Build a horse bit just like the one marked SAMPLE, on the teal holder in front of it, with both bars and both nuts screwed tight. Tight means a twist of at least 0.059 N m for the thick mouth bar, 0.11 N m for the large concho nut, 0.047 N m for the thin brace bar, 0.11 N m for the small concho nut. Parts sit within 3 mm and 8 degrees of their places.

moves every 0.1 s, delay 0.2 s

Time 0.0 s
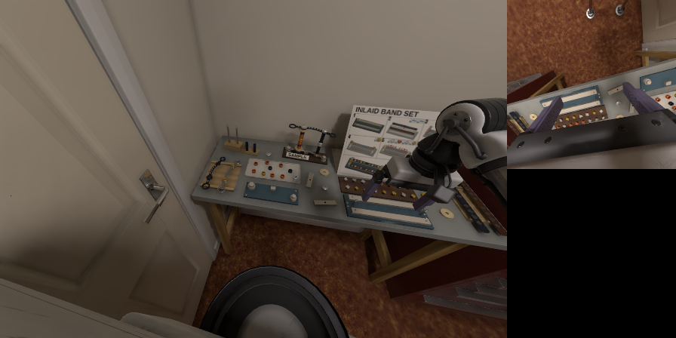C546 R586596312500600500403500523110e592569227

hold
B504498500
B516495500
B531490500
B544485500
B552482500
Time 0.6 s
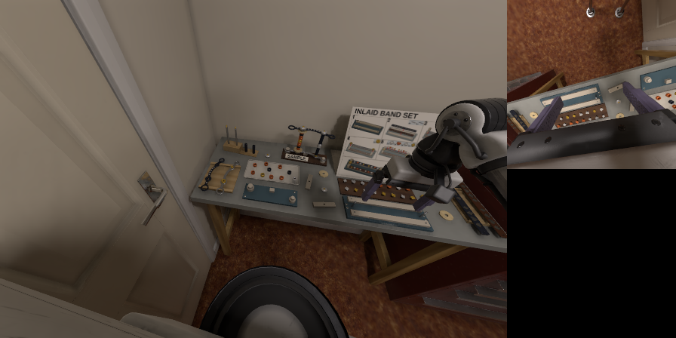C546 R586596313500600501403500523110e592569226

B554482500
B550483500
B541486500
B527491499
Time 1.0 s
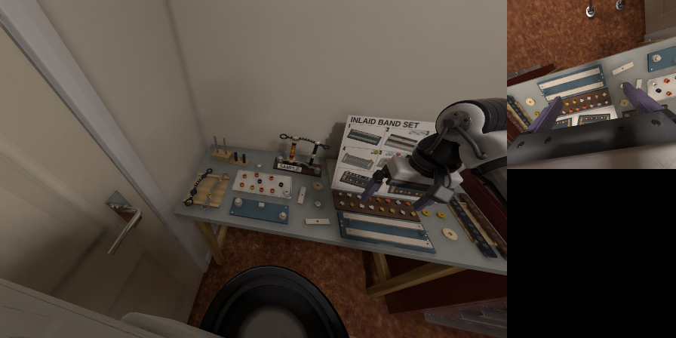C546 R585596312500600500403500523110e591569224

B511496499
hold
hold
hold
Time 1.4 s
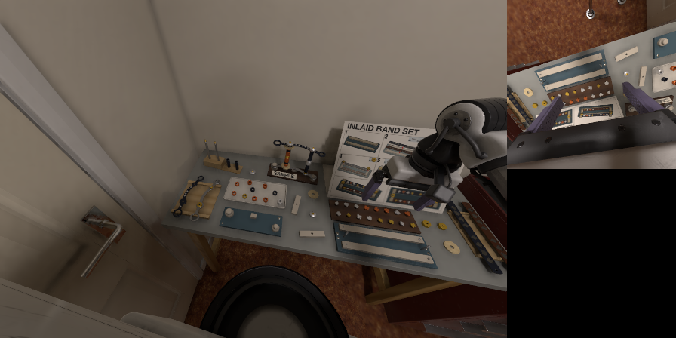C546 R585596312500600500403500523110e592568227

hold
hold
hold
R486503504500500500460e498486499
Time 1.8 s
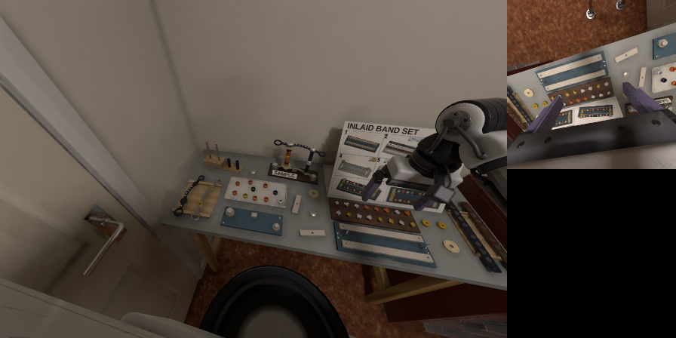C546 R586596312500600500403500523110e592569227

R472507510500500500460e495469500
R459510514500501500460e496468507
R452512516e500482517
R448513517500501500460e503491525
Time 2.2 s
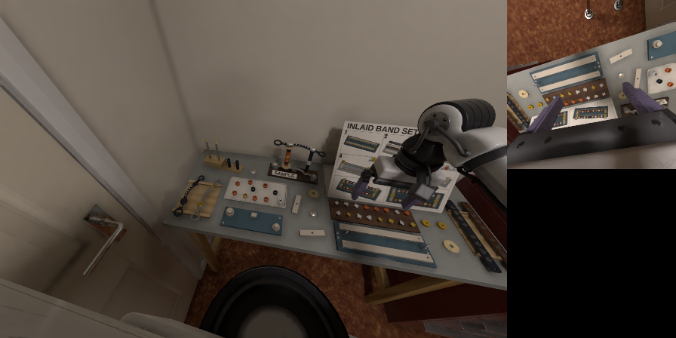C546 R578598315500600500403500523106e591562227

R448514517500501500460
R448513517500501500460
R448513517501501501470
R448513517
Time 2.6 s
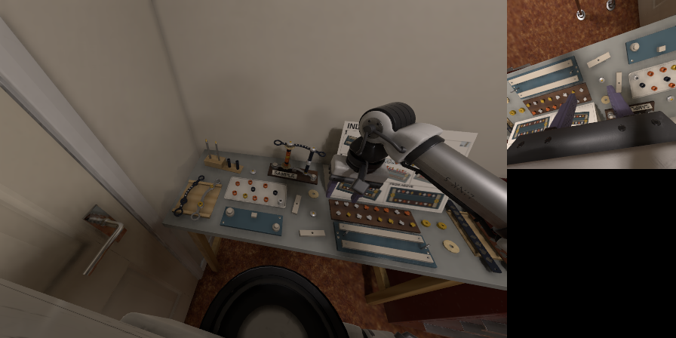C546 R557603321501600500403501525049e592557237

R448514517
R449514517500501500500e496500550
R449514517e493502553
R449514517
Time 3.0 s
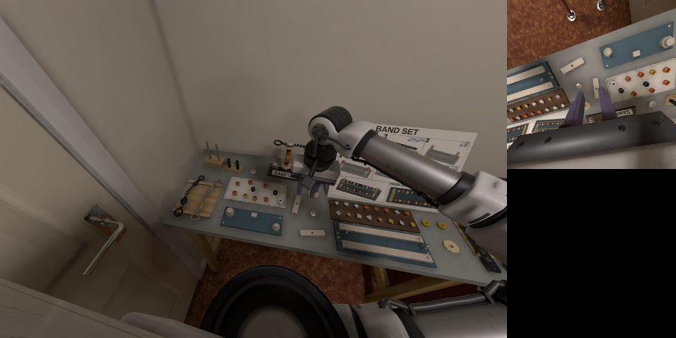C546 R535609328500600500403500526026e592555254

R448514516500501501500
R449514516
R449514517
R449515517501501500500
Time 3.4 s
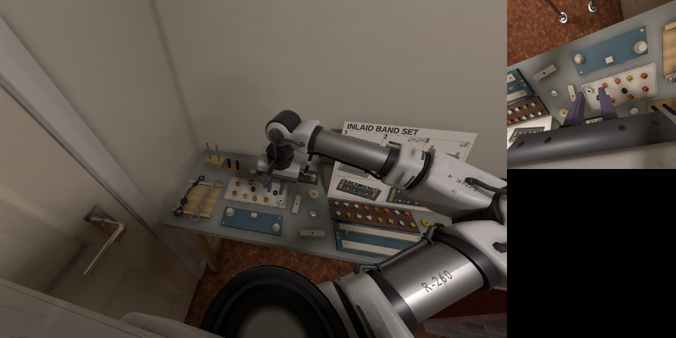C546 R513615334500600499404500527026e587555277

R449515517
R449515517501501501500
R449515516500501501500
R449516516
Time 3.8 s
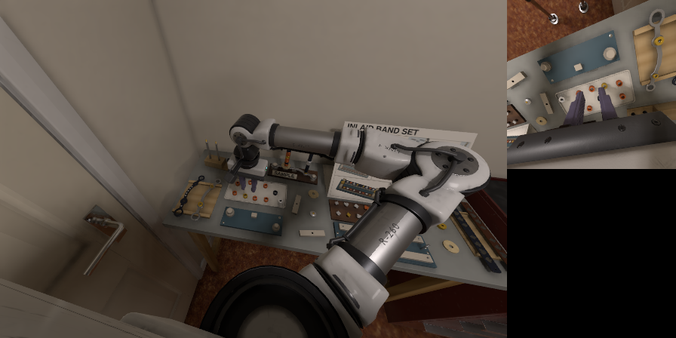C546 R492621341501600500404501528026e575554299

R449517516500501500500
R450518516
R451518516501501501500
R454519516501501501500
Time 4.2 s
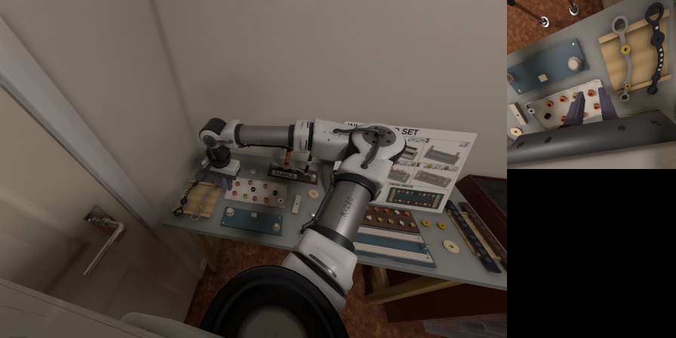C546 R470628347501600499405501530026e558557317

R458519514
R469518510500501500500
R481515506
R492509503
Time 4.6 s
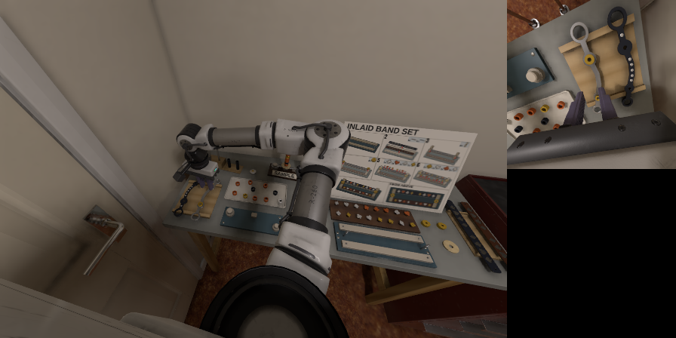C546 R452636353500600500405500531026e540562328

hold
hold
hold
R500508497
R501516494501501501500
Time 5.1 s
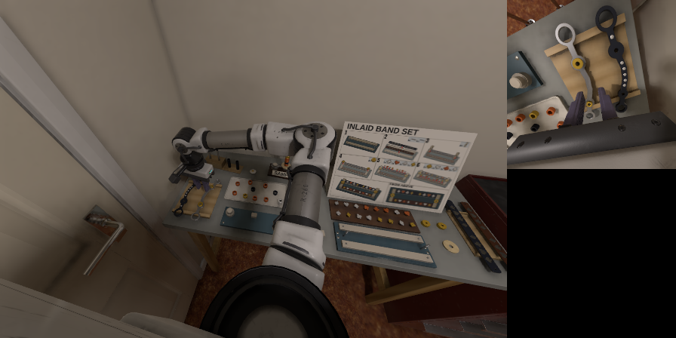C546 R448640354500600500405500532026e535565331

R501517494
R501512496500500500500
R500509498
R500507499
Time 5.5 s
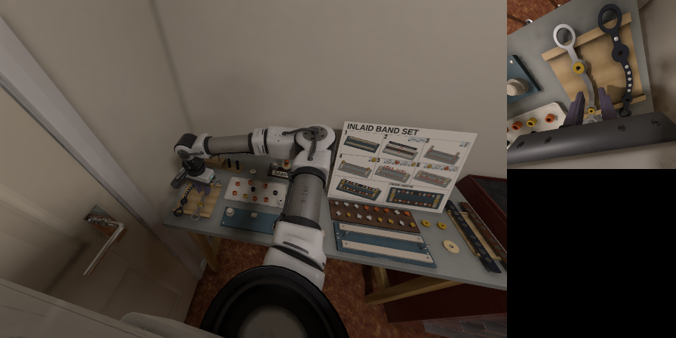C546 R449645352499600500405499532026e536567331

R500504500
hold
hold
R500500500500500500474
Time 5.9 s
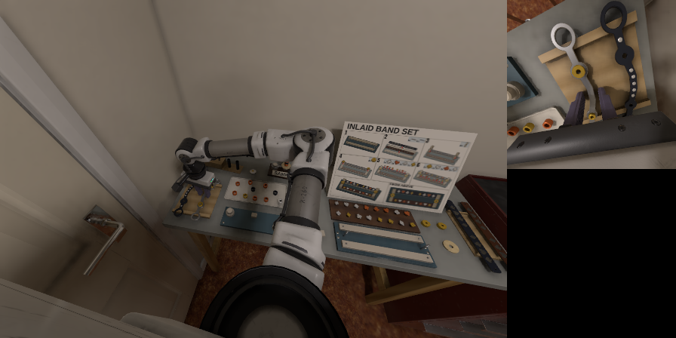C546 R449647351500600500405500532026e535569331

hold
hold
hold
hold
hold
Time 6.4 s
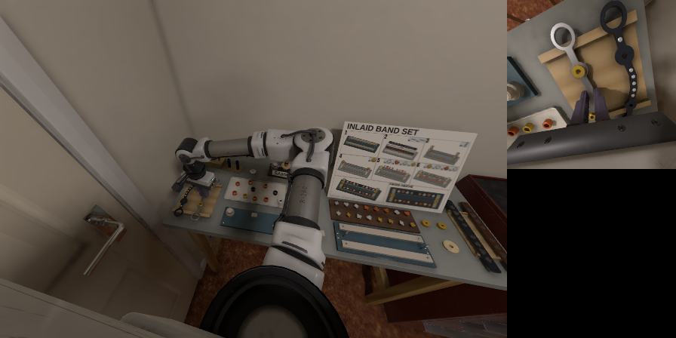C546 R449647352500600500405500532011e535569331

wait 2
R502489499500503500500
R504479498500507500500
R510477496500513500500
R517481495500517500500
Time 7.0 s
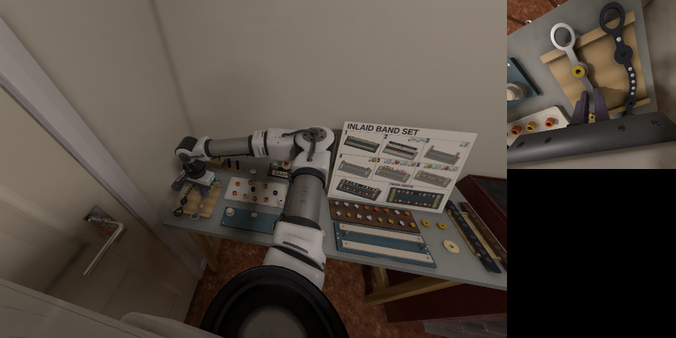C546 R449645351500600500406500535011e536568331

R522487493500519500500
R523489492500519500500
R523492491500519500500
R524493492500520500500
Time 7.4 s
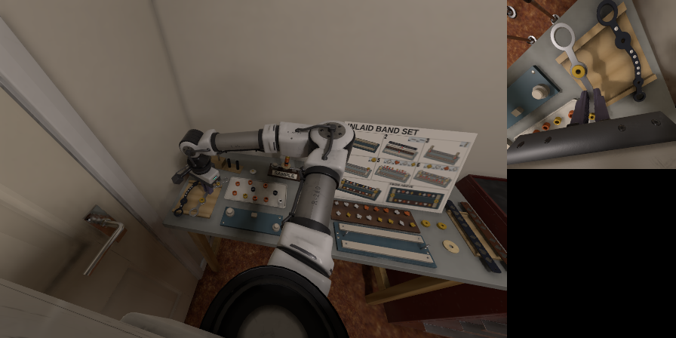C546 R456638349500600501417499556011e542562327

R524494492499520500500
R524495491499519500500
R524496491500519500500
R525496491500519500500
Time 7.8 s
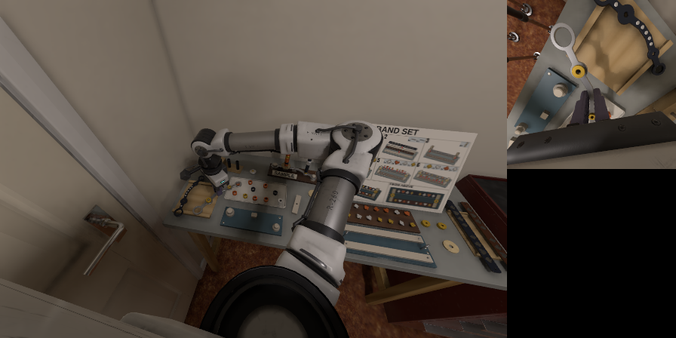C546 R466635346500600500437500578011e551559322

R525496491500519500500
R525497491500519500500
R525498492500519500500
R525499492499519500500
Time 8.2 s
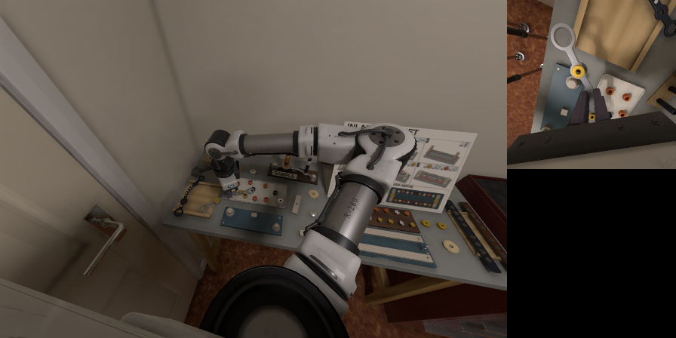C546 R477634342500600501461499592011e560556314

R524500491499519500500
R524501491500520500500
R525502491500520500500
R525502491500519500500
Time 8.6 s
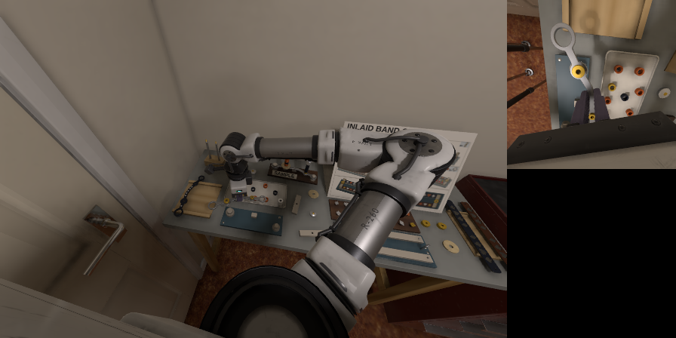C546 R487633339500600500488500599011e568554306

R524504491499519500500
R523507492499519500500
R518513494500517500500
R512516496500513500500
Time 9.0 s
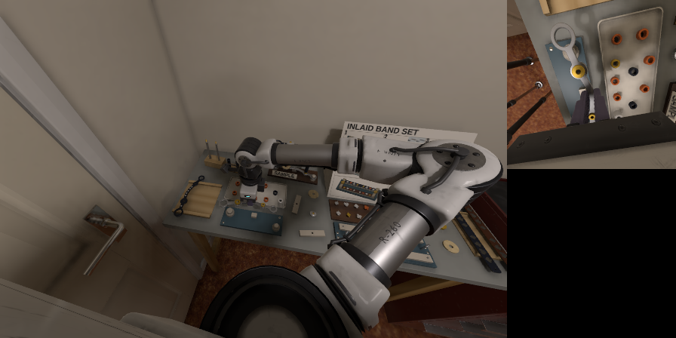C546 R497635335499600500516500599011e575552297

R505511498500507500500
hold
R500500500
hold
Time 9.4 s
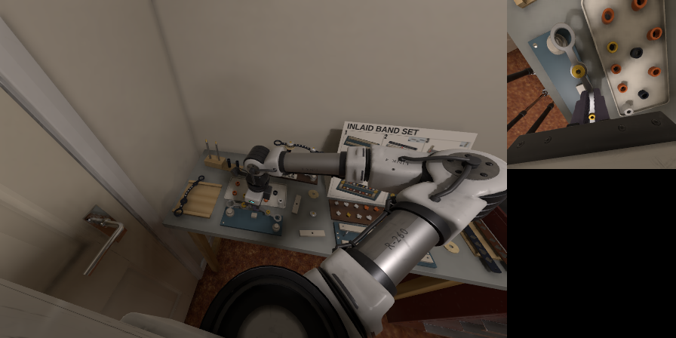C546 R502640334499600500532500595011e578553293

R500500499500501500500
R499500493
R497501487500501499500
R497501487
R498502490500501500500
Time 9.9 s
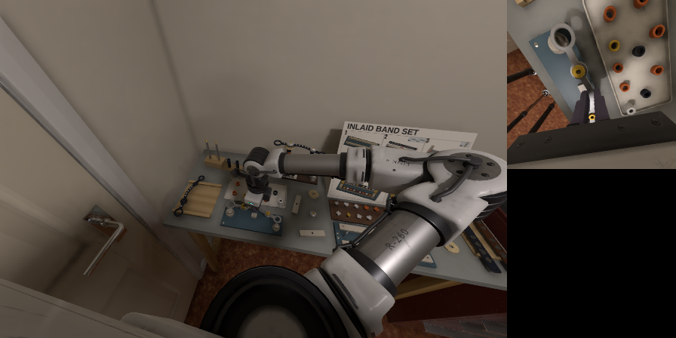C546 R502640332500600500533500595011e579553292

R499503495
R499504498
R500505499
R500506500
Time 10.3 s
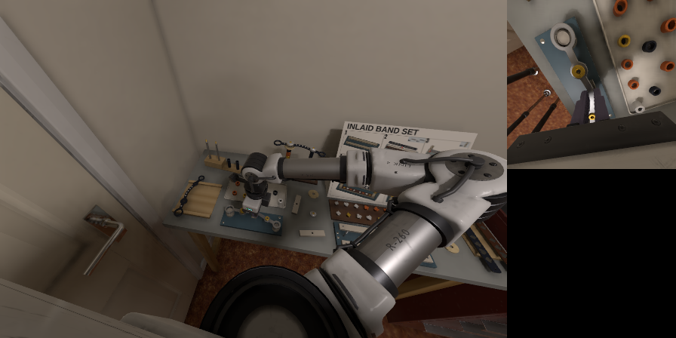C546 R501642328500600500534500594011e579553292

R500507500
R500507500
R500504500
hold
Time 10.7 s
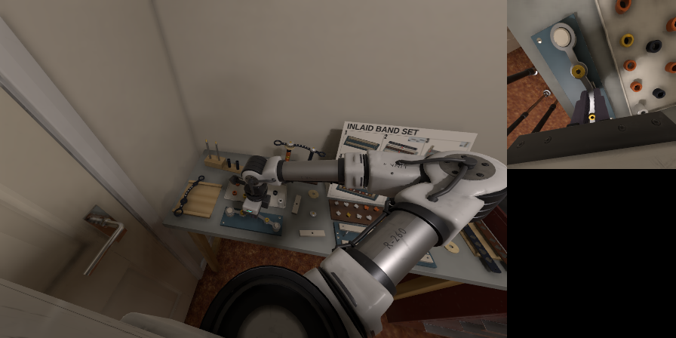C546 R501644328500600500534500594011e579554293

hold
R500501500500500500515
R500501500500500500514
hold
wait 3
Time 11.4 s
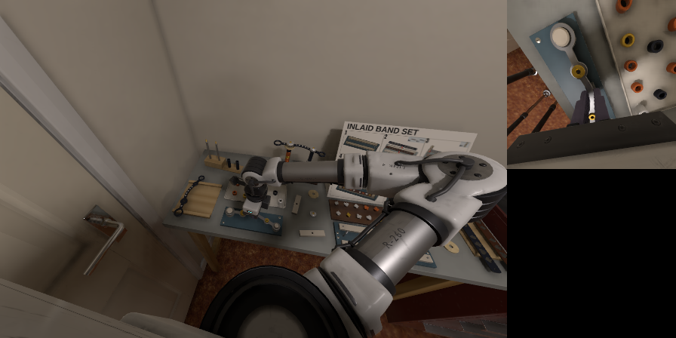C546 R501645328500600500533500594011e579555293

R498492502500499500500
R495478506500497500500
R489469515500493500500
R481469527500489500500
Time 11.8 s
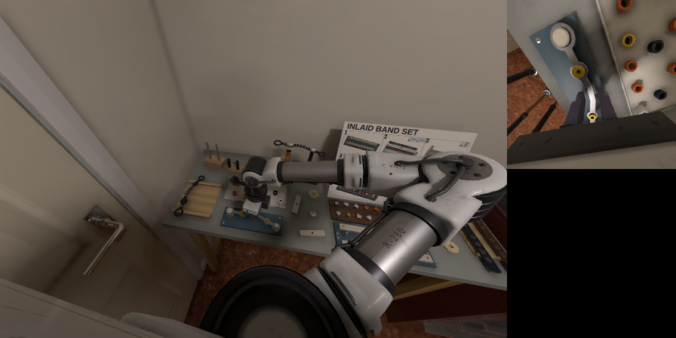C546 R500644329500600500533500594025e578555293

R474472537499487500500
R471475540499486500500
R471477541500486500500
R471478541501487500500
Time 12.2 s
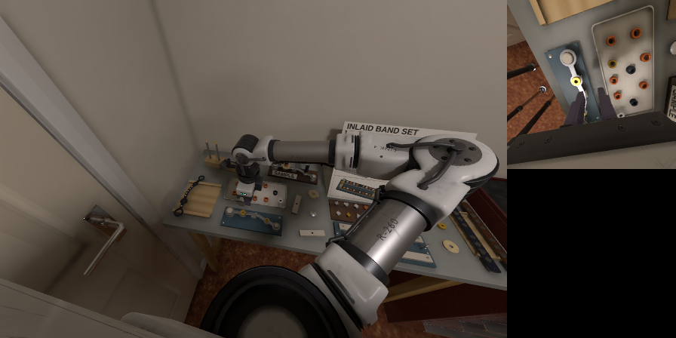C546 R493632339500600500520500598025e572550300

R471479541500487500500
R470481542500486500500
R470482542500486500500
R470482542501486500500
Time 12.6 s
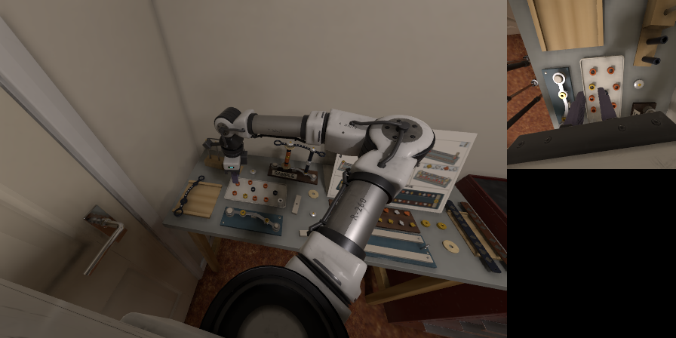C546 R481622356500600500500500600025e560550313

R470483542501487500500
R470484543501487500500
R470485543500486500500
R470486544500486500500
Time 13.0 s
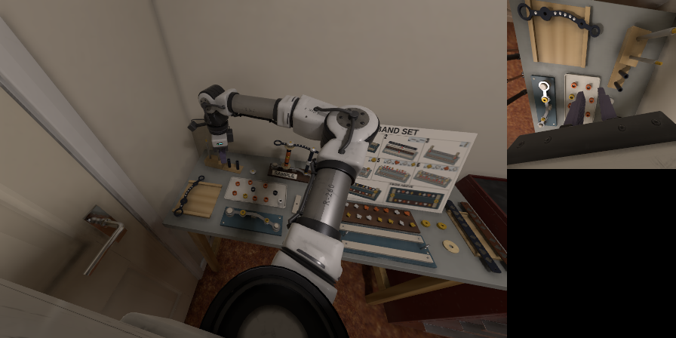C546 R468615373500600500480500598025e544551324

R470489543501487500500
R471492542501487500500
R476498535501489500500
R483504526501492500500
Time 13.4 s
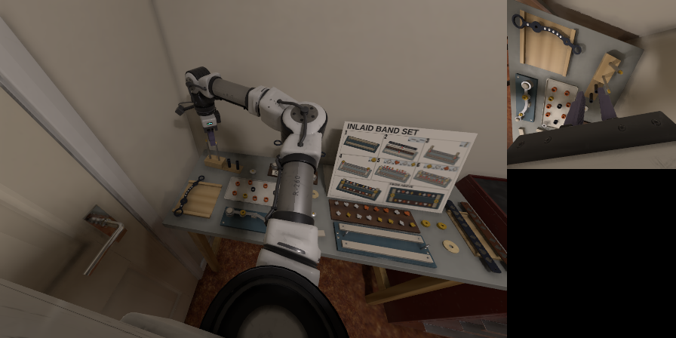C546 R455609391500600499461501592025e523554332

R491507516501495500500
R496504507
hold
hold
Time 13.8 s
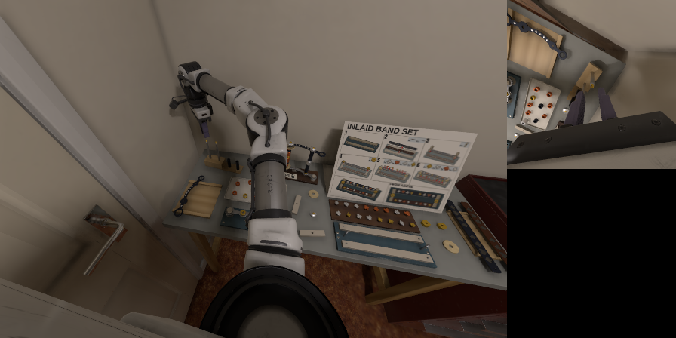C546 R447609402500600499450501586025e507558335

hold
R501511500501500500500
R500522500
R500529499
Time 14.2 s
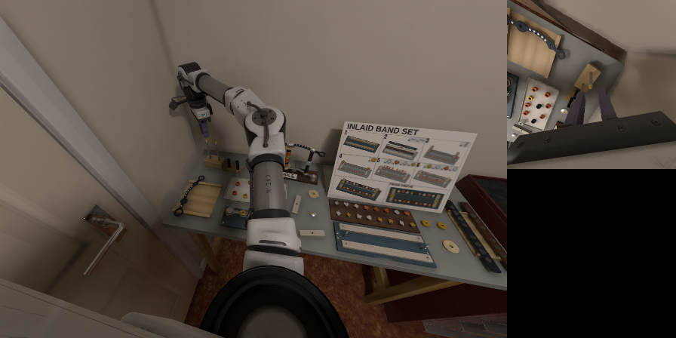C546 R446609402500600500449500586025e506558335

R499528499
R500524499
R500520499
R500514499
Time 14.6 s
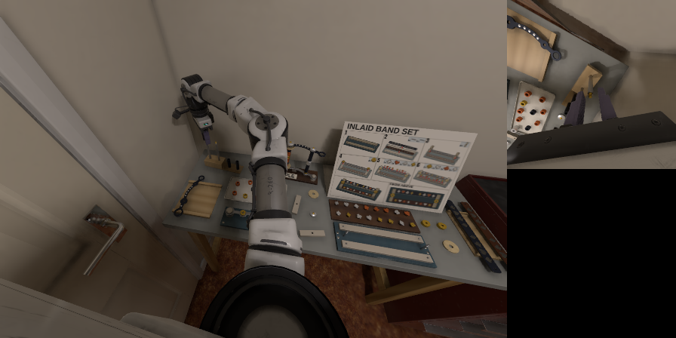C546 R446620402500600500449500586025e509563336

R500509500
R500505500
hold
R500500500
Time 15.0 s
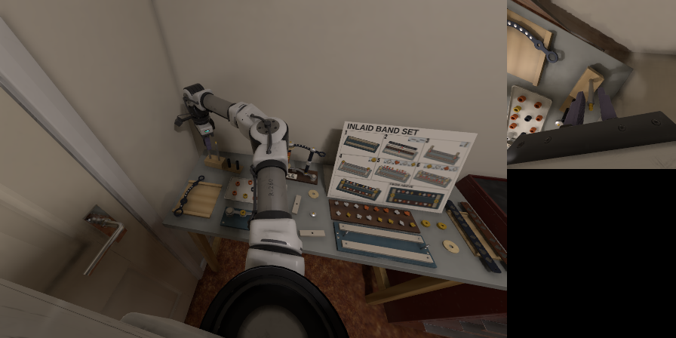C546 R446626402500600500449500586025e509566336

hold
R500499500500500500476
hold
R500500500
hold
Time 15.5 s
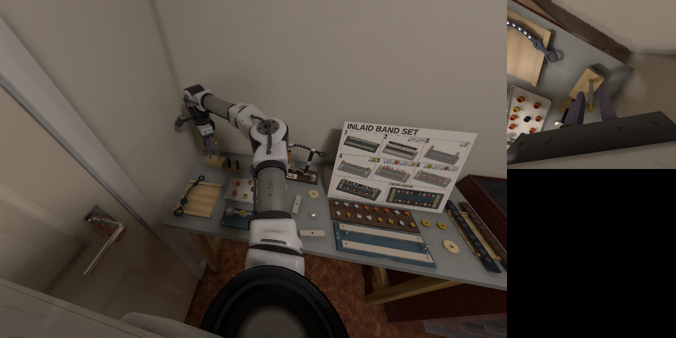C546 R446626402500600500449500586025e509566336

hold
hold
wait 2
R500484500
R501467497500499500500
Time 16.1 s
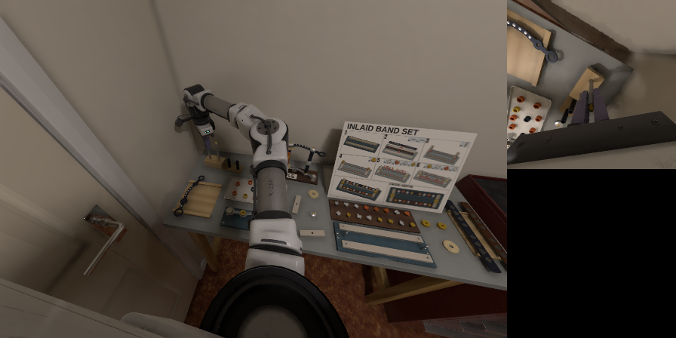C546 R446626402500600500449500586009e509566336

R508459485500496501500
R517464471500493500500
R524475461500491500500
R527484454500490500500
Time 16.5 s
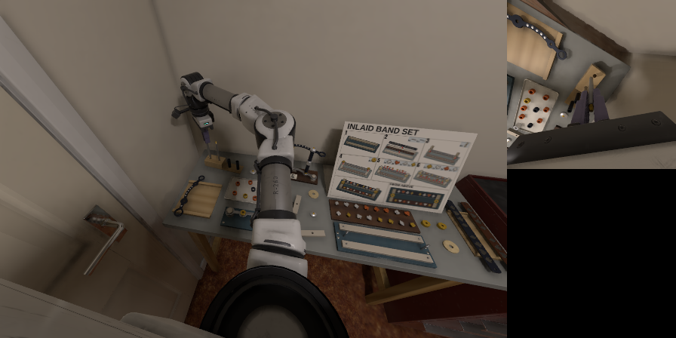C546 R449614398500600501446499584009e512560335

R529492450499490500500
R529495449499490500500
R529498450499490500500
R529499450499490500500
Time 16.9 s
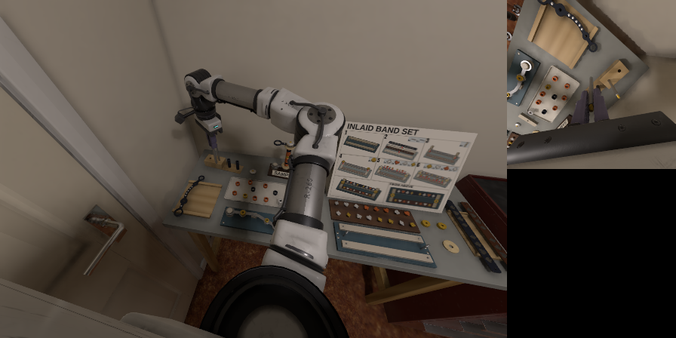C546 R460608379500600501435499576009e533553329

R529501450499490500500
R529503450499490500500
R529505450499490499500
R529507450499491499500
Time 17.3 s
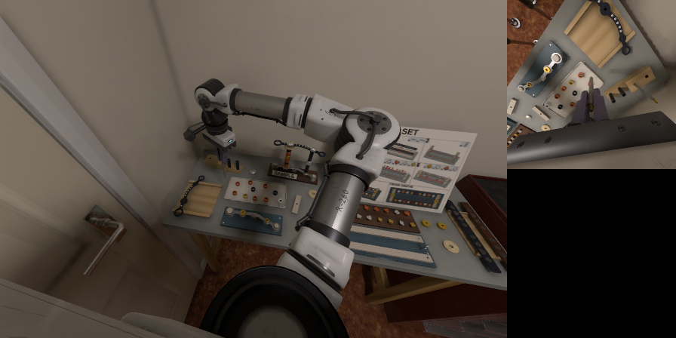C546 R472608359499600501425499566009e552550319

R528511451499491500500
R526514454499491500500
R520518465499492500500
R512519479499494500500
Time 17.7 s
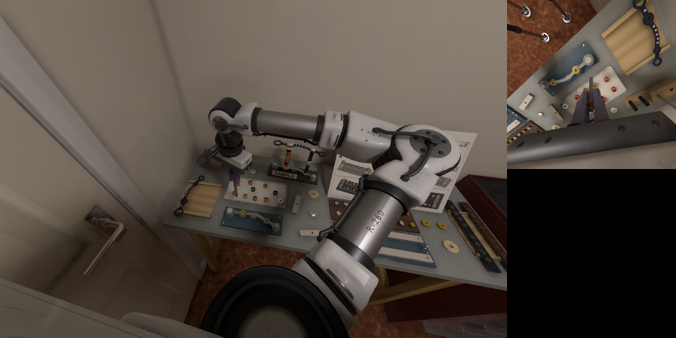C546 R485612339500600501417499555009e568551306

R505513490
R501505497
hold
R500500500
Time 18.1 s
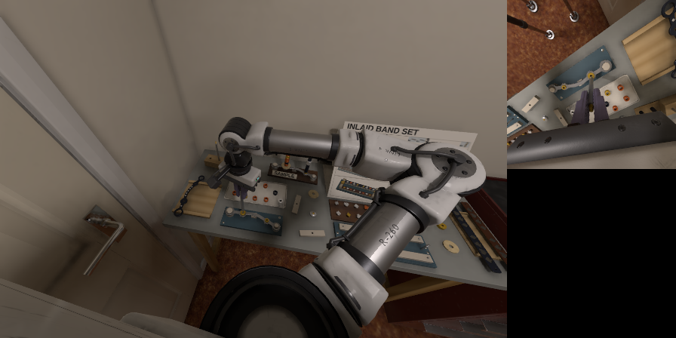C546 R489618330500600500413500549009e575555299

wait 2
R500501500
R500503500
R500504500
R500504500
R500505500
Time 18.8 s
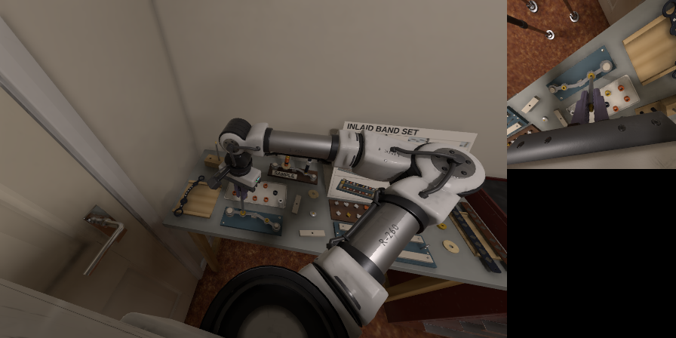C546 R489618331500600500413500549009e575556299

R500506500
hold
R500502500
hold
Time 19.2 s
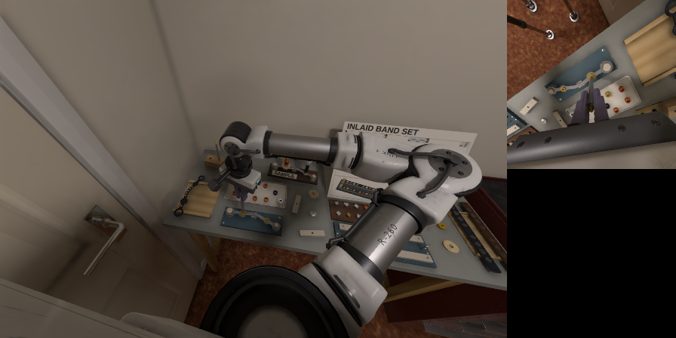C546 R489620331500600500413500549009e575557300

hold
R500502500500500500515
hold
hold
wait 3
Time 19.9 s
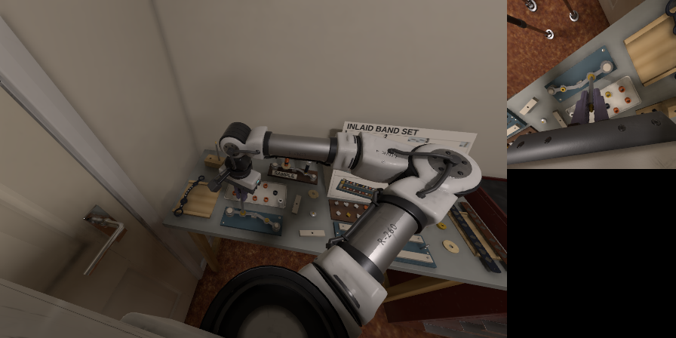C546 R489620330500600500413500549013e575557300

R500494500
R500482500
R500471500
R500463500
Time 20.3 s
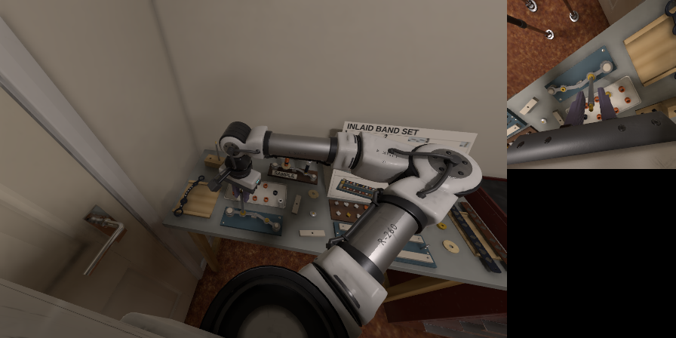C546 R489619330500600500413500549024e575556300

R500468499
R500483499
R499496499
R499500499
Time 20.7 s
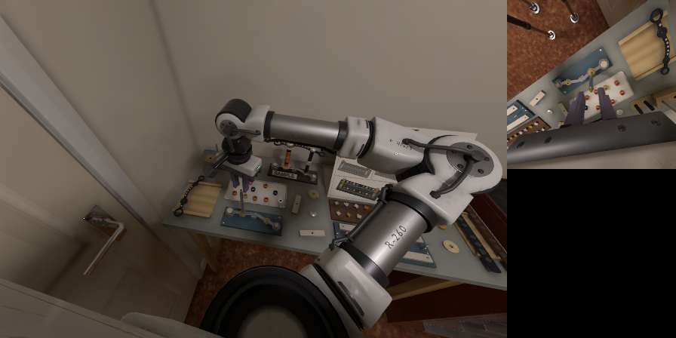C546 R489606330500600501413500549024e574551298

hold
hold
hold
R500513501
R501526501
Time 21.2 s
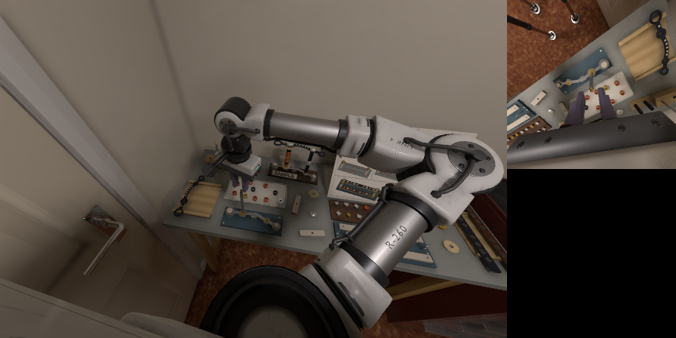C546 R489606330500600500413500549024e574550298

R501531501
R500527501
R500520500
R500512500
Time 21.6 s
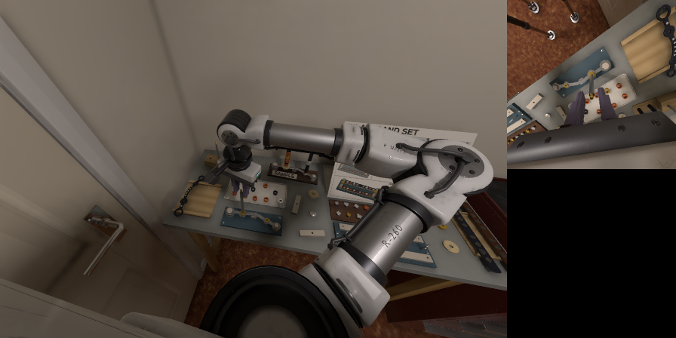C546 R489614330500600500413500549024e575554299

R500506500
R500502500
hold
hold
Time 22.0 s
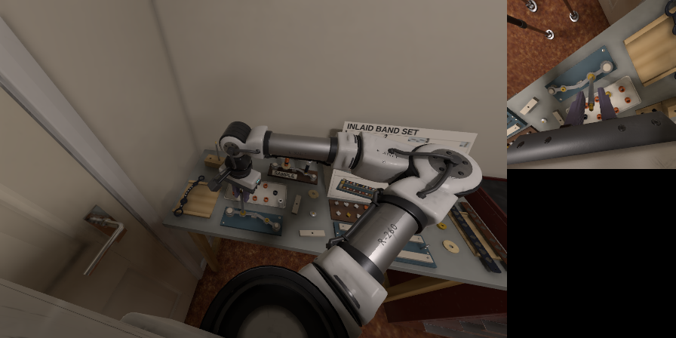C546 R489620330500600500413500549024e575557300

R500500500500500500476
hold
hold
hold
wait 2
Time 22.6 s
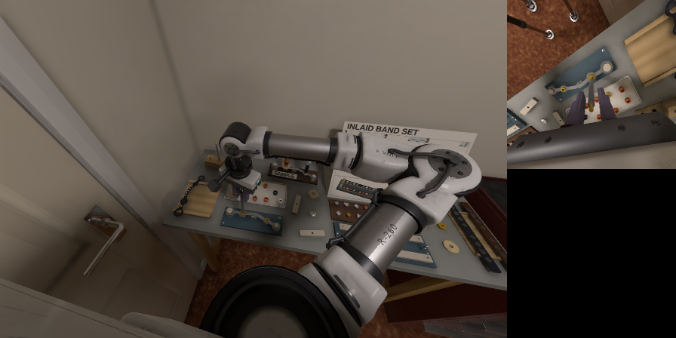C546 R489620330500600500413500549016e575557300

hold
R500501500
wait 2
R500501500500523500500e499489497
R500501500500546500500
R500501500500557500500
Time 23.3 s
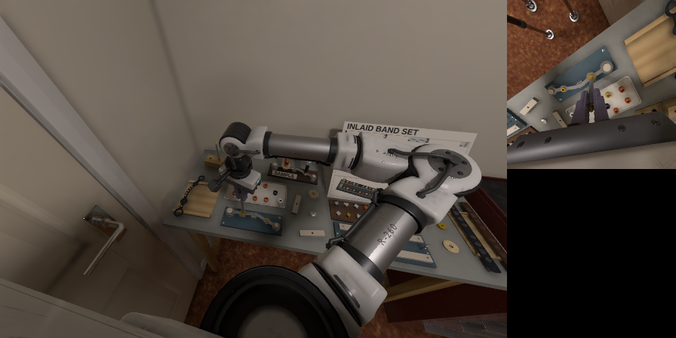C546 R489620330500600500414500551009e575557300

R500501500500558500500
R500501500500558500500e501498499
R500501500500558500500e501502500
R500501501500558500500e500499500
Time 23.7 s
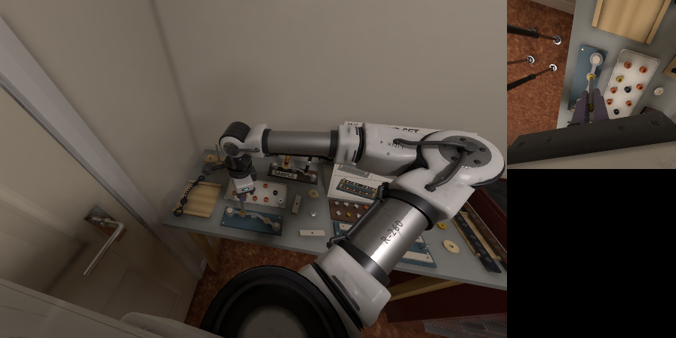C546 R489620330500600500478500598009e573549298

R500501501501558500500e501502500
R500501501501558500500
R500501501501558500500e501501500
R500501501501558500500e501503501
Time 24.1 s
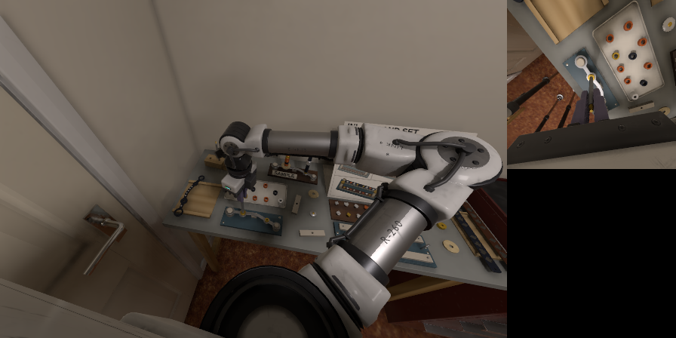C546 R489620330500600499558500582009e573549298

R500501501501558500500
R500501501501558500500e500502500
R500501501501558500500e500502500
R500501502501558500500e499498499
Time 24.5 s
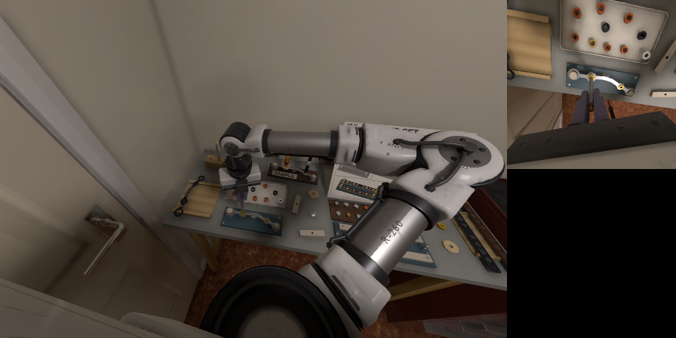C546 R489621330500600499599501512009e573549298

R501501501501558500500e500502500
R501501501501558499500
R501501501501558499500e500501501
R501501501501558500500e501503500
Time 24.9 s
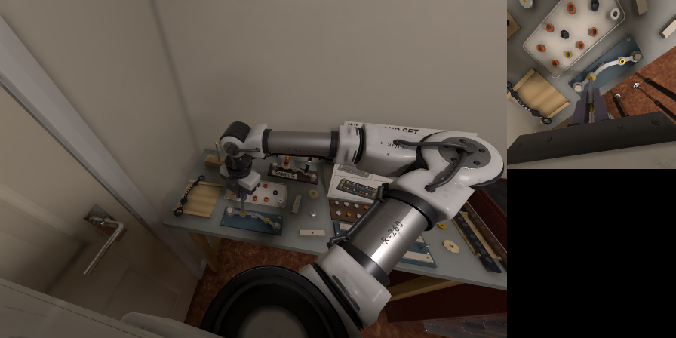C546 R489620330499600500575500434009e574549298

R501500501500554500500
R501500501500535500500
hold
R501501500501502500500
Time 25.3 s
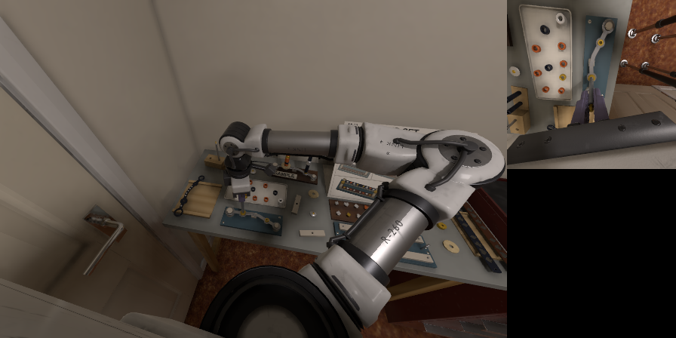C546 R489620330500600499507499400009e573549298

hold
R501501500501500500514
R501501501500500500507
hold
hold
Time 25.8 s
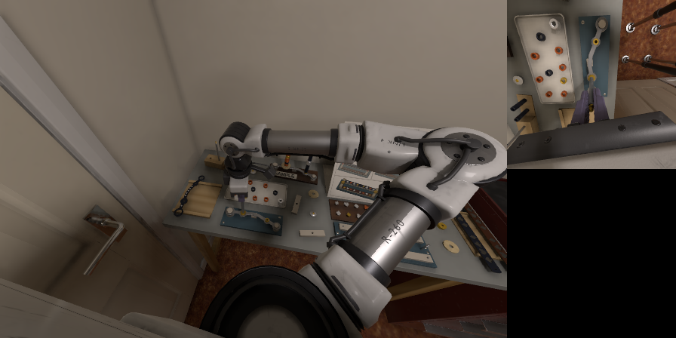C546 R489620330500600500502500400009e573547297

R500500500501499500500
hold
R500499500500496500500
R500500500500477500500e502511503
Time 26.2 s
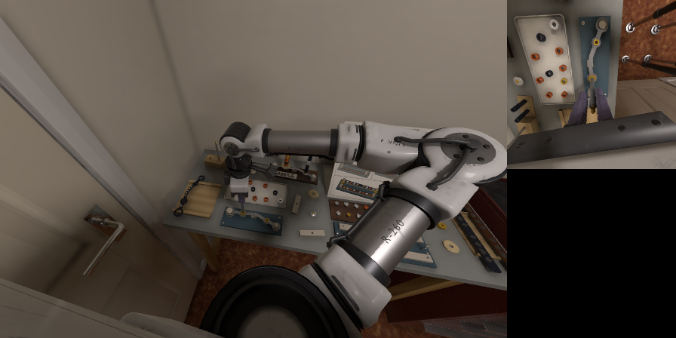C546 R489621330500600500502500400016e573547297

R500500500500456500500
R500500500500445500500
R500500500500444500500
R500500500500443500500
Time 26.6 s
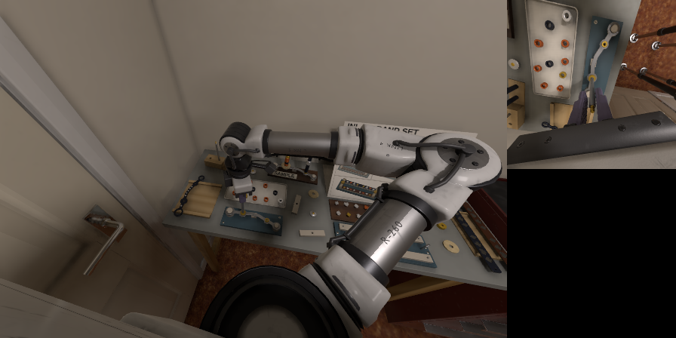C546 R489620330500600500533500406016e574551298

R500500500500443500500e501519505
R500501500500443500500
R500501500500443500500
R500500500500443500500
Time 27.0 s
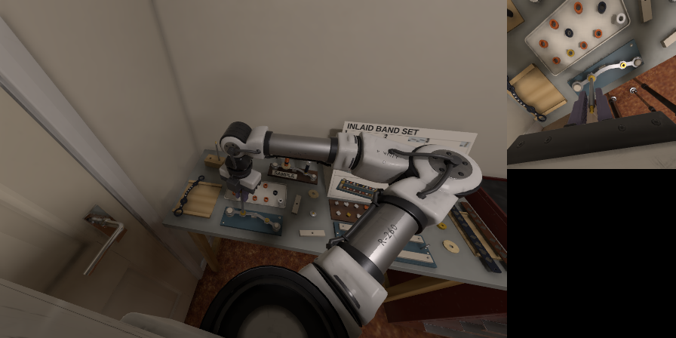C546 R489620330500600500592500460016e575558300

R500500500500443500500
R500500500500443500500
R500500500500443500500e501516503
R500500500500443500500
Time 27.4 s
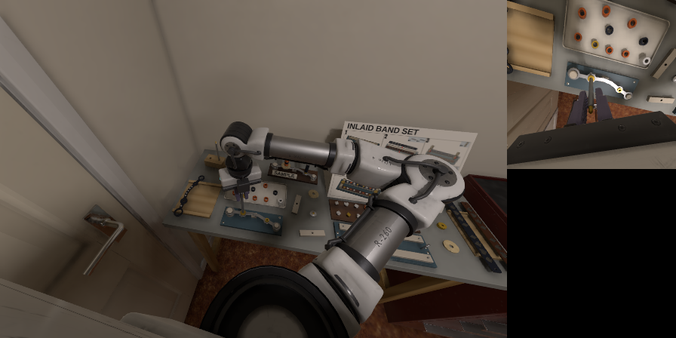C546 R489620330500600500592500540016e576564301

R500500500500443500500
R500500500500443500500
R500500500500443500500
R500500500500443500500
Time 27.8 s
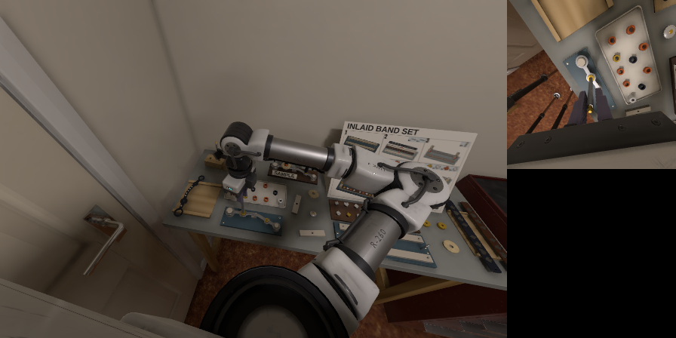C546 R489620330500600500533500594016e576570302

R500500500500443500500
R500500500500443500500e501496499
R500500500500443500500
R500500500500444500500
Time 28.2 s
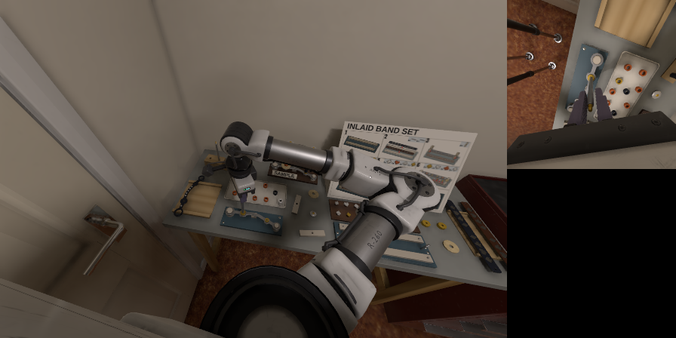C546 R489620330500600500453500588016e575574303

R500501500500443500500
R500500500500443500500e499496500
R500500500500443500500e501489498
R500500500500443500500
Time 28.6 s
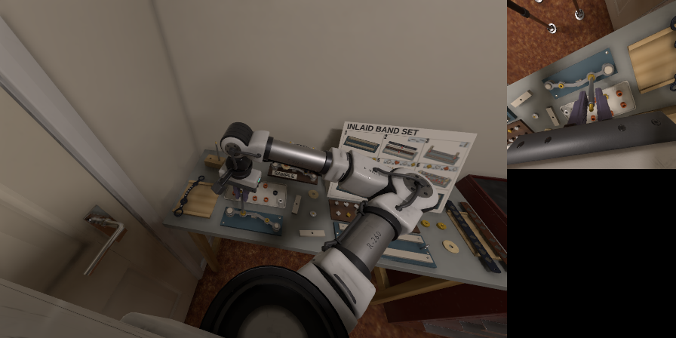C546 R489621330500600500404500526016e575575303

R500500500500443500500
R500500500500443500500
R500500500500447499500
R500500500500466500500
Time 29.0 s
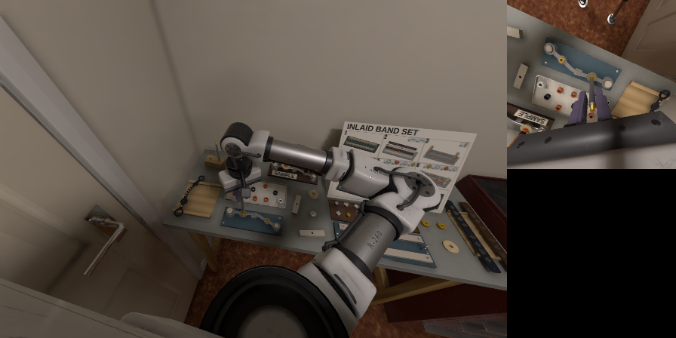C546 R489621330500600500415500447016e575574303

R500500500500487500500
hold
hold
hold
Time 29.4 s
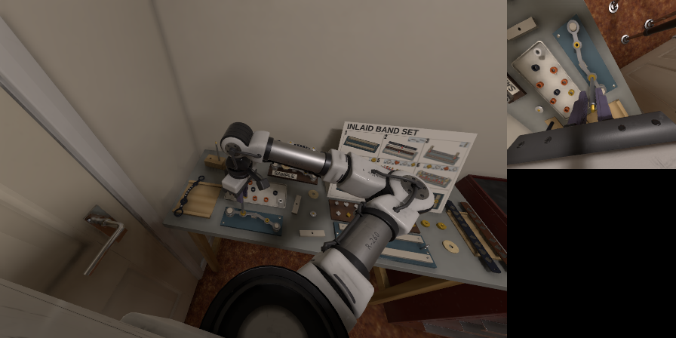C546 R489621330500600500452500412016e575577303

R500500500500500500484
hold
hold
hold
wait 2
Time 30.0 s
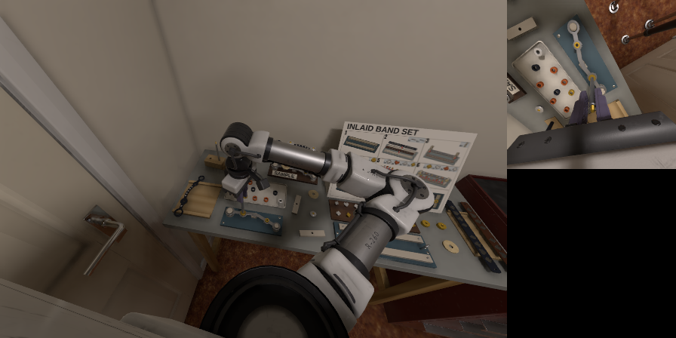C546 R489621330500600500452500412010e575577303

R500500500501504500500
R500500500501523500500
R500500501500543500500
R500500501500554500500
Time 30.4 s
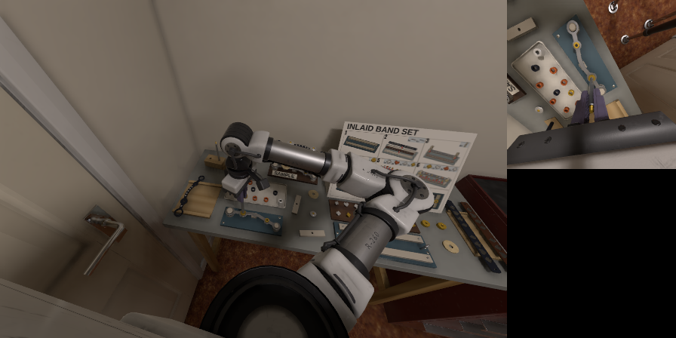C546 R489621330500600500450500413009e575577303

R500500501501557500500
R500500500501557500500
R500500501501557500500
R501500501501557500500
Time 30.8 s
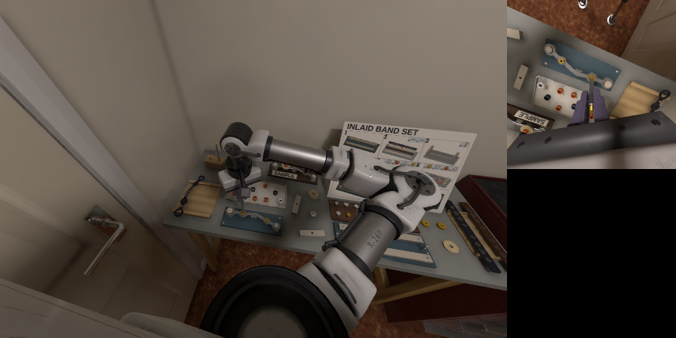C546 R489621330500600499406500466009e575572303

R501500501501557500500
R501500501501557500500
R500500500501557499500
R500500500501557500500
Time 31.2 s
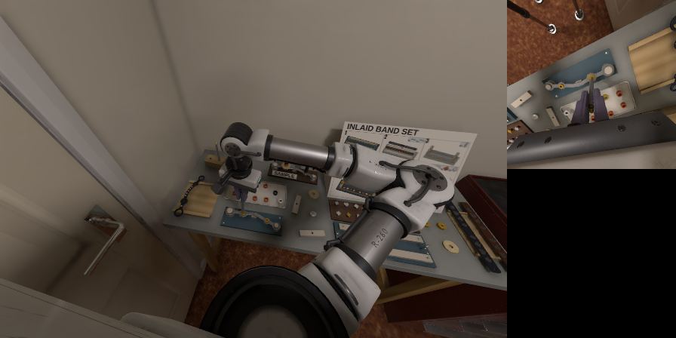C546 R489621330499600500411500546009e576567302

R500500500501557500500e499488497
R501500501500557500500
R500500501500557500500
R500500500501557500500
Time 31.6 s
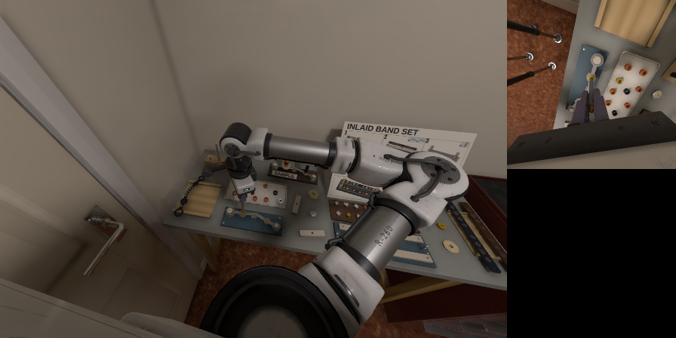C546 R489621330500600500473500596009e575561301

R500500500502557500500
R500500500501557500500
R500500501501557500500
R501500501501557500500e497485496
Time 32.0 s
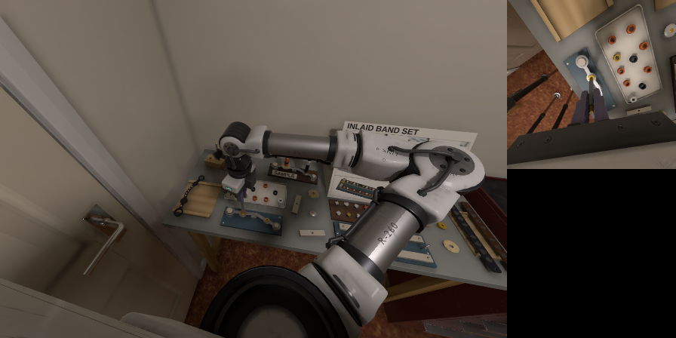C546 R489620330500600500553500585009e574554299

R501500501501557500500e501500499
R501500501501557500500e500502500
R500500501501557500500e499497499
R500500500501557500500e500501500
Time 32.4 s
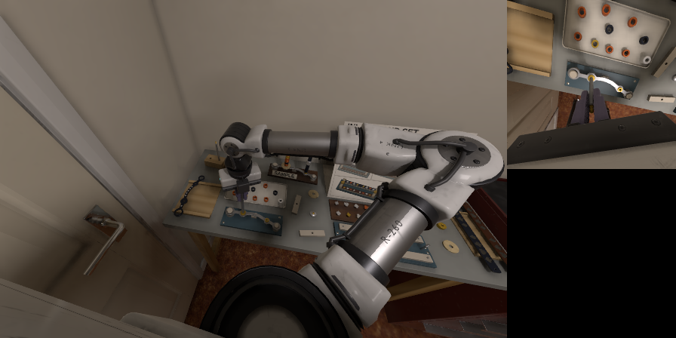C546 R489621330500600499598500519009e574550298

R500500500501557499500e500499500
R500500501500557500500e500501500
R500500501500557500500e501502500
R500500500501557500500
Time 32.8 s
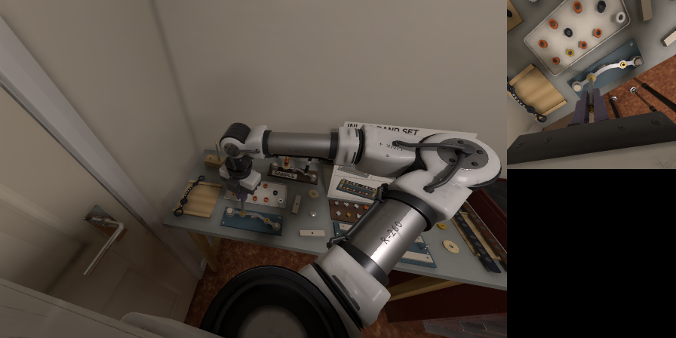C546 R489621330500600500581500441009e573550298

R500500500501553500500e497487497
R500500500501534500500
R500500501500514500500
hold
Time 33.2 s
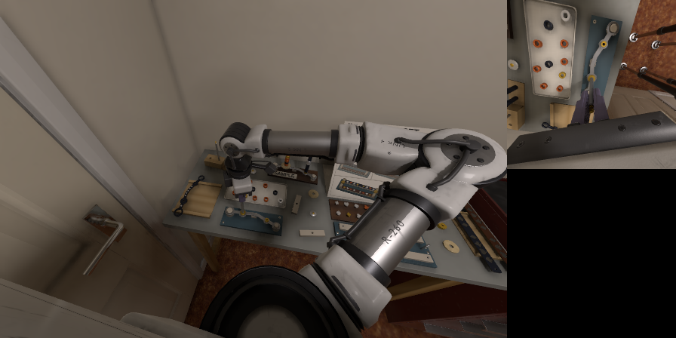C546 R489621330500600500514500401009e573547297

hold
R500500500501499500515
R500500500501499500507
hold
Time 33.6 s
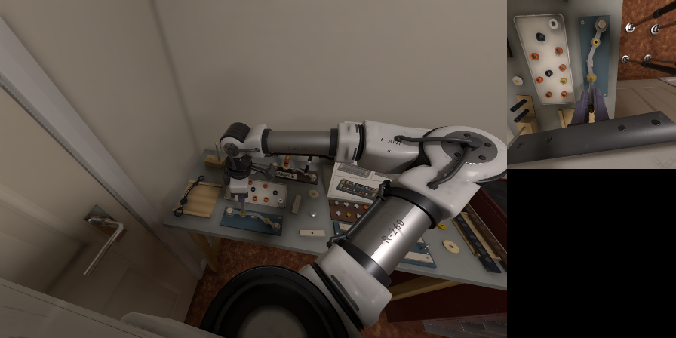C546 R489621330500600499501499400009e573547297

hold
hold
hold
R500500500500497500500
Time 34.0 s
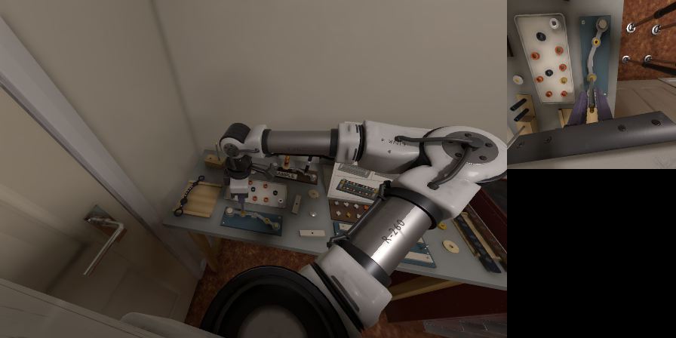C546 R489621330500600500502500400016e573546297

R500500500500478500500
R500500500500456500500
R500500500500445500500
R500500500500443499500e503521506
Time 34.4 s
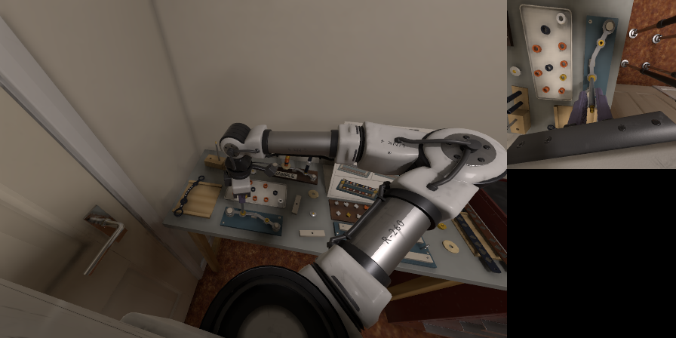C546 R489621330500600500523500403016e573548297

R500500500500443499500
R500500500500443500500
R500500500500443500500
R500500500500443500500
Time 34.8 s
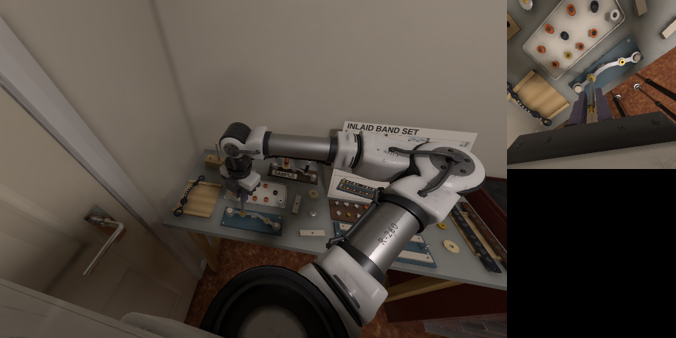C546 R489621330500600500587500451016e575555299

R500500500500443500500
R500500500500443500500
R500501500500443499500e501515504
R500501500500443499500
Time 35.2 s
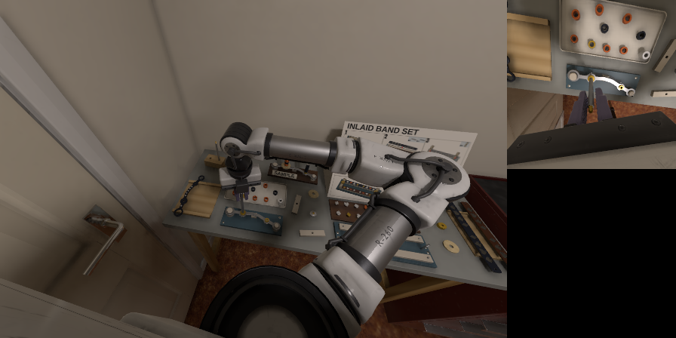C546 R489621330500600500595500530016e575561300

R500500500500443500500
R500500500500443500500
R500500500500444500500e499515503
R500500500500443500500
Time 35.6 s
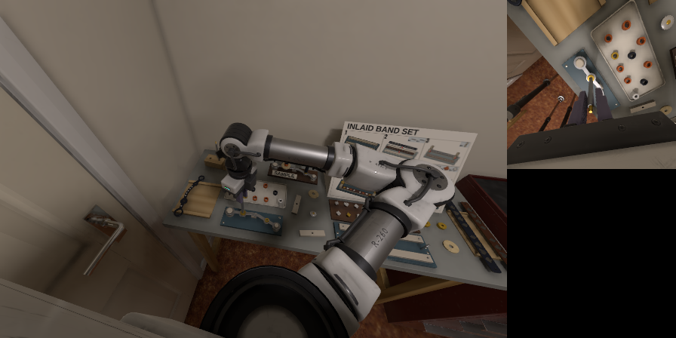C546 R489621330500600500543500590016e576567302

R500500500500443500500
R501500500500443499500
R500500500500443499500
R500500500499443500500e500492499
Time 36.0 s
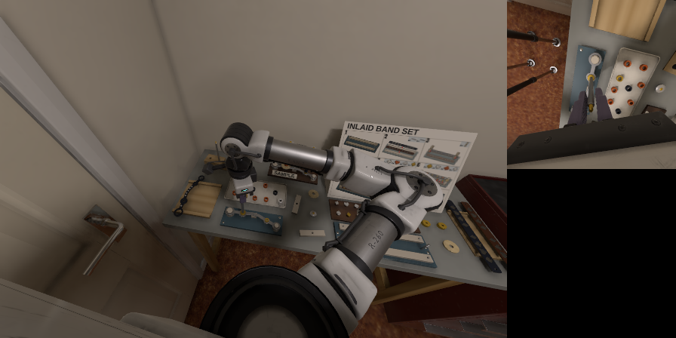C546 R489621330500600500463500593016e576573303

R500500500499443500500
R500500500500443500500
R499500500500443500500
R500500500500443500500e499497500
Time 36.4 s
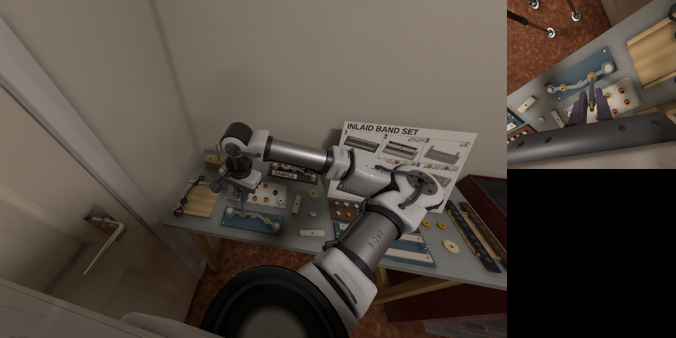C546 R489621330500600500407500536016e575572303

R500500500500443500500e501491498
R501500500500443500500
R500500500500443500500
R500500501500447500500
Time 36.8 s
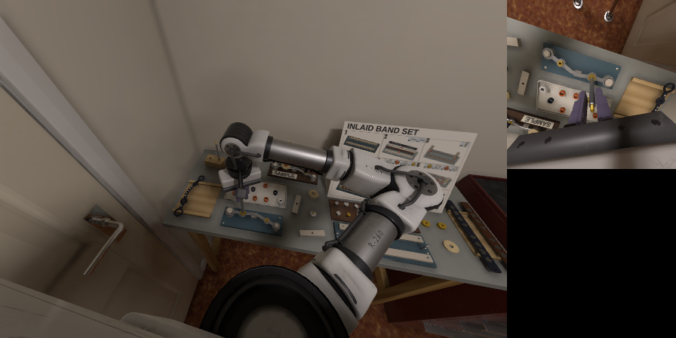C546 R489621330500600500410500456016e575572303

R500500500500466499500
hold
R500500500500498500500
hold
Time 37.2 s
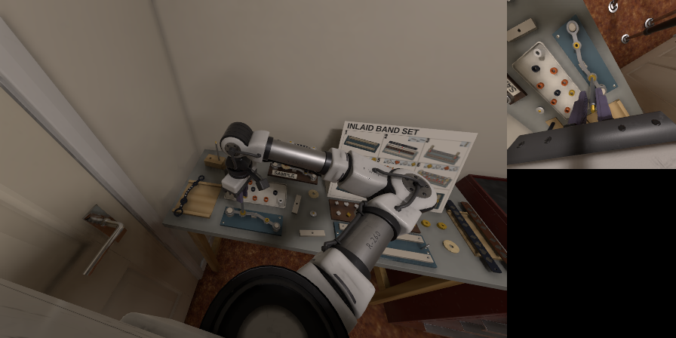C546 R489621330500600500451500413016e575575303

R500500500
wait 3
R500500499
hold
hold
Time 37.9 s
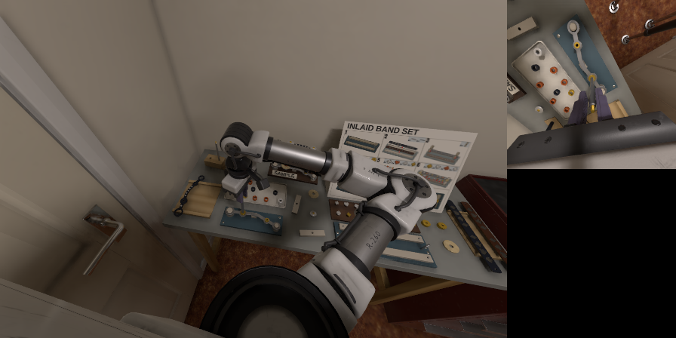C546 R489621330500600500452500412016e575575303

hold
R500500500500500500484
hold
hold
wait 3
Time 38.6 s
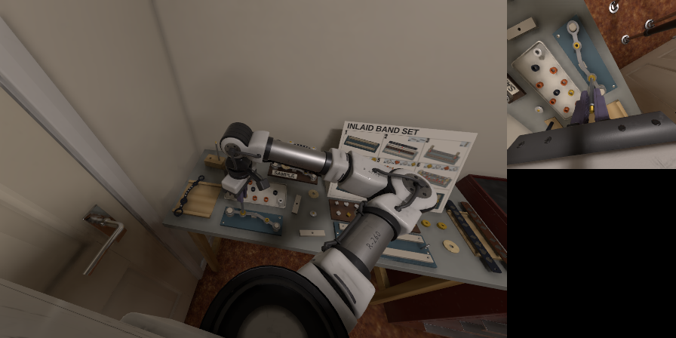C546 R489621330500600500452500412010e575575303

R500500500500512500500
R500500500500534500500
R500500501500551500500
R500500501500556500500
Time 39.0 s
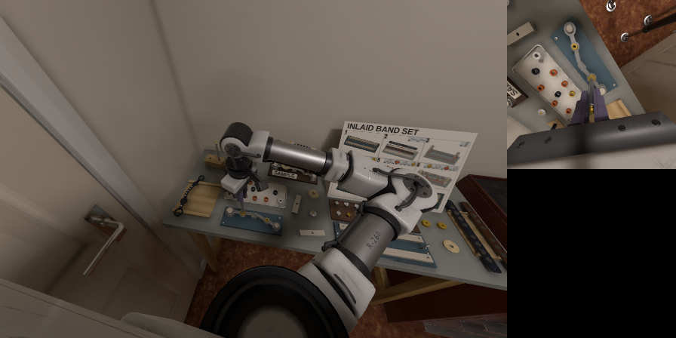C546 R489621330500600500441500419009e575575303

R500500501501557500500
R500500500501557500500
R500500501501557500500
R500500501501557499500
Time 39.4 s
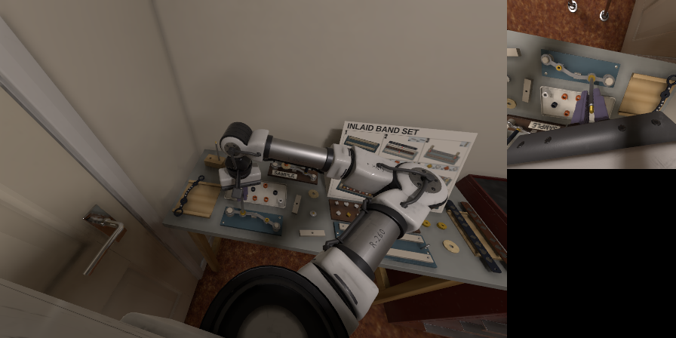C546 R489621330500600499401500486009e575570302

R500500501501557499500
R501500501501557500500
R501500500501557500500e501489496
R501500500501557499500
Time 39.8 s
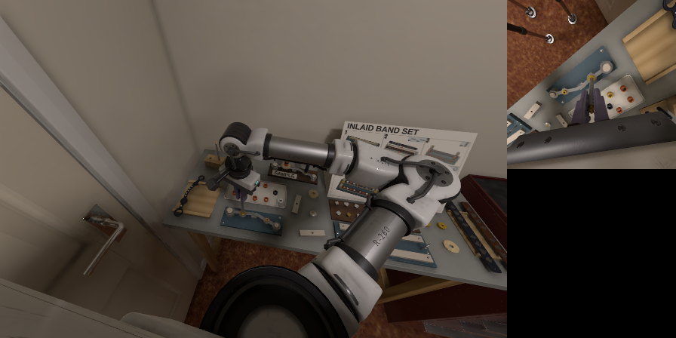C546 R489621330500600499423500563009e575564302

R500500500501557499500
R501500500501557500500
R501500500501557500500
R501500500500557500500
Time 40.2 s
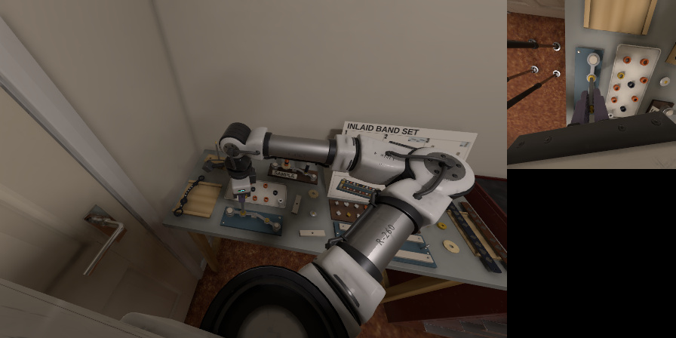C546 R489621330500600500494500600009e575559300

R500501500500557500500
R500501500500557500500
R501500500501557500500e498491497
R501500500501557500500e500502500
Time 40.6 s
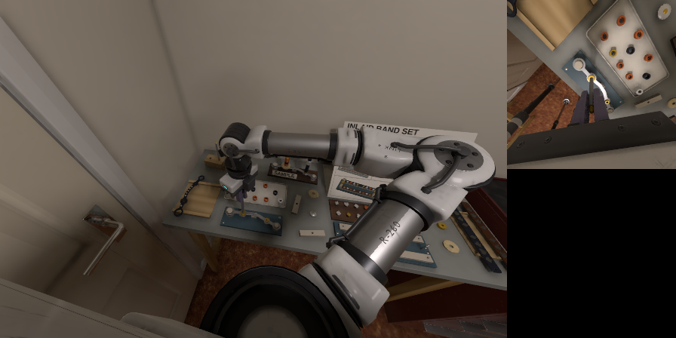C546 R489621330500600500569500572009e574552299

R501500500500557500500
R500500500500557500500e501502501
R500500500500557500500e500503501
R500500500500557500500e499498500
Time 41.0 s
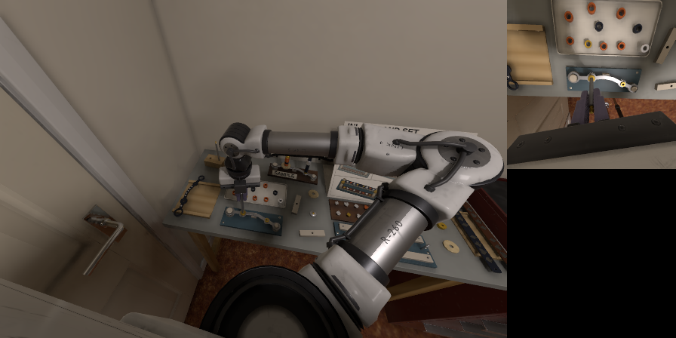C546 R489621330500600500600500498009e573549298

R500500500500557500500e501503500
R500500500501557500500e500501500
R500500500500557500500
R500500500500557500500
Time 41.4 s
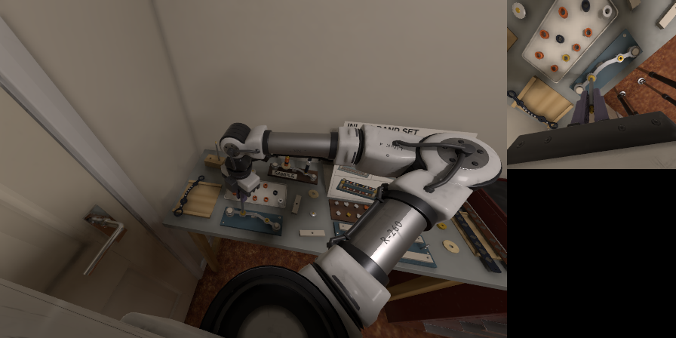C546 R489621330500600500567500426009e574550298

R500500500500544499500
R500500500500522499500
R500500501500507500500
hold
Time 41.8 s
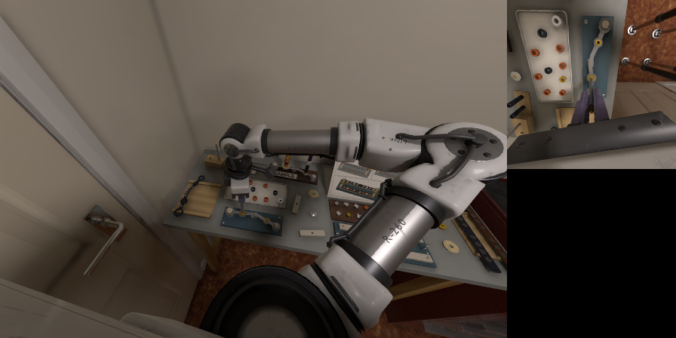C546 R489621330500600500504500400009e572545297

hold
R500500500501499499515
R500500500501499499507
hold
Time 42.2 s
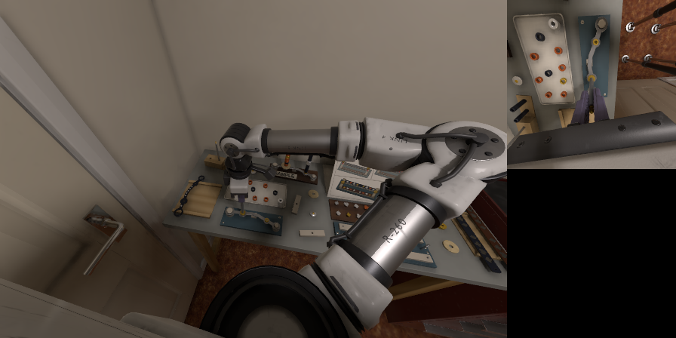C546 R489621330499600500501500400009e572544297

R500500501500500500500
hold
hold
R500500499500488500500
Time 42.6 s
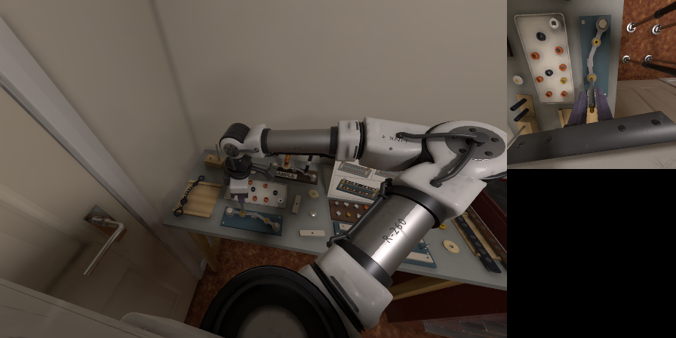C546 R489621330500600500502500400016e572544297

R500500499500466500500e504514503
R500500500500450500500
R500500501500444499500
R500500500500443499500
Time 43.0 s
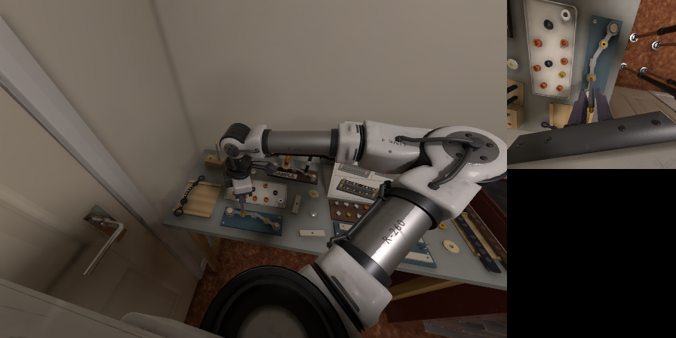C546 R489621330499600500533500405016e573546297

R500500500500443500500e504519504
R500501500500443500500
R500501500500443500500
R500500500500443500500
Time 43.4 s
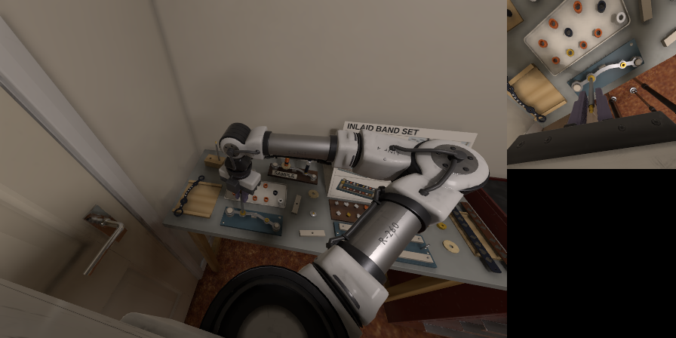C546 R489621330500600500591500459016e574554299

R500500500500443500500e501518504
R500500500500443500500
R500500500500443500500
R500500500500443500500
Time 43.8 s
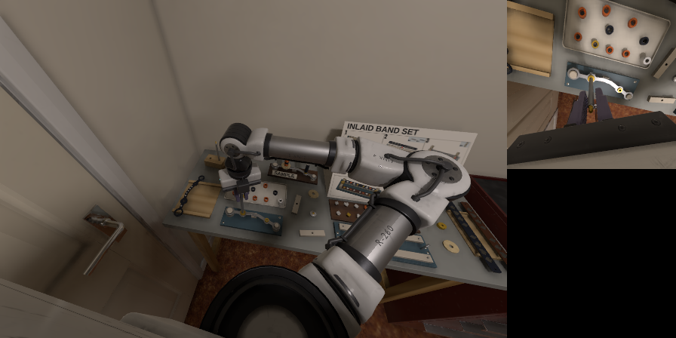C546 R489621330500600500592500539016e575561300

R500500500500443499500
R500500500500443500500
R500500500500443500500e499515503
R500500500500443500500
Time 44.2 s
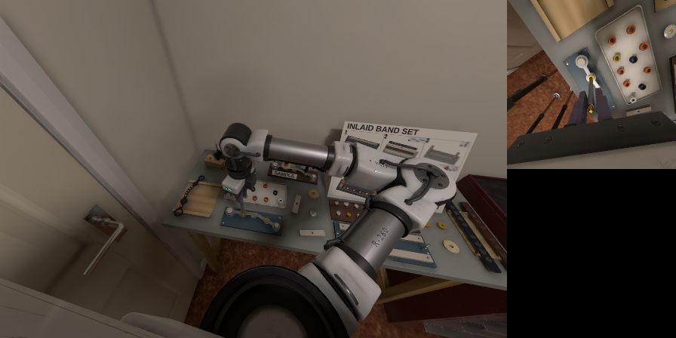C546 R489621330500600500533500594016e575567302

R500500500500443500500
R501500500500443500500
R500500500500443499500
R500500500500443499500e499504502
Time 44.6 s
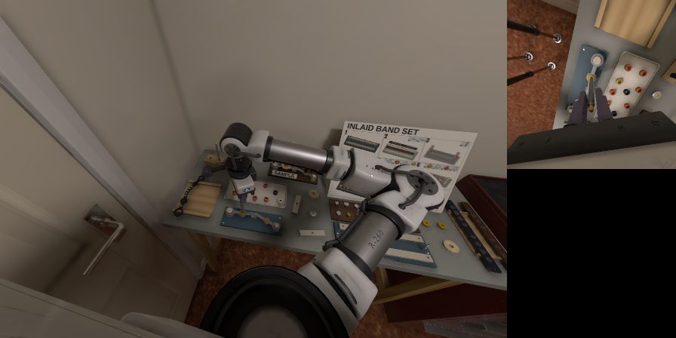C546 R489621330500600500454500589016e575572303

R500500500500443500500e500495499
R500500500500443500500
R500500500500443500500
R500501500499443500500
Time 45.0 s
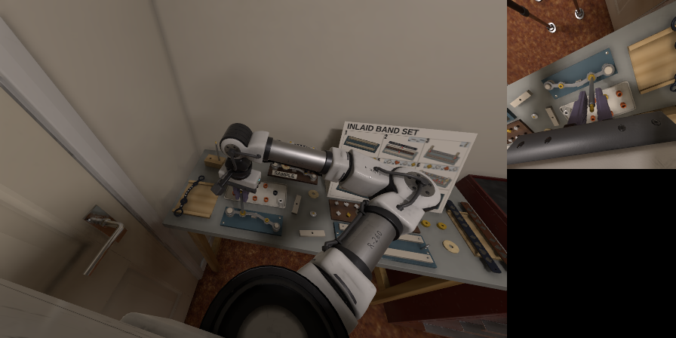C546 R489621330500600500403500526016e575574303

R500500500500443499500e500495500
R500500500500443499500e501489499
R500500500500443500500
R500500500500456500500
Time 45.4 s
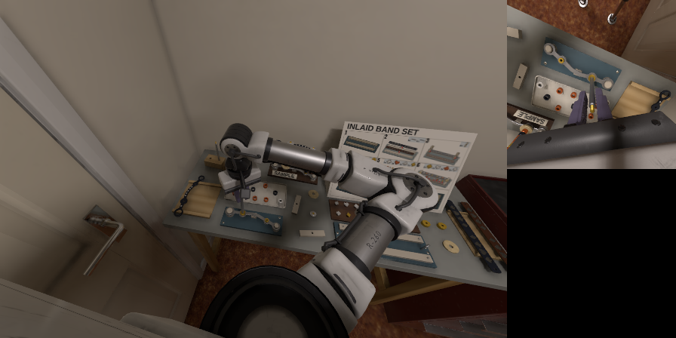C546 R489621330500600500415500447016e575575303

R500500500500477500500
hold
hold
hold
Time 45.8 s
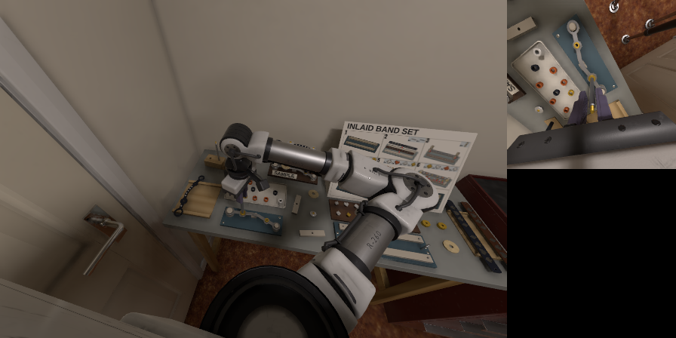C546 R489621330500600500452500412016e575575303

R500500500500501500484
hold
R500500500500500500500
hold
hold
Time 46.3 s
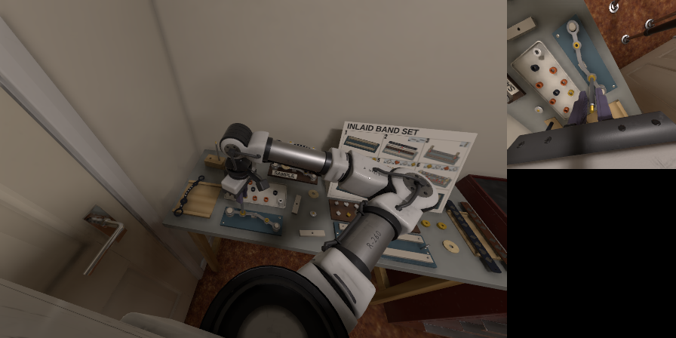C546 R489621330500600500451500413016e575575303

hold
R500500500500512500500
R500500500500533500500
R500500500500548500500
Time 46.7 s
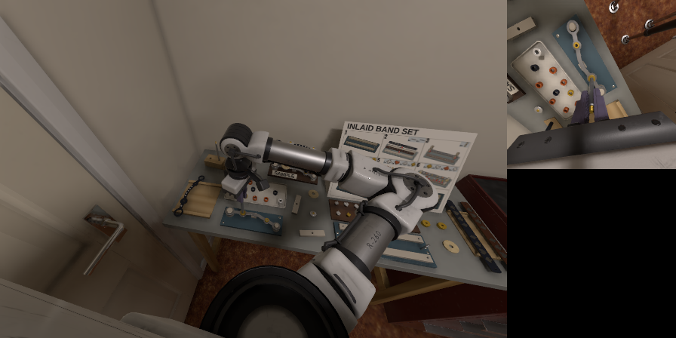C546 R489621330500600500451500413009e575575303

R500500501500553500500
R500500501500554500500
R500500501501555500500
R500500500501555500500
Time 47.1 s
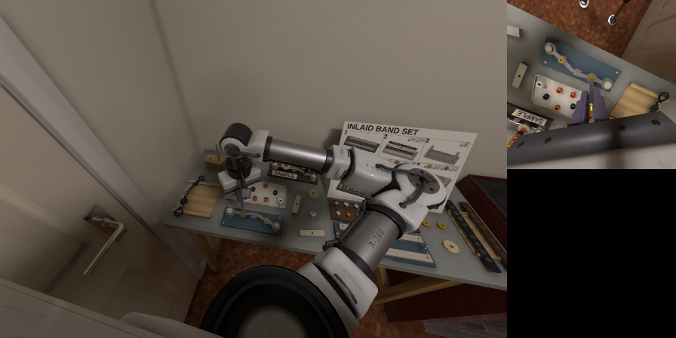C546 R489621330500600499407500463009e575571303

R501500500501555500500
R501500500501554500500
R500500501501554500500
R500500501500554500500
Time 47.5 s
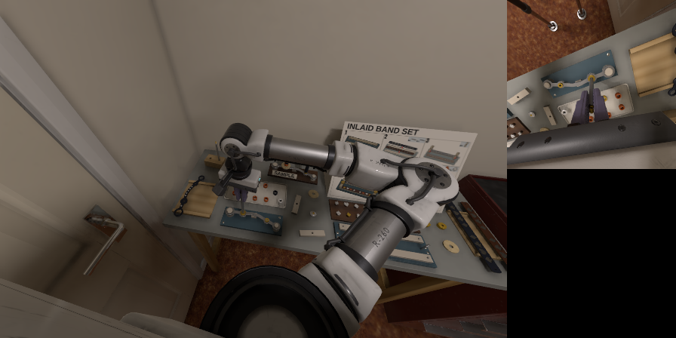C546 R489621330500600500408500540009e576566301

R500500501500555500500
R500500500501555499500
R500500500501554499500
R501500500501554500500
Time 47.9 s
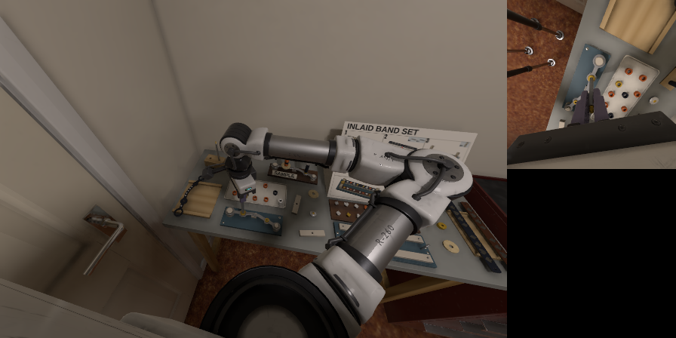C546 R489621330500600499464501593009e575560300

R501500500500555500500
R500500500500555500500
R500500500500555500500
R501500500501555500500e500497498
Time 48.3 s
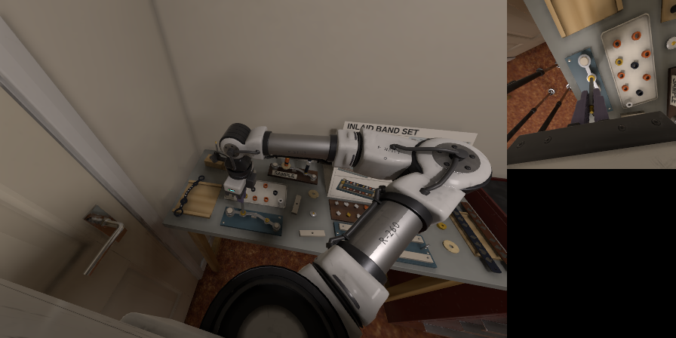C546 R489621330500600500540500591009e574553299

R500500500501554500500e500504501
R500500501500543500500
R500500501500522500500
hold
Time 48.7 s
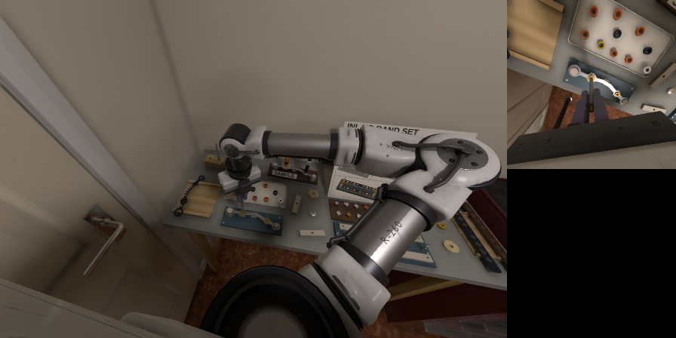C546 R489621330500600500593500538010e574550298

hold
hold
R500500500500501500515
R500500500500501500513
hold
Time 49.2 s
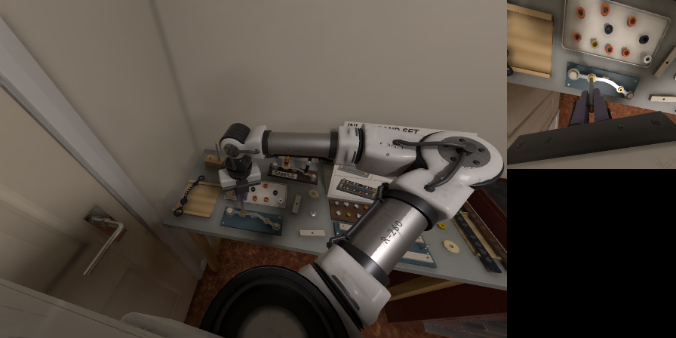C546 R489621330500600500596500527009e573549298

hold
hold
hold
R500491500
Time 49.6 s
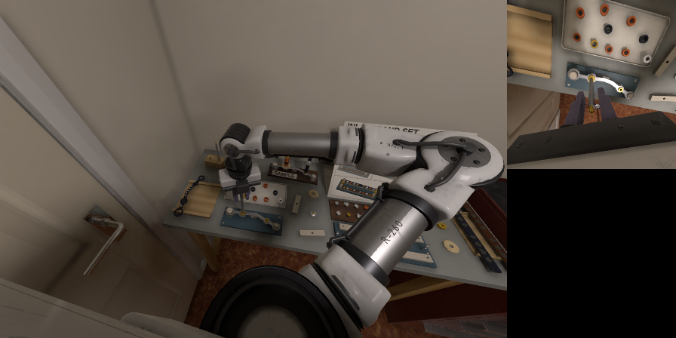C546 R489621330500600500596500527022e573549298

R500474500e500495496
R498462505500497500500e500504502
R493461515500491500500e494506512
R488469528500486500500e483502522
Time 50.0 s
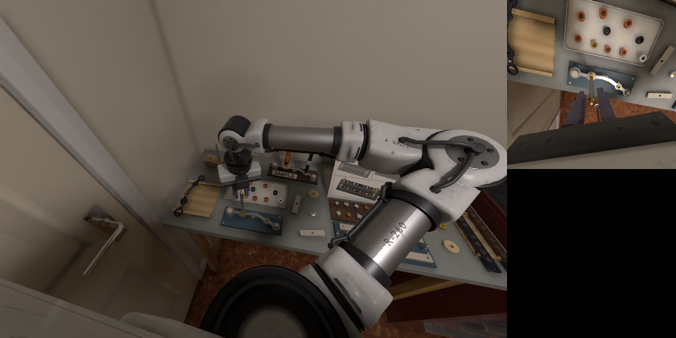C546 R489614330500600500596500527022e573548297

R483480539500482499500e476500529
R479489545500480499500
R478494547500480500500
R479497548500480500500
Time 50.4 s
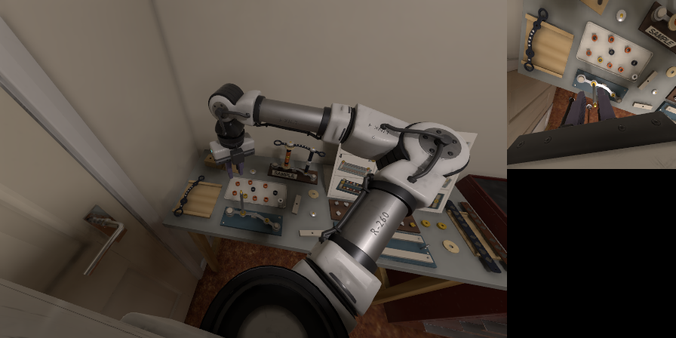C546 R483603343500600500588500547022e568550305

R479499548500480500500
R478501548500480500500e465501525
R478502548501480500500
R478503549501480500500
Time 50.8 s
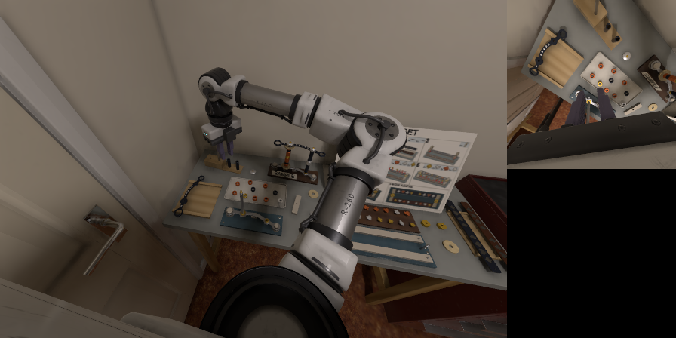C546 R474601363500600499571501570022e555552317

R479505549501480500500
R479508548501480500500
R479511547501480500500
R482514540501482501500
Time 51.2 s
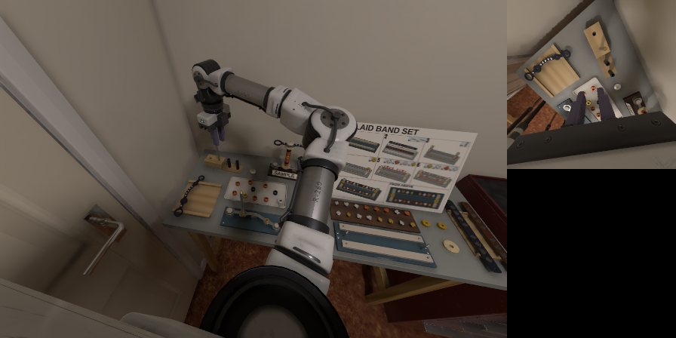C546 R465603383500600499549501587022e538554327

R487517529501486500500
R493514517501491500500
hold
R500502502
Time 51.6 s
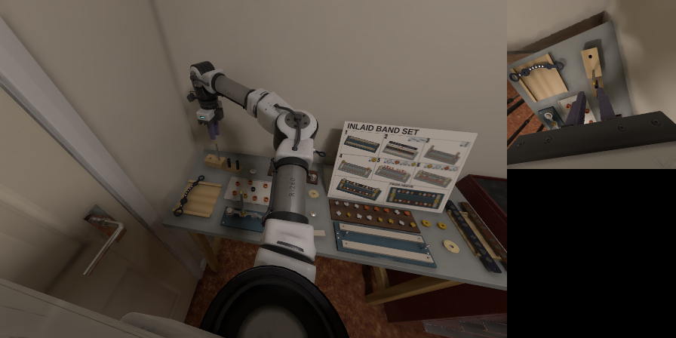C546 R458608397500600499527501596022e523559333

hold
hold
R500511501500499500500
R500522501
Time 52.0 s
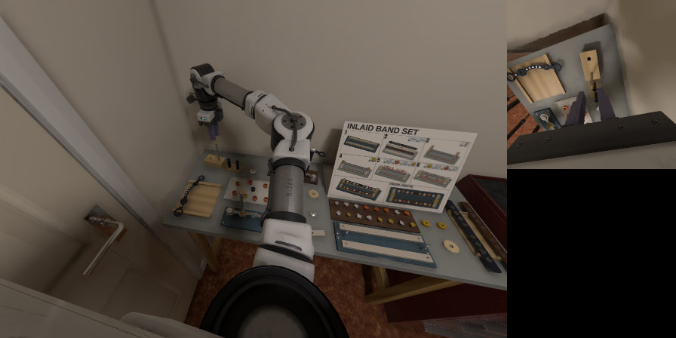C546 R457609398500600500525500597022e521560334

R500529501
R499528501
R499524500
R499519500
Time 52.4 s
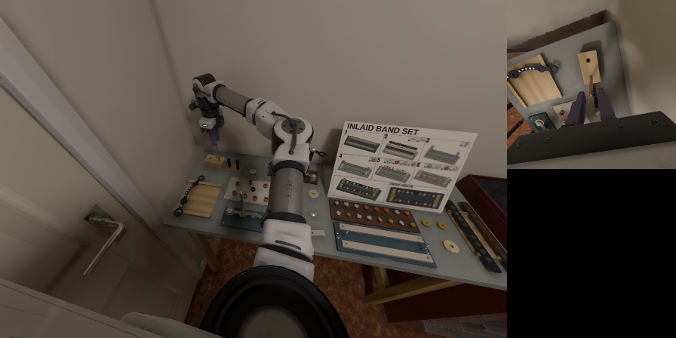C546 R457618398500600500524500597022e522564334

R500514501
R500510500
R500505500
hold
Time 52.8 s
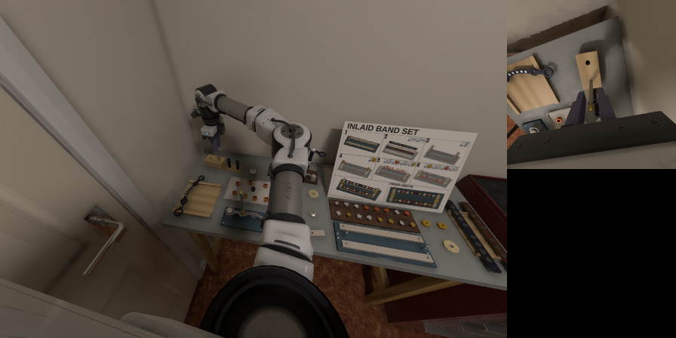C546 R457626399500600500524500597022e522568335

hold
hold
R500500500500500500478
hold
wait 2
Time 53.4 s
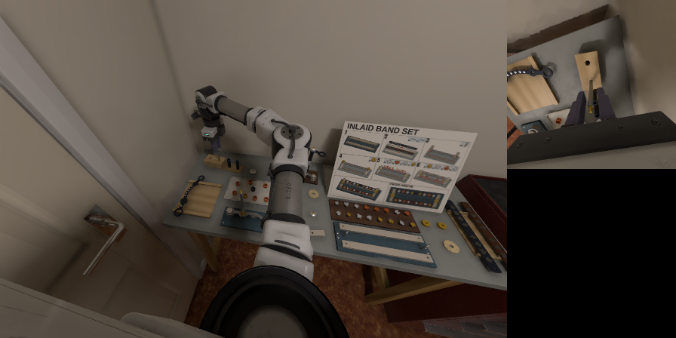C546 R457626398500600500524500597022e522569335

hold
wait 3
R500484500
R502469498500499500500
R510464485500494500500
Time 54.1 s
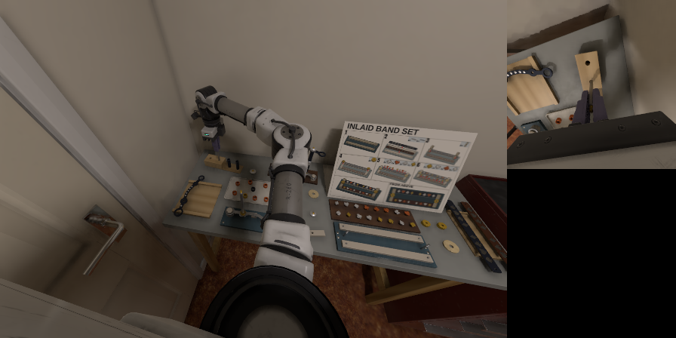C546 R457626398500600500524500597007e522569335

R519471471500488500500
R527480461500484500500
R530487457500483500500
R532493454499482500500
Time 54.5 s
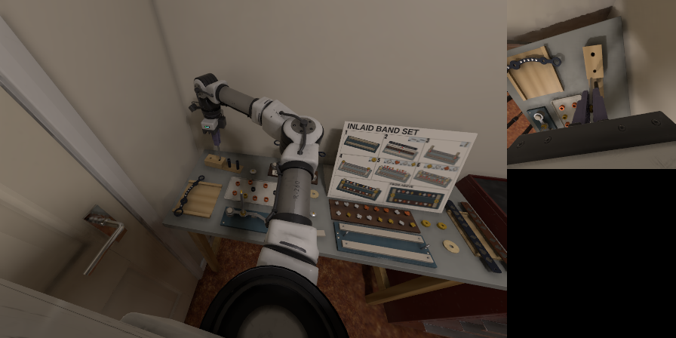C546 R461614393500600500516500599007e529562332

R532495453499482500500
R532496454499482500500
R532498454499483500500
R531499453499483500500
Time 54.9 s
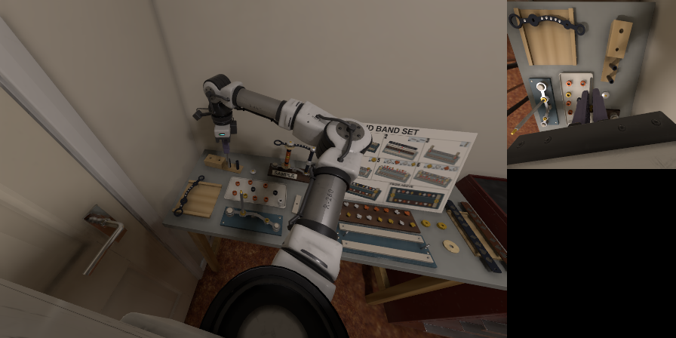C546 R474610374500600501491499600007e549559323

R531500453499482499500
R532501454499482499500e536508466
R532502454499483500500e536513463
R532504453499483500500
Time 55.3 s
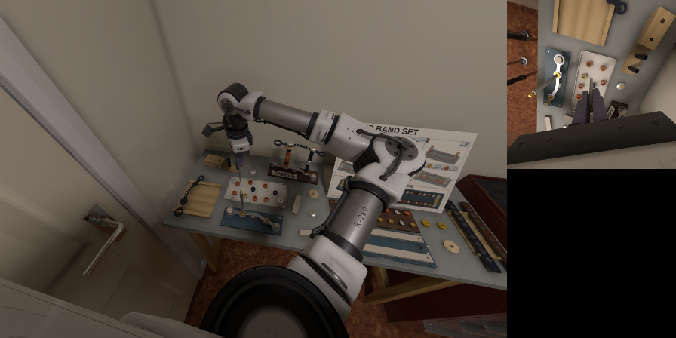C546 R487609356500600501466499594007e566559310

R531506454499482500500
R530508455499482500500
R529511458499484500500
R522515468499487500500
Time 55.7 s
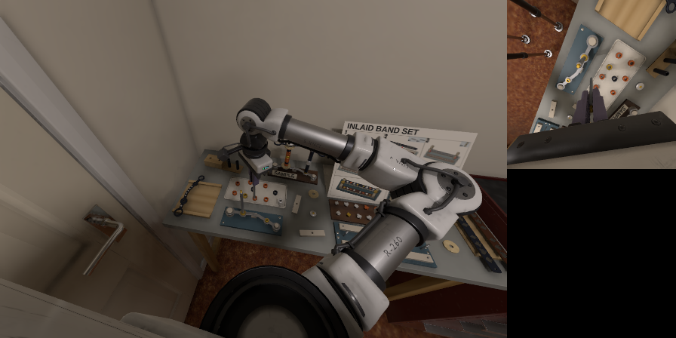C546 R501611337500600501444499583007e580565294

R513517480500491500500
R505512490500495500500
R502505497
hold
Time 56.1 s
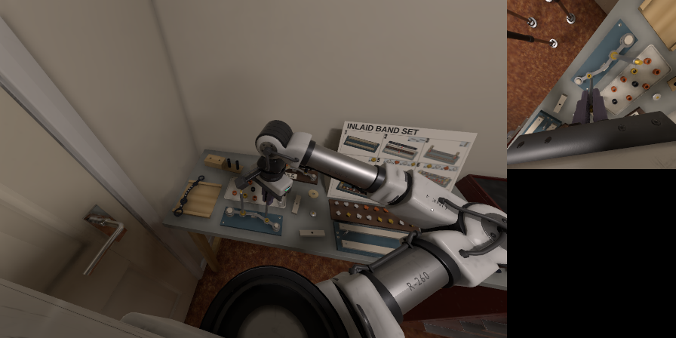C546 R510616324500600500429499571007e589572280

hold
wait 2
R499501500
R499503500499500499500
R499505500
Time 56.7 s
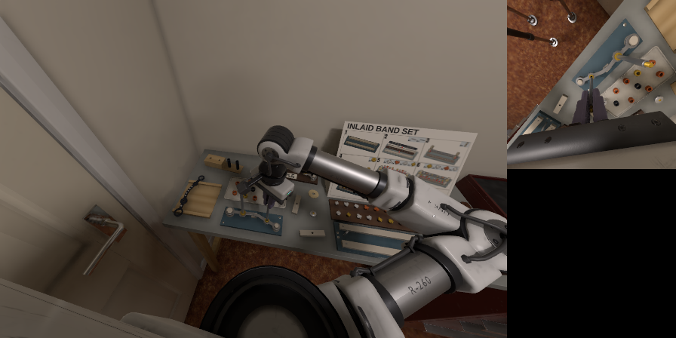C546 R511617323500600500428499570007e589572278

R500505501
R500506500
R500506500
R500504500
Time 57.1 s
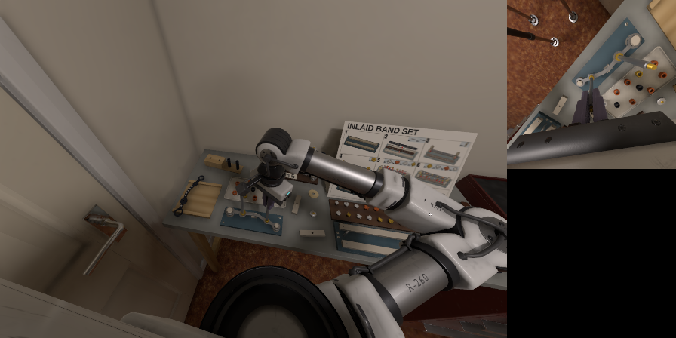C546 R510619323501600499428501570007e589573279

hold
R499502500500500500500
hold
R499502500500504500500
R499502500500523500500
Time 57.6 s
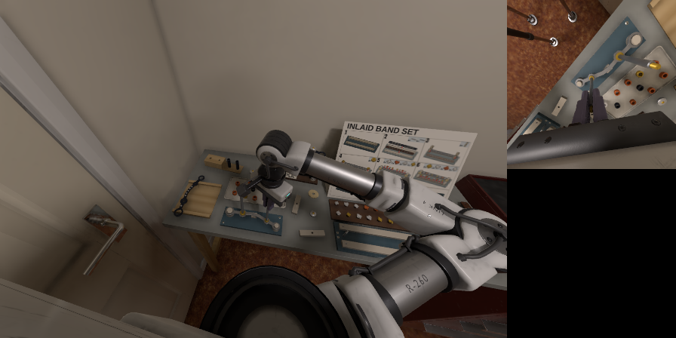C546 R510621323500600500428500570007e589574279

R499502500500543500500
R499502500500554500500
R499502500500557500500
R499502500500558500500
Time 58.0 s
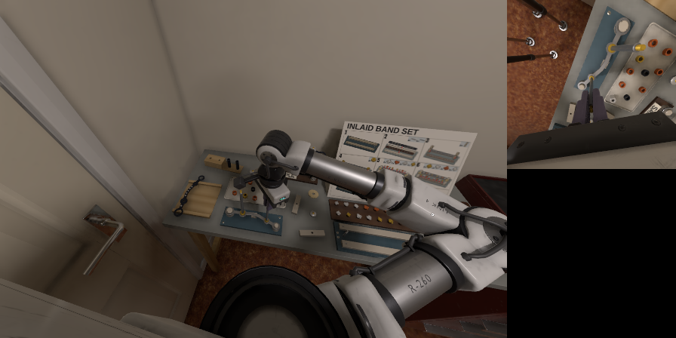C546 R510621323500600500462500592007e589571279

R499502500500557500500
R499502500500557500500e499488498
R499502500500557500500
R499501500500557500500
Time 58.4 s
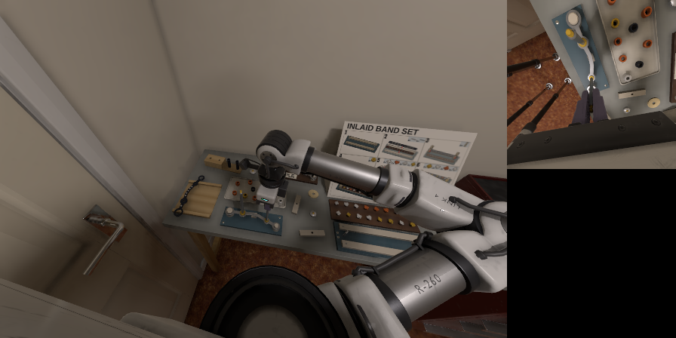C546 R510621323500600500541500591007e589565277

R499501500500557500500
R499501500500557499500
R499501500500558499500
R499501500500558500500
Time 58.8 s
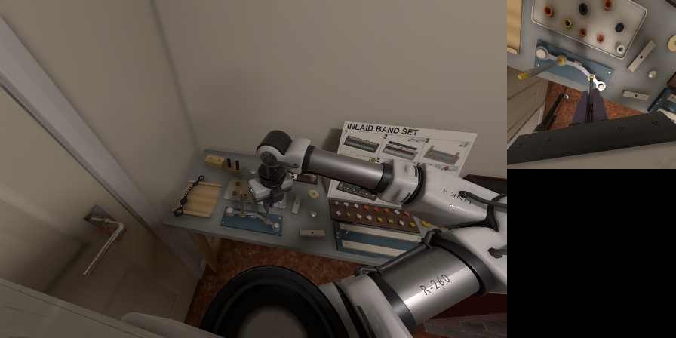C546 R510621323500600500595500532007e588559276

R499501500500557500500e495483497
R499501500500557499500
R499501500500557499500e499496501
R499501500501557500500e500501501
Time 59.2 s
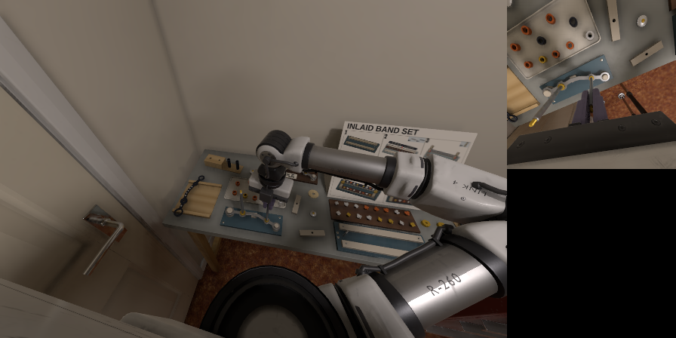C546 R510620323500600500588500453007e586551274

R499501500500557500500
R499501500500557500500e499498501
R499501500500553499500e500503503
R500501500500534500500
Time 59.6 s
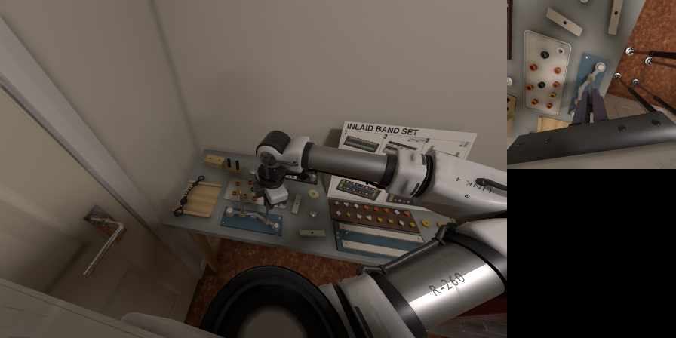C546 R510621323500600500526500403007e585548274

R500501500500514500500
R499501500
hold
R499501500500499500514
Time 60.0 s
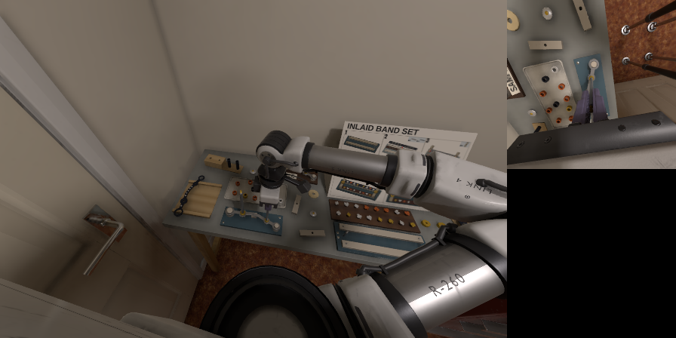C546 R510621323500600500485500401007e586548274

R499501500500499500508
hold
hold
R500500500500496500500
R501500500500477500500
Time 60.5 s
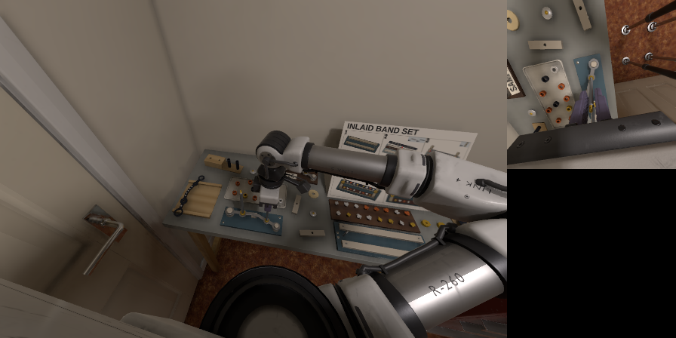C546 R510621323500600500485500401021e586548274

R501500500500457500500
R500500500499446499500
R500500500499443499500e504521507
R500500500500443500500
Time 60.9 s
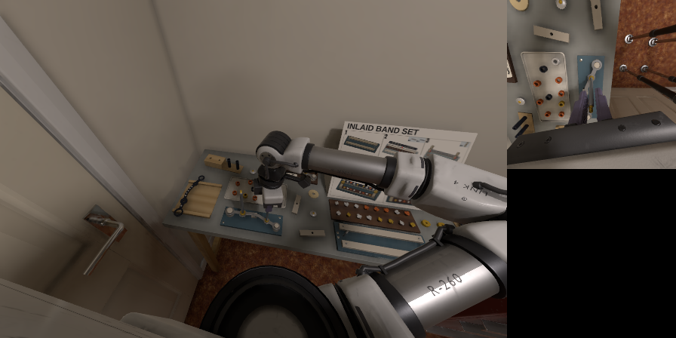C546 R510621323500600500517500401015e587551274

R500500500500443501500
R500500500500443500500
R500500500500443500500
R500500500500443500500
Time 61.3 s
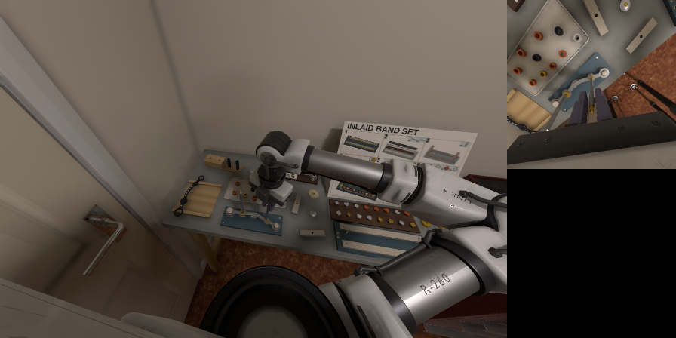C546 R510621323500600500583500445015e588559276

R500500500500443500500
R500500500500443500500e501518504
R500500500499443500500
R500500500500443500500
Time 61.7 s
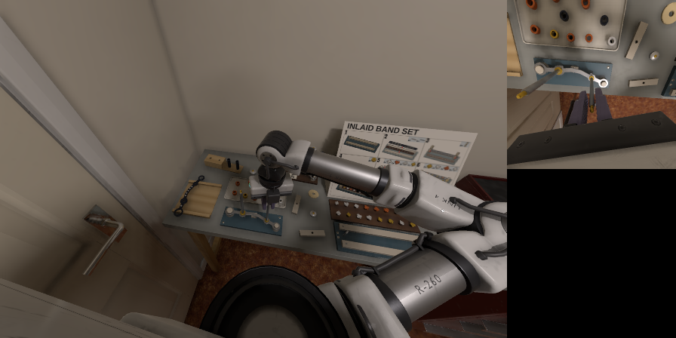C546 R510621323500600500597500524015e589566277

R500500500500443500500
R500500500500443500500
R500500500500443500500
R500501500500443500500e500497499
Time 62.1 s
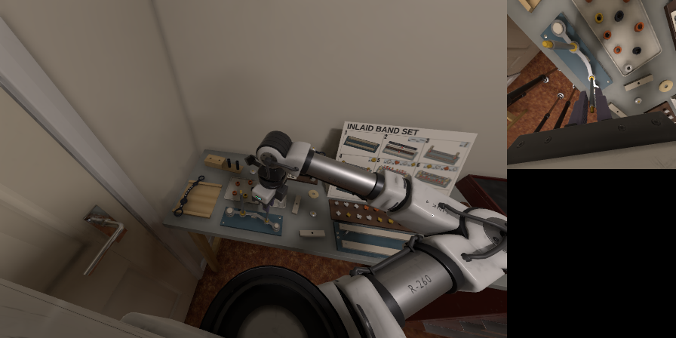C546 R510621323500600500549500587015e589572278

R500500500500443499500
R500500500500443499500
R500500500499443500500e500498500
R500500500499443500500e501492498
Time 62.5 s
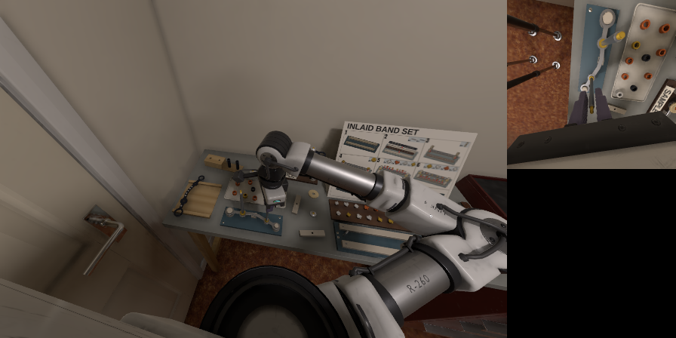C546 R510621323500600500469500595015e589573279

R500500500499443500500
R500500500500443500500
R500500501500443500500e500501500
R500500500500443500500e500492498
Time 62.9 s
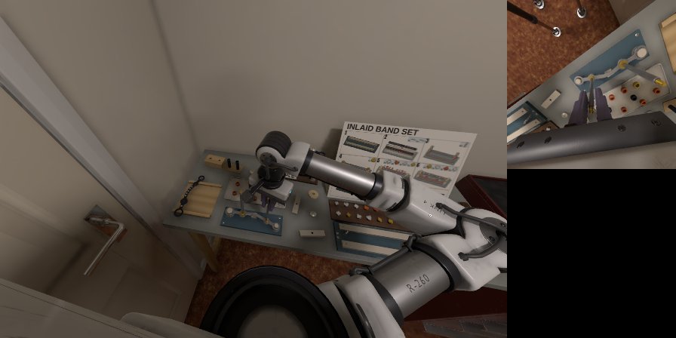C546 R510621323500600500409500542015e589573279

R500500500499444500500
R500500500499443500500
R500500500500447500500
R500500500500466500500
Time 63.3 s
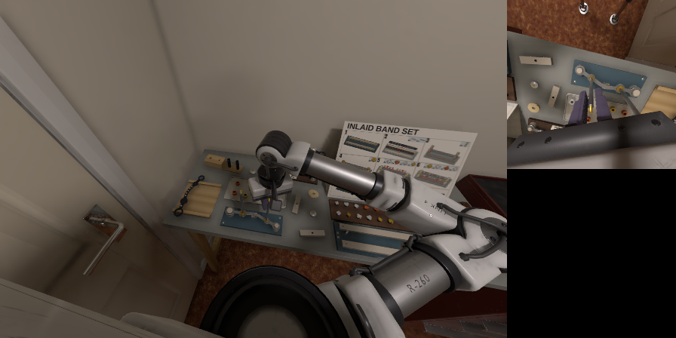C546 R510621323500600500407500462015e589573279

R500500500500487500500
R500500500
hold
R500500500500500500485
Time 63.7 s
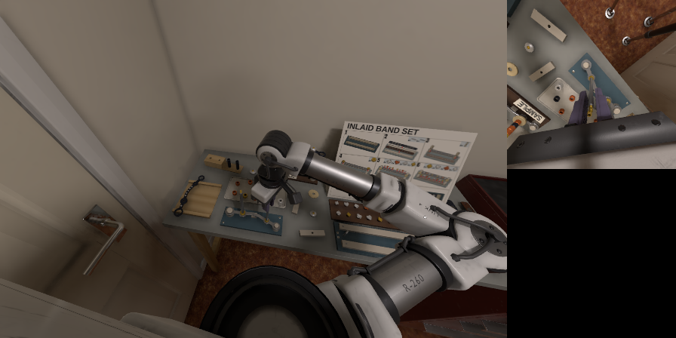C546 R510621323500600500438500422015e589576280

hold
hold
hold
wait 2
R500500500500504500500
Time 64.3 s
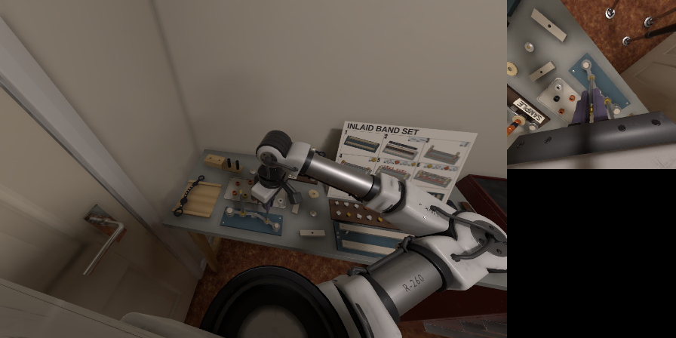C546 R510621323500600500438500422007e589576280

R500500500500523500500
R500500500500544500500
R500500500500554500500
R500500500500556500500
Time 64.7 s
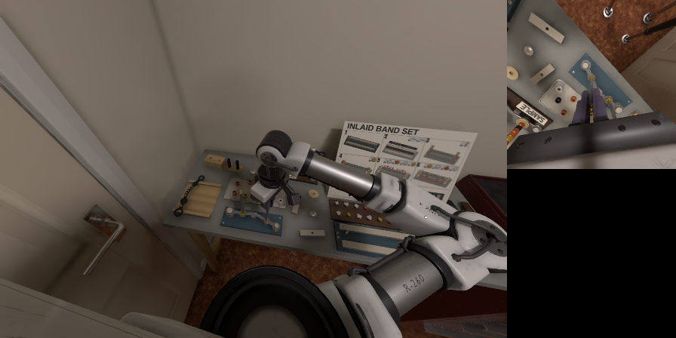C546 R510621323500600500428500430007e589576279

R500500500500557500500
R500500499500557499500
R499500499500557499500
R499500500500557500500
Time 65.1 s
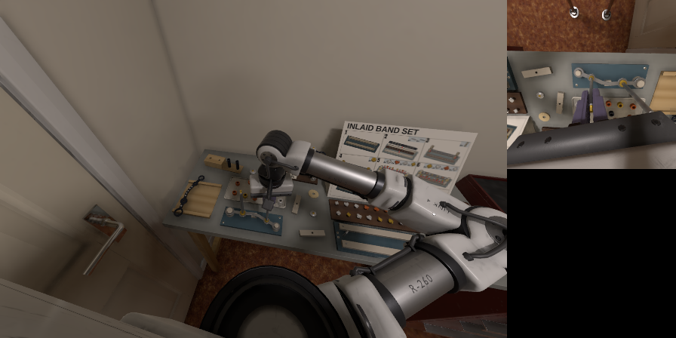C546 R510621323500600500400500503007e589570278

R499500500500557500500
R499500500500557500500
R499500500500557500500
R499500500500557500500
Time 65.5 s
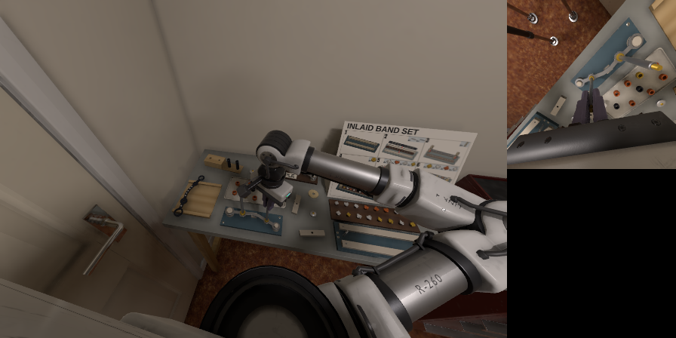C546 R510621323500600500434500575007e588563277

R499500500500557499500
R499500500500557499500
R499500500500557500500
R499501500500557500500
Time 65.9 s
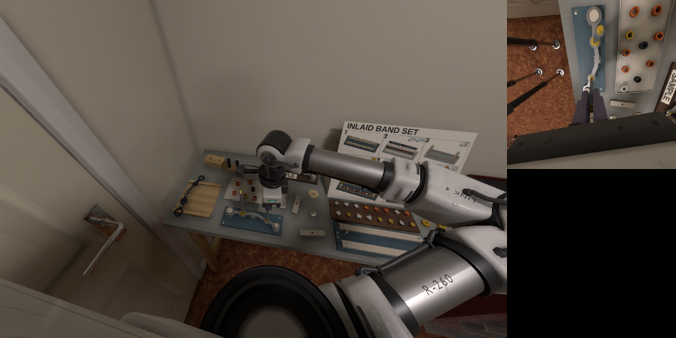C546 R510621323500600500511500599007e587556275

R499500500500557499500e497491501
R499500500500557499500e500500502
R499500500500557500500e500500501
R499501500500557500500e502504501
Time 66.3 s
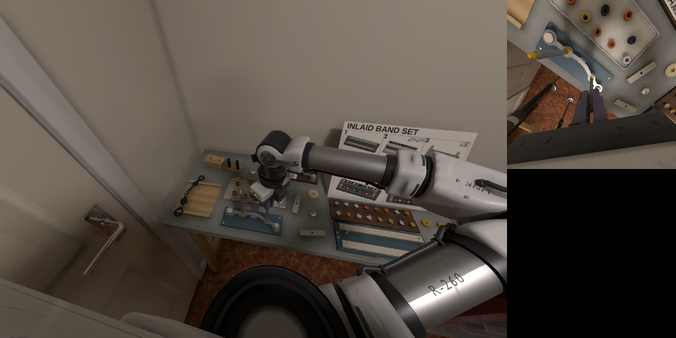C546 R510621323500600500580500560007e586549274

R499500500500557500500
R499500500500557500500e500502501
R500500500500557500500e501504501
R500500500500556500500
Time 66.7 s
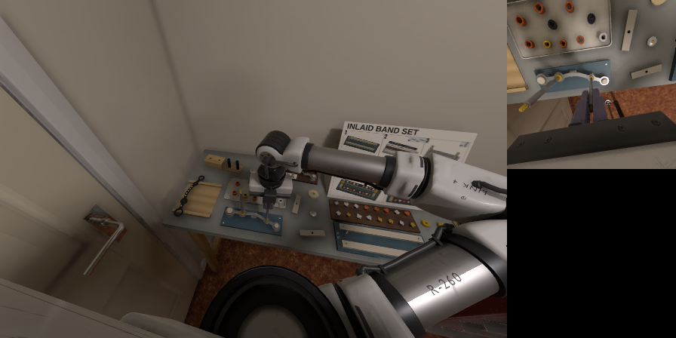C546 R510621323500600500598500482007e586549274

R500500500500557500500e500501501
R499500500500557500500e500502501
R499500500500557500500
R500500500500553500500e495483497
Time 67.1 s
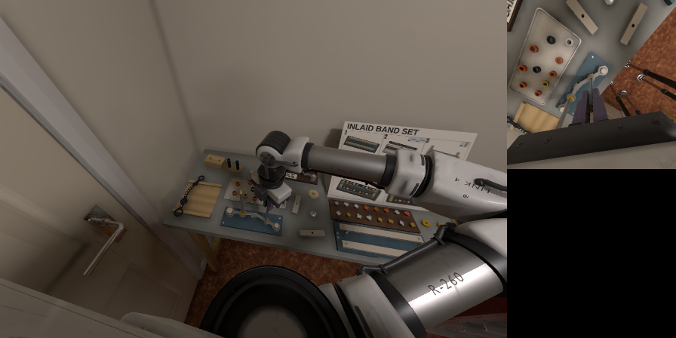C546 R510621323500600500554500416007e586549274

R500500500500534500500
R500500500500513500500
hold
hold
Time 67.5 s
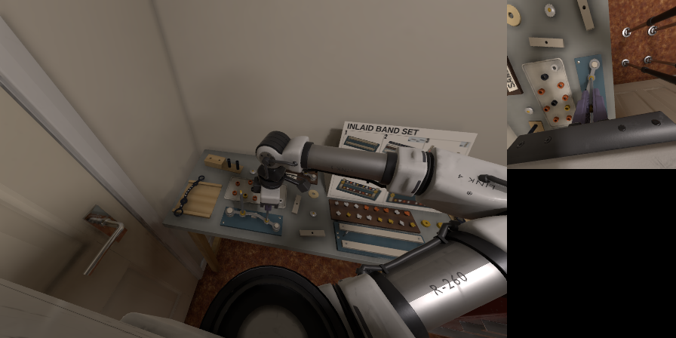C546 R510621323500600500487500401007e585545273

R500500500500500500514
R500500500500500500508
hold
hold
R500500500500497500500
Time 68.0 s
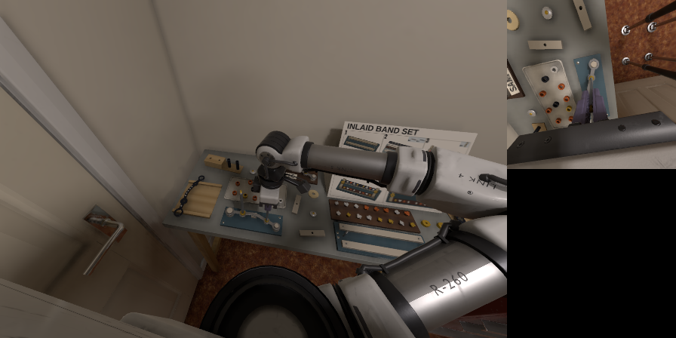C546 R510621323500600500485500401012e584545273

R500500500500478500500
R500500500500456500500
R500500500500445500500e505522505
R500500500500443500500
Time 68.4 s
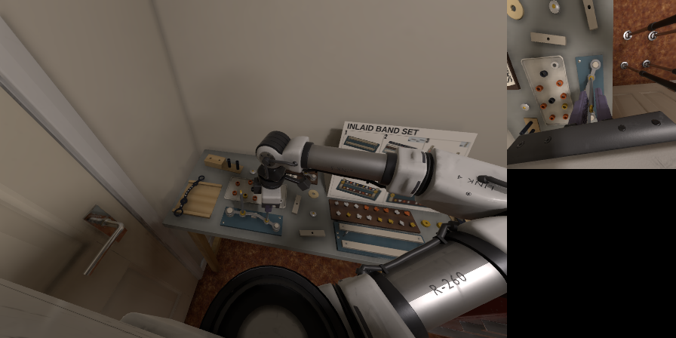C546 R510621323500600500506500400015e585546273

R500500500500443500500
R500500500500443500500
R500500500500443499500
R500500500500443499500e503519505
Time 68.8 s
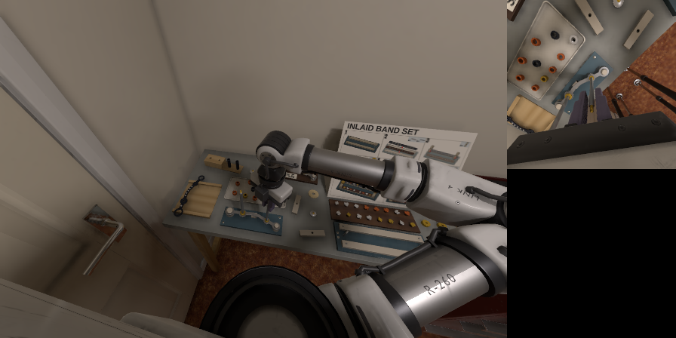C546 R510621323500600500577500437015e587555275

R500500500499443500500
R500500500499443500500
R500500500500443500500
R500500500500443500500
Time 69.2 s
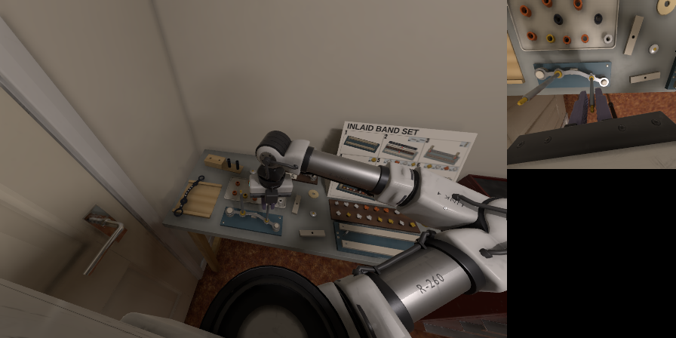C546 R510621323500600500599500514015e588562277

R500500500500443500500
R500500500499443500500e501517504
R500500500499443500500
R500500500500443500500
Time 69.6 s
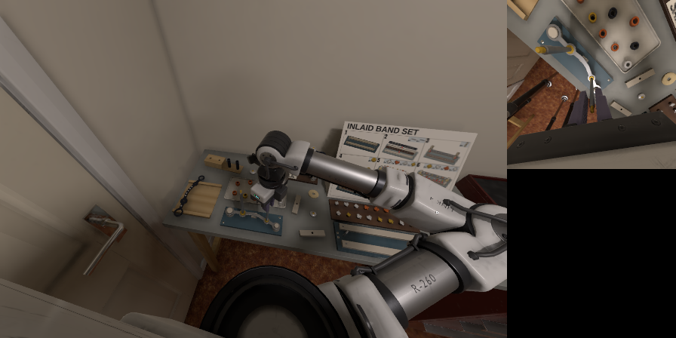C546 R510621323500600500557500582015e589568278

R500500500500444500500
R500500500500443500500e500497499
R500500500499443500500e500492499
R500500500499443500500
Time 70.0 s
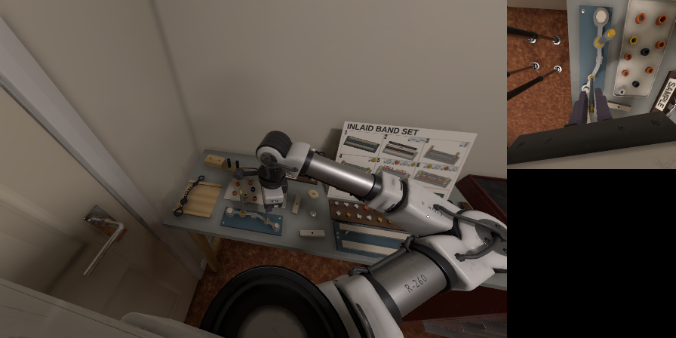C546 R510621323500600500479500598015e589574279

R500500500500443500500
R500501500500443500500e500496499
R500500500500443500500
R500500500499443500500
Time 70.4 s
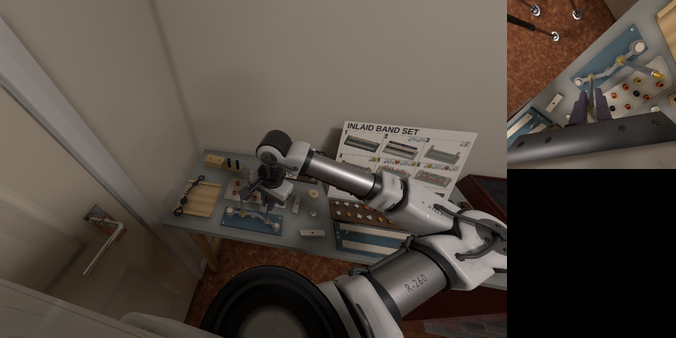C546 R510621323500600500414500551015e589574279

R500500500499443500500
R500500500500443500500
R500500500500443500500
R500500500500447500500e501500499
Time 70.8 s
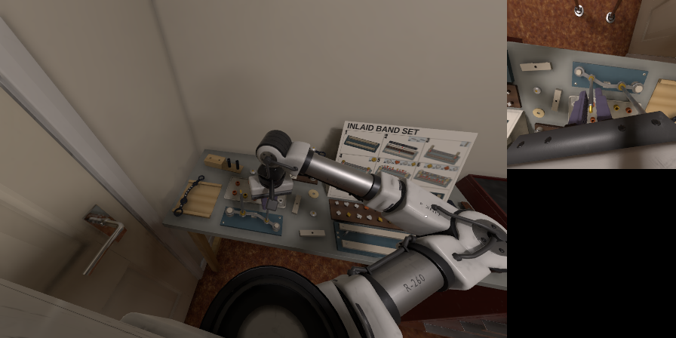C546 R510621323500600499404500472015e589575279

R500500500500466500500
hold
R500500500500498500500
hold
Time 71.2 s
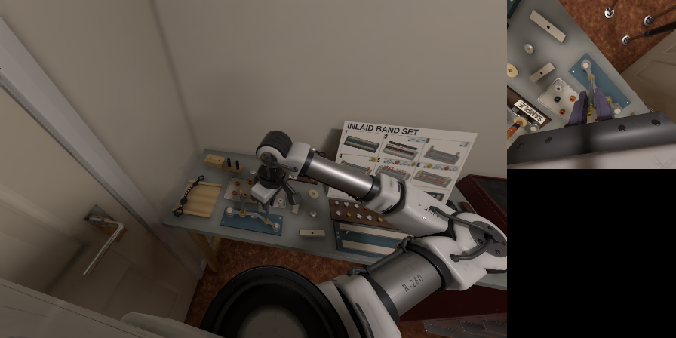C546 R510621323500600500438500422015e589577280

hold
R500500500500500500485
hold
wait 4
R500500500500504500500
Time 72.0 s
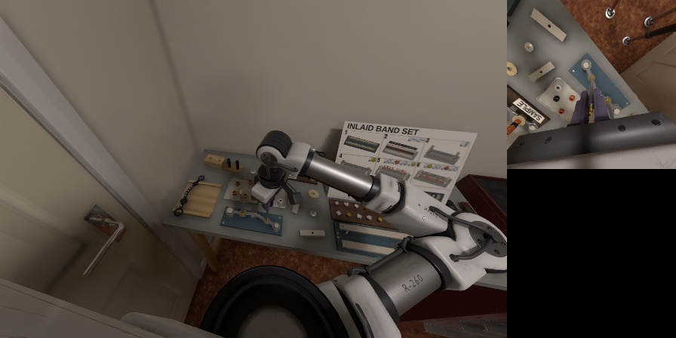C546 R510621323500600500438500422008e589577280

R500500500500523500500
R500500500500544500500
R500500500500554500500
R500500500500556500500
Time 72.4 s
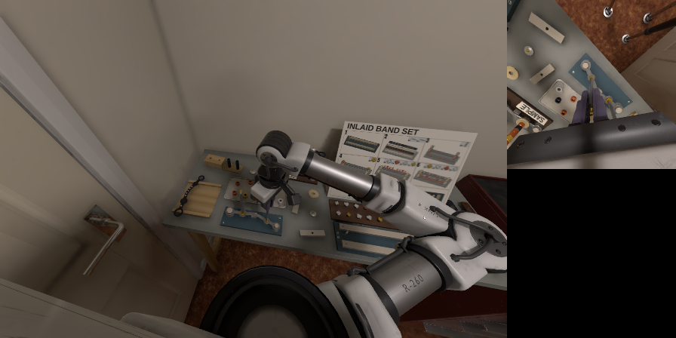C546 R510621323500600500428500430007e589576279

R500500500500557500500
R500500500500557499500
R500500499500557499500
R499500499500557500500
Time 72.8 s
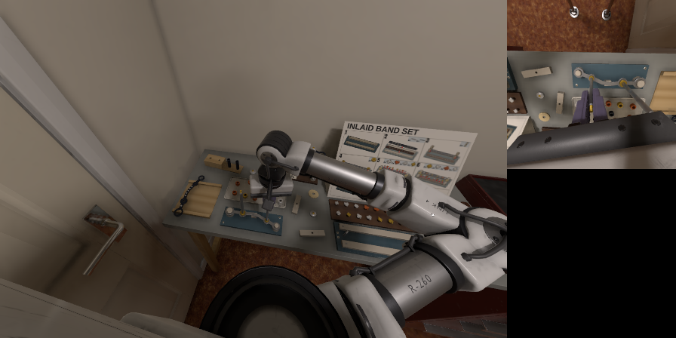C546 R510621323500600500400500503007e589571278

R499500500500557500500
R499500500500557500500
R499500500500557500500
R499500500500557499500
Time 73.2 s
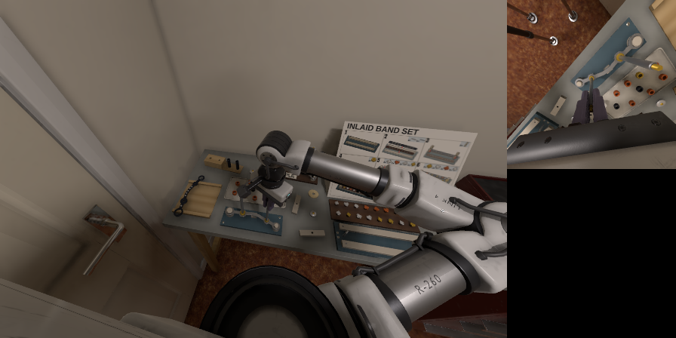C546 R510621323500600500434500575007e589564277

R499500500500557499500
R499501500500557500500
R499501500500557500500
R499500500500557499500
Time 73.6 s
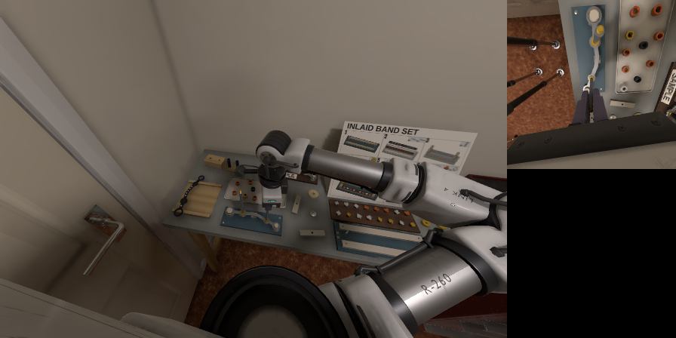C546 R510621323500600500511500599007e587557275

R499500500500557499500e495484499
R499501500500557499500e499498502
R499501500500557500500
R499501500500556500500e500501502
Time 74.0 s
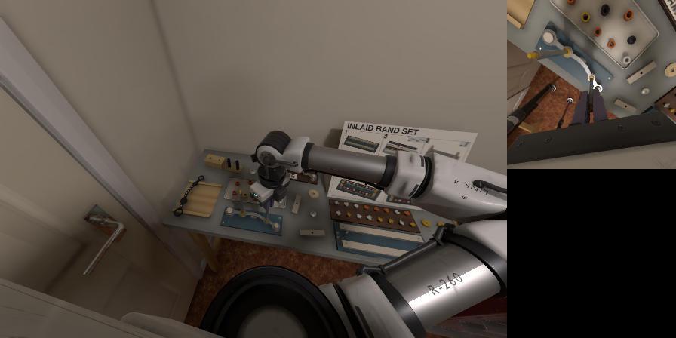C546 R510621323500600500580500560007e586549274

R499500500500557500500e501503501
R499500500500557500500
R499500500500557500500e500502502
R499500500500557500500e500503502
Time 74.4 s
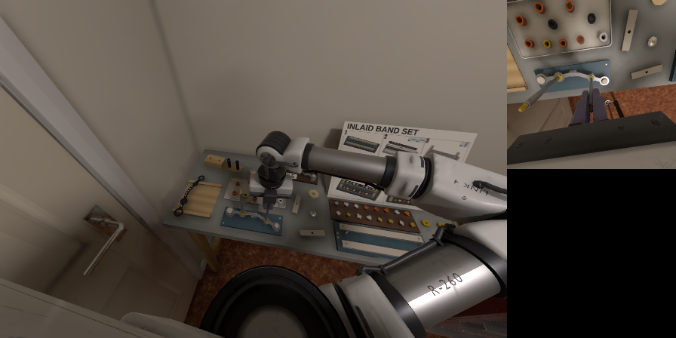C546 R510621323500600500598500482007e586550274

R500500500500557500500e499498500
R500500500500557500500e500502501
R500500500500557500500
R500500500500553500500e496491500
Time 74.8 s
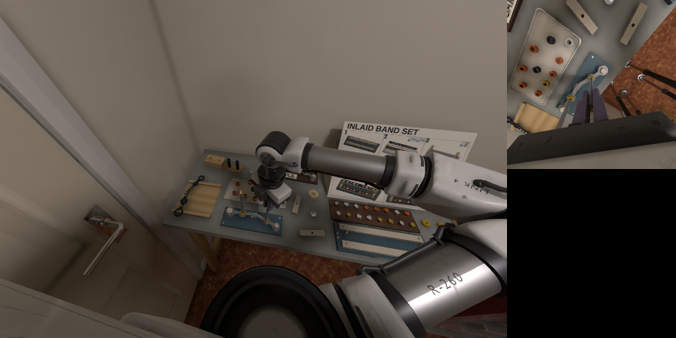C546 R510621323500600500554500416007e586549274

R500500500500534500500
R499500500500513500500
hold
hold
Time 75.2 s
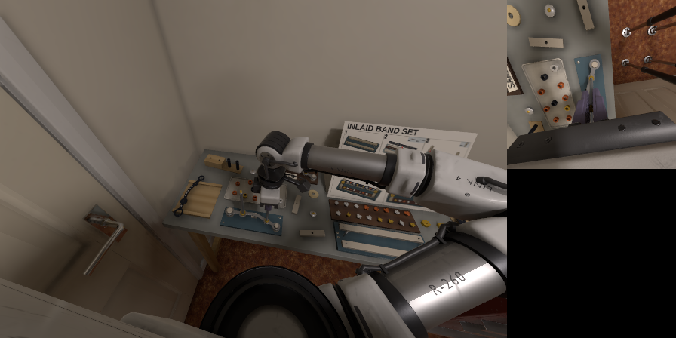C546 R510621323500600500487500401007e585547274

R500500500500500500514
R500500500500500500508
hold
hold
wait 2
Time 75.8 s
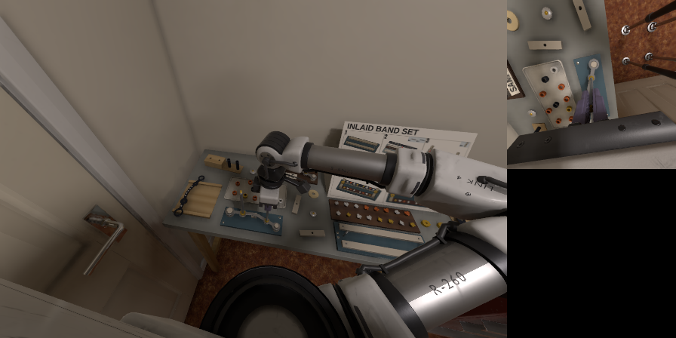C546 R510621323500600500485500401007e585547274

R500500500500496500500
R500500500500477500500
R500500500500456500500
R500500500500446500500
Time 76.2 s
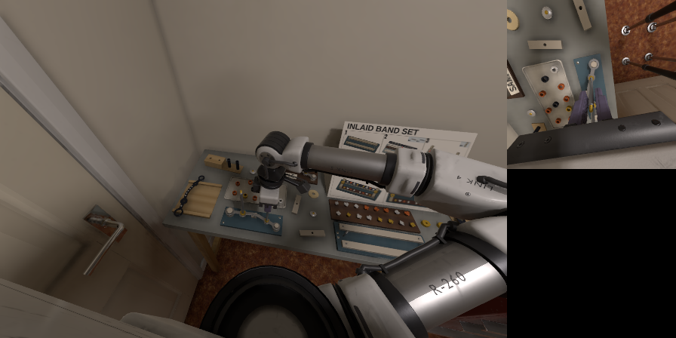C546 R510621323500600500487500401015e585547274

R500500500499444500500
R500500500499443500500e505522505
R500500500500443500500
R500500500500443500500
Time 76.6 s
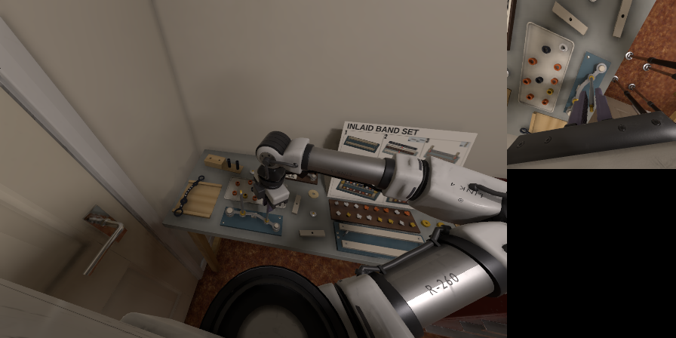C546 R510621323500600500554500416015e587553275

R500500500500443500500
R500500500500443500500
R500500500500443500500
R500500500500443500500
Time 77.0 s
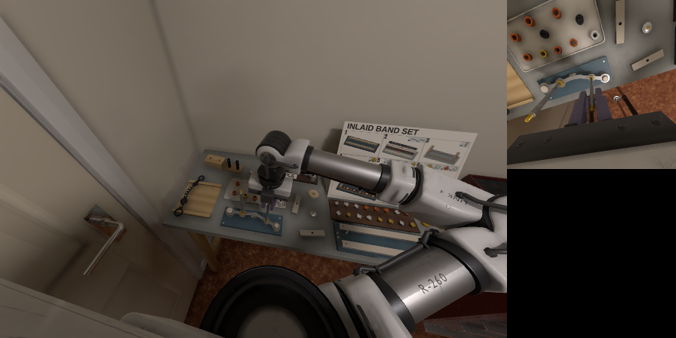C546 R510621323500600500598500483015e588561276

R500500500500443500500e501519504
R500501500500443500500
R500501500500443500500
R500500500499443500500
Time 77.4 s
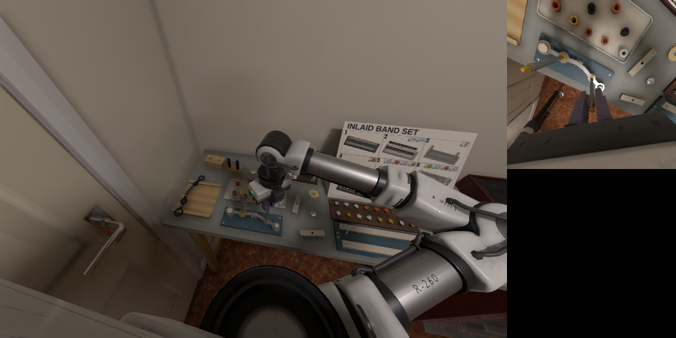C546 R510621323500600500580500560015e589568278

R500500500499443500500
R500500500500443500500
R500500500500443500500e500495499
R500500500500443500500
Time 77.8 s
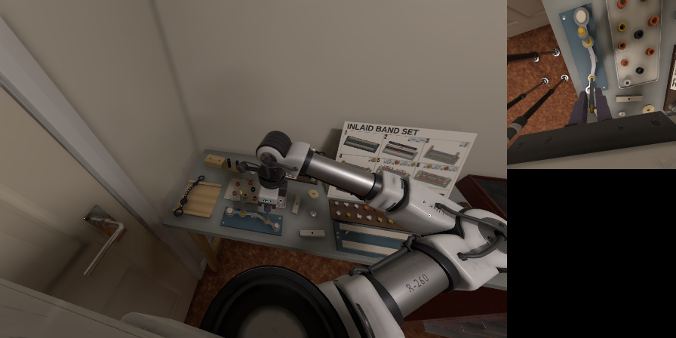C546 R510621323500600499510501600015e589574279

R500500500500443500500
R500500500500443500500e500507501
R501500500500443500500e499491498
R500500500499443500500
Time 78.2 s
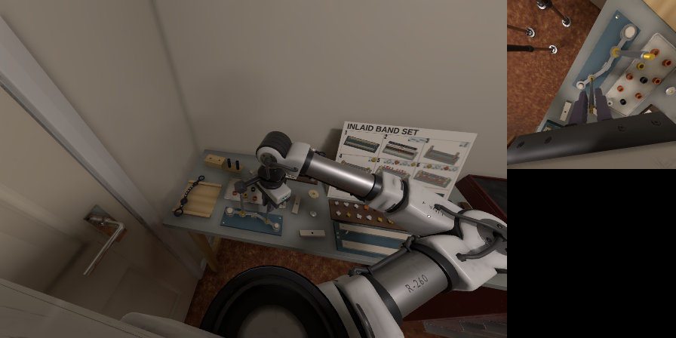C546 R510621323500600500434500575015e589575279

R500500500499443500500
R500500500500443500500e499506502
R500500500500443500500e499490499
R500500500500443500500
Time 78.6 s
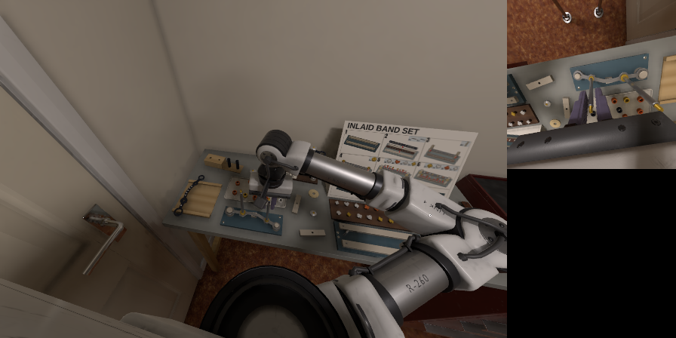C546 R510620323500600500400500502015e589574279

R500500500500447500500
R500500500500466500500
hold
R500500500500498500500
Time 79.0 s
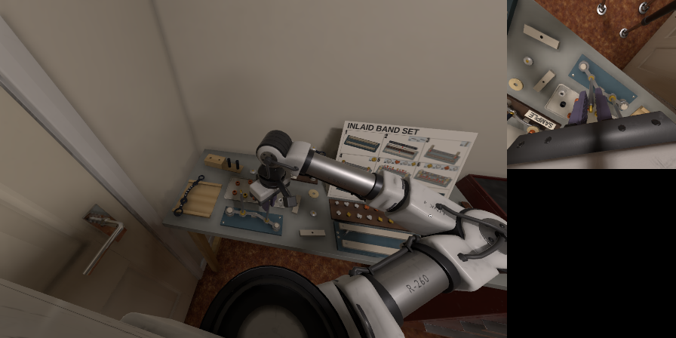C546 R510621323500600500429500430015e589574279

hold
hold
R500500500500500500485
hold
hold
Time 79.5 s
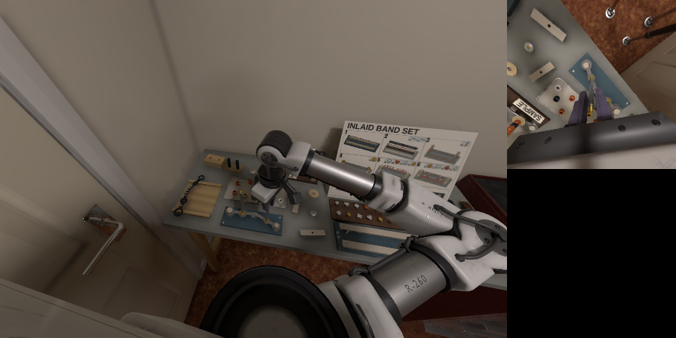C546 R510621323500600500438500422015e589575279

hold
R500500500500504500500
R500500500500523500500
R500500500500543500500
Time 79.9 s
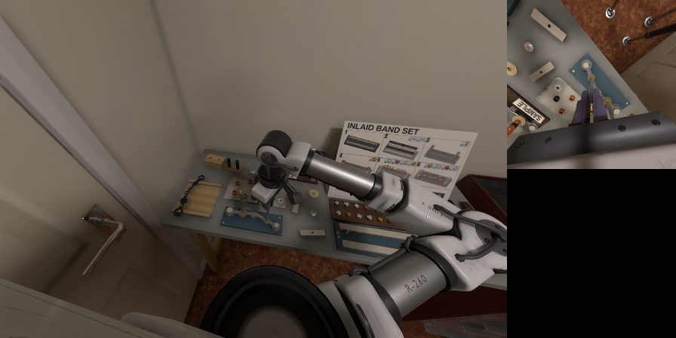C546 R510621323500600500438500422007e589575279

R500500500500553500500
R500500500500555500500
R500500500500556500500
R499500500500556499500
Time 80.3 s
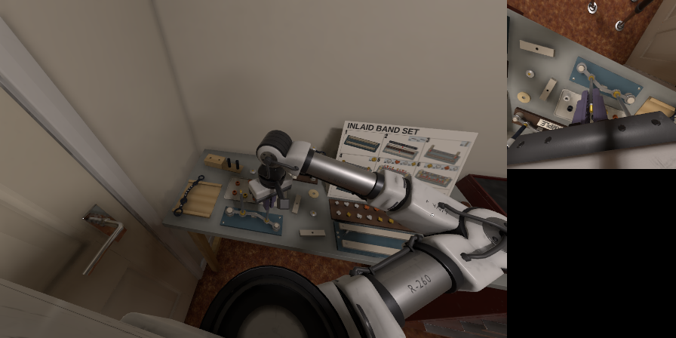C546 R510621323500600500408500462007e589571278

R499500500500556499500
R499500500500556500500
R500500500500556500500
R499500500500555500500
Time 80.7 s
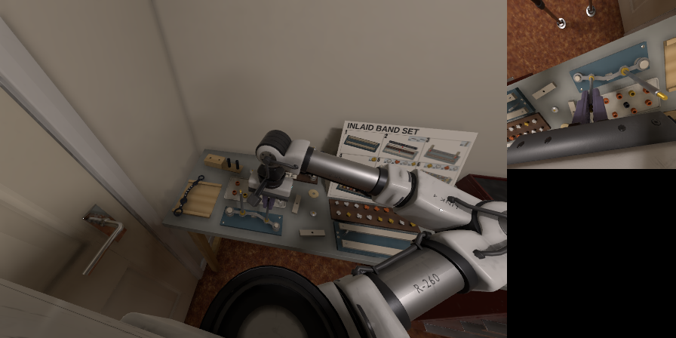C546 R510621323500600500408500540007e588564277

R499500500500555500500
R499500500500556500500
R499500500500556499500
R499500500500556499500
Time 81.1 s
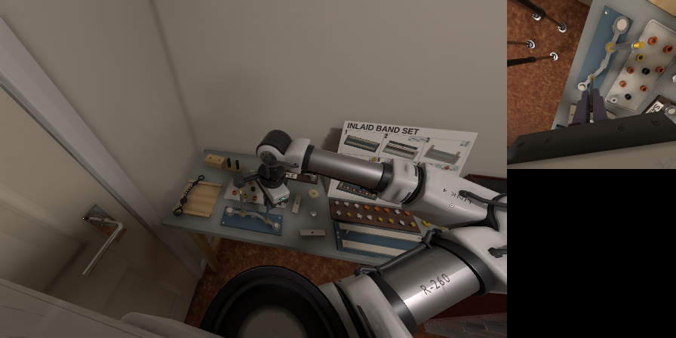C546 R510621323500600500465500594007e588558276

R499500500500556499500
R499500500501556500500e496487499
R499501500501556500500e500501501
R499501500500556500500
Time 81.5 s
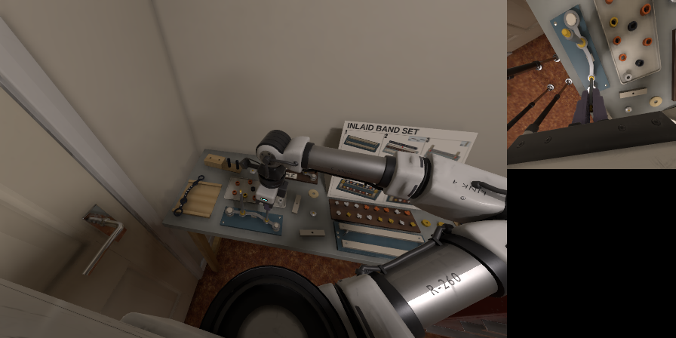C546 R510621323500600499544500590007e586549274

R499500500500556500500e500502501
R499500500500552500500e501504502
R500500500500533500500
R500500500500513500500
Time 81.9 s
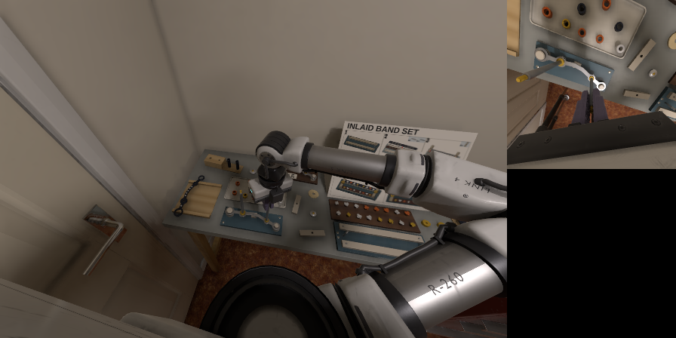C546 R510621323500600500595500530008e586549274

hold
hold
R499500500500500500540
R499500500500500500540
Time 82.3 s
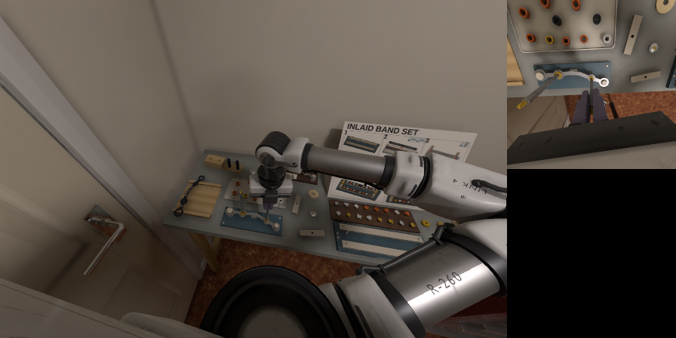C546 R510621323500600500600500501007e586549274

R500500500500500500540
R500500500500500500540
R500500500500500500540
R500500500500500500527
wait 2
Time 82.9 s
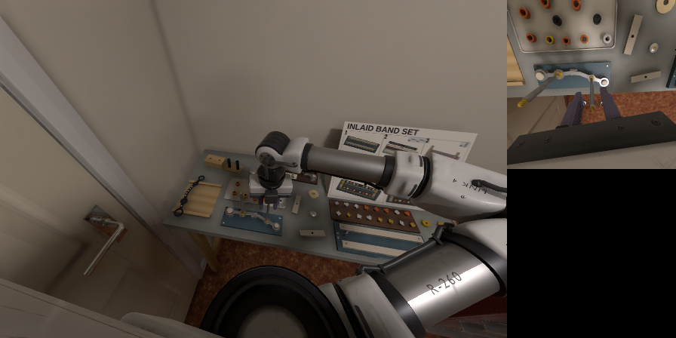C546 R510621323500600500600500501040e586549274

hold
hold
R500498500
R500484500
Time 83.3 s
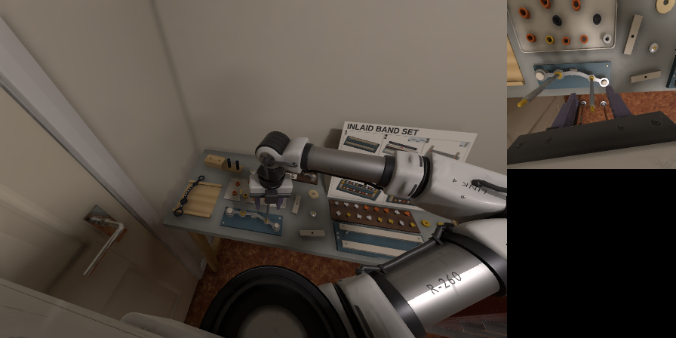C546 R510621323500600500600500501052e586549274

R501469500500501500500
R505462504502505500500e501494489
R512465508504509500500e505507490
R524481516505513500500e508512486
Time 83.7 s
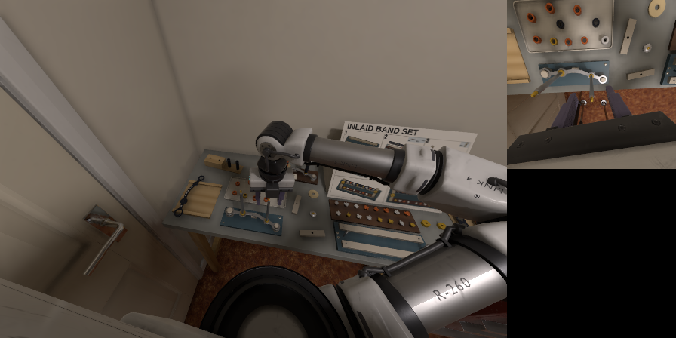C546 R511613323500600500600500500052e585547273

R533498522507516499500e507508482
R537510524508518498500e506506481
R536514524508518497500e505506486
R536517523508517497500e504506488
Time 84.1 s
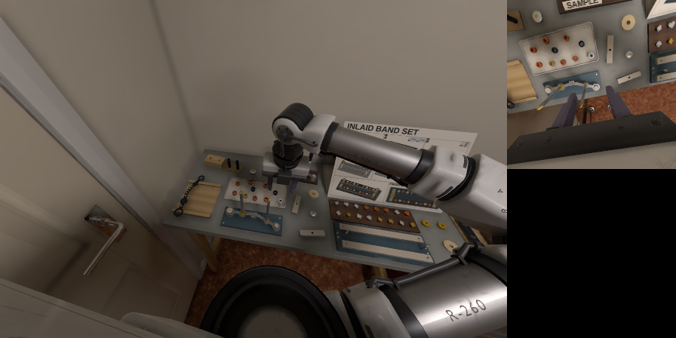C546 R521607330502600509598500480052e588550266

R536520523508517497500
R535521522508518496500
R535522521507518496500
R534524521507518495500
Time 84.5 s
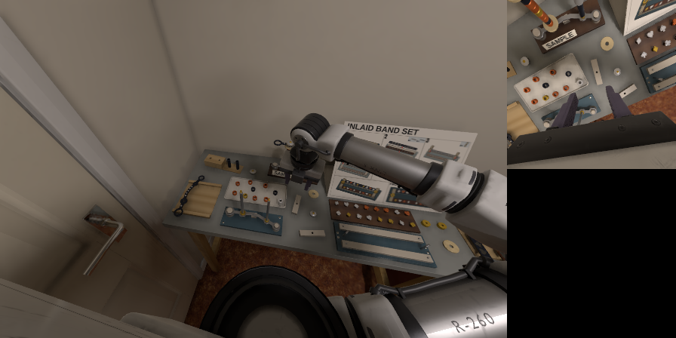C546 R536614340509598518590500456052e590552261

R533525521507518495500
R532526519507517494500
R531528518506517494500
R529530517506518494500
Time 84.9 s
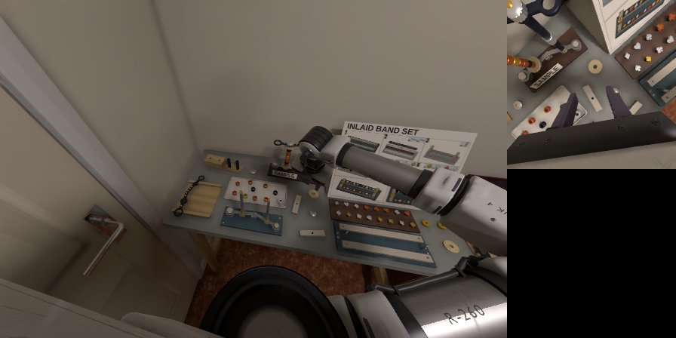C546 R550624349521595524576500435052e591555262

R526531515505517494500
R519529510504514494500
R511524506503511495500
R504514503502507497500
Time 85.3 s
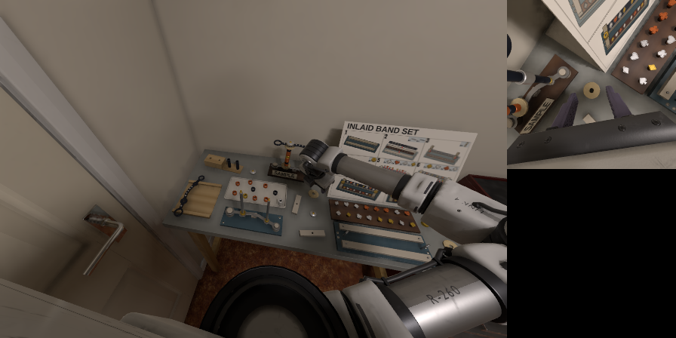C546 R561636356534591524558500418052e591560268

R501505501
hold
hold
R498509501
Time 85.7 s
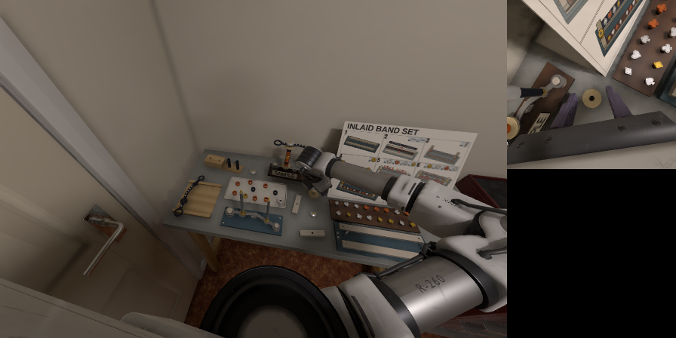C546 R563641357539589523551500414052e590563272

R496517502
R496518502
R498513502
R499509501
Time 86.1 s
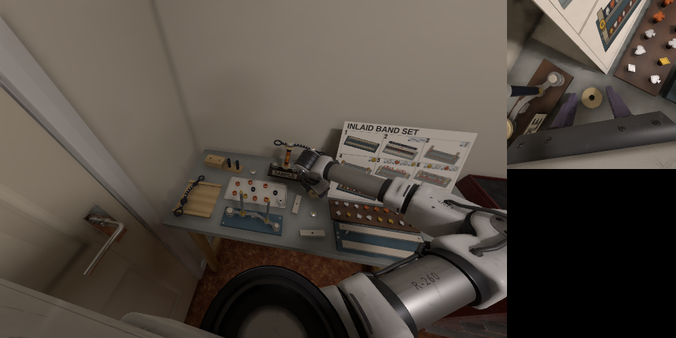C546 R562646357539589523551500414052e590566273

R500506501
R500504500
hold
hold
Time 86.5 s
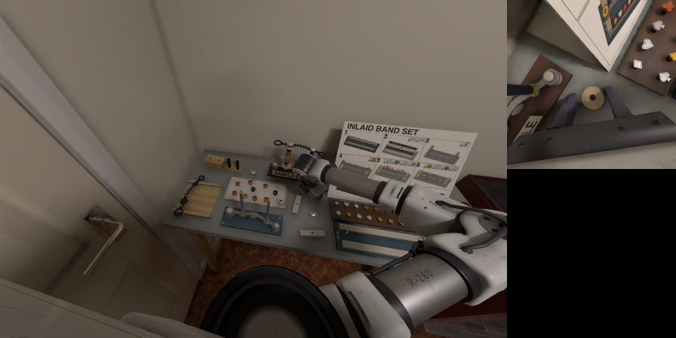C546 R562649358539589523551500414052e590568275

hold
R500500500500500500460
R500500500500500500460
R500500500500500500460
R500500500500500500460
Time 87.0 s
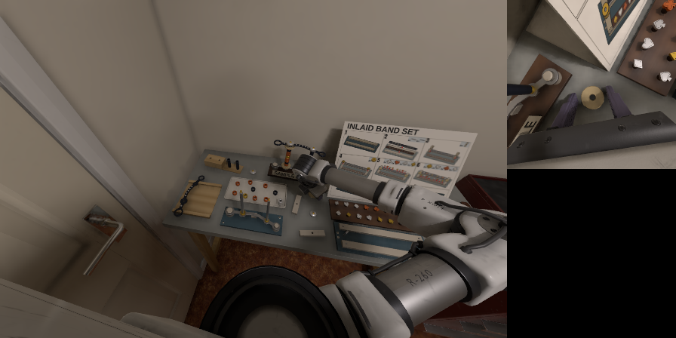C546 R562650358539589523551500414050e590568275

R500500500500500500490
R500500500500500500490
R500500500500500500490
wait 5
R495485498500499500500
R488470496500498500500
R476463492500498500500
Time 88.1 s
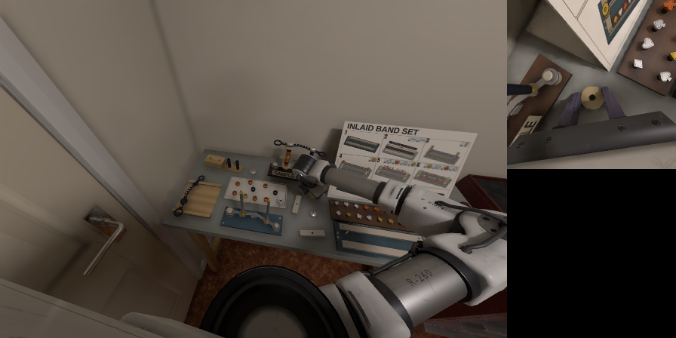C546 R562649358539589523551500414040e590568275

R465465488500498500500
R459468486500497500500
R457470485500497500500
R456471484500497500500
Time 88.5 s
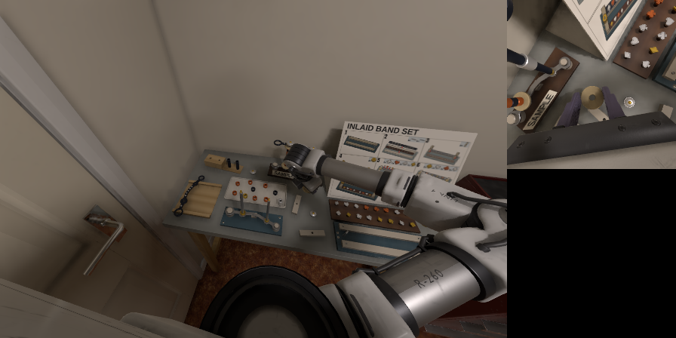C546 R550634354538589525554500416040e589561274

R455472484500497500500
R455473485499497500500
R454474485499497500500
R453475484500497500500
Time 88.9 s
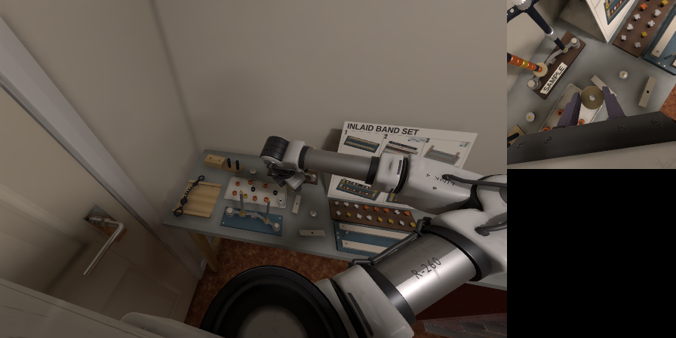C546 R532622346538589527557500418040e585554280

R453476483500497501500
R453477483499497501500
R452478484499497500500
R452481484500497500500
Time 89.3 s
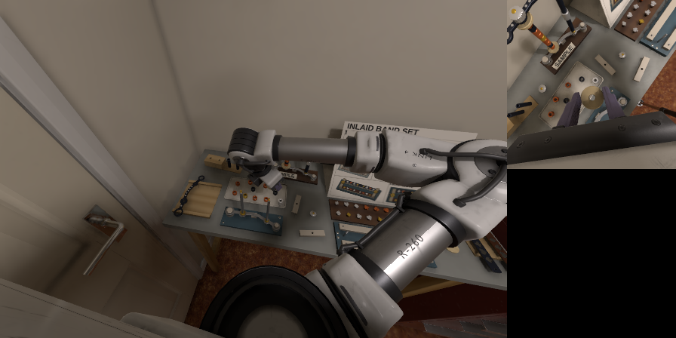C546 R513612339536589528561500421040e578547290

R453486484500497500500
R464497487
R477506492500498501500
R489507496
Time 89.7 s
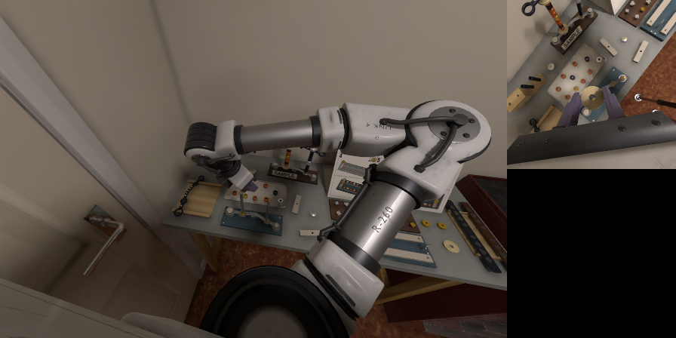C546 R494605332535589530564500424040e564540303

R496503499
hold
hold
hold
hold
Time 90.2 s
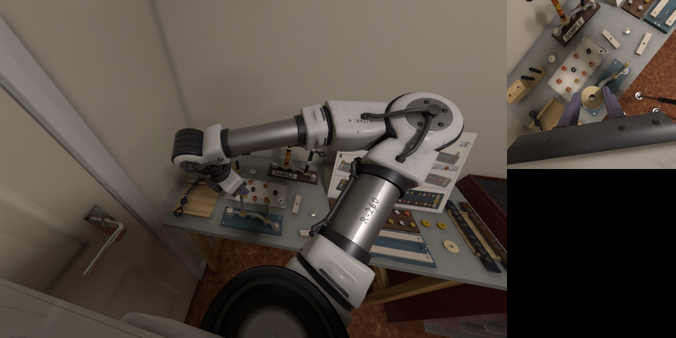C546 R490607331534589530565500424040e559539307

hold
R500500501
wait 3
R501503500
R501506501499500499500
R501509501
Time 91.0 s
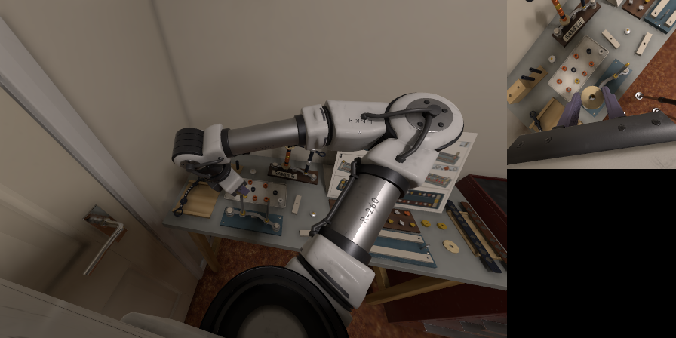C546 R490607331534589530565500424040e559539307

R500510500
R500512499
R500514500
R500522500
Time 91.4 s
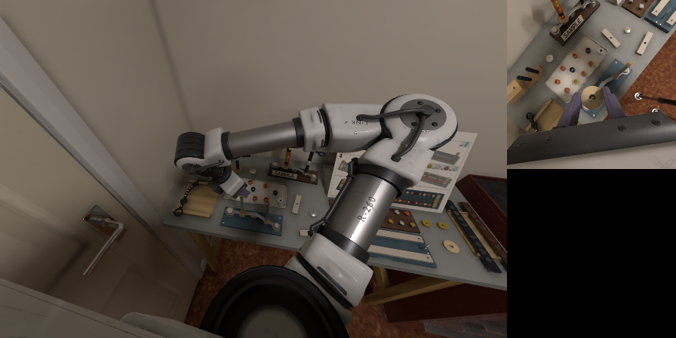C546 R490610331535589529565499424040e559540308

R500531500
R500538500
R500541500
R500542500
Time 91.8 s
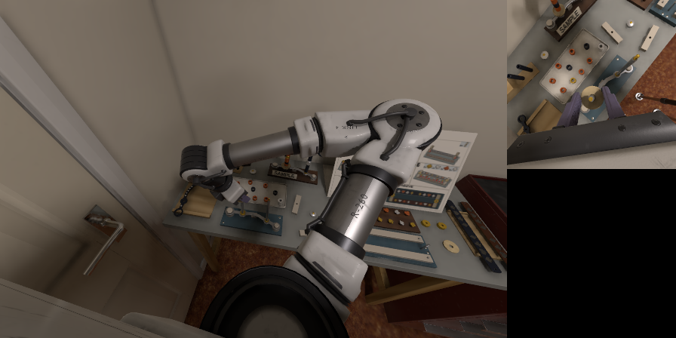C546 R490619331535589529565499424040e558544311

R500539500
R500529500
R500519500
R500509499
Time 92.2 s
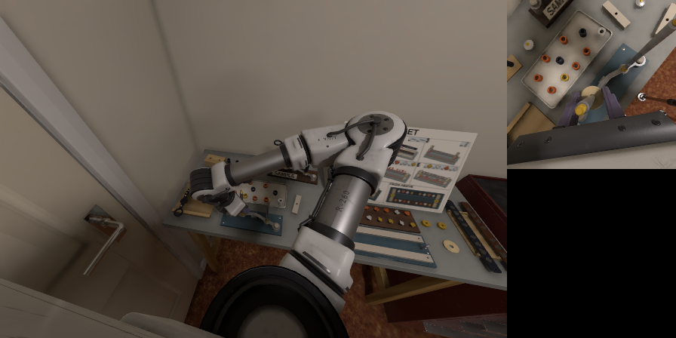C546 R490636331535589529565499424040e555552317

hold
R500501500
hold
R500501500500501500514
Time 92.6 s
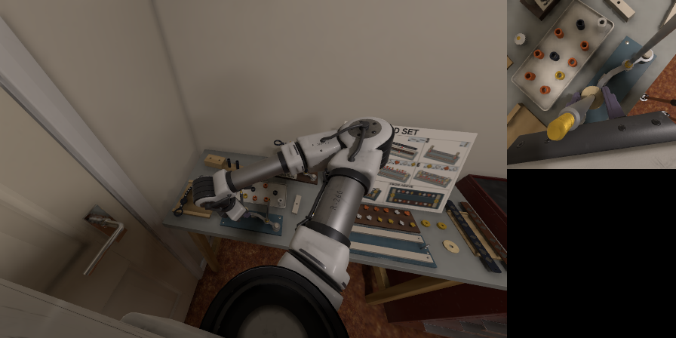C546 R490641331535589529565499424040e554555319

R500501500500501500510
hold
hold
R500497500
R500486500
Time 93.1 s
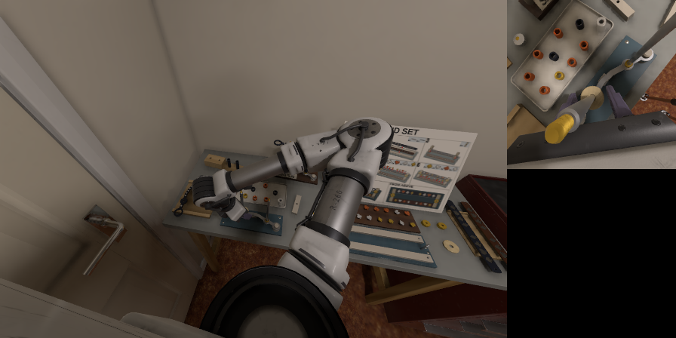C546 R490642331535589529565499424054e554555319

R500472500
R500459500
R500450500e509476483
R500446500e509476482
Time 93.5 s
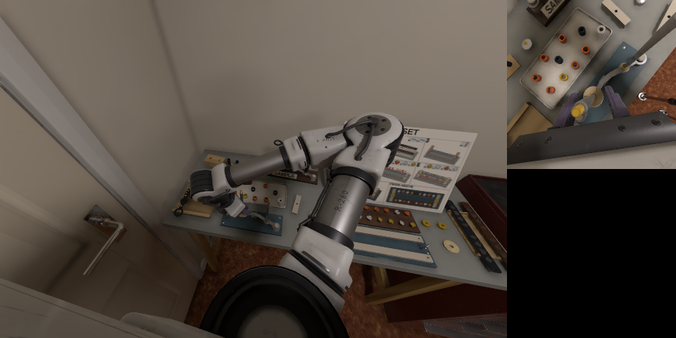C546 R490634331535589529565499424050e555552317

R500446502500500500500
R497450509
R493459518
R488482531
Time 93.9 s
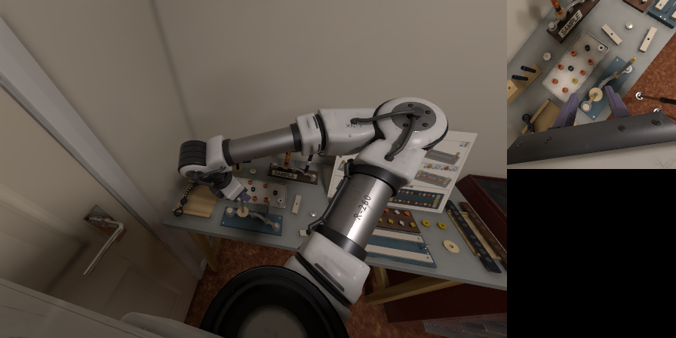C546 R490612332535589529565500424050e558542310

R484507540
R484528540
R487540533
R490548525e488527522
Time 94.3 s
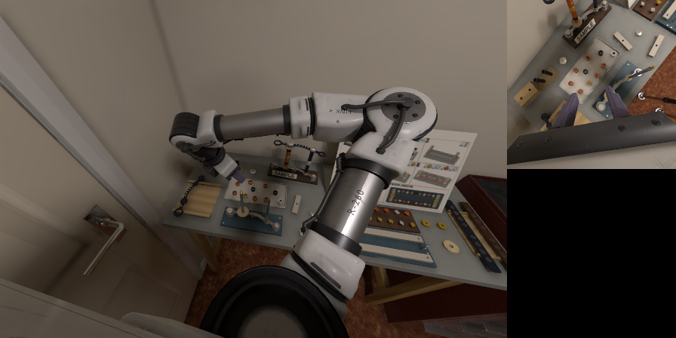C546 R485607345535589529565499424050e554539312

R493551518e489531520
R495553512
R497551508
R498541504
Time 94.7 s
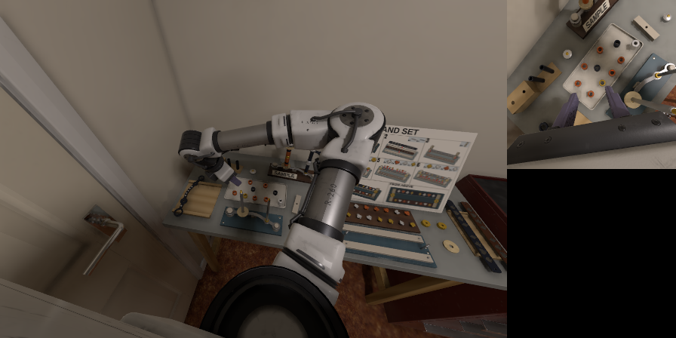C546 R481627354535589529565499424050e547549321

R499529501
R500515500
R500506500
hold
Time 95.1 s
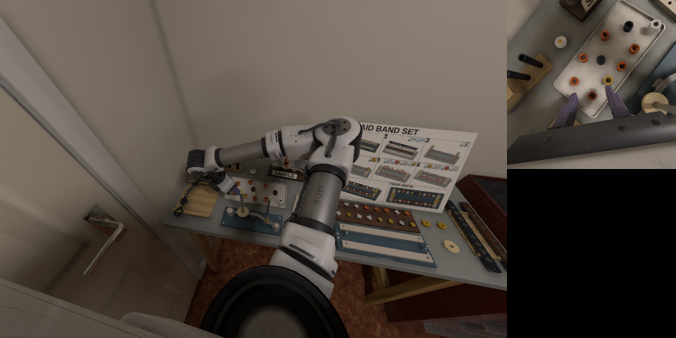C546 R480642355535589529565499424050e544559326

hold
R500507501500500501477
R500513502
R500514501
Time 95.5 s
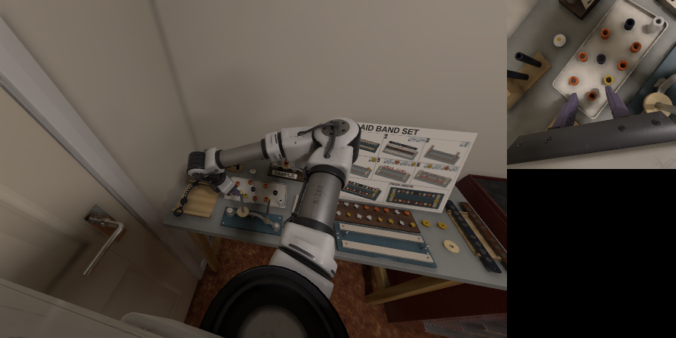C546 R480643356535589529565500424050e544560326

R500510500
R500505500
hold
hold
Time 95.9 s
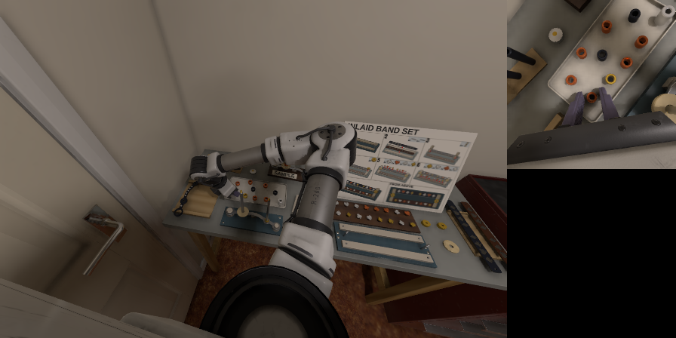C546 R480648356534589529565500424027e544563327

hold
hold
hold
R500500500500500500473
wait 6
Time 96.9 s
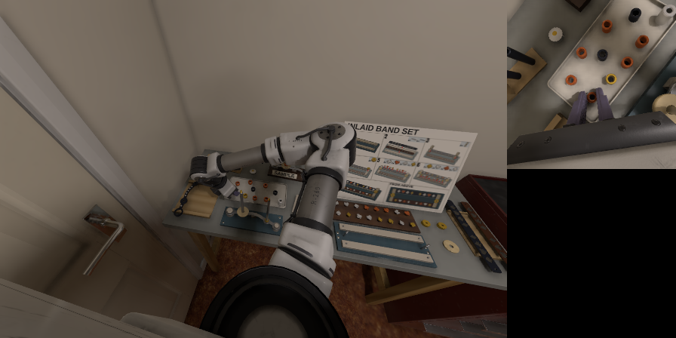C546 R480648356534589529565500424018e544563327

hold
R500483499
R500466498
R502454494
R505450489
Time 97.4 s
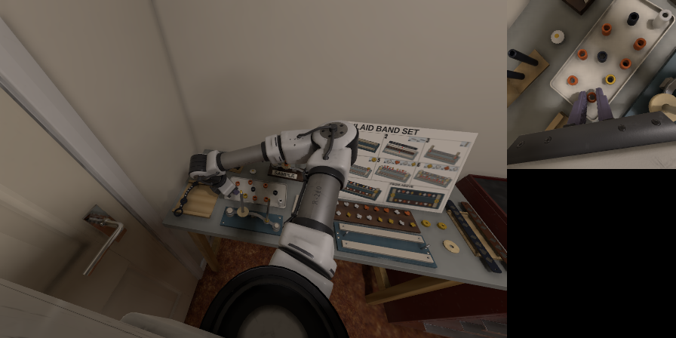C546 R480643356534589529565500424018e544561326

R507449483
R508450479
R510453474
R512457470
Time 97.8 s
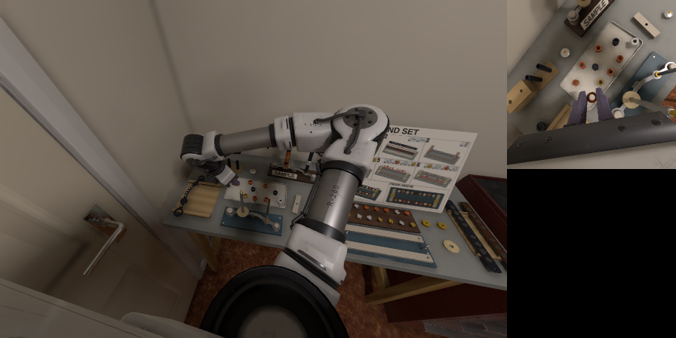C546 R482623351534589530565501424018e549550320

R514463466
R514471464
R511489471
R508506481
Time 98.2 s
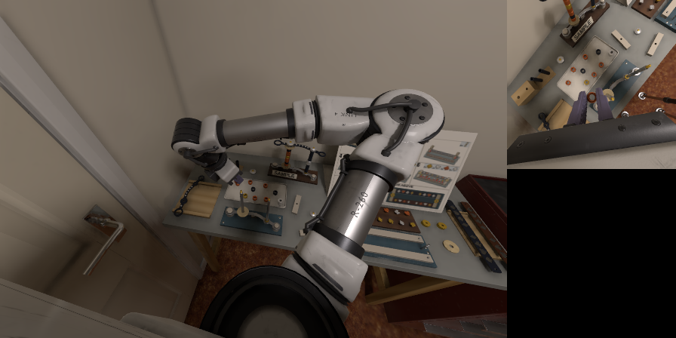C546 R487606338534589530565501424018e556539311

R504510492
R501504498
hold
hold
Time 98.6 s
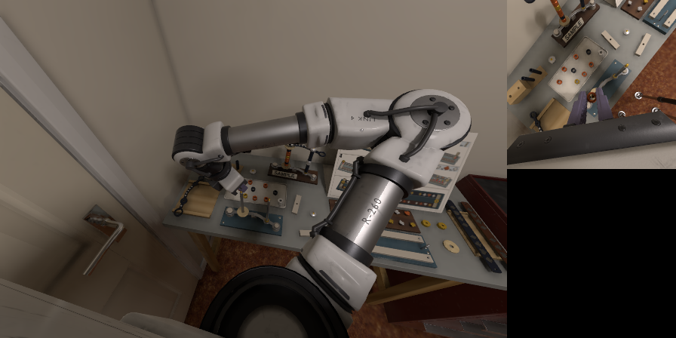C546 R490606331534589529565500424018e559538306

R500503500
R500506500
R499509500
R499511500
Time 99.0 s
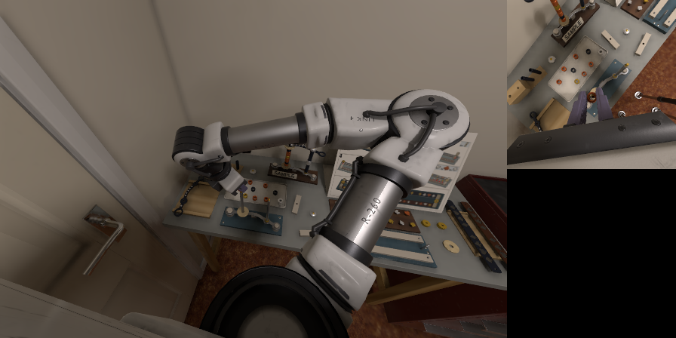C546 R490607331534589529565500424018e559538306

R500512500
R500513500
R500520500
R500529500e498515511
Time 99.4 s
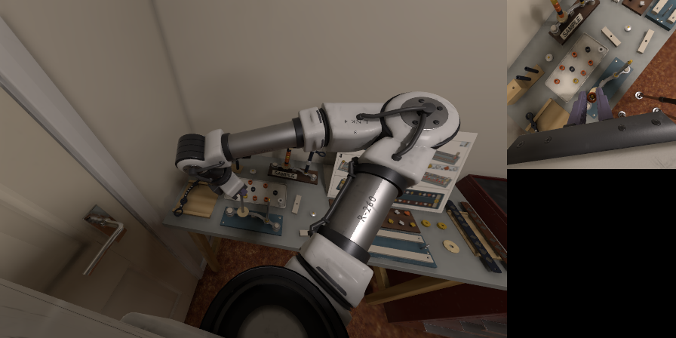C546 R490611331534589529565500424018e559539308

R499536500
R499540500
R500540500501499500500
R500537500
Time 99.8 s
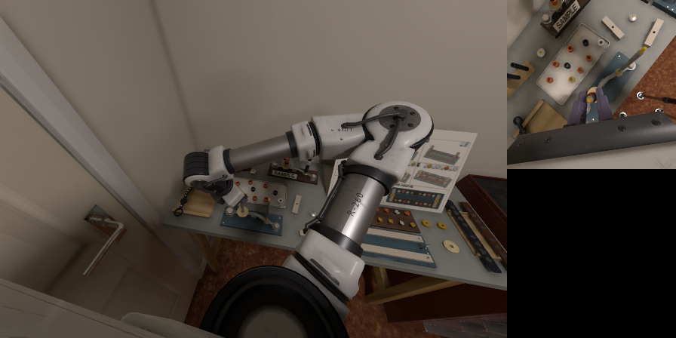C546 R490624331534589529565500424018e557545312

R500528500
R499519500
R500509500
hold
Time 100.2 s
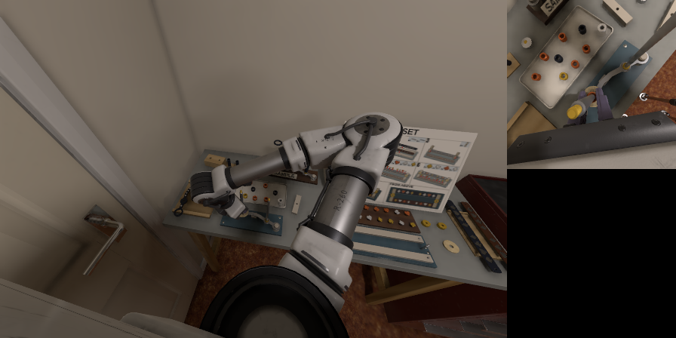C546 R490638331534589530565500424017e555552317

hold
R500501501500500500515
R500501501500500500510
hold
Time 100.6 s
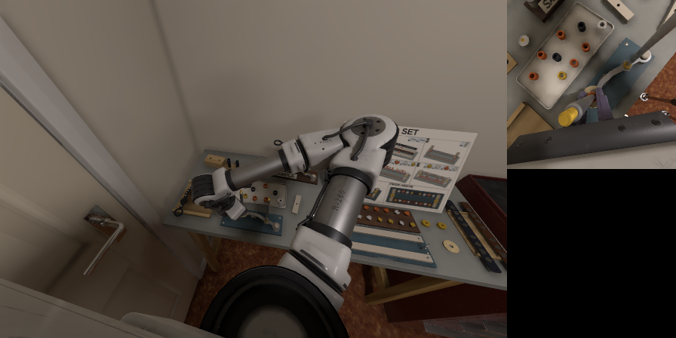C546 R490639331534589530566500424017e554553318

hold
hold
R500500500
R500492500
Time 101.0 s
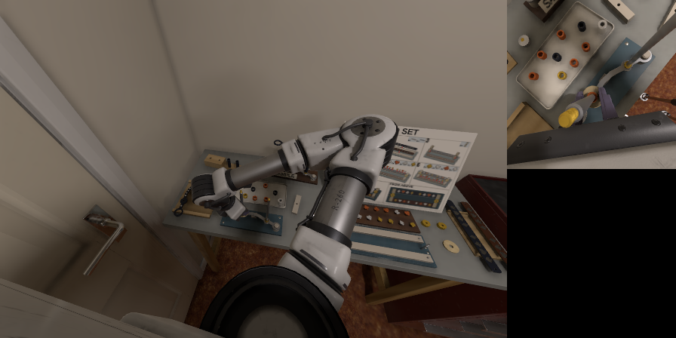C546 R490639331534589530566500424027e554553318

R500480500
R500466500
R500455499
R500449499
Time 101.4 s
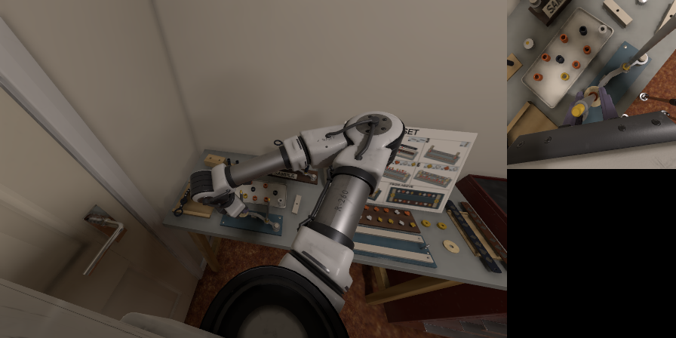C546 R490634331534589530566500424027e555551317

R501447500
R506455505
R516470512
R526491519e522506481
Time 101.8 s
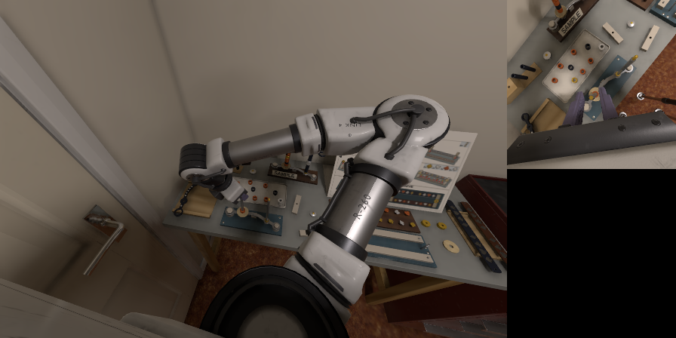C546 R490613331534589530566501425027e558541310

R533511525
R535525527
R534531526
R533533525
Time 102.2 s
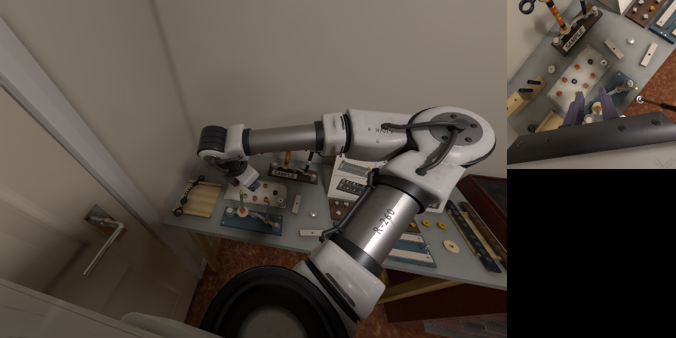C546 R501612340534589530565500424027e566542302

R532535524500500500500
R529536523
R526537521
R521535516
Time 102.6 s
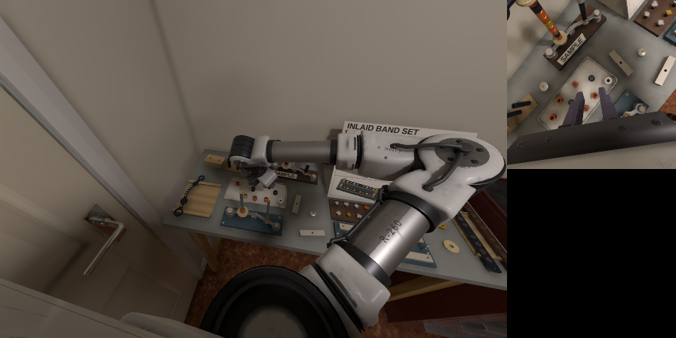C546 R514626350534589529565500424027e574550297

R514529510
R507519505
hold
hold
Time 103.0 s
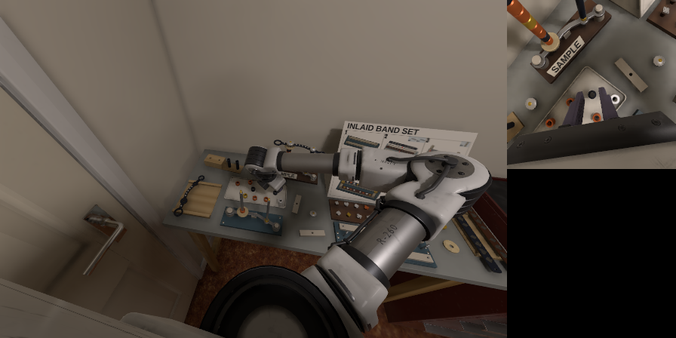C546 R522639356534589529565500424027e577558296

R500500500
hold
R500505501
R499513501500501500500
R499517502
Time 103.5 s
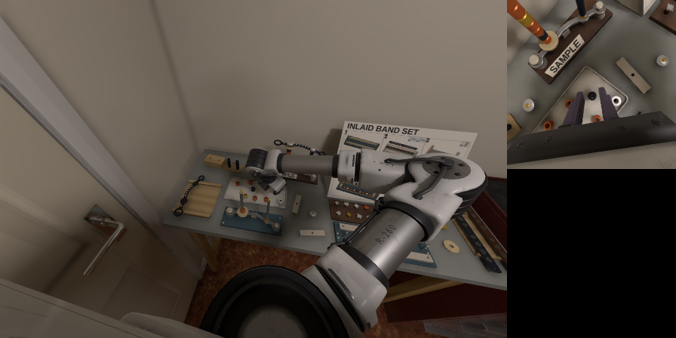C546 R522640357534589530566500424027e577559297

R499514502
R499510501
R499508500
R500506500
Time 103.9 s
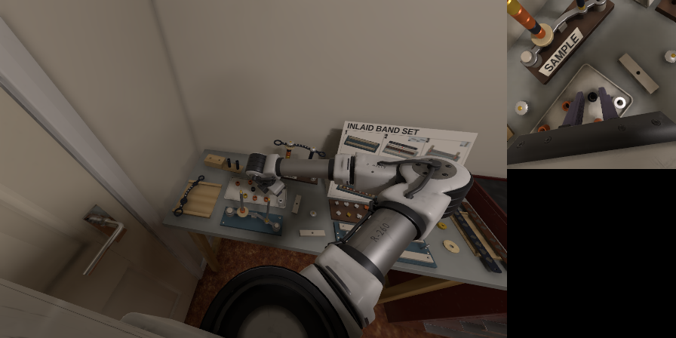C546 R522646357534589529565500424027e577562299

R500503500
hold
hold
hold
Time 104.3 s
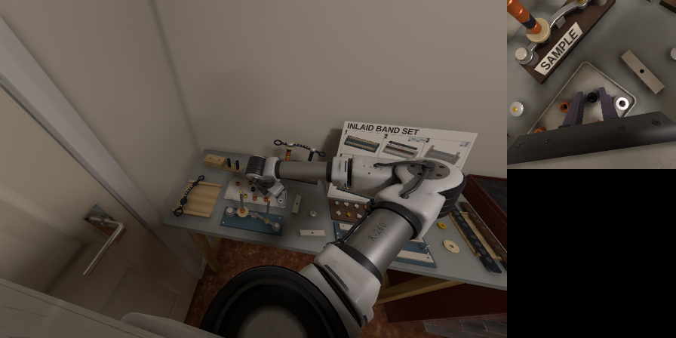C546 R522648357534589529565500424027e577564299

R500500500500500500473
hold
hold
hold
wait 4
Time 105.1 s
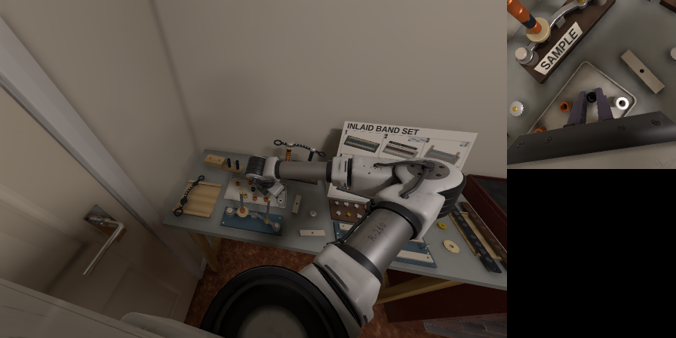C546 R522648357534589529565500424017e577564299

R498485498
R494471495
R487461490
R481460485
R476460481
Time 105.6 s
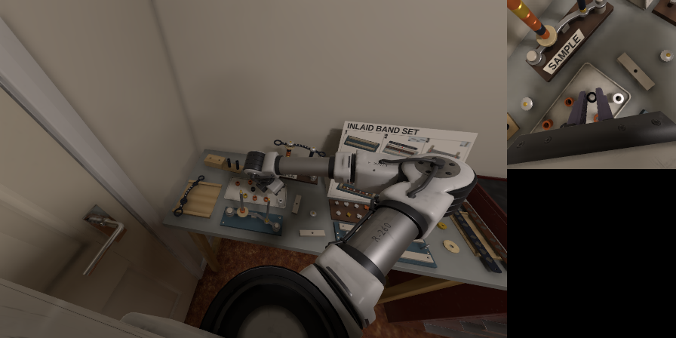C546 R520640356534589530565500424017e577561298

R474462480
R473463479
R472464478
R471465477
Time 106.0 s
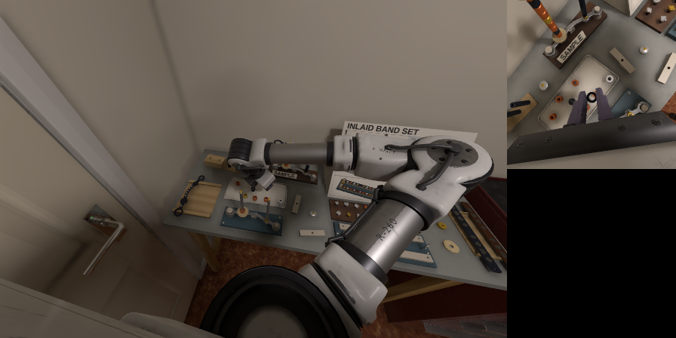C546 R510624348534589530565501424017e574552299

R470466477
R469470476
R470476476
R477490482
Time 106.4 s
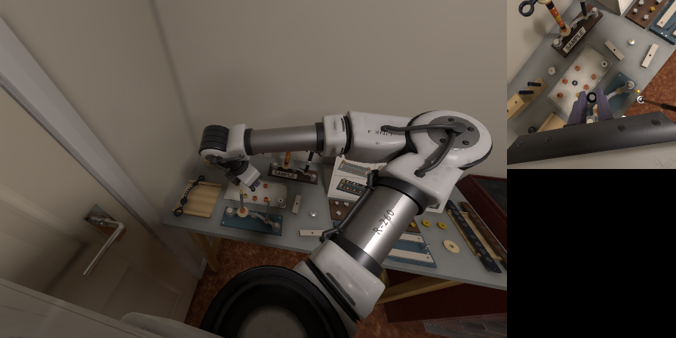C546 R498609338534589530565500424017e567543302

R485503489
R493507495
hold
hold
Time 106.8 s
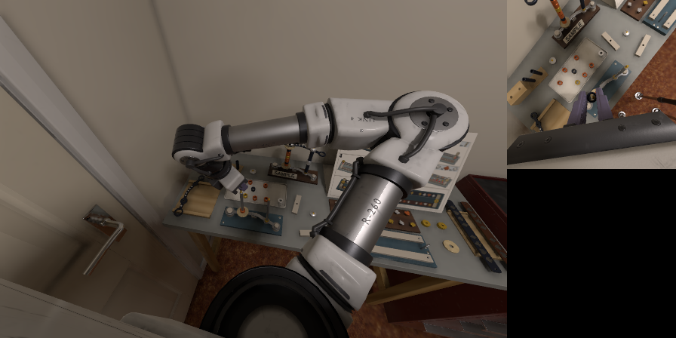C546 R490606331535589529565500424017e560538306

hold
R500503500
R500506500
R500510500
R500512500
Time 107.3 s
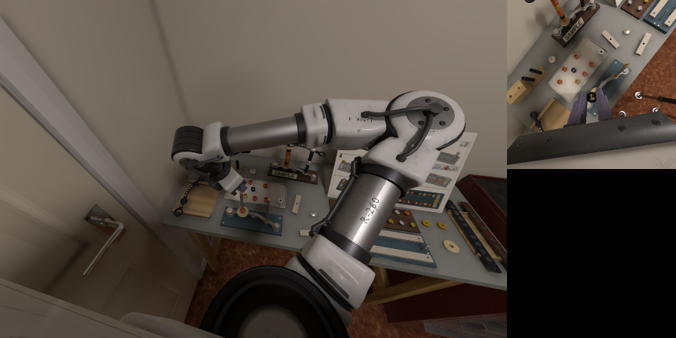C546 R490607331534589529565500424017e559539307

R500514500500499500500
R500517500
R500529500
R500538500
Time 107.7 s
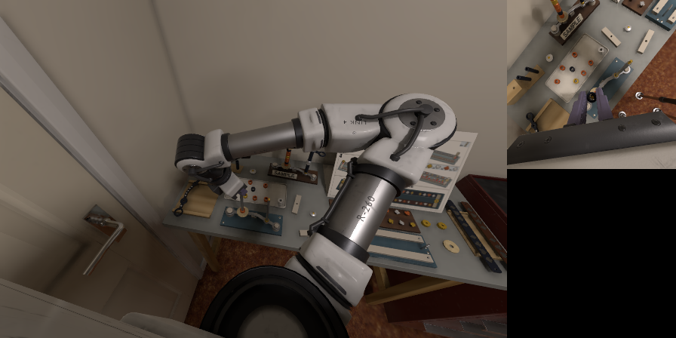C546 R490611331535589530565500424018e558540309

R499543500
R499542500
R499534500
R500523500
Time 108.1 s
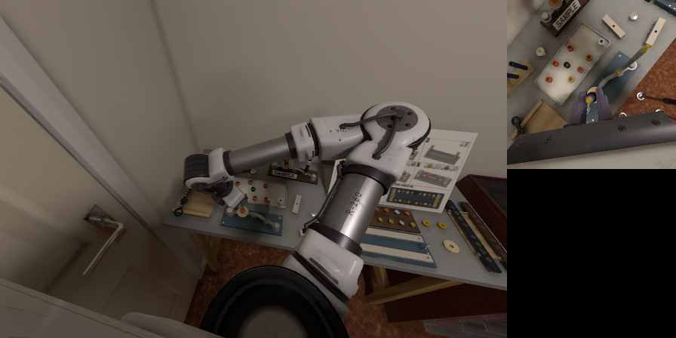C546 R490626331534589529565500424017e557546313

R500511500
R500504500
hold
hold
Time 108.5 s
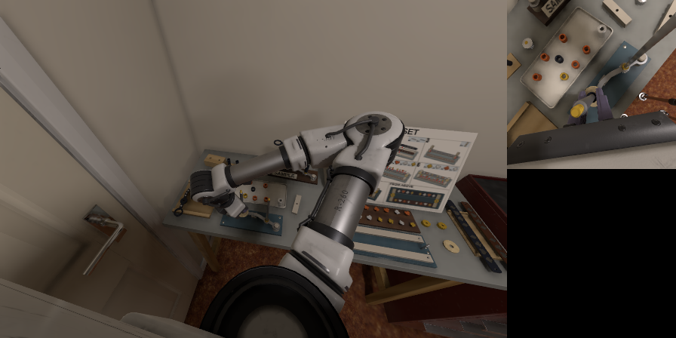C546 R490636331534589529565500424017e555552317

R500500500500500500514
R500500500500500500510
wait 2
R500498500
R500487500
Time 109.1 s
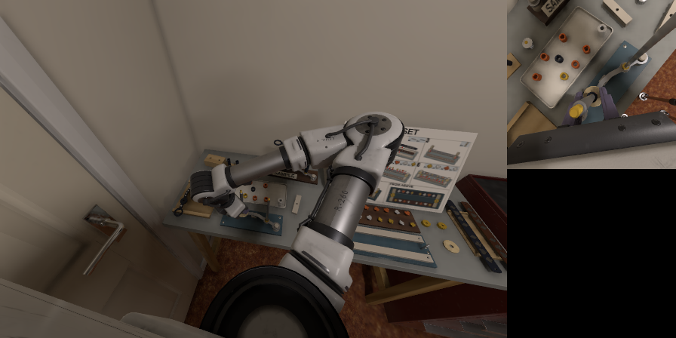C546 R490636331534589530565500424031e555552317

R500473500
R500459500
R500451500
R500448500
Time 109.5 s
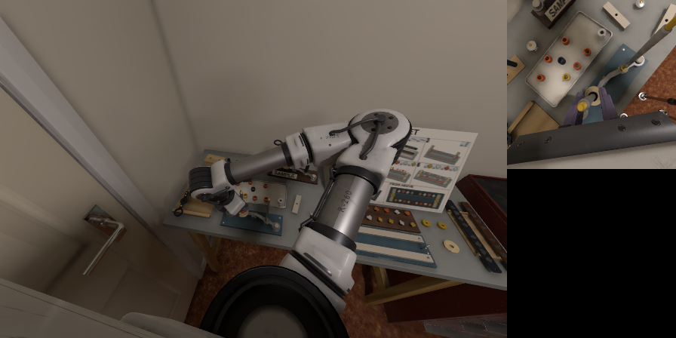C546 R490631331534589530565500424027e556549315

R500450503e506481484
R497466517e499491495
R494485532e492499506
R492508541e487508516
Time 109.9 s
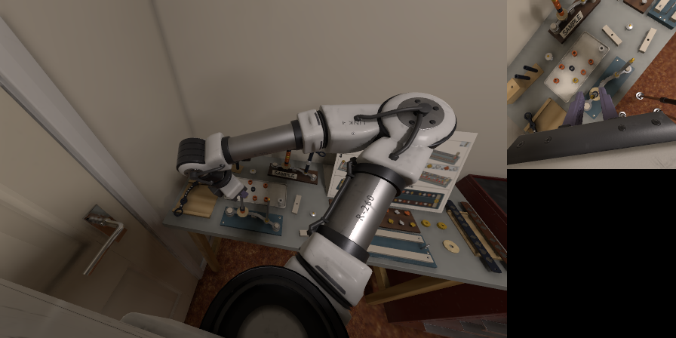C546 R490610331534589530566500424027e559539308

R492523542e486515520
R492533540e485520522
R493537538500500500500
R493540536
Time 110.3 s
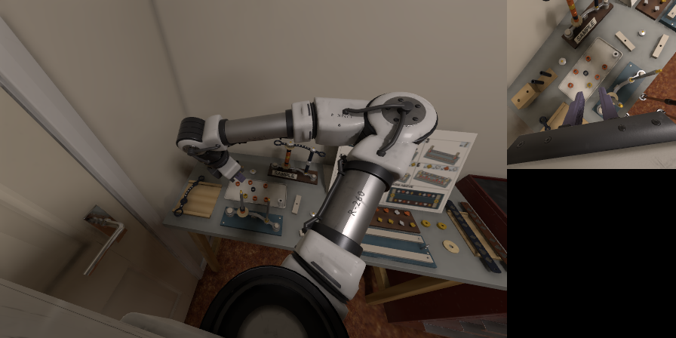C546 R487611346534589529565500424027e555542313

R493542533
R494542529
R495541524
R497535516
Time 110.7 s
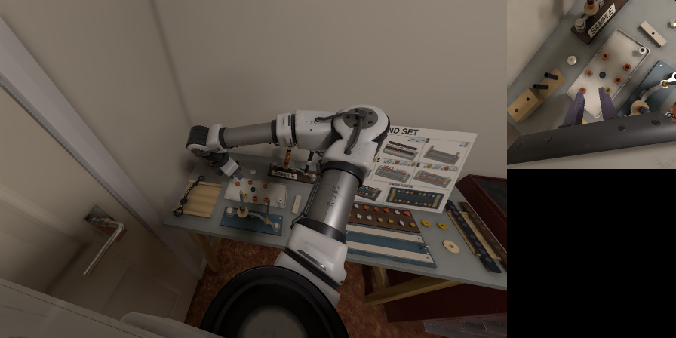C546 R484627361535589529565499424027e548551321

R498528508
R499516502
hold
R500500500
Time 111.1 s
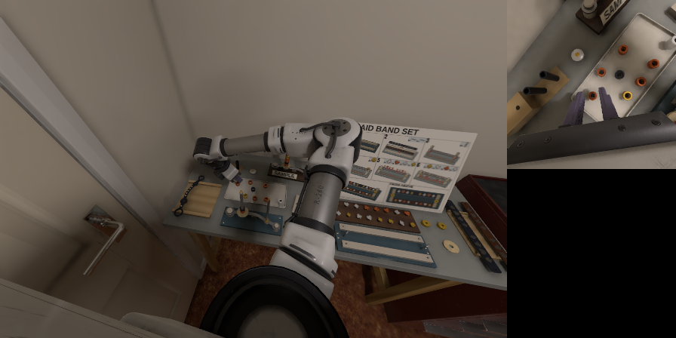C546 R482641368535589529565499424027e544560326

hold
R500501500
R500507501
R500513501
R500514501
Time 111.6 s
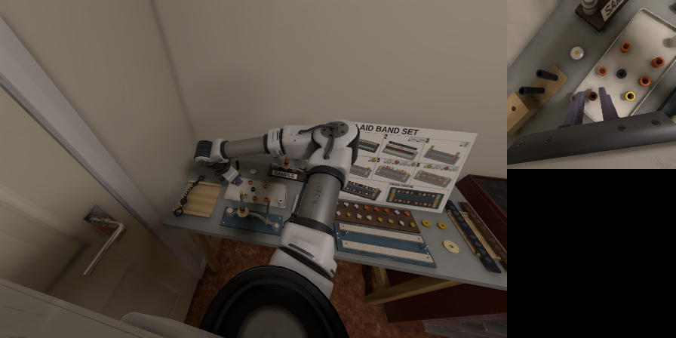C546 R482643368534589529565500424027e544561326

R500510500
R500505500
hold
hold
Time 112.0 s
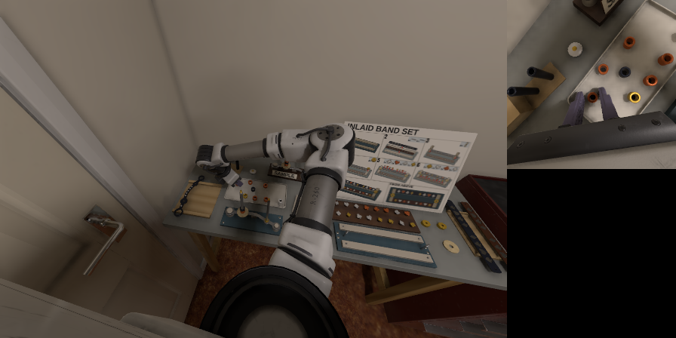C546 R482648369534589529565500424027e544564327

hold
R499500500501500500473
hold
hold
hold
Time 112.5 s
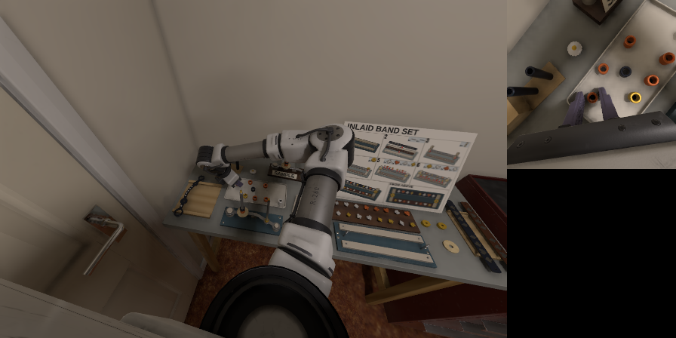C546 R482648369534589530565500424027e544564327

hold
hold
hold
hold
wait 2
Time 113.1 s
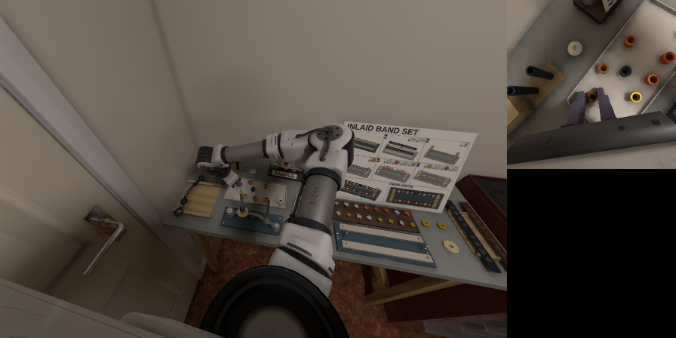C546 R482648369534589530565500424018e544564327

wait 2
R501482497
R502464492
R504453483
R505452475
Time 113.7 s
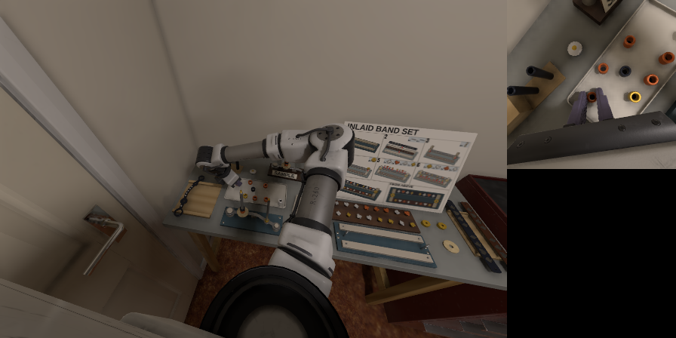C546 R482646368534589530565500424018e544562326

R506452468
R507454464
R508457461
R508460459
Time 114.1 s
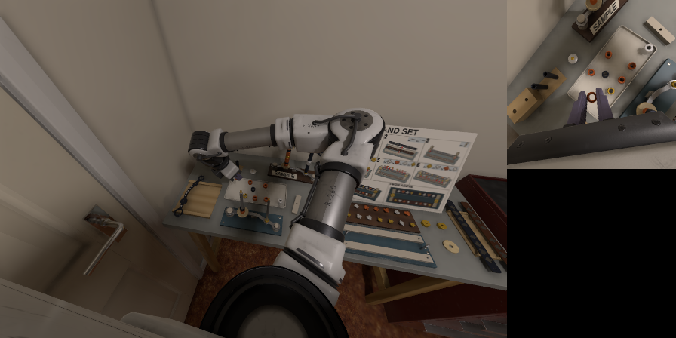C546 R484626359534589530565501424018e550550320

R508463456
R508469456
R507485464
R505501476
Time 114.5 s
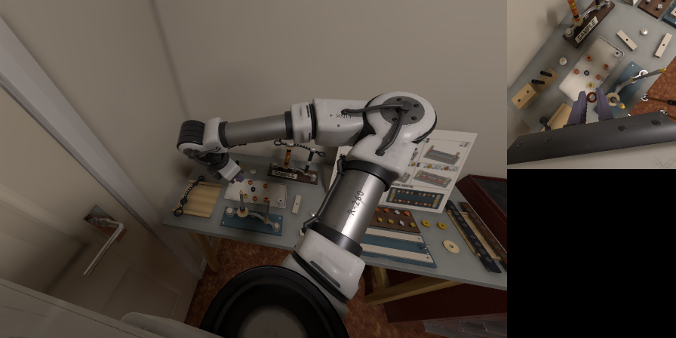C546 R487609342534589531566501424018e556540310

R503507488
hold
hold
hold
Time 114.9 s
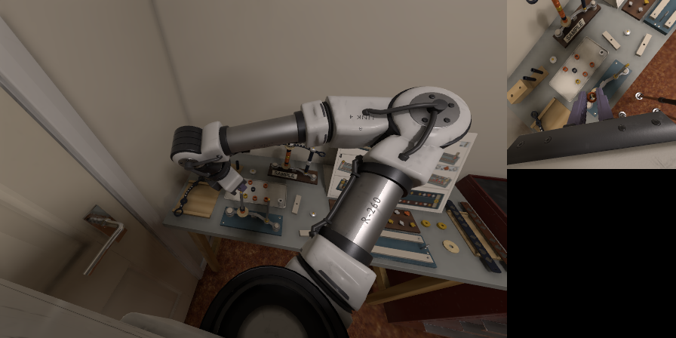C546 R490606331534589530565500424018e559537306

R499503501
R499506501499500500500
R500509501
R500510500
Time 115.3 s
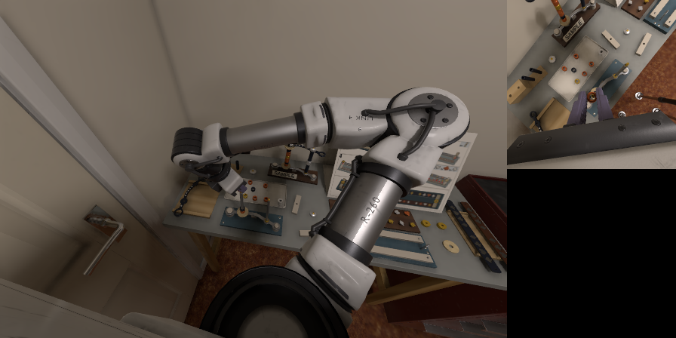C546 R490607331534589530565500424018e559537307

R500512500
R500515500e499509506
R500523500e498513509
R500537501
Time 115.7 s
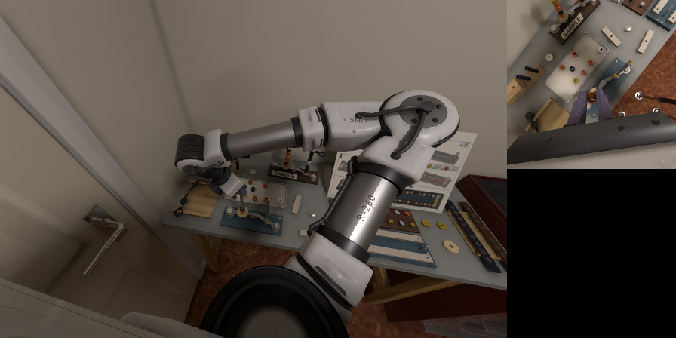C546 R490611331535589529565500424018e558539308

R499540501
R499539499
R499531500
R499522501
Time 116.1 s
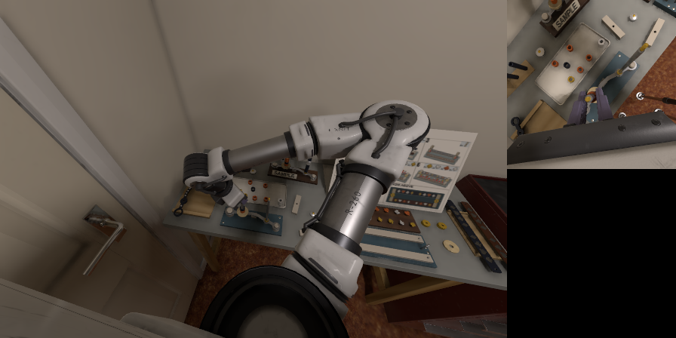C546 R490625331535589529565499424017e556544313

R499511501
hold
hold
hold
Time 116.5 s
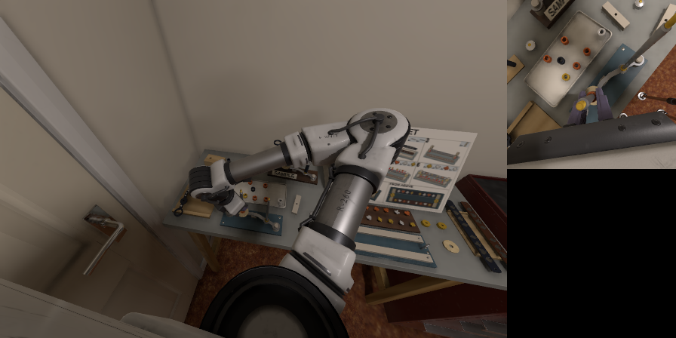C546 R490633331534589529565499424017e555549316

R499500501501500500514
R499500501501500500510
hold
R499500501500500501500
hold
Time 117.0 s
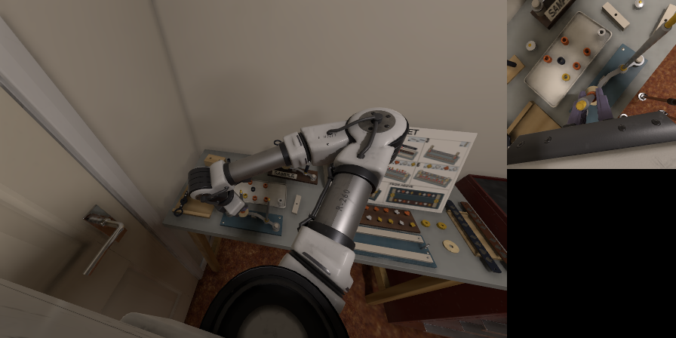C546 R490633331535589529565500424018e555549316

hold
R500492500
R500477500
R500461500
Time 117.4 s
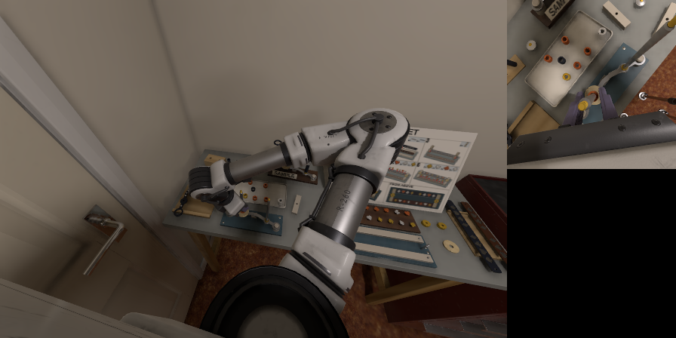C546 R490633331534589529565500424027e555550316

R501450500
R503450504
R508458511499499500500
R515478521499497499500
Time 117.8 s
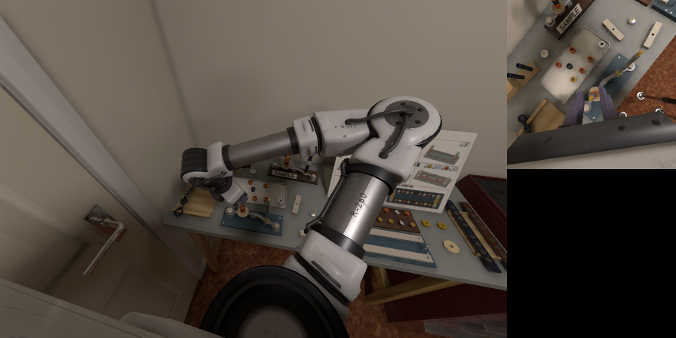C546 R490616331534589530565501424027e557542311

R522505532500496499500e518513491
R525526538500496500500
R525535539500495500500
R525537537501495500500
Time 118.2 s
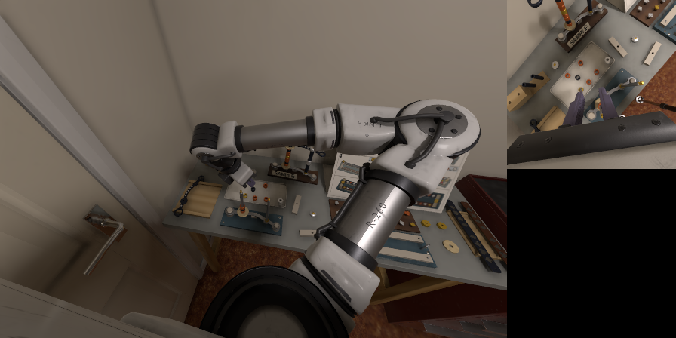C546 R496611342533589530568500427027e563540305

R524538535501495500500
R522540533501495500500
R520542531501495500500
R516539524500496500500
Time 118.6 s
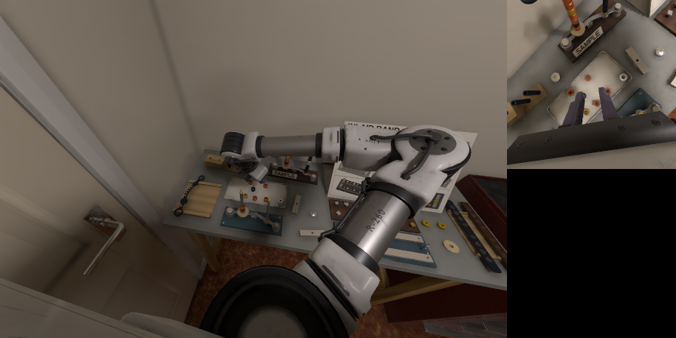C546 R506626357531589532573500432027e569550304

R510532516500497500500
R504521508501497500500
R501510503
hold
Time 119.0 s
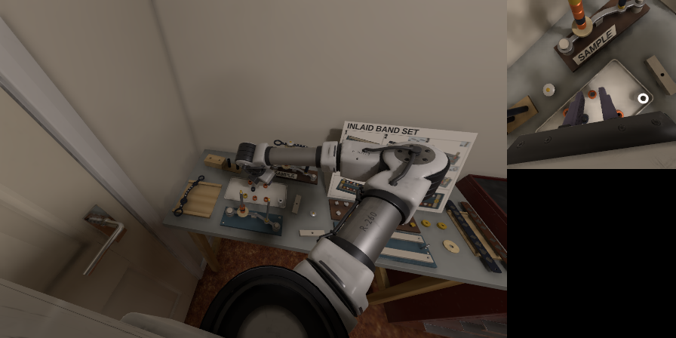C546 R512641366529589534577499436027e571559305

hold
hold
R500507500
R500514501
R500515501
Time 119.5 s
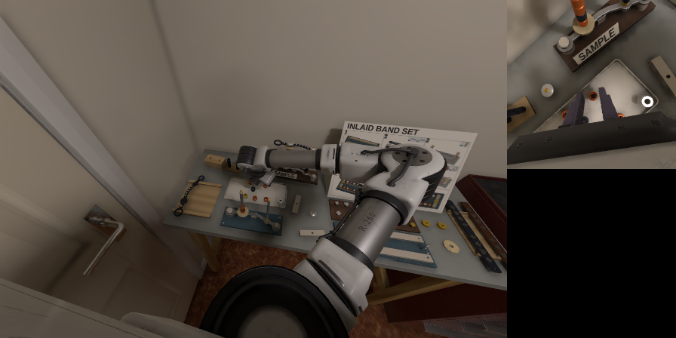C546 R512642366529589535577500437027e571561305

R500510501
hold
hold
R500500500
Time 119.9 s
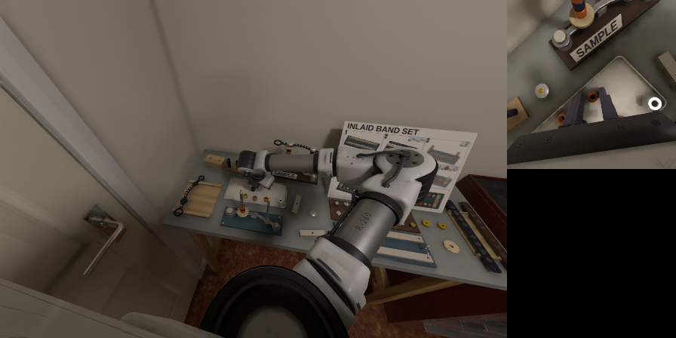C546 R512648366529589535577500437027e571564307

hold
R500500500500500500473
hold
hold
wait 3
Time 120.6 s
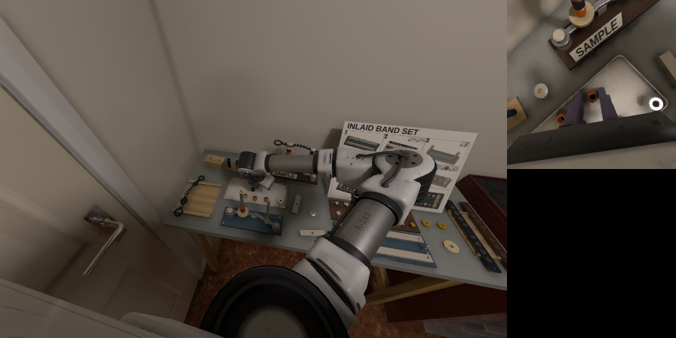C546 R512648366529589535577500437019e571564307

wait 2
R498486497500501500500
R496471494500502500500
R492461486500503500500
R487459479499504500500
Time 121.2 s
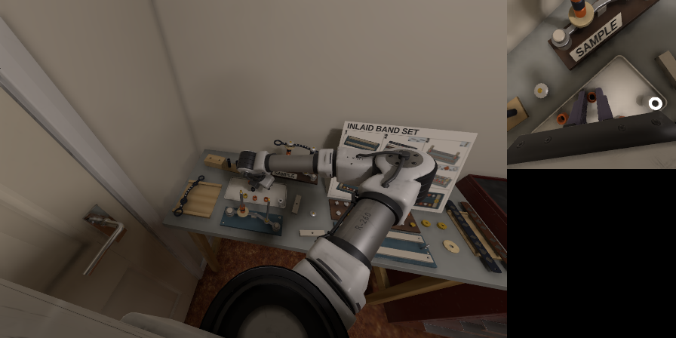C546 R511646366529589535577500436018e571563306

R484460475499504500500
R482461473500504500500
R481463471500504500500
R480463470500504500500
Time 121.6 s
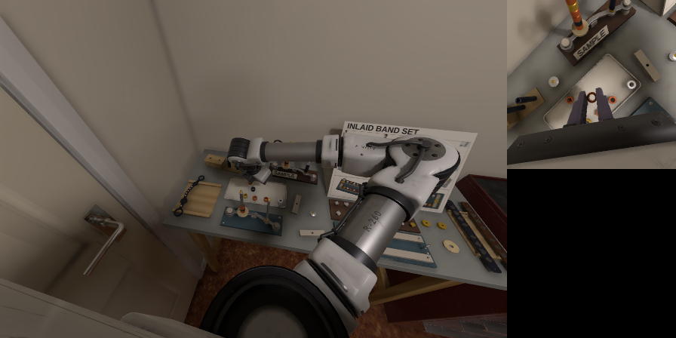C546 R507629358530589533574500433018e570554304

R479465469499505500500
R479467468499505500500
R479470467499504500500
R479475468500504500500
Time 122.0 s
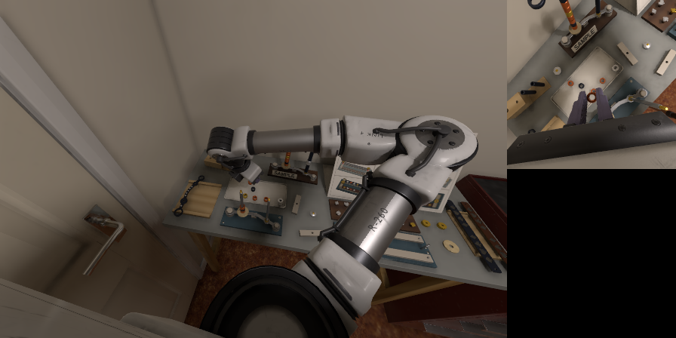C546 R499614346532589532570501428018e566545304

R483489475
R489503484499502499500
R495507492
hold
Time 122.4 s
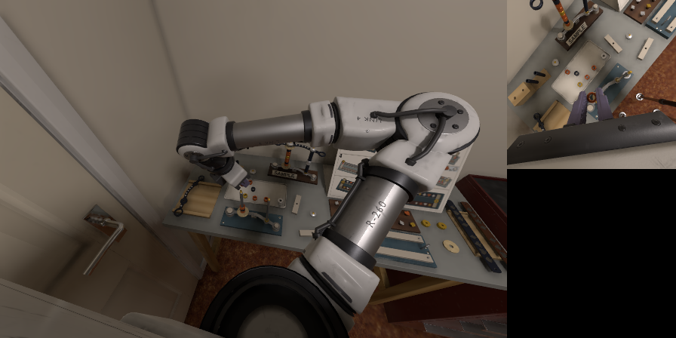C546 R491604333534589530566501425018e561538305

hold
hold
R500503501500500501500
R501506501
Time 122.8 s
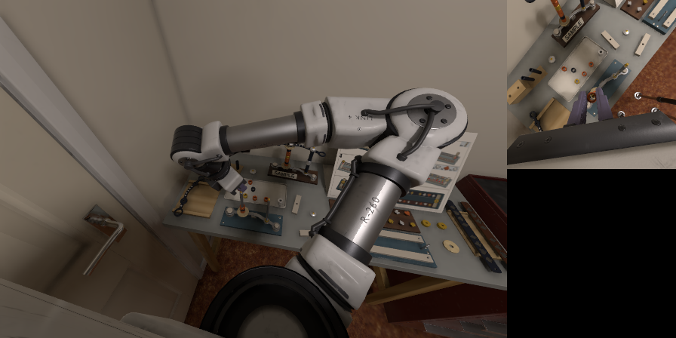C546 R490606331535589529565499424018e559537307

R501509500
R500510499
R499511500
R500512500
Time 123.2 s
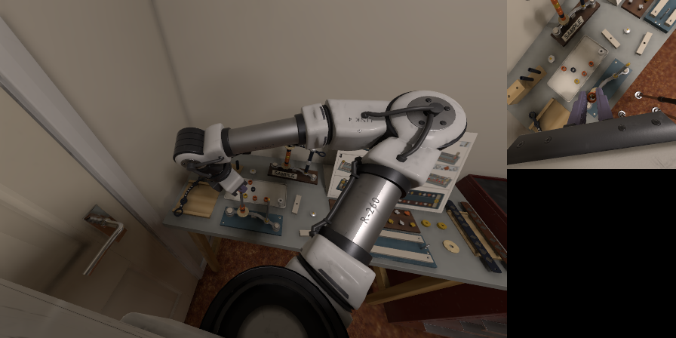C546 R490608331534589529565500424018e559538307

R500519500
R499529500
R499534501
R499535500
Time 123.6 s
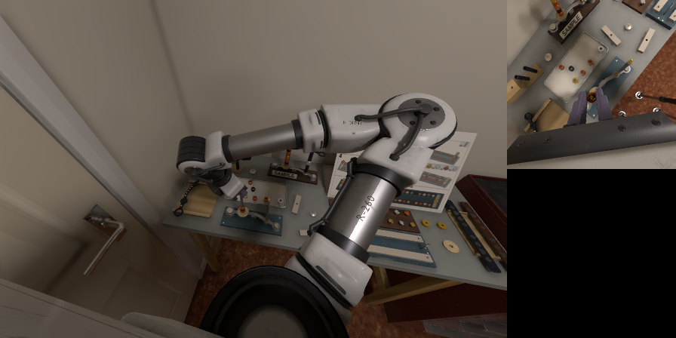C546 R490614331534589529565500424018e558541309

R499530500
R499521501
R499511500
R499504500501500501500
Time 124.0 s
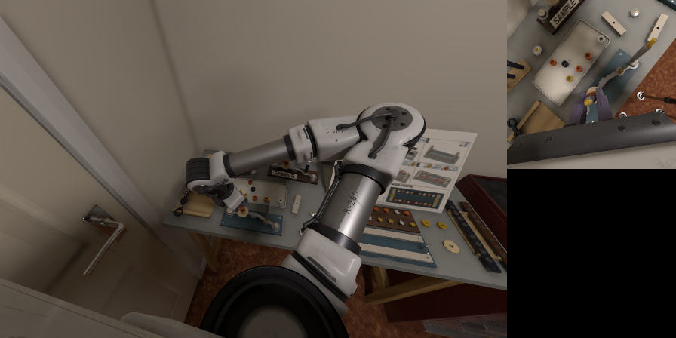C546 R490627331534589529565499424017e556546314

R499500501
hold
R499500501500500500515
R499500501500500500510
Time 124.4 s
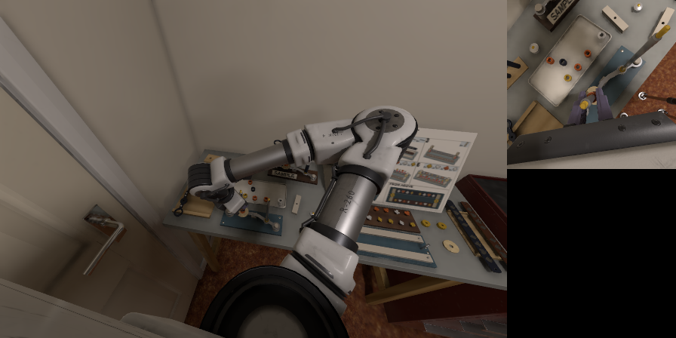C546 R490630331534589529565500424017e556548315

hold
hold
hold
hold
R500497500
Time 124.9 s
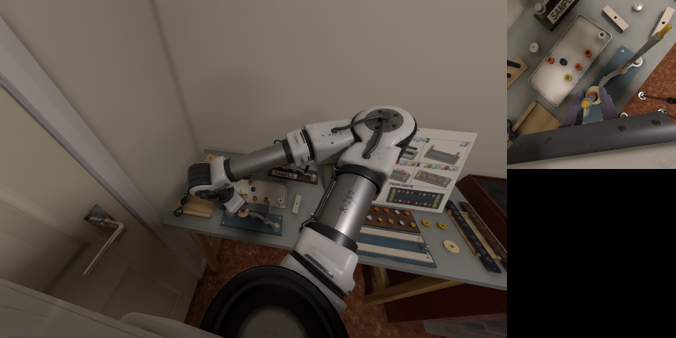C546 R490630331534589529565500424027e556548315

R501484500
R501469500
R501457499e509491488
R500453499e511500491
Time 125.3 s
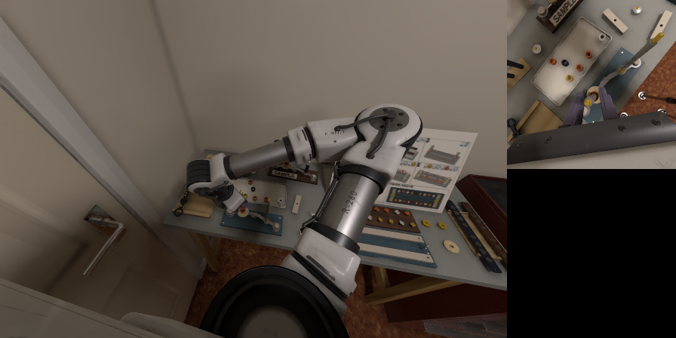C546 R490626331534589529565500424027e556546314

R501461501500498500500e508500492
R501473503500494500500
R500484506500488499500
R500492509500484499500
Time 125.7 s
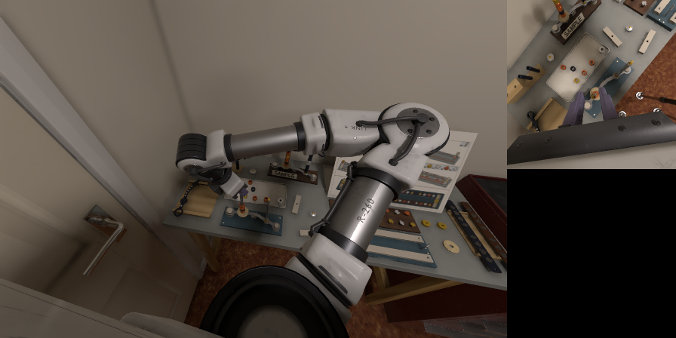C546 R490609331533589530567501425027e560544309

R500497511500481500500
R501499512500480500500
R500500511500480500500
R500501511500481500500
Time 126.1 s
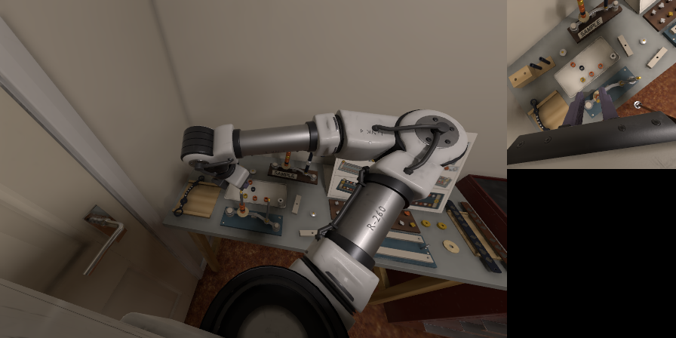C546 R490606335525589537582500443027e564545306

R500501511500481500500
R500502511501481500500
R500503511501481500500
R500504511500480500500
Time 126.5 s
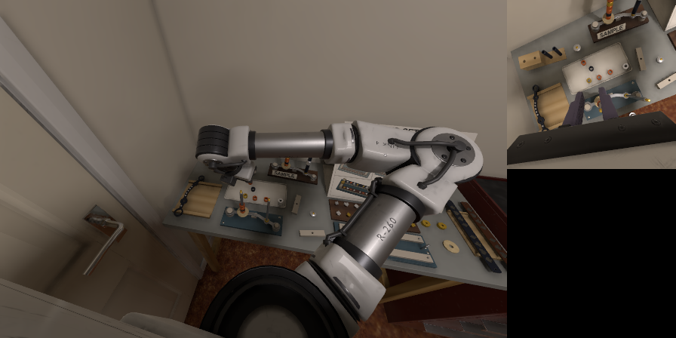C546 R490606340514589543595500469027e571550302

R500504510500480500500
R499505509500481501500e513511486
R499506508500481501500e512508485
R500506508500480500500e511513487
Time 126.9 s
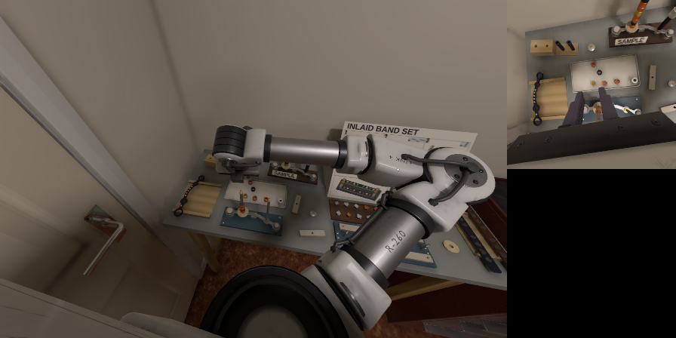C546 R489608344501589545600500497027e576556297

R500507508500480500500
R499507508500481500500
R499507507501481500500
R499508506501480500500
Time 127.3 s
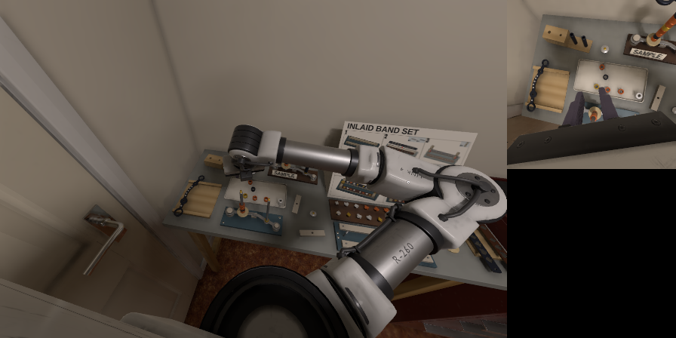C546 R489610348488589543597501525027e581561292

R499509505500480500500
R499509504500481500500
R499509504500481500500
R499509504500480500500
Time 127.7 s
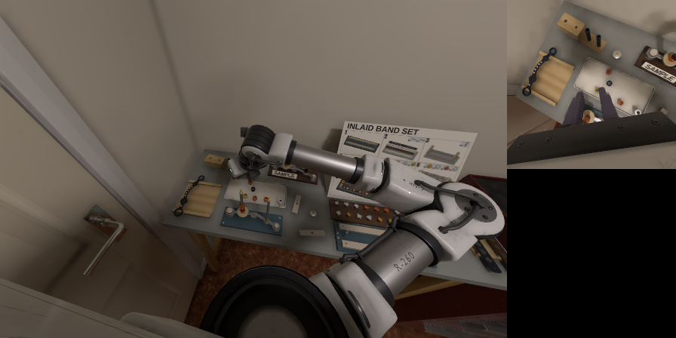C546 R488614350476589539586500551027e584568289

R499509503500480500500
R499509503500481500500
R499510502500481500500
R499510502500480500500
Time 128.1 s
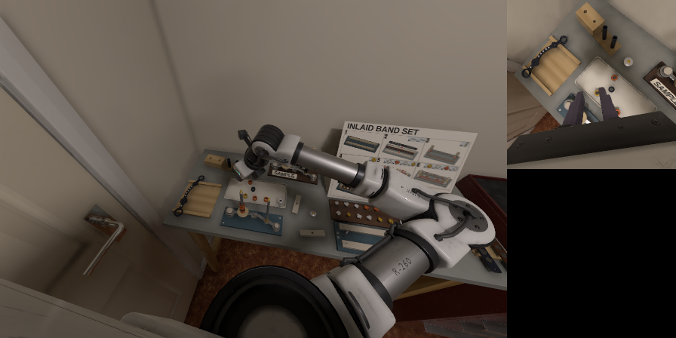C546 R488617351466589531568500573027e585574287

R499510501500480500500
R500510501500481500500
R500510501500481500500
R500510501500480500500
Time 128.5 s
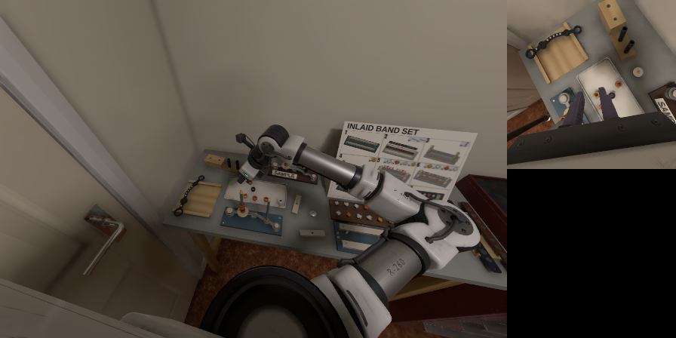C546 R488622352459589520545500589027e585580287

R500510501500480500500
R500511500500481500500
R500510499500481500500
R500510499500480500500
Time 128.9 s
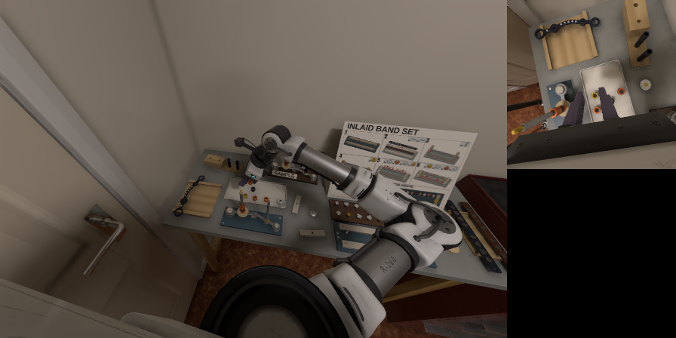C546 R488626353455589508518500598027e584585290

R500510500500480500500
R500511499500481500500
R501511499500481500500
R500510499500481500500
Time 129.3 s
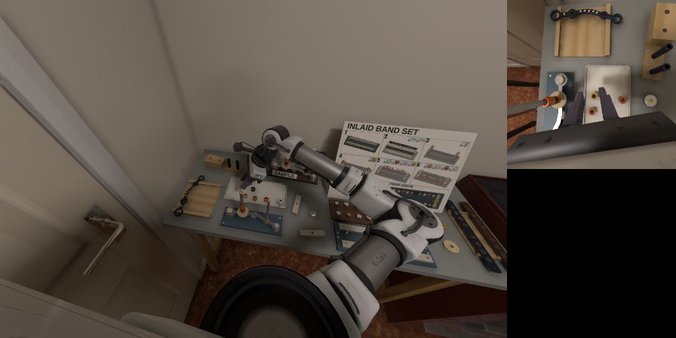C546 R488630352454589495490500599027e581589293

R501510499500480500500
R501511499500480500500
R501511499500481500500
R501511499500481500500
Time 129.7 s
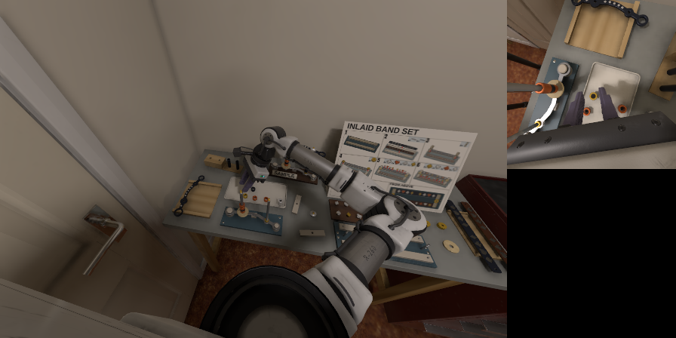C546 R488635352457589482462500592027e578591298

R501510498500481500500
R501510498500480500500
R502510499500480500500
R501510499500482500500
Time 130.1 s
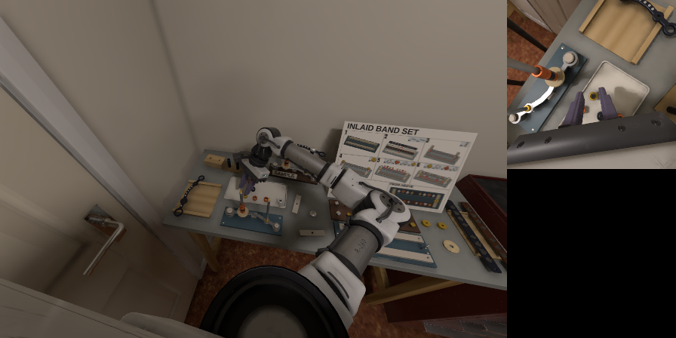C546 R489639351464589471438500578027e574593302

R501506499500489499500
hold
hold
hold
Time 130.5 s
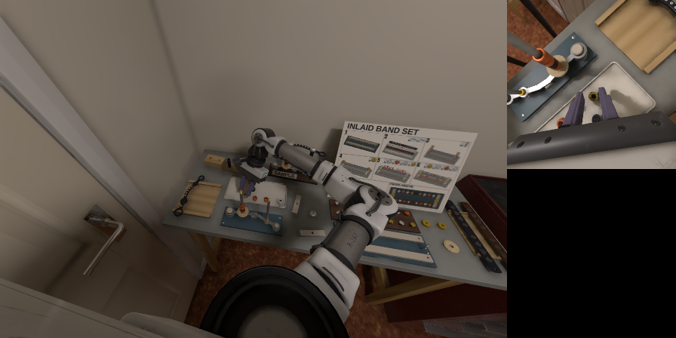C546 R489642351471589464423500564027e570594307

hold
R499508500501500500500
R499515500
R499515500
R499510501
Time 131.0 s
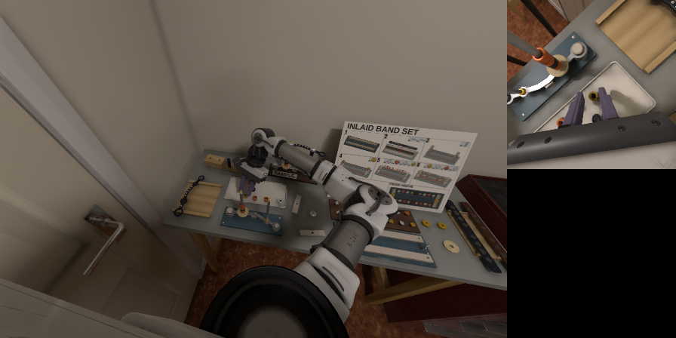C546 R489643351471589465423500564027e570594307

R500505500
R500502500
hold
hold
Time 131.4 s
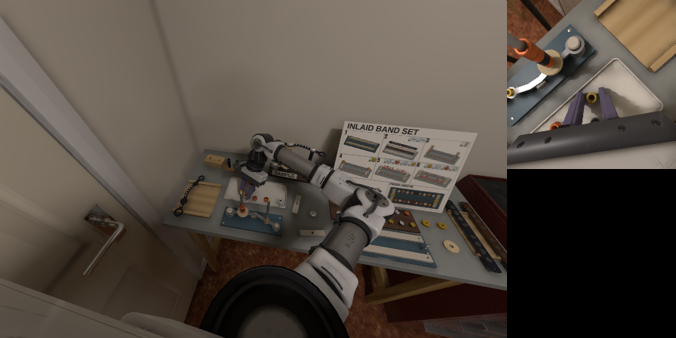C546 R489648351471589465423500564027e570596307

R500500500500500500473
hold
hold
hold
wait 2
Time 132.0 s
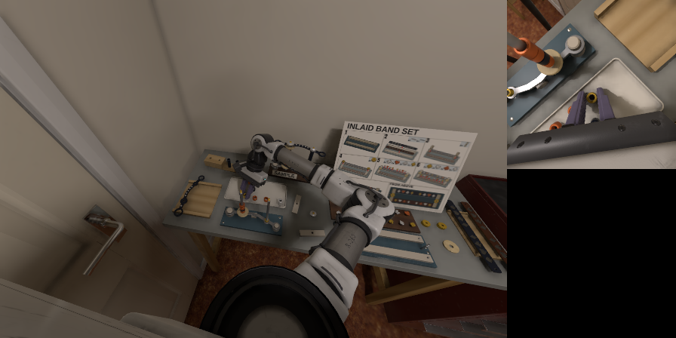C546 R489648351471589465423500564018e570596307

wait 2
R500485500
R500469499
R500456496
R500451493
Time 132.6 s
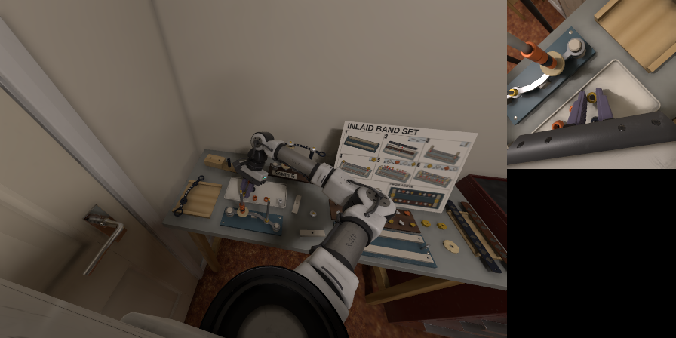C546 R489644351471589465423500564018e570595307

R500450489
R500451485
R499453480
R499455475
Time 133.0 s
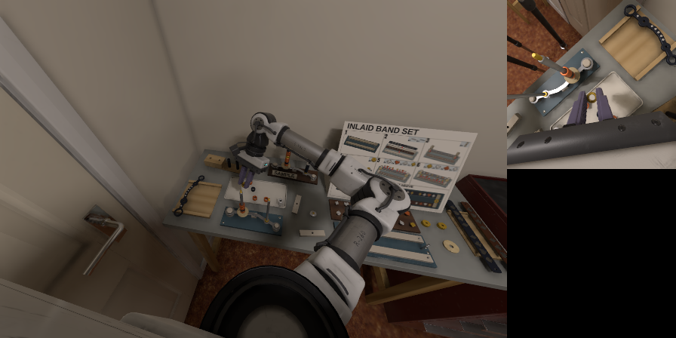C546 R489624347471589466423499564018e572586307

R498462469
R499471466
R499488471
R499503481
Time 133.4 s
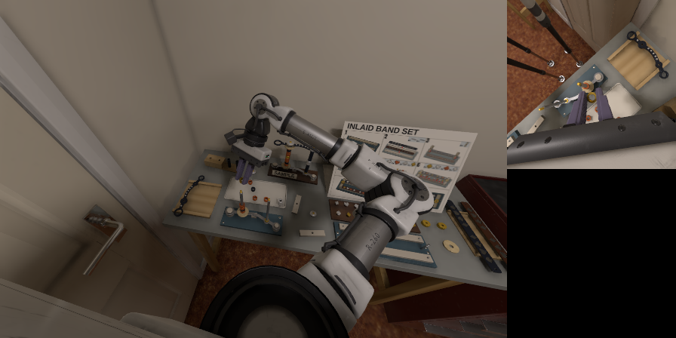C546 R488607336471589466423499564018e575577303

R499507491
hold
hold
hold
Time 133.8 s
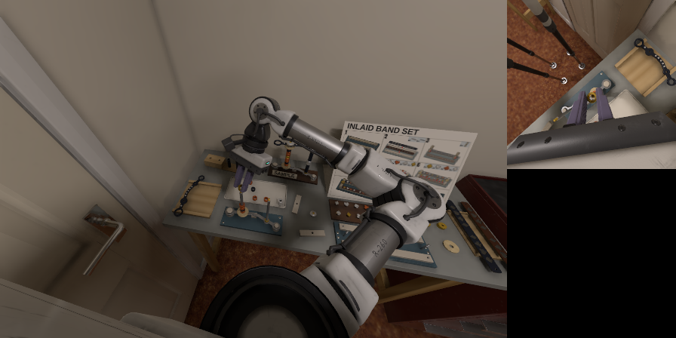C546 R488606329471589465423500564018e578577299

R500503500
R500506499
R500510499
R501512500
R501514501
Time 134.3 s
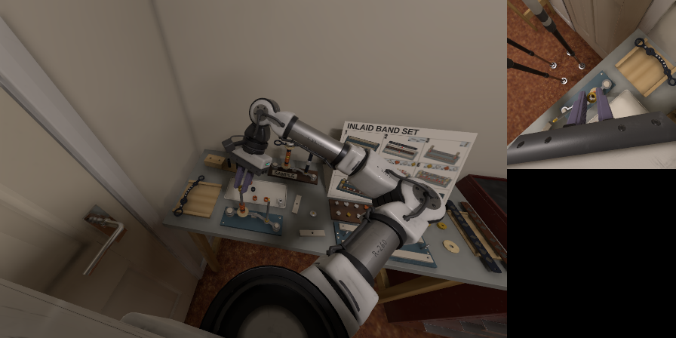C546 R488607329471589465423500564018e578578299

R500517500
R500528500
R500538500
R500536500
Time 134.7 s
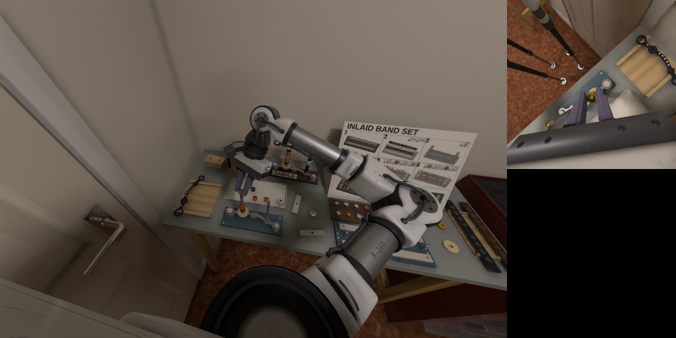C546 R488613329470589465423499564018e579581299

R501526500
R501514500
hold
hold
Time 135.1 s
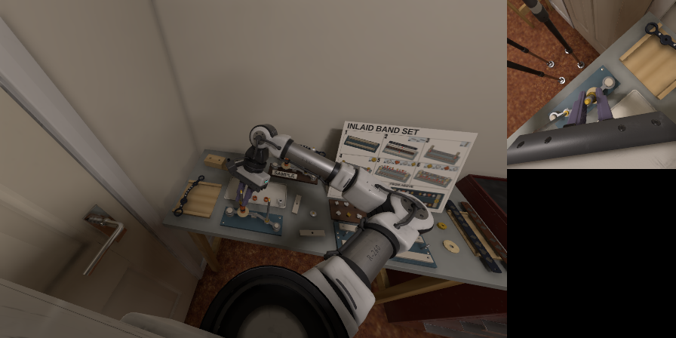C546 R488626329470589465423499564017e579588297

hold
R501500500500500499515
R501500500500500499510
hold
hold
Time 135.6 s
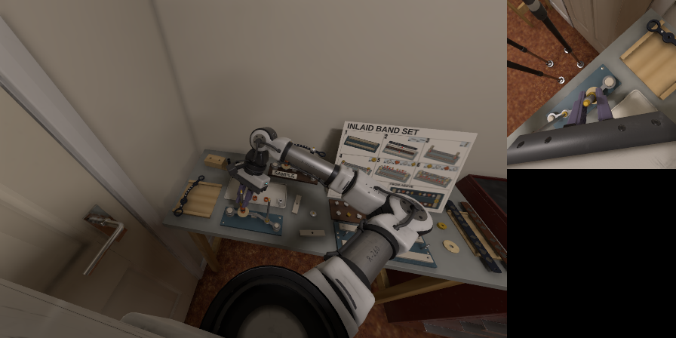C546 R488627329471589465423499564017e579589297

R500500500
hold
R500497500
R500485500
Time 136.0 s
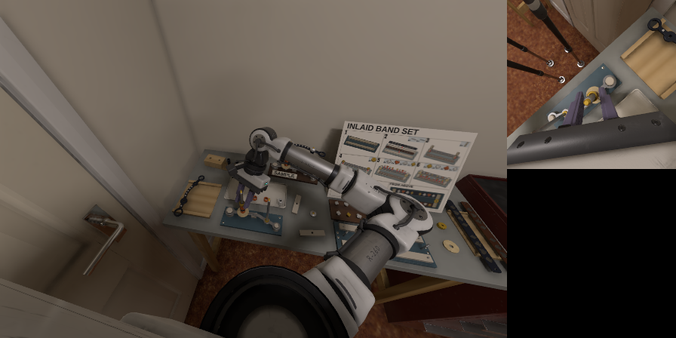C546 R488627329471589465423500564027e579588297

R500470500
R500457500
R502453502500499500500
R513471510500497500500
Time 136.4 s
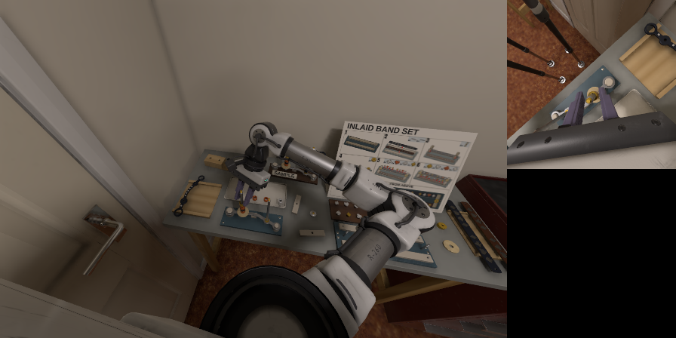C546 R488621329471589465423500564027e579585298

R524495518499495500500
R530519523499495501500e505495493
R530534524500495500500
R529542522500495500500e503508495
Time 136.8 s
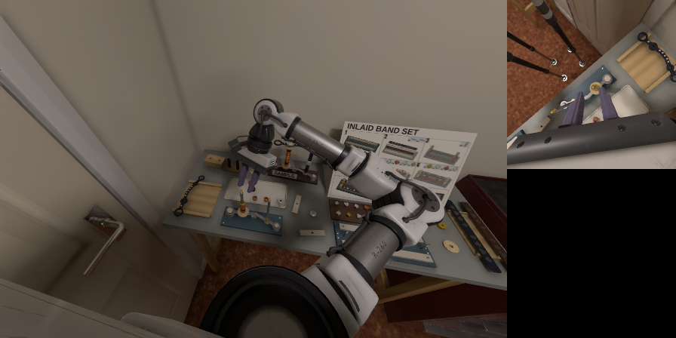C546 R493609333473589464421500561027e579579299

R525545520500494500500e502505497
R522546517500494500500e500503500
R519544514501495499500e498512502
R512538509501496499500e497517503
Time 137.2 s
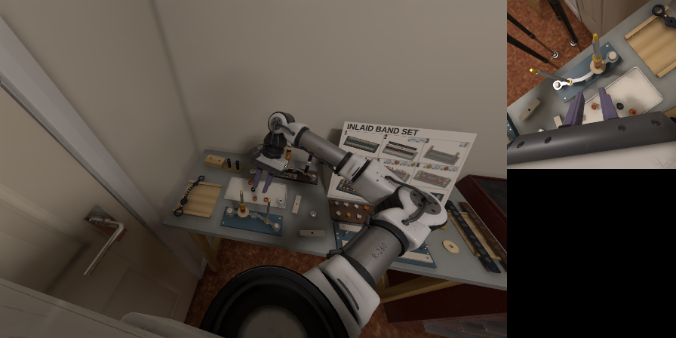C546 R505626342474589461416500555027e580581297

R506527505
R502515502500499500500
hold
R500501500
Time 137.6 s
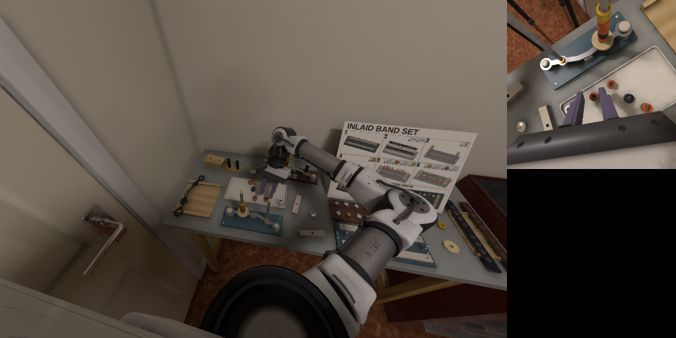C546 R510641346477589460413500549027e579586297

hold
hold
hold
R500506500
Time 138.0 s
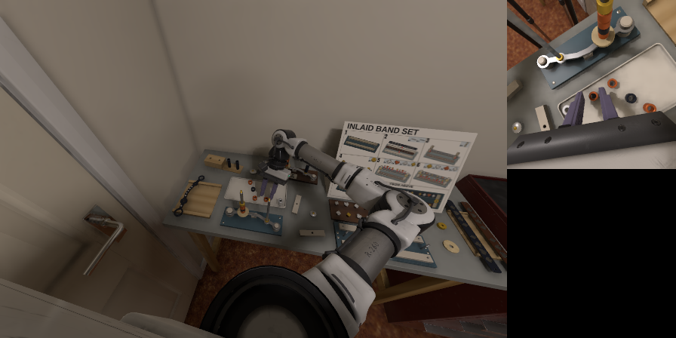C546 R511643347477589460413500549027e579587298

R499513500501499500500
R499514500
R499510500
R500505500
hold
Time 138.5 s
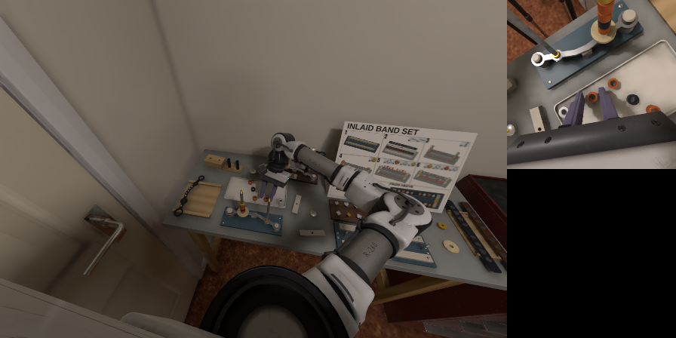C546 R510646347478589461413499548027e579588298

hold
R500500500500501500473
hold
hold
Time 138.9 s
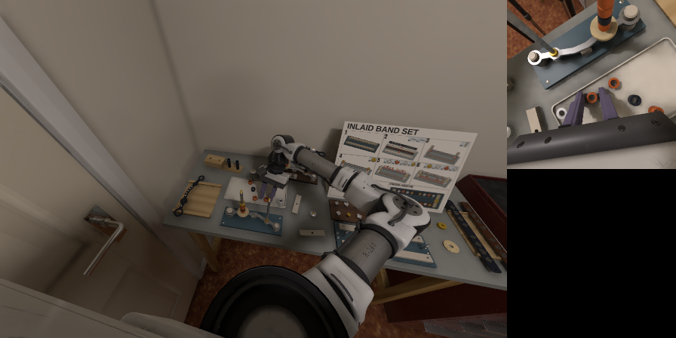C546 R510648347478589461413500549027e579589298

hold
hold
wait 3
R499484499
R497468498500502500500
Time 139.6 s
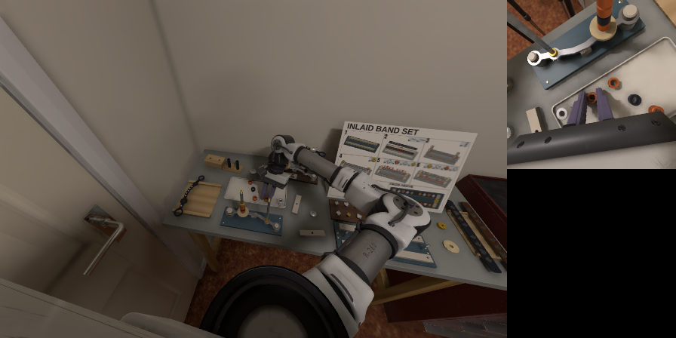C546 R510648347477589461413499549018e579589297

R492456494500503499500
R486453489500504500500
R481453485500505500500
R479454483499505500500
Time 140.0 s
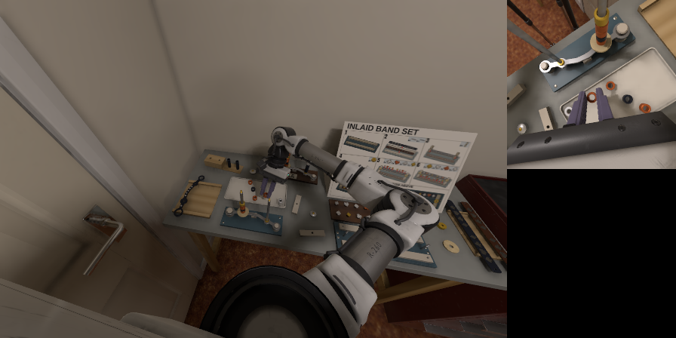C546 R509637346477589462414500551018e579584297

R477456482499505501500
R475458480499505501500
R474461479500505500500
R473466479500504500500e496477502
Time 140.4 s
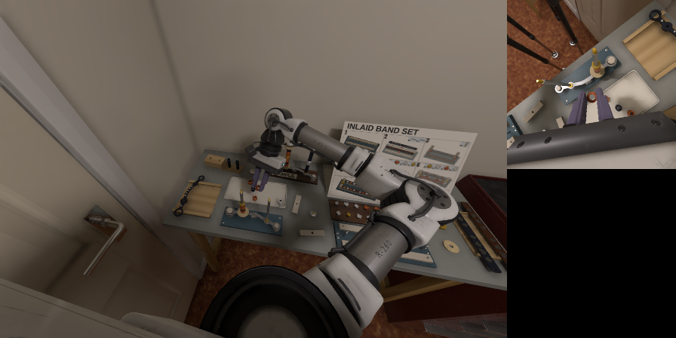C546 R500617339474589463418500557018e580575297

R478484483499503501500
R486501488499503501500
R493506495
hold
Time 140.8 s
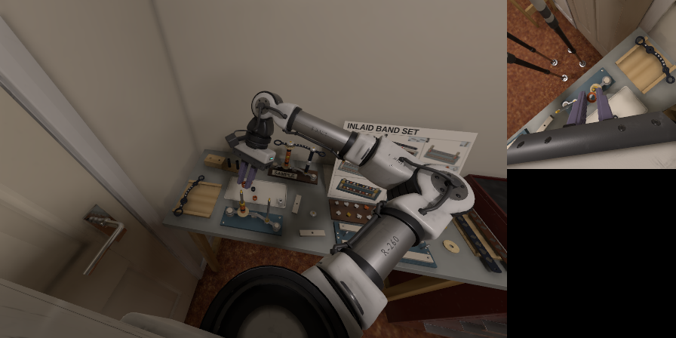C546 R490604330472590465422500562018e579566297

R500500500
hold
hold
R500503500
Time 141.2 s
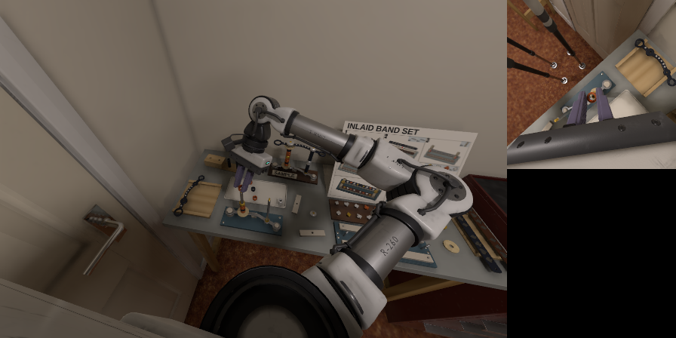C546 R488606329471589465423500563018e579567297

R501506501
R501509501
R500511501
R500512500
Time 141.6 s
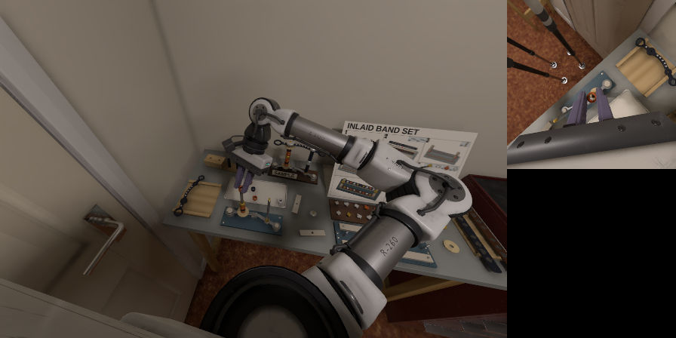C546 R489607329471589465423500563018e579568297

R500514500
R500522500
R501532500
R501529500
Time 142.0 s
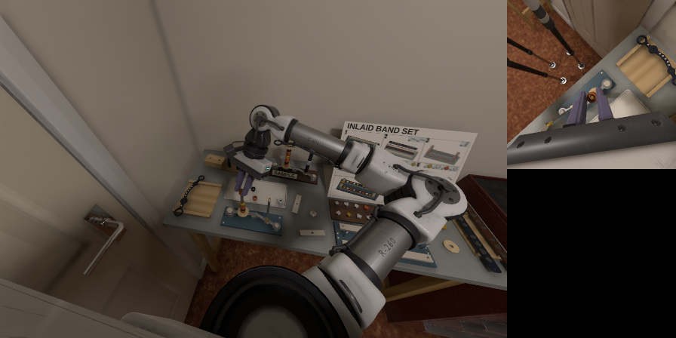C546 R489613329471589465423499563018e579570297

R501522500
R501513500
hold
hold
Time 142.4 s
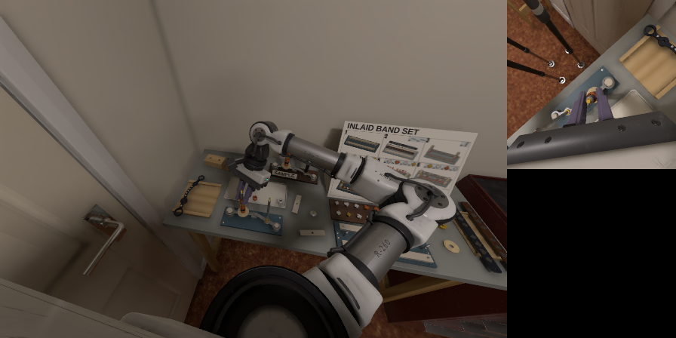C546 R488623329471589465423500563018e580576297

R501501500500500499514
R501501500500500499509
hold
hold
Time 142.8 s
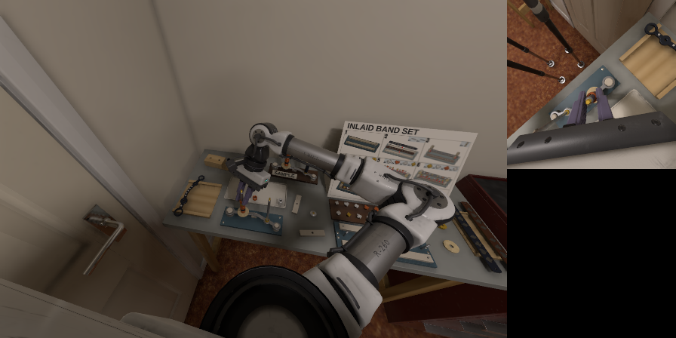C546 R488624329471589465423500563018e580577297

hold
R500499500
R500496500
R500483500
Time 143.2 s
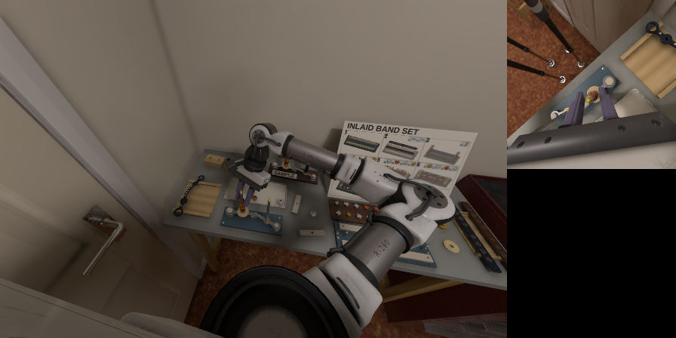C546 R489624329472589465423500563027e580577297

R500468501
R502458504500498500500
R505461509500496500500e495480505
R511490519500492500500e493493509
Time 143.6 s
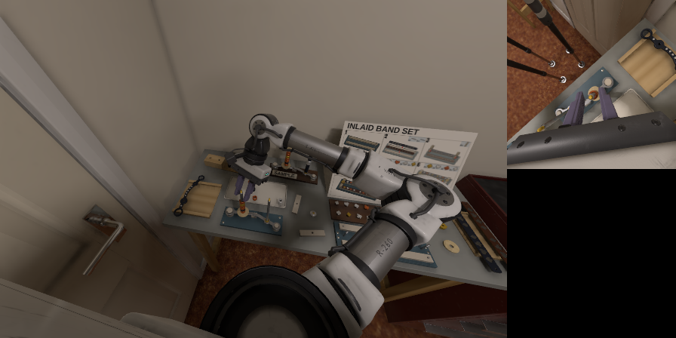C546 R489615329472589465423500563027e579573297

R516524528499489500500
R517545530499487500500
R515550528500487500500
R513552523500488500500
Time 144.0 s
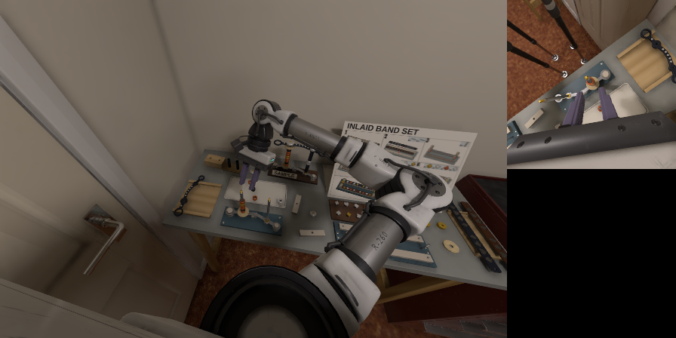C546 R494615338476589461415500553027e577571301

R511551519500488500500
R508544512501490500500
R504533506501493499500
R502518502501496499500
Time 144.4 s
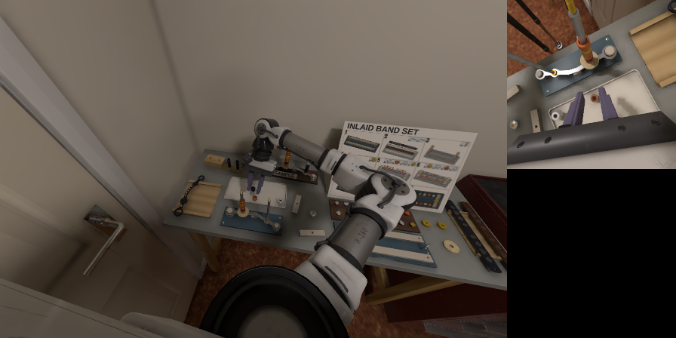C546 R499636347483589457407500537027e572582306

hold
hold
hold
R499507500
R499514499
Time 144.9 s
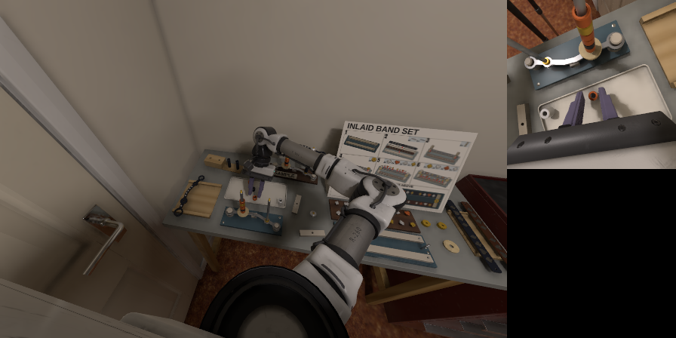C546 R499642348485589457406500533027e571586308

R500515499
R500510500
R500505500
hold
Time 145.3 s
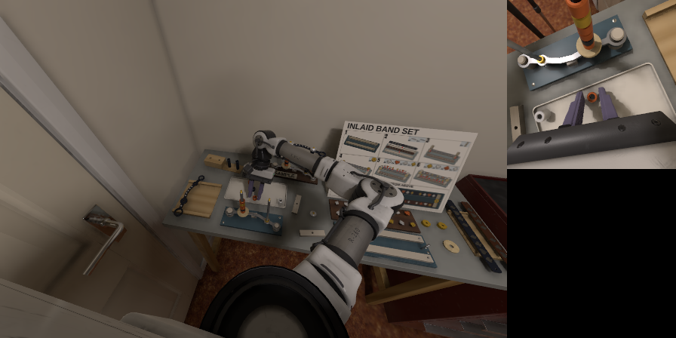C546 R499646348485589457406500533027e571588307

hold
hold
R500500500500501501473
hold
R500500500500500500500
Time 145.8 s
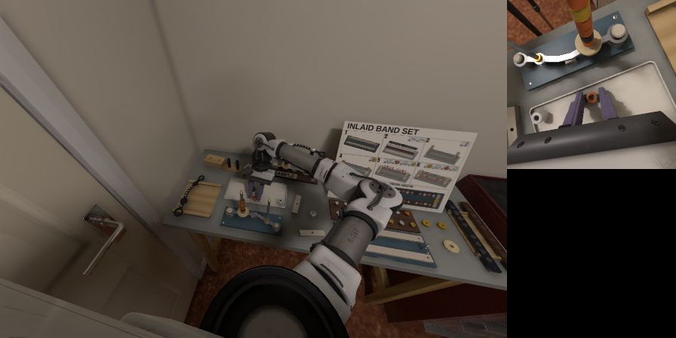C546 R499648348485589457406500533027e571589308

hold
hold
hold
hold
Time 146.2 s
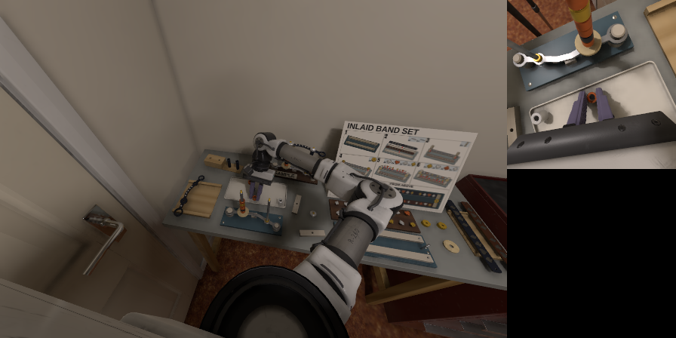C546 R499648348485589457406500533018e571589307

hold
R500484500500502500500
R499468499500504500500
R498456496500507500500
R495452492500509500500
R493450488500510500500
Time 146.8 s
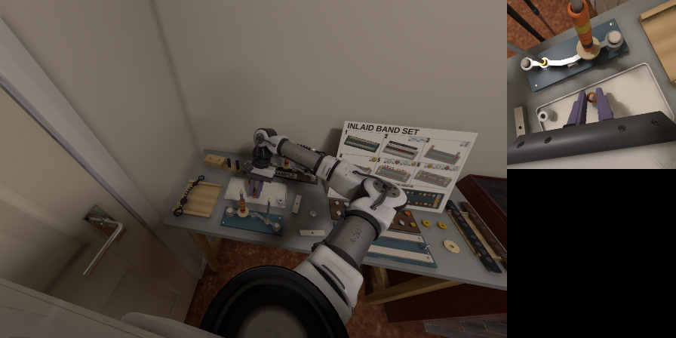C546 R499641348484589458407500536018e572586307

R491451485499510500500
R489453481499510501500e507475490
R487455478499510501500e507473488
R485460474500509500500e507477488
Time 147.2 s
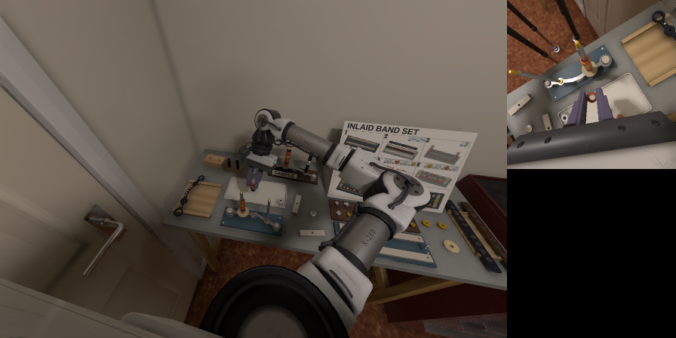C546 R496621343478590461413500548018e575576304

R485468472500509500500e505482489
R488487477499507500500
R492505486499505501500
R496509494
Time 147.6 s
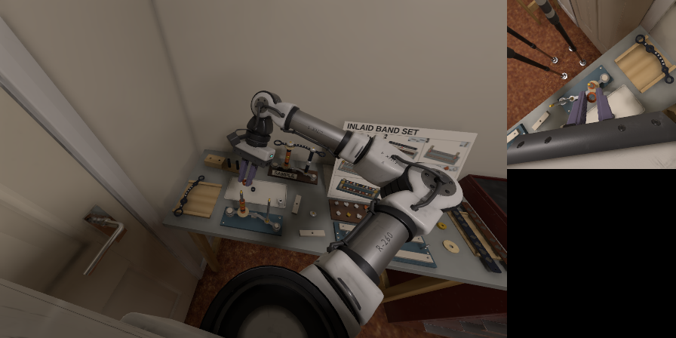C546 R491605333473590465420500560018e578567299

hold
hold
hold
R500503500
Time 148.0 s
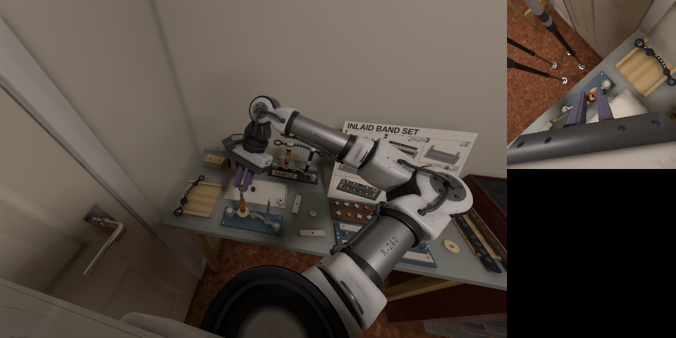C546 R489606329471589465423500563018e579567297

R500506500
R500508500
R500510501
R500511501
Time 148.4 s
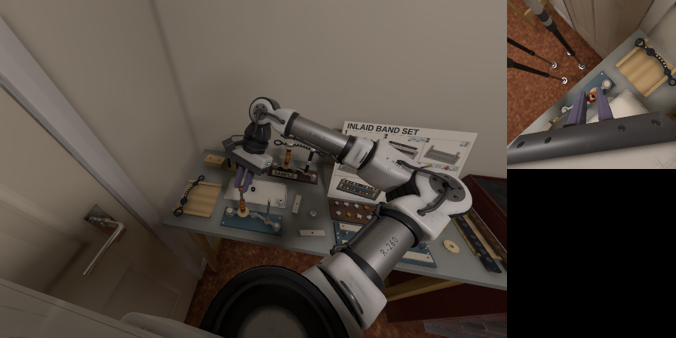C546 R489607329471589465423500563018e579568297

R500512500
R500516500500500499500
R500522500
R500523500
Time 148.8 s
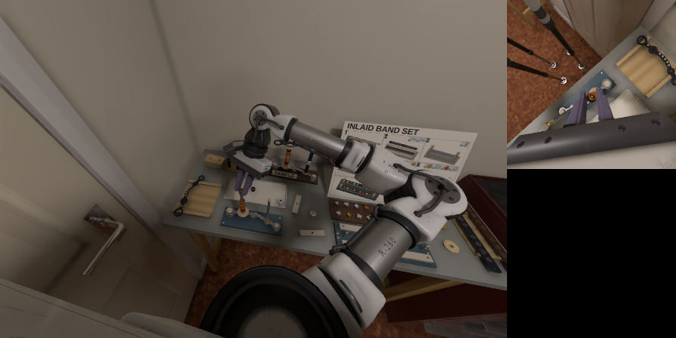C546 R488611329471589465423499563018e579570297

R501520500
R501511500
hold
hold
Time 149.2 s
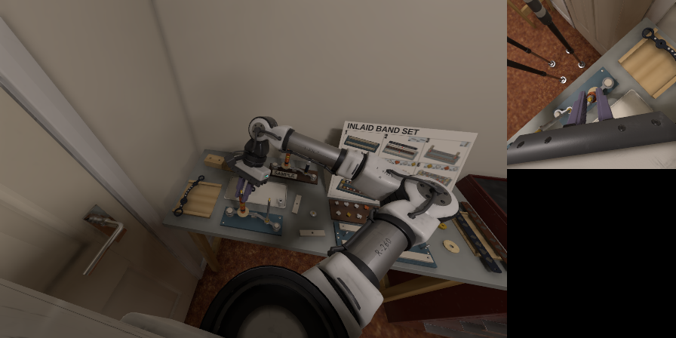C546 R488620329472589465423500563018e579574297

R500501500500500500514
R500501500500500500509
hold
hold
R500500500
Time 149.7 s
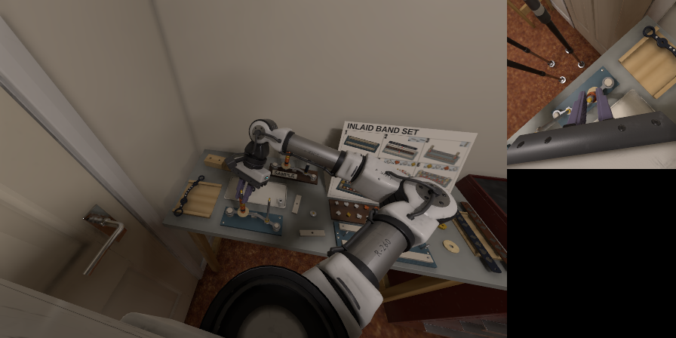C546 R488621329471589465423500563019e580575297

hold
R500497500
R500485500
R501472501
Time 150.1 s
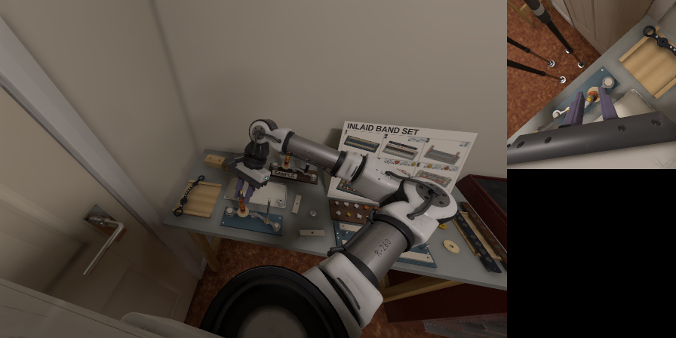C546 R489621329471589465423500563027e580575297

R502464506
R503467513
R507489525e493493509
R510515535e492505512
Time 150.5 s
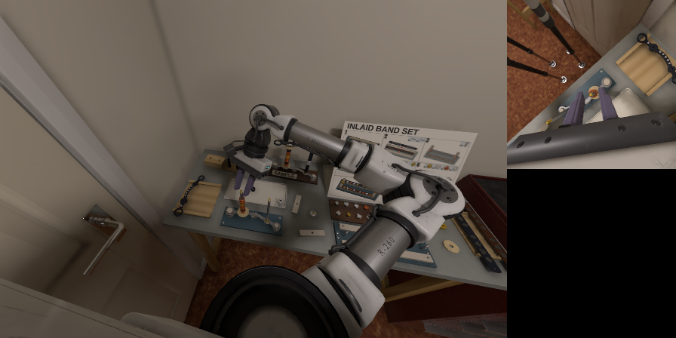C546 R489609331471589465423500563027e579570298

R511532538
R511538537
R510540534
R509542531
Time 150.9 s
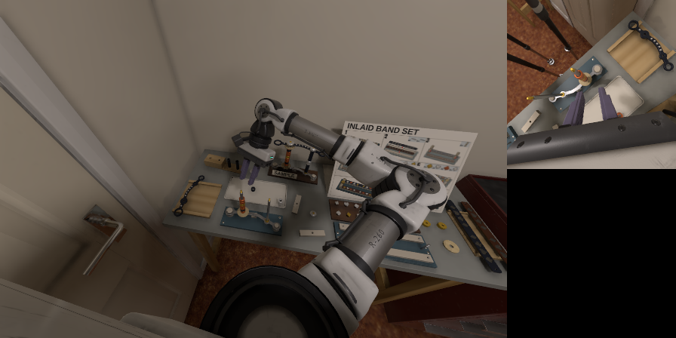C546 R493616345471589465423500563027e576571302

R508543527
R507542522
R505536514
R502527507
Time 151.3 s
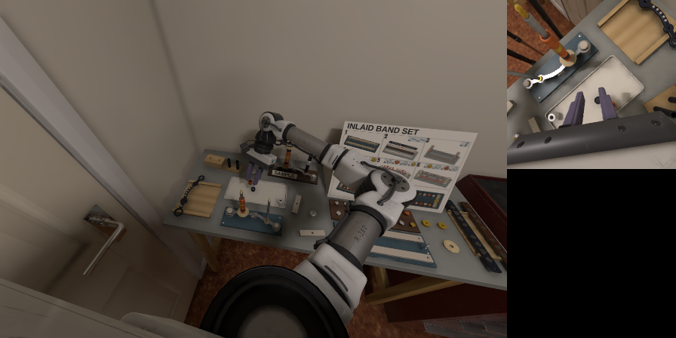C546 R496633357471589465423500563027e572580307

R500515503
hold
hold
hold
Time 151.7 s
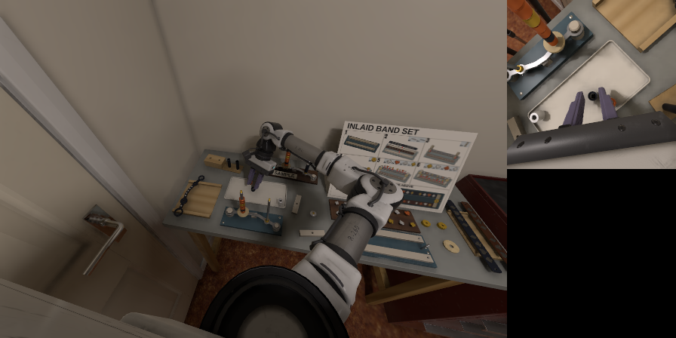C546 R497642360471589465423500563027e570586309

hold
R500507499
R500513499
R500514499499501500500
R500510500
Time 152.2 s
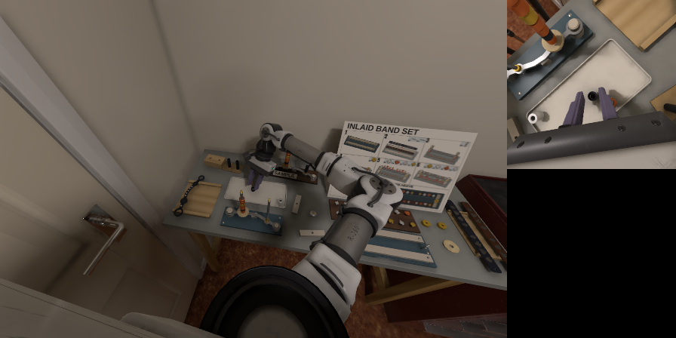C546 R497644360472589465423500563027e570586309

R500506500500500500500
hold
hold
hold
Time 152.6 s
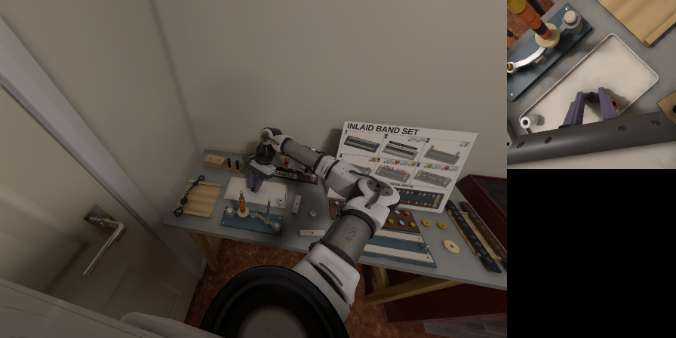C546 R497648360471589465423500564027e570589309

R500490500
R500482500
R501484500
R500492500
hold
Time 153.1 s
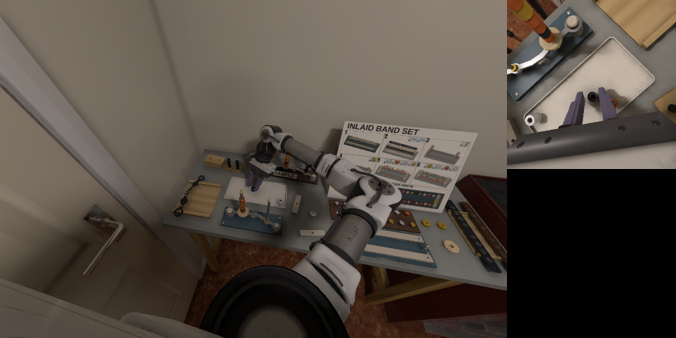C546 R497644360471589465423500564027e570587309

hold
hold
R500508500
R500515500
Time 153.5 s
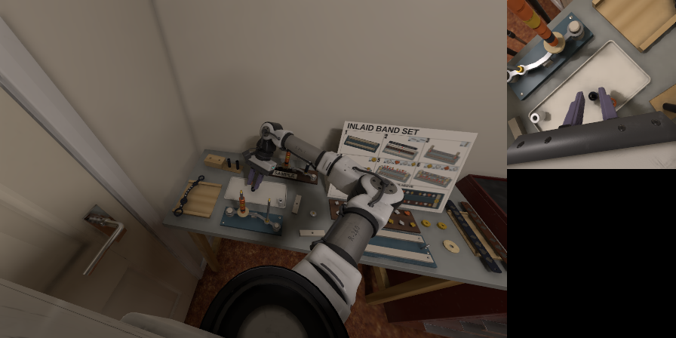C546 R497642360471589465423500564027e570586309

R500515500
R500510500
R500505500
hold
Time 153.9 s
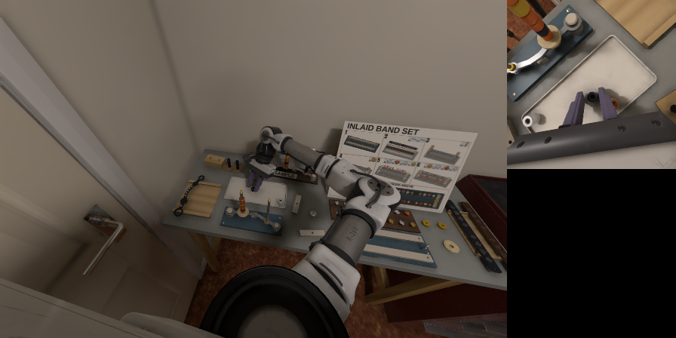C546 R497647360471589465423500564027e570588309

hold
R500490500
R500482500
R500484500
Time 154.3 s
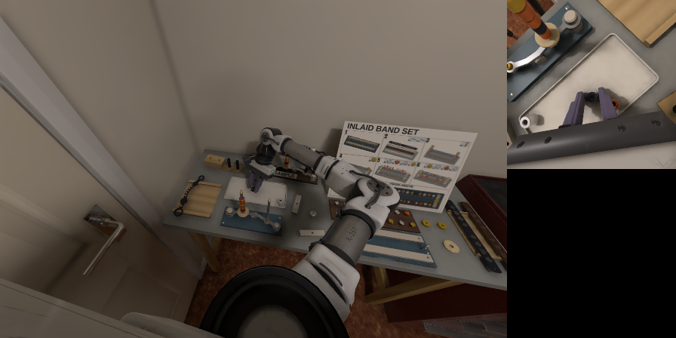C546 R497648359471589465423500564027e570589309

R500493499
hold
hold
hold
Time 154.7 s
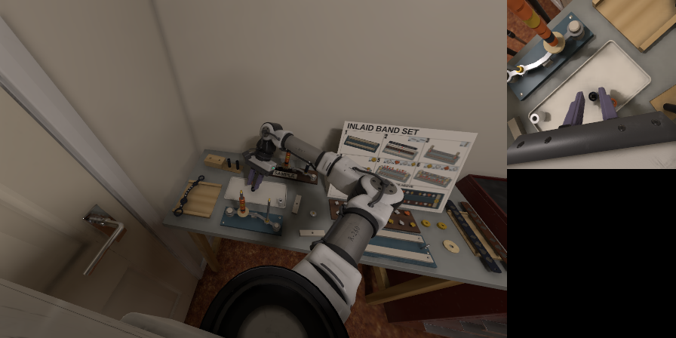C546 R497642359471589465423500564027e570586309

R500507501500500501500
R500513501
R500514501
R500510500
R500505500
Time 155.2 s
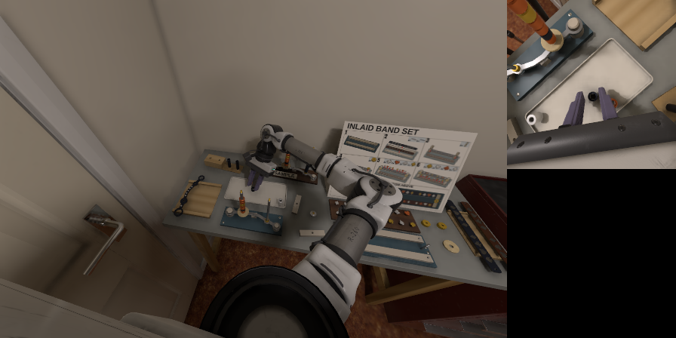C546 R497645360471589465423500564027e570588308

R500502500
hold
hold
R500490500
R500482500
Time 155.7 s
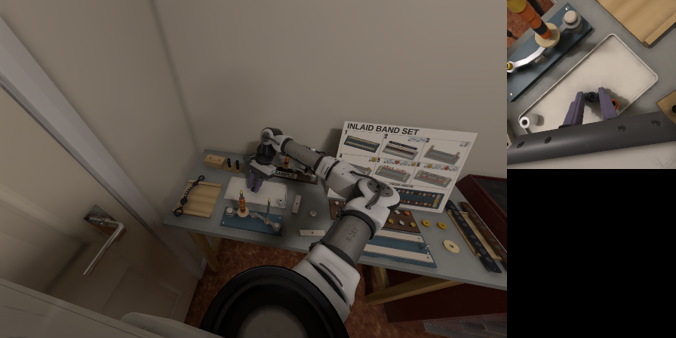C546 R497648360471589465423500564027e570589308

R501484499
R501493498
hold
hold
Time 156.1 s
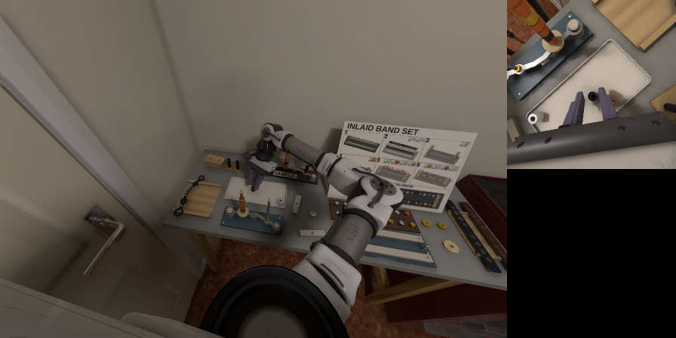C546 R497643360471589465423500564027e570586308

hold
hold
R500507501
R499513501500499499500
R499514501
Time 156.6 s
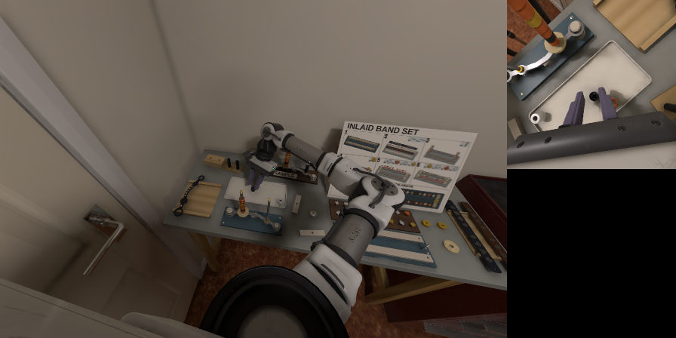C546 R497642359471589465423500564027e571586308

R499510501
R500506500
R500502500
hold
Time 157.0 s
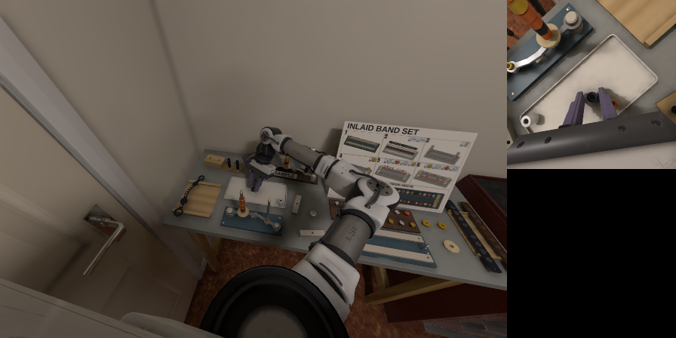C546 R497648360472589465422500563027e570588309

hold
R500500500500500500473
hold
hold
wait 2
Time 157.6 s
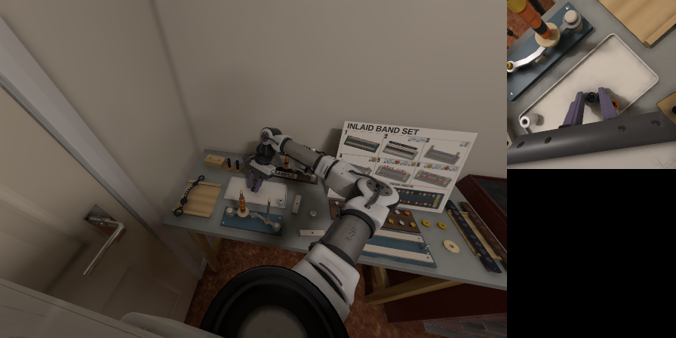C546 R497648360472589465422500563023e570589309

hold
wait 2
R500483498
R499466495
R497455488
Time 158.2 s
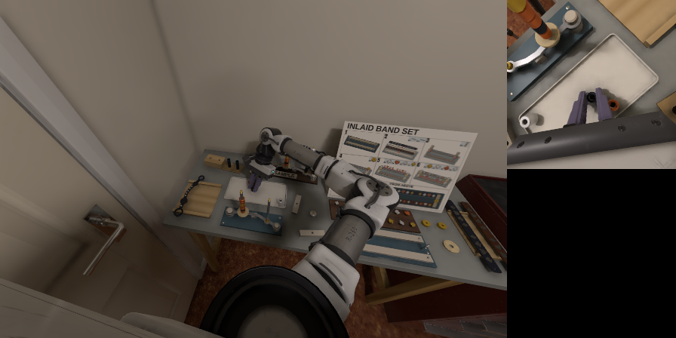C546 R497647359472589464422500563017e570589309

R494453480
R493453475
R492454471e509474489
R491456468
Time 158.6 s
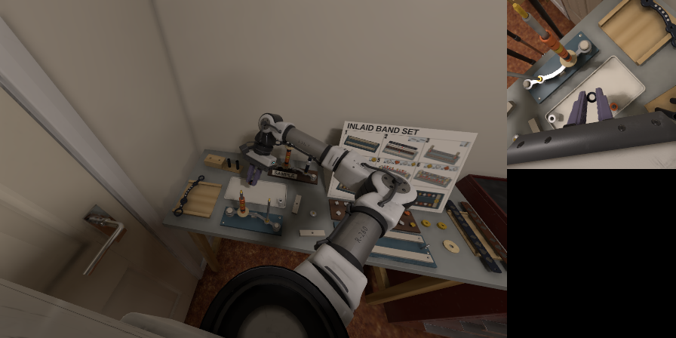C546 R495629354472589465422500563017e572581307

R490458466
R489462464
R489467464
R492484471
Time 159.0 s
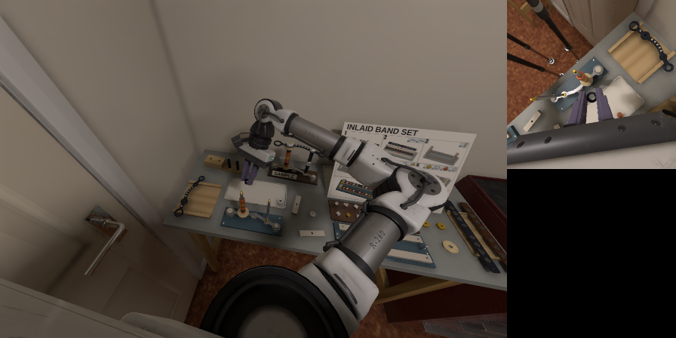C546 R492612340472589465423500563017e576572302

R494500481
R497506491
hold
hold
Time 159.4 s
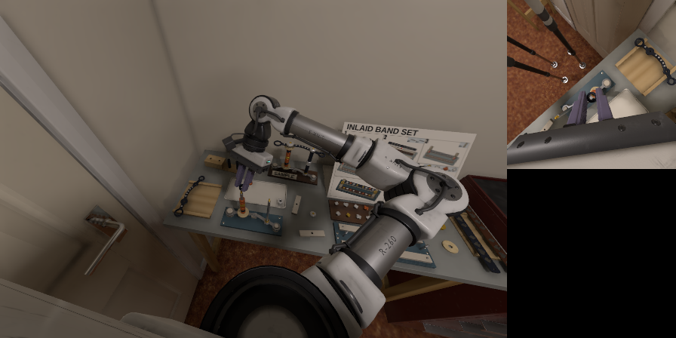C546 R489606329472589465422500563017e578568298

R500500500
R500501500
R500504500
R500507500501500500500
R500510500
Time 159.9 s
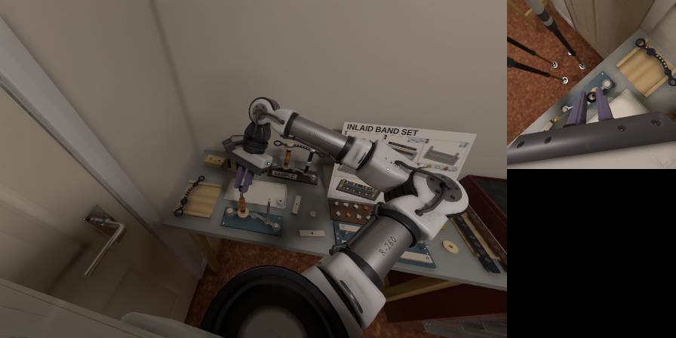C546 R489607329472589464422500563017e579569298

R500511500
R500513500
R500514501e501504499
R500520500e500506500
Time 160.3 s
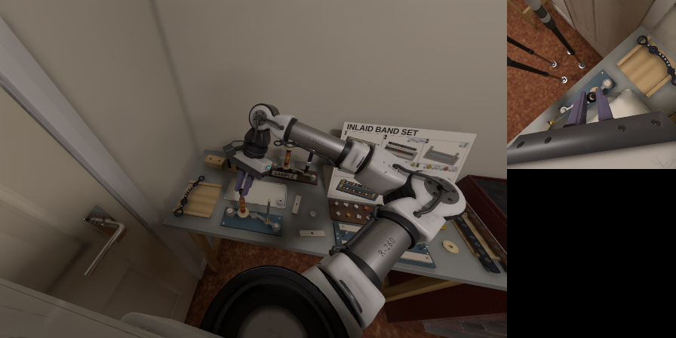C546 R489611329472589465422500563017e579570297

R500524500e502510499
R501515500500501500500e501508499
Re501500498
hold
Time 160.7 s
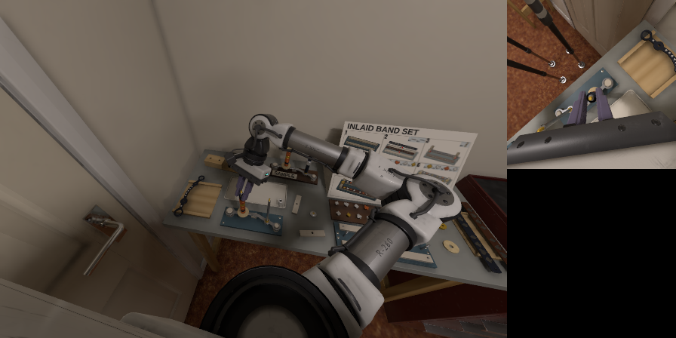C546 R488618329471589465422500563017e579573297

hold
R501500500500500500515
R501500500500500500510
hold
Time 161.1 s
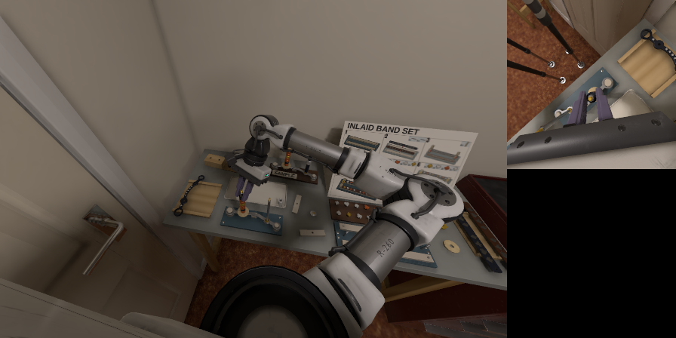C546 R489618329471589465423499564017e580573297

R500500500
hold
hold
R500497500
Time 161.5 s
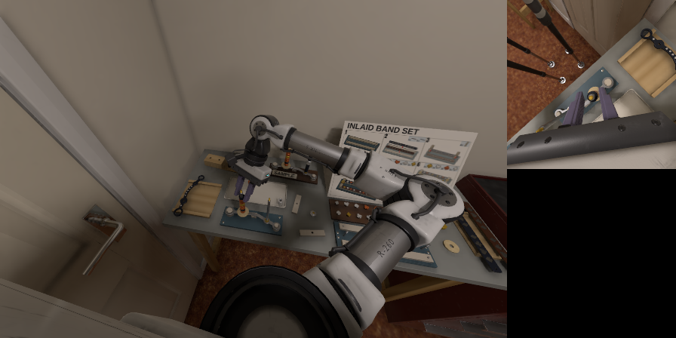C546 R489618329471589465423499564027e580573297

R500485500
R500473502500499500500
R502473512500497500500
R504484525500494500500
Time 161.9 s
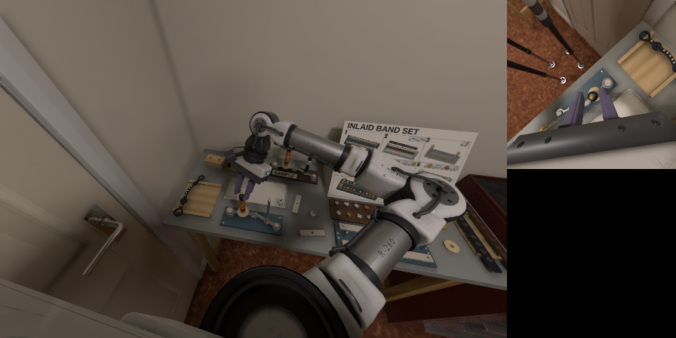C546 R489614329471589466423499564027e580571297

R506504536499492500500
R506521541499491500500
R507532541500491500500
R507535540501491500500
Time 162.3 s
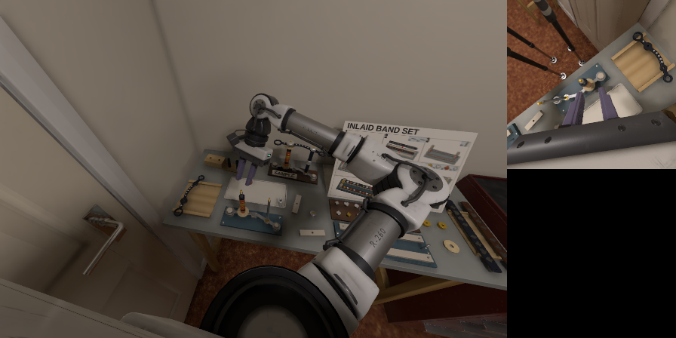C546 R490610340474589462418500557027e575569302

R506537539501491499500
R506539537501490499500
R506540534501491500500
R505540530500492500500
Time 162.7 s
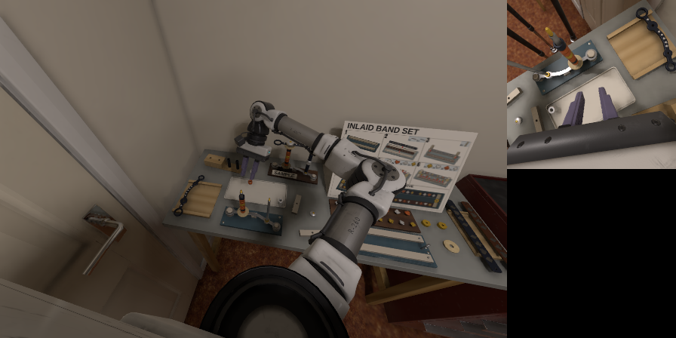C546 R493625357479589459411500545027e567577312

R504534521501493499500
R502526512501495499500
R501514505501497500500
R500506502
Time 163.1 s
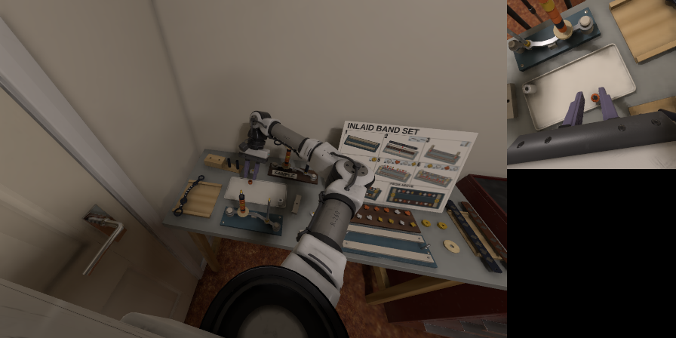C546 R494639368484589457406500535027e558583319

hold
hold
R500506500
R499513500
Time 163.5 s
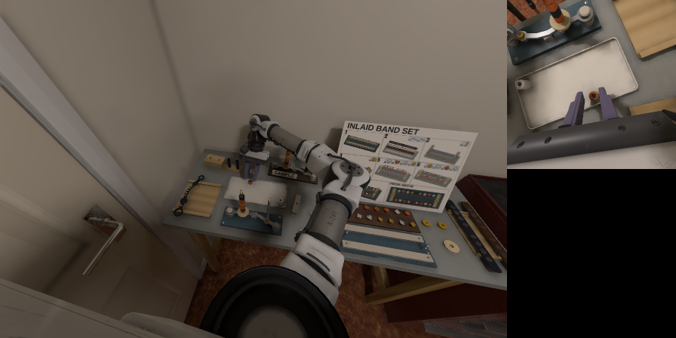C546 R494642369485589457406500533027e557585320

R499514500
R499510500
R500505500
R500502500
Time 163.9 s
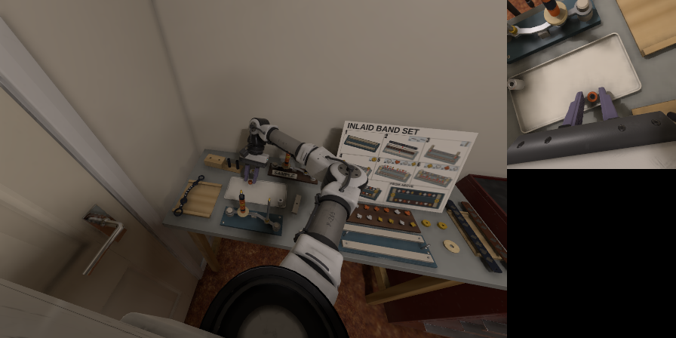C546 R494646369485589457406500533027e557587320

hold
hold
R500500500500500500473
hold
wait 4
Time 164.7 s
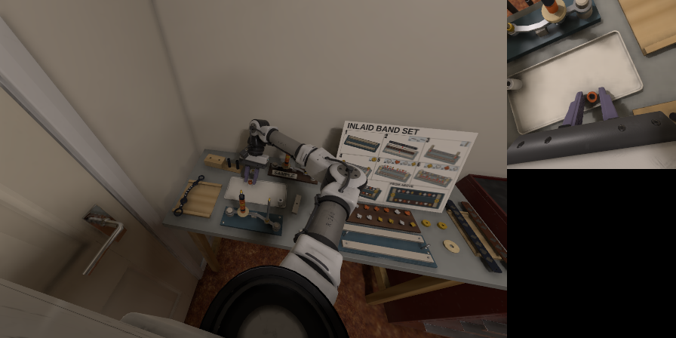C546 R494647369485589457406500533027e556588320

hold
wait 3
R499483496500502500500
R498465490500505500500
R497454480500507500500e517476489
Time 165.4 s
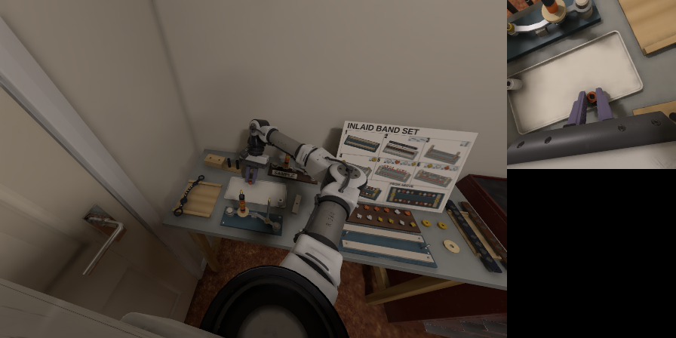C546 R494647369485589457406500533018e556588320

R495453471500508500500
R495454465499509500500
R495455462499510500500
R494457459499510500500
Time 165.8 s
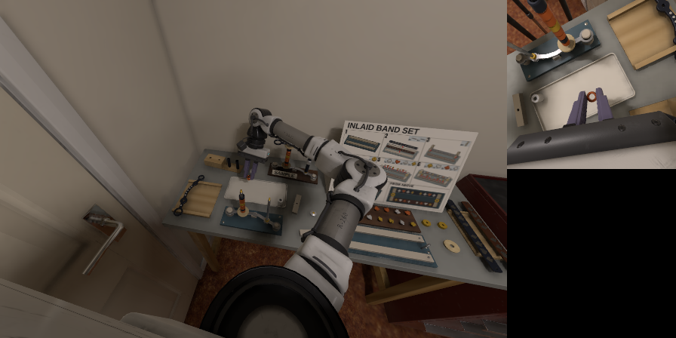C546 R493630361481590460409500541018e563579316

R493459458499510500500
R493462457499510501500
R494467457499509501500
R495483465499507500500
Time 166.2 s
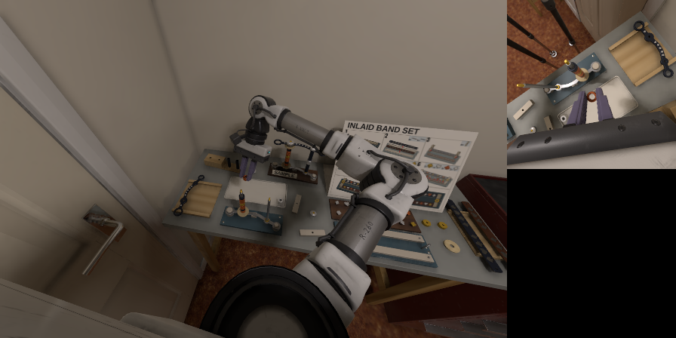C546 R491612345476590463416500554018e572571306

R496498476499505500500
R498504488
R499502496500501501500
hold
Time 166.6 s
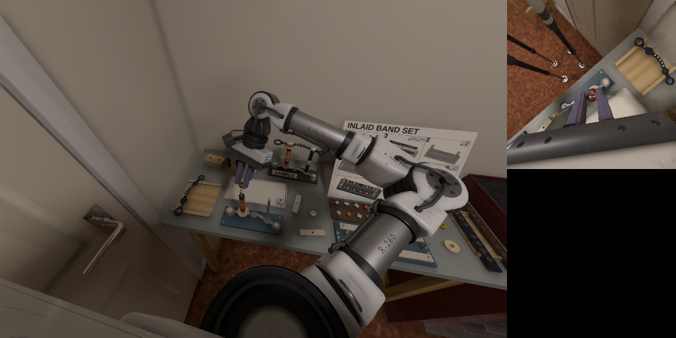C546 R489605330472589465422500563018e578567298

hold
R500503501
R501506501
R501509501
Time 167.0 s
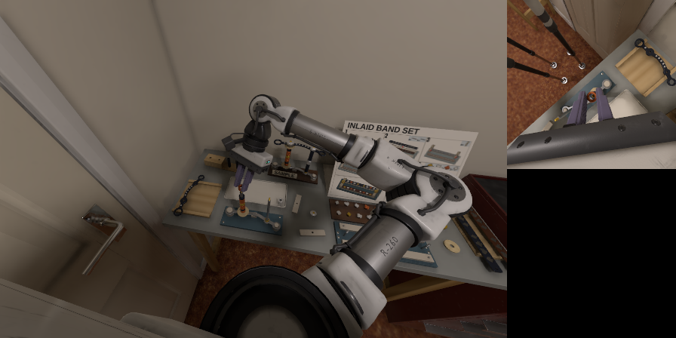C546 R489605329471589465423500563018e579567297

R500510500
R500511500e501500499
R500511500e500501500
R500513500
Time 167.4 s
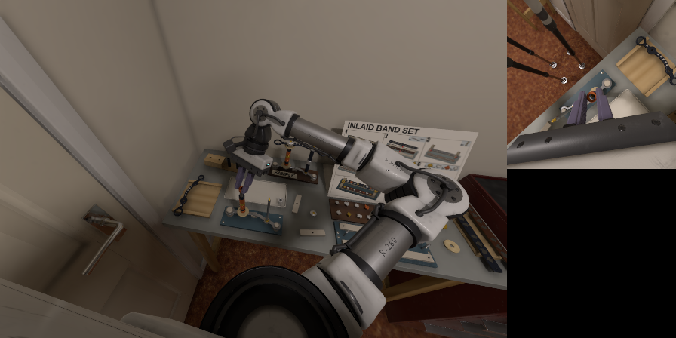C546 R489608329471589465423500563018e579569297

R501516500
R501510500
hold
R501501500
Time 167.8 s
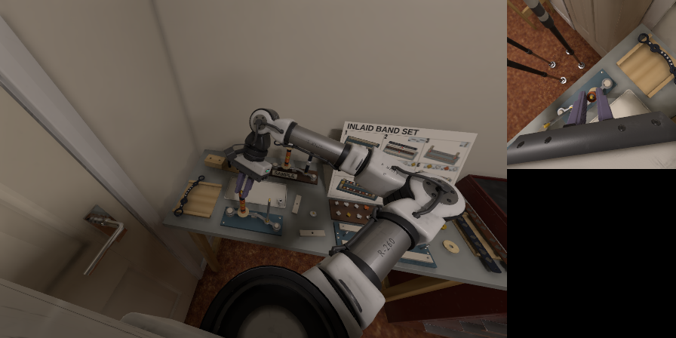C546 R489614329471589465423499563018e580572297

hold
R501501500500500499534
hold
hold
hold
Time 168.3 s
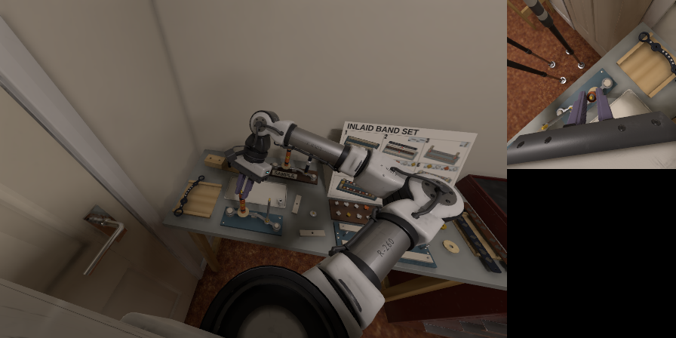C546 R489615329471589465423499563018e580572297

hold
hold
hold
hold
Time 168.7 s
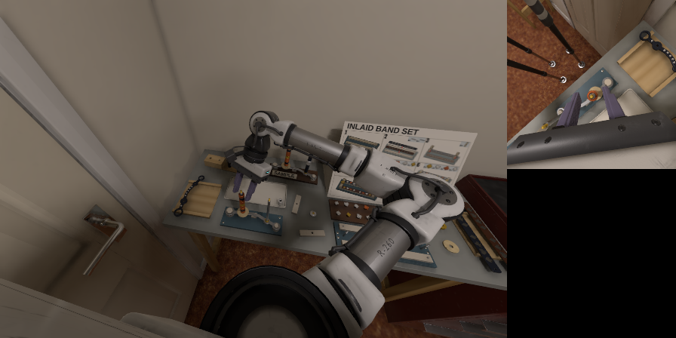C546 R489615329471589465423500563047e579572297

R500497500
R500483500500501500500
R504468499500502500500
R520467496500508500500
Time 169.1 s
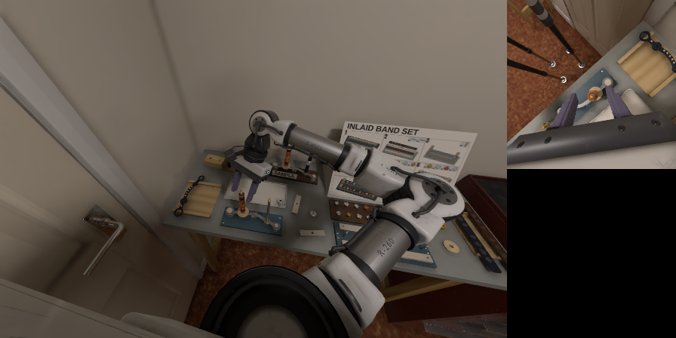C546 R489614329471589465423500564052e579572297

R538475494499514500500
R551487492499517501500
R555496490500517500500e524502441
R555502490500517500500e520505440
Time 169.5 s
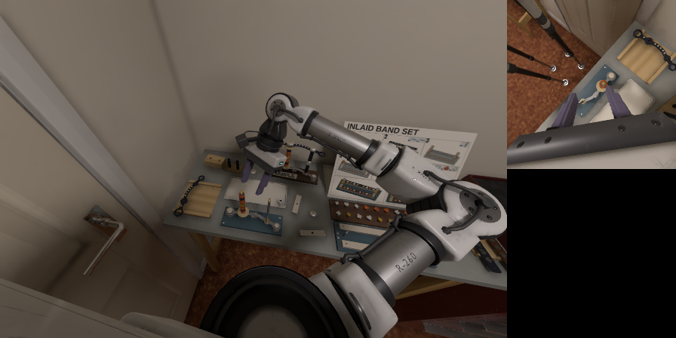C546 R499602328467589469432500574052e584567289

R555505491500517500500e515507442
R556507491500517500500
R556508491499517499500
R555508491499517499500
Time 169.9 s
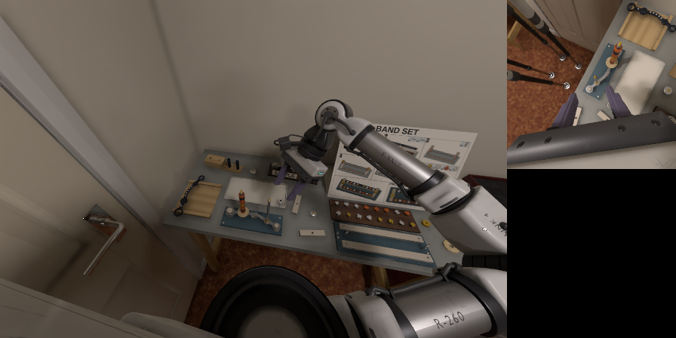C546 R523603324460589479453499588052e593569264

R555509491500517500500
R556510491500517500500
R556511491500517500500e496504463
R555511492500517499500e496503468
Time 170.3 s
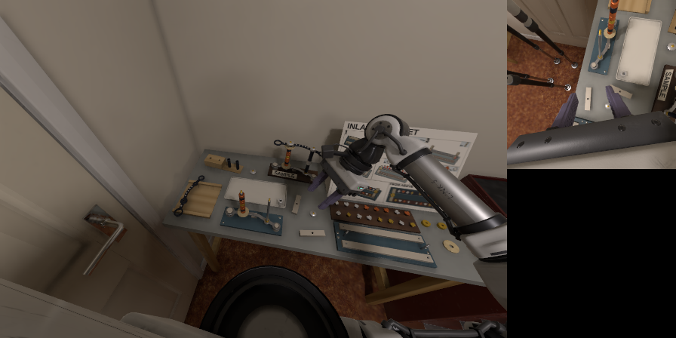C546 R546607321455589489476500597052e595574243

R555511492500517499500e496507473
R555511491500517499500e495505476
R555514491500517500500
R556513492500517500500
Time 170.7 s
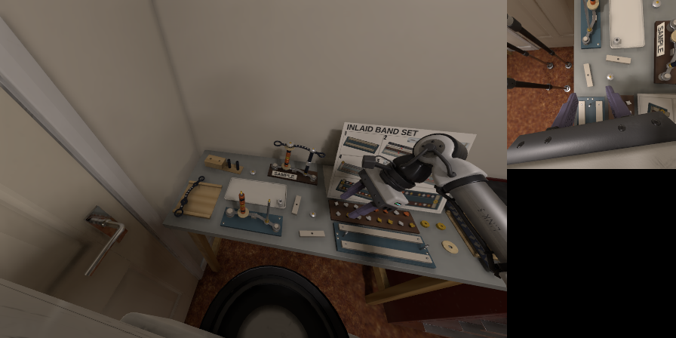C546 R569612318454589501501500600052e593578230

R556513492500517499500
R555514491500517499500
R555514492500517499500
R555515492500517500500
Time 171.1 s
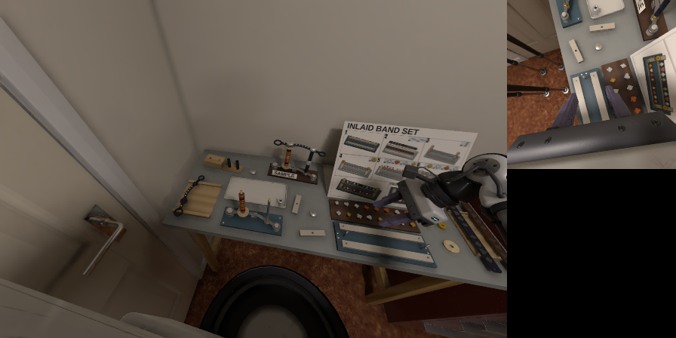C546 R593617315456589512526500597052e592579223

R555515492500517500500
R555516492500517499500
R556516492500517499500
R555517492500518499500
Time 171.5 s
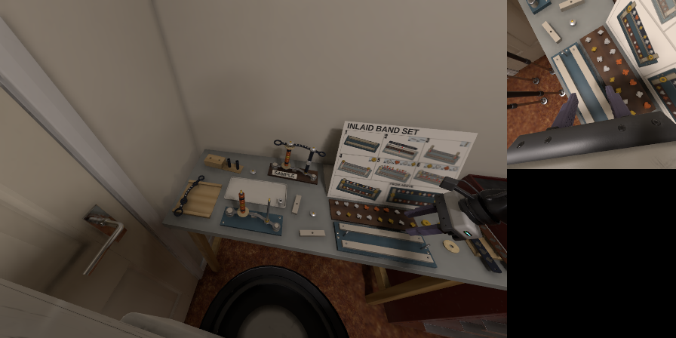C546 R616623311460589522548500587052e591582222

R555517493500518499500
R555518493500517500500
R555519493500517500500
R551521493500516499500
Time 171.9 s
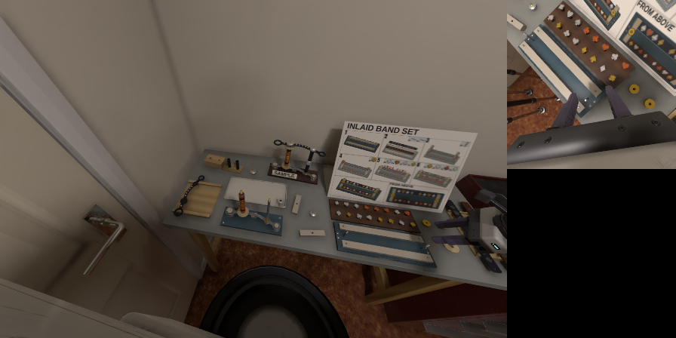C546 R640630308467589532569500572052e592584226

R546520494500515499500
R534518496500512499500
R521515499500508499500
R510510501500504499500
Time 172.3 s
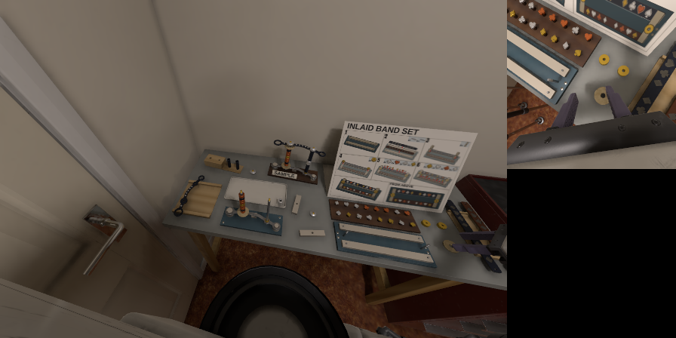C546 R660638305474589538583500555052e594585239

hold
R501500501
hold
hold
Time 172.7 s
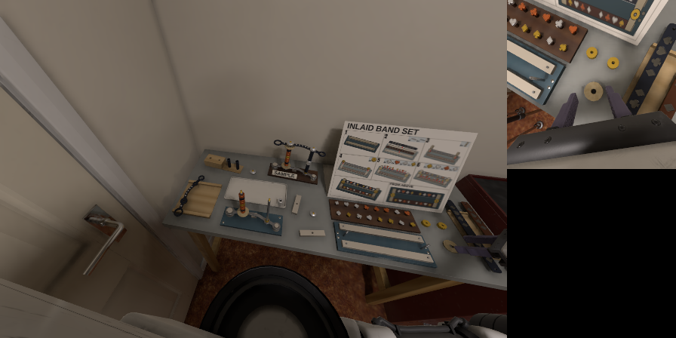C546 R664641305477589540586500551052e595586245

R498509504499500500500
R497517507
R497518508
R499512505
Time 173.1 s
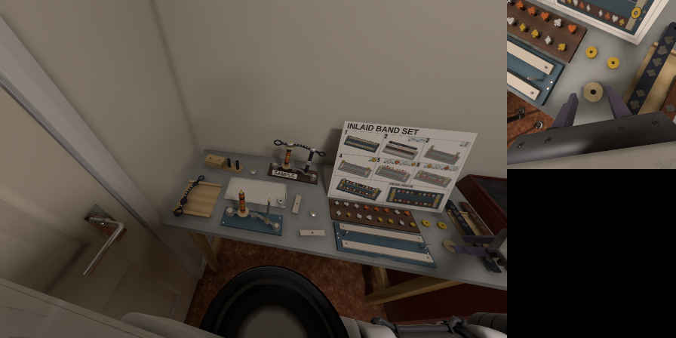C546 R664644306477589539586500551052e595587245

R499509503
R500507501
R500504500
hold
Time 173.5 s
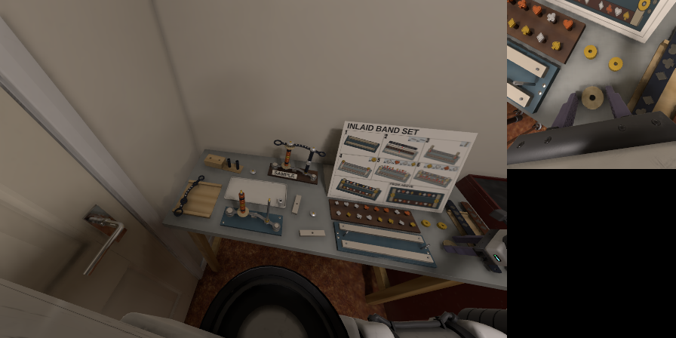C546 R663649308477589539586500551052e594590247

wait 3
R500500500500500500460
R500500500500500500460
R500500500500500500460
hold
hold
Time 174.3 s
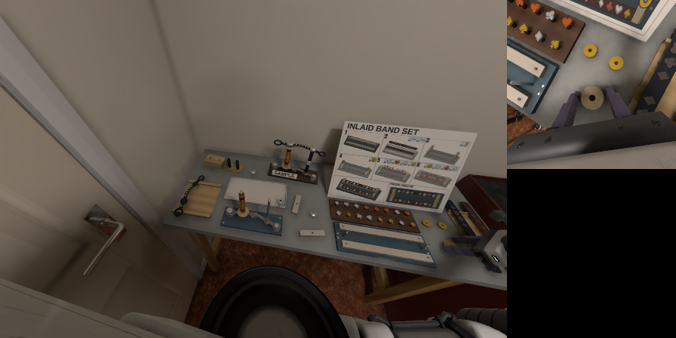C546 R663649307477589539586500551052e594590247

R500500500500500500460
R500500500500500500490
R500500500500500500490
R500500500500500500490
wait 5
R492485501500499500500
R482471503500497500500
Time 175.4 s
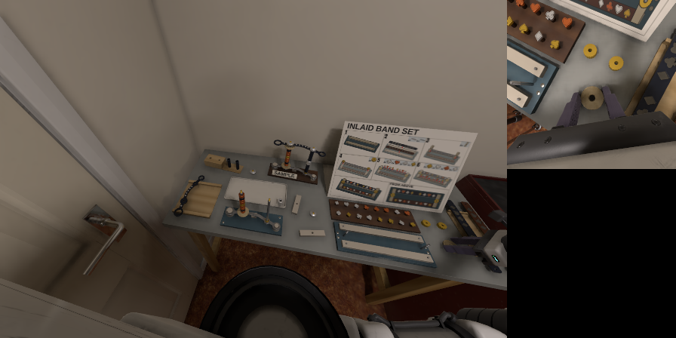C546 R663649307477589539586500551041e594590247

R468466505500495500500
R454471507500494501500
R447475508500494501500
R445477508500493501500e492492465
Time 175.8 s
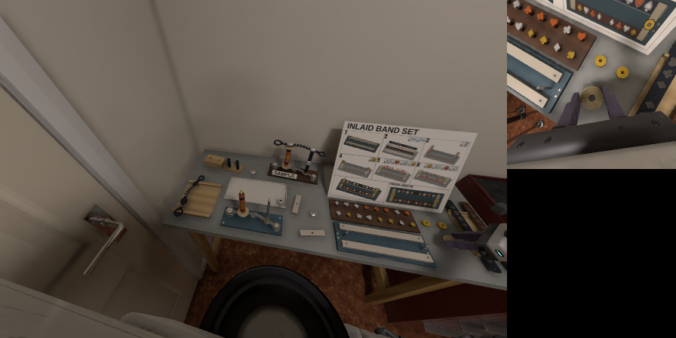C546 R656640309476589538584500554041e594587237

R444480508500493501500
R444481508500493501500
R444482509501493501500
R443482509500493501500
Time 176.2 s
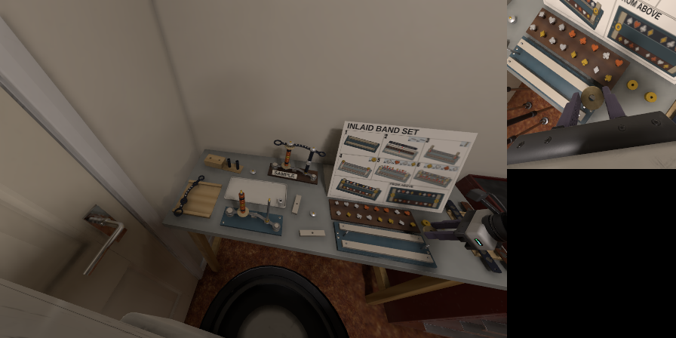C546 R633631311473590535579500561041e591584221

R443483509500493501500
R443484509500493501500
R443485509500494501500
R443485510500494501500
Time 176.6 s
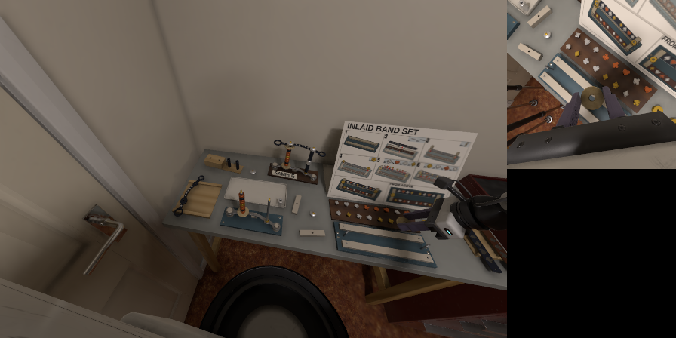C546 R610623315469590532573500569041e589582214

R443485510500493500500
R443486509500493500500
R442486509500493501500
R442487509501493501500
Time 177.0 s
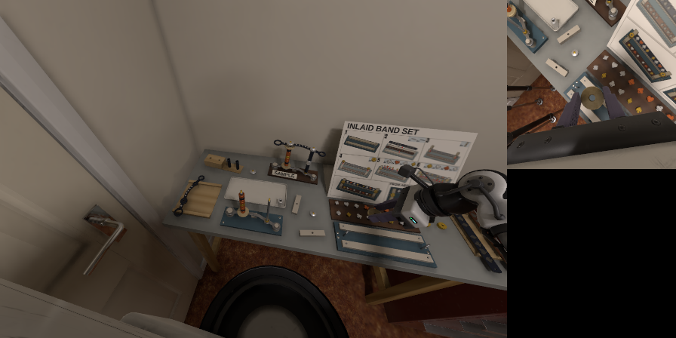C546 R586617318467590529566500575041e588579212

R443487509500494501500
R443487509500494501500
R443488510500493501500
R443489509501493500500e506484526
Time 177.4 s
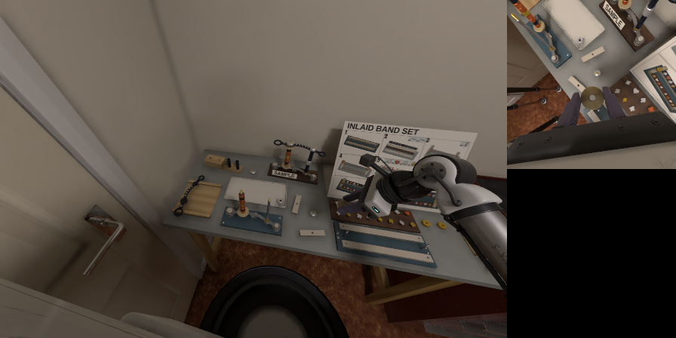C546 R562612321464589526559500581041e590576216

R442489509500493500500
R442490509500494501500
R442491509500494501500
R442491509501494501500
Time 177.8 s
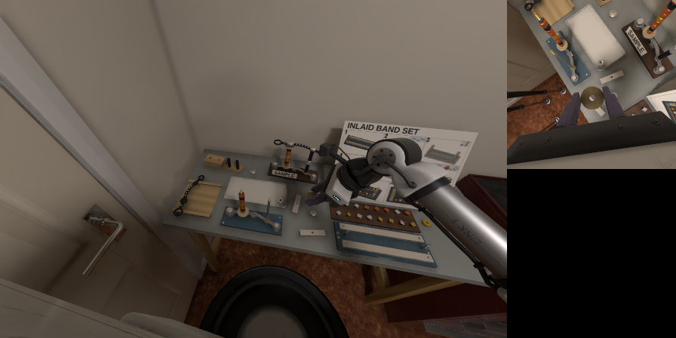C546 R538606324462590522551500586041e592569227

R442492509501493500500
R442494509500493501500
R442497509500494501500
R445500509500494501500
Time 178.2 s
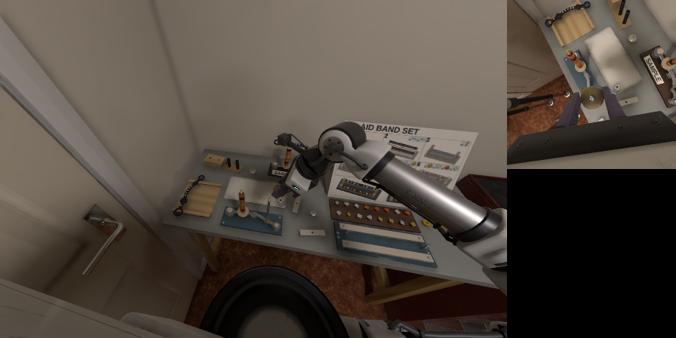C546 R513603327460589519543500590041e593561246

R457508507501495500500
R472514505501496500500
R487511502
hold
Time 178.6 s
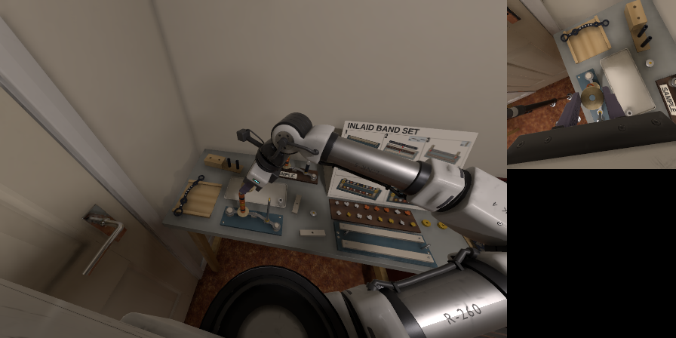C546 R491603330458589515535500594041e589554267

hold
hold
R500503501
R500505501
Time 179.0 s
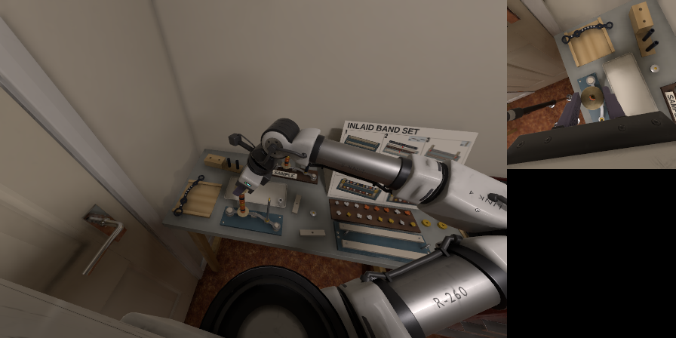C546 R488606331457589515533500594041e588554271

R499508500
R500510500
R500512500
R500511500
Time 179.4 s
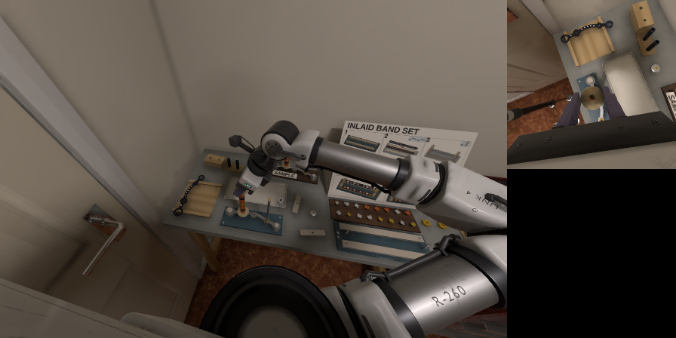C546 R488608331457589515533500594041e588555271

R500507500
hold
hold
hold
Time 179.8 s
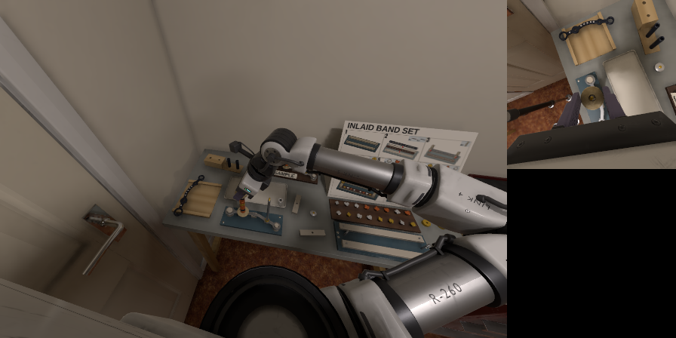C546 R488612331457589515533500594041e589556272

R500500500500500500514
R500500500500500500509
hold
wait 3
R500492501
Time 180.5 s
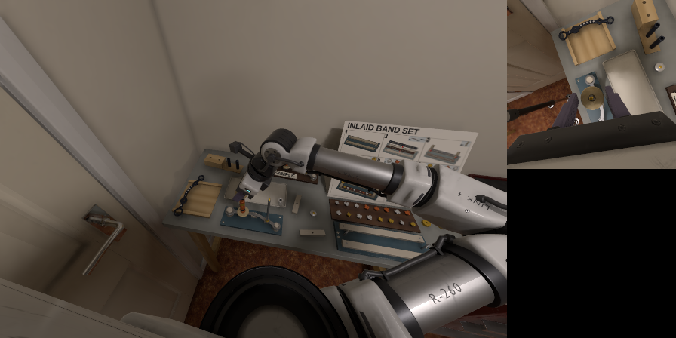C546 R488612331457589515533500594050e589556272

R500477502
R498473514500499500500
R495483532500497500500
R493497547499496500500
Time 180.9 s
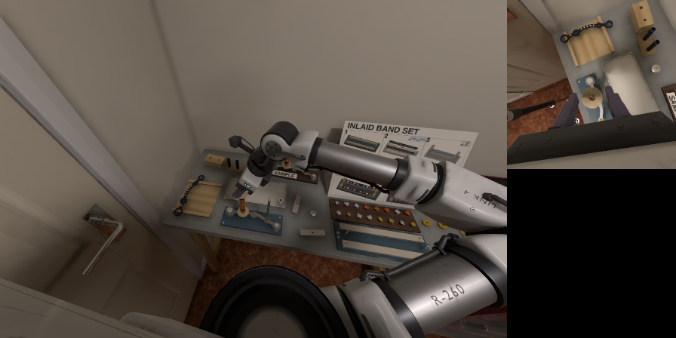C546 R488606332457589515533500594050e588555272

R493508551499496501500
R493515550500497500500
R493519549501497500500
R493522549501497500500
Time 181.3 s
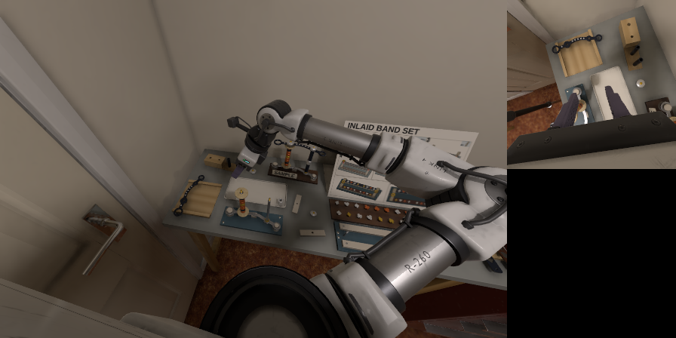C546 R485606350456589511528501596050e583556285

R493524549501497500500
R494525547501497500500
R494527546501496500500
R494529544500496500500
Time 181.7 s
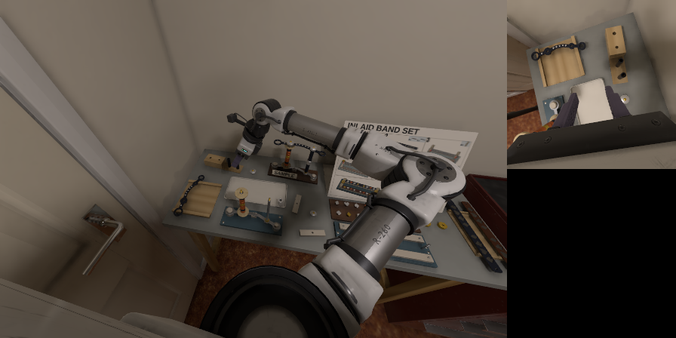C546 R481615370456589510523501597050e575562301

R494531541500497500500
R496529532501498500500
R498525521501498500500
R499517511
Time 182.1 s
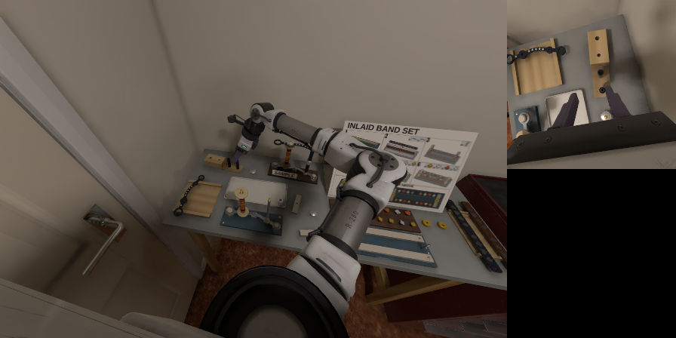C546 R479627388455589507518502598050e565571313

R499508504
R500502501
hold
hold
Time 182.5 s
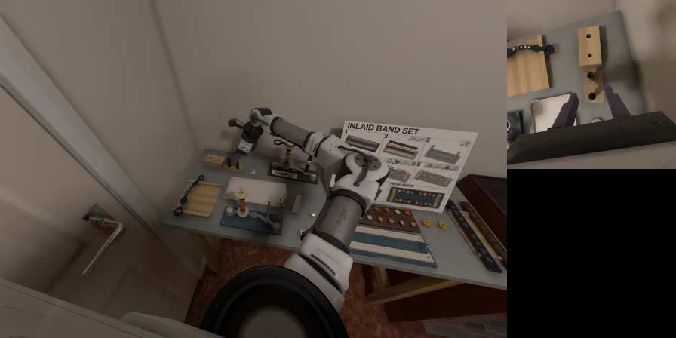C546 R478633392455589507516501599050e561576317

R500509499501500500475
R500518499
R500520499
R500516499
R500511499
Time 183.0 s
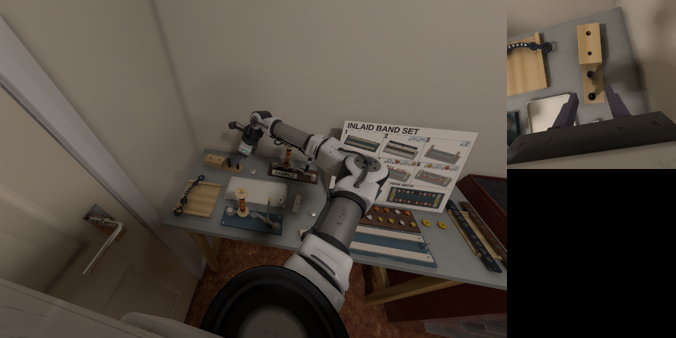C546 R478636392455589508516500599050e562578317

R500508500
hold
hold
R500500500
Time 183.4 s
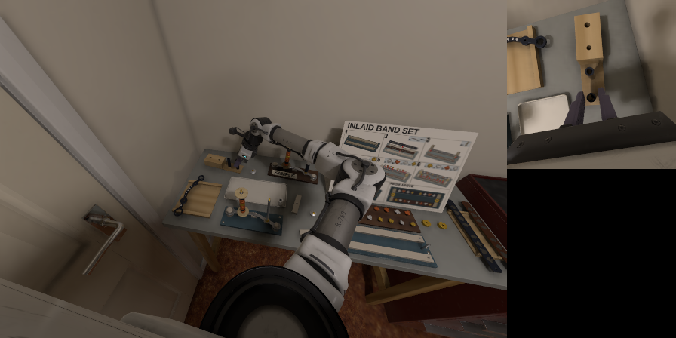C546 R478642392455589508516500599025e562580317

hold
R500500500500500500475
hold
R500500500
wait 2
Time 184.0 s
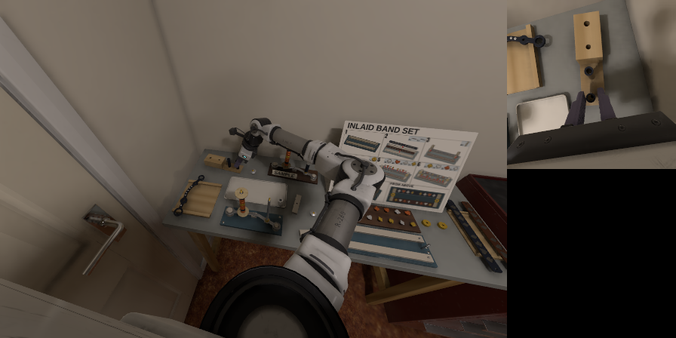C546 R478642392455589508516500599015e562580317

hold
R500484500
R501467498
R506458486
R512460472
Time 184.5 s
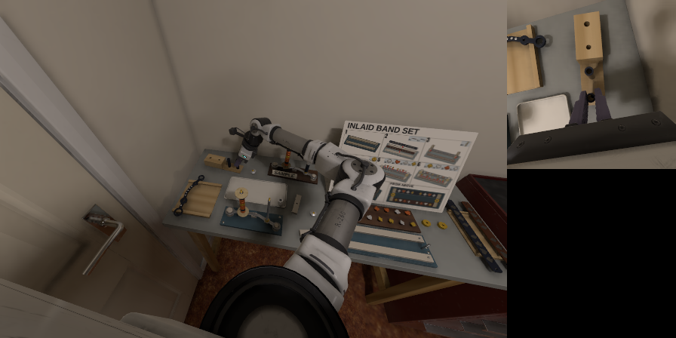C546 R478640392455589507517500599014e562579317

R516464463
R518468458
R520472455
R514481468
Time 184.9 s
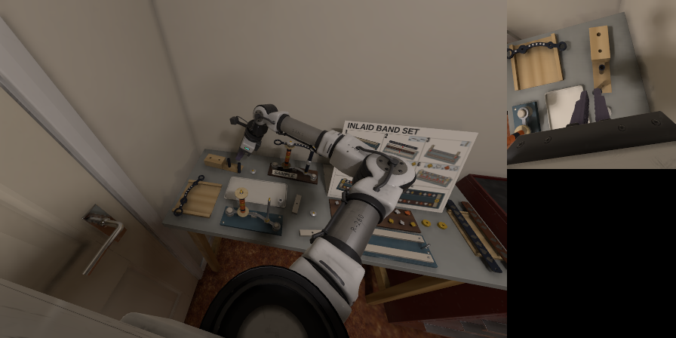C546 R482624382455589508517499599004e569570309

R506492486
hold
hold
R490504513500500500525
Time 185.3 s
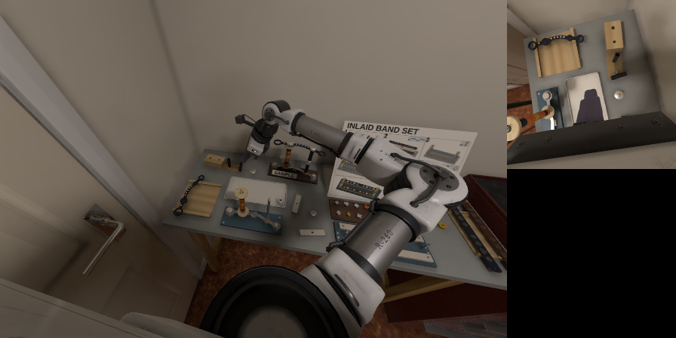C546 R488615370455589508517499599000e577566299

R479509527
R471515537
R468519541
R468523541
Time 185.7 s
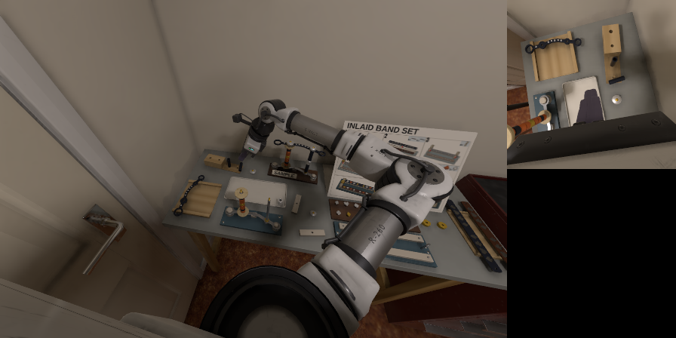C546 R484617375455589508517500599000e573567305

R471525538500500500500
R479527527
R488524516
R495515507
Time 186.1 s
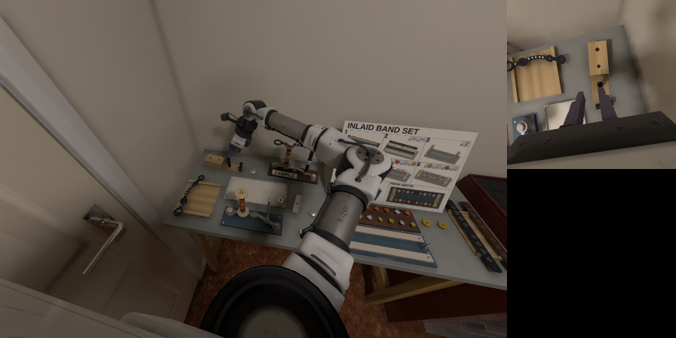C546 R471626391455589507516501599025e558572319

hold
hold
hold
R501509499
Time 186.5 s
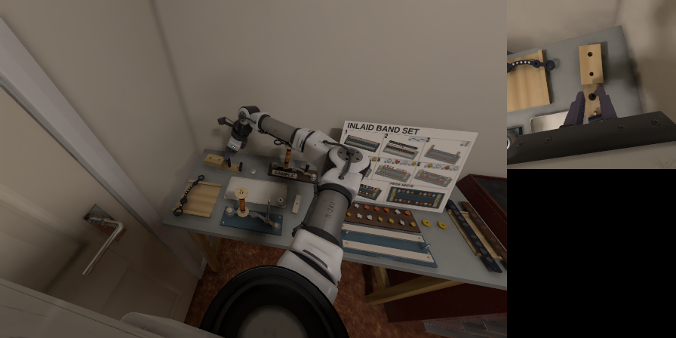C546 R467633395455589507516500599025e554576323

R501518499500501500500
R500520499
R500516499
R500511499
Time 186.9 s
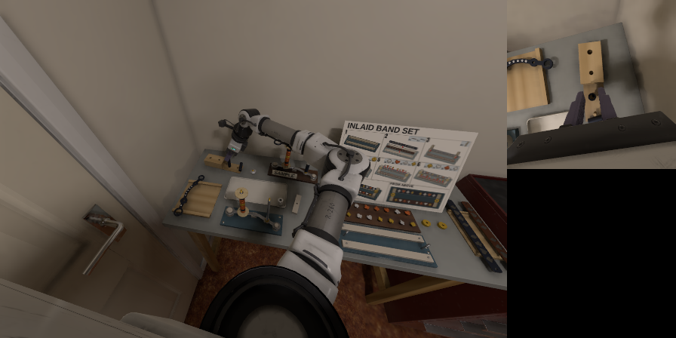C546 R468636395455589507517500599025e554577322

R501508500
hold
R500502500
hold
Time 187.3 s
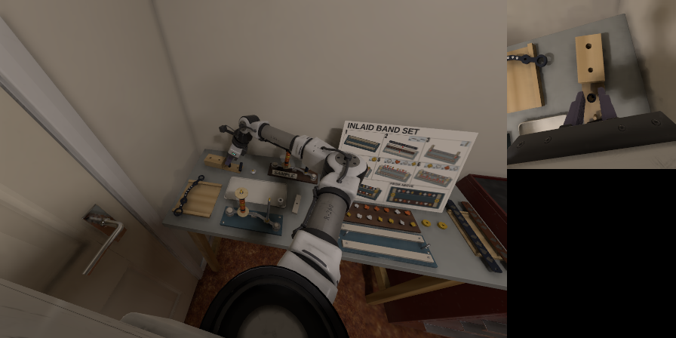C546 R468642395455589508517500599025e554580322

hold
R500500500500500500475
hold
hold
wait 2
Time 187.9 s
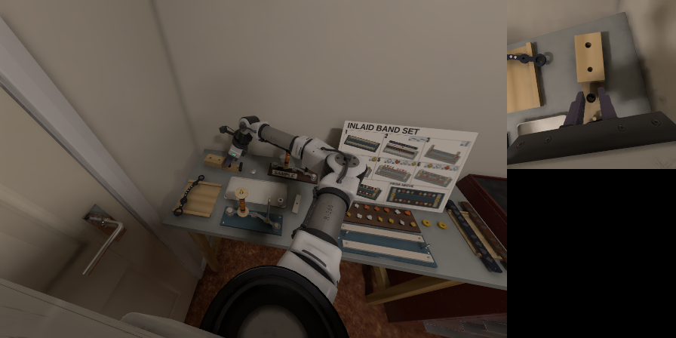C546 R468642395455589508517500599023e554580322

hold
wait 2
R500484500
R501469498
R507460488
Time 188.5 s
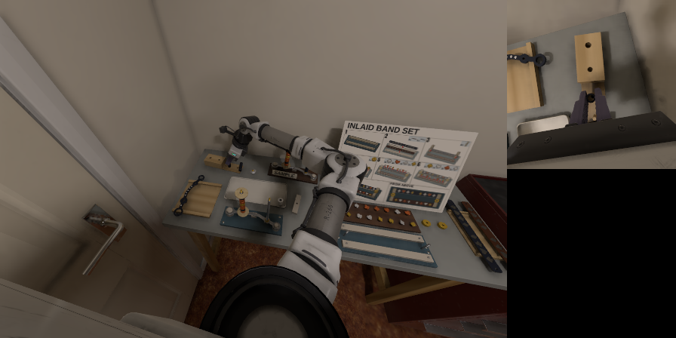C546 R468642395455589507517500599014e554580322

R514462476
R519466466
R521470461
R522473459
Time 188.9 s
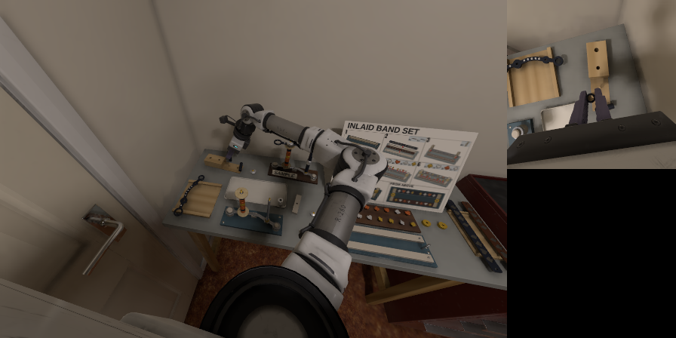C546 R472626388455589508518500598014e559572319

R523476458
R524477457
R524477457
R524478457
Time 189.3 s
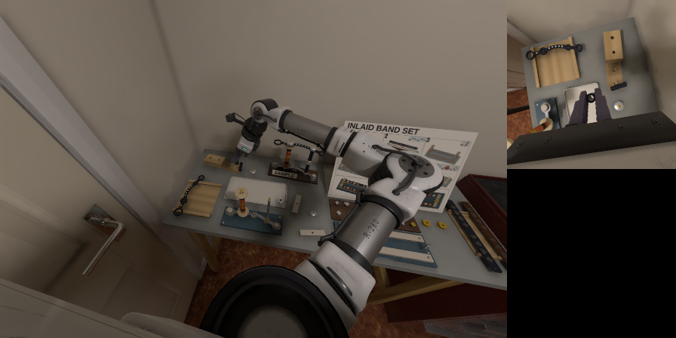C546 R481615371455589508518500598014e572565306

R524480456
R524481456
R524481455500499500500
R525482455
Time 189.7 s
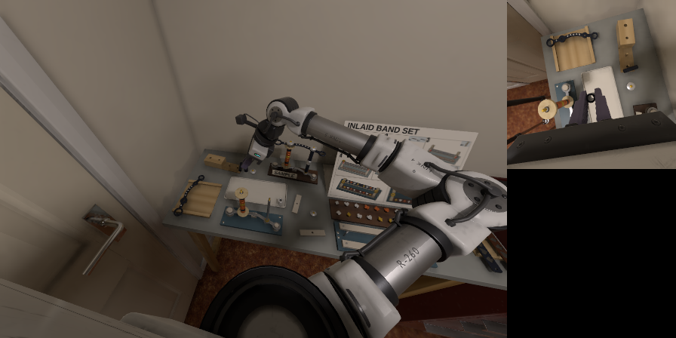C546 R492606353455589508518500598014e583561289

R525484455
R525487455499500500500
R523491457
R518500467
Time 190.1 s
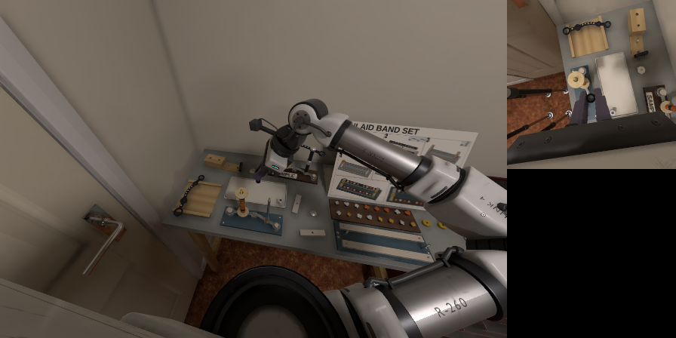C546 R502599335455589508517499599014e591560268

R512509479
R506509491
hold
hold
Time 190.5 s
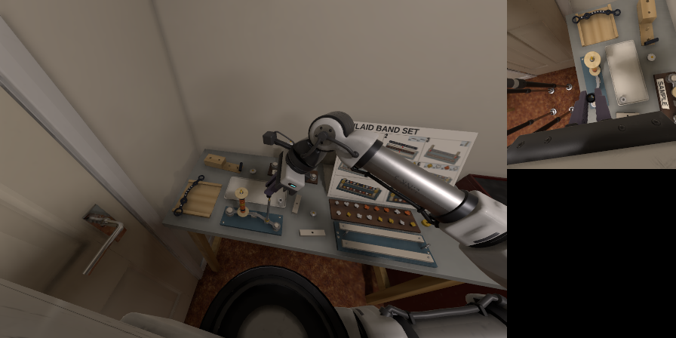C546 R509600323455589508517500598014e594564252

hold
R500502500
R500506501e500499499
R500509501
R500511500
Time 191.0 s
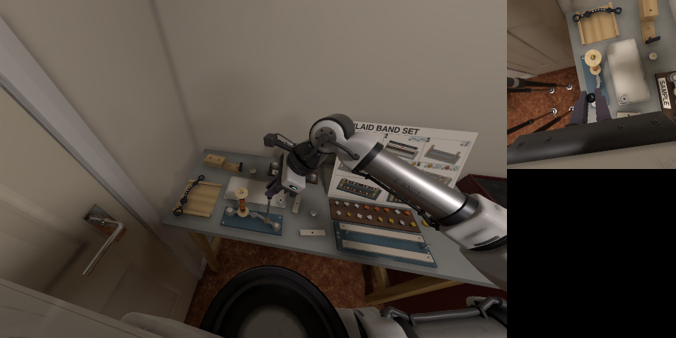C546 R509601323455589508517500599014e594565251

R501512500
R501514500
R500522500
R500531500
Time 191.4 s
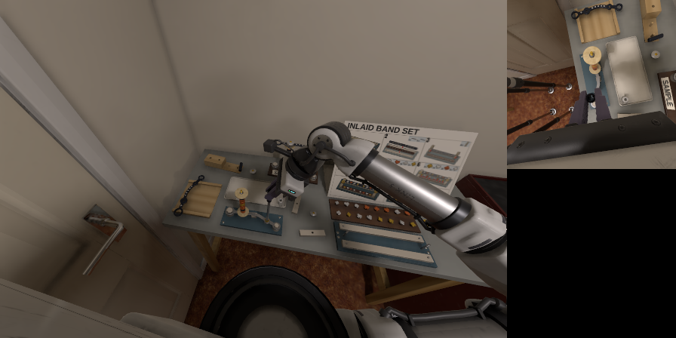C546 R509605323455589508517500599014e594567250

R500538500
R500541500
R500541500
R500538500
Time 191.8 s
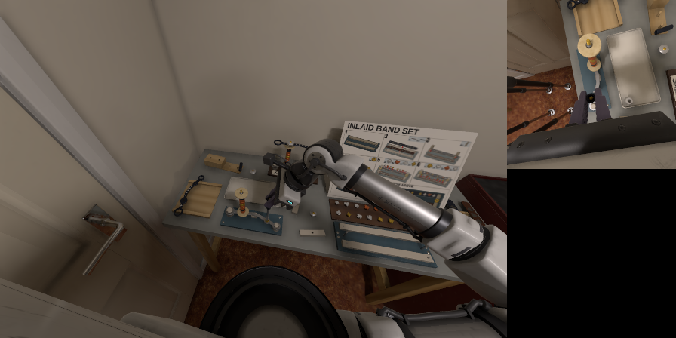C546 R509617323455589508517500599014e595572250

R501529500
R501519500
R500509500
R500503500
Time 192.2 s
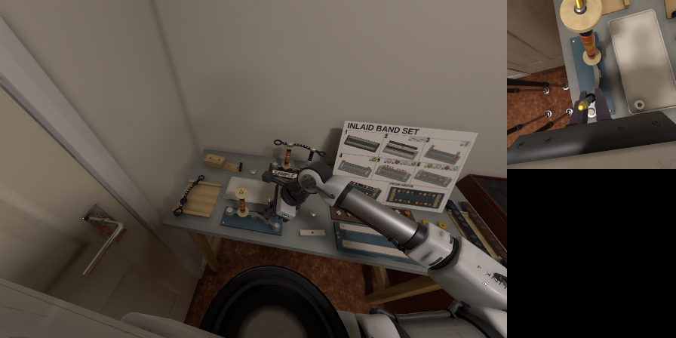C546 R509633323455589508517500599014e595579249

hold
hold
R500501500500500499515
hold
hold
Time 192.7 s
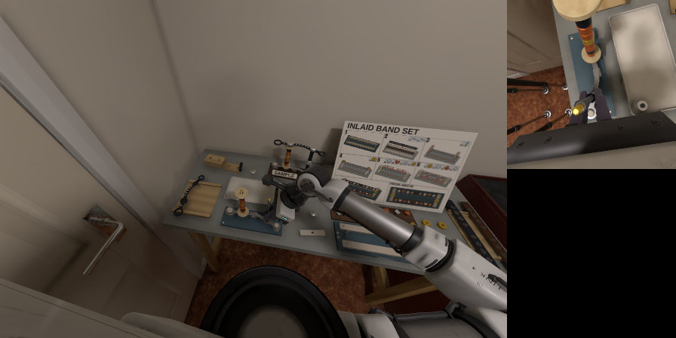C546 R509635323455589508517500599014e595580249

hold
R500500500
hold
R500492500
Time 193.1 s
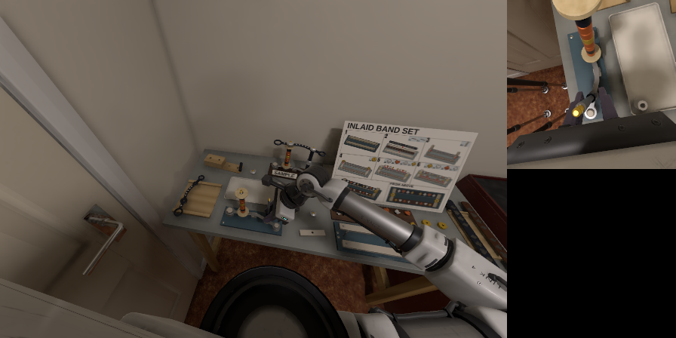C546 R509635323456589508517500599029e595580250

R500479500
R500465500
R500454500
R500449500
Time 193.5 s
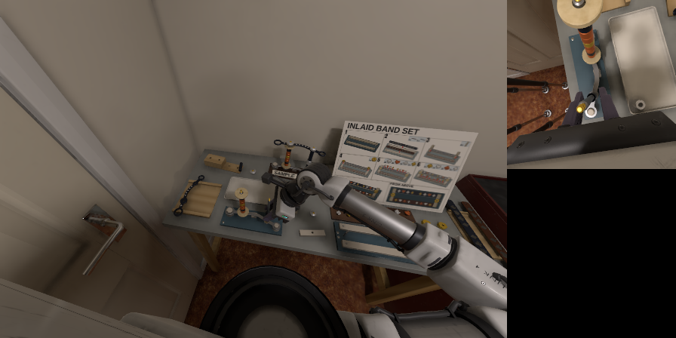C546 R509631323456589508517500599029e595578250

R500447501
R507460510
R518482526
R524507536
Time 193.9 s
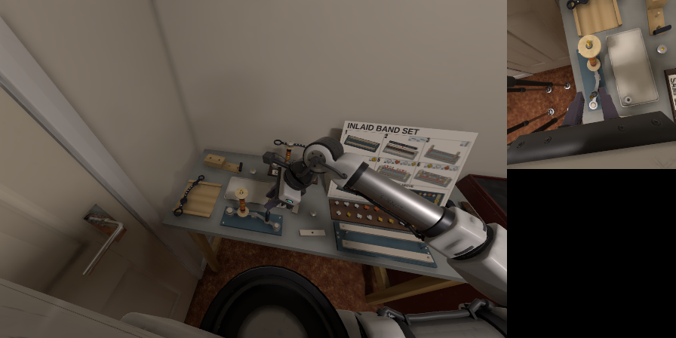C546 R510611323456590508517500598029e594569250

R524525536
R521537530
R517544524500500500500
R512548518
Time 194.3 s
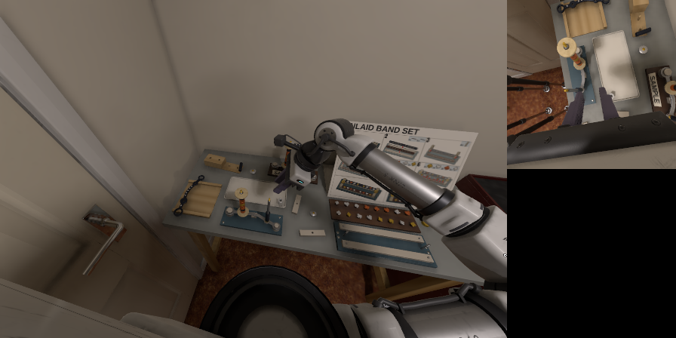C546 R518611336456589507517500599029e594570256

R509550512
R505544506
R502534503
R501522501
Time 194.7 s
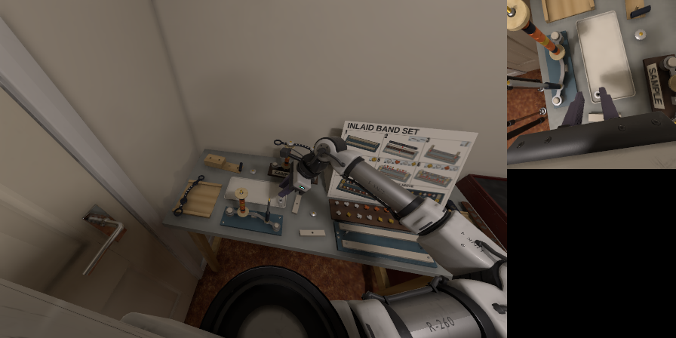C546 R523630344455589507517501599029e594580260

hold
R500502500
hold
hold
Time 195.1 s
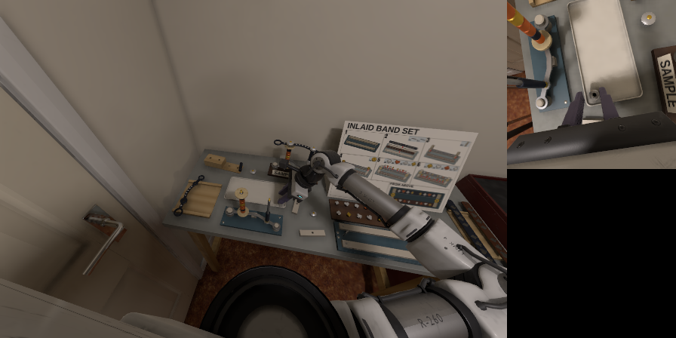C546 R524640344456589507517500599029e594585260

R499507501
R498514502
R498515502
R500510501
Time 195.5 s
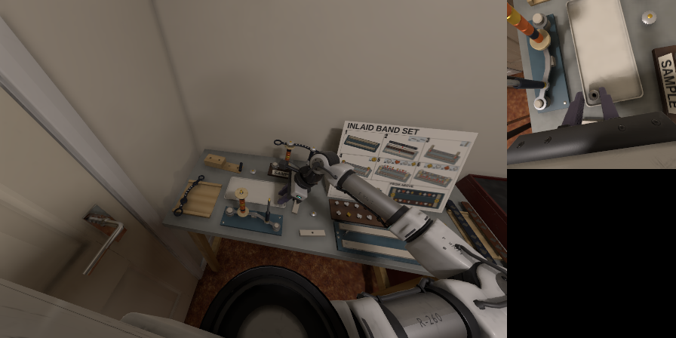C546 R523642345456589507517500599029e594585261

R501505500
hold
hold
hold
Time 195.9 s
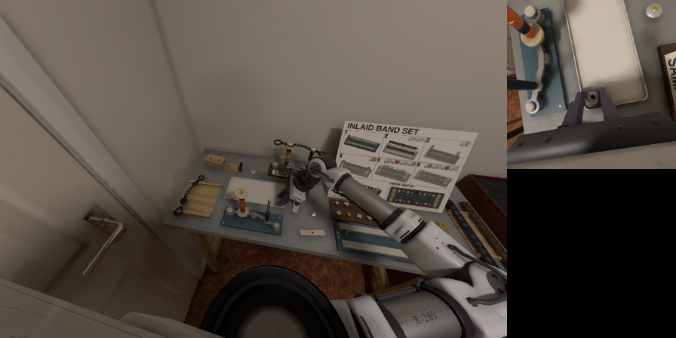C546 R523646345456589507517500599029e593588261

R500500500500500501471
hold
R500500500500500500500
hold
hold
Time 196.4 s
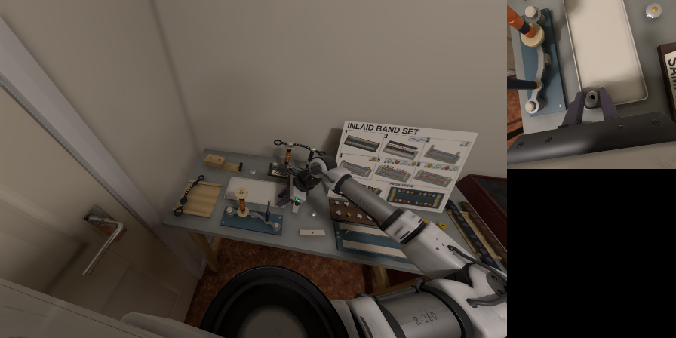C546 R523646345455589508517500599028e593588261

hold
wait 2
R499484499
R498468498
R496456494
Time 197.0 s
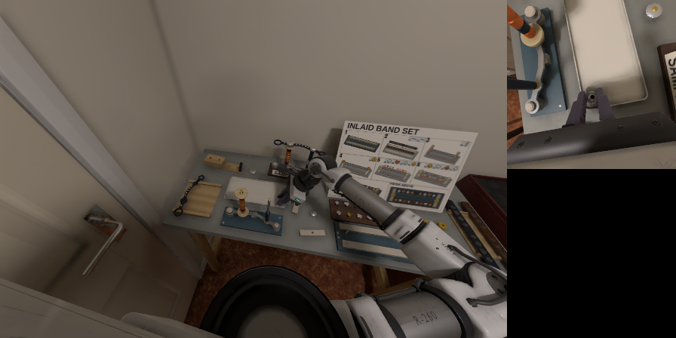C546 R523645345455589507517500599020e593588261

R493451489
R490450484
R487452480
R485455477
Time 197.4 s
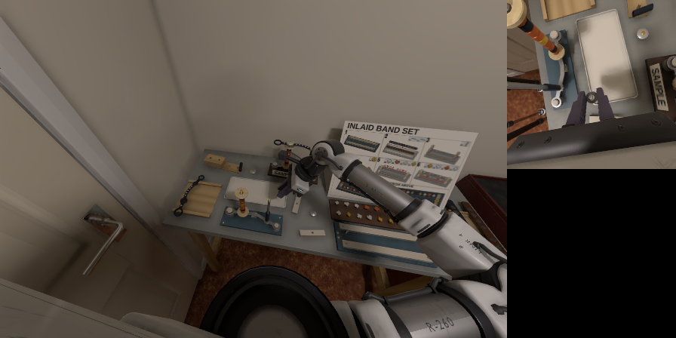C546 R521626342456589508517500599020e594580260

R483457475
R482461472
R481468471
R485486477
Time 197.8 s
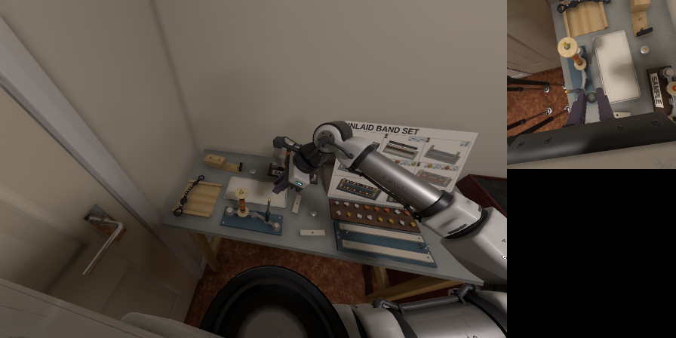C546 R515608332456589508517500599020e594570255

R490503485
R496507493
R499503498
hold
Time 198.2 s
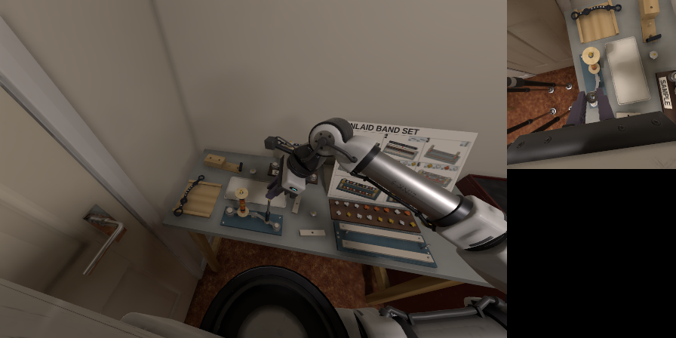C546 R510603323455589507517500599020e594566251

hold
R499504501
R498508501
R499511500
R500512500
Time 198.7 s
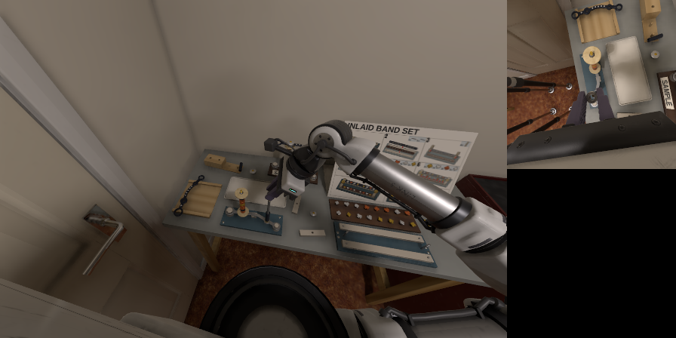C546 R509604323455589507517500599020e594567251

R500514500
R500518500
R500528500
R500537500e502513496
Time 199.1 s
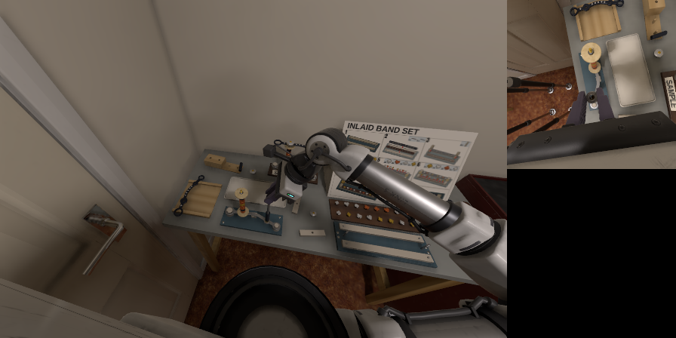C546 R509609323455589507517500599020e594569251

R500535500
R500526500
R500514500
hold
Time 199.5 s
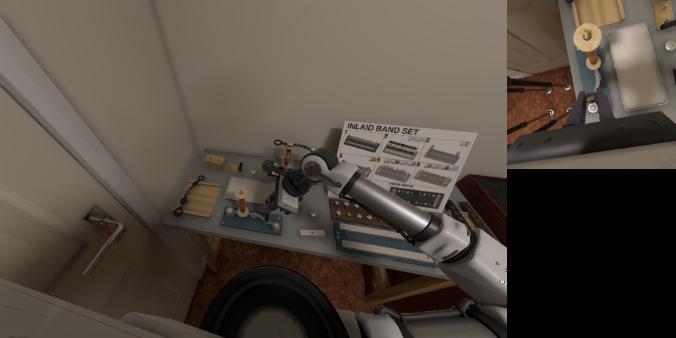C546 R509623323455589507517500599020e595574250

hold
R500501500500500500514
R500501500500500500508
hold
hold
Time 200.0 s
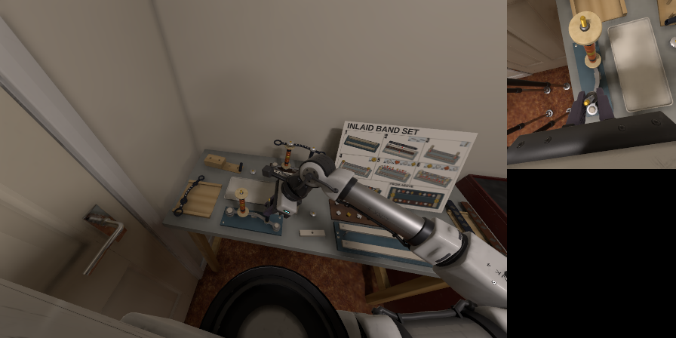C546 R509626323455589508517500599020e595576250

hold
hold
R500497500
R500484500
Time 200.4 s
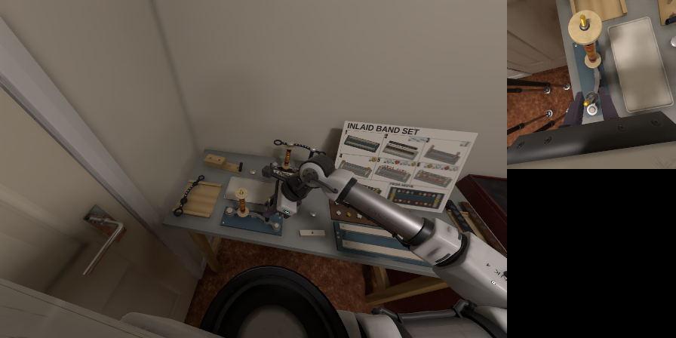C546 R509626323455589507517500599028e595576250

R501469500
R500457500
R499454501500499499500
R497463508500493497500
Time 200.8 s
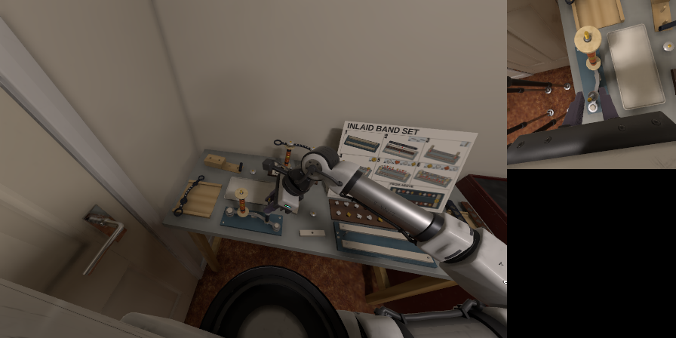C546 R509618323455589508517500599028e595573250

R494477516499486495500
R490491524499482494500
R489500528500482494500
R489506529500482494500
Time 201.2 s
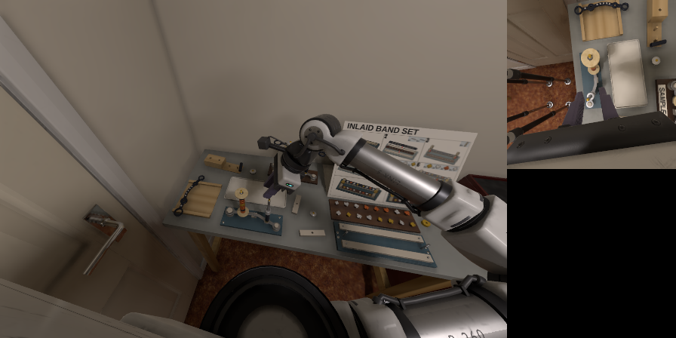C546 R508604328459591502504500600028e593565258

R490509529501482493500
R490510529502482493500
R490511529502482494500
R490512529502482494500
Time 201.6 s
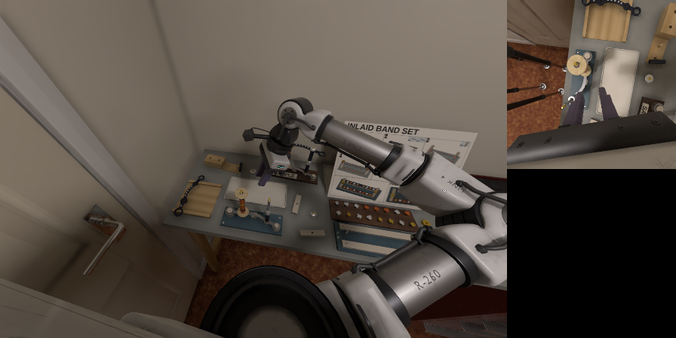C546 R503607340469595493478500597028e587562279

R490512529503482494500
R490513529503482494500
R491513529504482494500
R491514529504482494500
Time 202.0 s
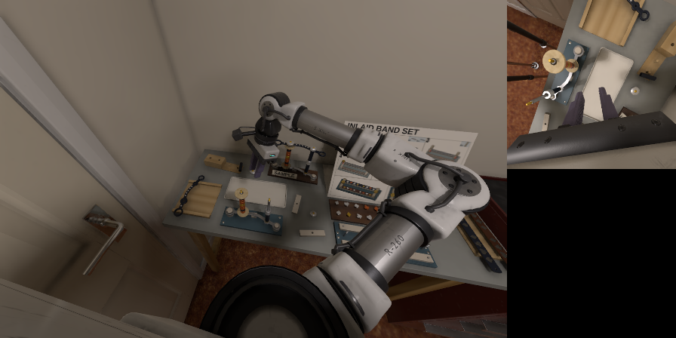C546 R498612352479597489453500588028e579562295

R491514529505482494500
R490515529505482495500
R490515529505482496500
R490516529505482496500
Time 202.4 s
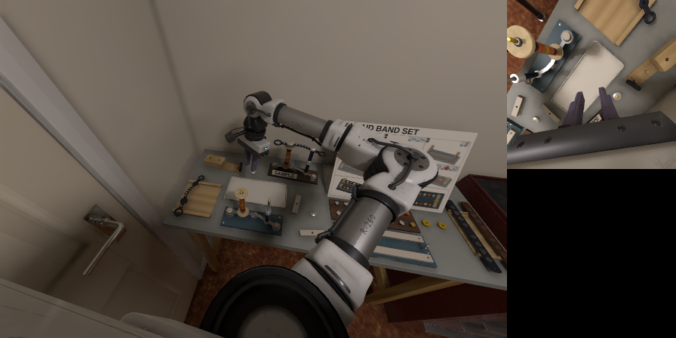C546 R494618364491599491431500573028e570563308

R490516529506483496500
R490516529507483496500
R491516529507482496500
R491517528506482497500
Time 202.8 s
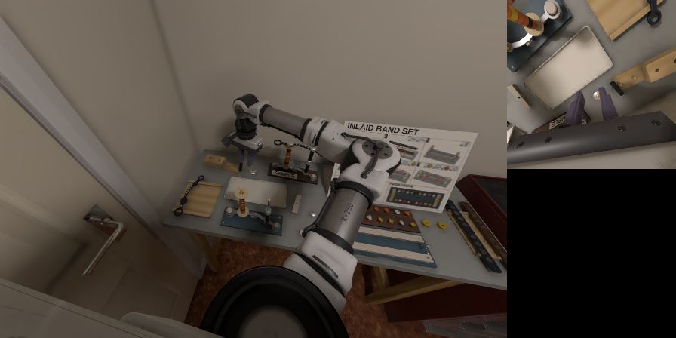C546 R490625376498600496415500553028e560565317

R490519528506482498500
R490520527507482498500
R491520526507482498500
R492520521506484499500
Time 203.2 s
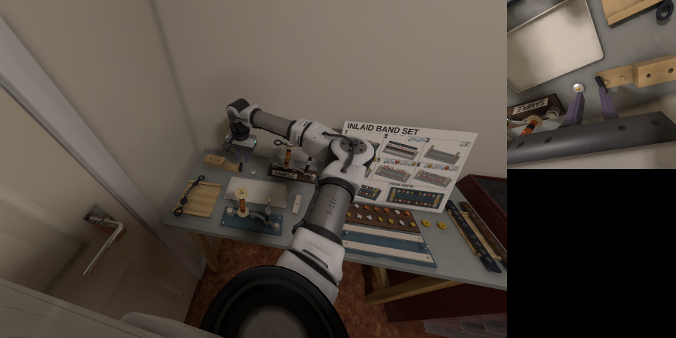C546 R486632388502600505404500528028e553569323

R494519515505487499500
R497512508504493500500
hold
hold
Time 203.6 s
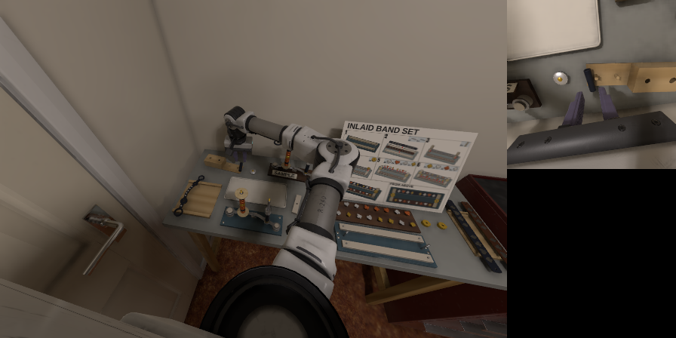C546 R483640395501599513400500507028e548573326

R500499500500500500500
hold
R500501500500500500496
R500507500
R500514501
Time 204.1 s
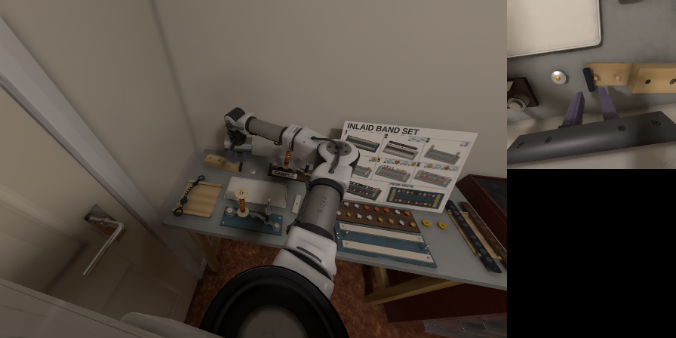C546 R483640396501599514400500507028e548574326

R500514501500499500500
R500510501
R500507500
R500508500
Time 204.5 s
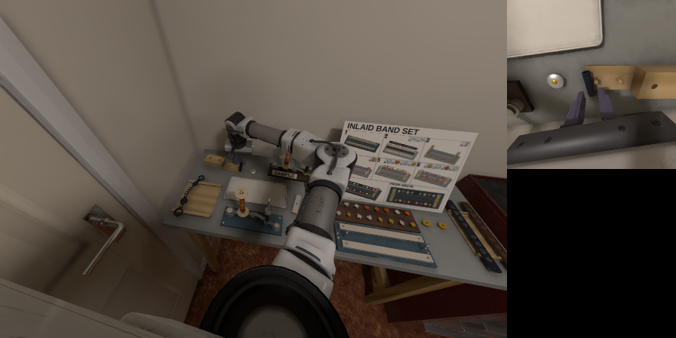C546 R483645396501599514400500506024e548576326

R500508500
R500508500
hold
hold
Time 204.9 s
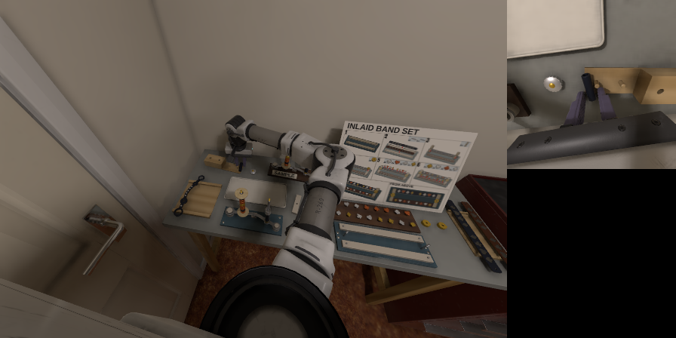C546 R483648396501599514400500506024e548577326

hold
hold
R500500500500500500476
hold
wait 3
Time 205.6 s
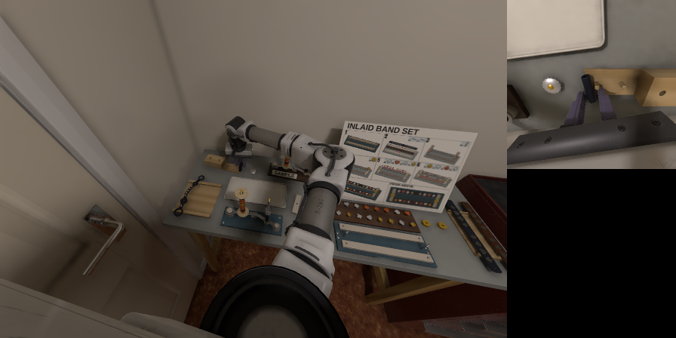C546 R483649396501599514400500506024e548578326

hold
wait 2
R501486499499501500500
R501473497497502500500
R504468489492506501500
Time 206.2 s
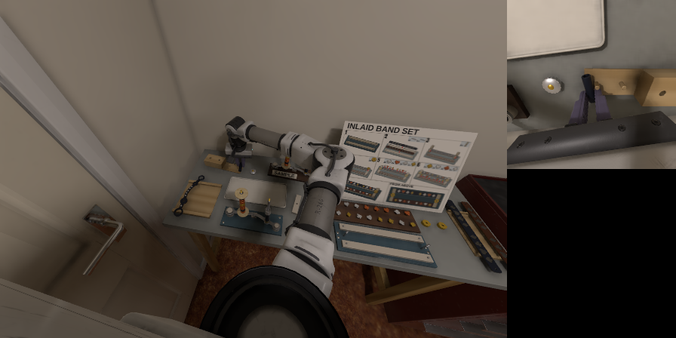C546 R483649396501599514400500506014e548578326

R507474480486509502500
R510479475483511503500
R510481473483511504500
R510482471483511504500
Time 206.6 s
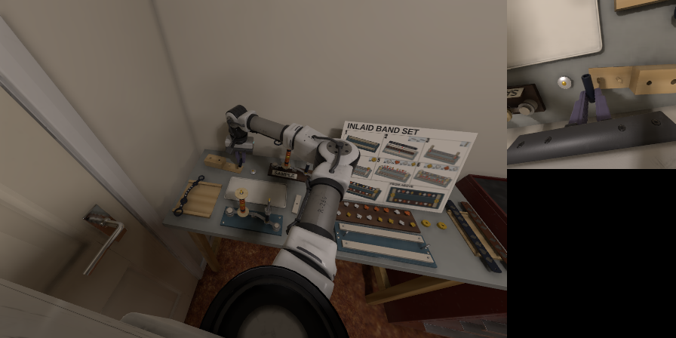C546 R484638392500600503401500514014e549573326

R510482470483511505500
R510483470483511505500
R511484471483511506500
R510484471484511507500
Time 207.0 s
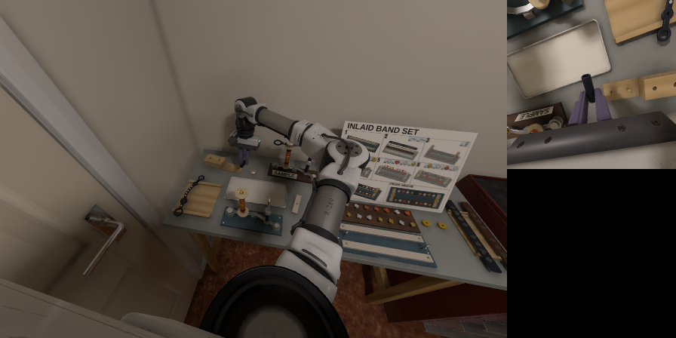C546 R489630380493598480404500529014e553572323

R510485470484512507500
R510485470484511508500
R510485470485511509500
R509484471486511509500
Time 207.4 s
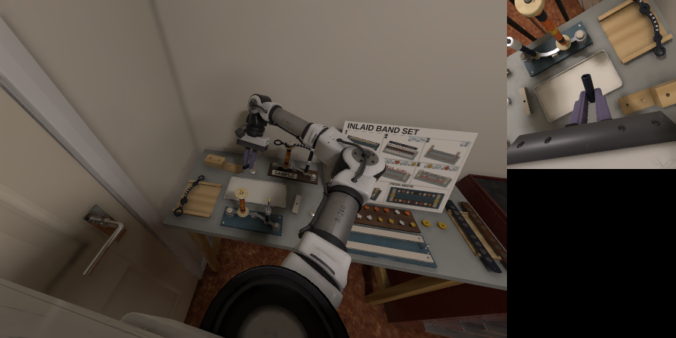C546 R493623368480590461411500545014e560573318

R509484471486511510500
R509485472486511511500
R510485472486511511500
R510485472487511511500
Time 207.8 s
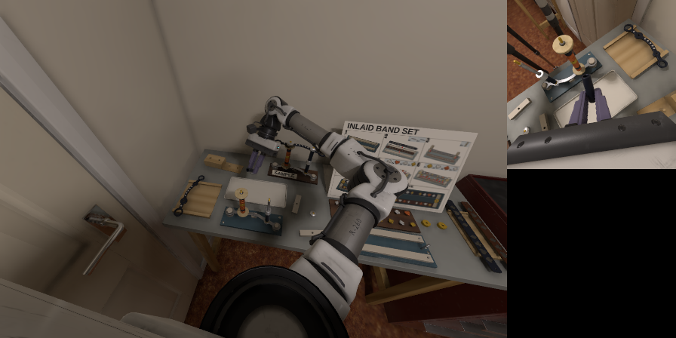C546 R497617356462577448419500558014e569578310

R510486472487511512500
R509486472488511513500
R510486473489511513500e520518463
R510487473489511513500e519516460
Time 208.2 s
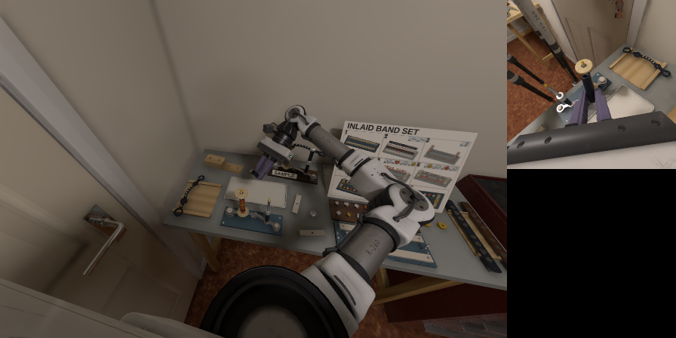C546 R501611344442558443430500571014e579585298

R511488473489511514500
R511489473490511514500
R511492474491511514500
R509500478493509513500
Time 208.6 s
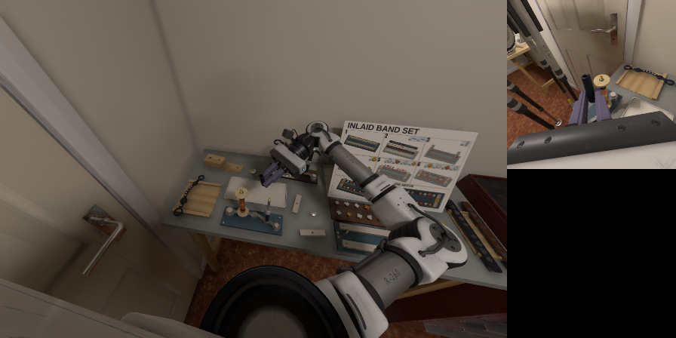C546 R506605332424537446442500582014e587592281

R507506484495507511500
R503507491497504506500
R501503497
hold
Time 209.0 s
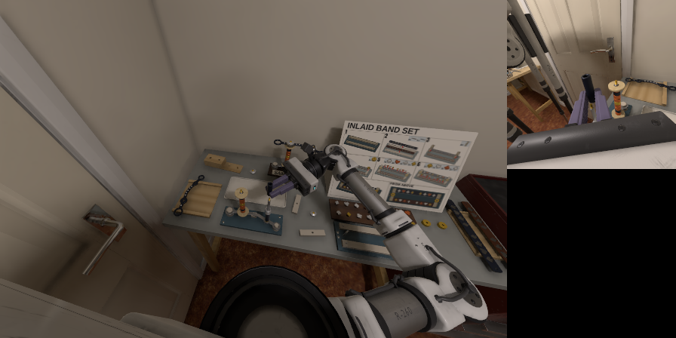C546 R510604323412516455454500589014e590603264

R500500501500500500500
hold
hold
R499503499
R499506499
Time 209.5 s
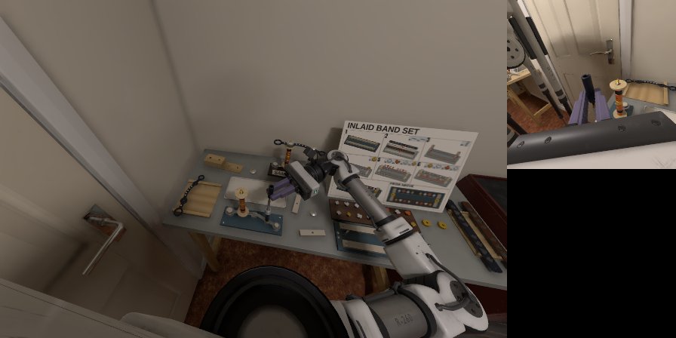C546 R510605323411514456455500589014e590605262

R499509499
R500511500
R500512500e499503499
R500513500e499503499
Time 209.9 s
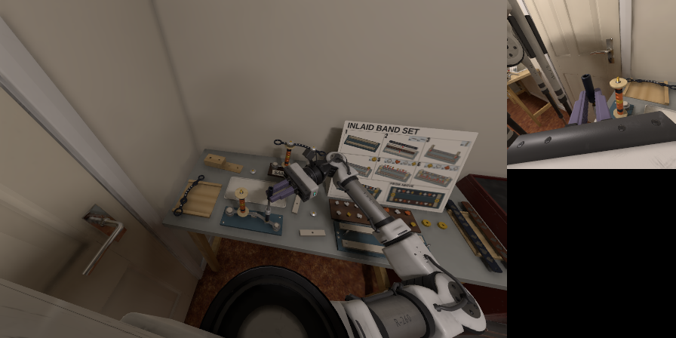C546 R509607322411514456455500589014e589606262

R500518500e498507498
R500524500e496512498
R500526500e496511498
R500524500e497509499
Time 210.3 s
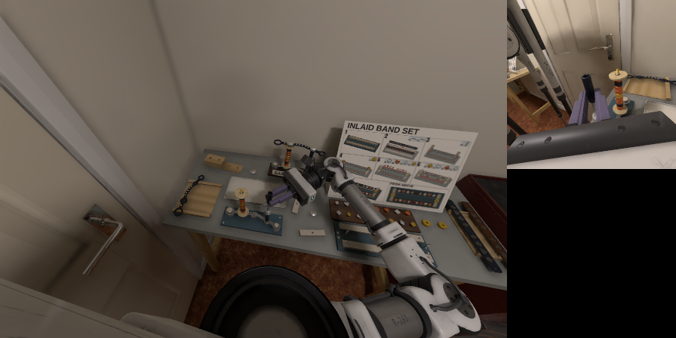C546 R509613322411514456455500590014e589608261

R500515500
hold
hold
R500502500500500499515
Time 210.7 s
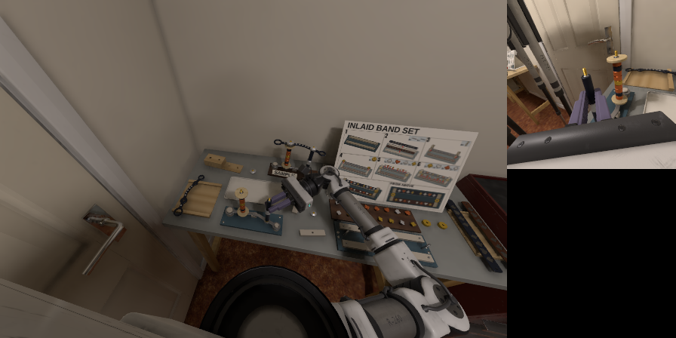C546 R509621322411513456455500590014e587612261

R500502500500500499512
hold
hold
R500491500
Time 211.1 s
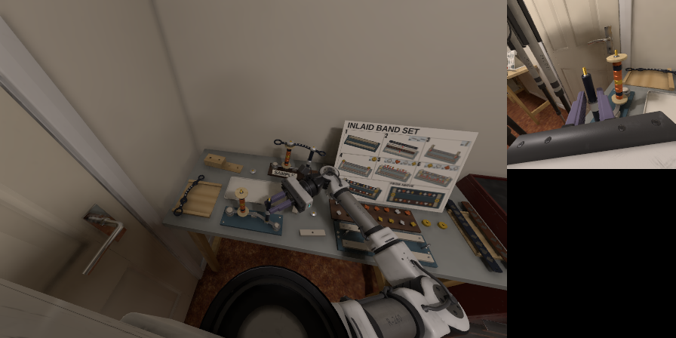C546 R509622322411514456455500590028e587612261

R500476500
R499463500
R498455500501499498500e507475507
R491459503503496494500e506469518
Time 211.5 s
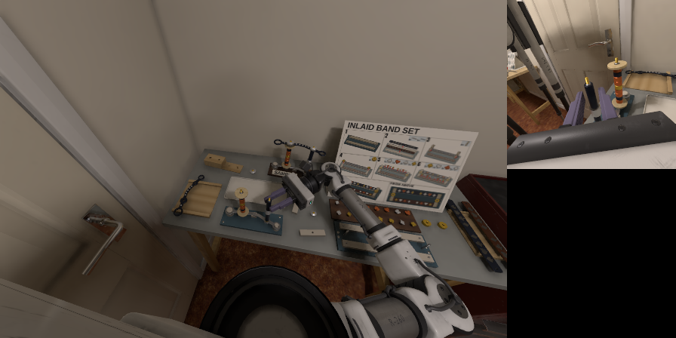C546 R509616322411514456455500590026e588610261

R478471508506493490500e502466532
R467485511507491487500
R463493513508490486500
R462499514509491486500
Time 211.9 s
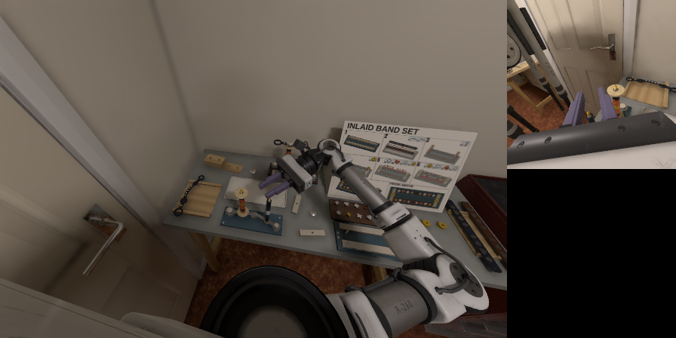C546 R503602324417526451449500586026e590599269

R462502515510491487500e482471548
R462504515510491487500e478471547
R462506515511491487500
R462508515511491488500
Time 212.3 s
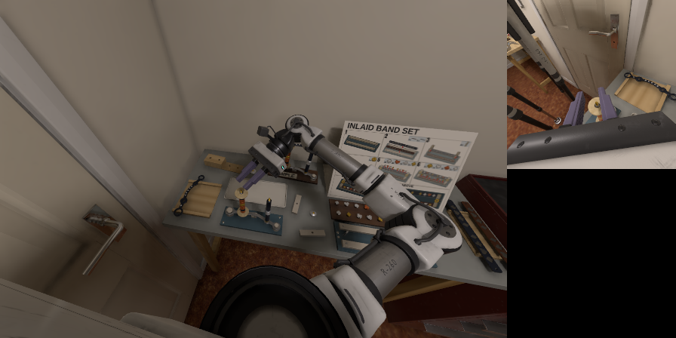C546 R487601330432549445437500578026e584586289

R462509516511491488500e467473541
R463510516512491488500
R463511516513491489500
R463512516513491490500
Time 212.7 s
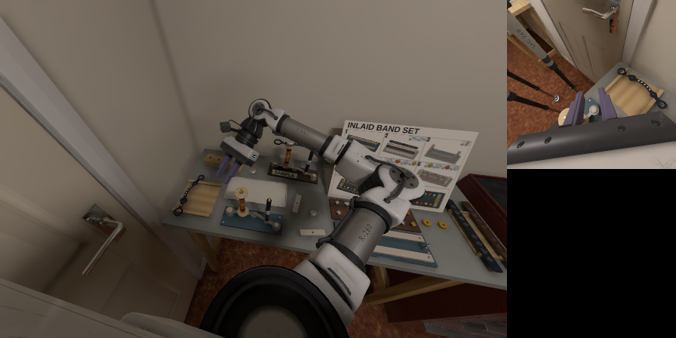C546 R471604336450568446427501569026e572574307

R464515517513491490500
R465517517514491490500
R465518517514490490500
R466520517515490491500e456485521
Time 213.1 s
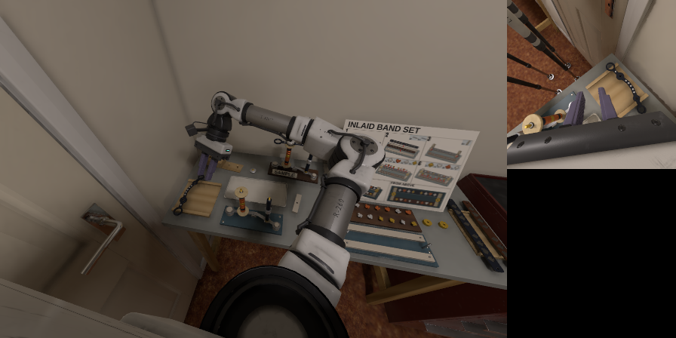C546 R456609343468583455418500558026e555566321

R467523516515491492500e459487517
R469525516515491492500
R471529515515491493500
R474533514516491493500
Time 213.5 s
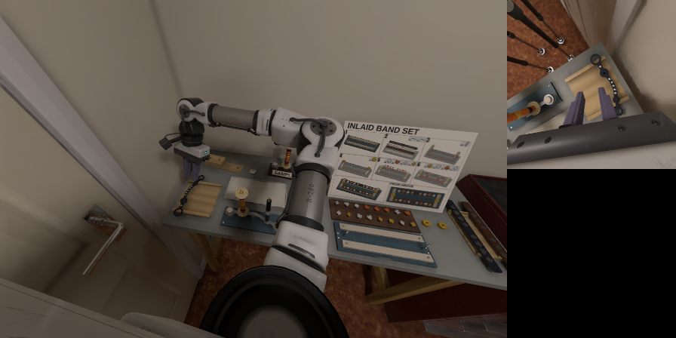C546 R442619349485594470411500546026e537561330

R479536512516491494500
R486535510514492495500
R493530507512493496500
R498520503508495498500
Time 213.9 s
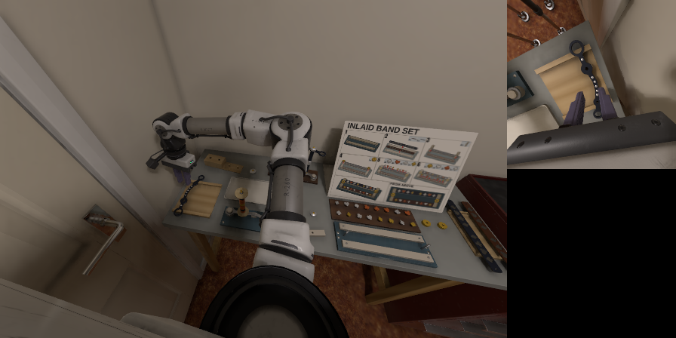C546 R432633355497599491406500533026e521561334

R500509501504498499500
hold
hold
hold
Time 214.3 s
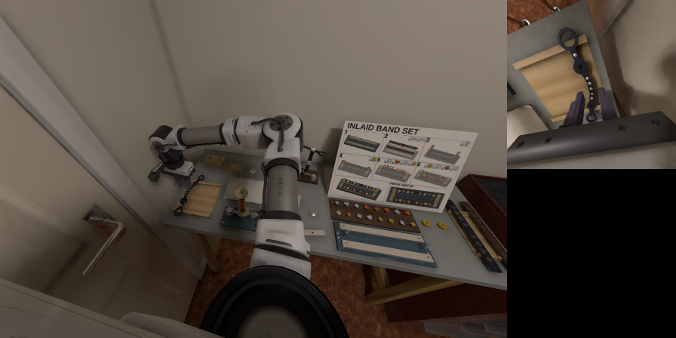C546 R430640356500600500404500528026e517562335

R501509499
R501517499
R500518499
R500513499
R500509500
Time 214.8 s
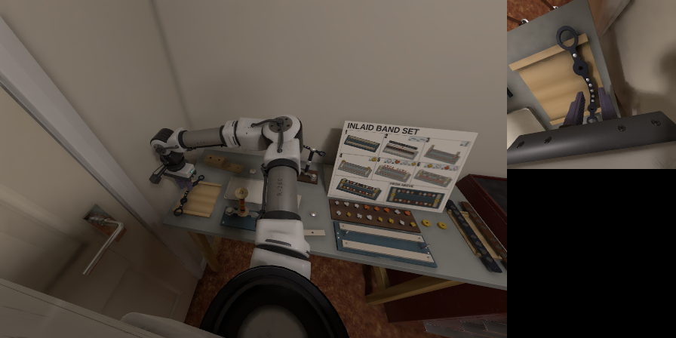C546 R431643356500600500404500528026e517564335

R500506500
R500504500
hold
hold
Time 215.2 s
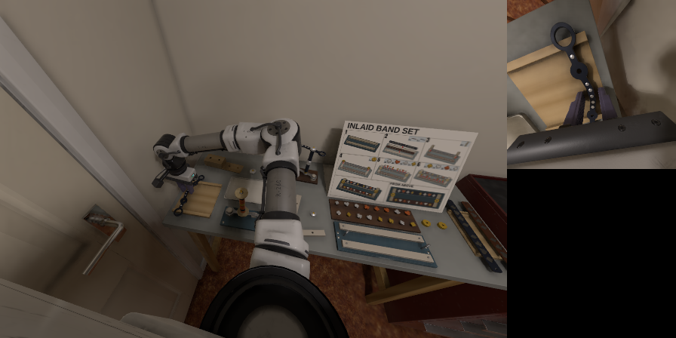C546 R431647356500600500404500528026e517566336

hold
R500500500500500500474
hold
hold
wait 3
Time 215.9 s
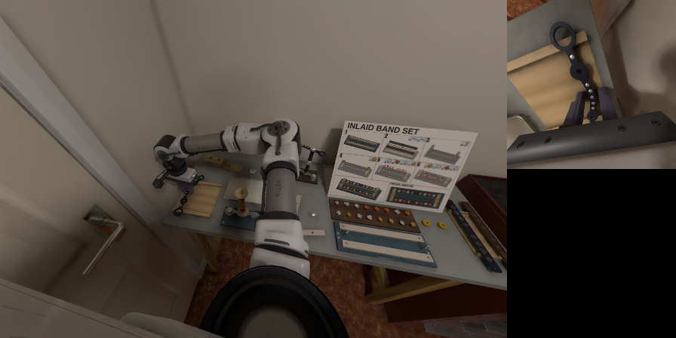C546 R431648356500600500404500528021e517566336

hold
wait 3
R502486499500504500500
R505472498500508500500
R513465496500513500500
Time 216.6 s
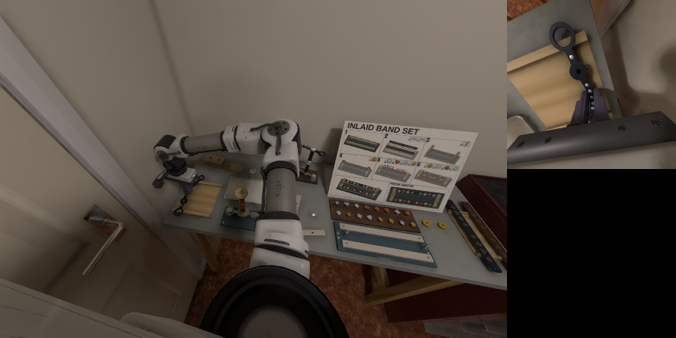C546 R431648356500600500404500528010e517566336

R520468494500518500500
R525471492500520500500
R528474491499520500500
R529476491499520500500
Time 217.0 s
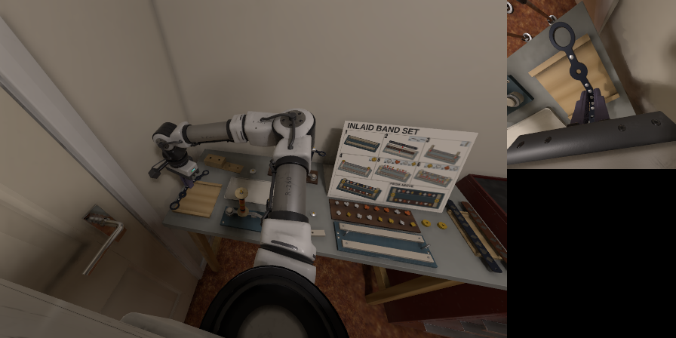C546 R437634354500600500412499548010e523558333

R530478491500520500500
R530479490500520499500e530491485
R531479490499520499500e531497485
R532480490499520500500e531499484
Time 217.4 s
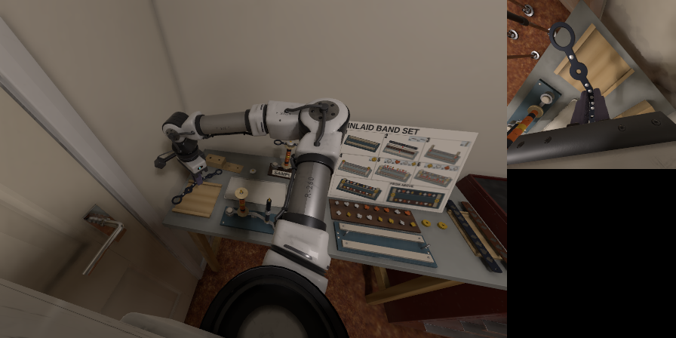C546 R449624350500600501430499571010e535550327

R532481490500520500500e533502483
R532482489500519500500e530501482
R533482489500519500500
R533483490499520500500e529494476
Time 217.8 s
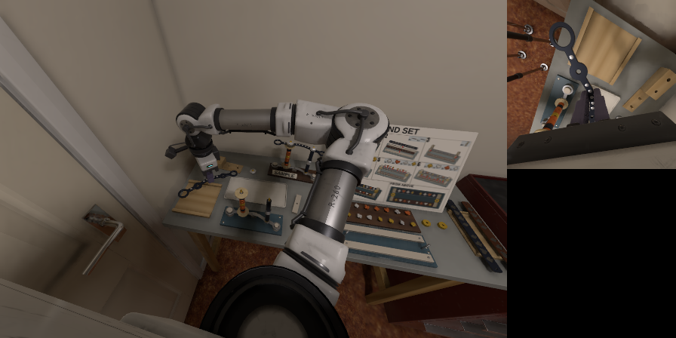C546 R463616346500600500453499588010e548549321

R534484489499520499500e529503478
R534485489500520499500e528505477
R534486489500520500500e527498472
R535487489499520500500
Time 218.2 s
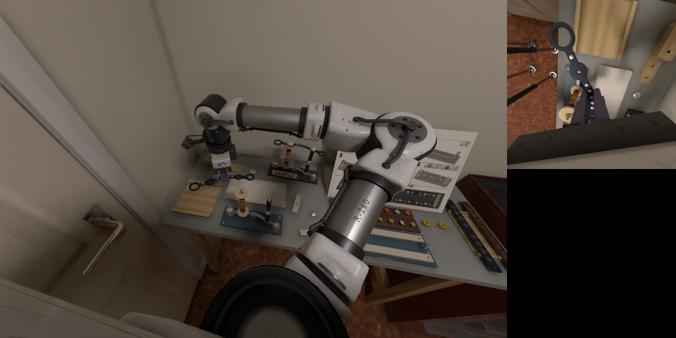C546 R477609342500600500480500598010e561549311

R535489489499520500500
R535492489500520500500
R535497489500519499500
R528506491500516499500
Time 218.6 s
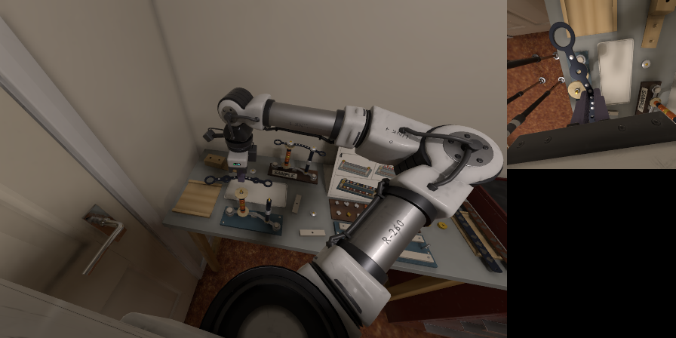C546 R491604337499600500510500600010e572547299

R518515494500513500500
R508513497499508500500
hold
R500500500500500500500
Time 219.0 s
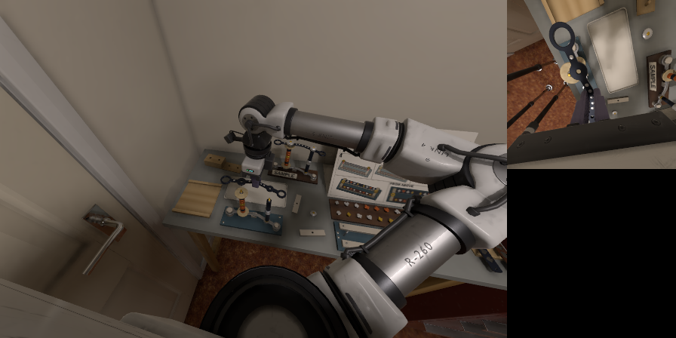C546 R502607334500600500531500595010e579547287

R500499500
R500499499
R499500493
R498501487500501500500
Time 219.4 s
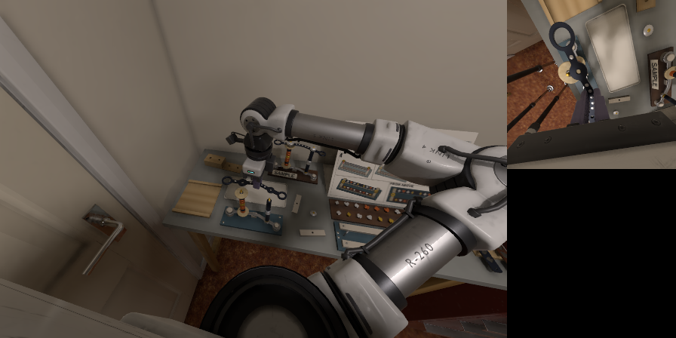C546 R502608334500600500532500595010e579547287

R498501486
R499501488500501500500
R499502493
R500504498
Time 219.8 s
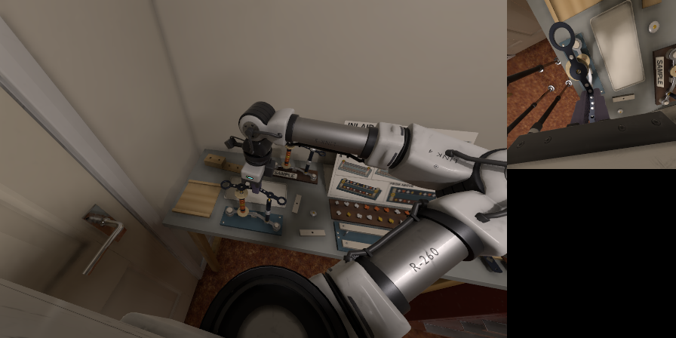C546 R501608330500600500533500594010e580547285

R500506500
R500506500
R500507500
R500507500
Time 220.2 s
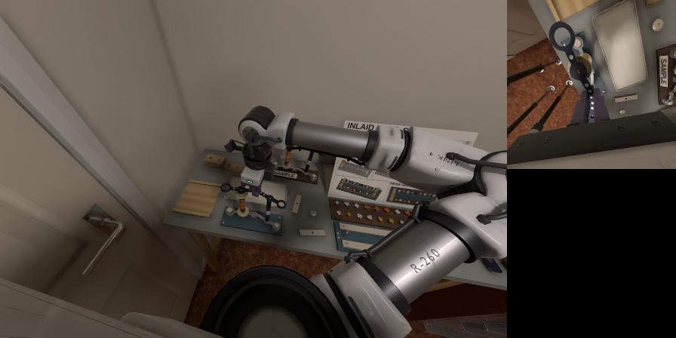C546 R501610328500600500533500594010e581547284

R500504500
R500501500
hold
hold
R500501500500500500532
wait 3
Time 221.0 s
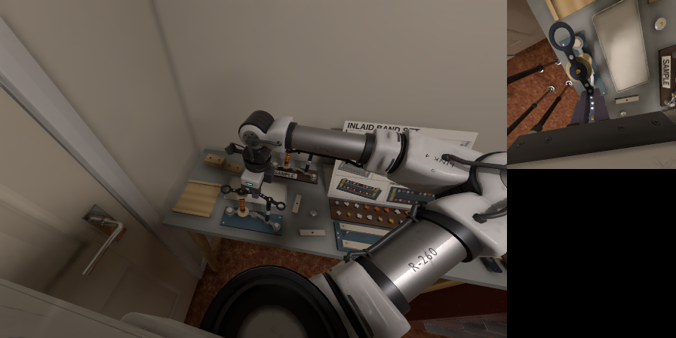C546 R501612328500600500533500594010e581548285

hold
hold
hold
hold
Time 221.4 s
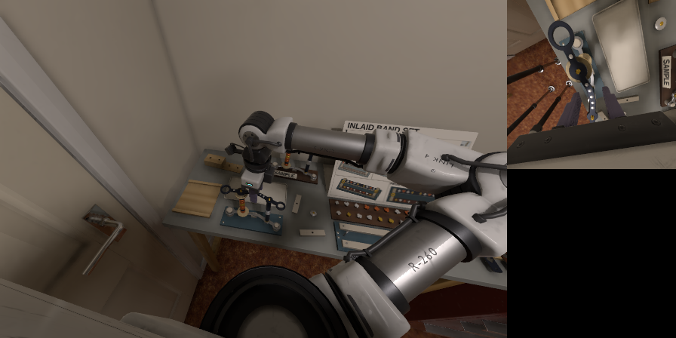C546 R501612328500600500533500594042e581548285

R500492502
R500477505500499500500
R499475518500497500500
R498487536500494500500
R498503549500493500500
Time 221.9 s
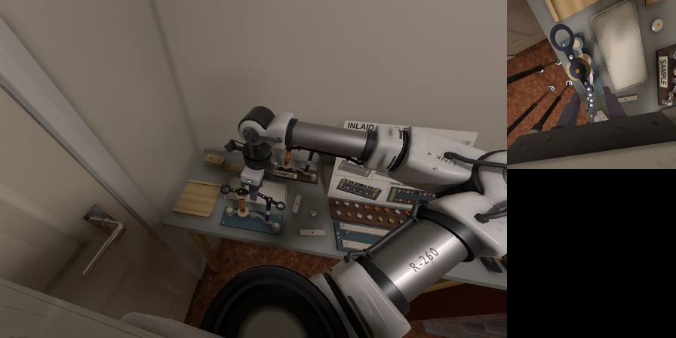C546 R501608329500600500533500594042e580547285

R498514553500493500500
R498521552500493500500
R497525550501493500500
R498528548501493500500
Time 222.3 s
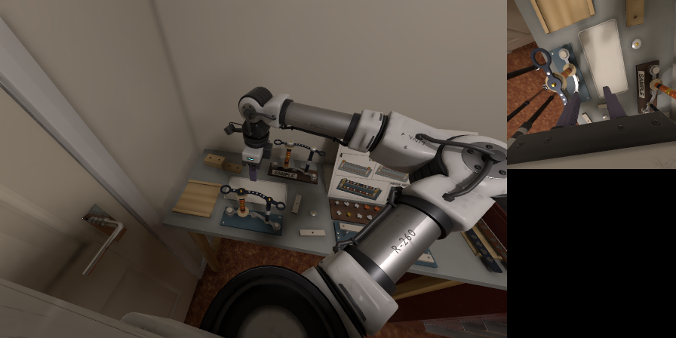C546 R500607347500600500524500597042e575549295

R498531547501493500500
R498534545501493500500
R498537543501492500500
R498539538501492500500
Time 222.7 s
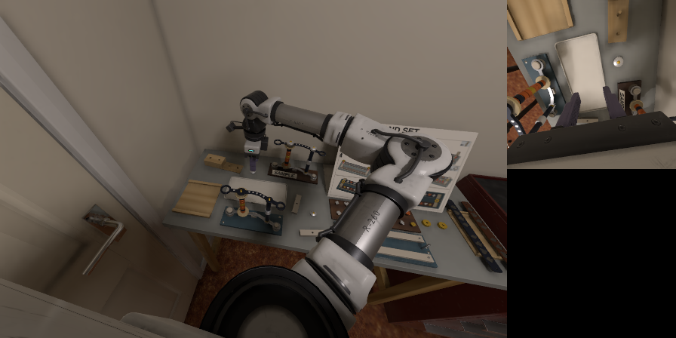C546 R499618367500600499515501599042e568557308

R499542533501493500500
R499540524501494500500
R500533514501496499500
R500521506501497500500
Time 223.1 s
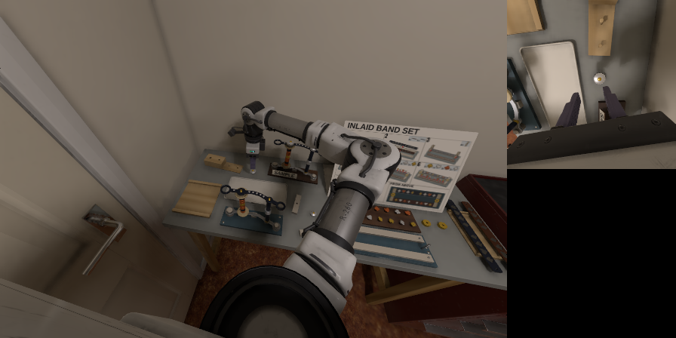C546 R497634383499600500504500600042e560567317

R500510502
R500502500500500500500
R500500500
hold
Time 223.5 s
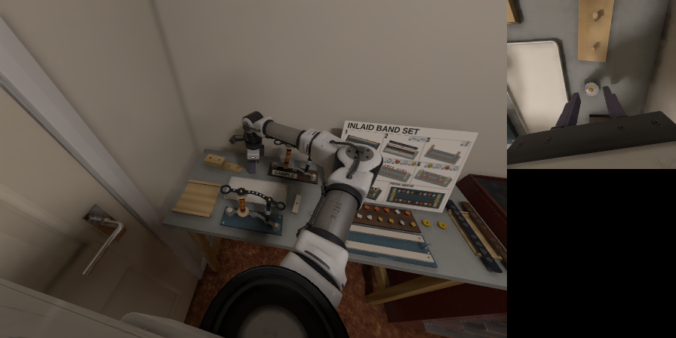C546 R497644387499600500499500600042e558572320

R500504500
R499511499
R499515499
R499513500
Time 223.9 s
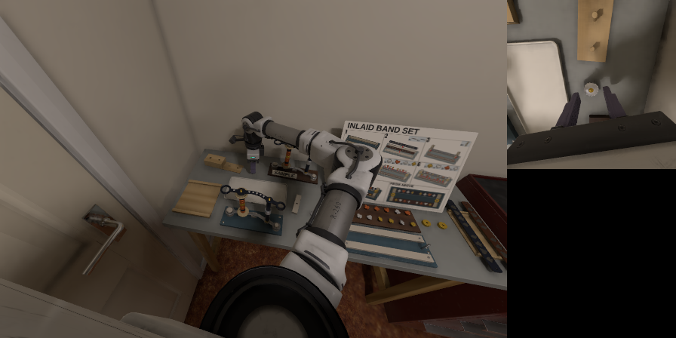C546 R497644387500600500500500600042e557572320

R500508500
hold
hold
hold
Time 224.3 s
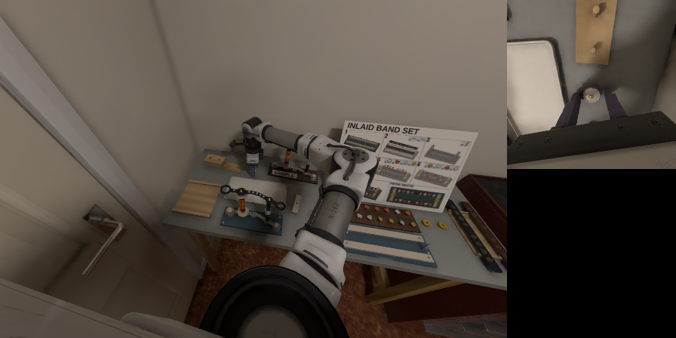C546 R497649387500600500500500600042e557575320

R500500500500500500460
R500500500500500500460
R500500500500500500460
hold
R500500500500500500460
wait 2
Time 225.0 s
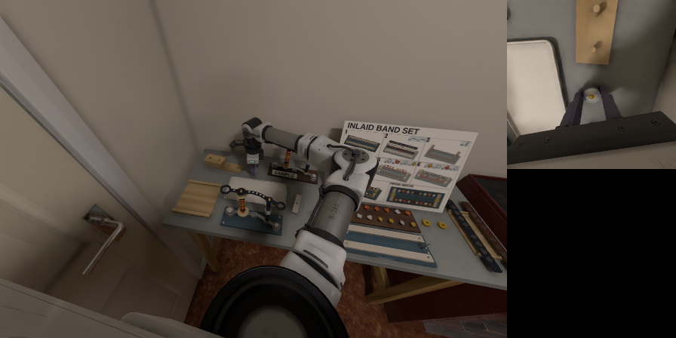C546 R497650387500600500500500600029e557575320

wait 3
R499485497500496500500
R499471492500492500500
R498464484500488500500
R497465476500484500500
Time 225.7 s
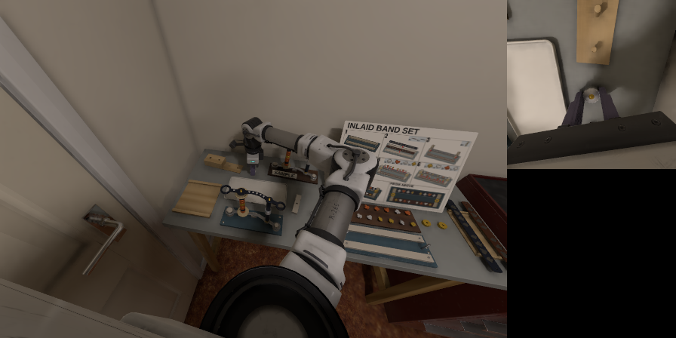C546 R497648386500600500497500600029e557574320

R495466471500482500500
R495467469500482500500
R495468467499482500500
R495469467499482500500
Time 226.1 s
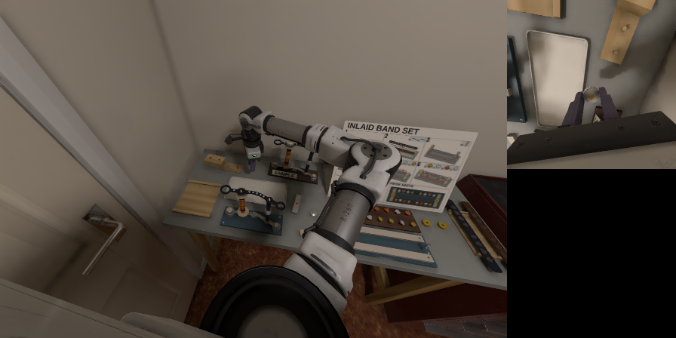C546 R496633377500600501476499597029e562566315

R495470466499482500500
R495471466499482499500
R495471465499482500500
R494472465499482500500
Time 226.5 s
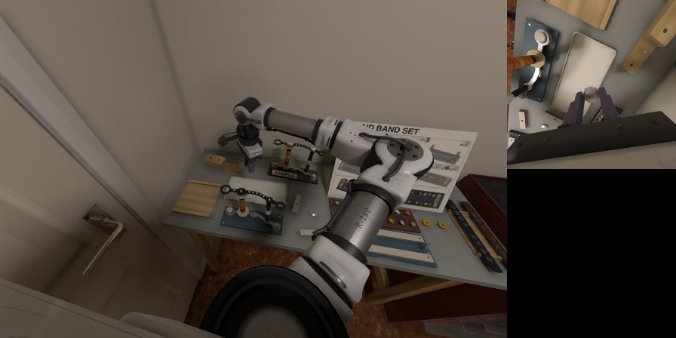C546 R494620364500600501452499588028e567558309

R494473464500482500500
R495474463500482500500
R495476463499482500500
R494480464499483500500
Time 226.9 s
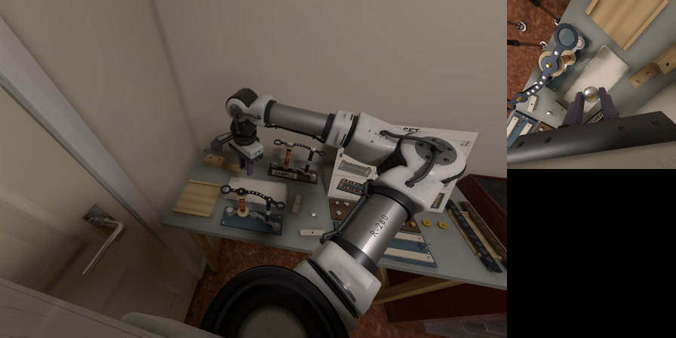C546 R492608349500600501431500572028e571553303

R495489470499486500500
R497498478499490500500
R498502488499494500500
hold
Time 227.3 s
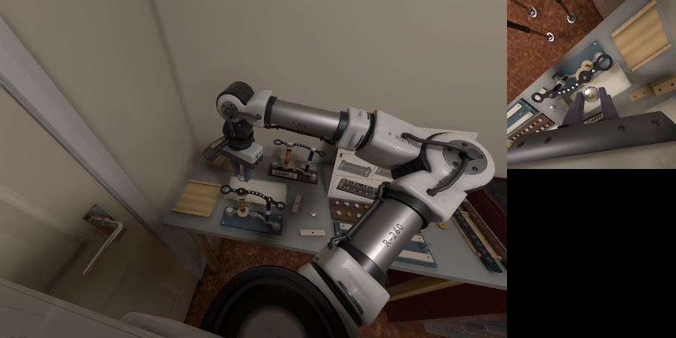C546 R490600334500600501416500554028e573551299

hold
hold
R499506499
R499513498
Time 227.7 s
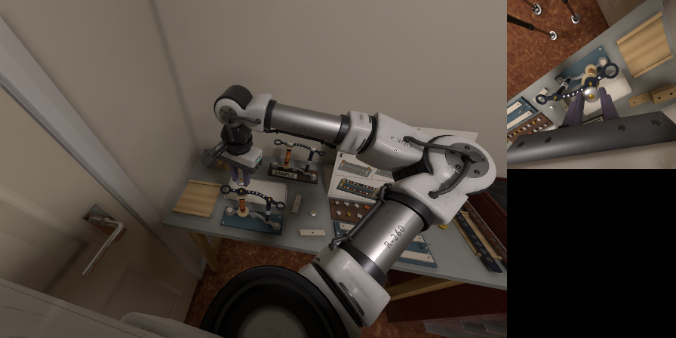C546 R490601331500600500413500550028e574551299

R498516497
R498514497
R499509498
R500506499
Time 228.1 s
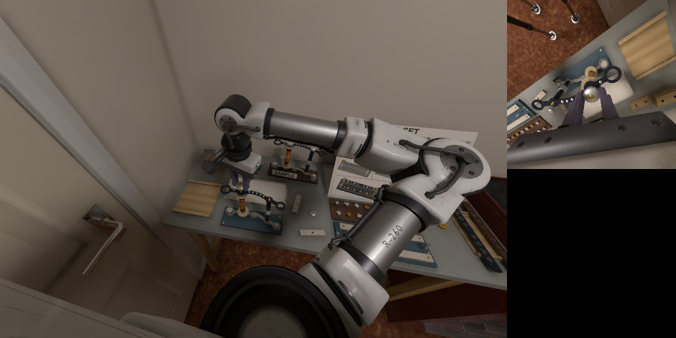C546 R489606330500600500413500550028e574553299

R500505500
R500506500
hold
hold
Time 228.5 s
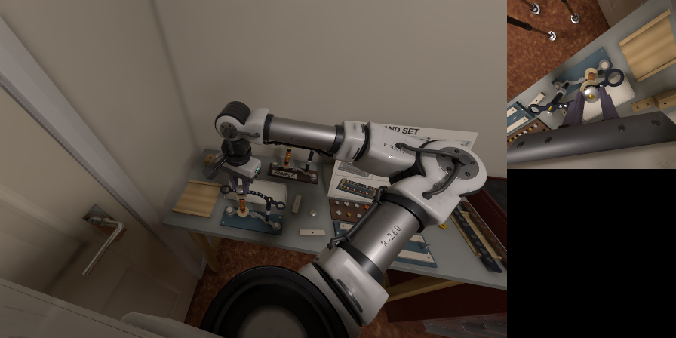C546 R489608330500600500413500550028e574555299

hold
R500501500500523500500
R500501500501545500500
R500501500501555500500
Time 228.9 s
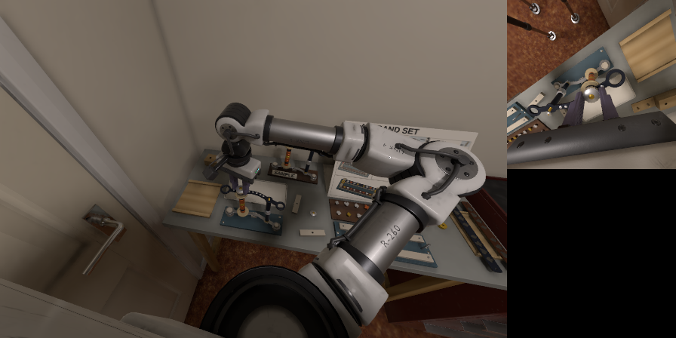C546 R489609330500600500414500552028e574555299

R500501500500556501500e499491496
R500501500500557501500e500499499
R500501500500556501500e500498498
R500501500500556500500e500500500
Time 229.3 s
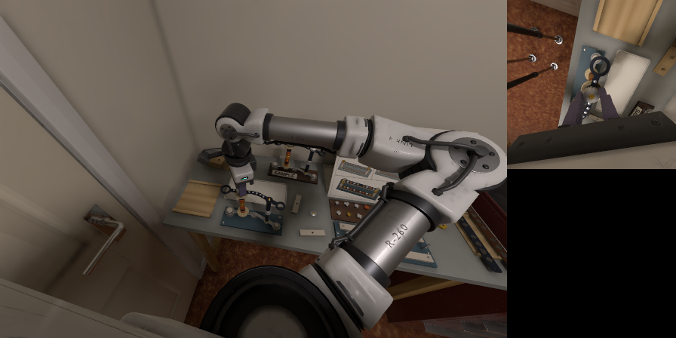C546 R489609330500600500477500597028e574549297

R500501500500556500500e499499500
R500501500500556500500e500503501
R500501500500556500500e500500500
R500501500500556500500e499503502
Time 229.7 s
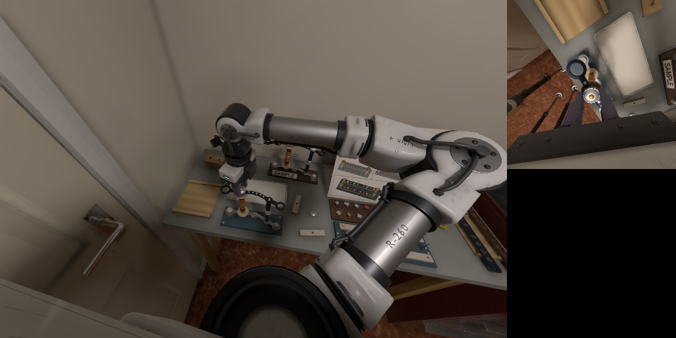C546 R489609330500600500554500584028e574548297

R500501500500556500500e499496499
R500501500500556500500e499501501
R500501500500556500500e499498500
R500501500500556500500e500504502
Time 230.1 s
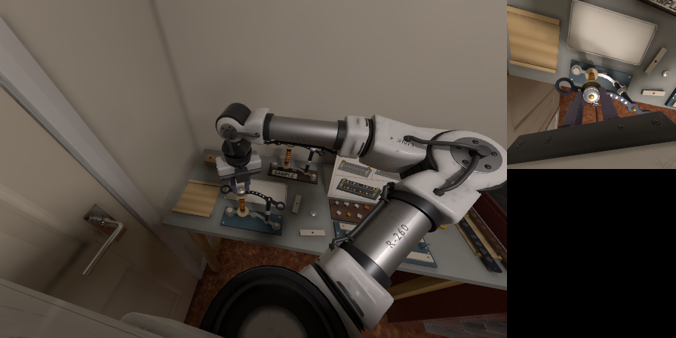C546 R489609330500600500598500519028e574548297

R499501500500556500500e499498500
R499501500500556500500e500504502
R500501500500556500500e499499500
R500501500500556500500
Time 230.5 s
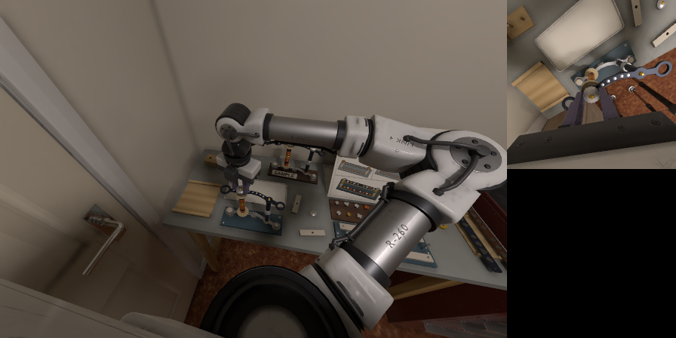C546 R489609330500600500582500442028e574548297

R499501500500553500500
R499501500500534500500e498487495
R499501500500513500500
hold
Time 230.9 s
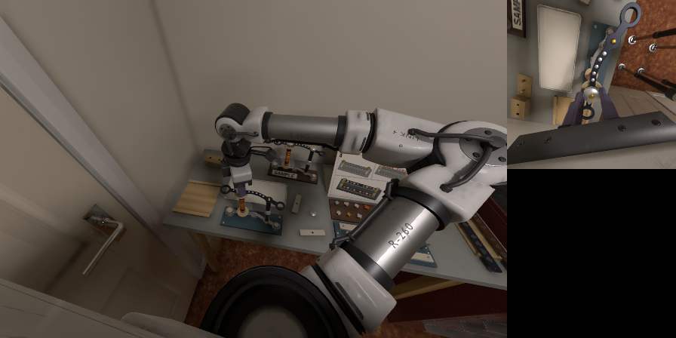C546 R489609330500600500519500402028e572543295

hold
R499501500500500501514
R499501500500500501508
hold
hold
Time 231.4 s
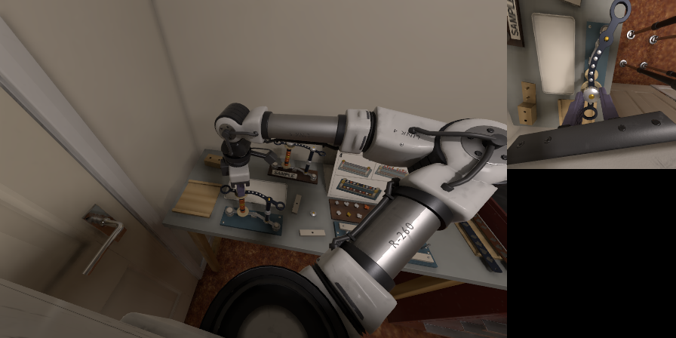C546 R489609330500600500514500401028e572542295

R499501500500499500500
hold
hold
hold
R500500500500496500500
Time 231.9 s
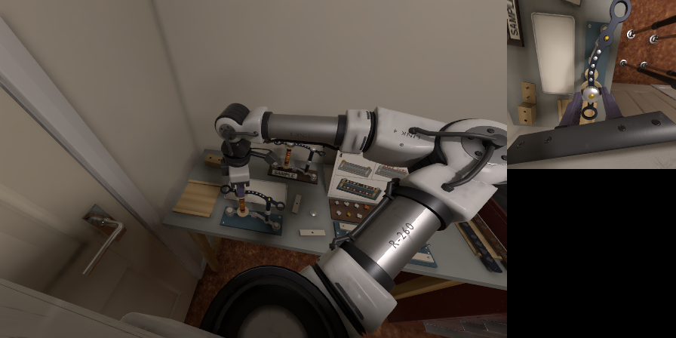C546 R489609330500600500514500401036e572542295

R501499500500478500500
R500500500500458500500
R500500500500448500500
R500500500500446500500e504525509
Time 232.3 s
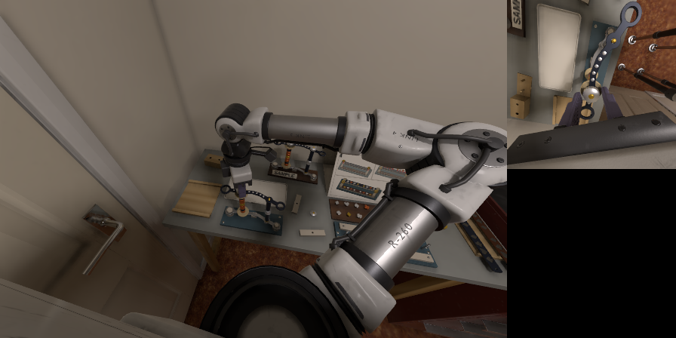C546 R489609330500600500534500406036e573544295

R500500500500446500500
R500501501500446500500
R500501500500445500500
R500500500500445500500e501522507
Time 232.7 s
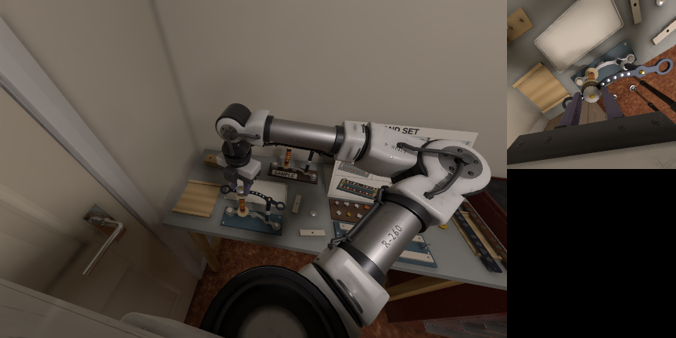C546 R489609330500600500590500457036e574554299

R500500500500446500500
R500500500500446500500
R500500500500446500500e500503501
R500500500500446500500
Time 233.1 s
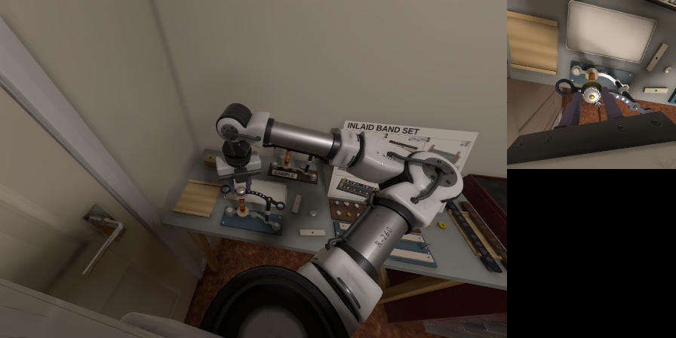C546 R489609330500600500594501534036e575562302

R500500500501446499500e500502501
R500501500500445500500e500496499
R500500500500445500500
R500500500500446500500e501499499
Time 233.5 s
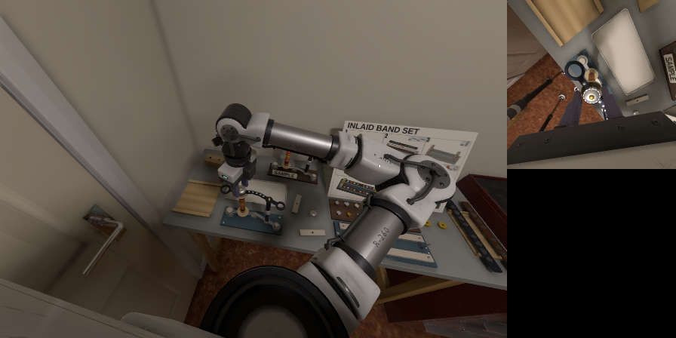C546 R489609330500600500543500590036e574565303

R500500500500446500500e500498499
R500500500500446500500
R500500500500446500500e500498499
R500500500500445500500e499498500
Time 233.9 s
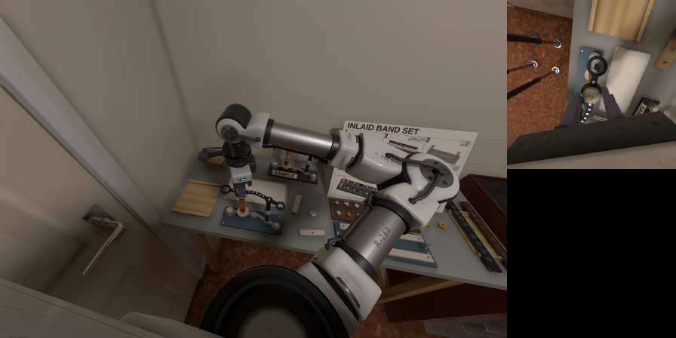C546 R489609330500600500466500594036e575563302

R501500500500445499500e500502501
R500500500500446500500e500497499
R500501500500446500500
R500500500500446500500e500497499
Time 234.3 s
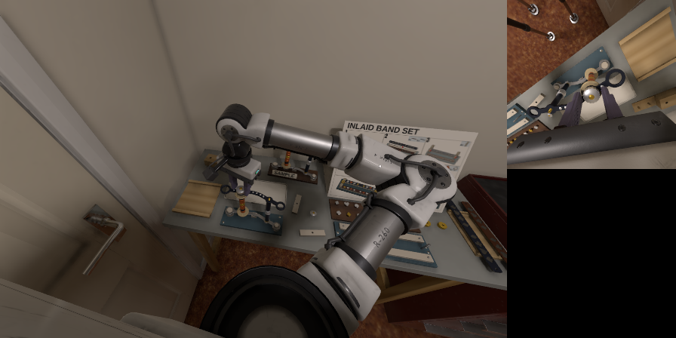C546 R489610330500600500409500543036e575565302

R500500500500446500500e500497499
R500500500500446499500
R500500500500445499500
R500500500500449500500
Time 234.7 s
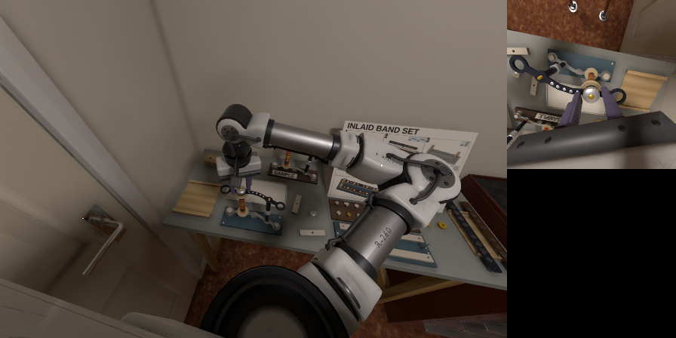C546 R489610330500600500406500467036e575563302

R500500500500468500500
R500501500500487500500
hold
hold
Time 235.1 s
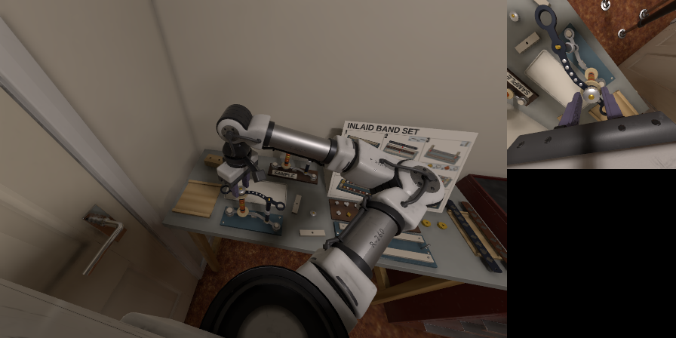C546 R489610330500600500440500420036e574569304

R500500500500501500464
hold
hold
hold
hold
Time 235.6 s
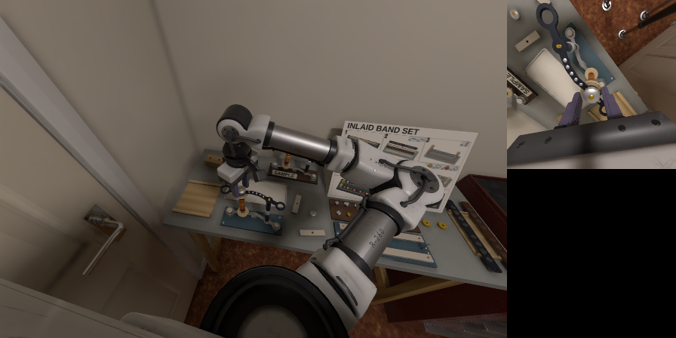C546 R489610330500600500440500420036e574570304

hold
R500500500500503500500
R500500500500522500500
R500500500500542500500
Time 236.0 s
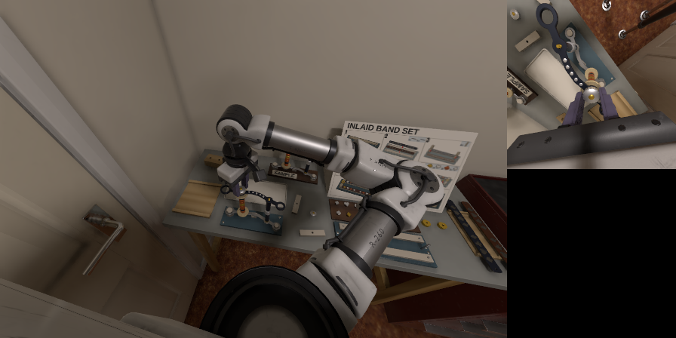C546 R489610330500600500440500420028e574570304

R500500500500552500500
R500500500500554500500
R500500500500554500500
R500500500500554500500
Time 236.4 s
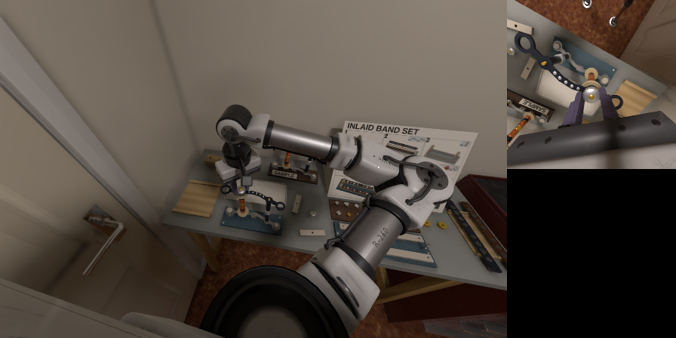C546 R489610330500600500409500458028e575565302

R500500500500554500500
R500500500500555500500e499477492
R499500500500555501500
R499500500500554501500
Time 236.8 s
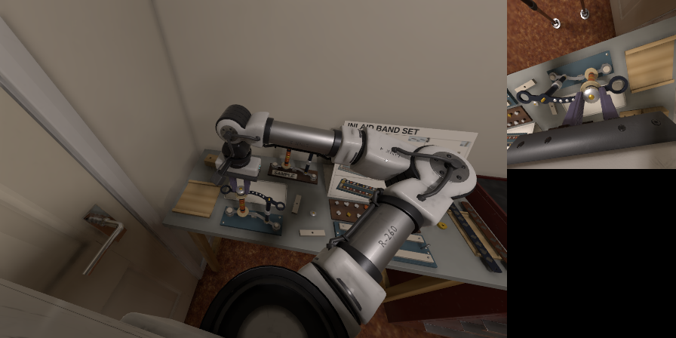C546 R489610330500600500406500534028e575557300

R499500500500554500500e498487496
R500500500500554500500e499495498
R499500500500554500500e502502500
R499500500501554500500e502502500
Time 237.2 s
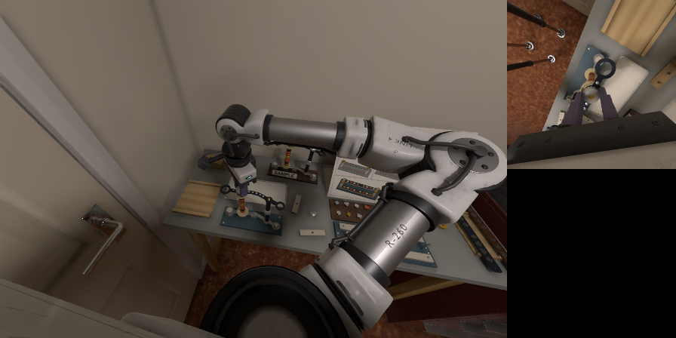C546 R489610330500600500458500591028e574548297

R499500500501555500500e501498499
R499500500500555500500e501500500
R499500500500554500500e499495499
R500500500501554500500e501502500
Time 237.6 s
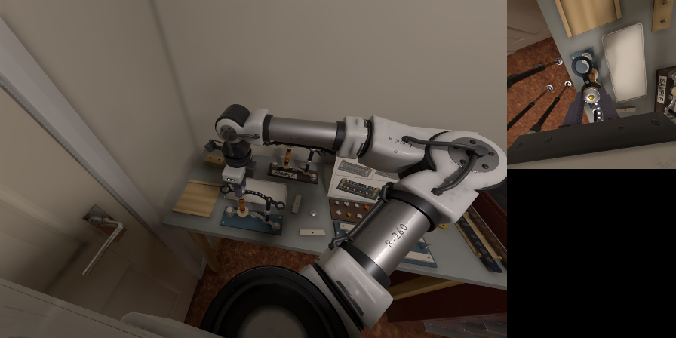C546 R489610330500600500534500594028e573548297

R500500500501554500500e500499499
R500500500500555500500e501504501
R500500500500555500500e500499500
R500500500500554500500e500500500
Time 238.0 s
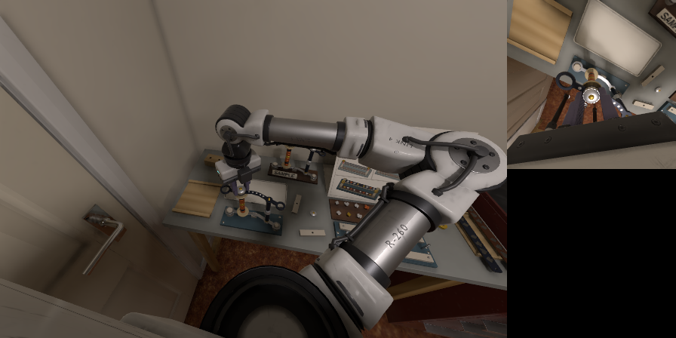C546 R489610330500600500591500542028e574548297

R500500500500554500500e500499500
R500500500500555500500e501503501
R500500500500555500500e500501501
R500500500500554500500e499497499
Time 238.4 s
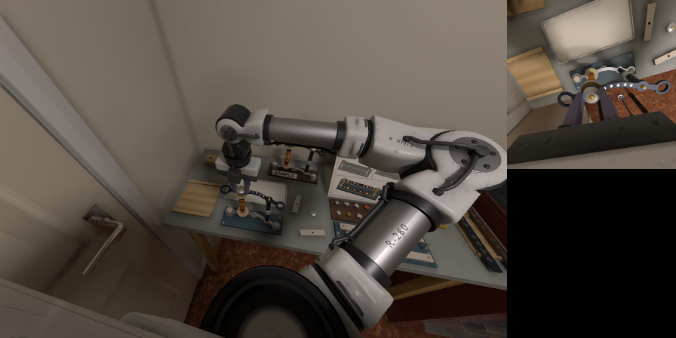C546 R489610330500600500594500466028e574548297

R500500500500554500500e500500500
R500500500500551500500
R500500500500533500500e499495498
hold
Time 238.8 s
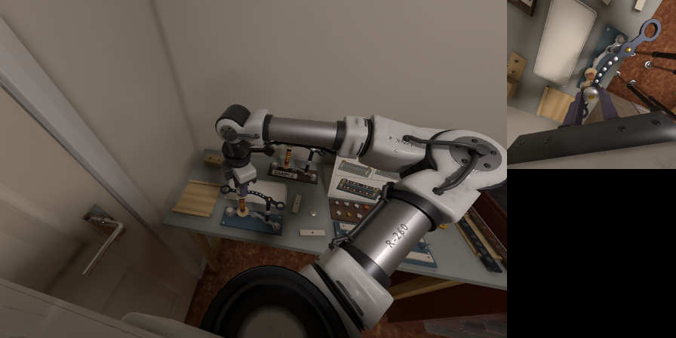C546 R489610330500600500542500409028e574548297

hold
R500500500500500500500
hold
R500500500500500500514
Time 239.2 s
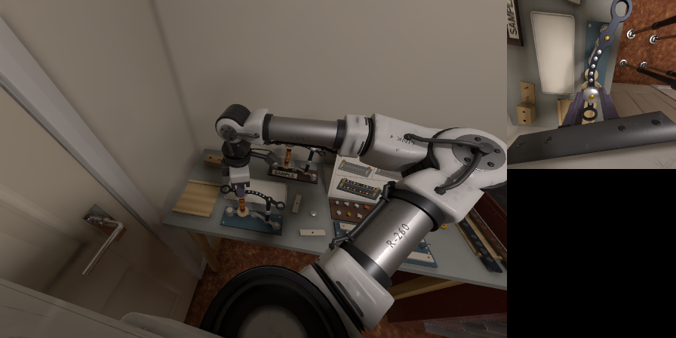C546 R489610330500600500514500401028e573547296

R500500500500500500508
hold
hold
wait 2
R500500500500496500500
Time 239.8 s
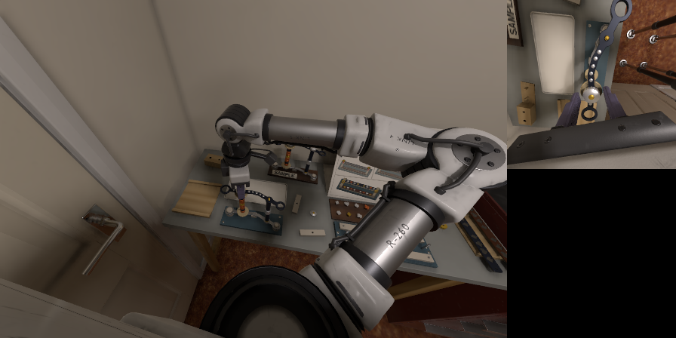C546 R489610330500600500514500401037e573547296

R500500500500478500500
R500500500500459500500
R500500500500448500500
R500500500500446500500e503523508
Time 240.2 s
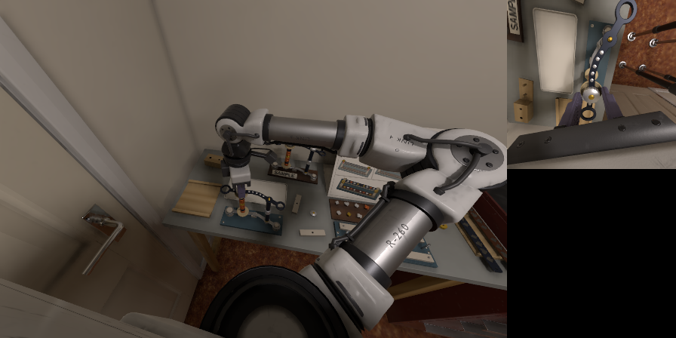C546 R489610330500600500526500404036e574548297

R500500500500446500500
R500500500500446500500
R500500500500445500500
R500500500500445500500e499521507
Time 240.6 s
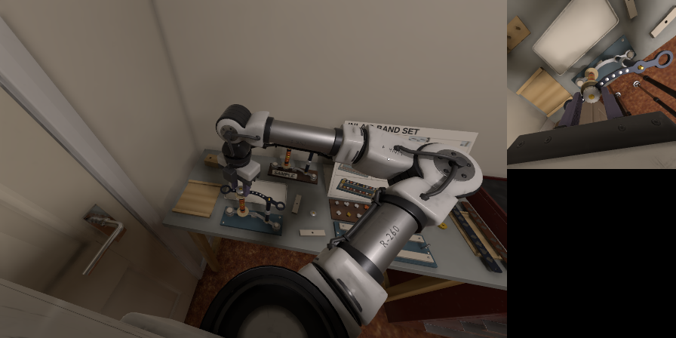C546 R489610330500600500586500448036e575557300

R500500500500446500500
R500500500500446500500e500500500
R500499500500446500500
R500499500501446500500e500498499
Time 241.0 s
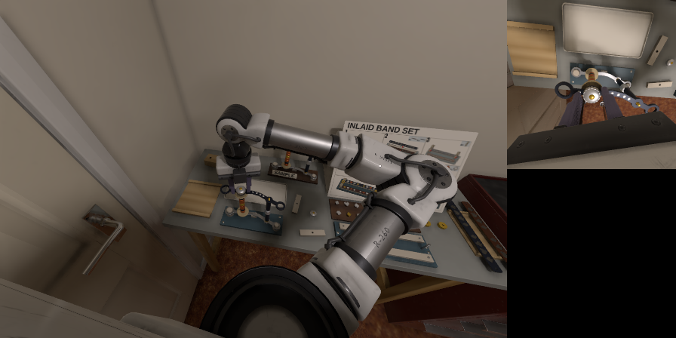C546 R489610330500600500597500524036e575565303

R500500500500446500500e501499499
R500500500500445500500
R500500500500445500500e500497499
R500500500500446500500
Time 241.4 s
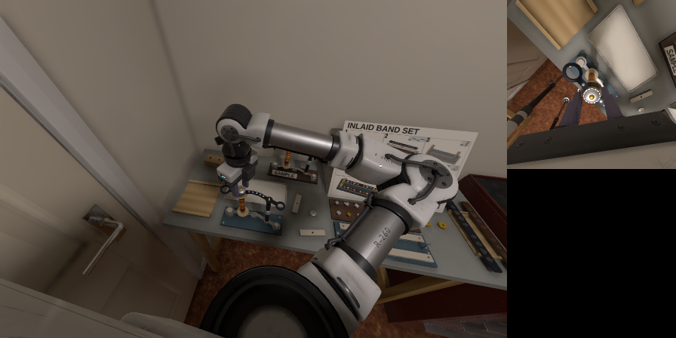C546 R489610330500600500552500586036e575564302

R501500500500446499500e499500501
R500500500500446500500e500497499
R500500500500446500500
R500500500500445500500e499499500
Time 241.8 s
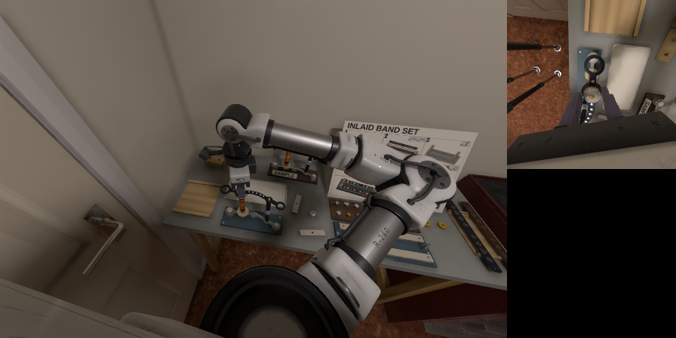C546 R489610330500600500476500597036e575565303

R500500500500445500500e500498499
R500499500500446500500
R500500500500446500500e500497499
R500500501500446499500
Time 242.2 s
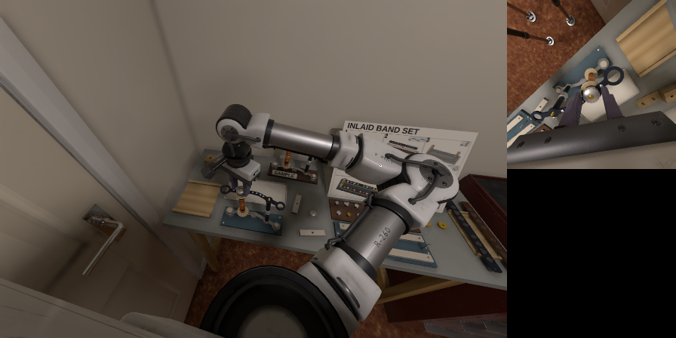C546 R489610330500600500414500551036e575564302

R500500500500446499500e499499501
R500500500500445500500e501497498
R500500500500445500500
R500499500500449500500
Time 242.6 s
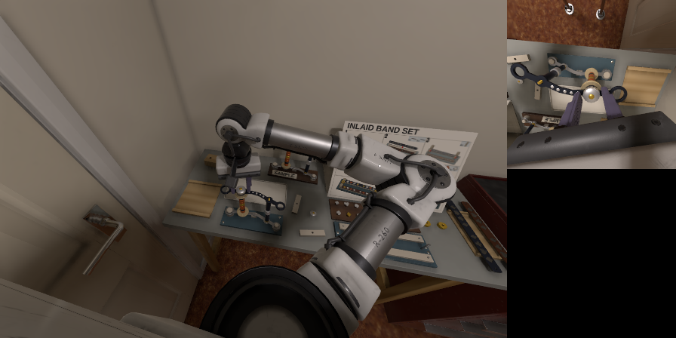C546 R489610330500600500403500476036e575565303

R500500500500468500500
R500500500500488499500
R500500499500498499500
R500500500
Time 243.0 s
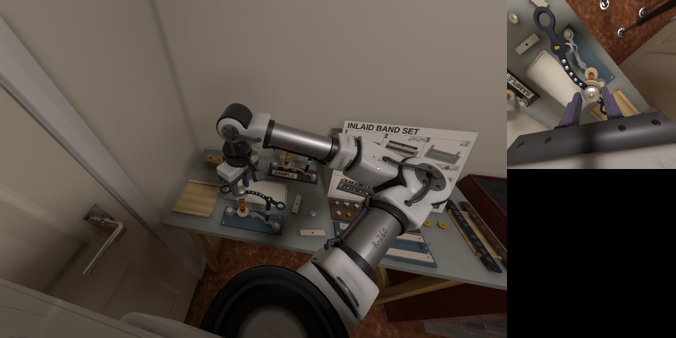C546 R489609330499600500439500421036e575567303

hold
hold
hold
R500500500500500500464
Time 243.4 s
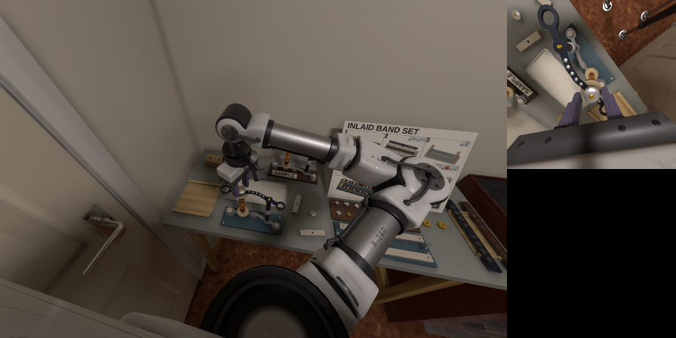C546 R489609330500600500440500420036e574567303

hold
hold
hold
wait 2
R500500500500512500500
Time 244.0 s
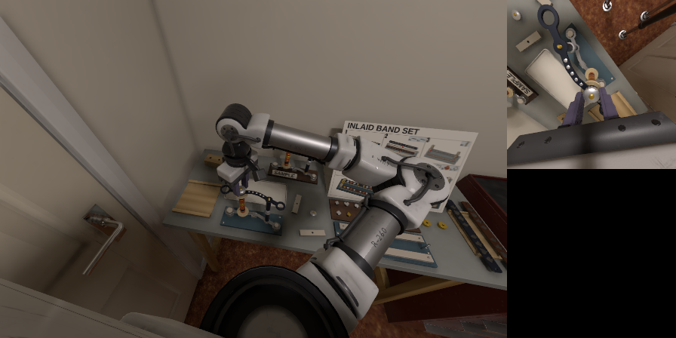C546 R489609330500600500440500420028e574567303

R500500500500533500500
R500500500500548500500
R500500500500553501500e501479492
R500500500500554501500
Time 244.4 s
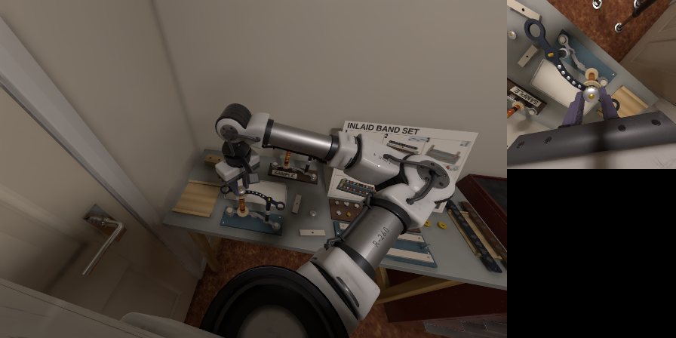C546 R489609330500600500419500441028e574565303

R500500500500555500500
R500500500500554500500
R500500500500554500500
R500500500501554500500
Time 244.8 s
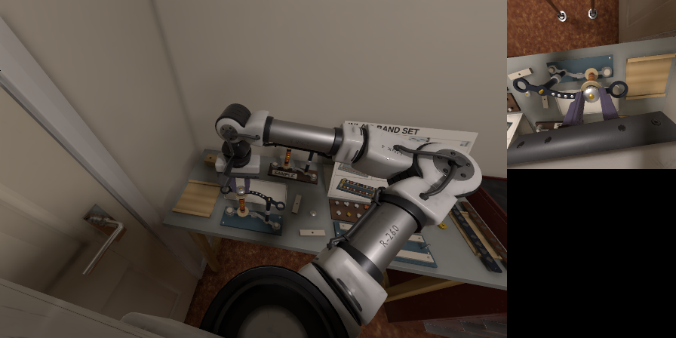C546 R489609330500600500401500516028e574556300

R500500500501555500500e498485494
R500500500500555501500e500495497
R500500500500554501500e501501499
R500500500500554500500e501503501
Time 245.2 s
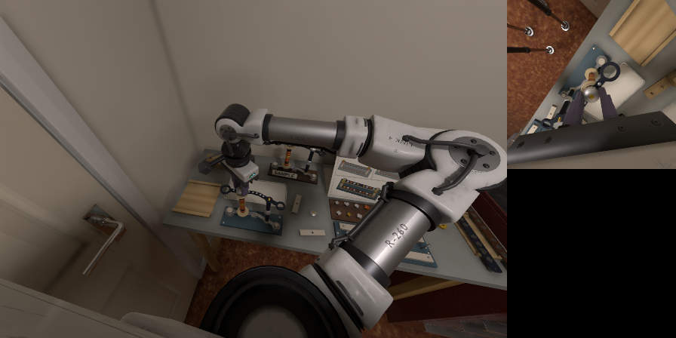C546 R489609330500600500441500581028e574548297

R500500500500554500500e499497499
R500500500500555500500e500500500
R500500500501555500500e500499499
R500500500501554500500e499504502
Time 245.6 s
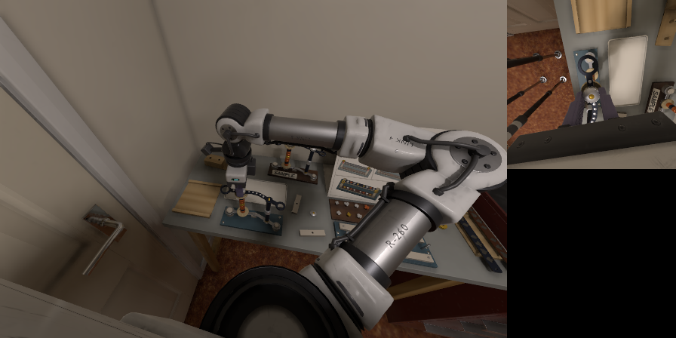C546 R489610330500600500515500599028e574548297

R500500500500554500500
R500500500500554500500e499500501
R500500500500555500500e500500500
R500500500500554500500e501505502
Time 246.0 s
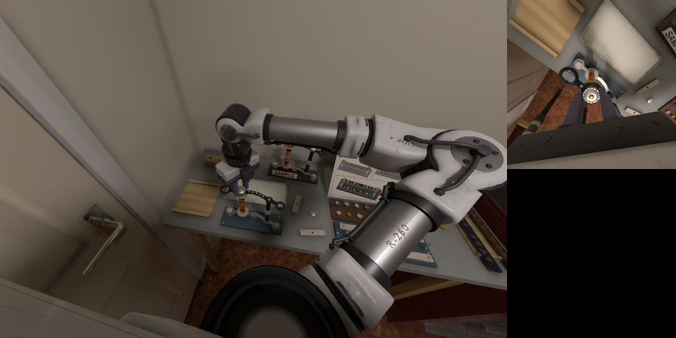C546 R489609330500600500581500559028e574548297

R500500500500554500500e499500501
R500500500500554500500e499499500
R500500500500555500500e500499500
R500500500500555500500e500501501
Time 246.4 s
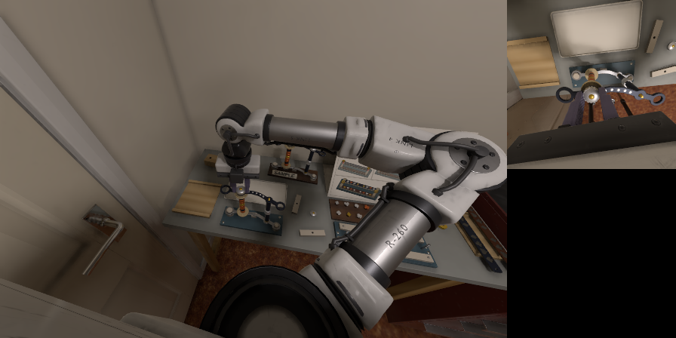C546 R489610330500600500599500485028e574549297

R500500500500555500500e500502501
R500500500500554500500
R499500500500554500500e498484494
R499500500500543500500
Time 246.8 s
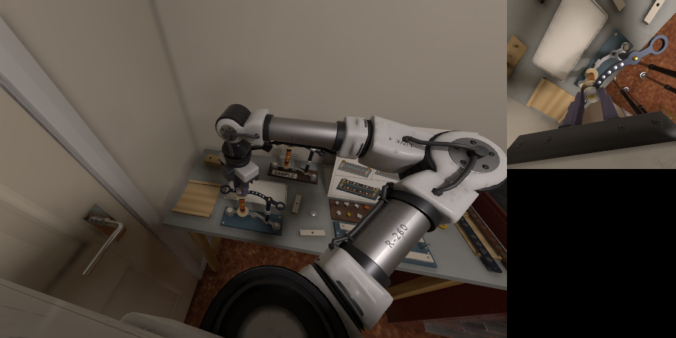C546 R489610330500600500559500419028e574548297

R500500500500522500500
R500500500
hold
hold
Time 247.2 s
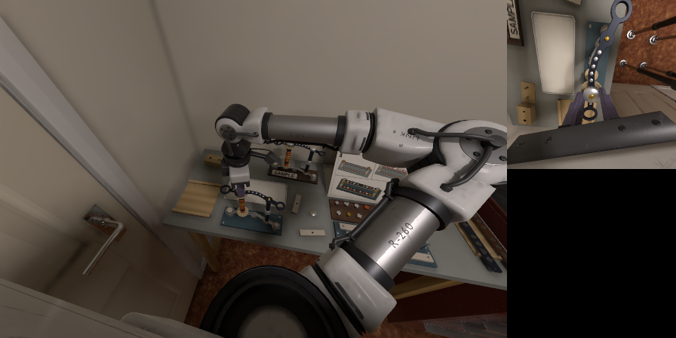C546 R489610330500600500514500401028e572543295

R500500500500500500515
R500500500500500500508
hold
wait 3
R500500500500488500500
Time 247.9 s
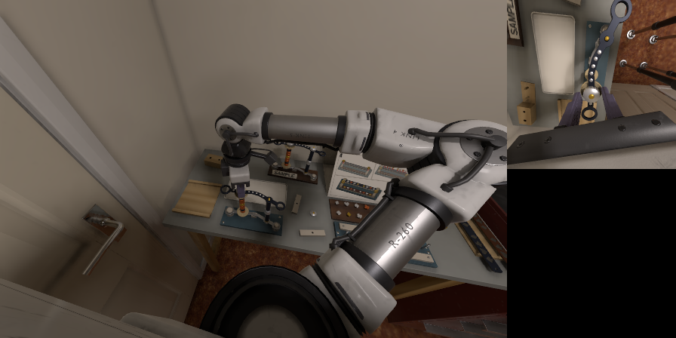C546 R489610330500600500514500401036e572543295

R500500500500467500500
R500500500500452500500
R500500500500447500500e504525509
R500500500500446500500
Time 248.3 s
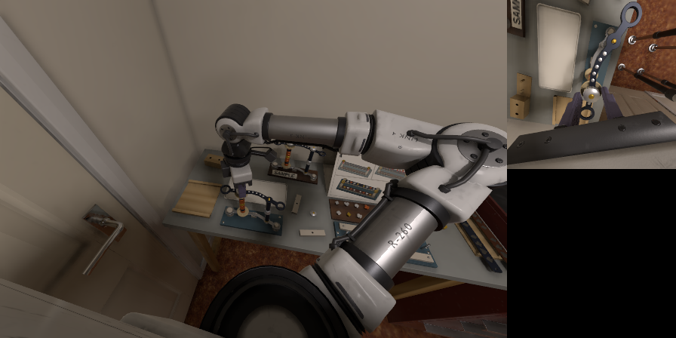C546 R489610330500600500535500406036e573545296

R500500500500446500500
R500500500500446500500
R500501500500445500500
R500500500500445500500
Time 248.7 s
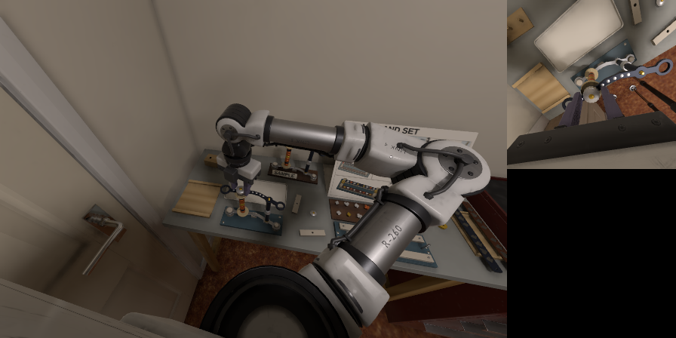C546 R489609330500600500590500457036e575555299

R500500500500446500500e499520507
R500500500500446500500e499514505
R500500500500446500500e500503501
R500500500500446500500
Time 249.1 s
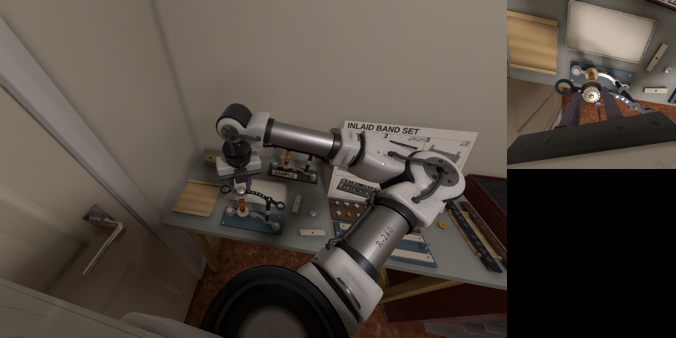C546 R489609330500600500594500534036e575563302

R500500500500446500500e500497499
R500500500500445500500e500496499
R500500500501445500500
R500500500500446500500e500497499
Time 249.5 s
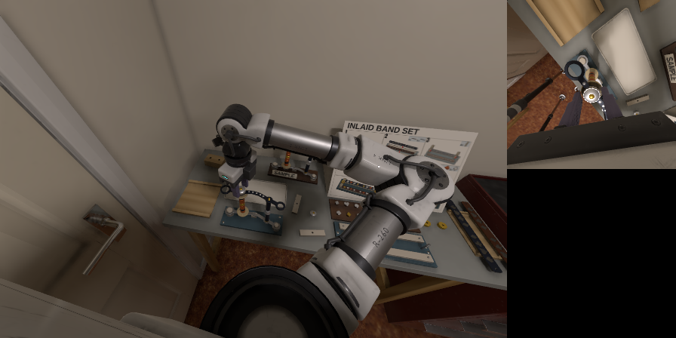C546 R489610330500600500543500590036e575565302

R500500500500446500500
R500499500500446500500e500497499
R500500500500445500500e500497499
R500500500500446499500
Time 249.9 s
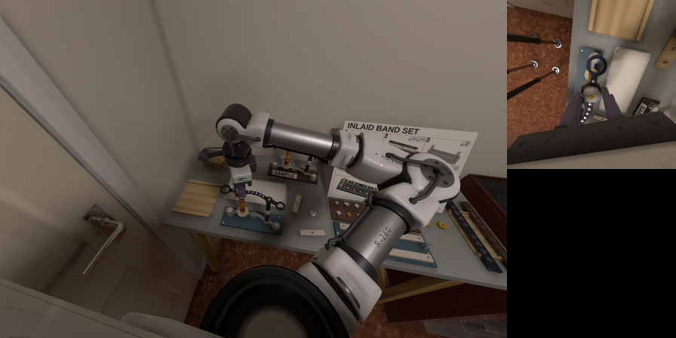C546 R489609330500600500467500594036e575564302

R500500500500446500500e499499500
R500500500500446500500e500498499
R501500500500446500500
R500500500500445500500e500497499
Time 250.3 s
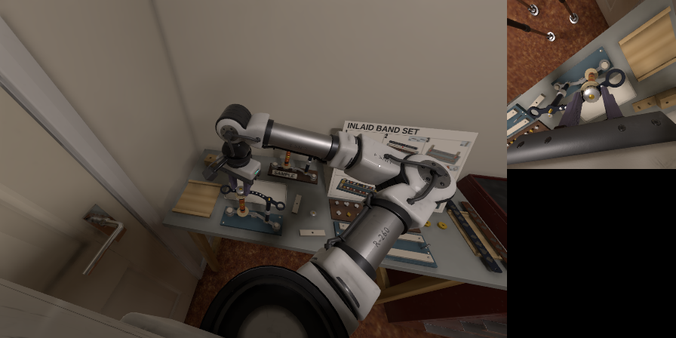C546 R489609330500600500410500543036e575564302

R500501500500445500500
R500500500500446499500
R500500500500446499500
R500500501500457500500
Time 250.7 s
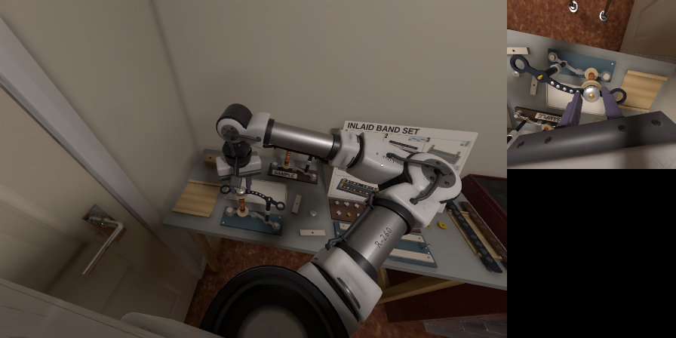C546 R489610330500600500406500466036e575564302

R500500500500478500500
hold
hold
hold
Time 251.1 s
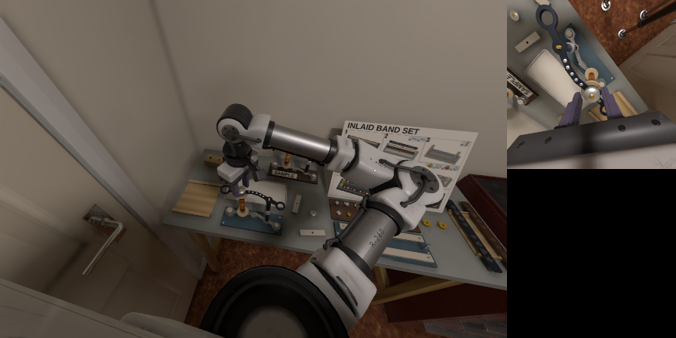C546 R489609330500600500440500420036e574570304

R500500500500500500464
hold
hold
hold
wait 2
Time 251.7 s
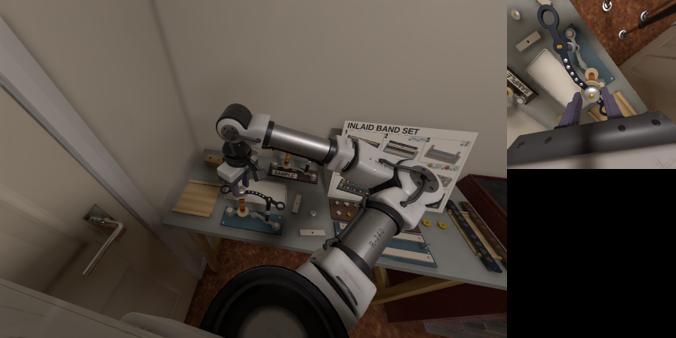C546 R489609330500600500440500420031e574569304

R500500500500512500500
R500500500500534500500
R500500500500550500500
R500500500500556500500
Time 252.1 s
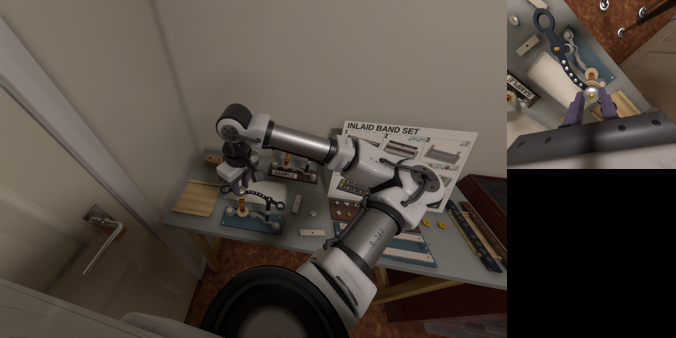C546 R489609330500600500431500428028e574569304

R500500500500557500500
R500500500500557501500e501477491
R500500500500556501500
R500500500500556500500
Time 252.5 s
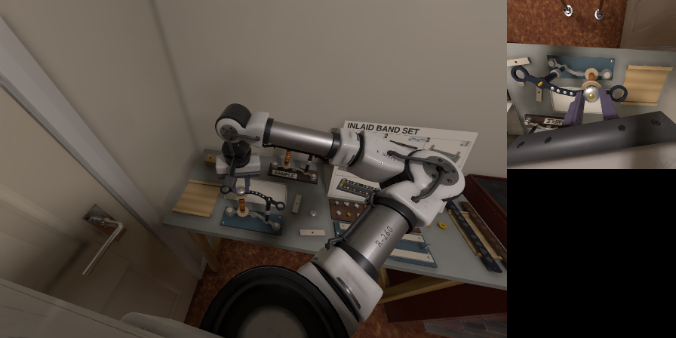C546 R489609330500600500400500500028e574561302

R500500500500557500500
R500500500501557500500
R500500500501557500500e499490496
R500500500500556500500e499496499
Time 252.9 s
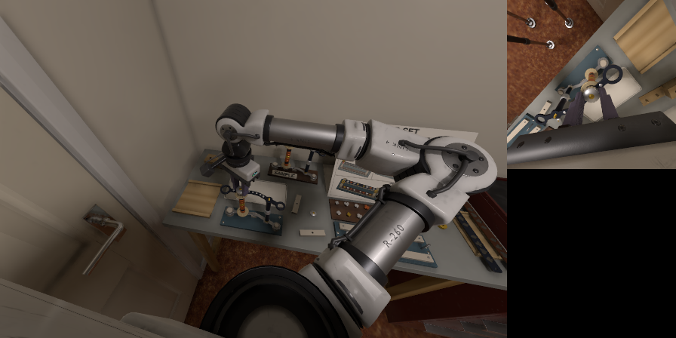C546 R489610330500600500431500573028e574552298

R500500500500556501500e499498499
R500500500500557500500e501499499
R500500500500557500500e500501500
R500500500500557500500e500502501
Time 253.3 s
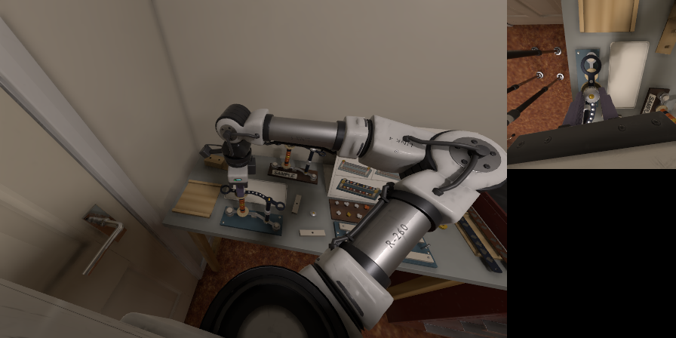C546 R489610330500600500506500600028e574548297

R500500500500556500500e501501500
R500500500500556500500e500501501
R500500500500557500500e499495498
R500500500500557500500e500500500
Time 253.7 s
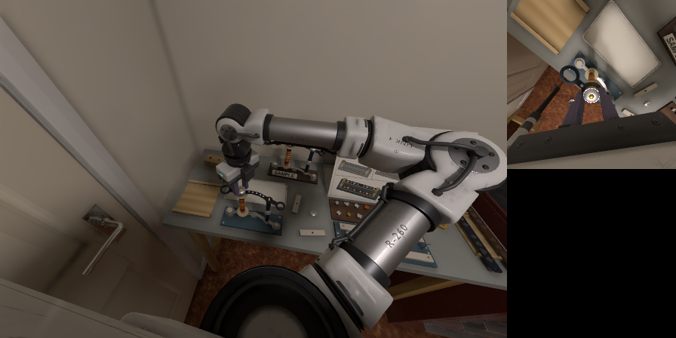C546 R489610330500600500577500564028e574549297

R500500500500557500500e500498499
R500500500500558500500e500502501
R500500500500558500500e499498500
R499500500500558500500e500503502
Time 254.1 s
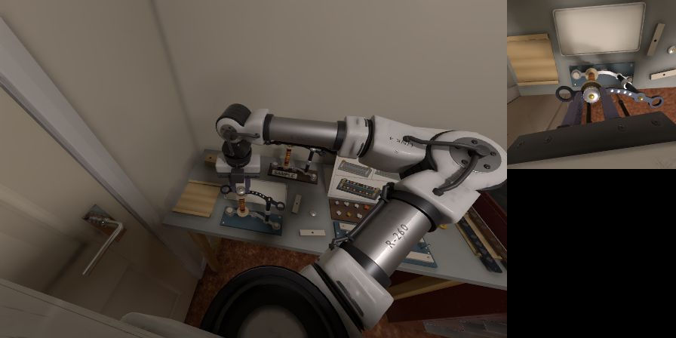C546 R489610330500600500599500489030e574548297

R499500500500545500500e500501501
R500500500500524500500
R500500500
hold
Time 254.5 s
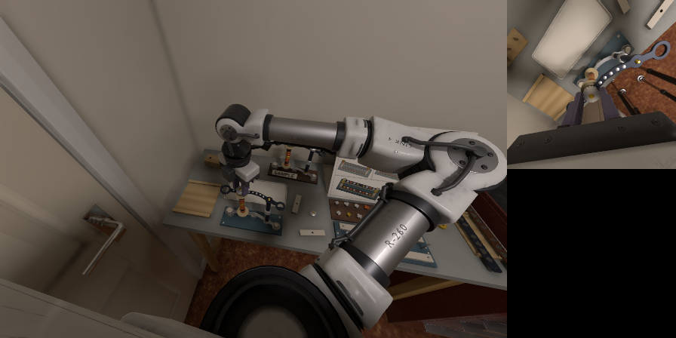C546 R489610330500600500569500428030e574549297

hold
R500500500500500500514
R500500500500500500509
hold
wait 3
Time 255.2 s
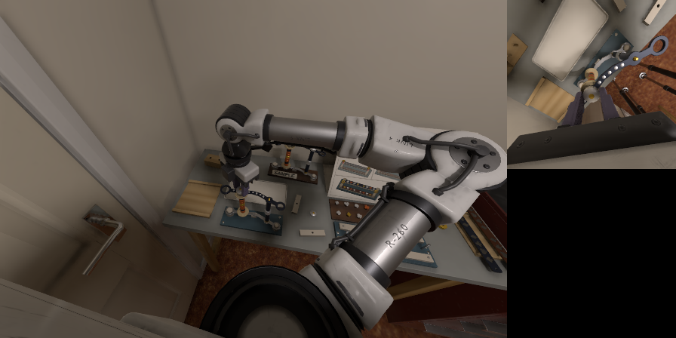C546 R489610330500600500567500426034e574548297

R501493500500498500500
R503480500500495500500
R512476500500491500500
R525483500500485500500
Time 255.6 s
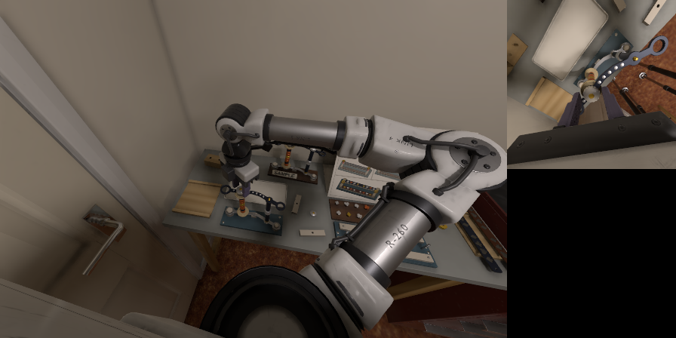C546 R489609330500600500568500427038e574548297

R534494501500482500500e521518477
R537502501500481500500e522524476
R537507501500481500500
R536509501500480500500
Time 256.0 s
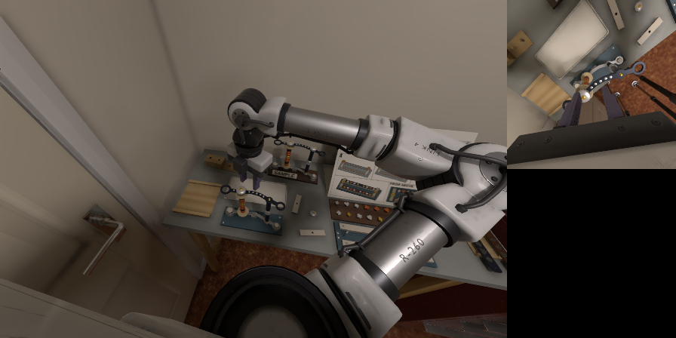C546 R498602330500600500581500441038e579550290

R536511501500480499500
R535513501500481499500
R534515501500481499500e511507472
R534516501500481500500e509504471
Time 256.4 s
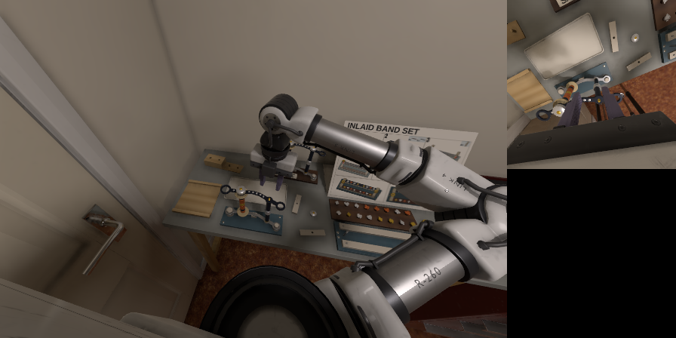C546 R513605331499600500594501466038e587560279

R534517501500480500500e509510473
R533519500500480500500
R532520501500481499500
R531521501500481499500
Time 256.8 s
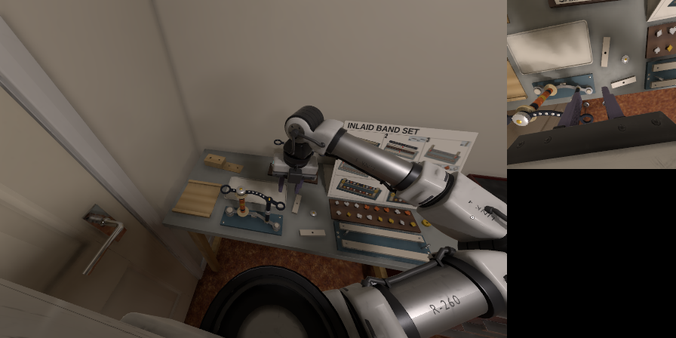C546 R527612332499600500600501494038e592565268

R529522501500481500500
R528524500500480500500
R527526500500480500500
R525527501501481500500
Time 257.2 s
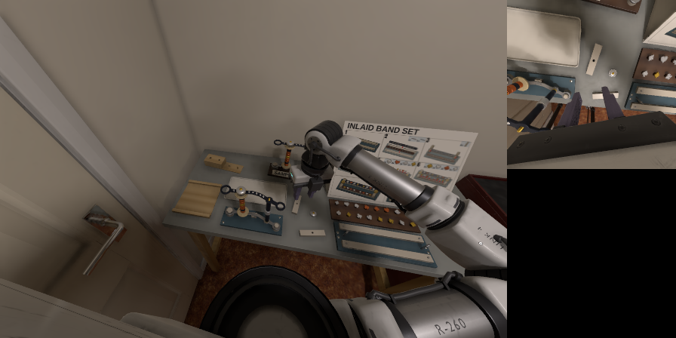C546 R540621332500600500598500521038e594573260

R522529501501481500500
R519532500500480499500
R514531500500482499500
R508528500500485500500
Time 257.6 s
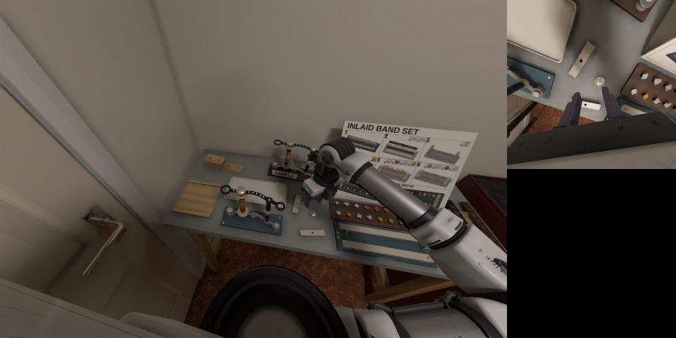C546 R551632333499600500588500548038e595580253

R504520500500489500500
hold
hold
R500500500
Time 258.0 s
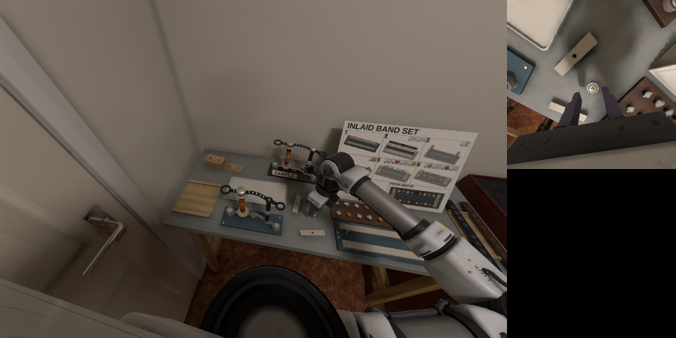C546 R555644333500600500575500566038e595585251

hold
R500504501500500500497e499506502
R499511502500500500497
R499514502
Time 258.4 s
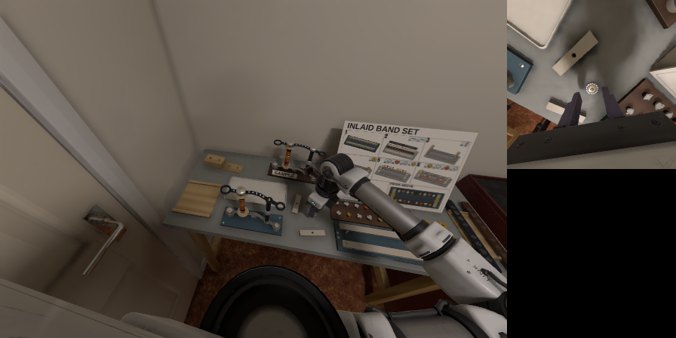C546 R555644333500600500574500567038e595585251

R500512502
R500507501
R500504500
R500501500
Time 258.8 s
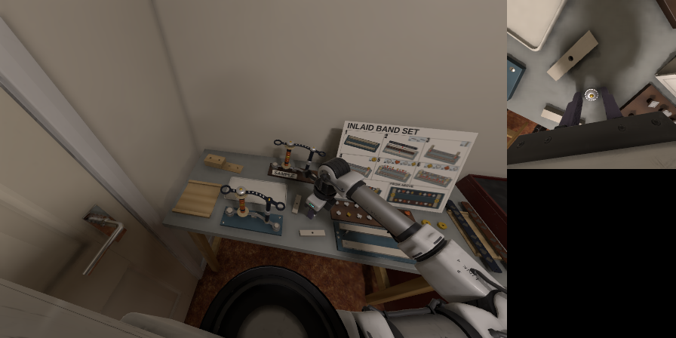C546 R555649334500600500574500567035e594589251

hold
hold
R500500500500500500465
hold
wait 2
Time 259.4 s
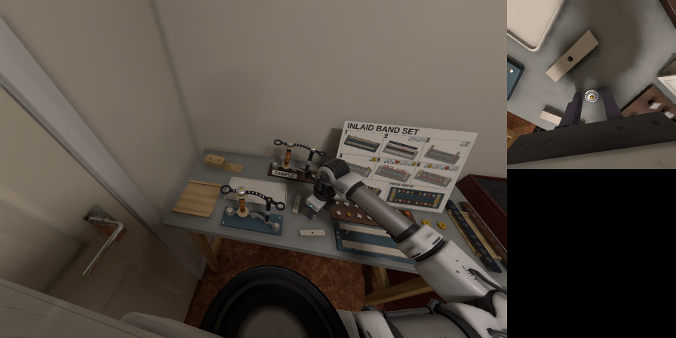C546 R555650334500600500574500567035e594589252

hold
hold
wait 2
R499486500500496500500
R498473499500492500500
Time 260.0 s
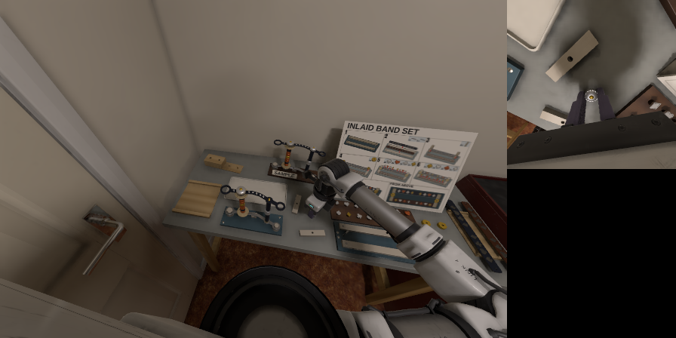C546 R555650334500600500574500567022e594589252

R494466498500487500500
R489466498500484500500
R485467497500482500500
R482469496500481500500
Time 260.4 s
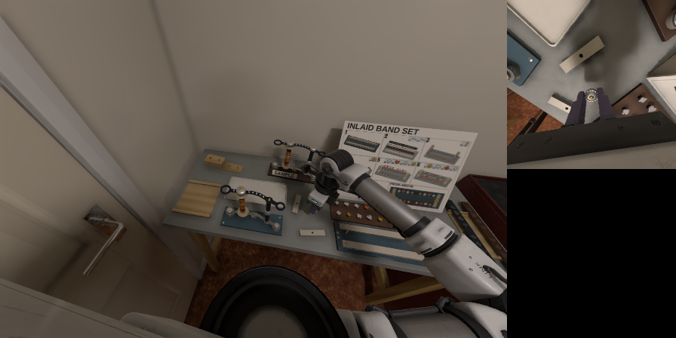C546 R553639333500600500564500577022e595584252

R480470495499481501500
R479471496499482501500e499490511
R477472496500482500500
R476473495500482500500
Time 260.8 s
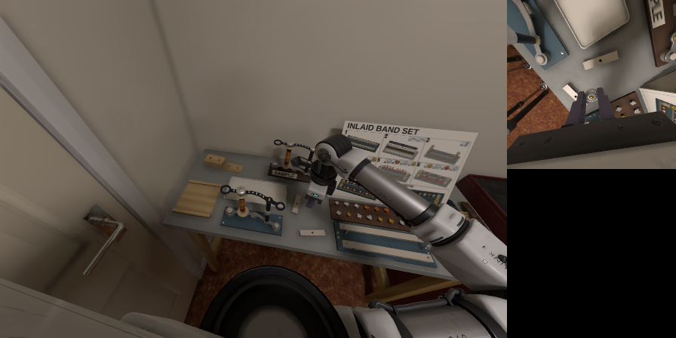C546 R546626331500600500541500591022e595577254

R476474494500482500500e497473509
R475475495500482500500e495469511
R473475495500482500500e496476512
R472477494499482501500
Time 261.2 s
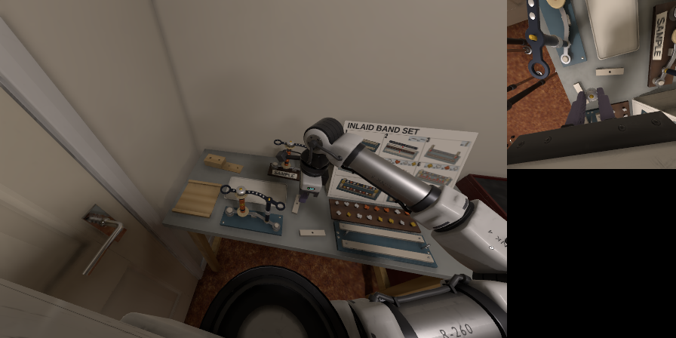C546 R536615329500600500516500599021e594570259

R472478494499482501500
R472479494500481500500
R470481494500481500500e491476516
R470485493500482500500e490473514
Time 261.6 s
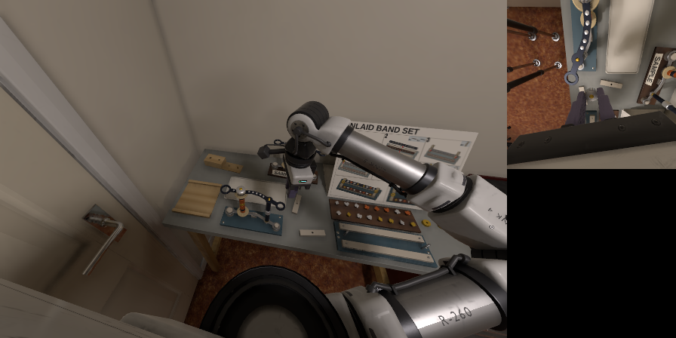C546 R524605326500600500490500599021e591562266

R474493494500485500500e492484515
R480501496500488501500e495499515
R489504499500493501500e497502509
R496502499
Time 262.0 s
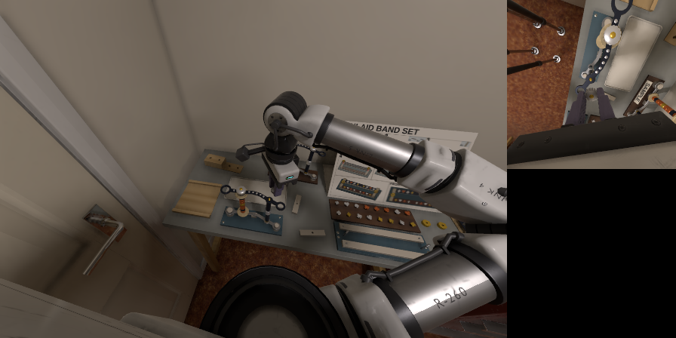C546 R513600324501600500466500594021e588554273

hold
hold
R501502501499500500500
R501504500
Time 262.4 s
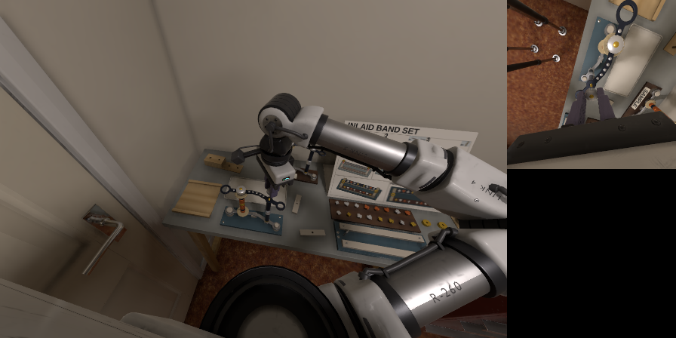C546 R511601323500600500462500593021e587554275

R500504500
R499504500
R499504500
R500504500
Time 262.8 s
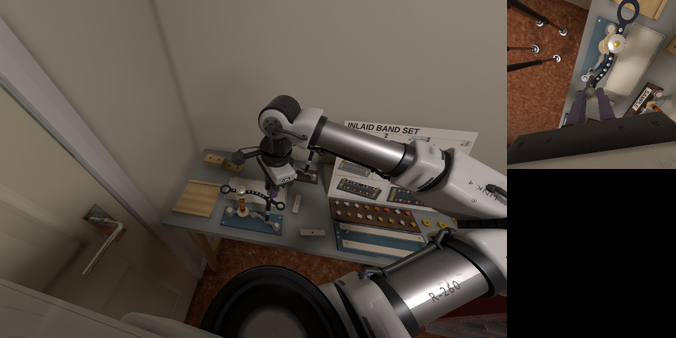C546 R511602323500600499462500593021e587554275

R500504500
R500504500
R500504500
R500504500
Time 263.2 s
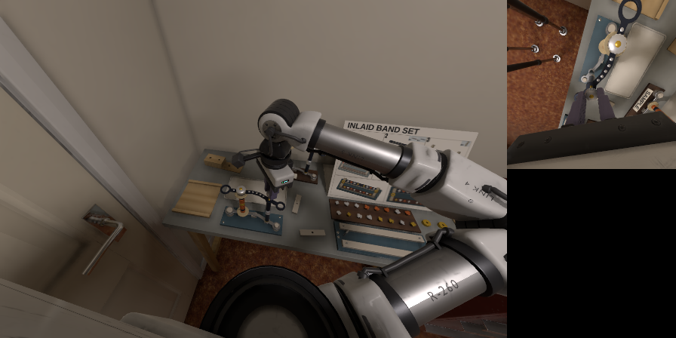C546 R511604323500600499462500593021e587555275

R499504499
R499505499
R500505500
R500504500
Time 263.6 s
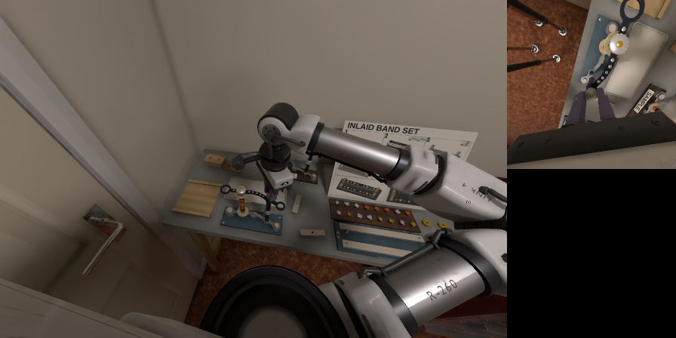C546 R511606323500600499462500593021e588556275

R500504500
R499504500
R499505500
R500506500
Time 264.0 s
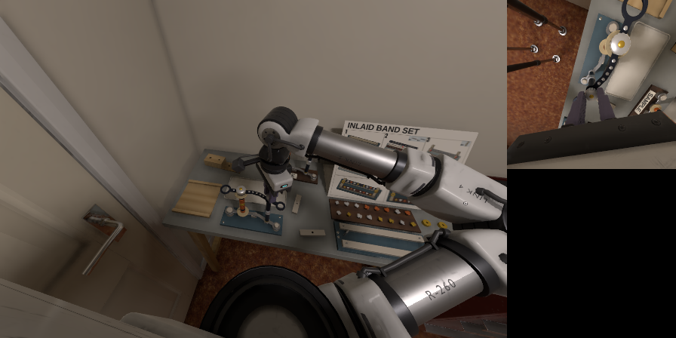C546 R511608323500600500462500593021e588557275

hold
hold
R500503500
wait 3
R500503500500522500500
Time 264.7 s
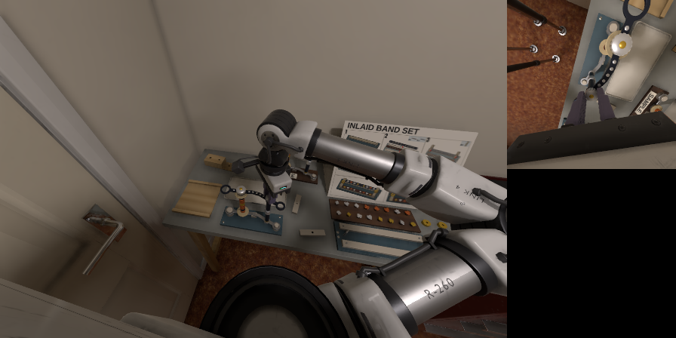C546 R510609323500600500462500593021e588557276

R500503500500544500500
R500503500500554500500
R500502500500556500500
R501502500500556500500e498489495
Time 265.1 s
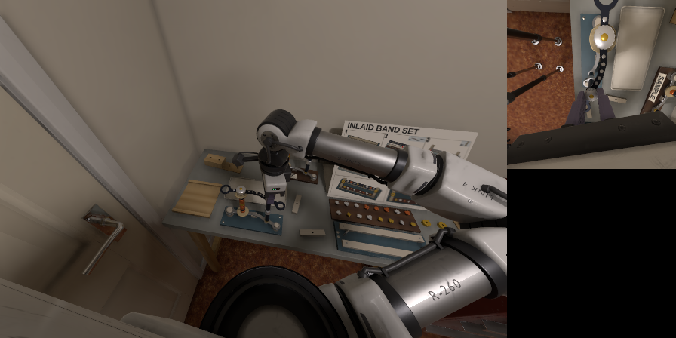C546 R510609323500600500501500600021e587554274

R500502500500556500500e498494498
R500502500500556500500e500502501
R500502500500556500500e499497500
R500502500500556500500e501502501
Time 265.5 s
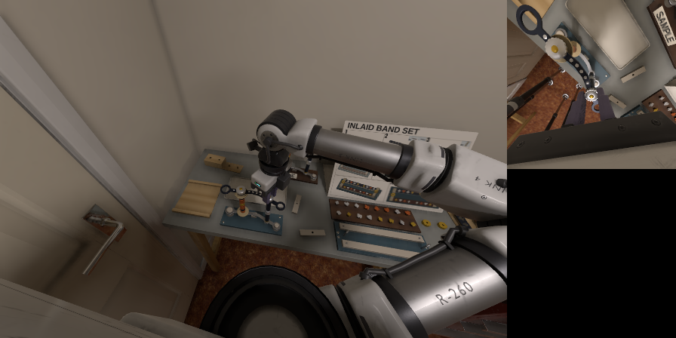C546 R510609323500600500572500569021e586547272

R500502499500556500500e498497500
R500502499500556500500e500502500
R500502499500556500500e500502501
R500502500500556500500e501505502
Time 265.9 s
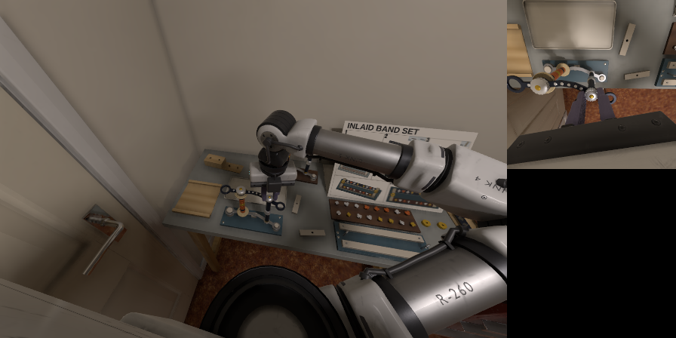C546 R510609323500600500600500497021e586547272

R500502500500556500500e499500501
R500502500500556500500e500502501
R500501500500556500500e499498500
R500501500500556500500e500501501
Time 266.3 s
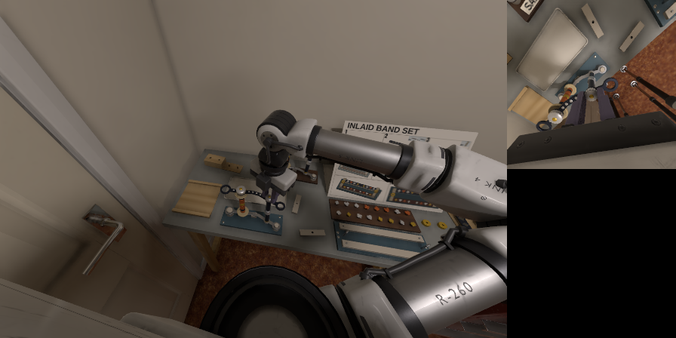C546 R511609323500600500567500426021e586548272

R500501500500552500500
R499501500500534500500
hold
hold
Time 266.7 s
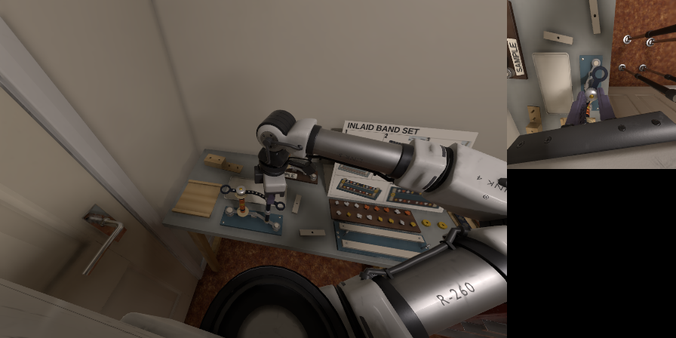C546 R511609323500600500499500400021e586547272

hold
R500501500500500500515
R500501500500500500509e501504502
hold
hold
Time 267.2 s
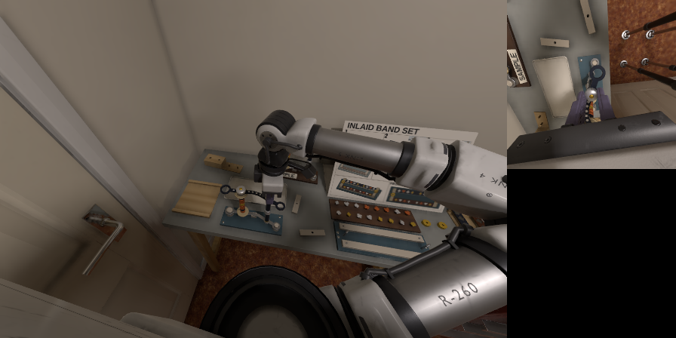C546 R511609323500600500494500400021e585545271

R500500500500488500500
R500500500500468500500
R500500500499452500500
R500500500499446500500e506526509
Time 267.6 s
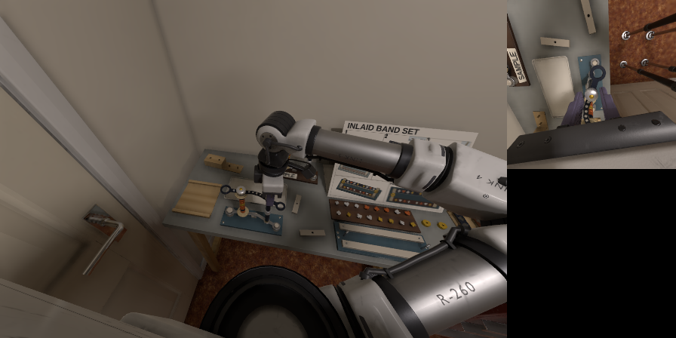C546 R511609323500600500500500400030e586547272

R500501500500446500500
R500501500500446500500
R500500500500446500500
R500500500500445500500
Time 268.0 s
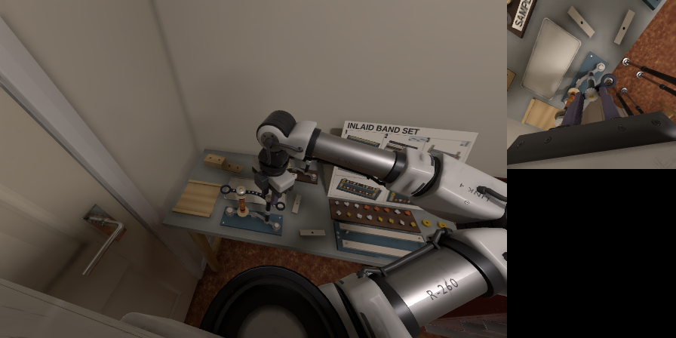C546 R511609323500600500566500425030e588556275

R500500500500445500500e500508503
R500500500500446500500
R500500500499446500500e500498500
R500501500499446500500e500498500
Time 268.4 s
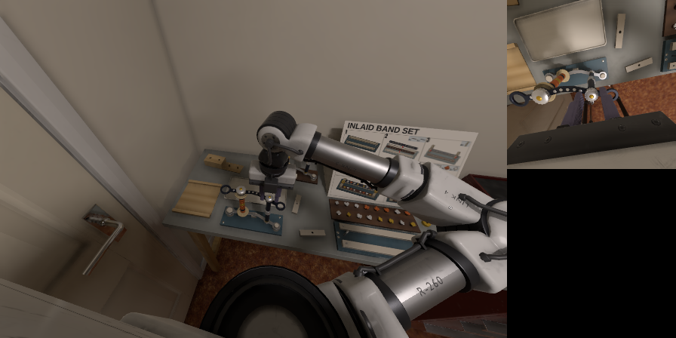C546 R510609323500600500600500495030e588563277

R500501500500446500500e500498499
R500500500500446500500e500500500
R500500500500445500500e500503501
R500500500500445500500e500498499
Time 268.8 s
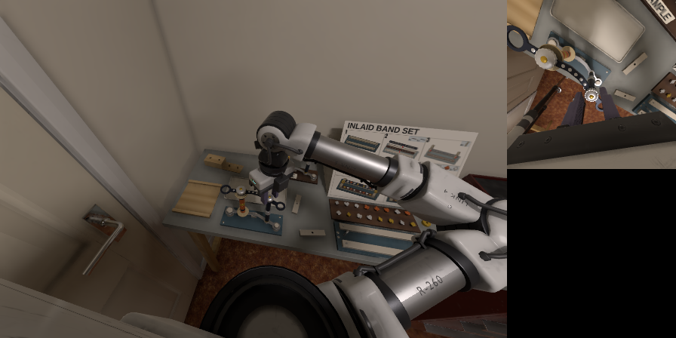C546 R510610323500600499575500566030e588563278

R500500500500446500500
R500500500500446500500e500498499
R500501500499446501500e500499499
R500500500499446500500
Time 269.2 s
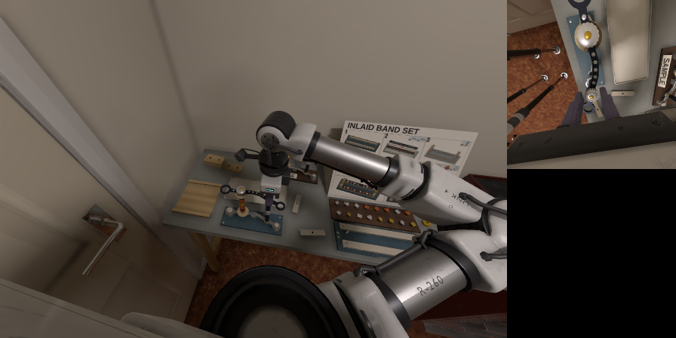C546 R511609323501600500506500600030e588564278

R500500500500446500500e500501500
R500500500500445500500e500500500
R500500500500445500500e500495498
R500500500500446500500e500500500
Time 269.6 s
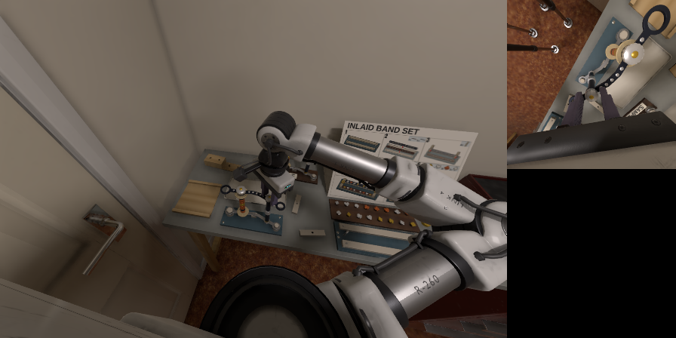C546 R510610323500600500434500575030e588565278

R500501500499446500500e500501501
R500500500499446500500e500501501
R500500500500445500500e500506502
R500500500500445500500
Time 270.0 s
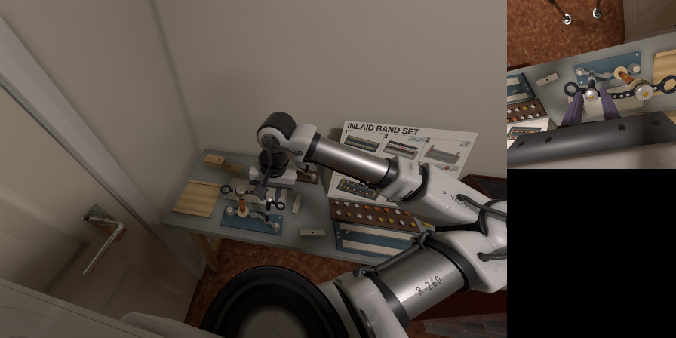C546 R511610323500600500400500506030e588565278

R500501500500457500500
R500500500500479500500
R500500500
hold
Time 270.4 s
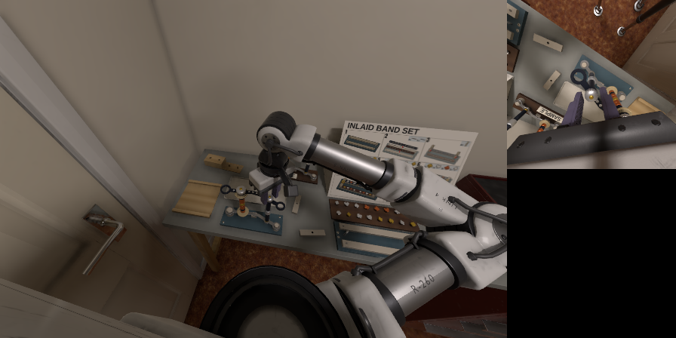C546 R510610323500600500422500438030e588569280

R500500500500500500500
hold
hold
R500500500500500500470
hold
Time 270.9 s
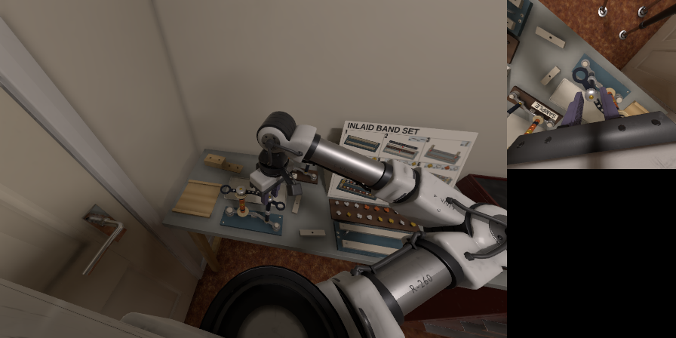C546 R510610323500600500425500434030e588570280

hold
hold
hold
hold
R500500500500512500500
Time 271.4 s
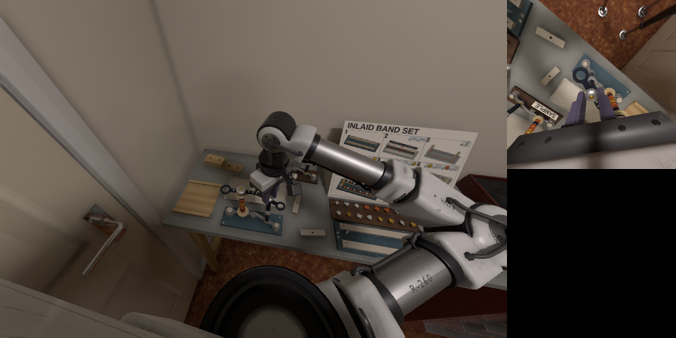C546 R510610323500600500425500434022e588570280

R500500500500533500500
R500500500500548500500
R500500500500553500500e499477492
R500500500500554500500
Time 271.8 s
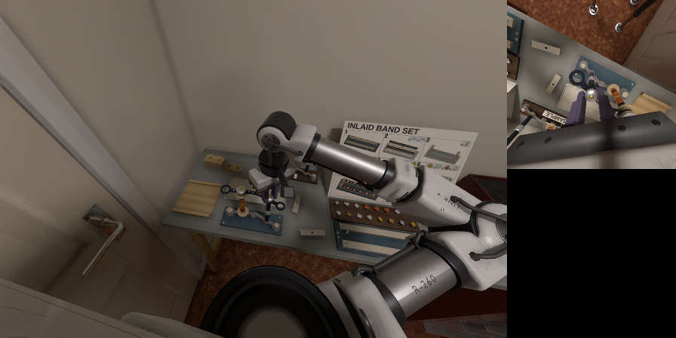C546 R511610323500600500409500459021e588567279

R500500500500555500500
R500500500500555500500
R500500500500554500500
R500500500500554500500e494473491
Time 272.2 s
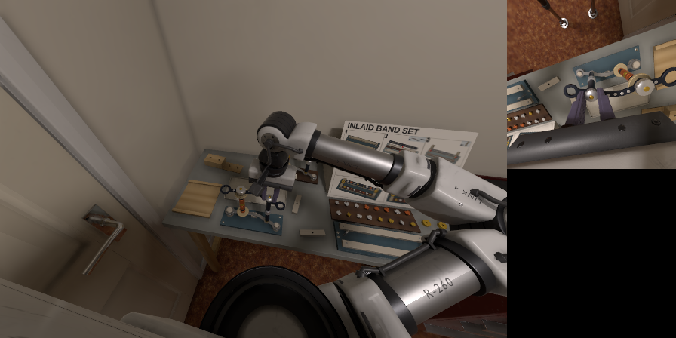C546 R511610323500600500406500535021e588558276

R500500500500554500500e495480494
R500500500500554499500e498491498
R500500500500554499500e499498501
R500500500500555500500e500501500
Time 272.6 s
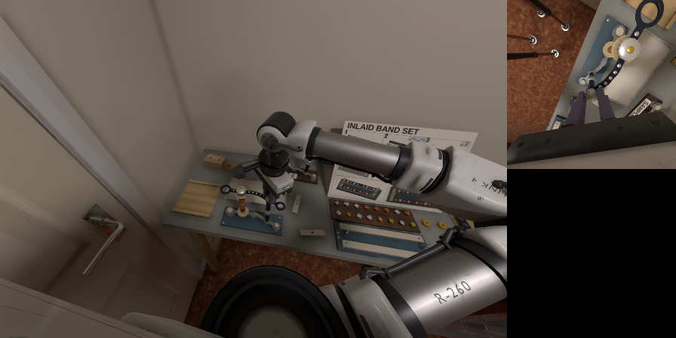C546 R511610323500600500458500591021e586549272

R500500500500555500500e500501500
R500500500500554500500e499500501
R500500500500554499500e500499501
R500500500500555499500e500500501
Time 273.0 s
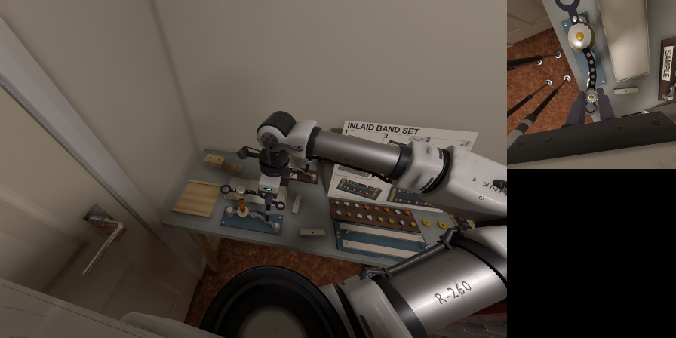C546 R511610323500600500535501594021e586548272

R500500500500555500500e500500500
R500500500500554500500e500500500
R500500500500554499500e501499500
R500500500500554499500e501500500
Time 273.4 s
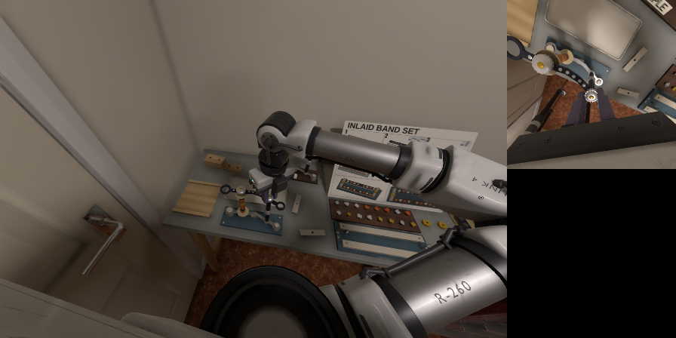C546 R511610323500600499591501541021e586548272

R500500500500555500500e500500500
R500500500500555499500e500500501
R500500500500554499500e499493498
R500500500500554499500e500498500
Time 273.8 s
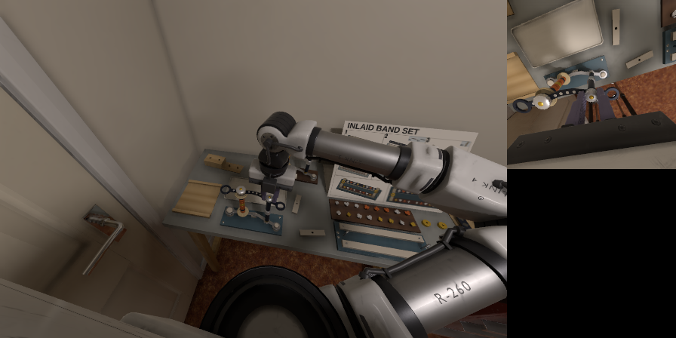C546 R511610323500600499594500465021e586549272

R500500500500555499500e499496500
R500500500500555500500e500502501
R500500500500554500500e498494498
R500500500500542500500
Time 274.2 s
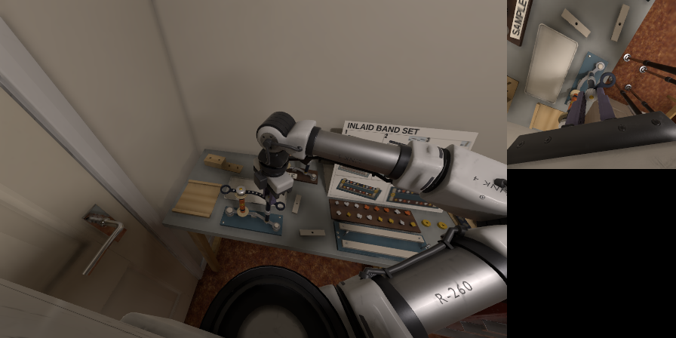C546 R511610323500600500541500409021e586547272

R500500500500522500500
hold
hold
R500500500500500500514
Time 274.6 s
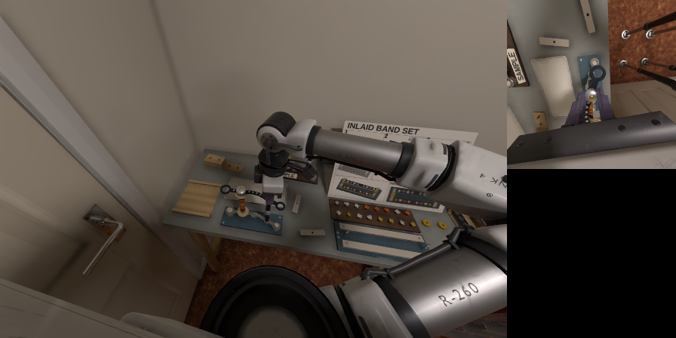C546 R511610323500600500494500400021e585544271

R500500500500500500509
hold
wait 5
R500500500500496500500
R500500500500478500500
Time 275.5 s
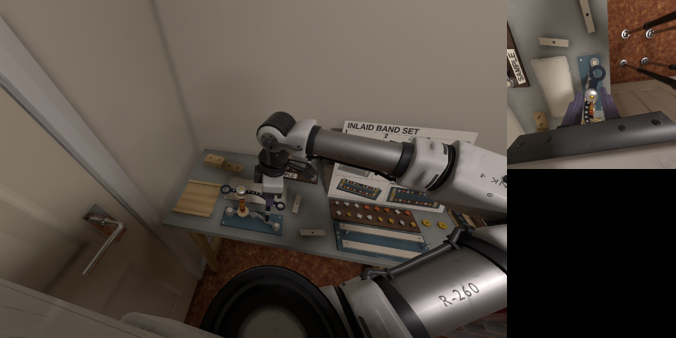C546 R511610323500600500494500400030e585544271

R500500500500459500500e506522508
R500500500500448500500
R500500500500446500500
R500500500500446500500
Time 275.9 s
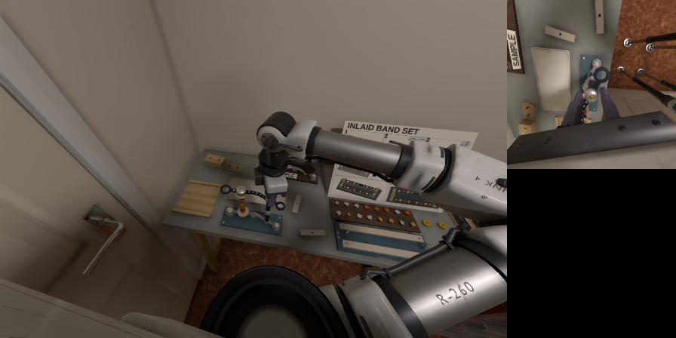C546 R511610323500600500524500403030e586549272

R500500500500446500500e503525509
R500500500500445500500
R500500500500445500500
R500500500500446500500e500510504
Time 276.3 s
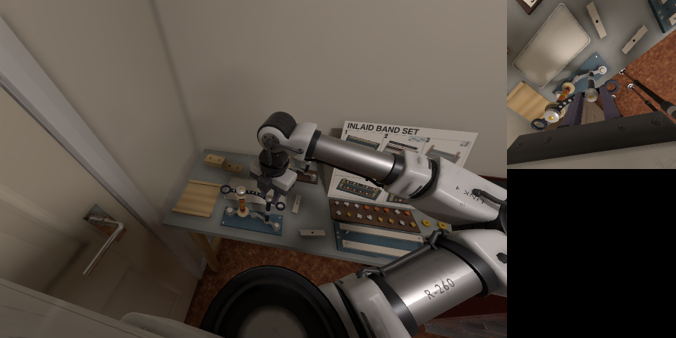C546 R511610323500600500585500448030e588559276

R500500500500446500500e500502501
R500500500500446500500e500502501
R500500500500446500500e499497500
R500500500500446500500
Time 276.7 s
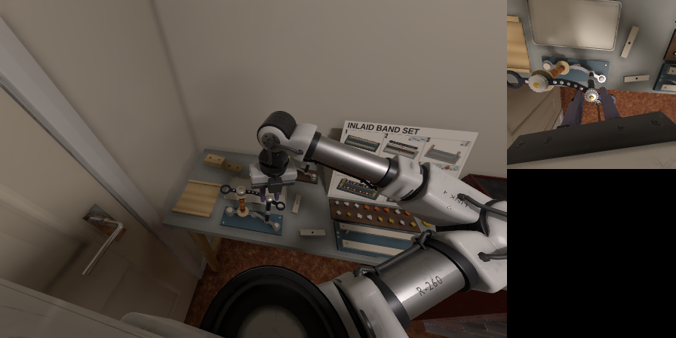C546 R511610323500600500597500523030e588564278

R500500500500445500500e500497499
R500500500500445500500e500500500
R500500500500446500500e499495499
R500500500500446500500e500501500
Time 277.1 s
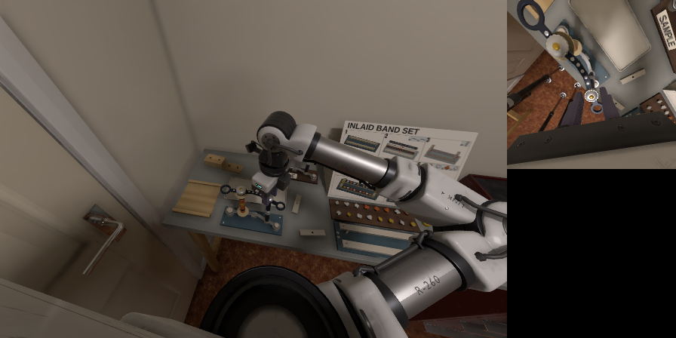C546 R510610323500600500552500585030e588565278

R500500500500446500500e500503501
R500500500499445500500e500498500
R500500500499445500500
R500499500500446500500e501498498
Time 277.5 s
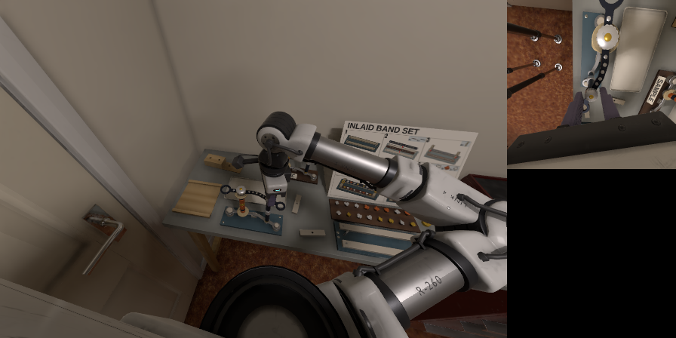C546 R511610323500600500477500597030e588565278

R500500500500446501500e500498498
R500500500500446500500e500495498
R500500500500446500500e500500500
R500500500500446500500e500503501
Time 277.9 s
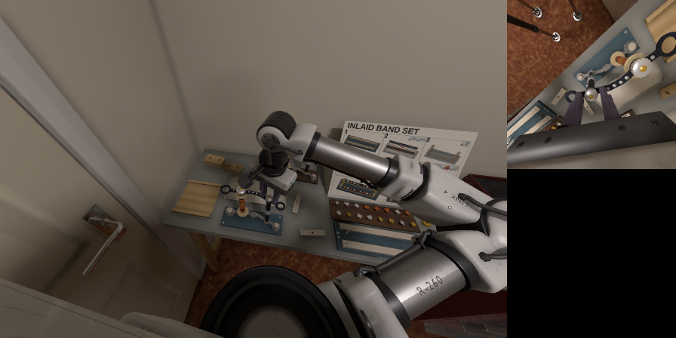C546 R511610323500600500415500552030e588564278

R500500500499445500500e500498500
R500500500500445500500
R500499500500449500500
R500500500500468500500
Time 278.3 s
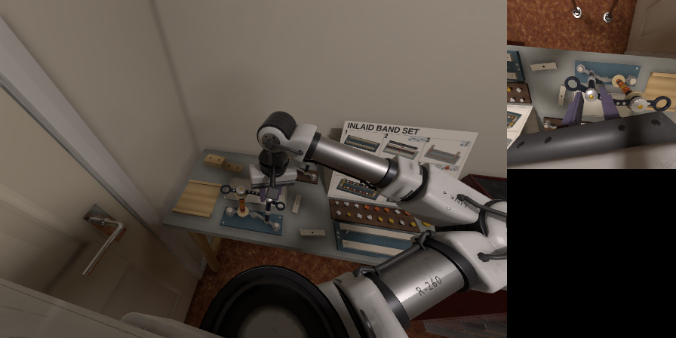C546 R510610323500600500403500476030e588564278

R500500500500488499500
R500500499500498500500
R500500500500500500500
hold
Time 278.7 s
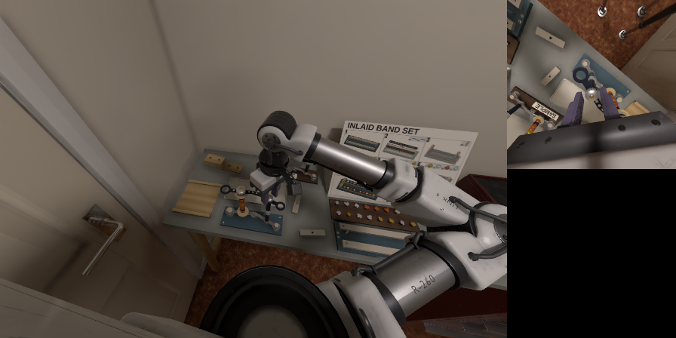C546 R511609323500600500425500434030e588568279

R500500500500500500470
hold
hold
hold
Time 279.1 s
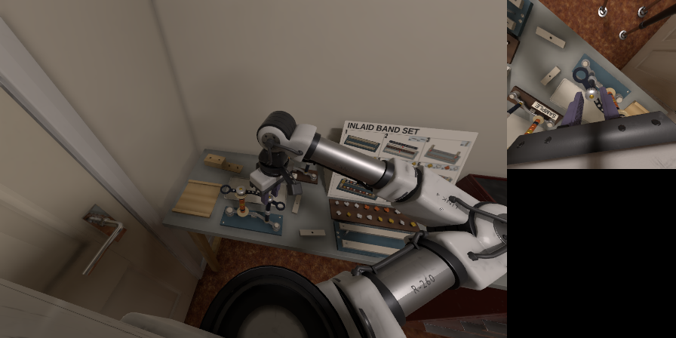C546 R511609323500600500425500434030e588568279

hold
hold
R500500500500504500500
R500500500500522500500
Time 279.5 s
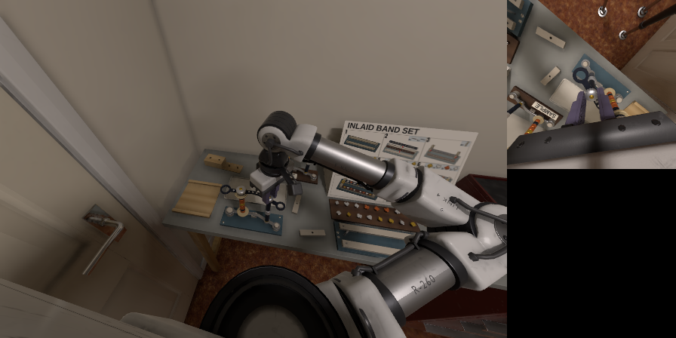C546 R511609323500600500425500434022e588568279

R500500500500542500500e499479493
R500500500500552500500
R500500500500554500500
R500500500500554500500
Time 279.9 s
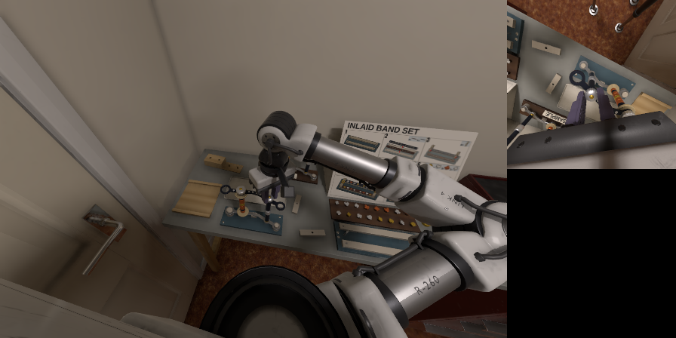C546 R511609323500600500409500459021e588564278

R500500500500554500500
R500500500500554500500
R500500500500555500500
R500500500500555499500e496483495
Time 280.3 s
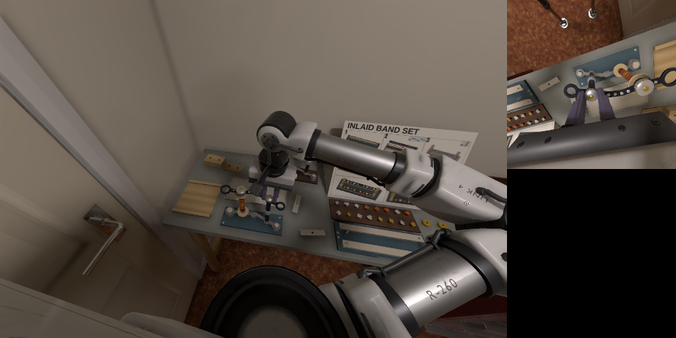C546 R511609323500600500406500535021e587555274

R500500500500554499500e497491499
R500500500500554500500e500499500
R500500500500554500500e500499500
R500500500500554500500e500501500
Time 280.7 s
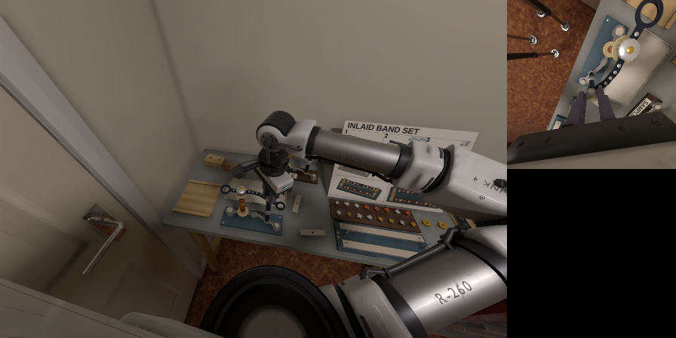C546 R511609323500600500459500591021e586548272

R500500500500555500500e499499500
R500500500500555500500e500501500
R500500500500554499500e500497500
R500500500500554499500e500501502
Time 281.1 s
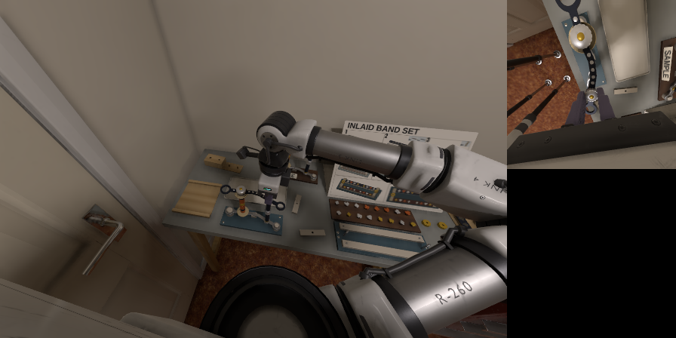C546 R510609323500600500535500594021e586548272

R500500500500554500500e500500500
R500500500500555500500e502505501
R500500499500555500500e499499500
R500500499500554500500e499499500
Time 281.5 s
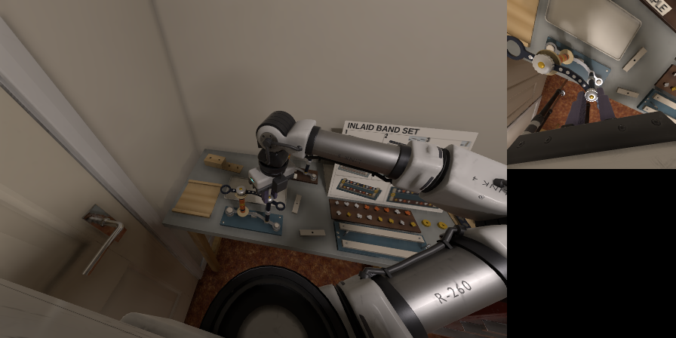C546 R511609323500600500591500542021e586548272

R500500499500554500500e499497499
R500500500500554500500e501505502
R500500500500555500500e499499500
R500500500500555500500e500503502
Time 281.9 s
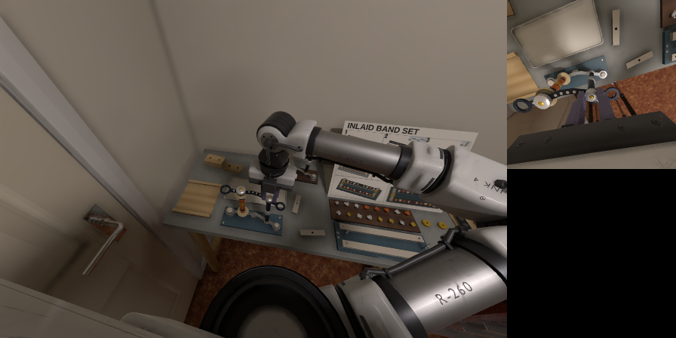C546 R511610323500600500594500465021e586548272

R500500500500555500500e499498500
R500500500500554500500
R500500500500551500500e497493499
R499500500500533499500e501504503
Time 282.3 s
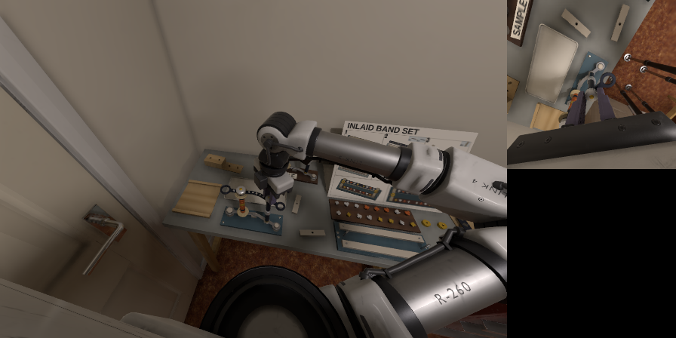C546 R511610323500600500541500409021e586548272

hold
hold
R500500500500500500500
R500500500500500500515
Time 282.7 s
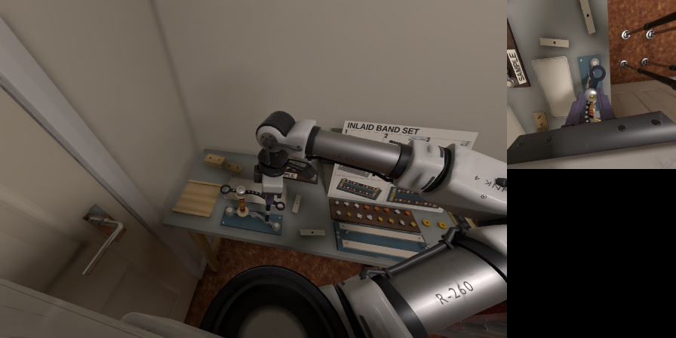C546 R511609323500600500494500400021e585547272

R500500500500500500509
hold
hold
R500500500500496500500
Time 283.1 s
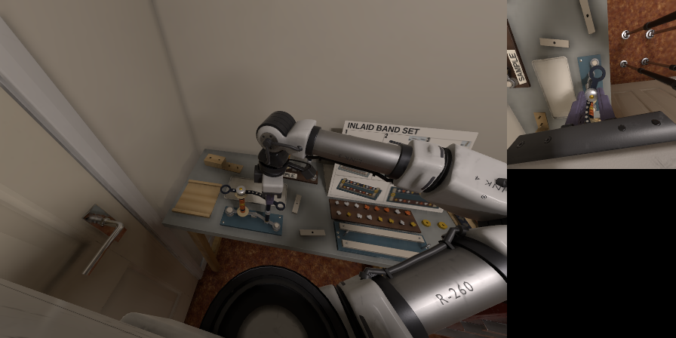C546 R511609323500600500494500400021e586547272

R500500500500478500500
R500500500500458500500
R500500500499448500500
R500500500499446500500e505526510
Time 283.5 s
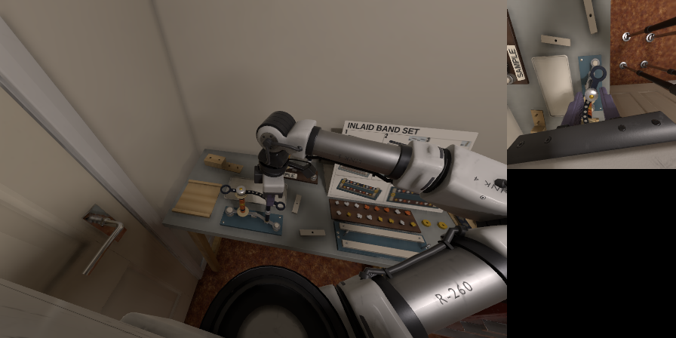C546 R511609323500600500506500400030e586548272

R500501500500446500500
R500501500500446500500
R500500500500445500500
R500500500500445500500e499506503
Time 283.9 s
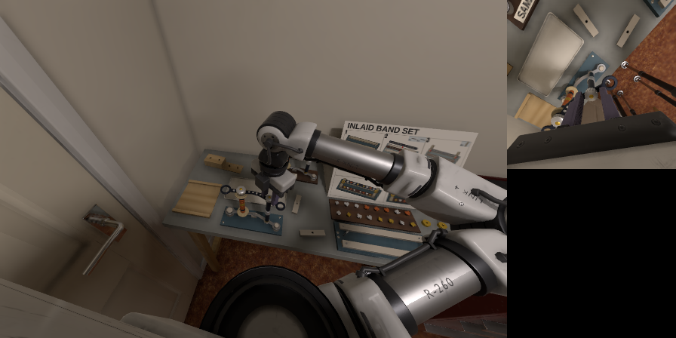C546 R511610323500600500573500432030e588559276

R500500500500446500500
R500500500500446500500e500506502
R500500500500446500500e500500500
R500500500500446500500
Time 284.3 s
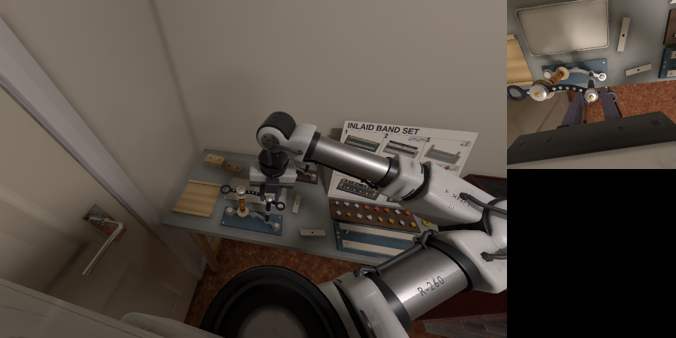C546 R511610323500600500600500504030e588564278

R500500500499446500500e500496499
R500500500499445500500e500499500
R500499500500445500500e500498499
R500500500500446501500e500500499
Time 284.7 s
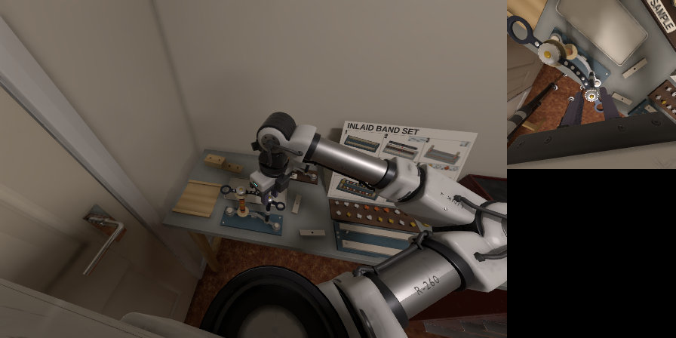C546 R510610323500600500568500573030e588565278

R500500500500446500500e500500500
R500500500500446500500e500498499
R500500500500445500500
R500500500499446500500e500498500
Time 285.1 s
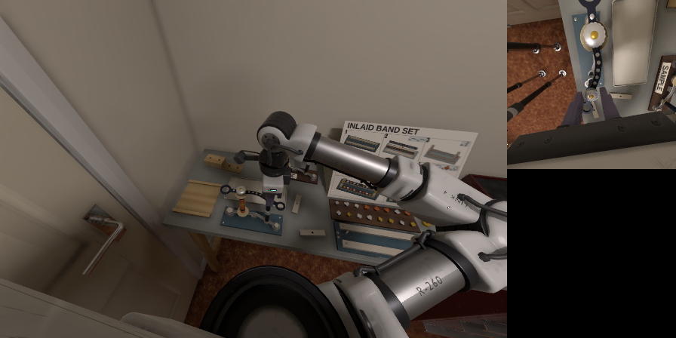C546 R511610323500600500496500600030e588564278

R500500500499446500500e500498500
R500500500500446500500e499495499
R500500500500445500500e500500500
R500500500500445500500e500502501
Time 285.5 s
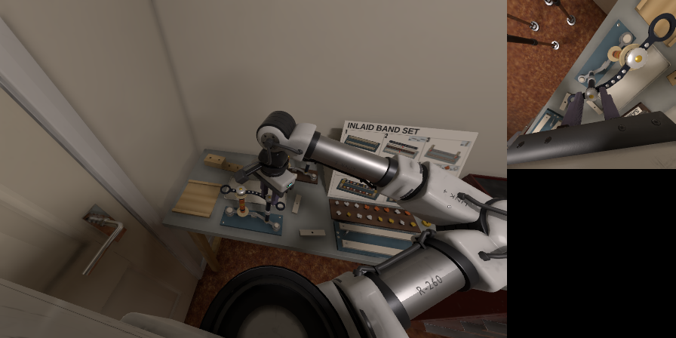C546 R511609323500600499427501568030e588564278

R500500500500446500500e500498499
R500500500500446500500
R500500500499446500500
R500500500499449500500e500518507
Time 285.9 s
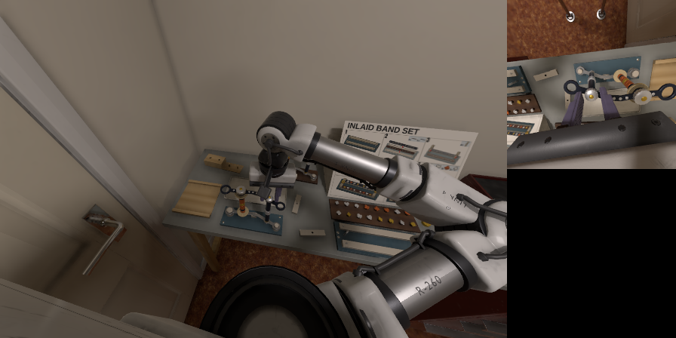C546 R510610323500600500400500496030e588564278

R500500500500467500500
hold
R500500500500498500500
hold
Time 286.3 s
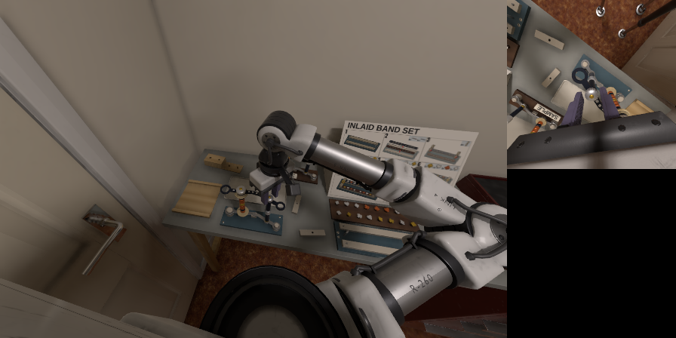C546 R511609323500600500424500435030e588569280

hold
R500500500500501500470
hold
R500500500500500500500
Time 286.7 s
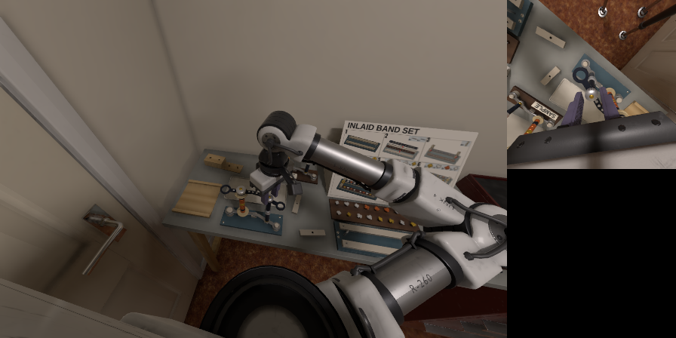C546 R511609323500600500425500433030e588570280

hold
hold
hold
R500500500500504500500
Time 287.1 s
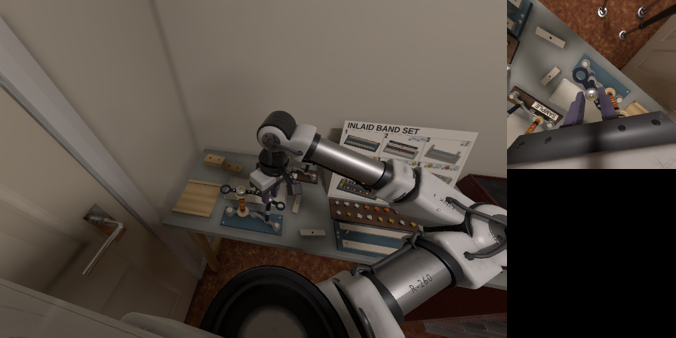C546 R511609323500600500425500434022e588570280

R500500500500523500500
R500500500500544500500
R500500500500555500500
R500500500500556500500
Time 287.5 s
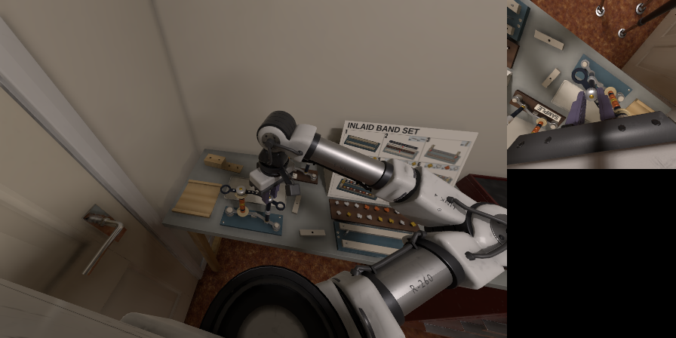C546 R510609323500600500417500444021e588568279

R500500500500557500500
R500500500500557500500
R500500500500557499500e497471490
R500500500500557499500
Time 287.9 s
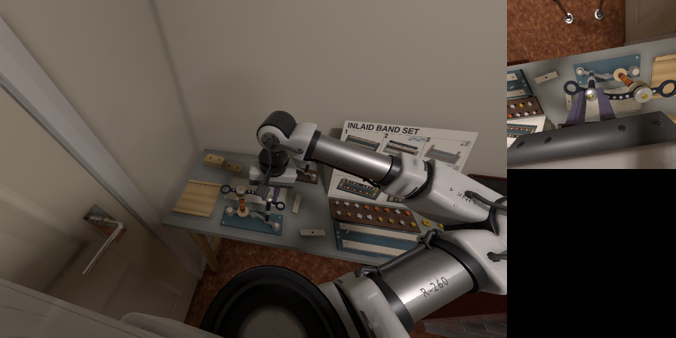C546 R511609323500600499402500521021e588559276

R500500500500557500500e495477492
R500500500500557500500e498492497
R500500500500557500500e498496499
R500500500500557499500e500500501
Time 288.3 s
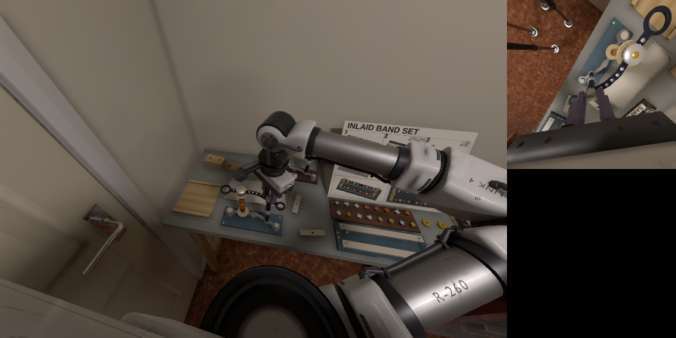C546 R511610323500600499449500586021e586549273

R500500500500557499500e500496499
R500500500500557500500e500500500
R500500500500557500500e499498499
R500500500500557499500e501500500
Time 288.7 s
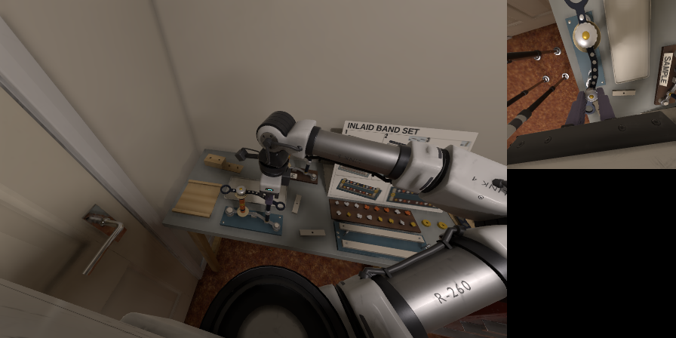C546 R511610323500600499528501596021e586548272

R500500500500558499500e502503501
R500500500501558499500e500501501
R500500500500557500500e500500500
R500500500500557500500e499497499
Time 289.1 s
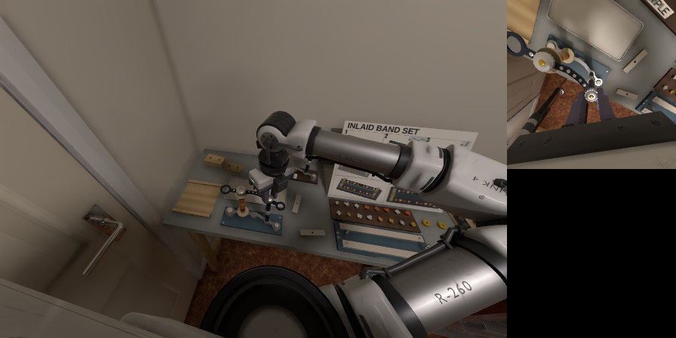C546 R511610323500600499590500544021e586548272

R500500500500557499500e501499500
R500500500500557499500e499498501
R500500500500558500500e500504502
R500500500500559500500e500498499
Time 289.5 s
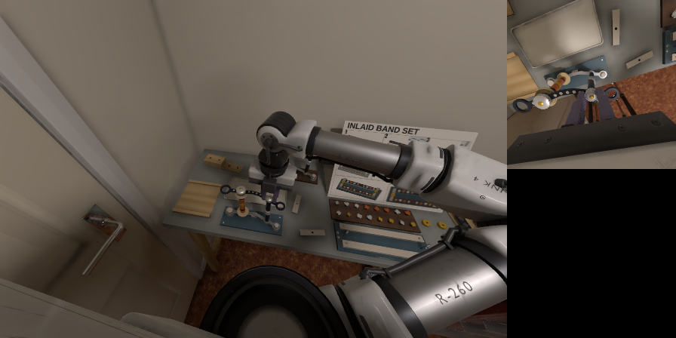C546 R511610323500600500594500465022e586548272

R500500500500558500500e500501500
R500500500500554499500e499495499
R500500500500535500500
R500500500500515500500
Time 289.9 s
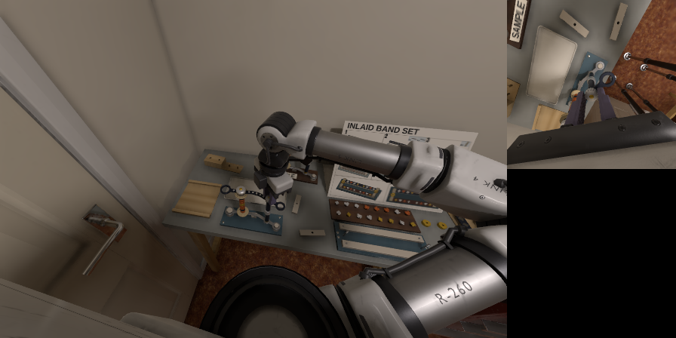C546 R511610323500600500538500407022e586548272

hold
hold
R500500500500500500515
hold
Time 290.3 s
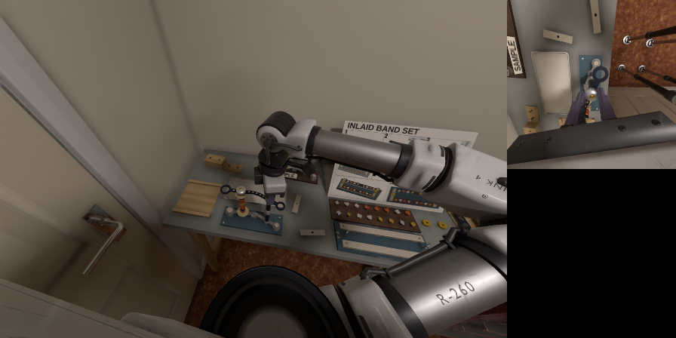C546 R511610323500600500508500400023e585546272

hold
hold
hold
hold
R500498500
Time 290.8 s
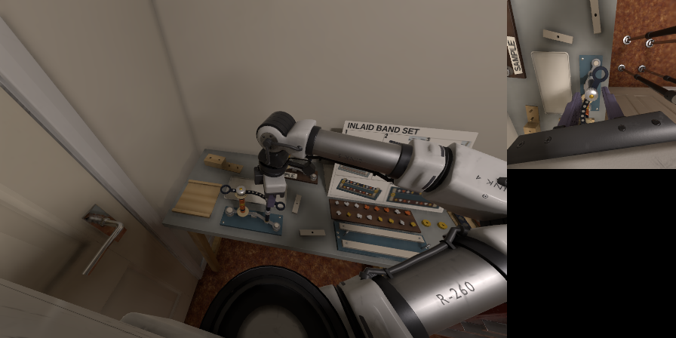C546 R511610323500600500508500400038e585546272

R500486500
R500473500
R500464500e497489496
R500460500e496489496
R500462500e495488497
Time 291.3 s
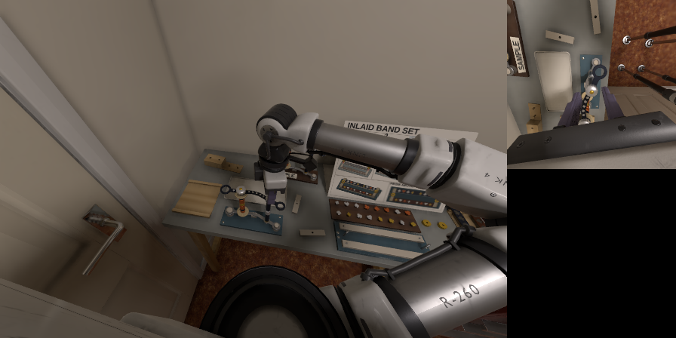C546 R511604323500600500508500400038e585544271

R500469500e495489498
R500482500
R500494499
R500499500
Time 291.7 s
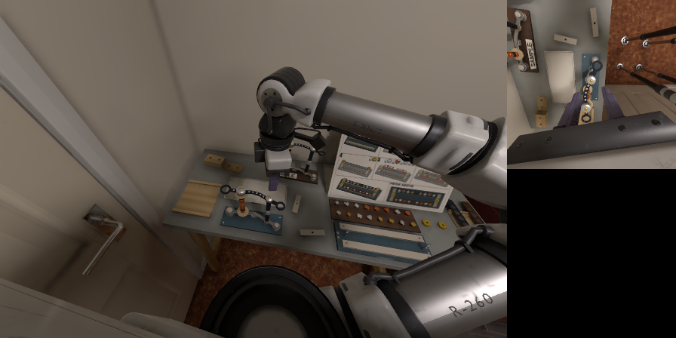C546 R511589323500600500508500400038e583539269

hold
hold
hold
hold
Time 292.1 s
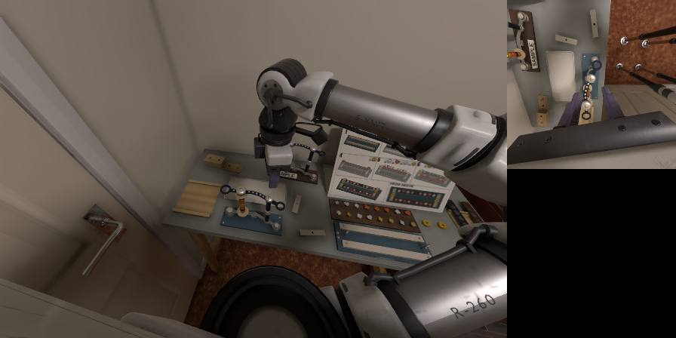C546 R511587323500600500508500400038e583539269

hold
hold
hold
hold
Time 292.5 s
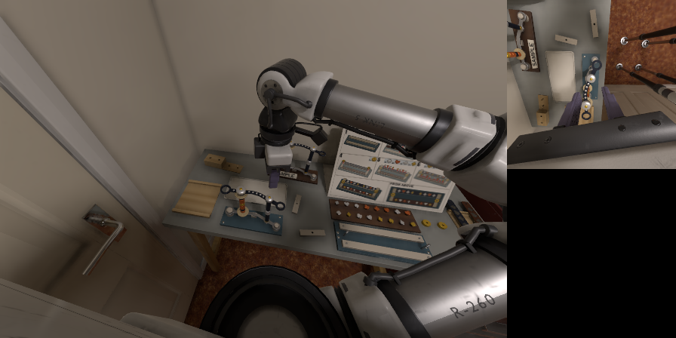C546 R511587323500600500508500400038e583539269

hold
hold
hold
hold
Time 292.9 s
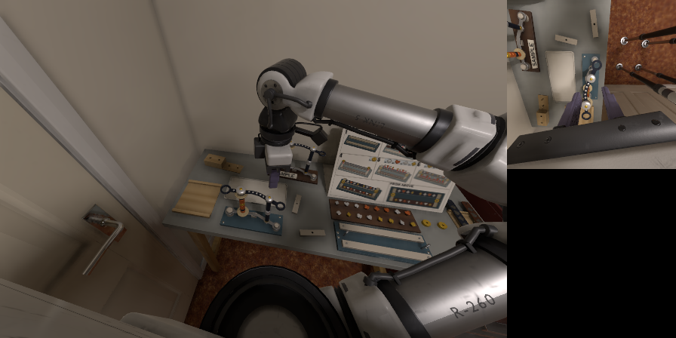C546 R511587323500600500508500400038e583539269

done
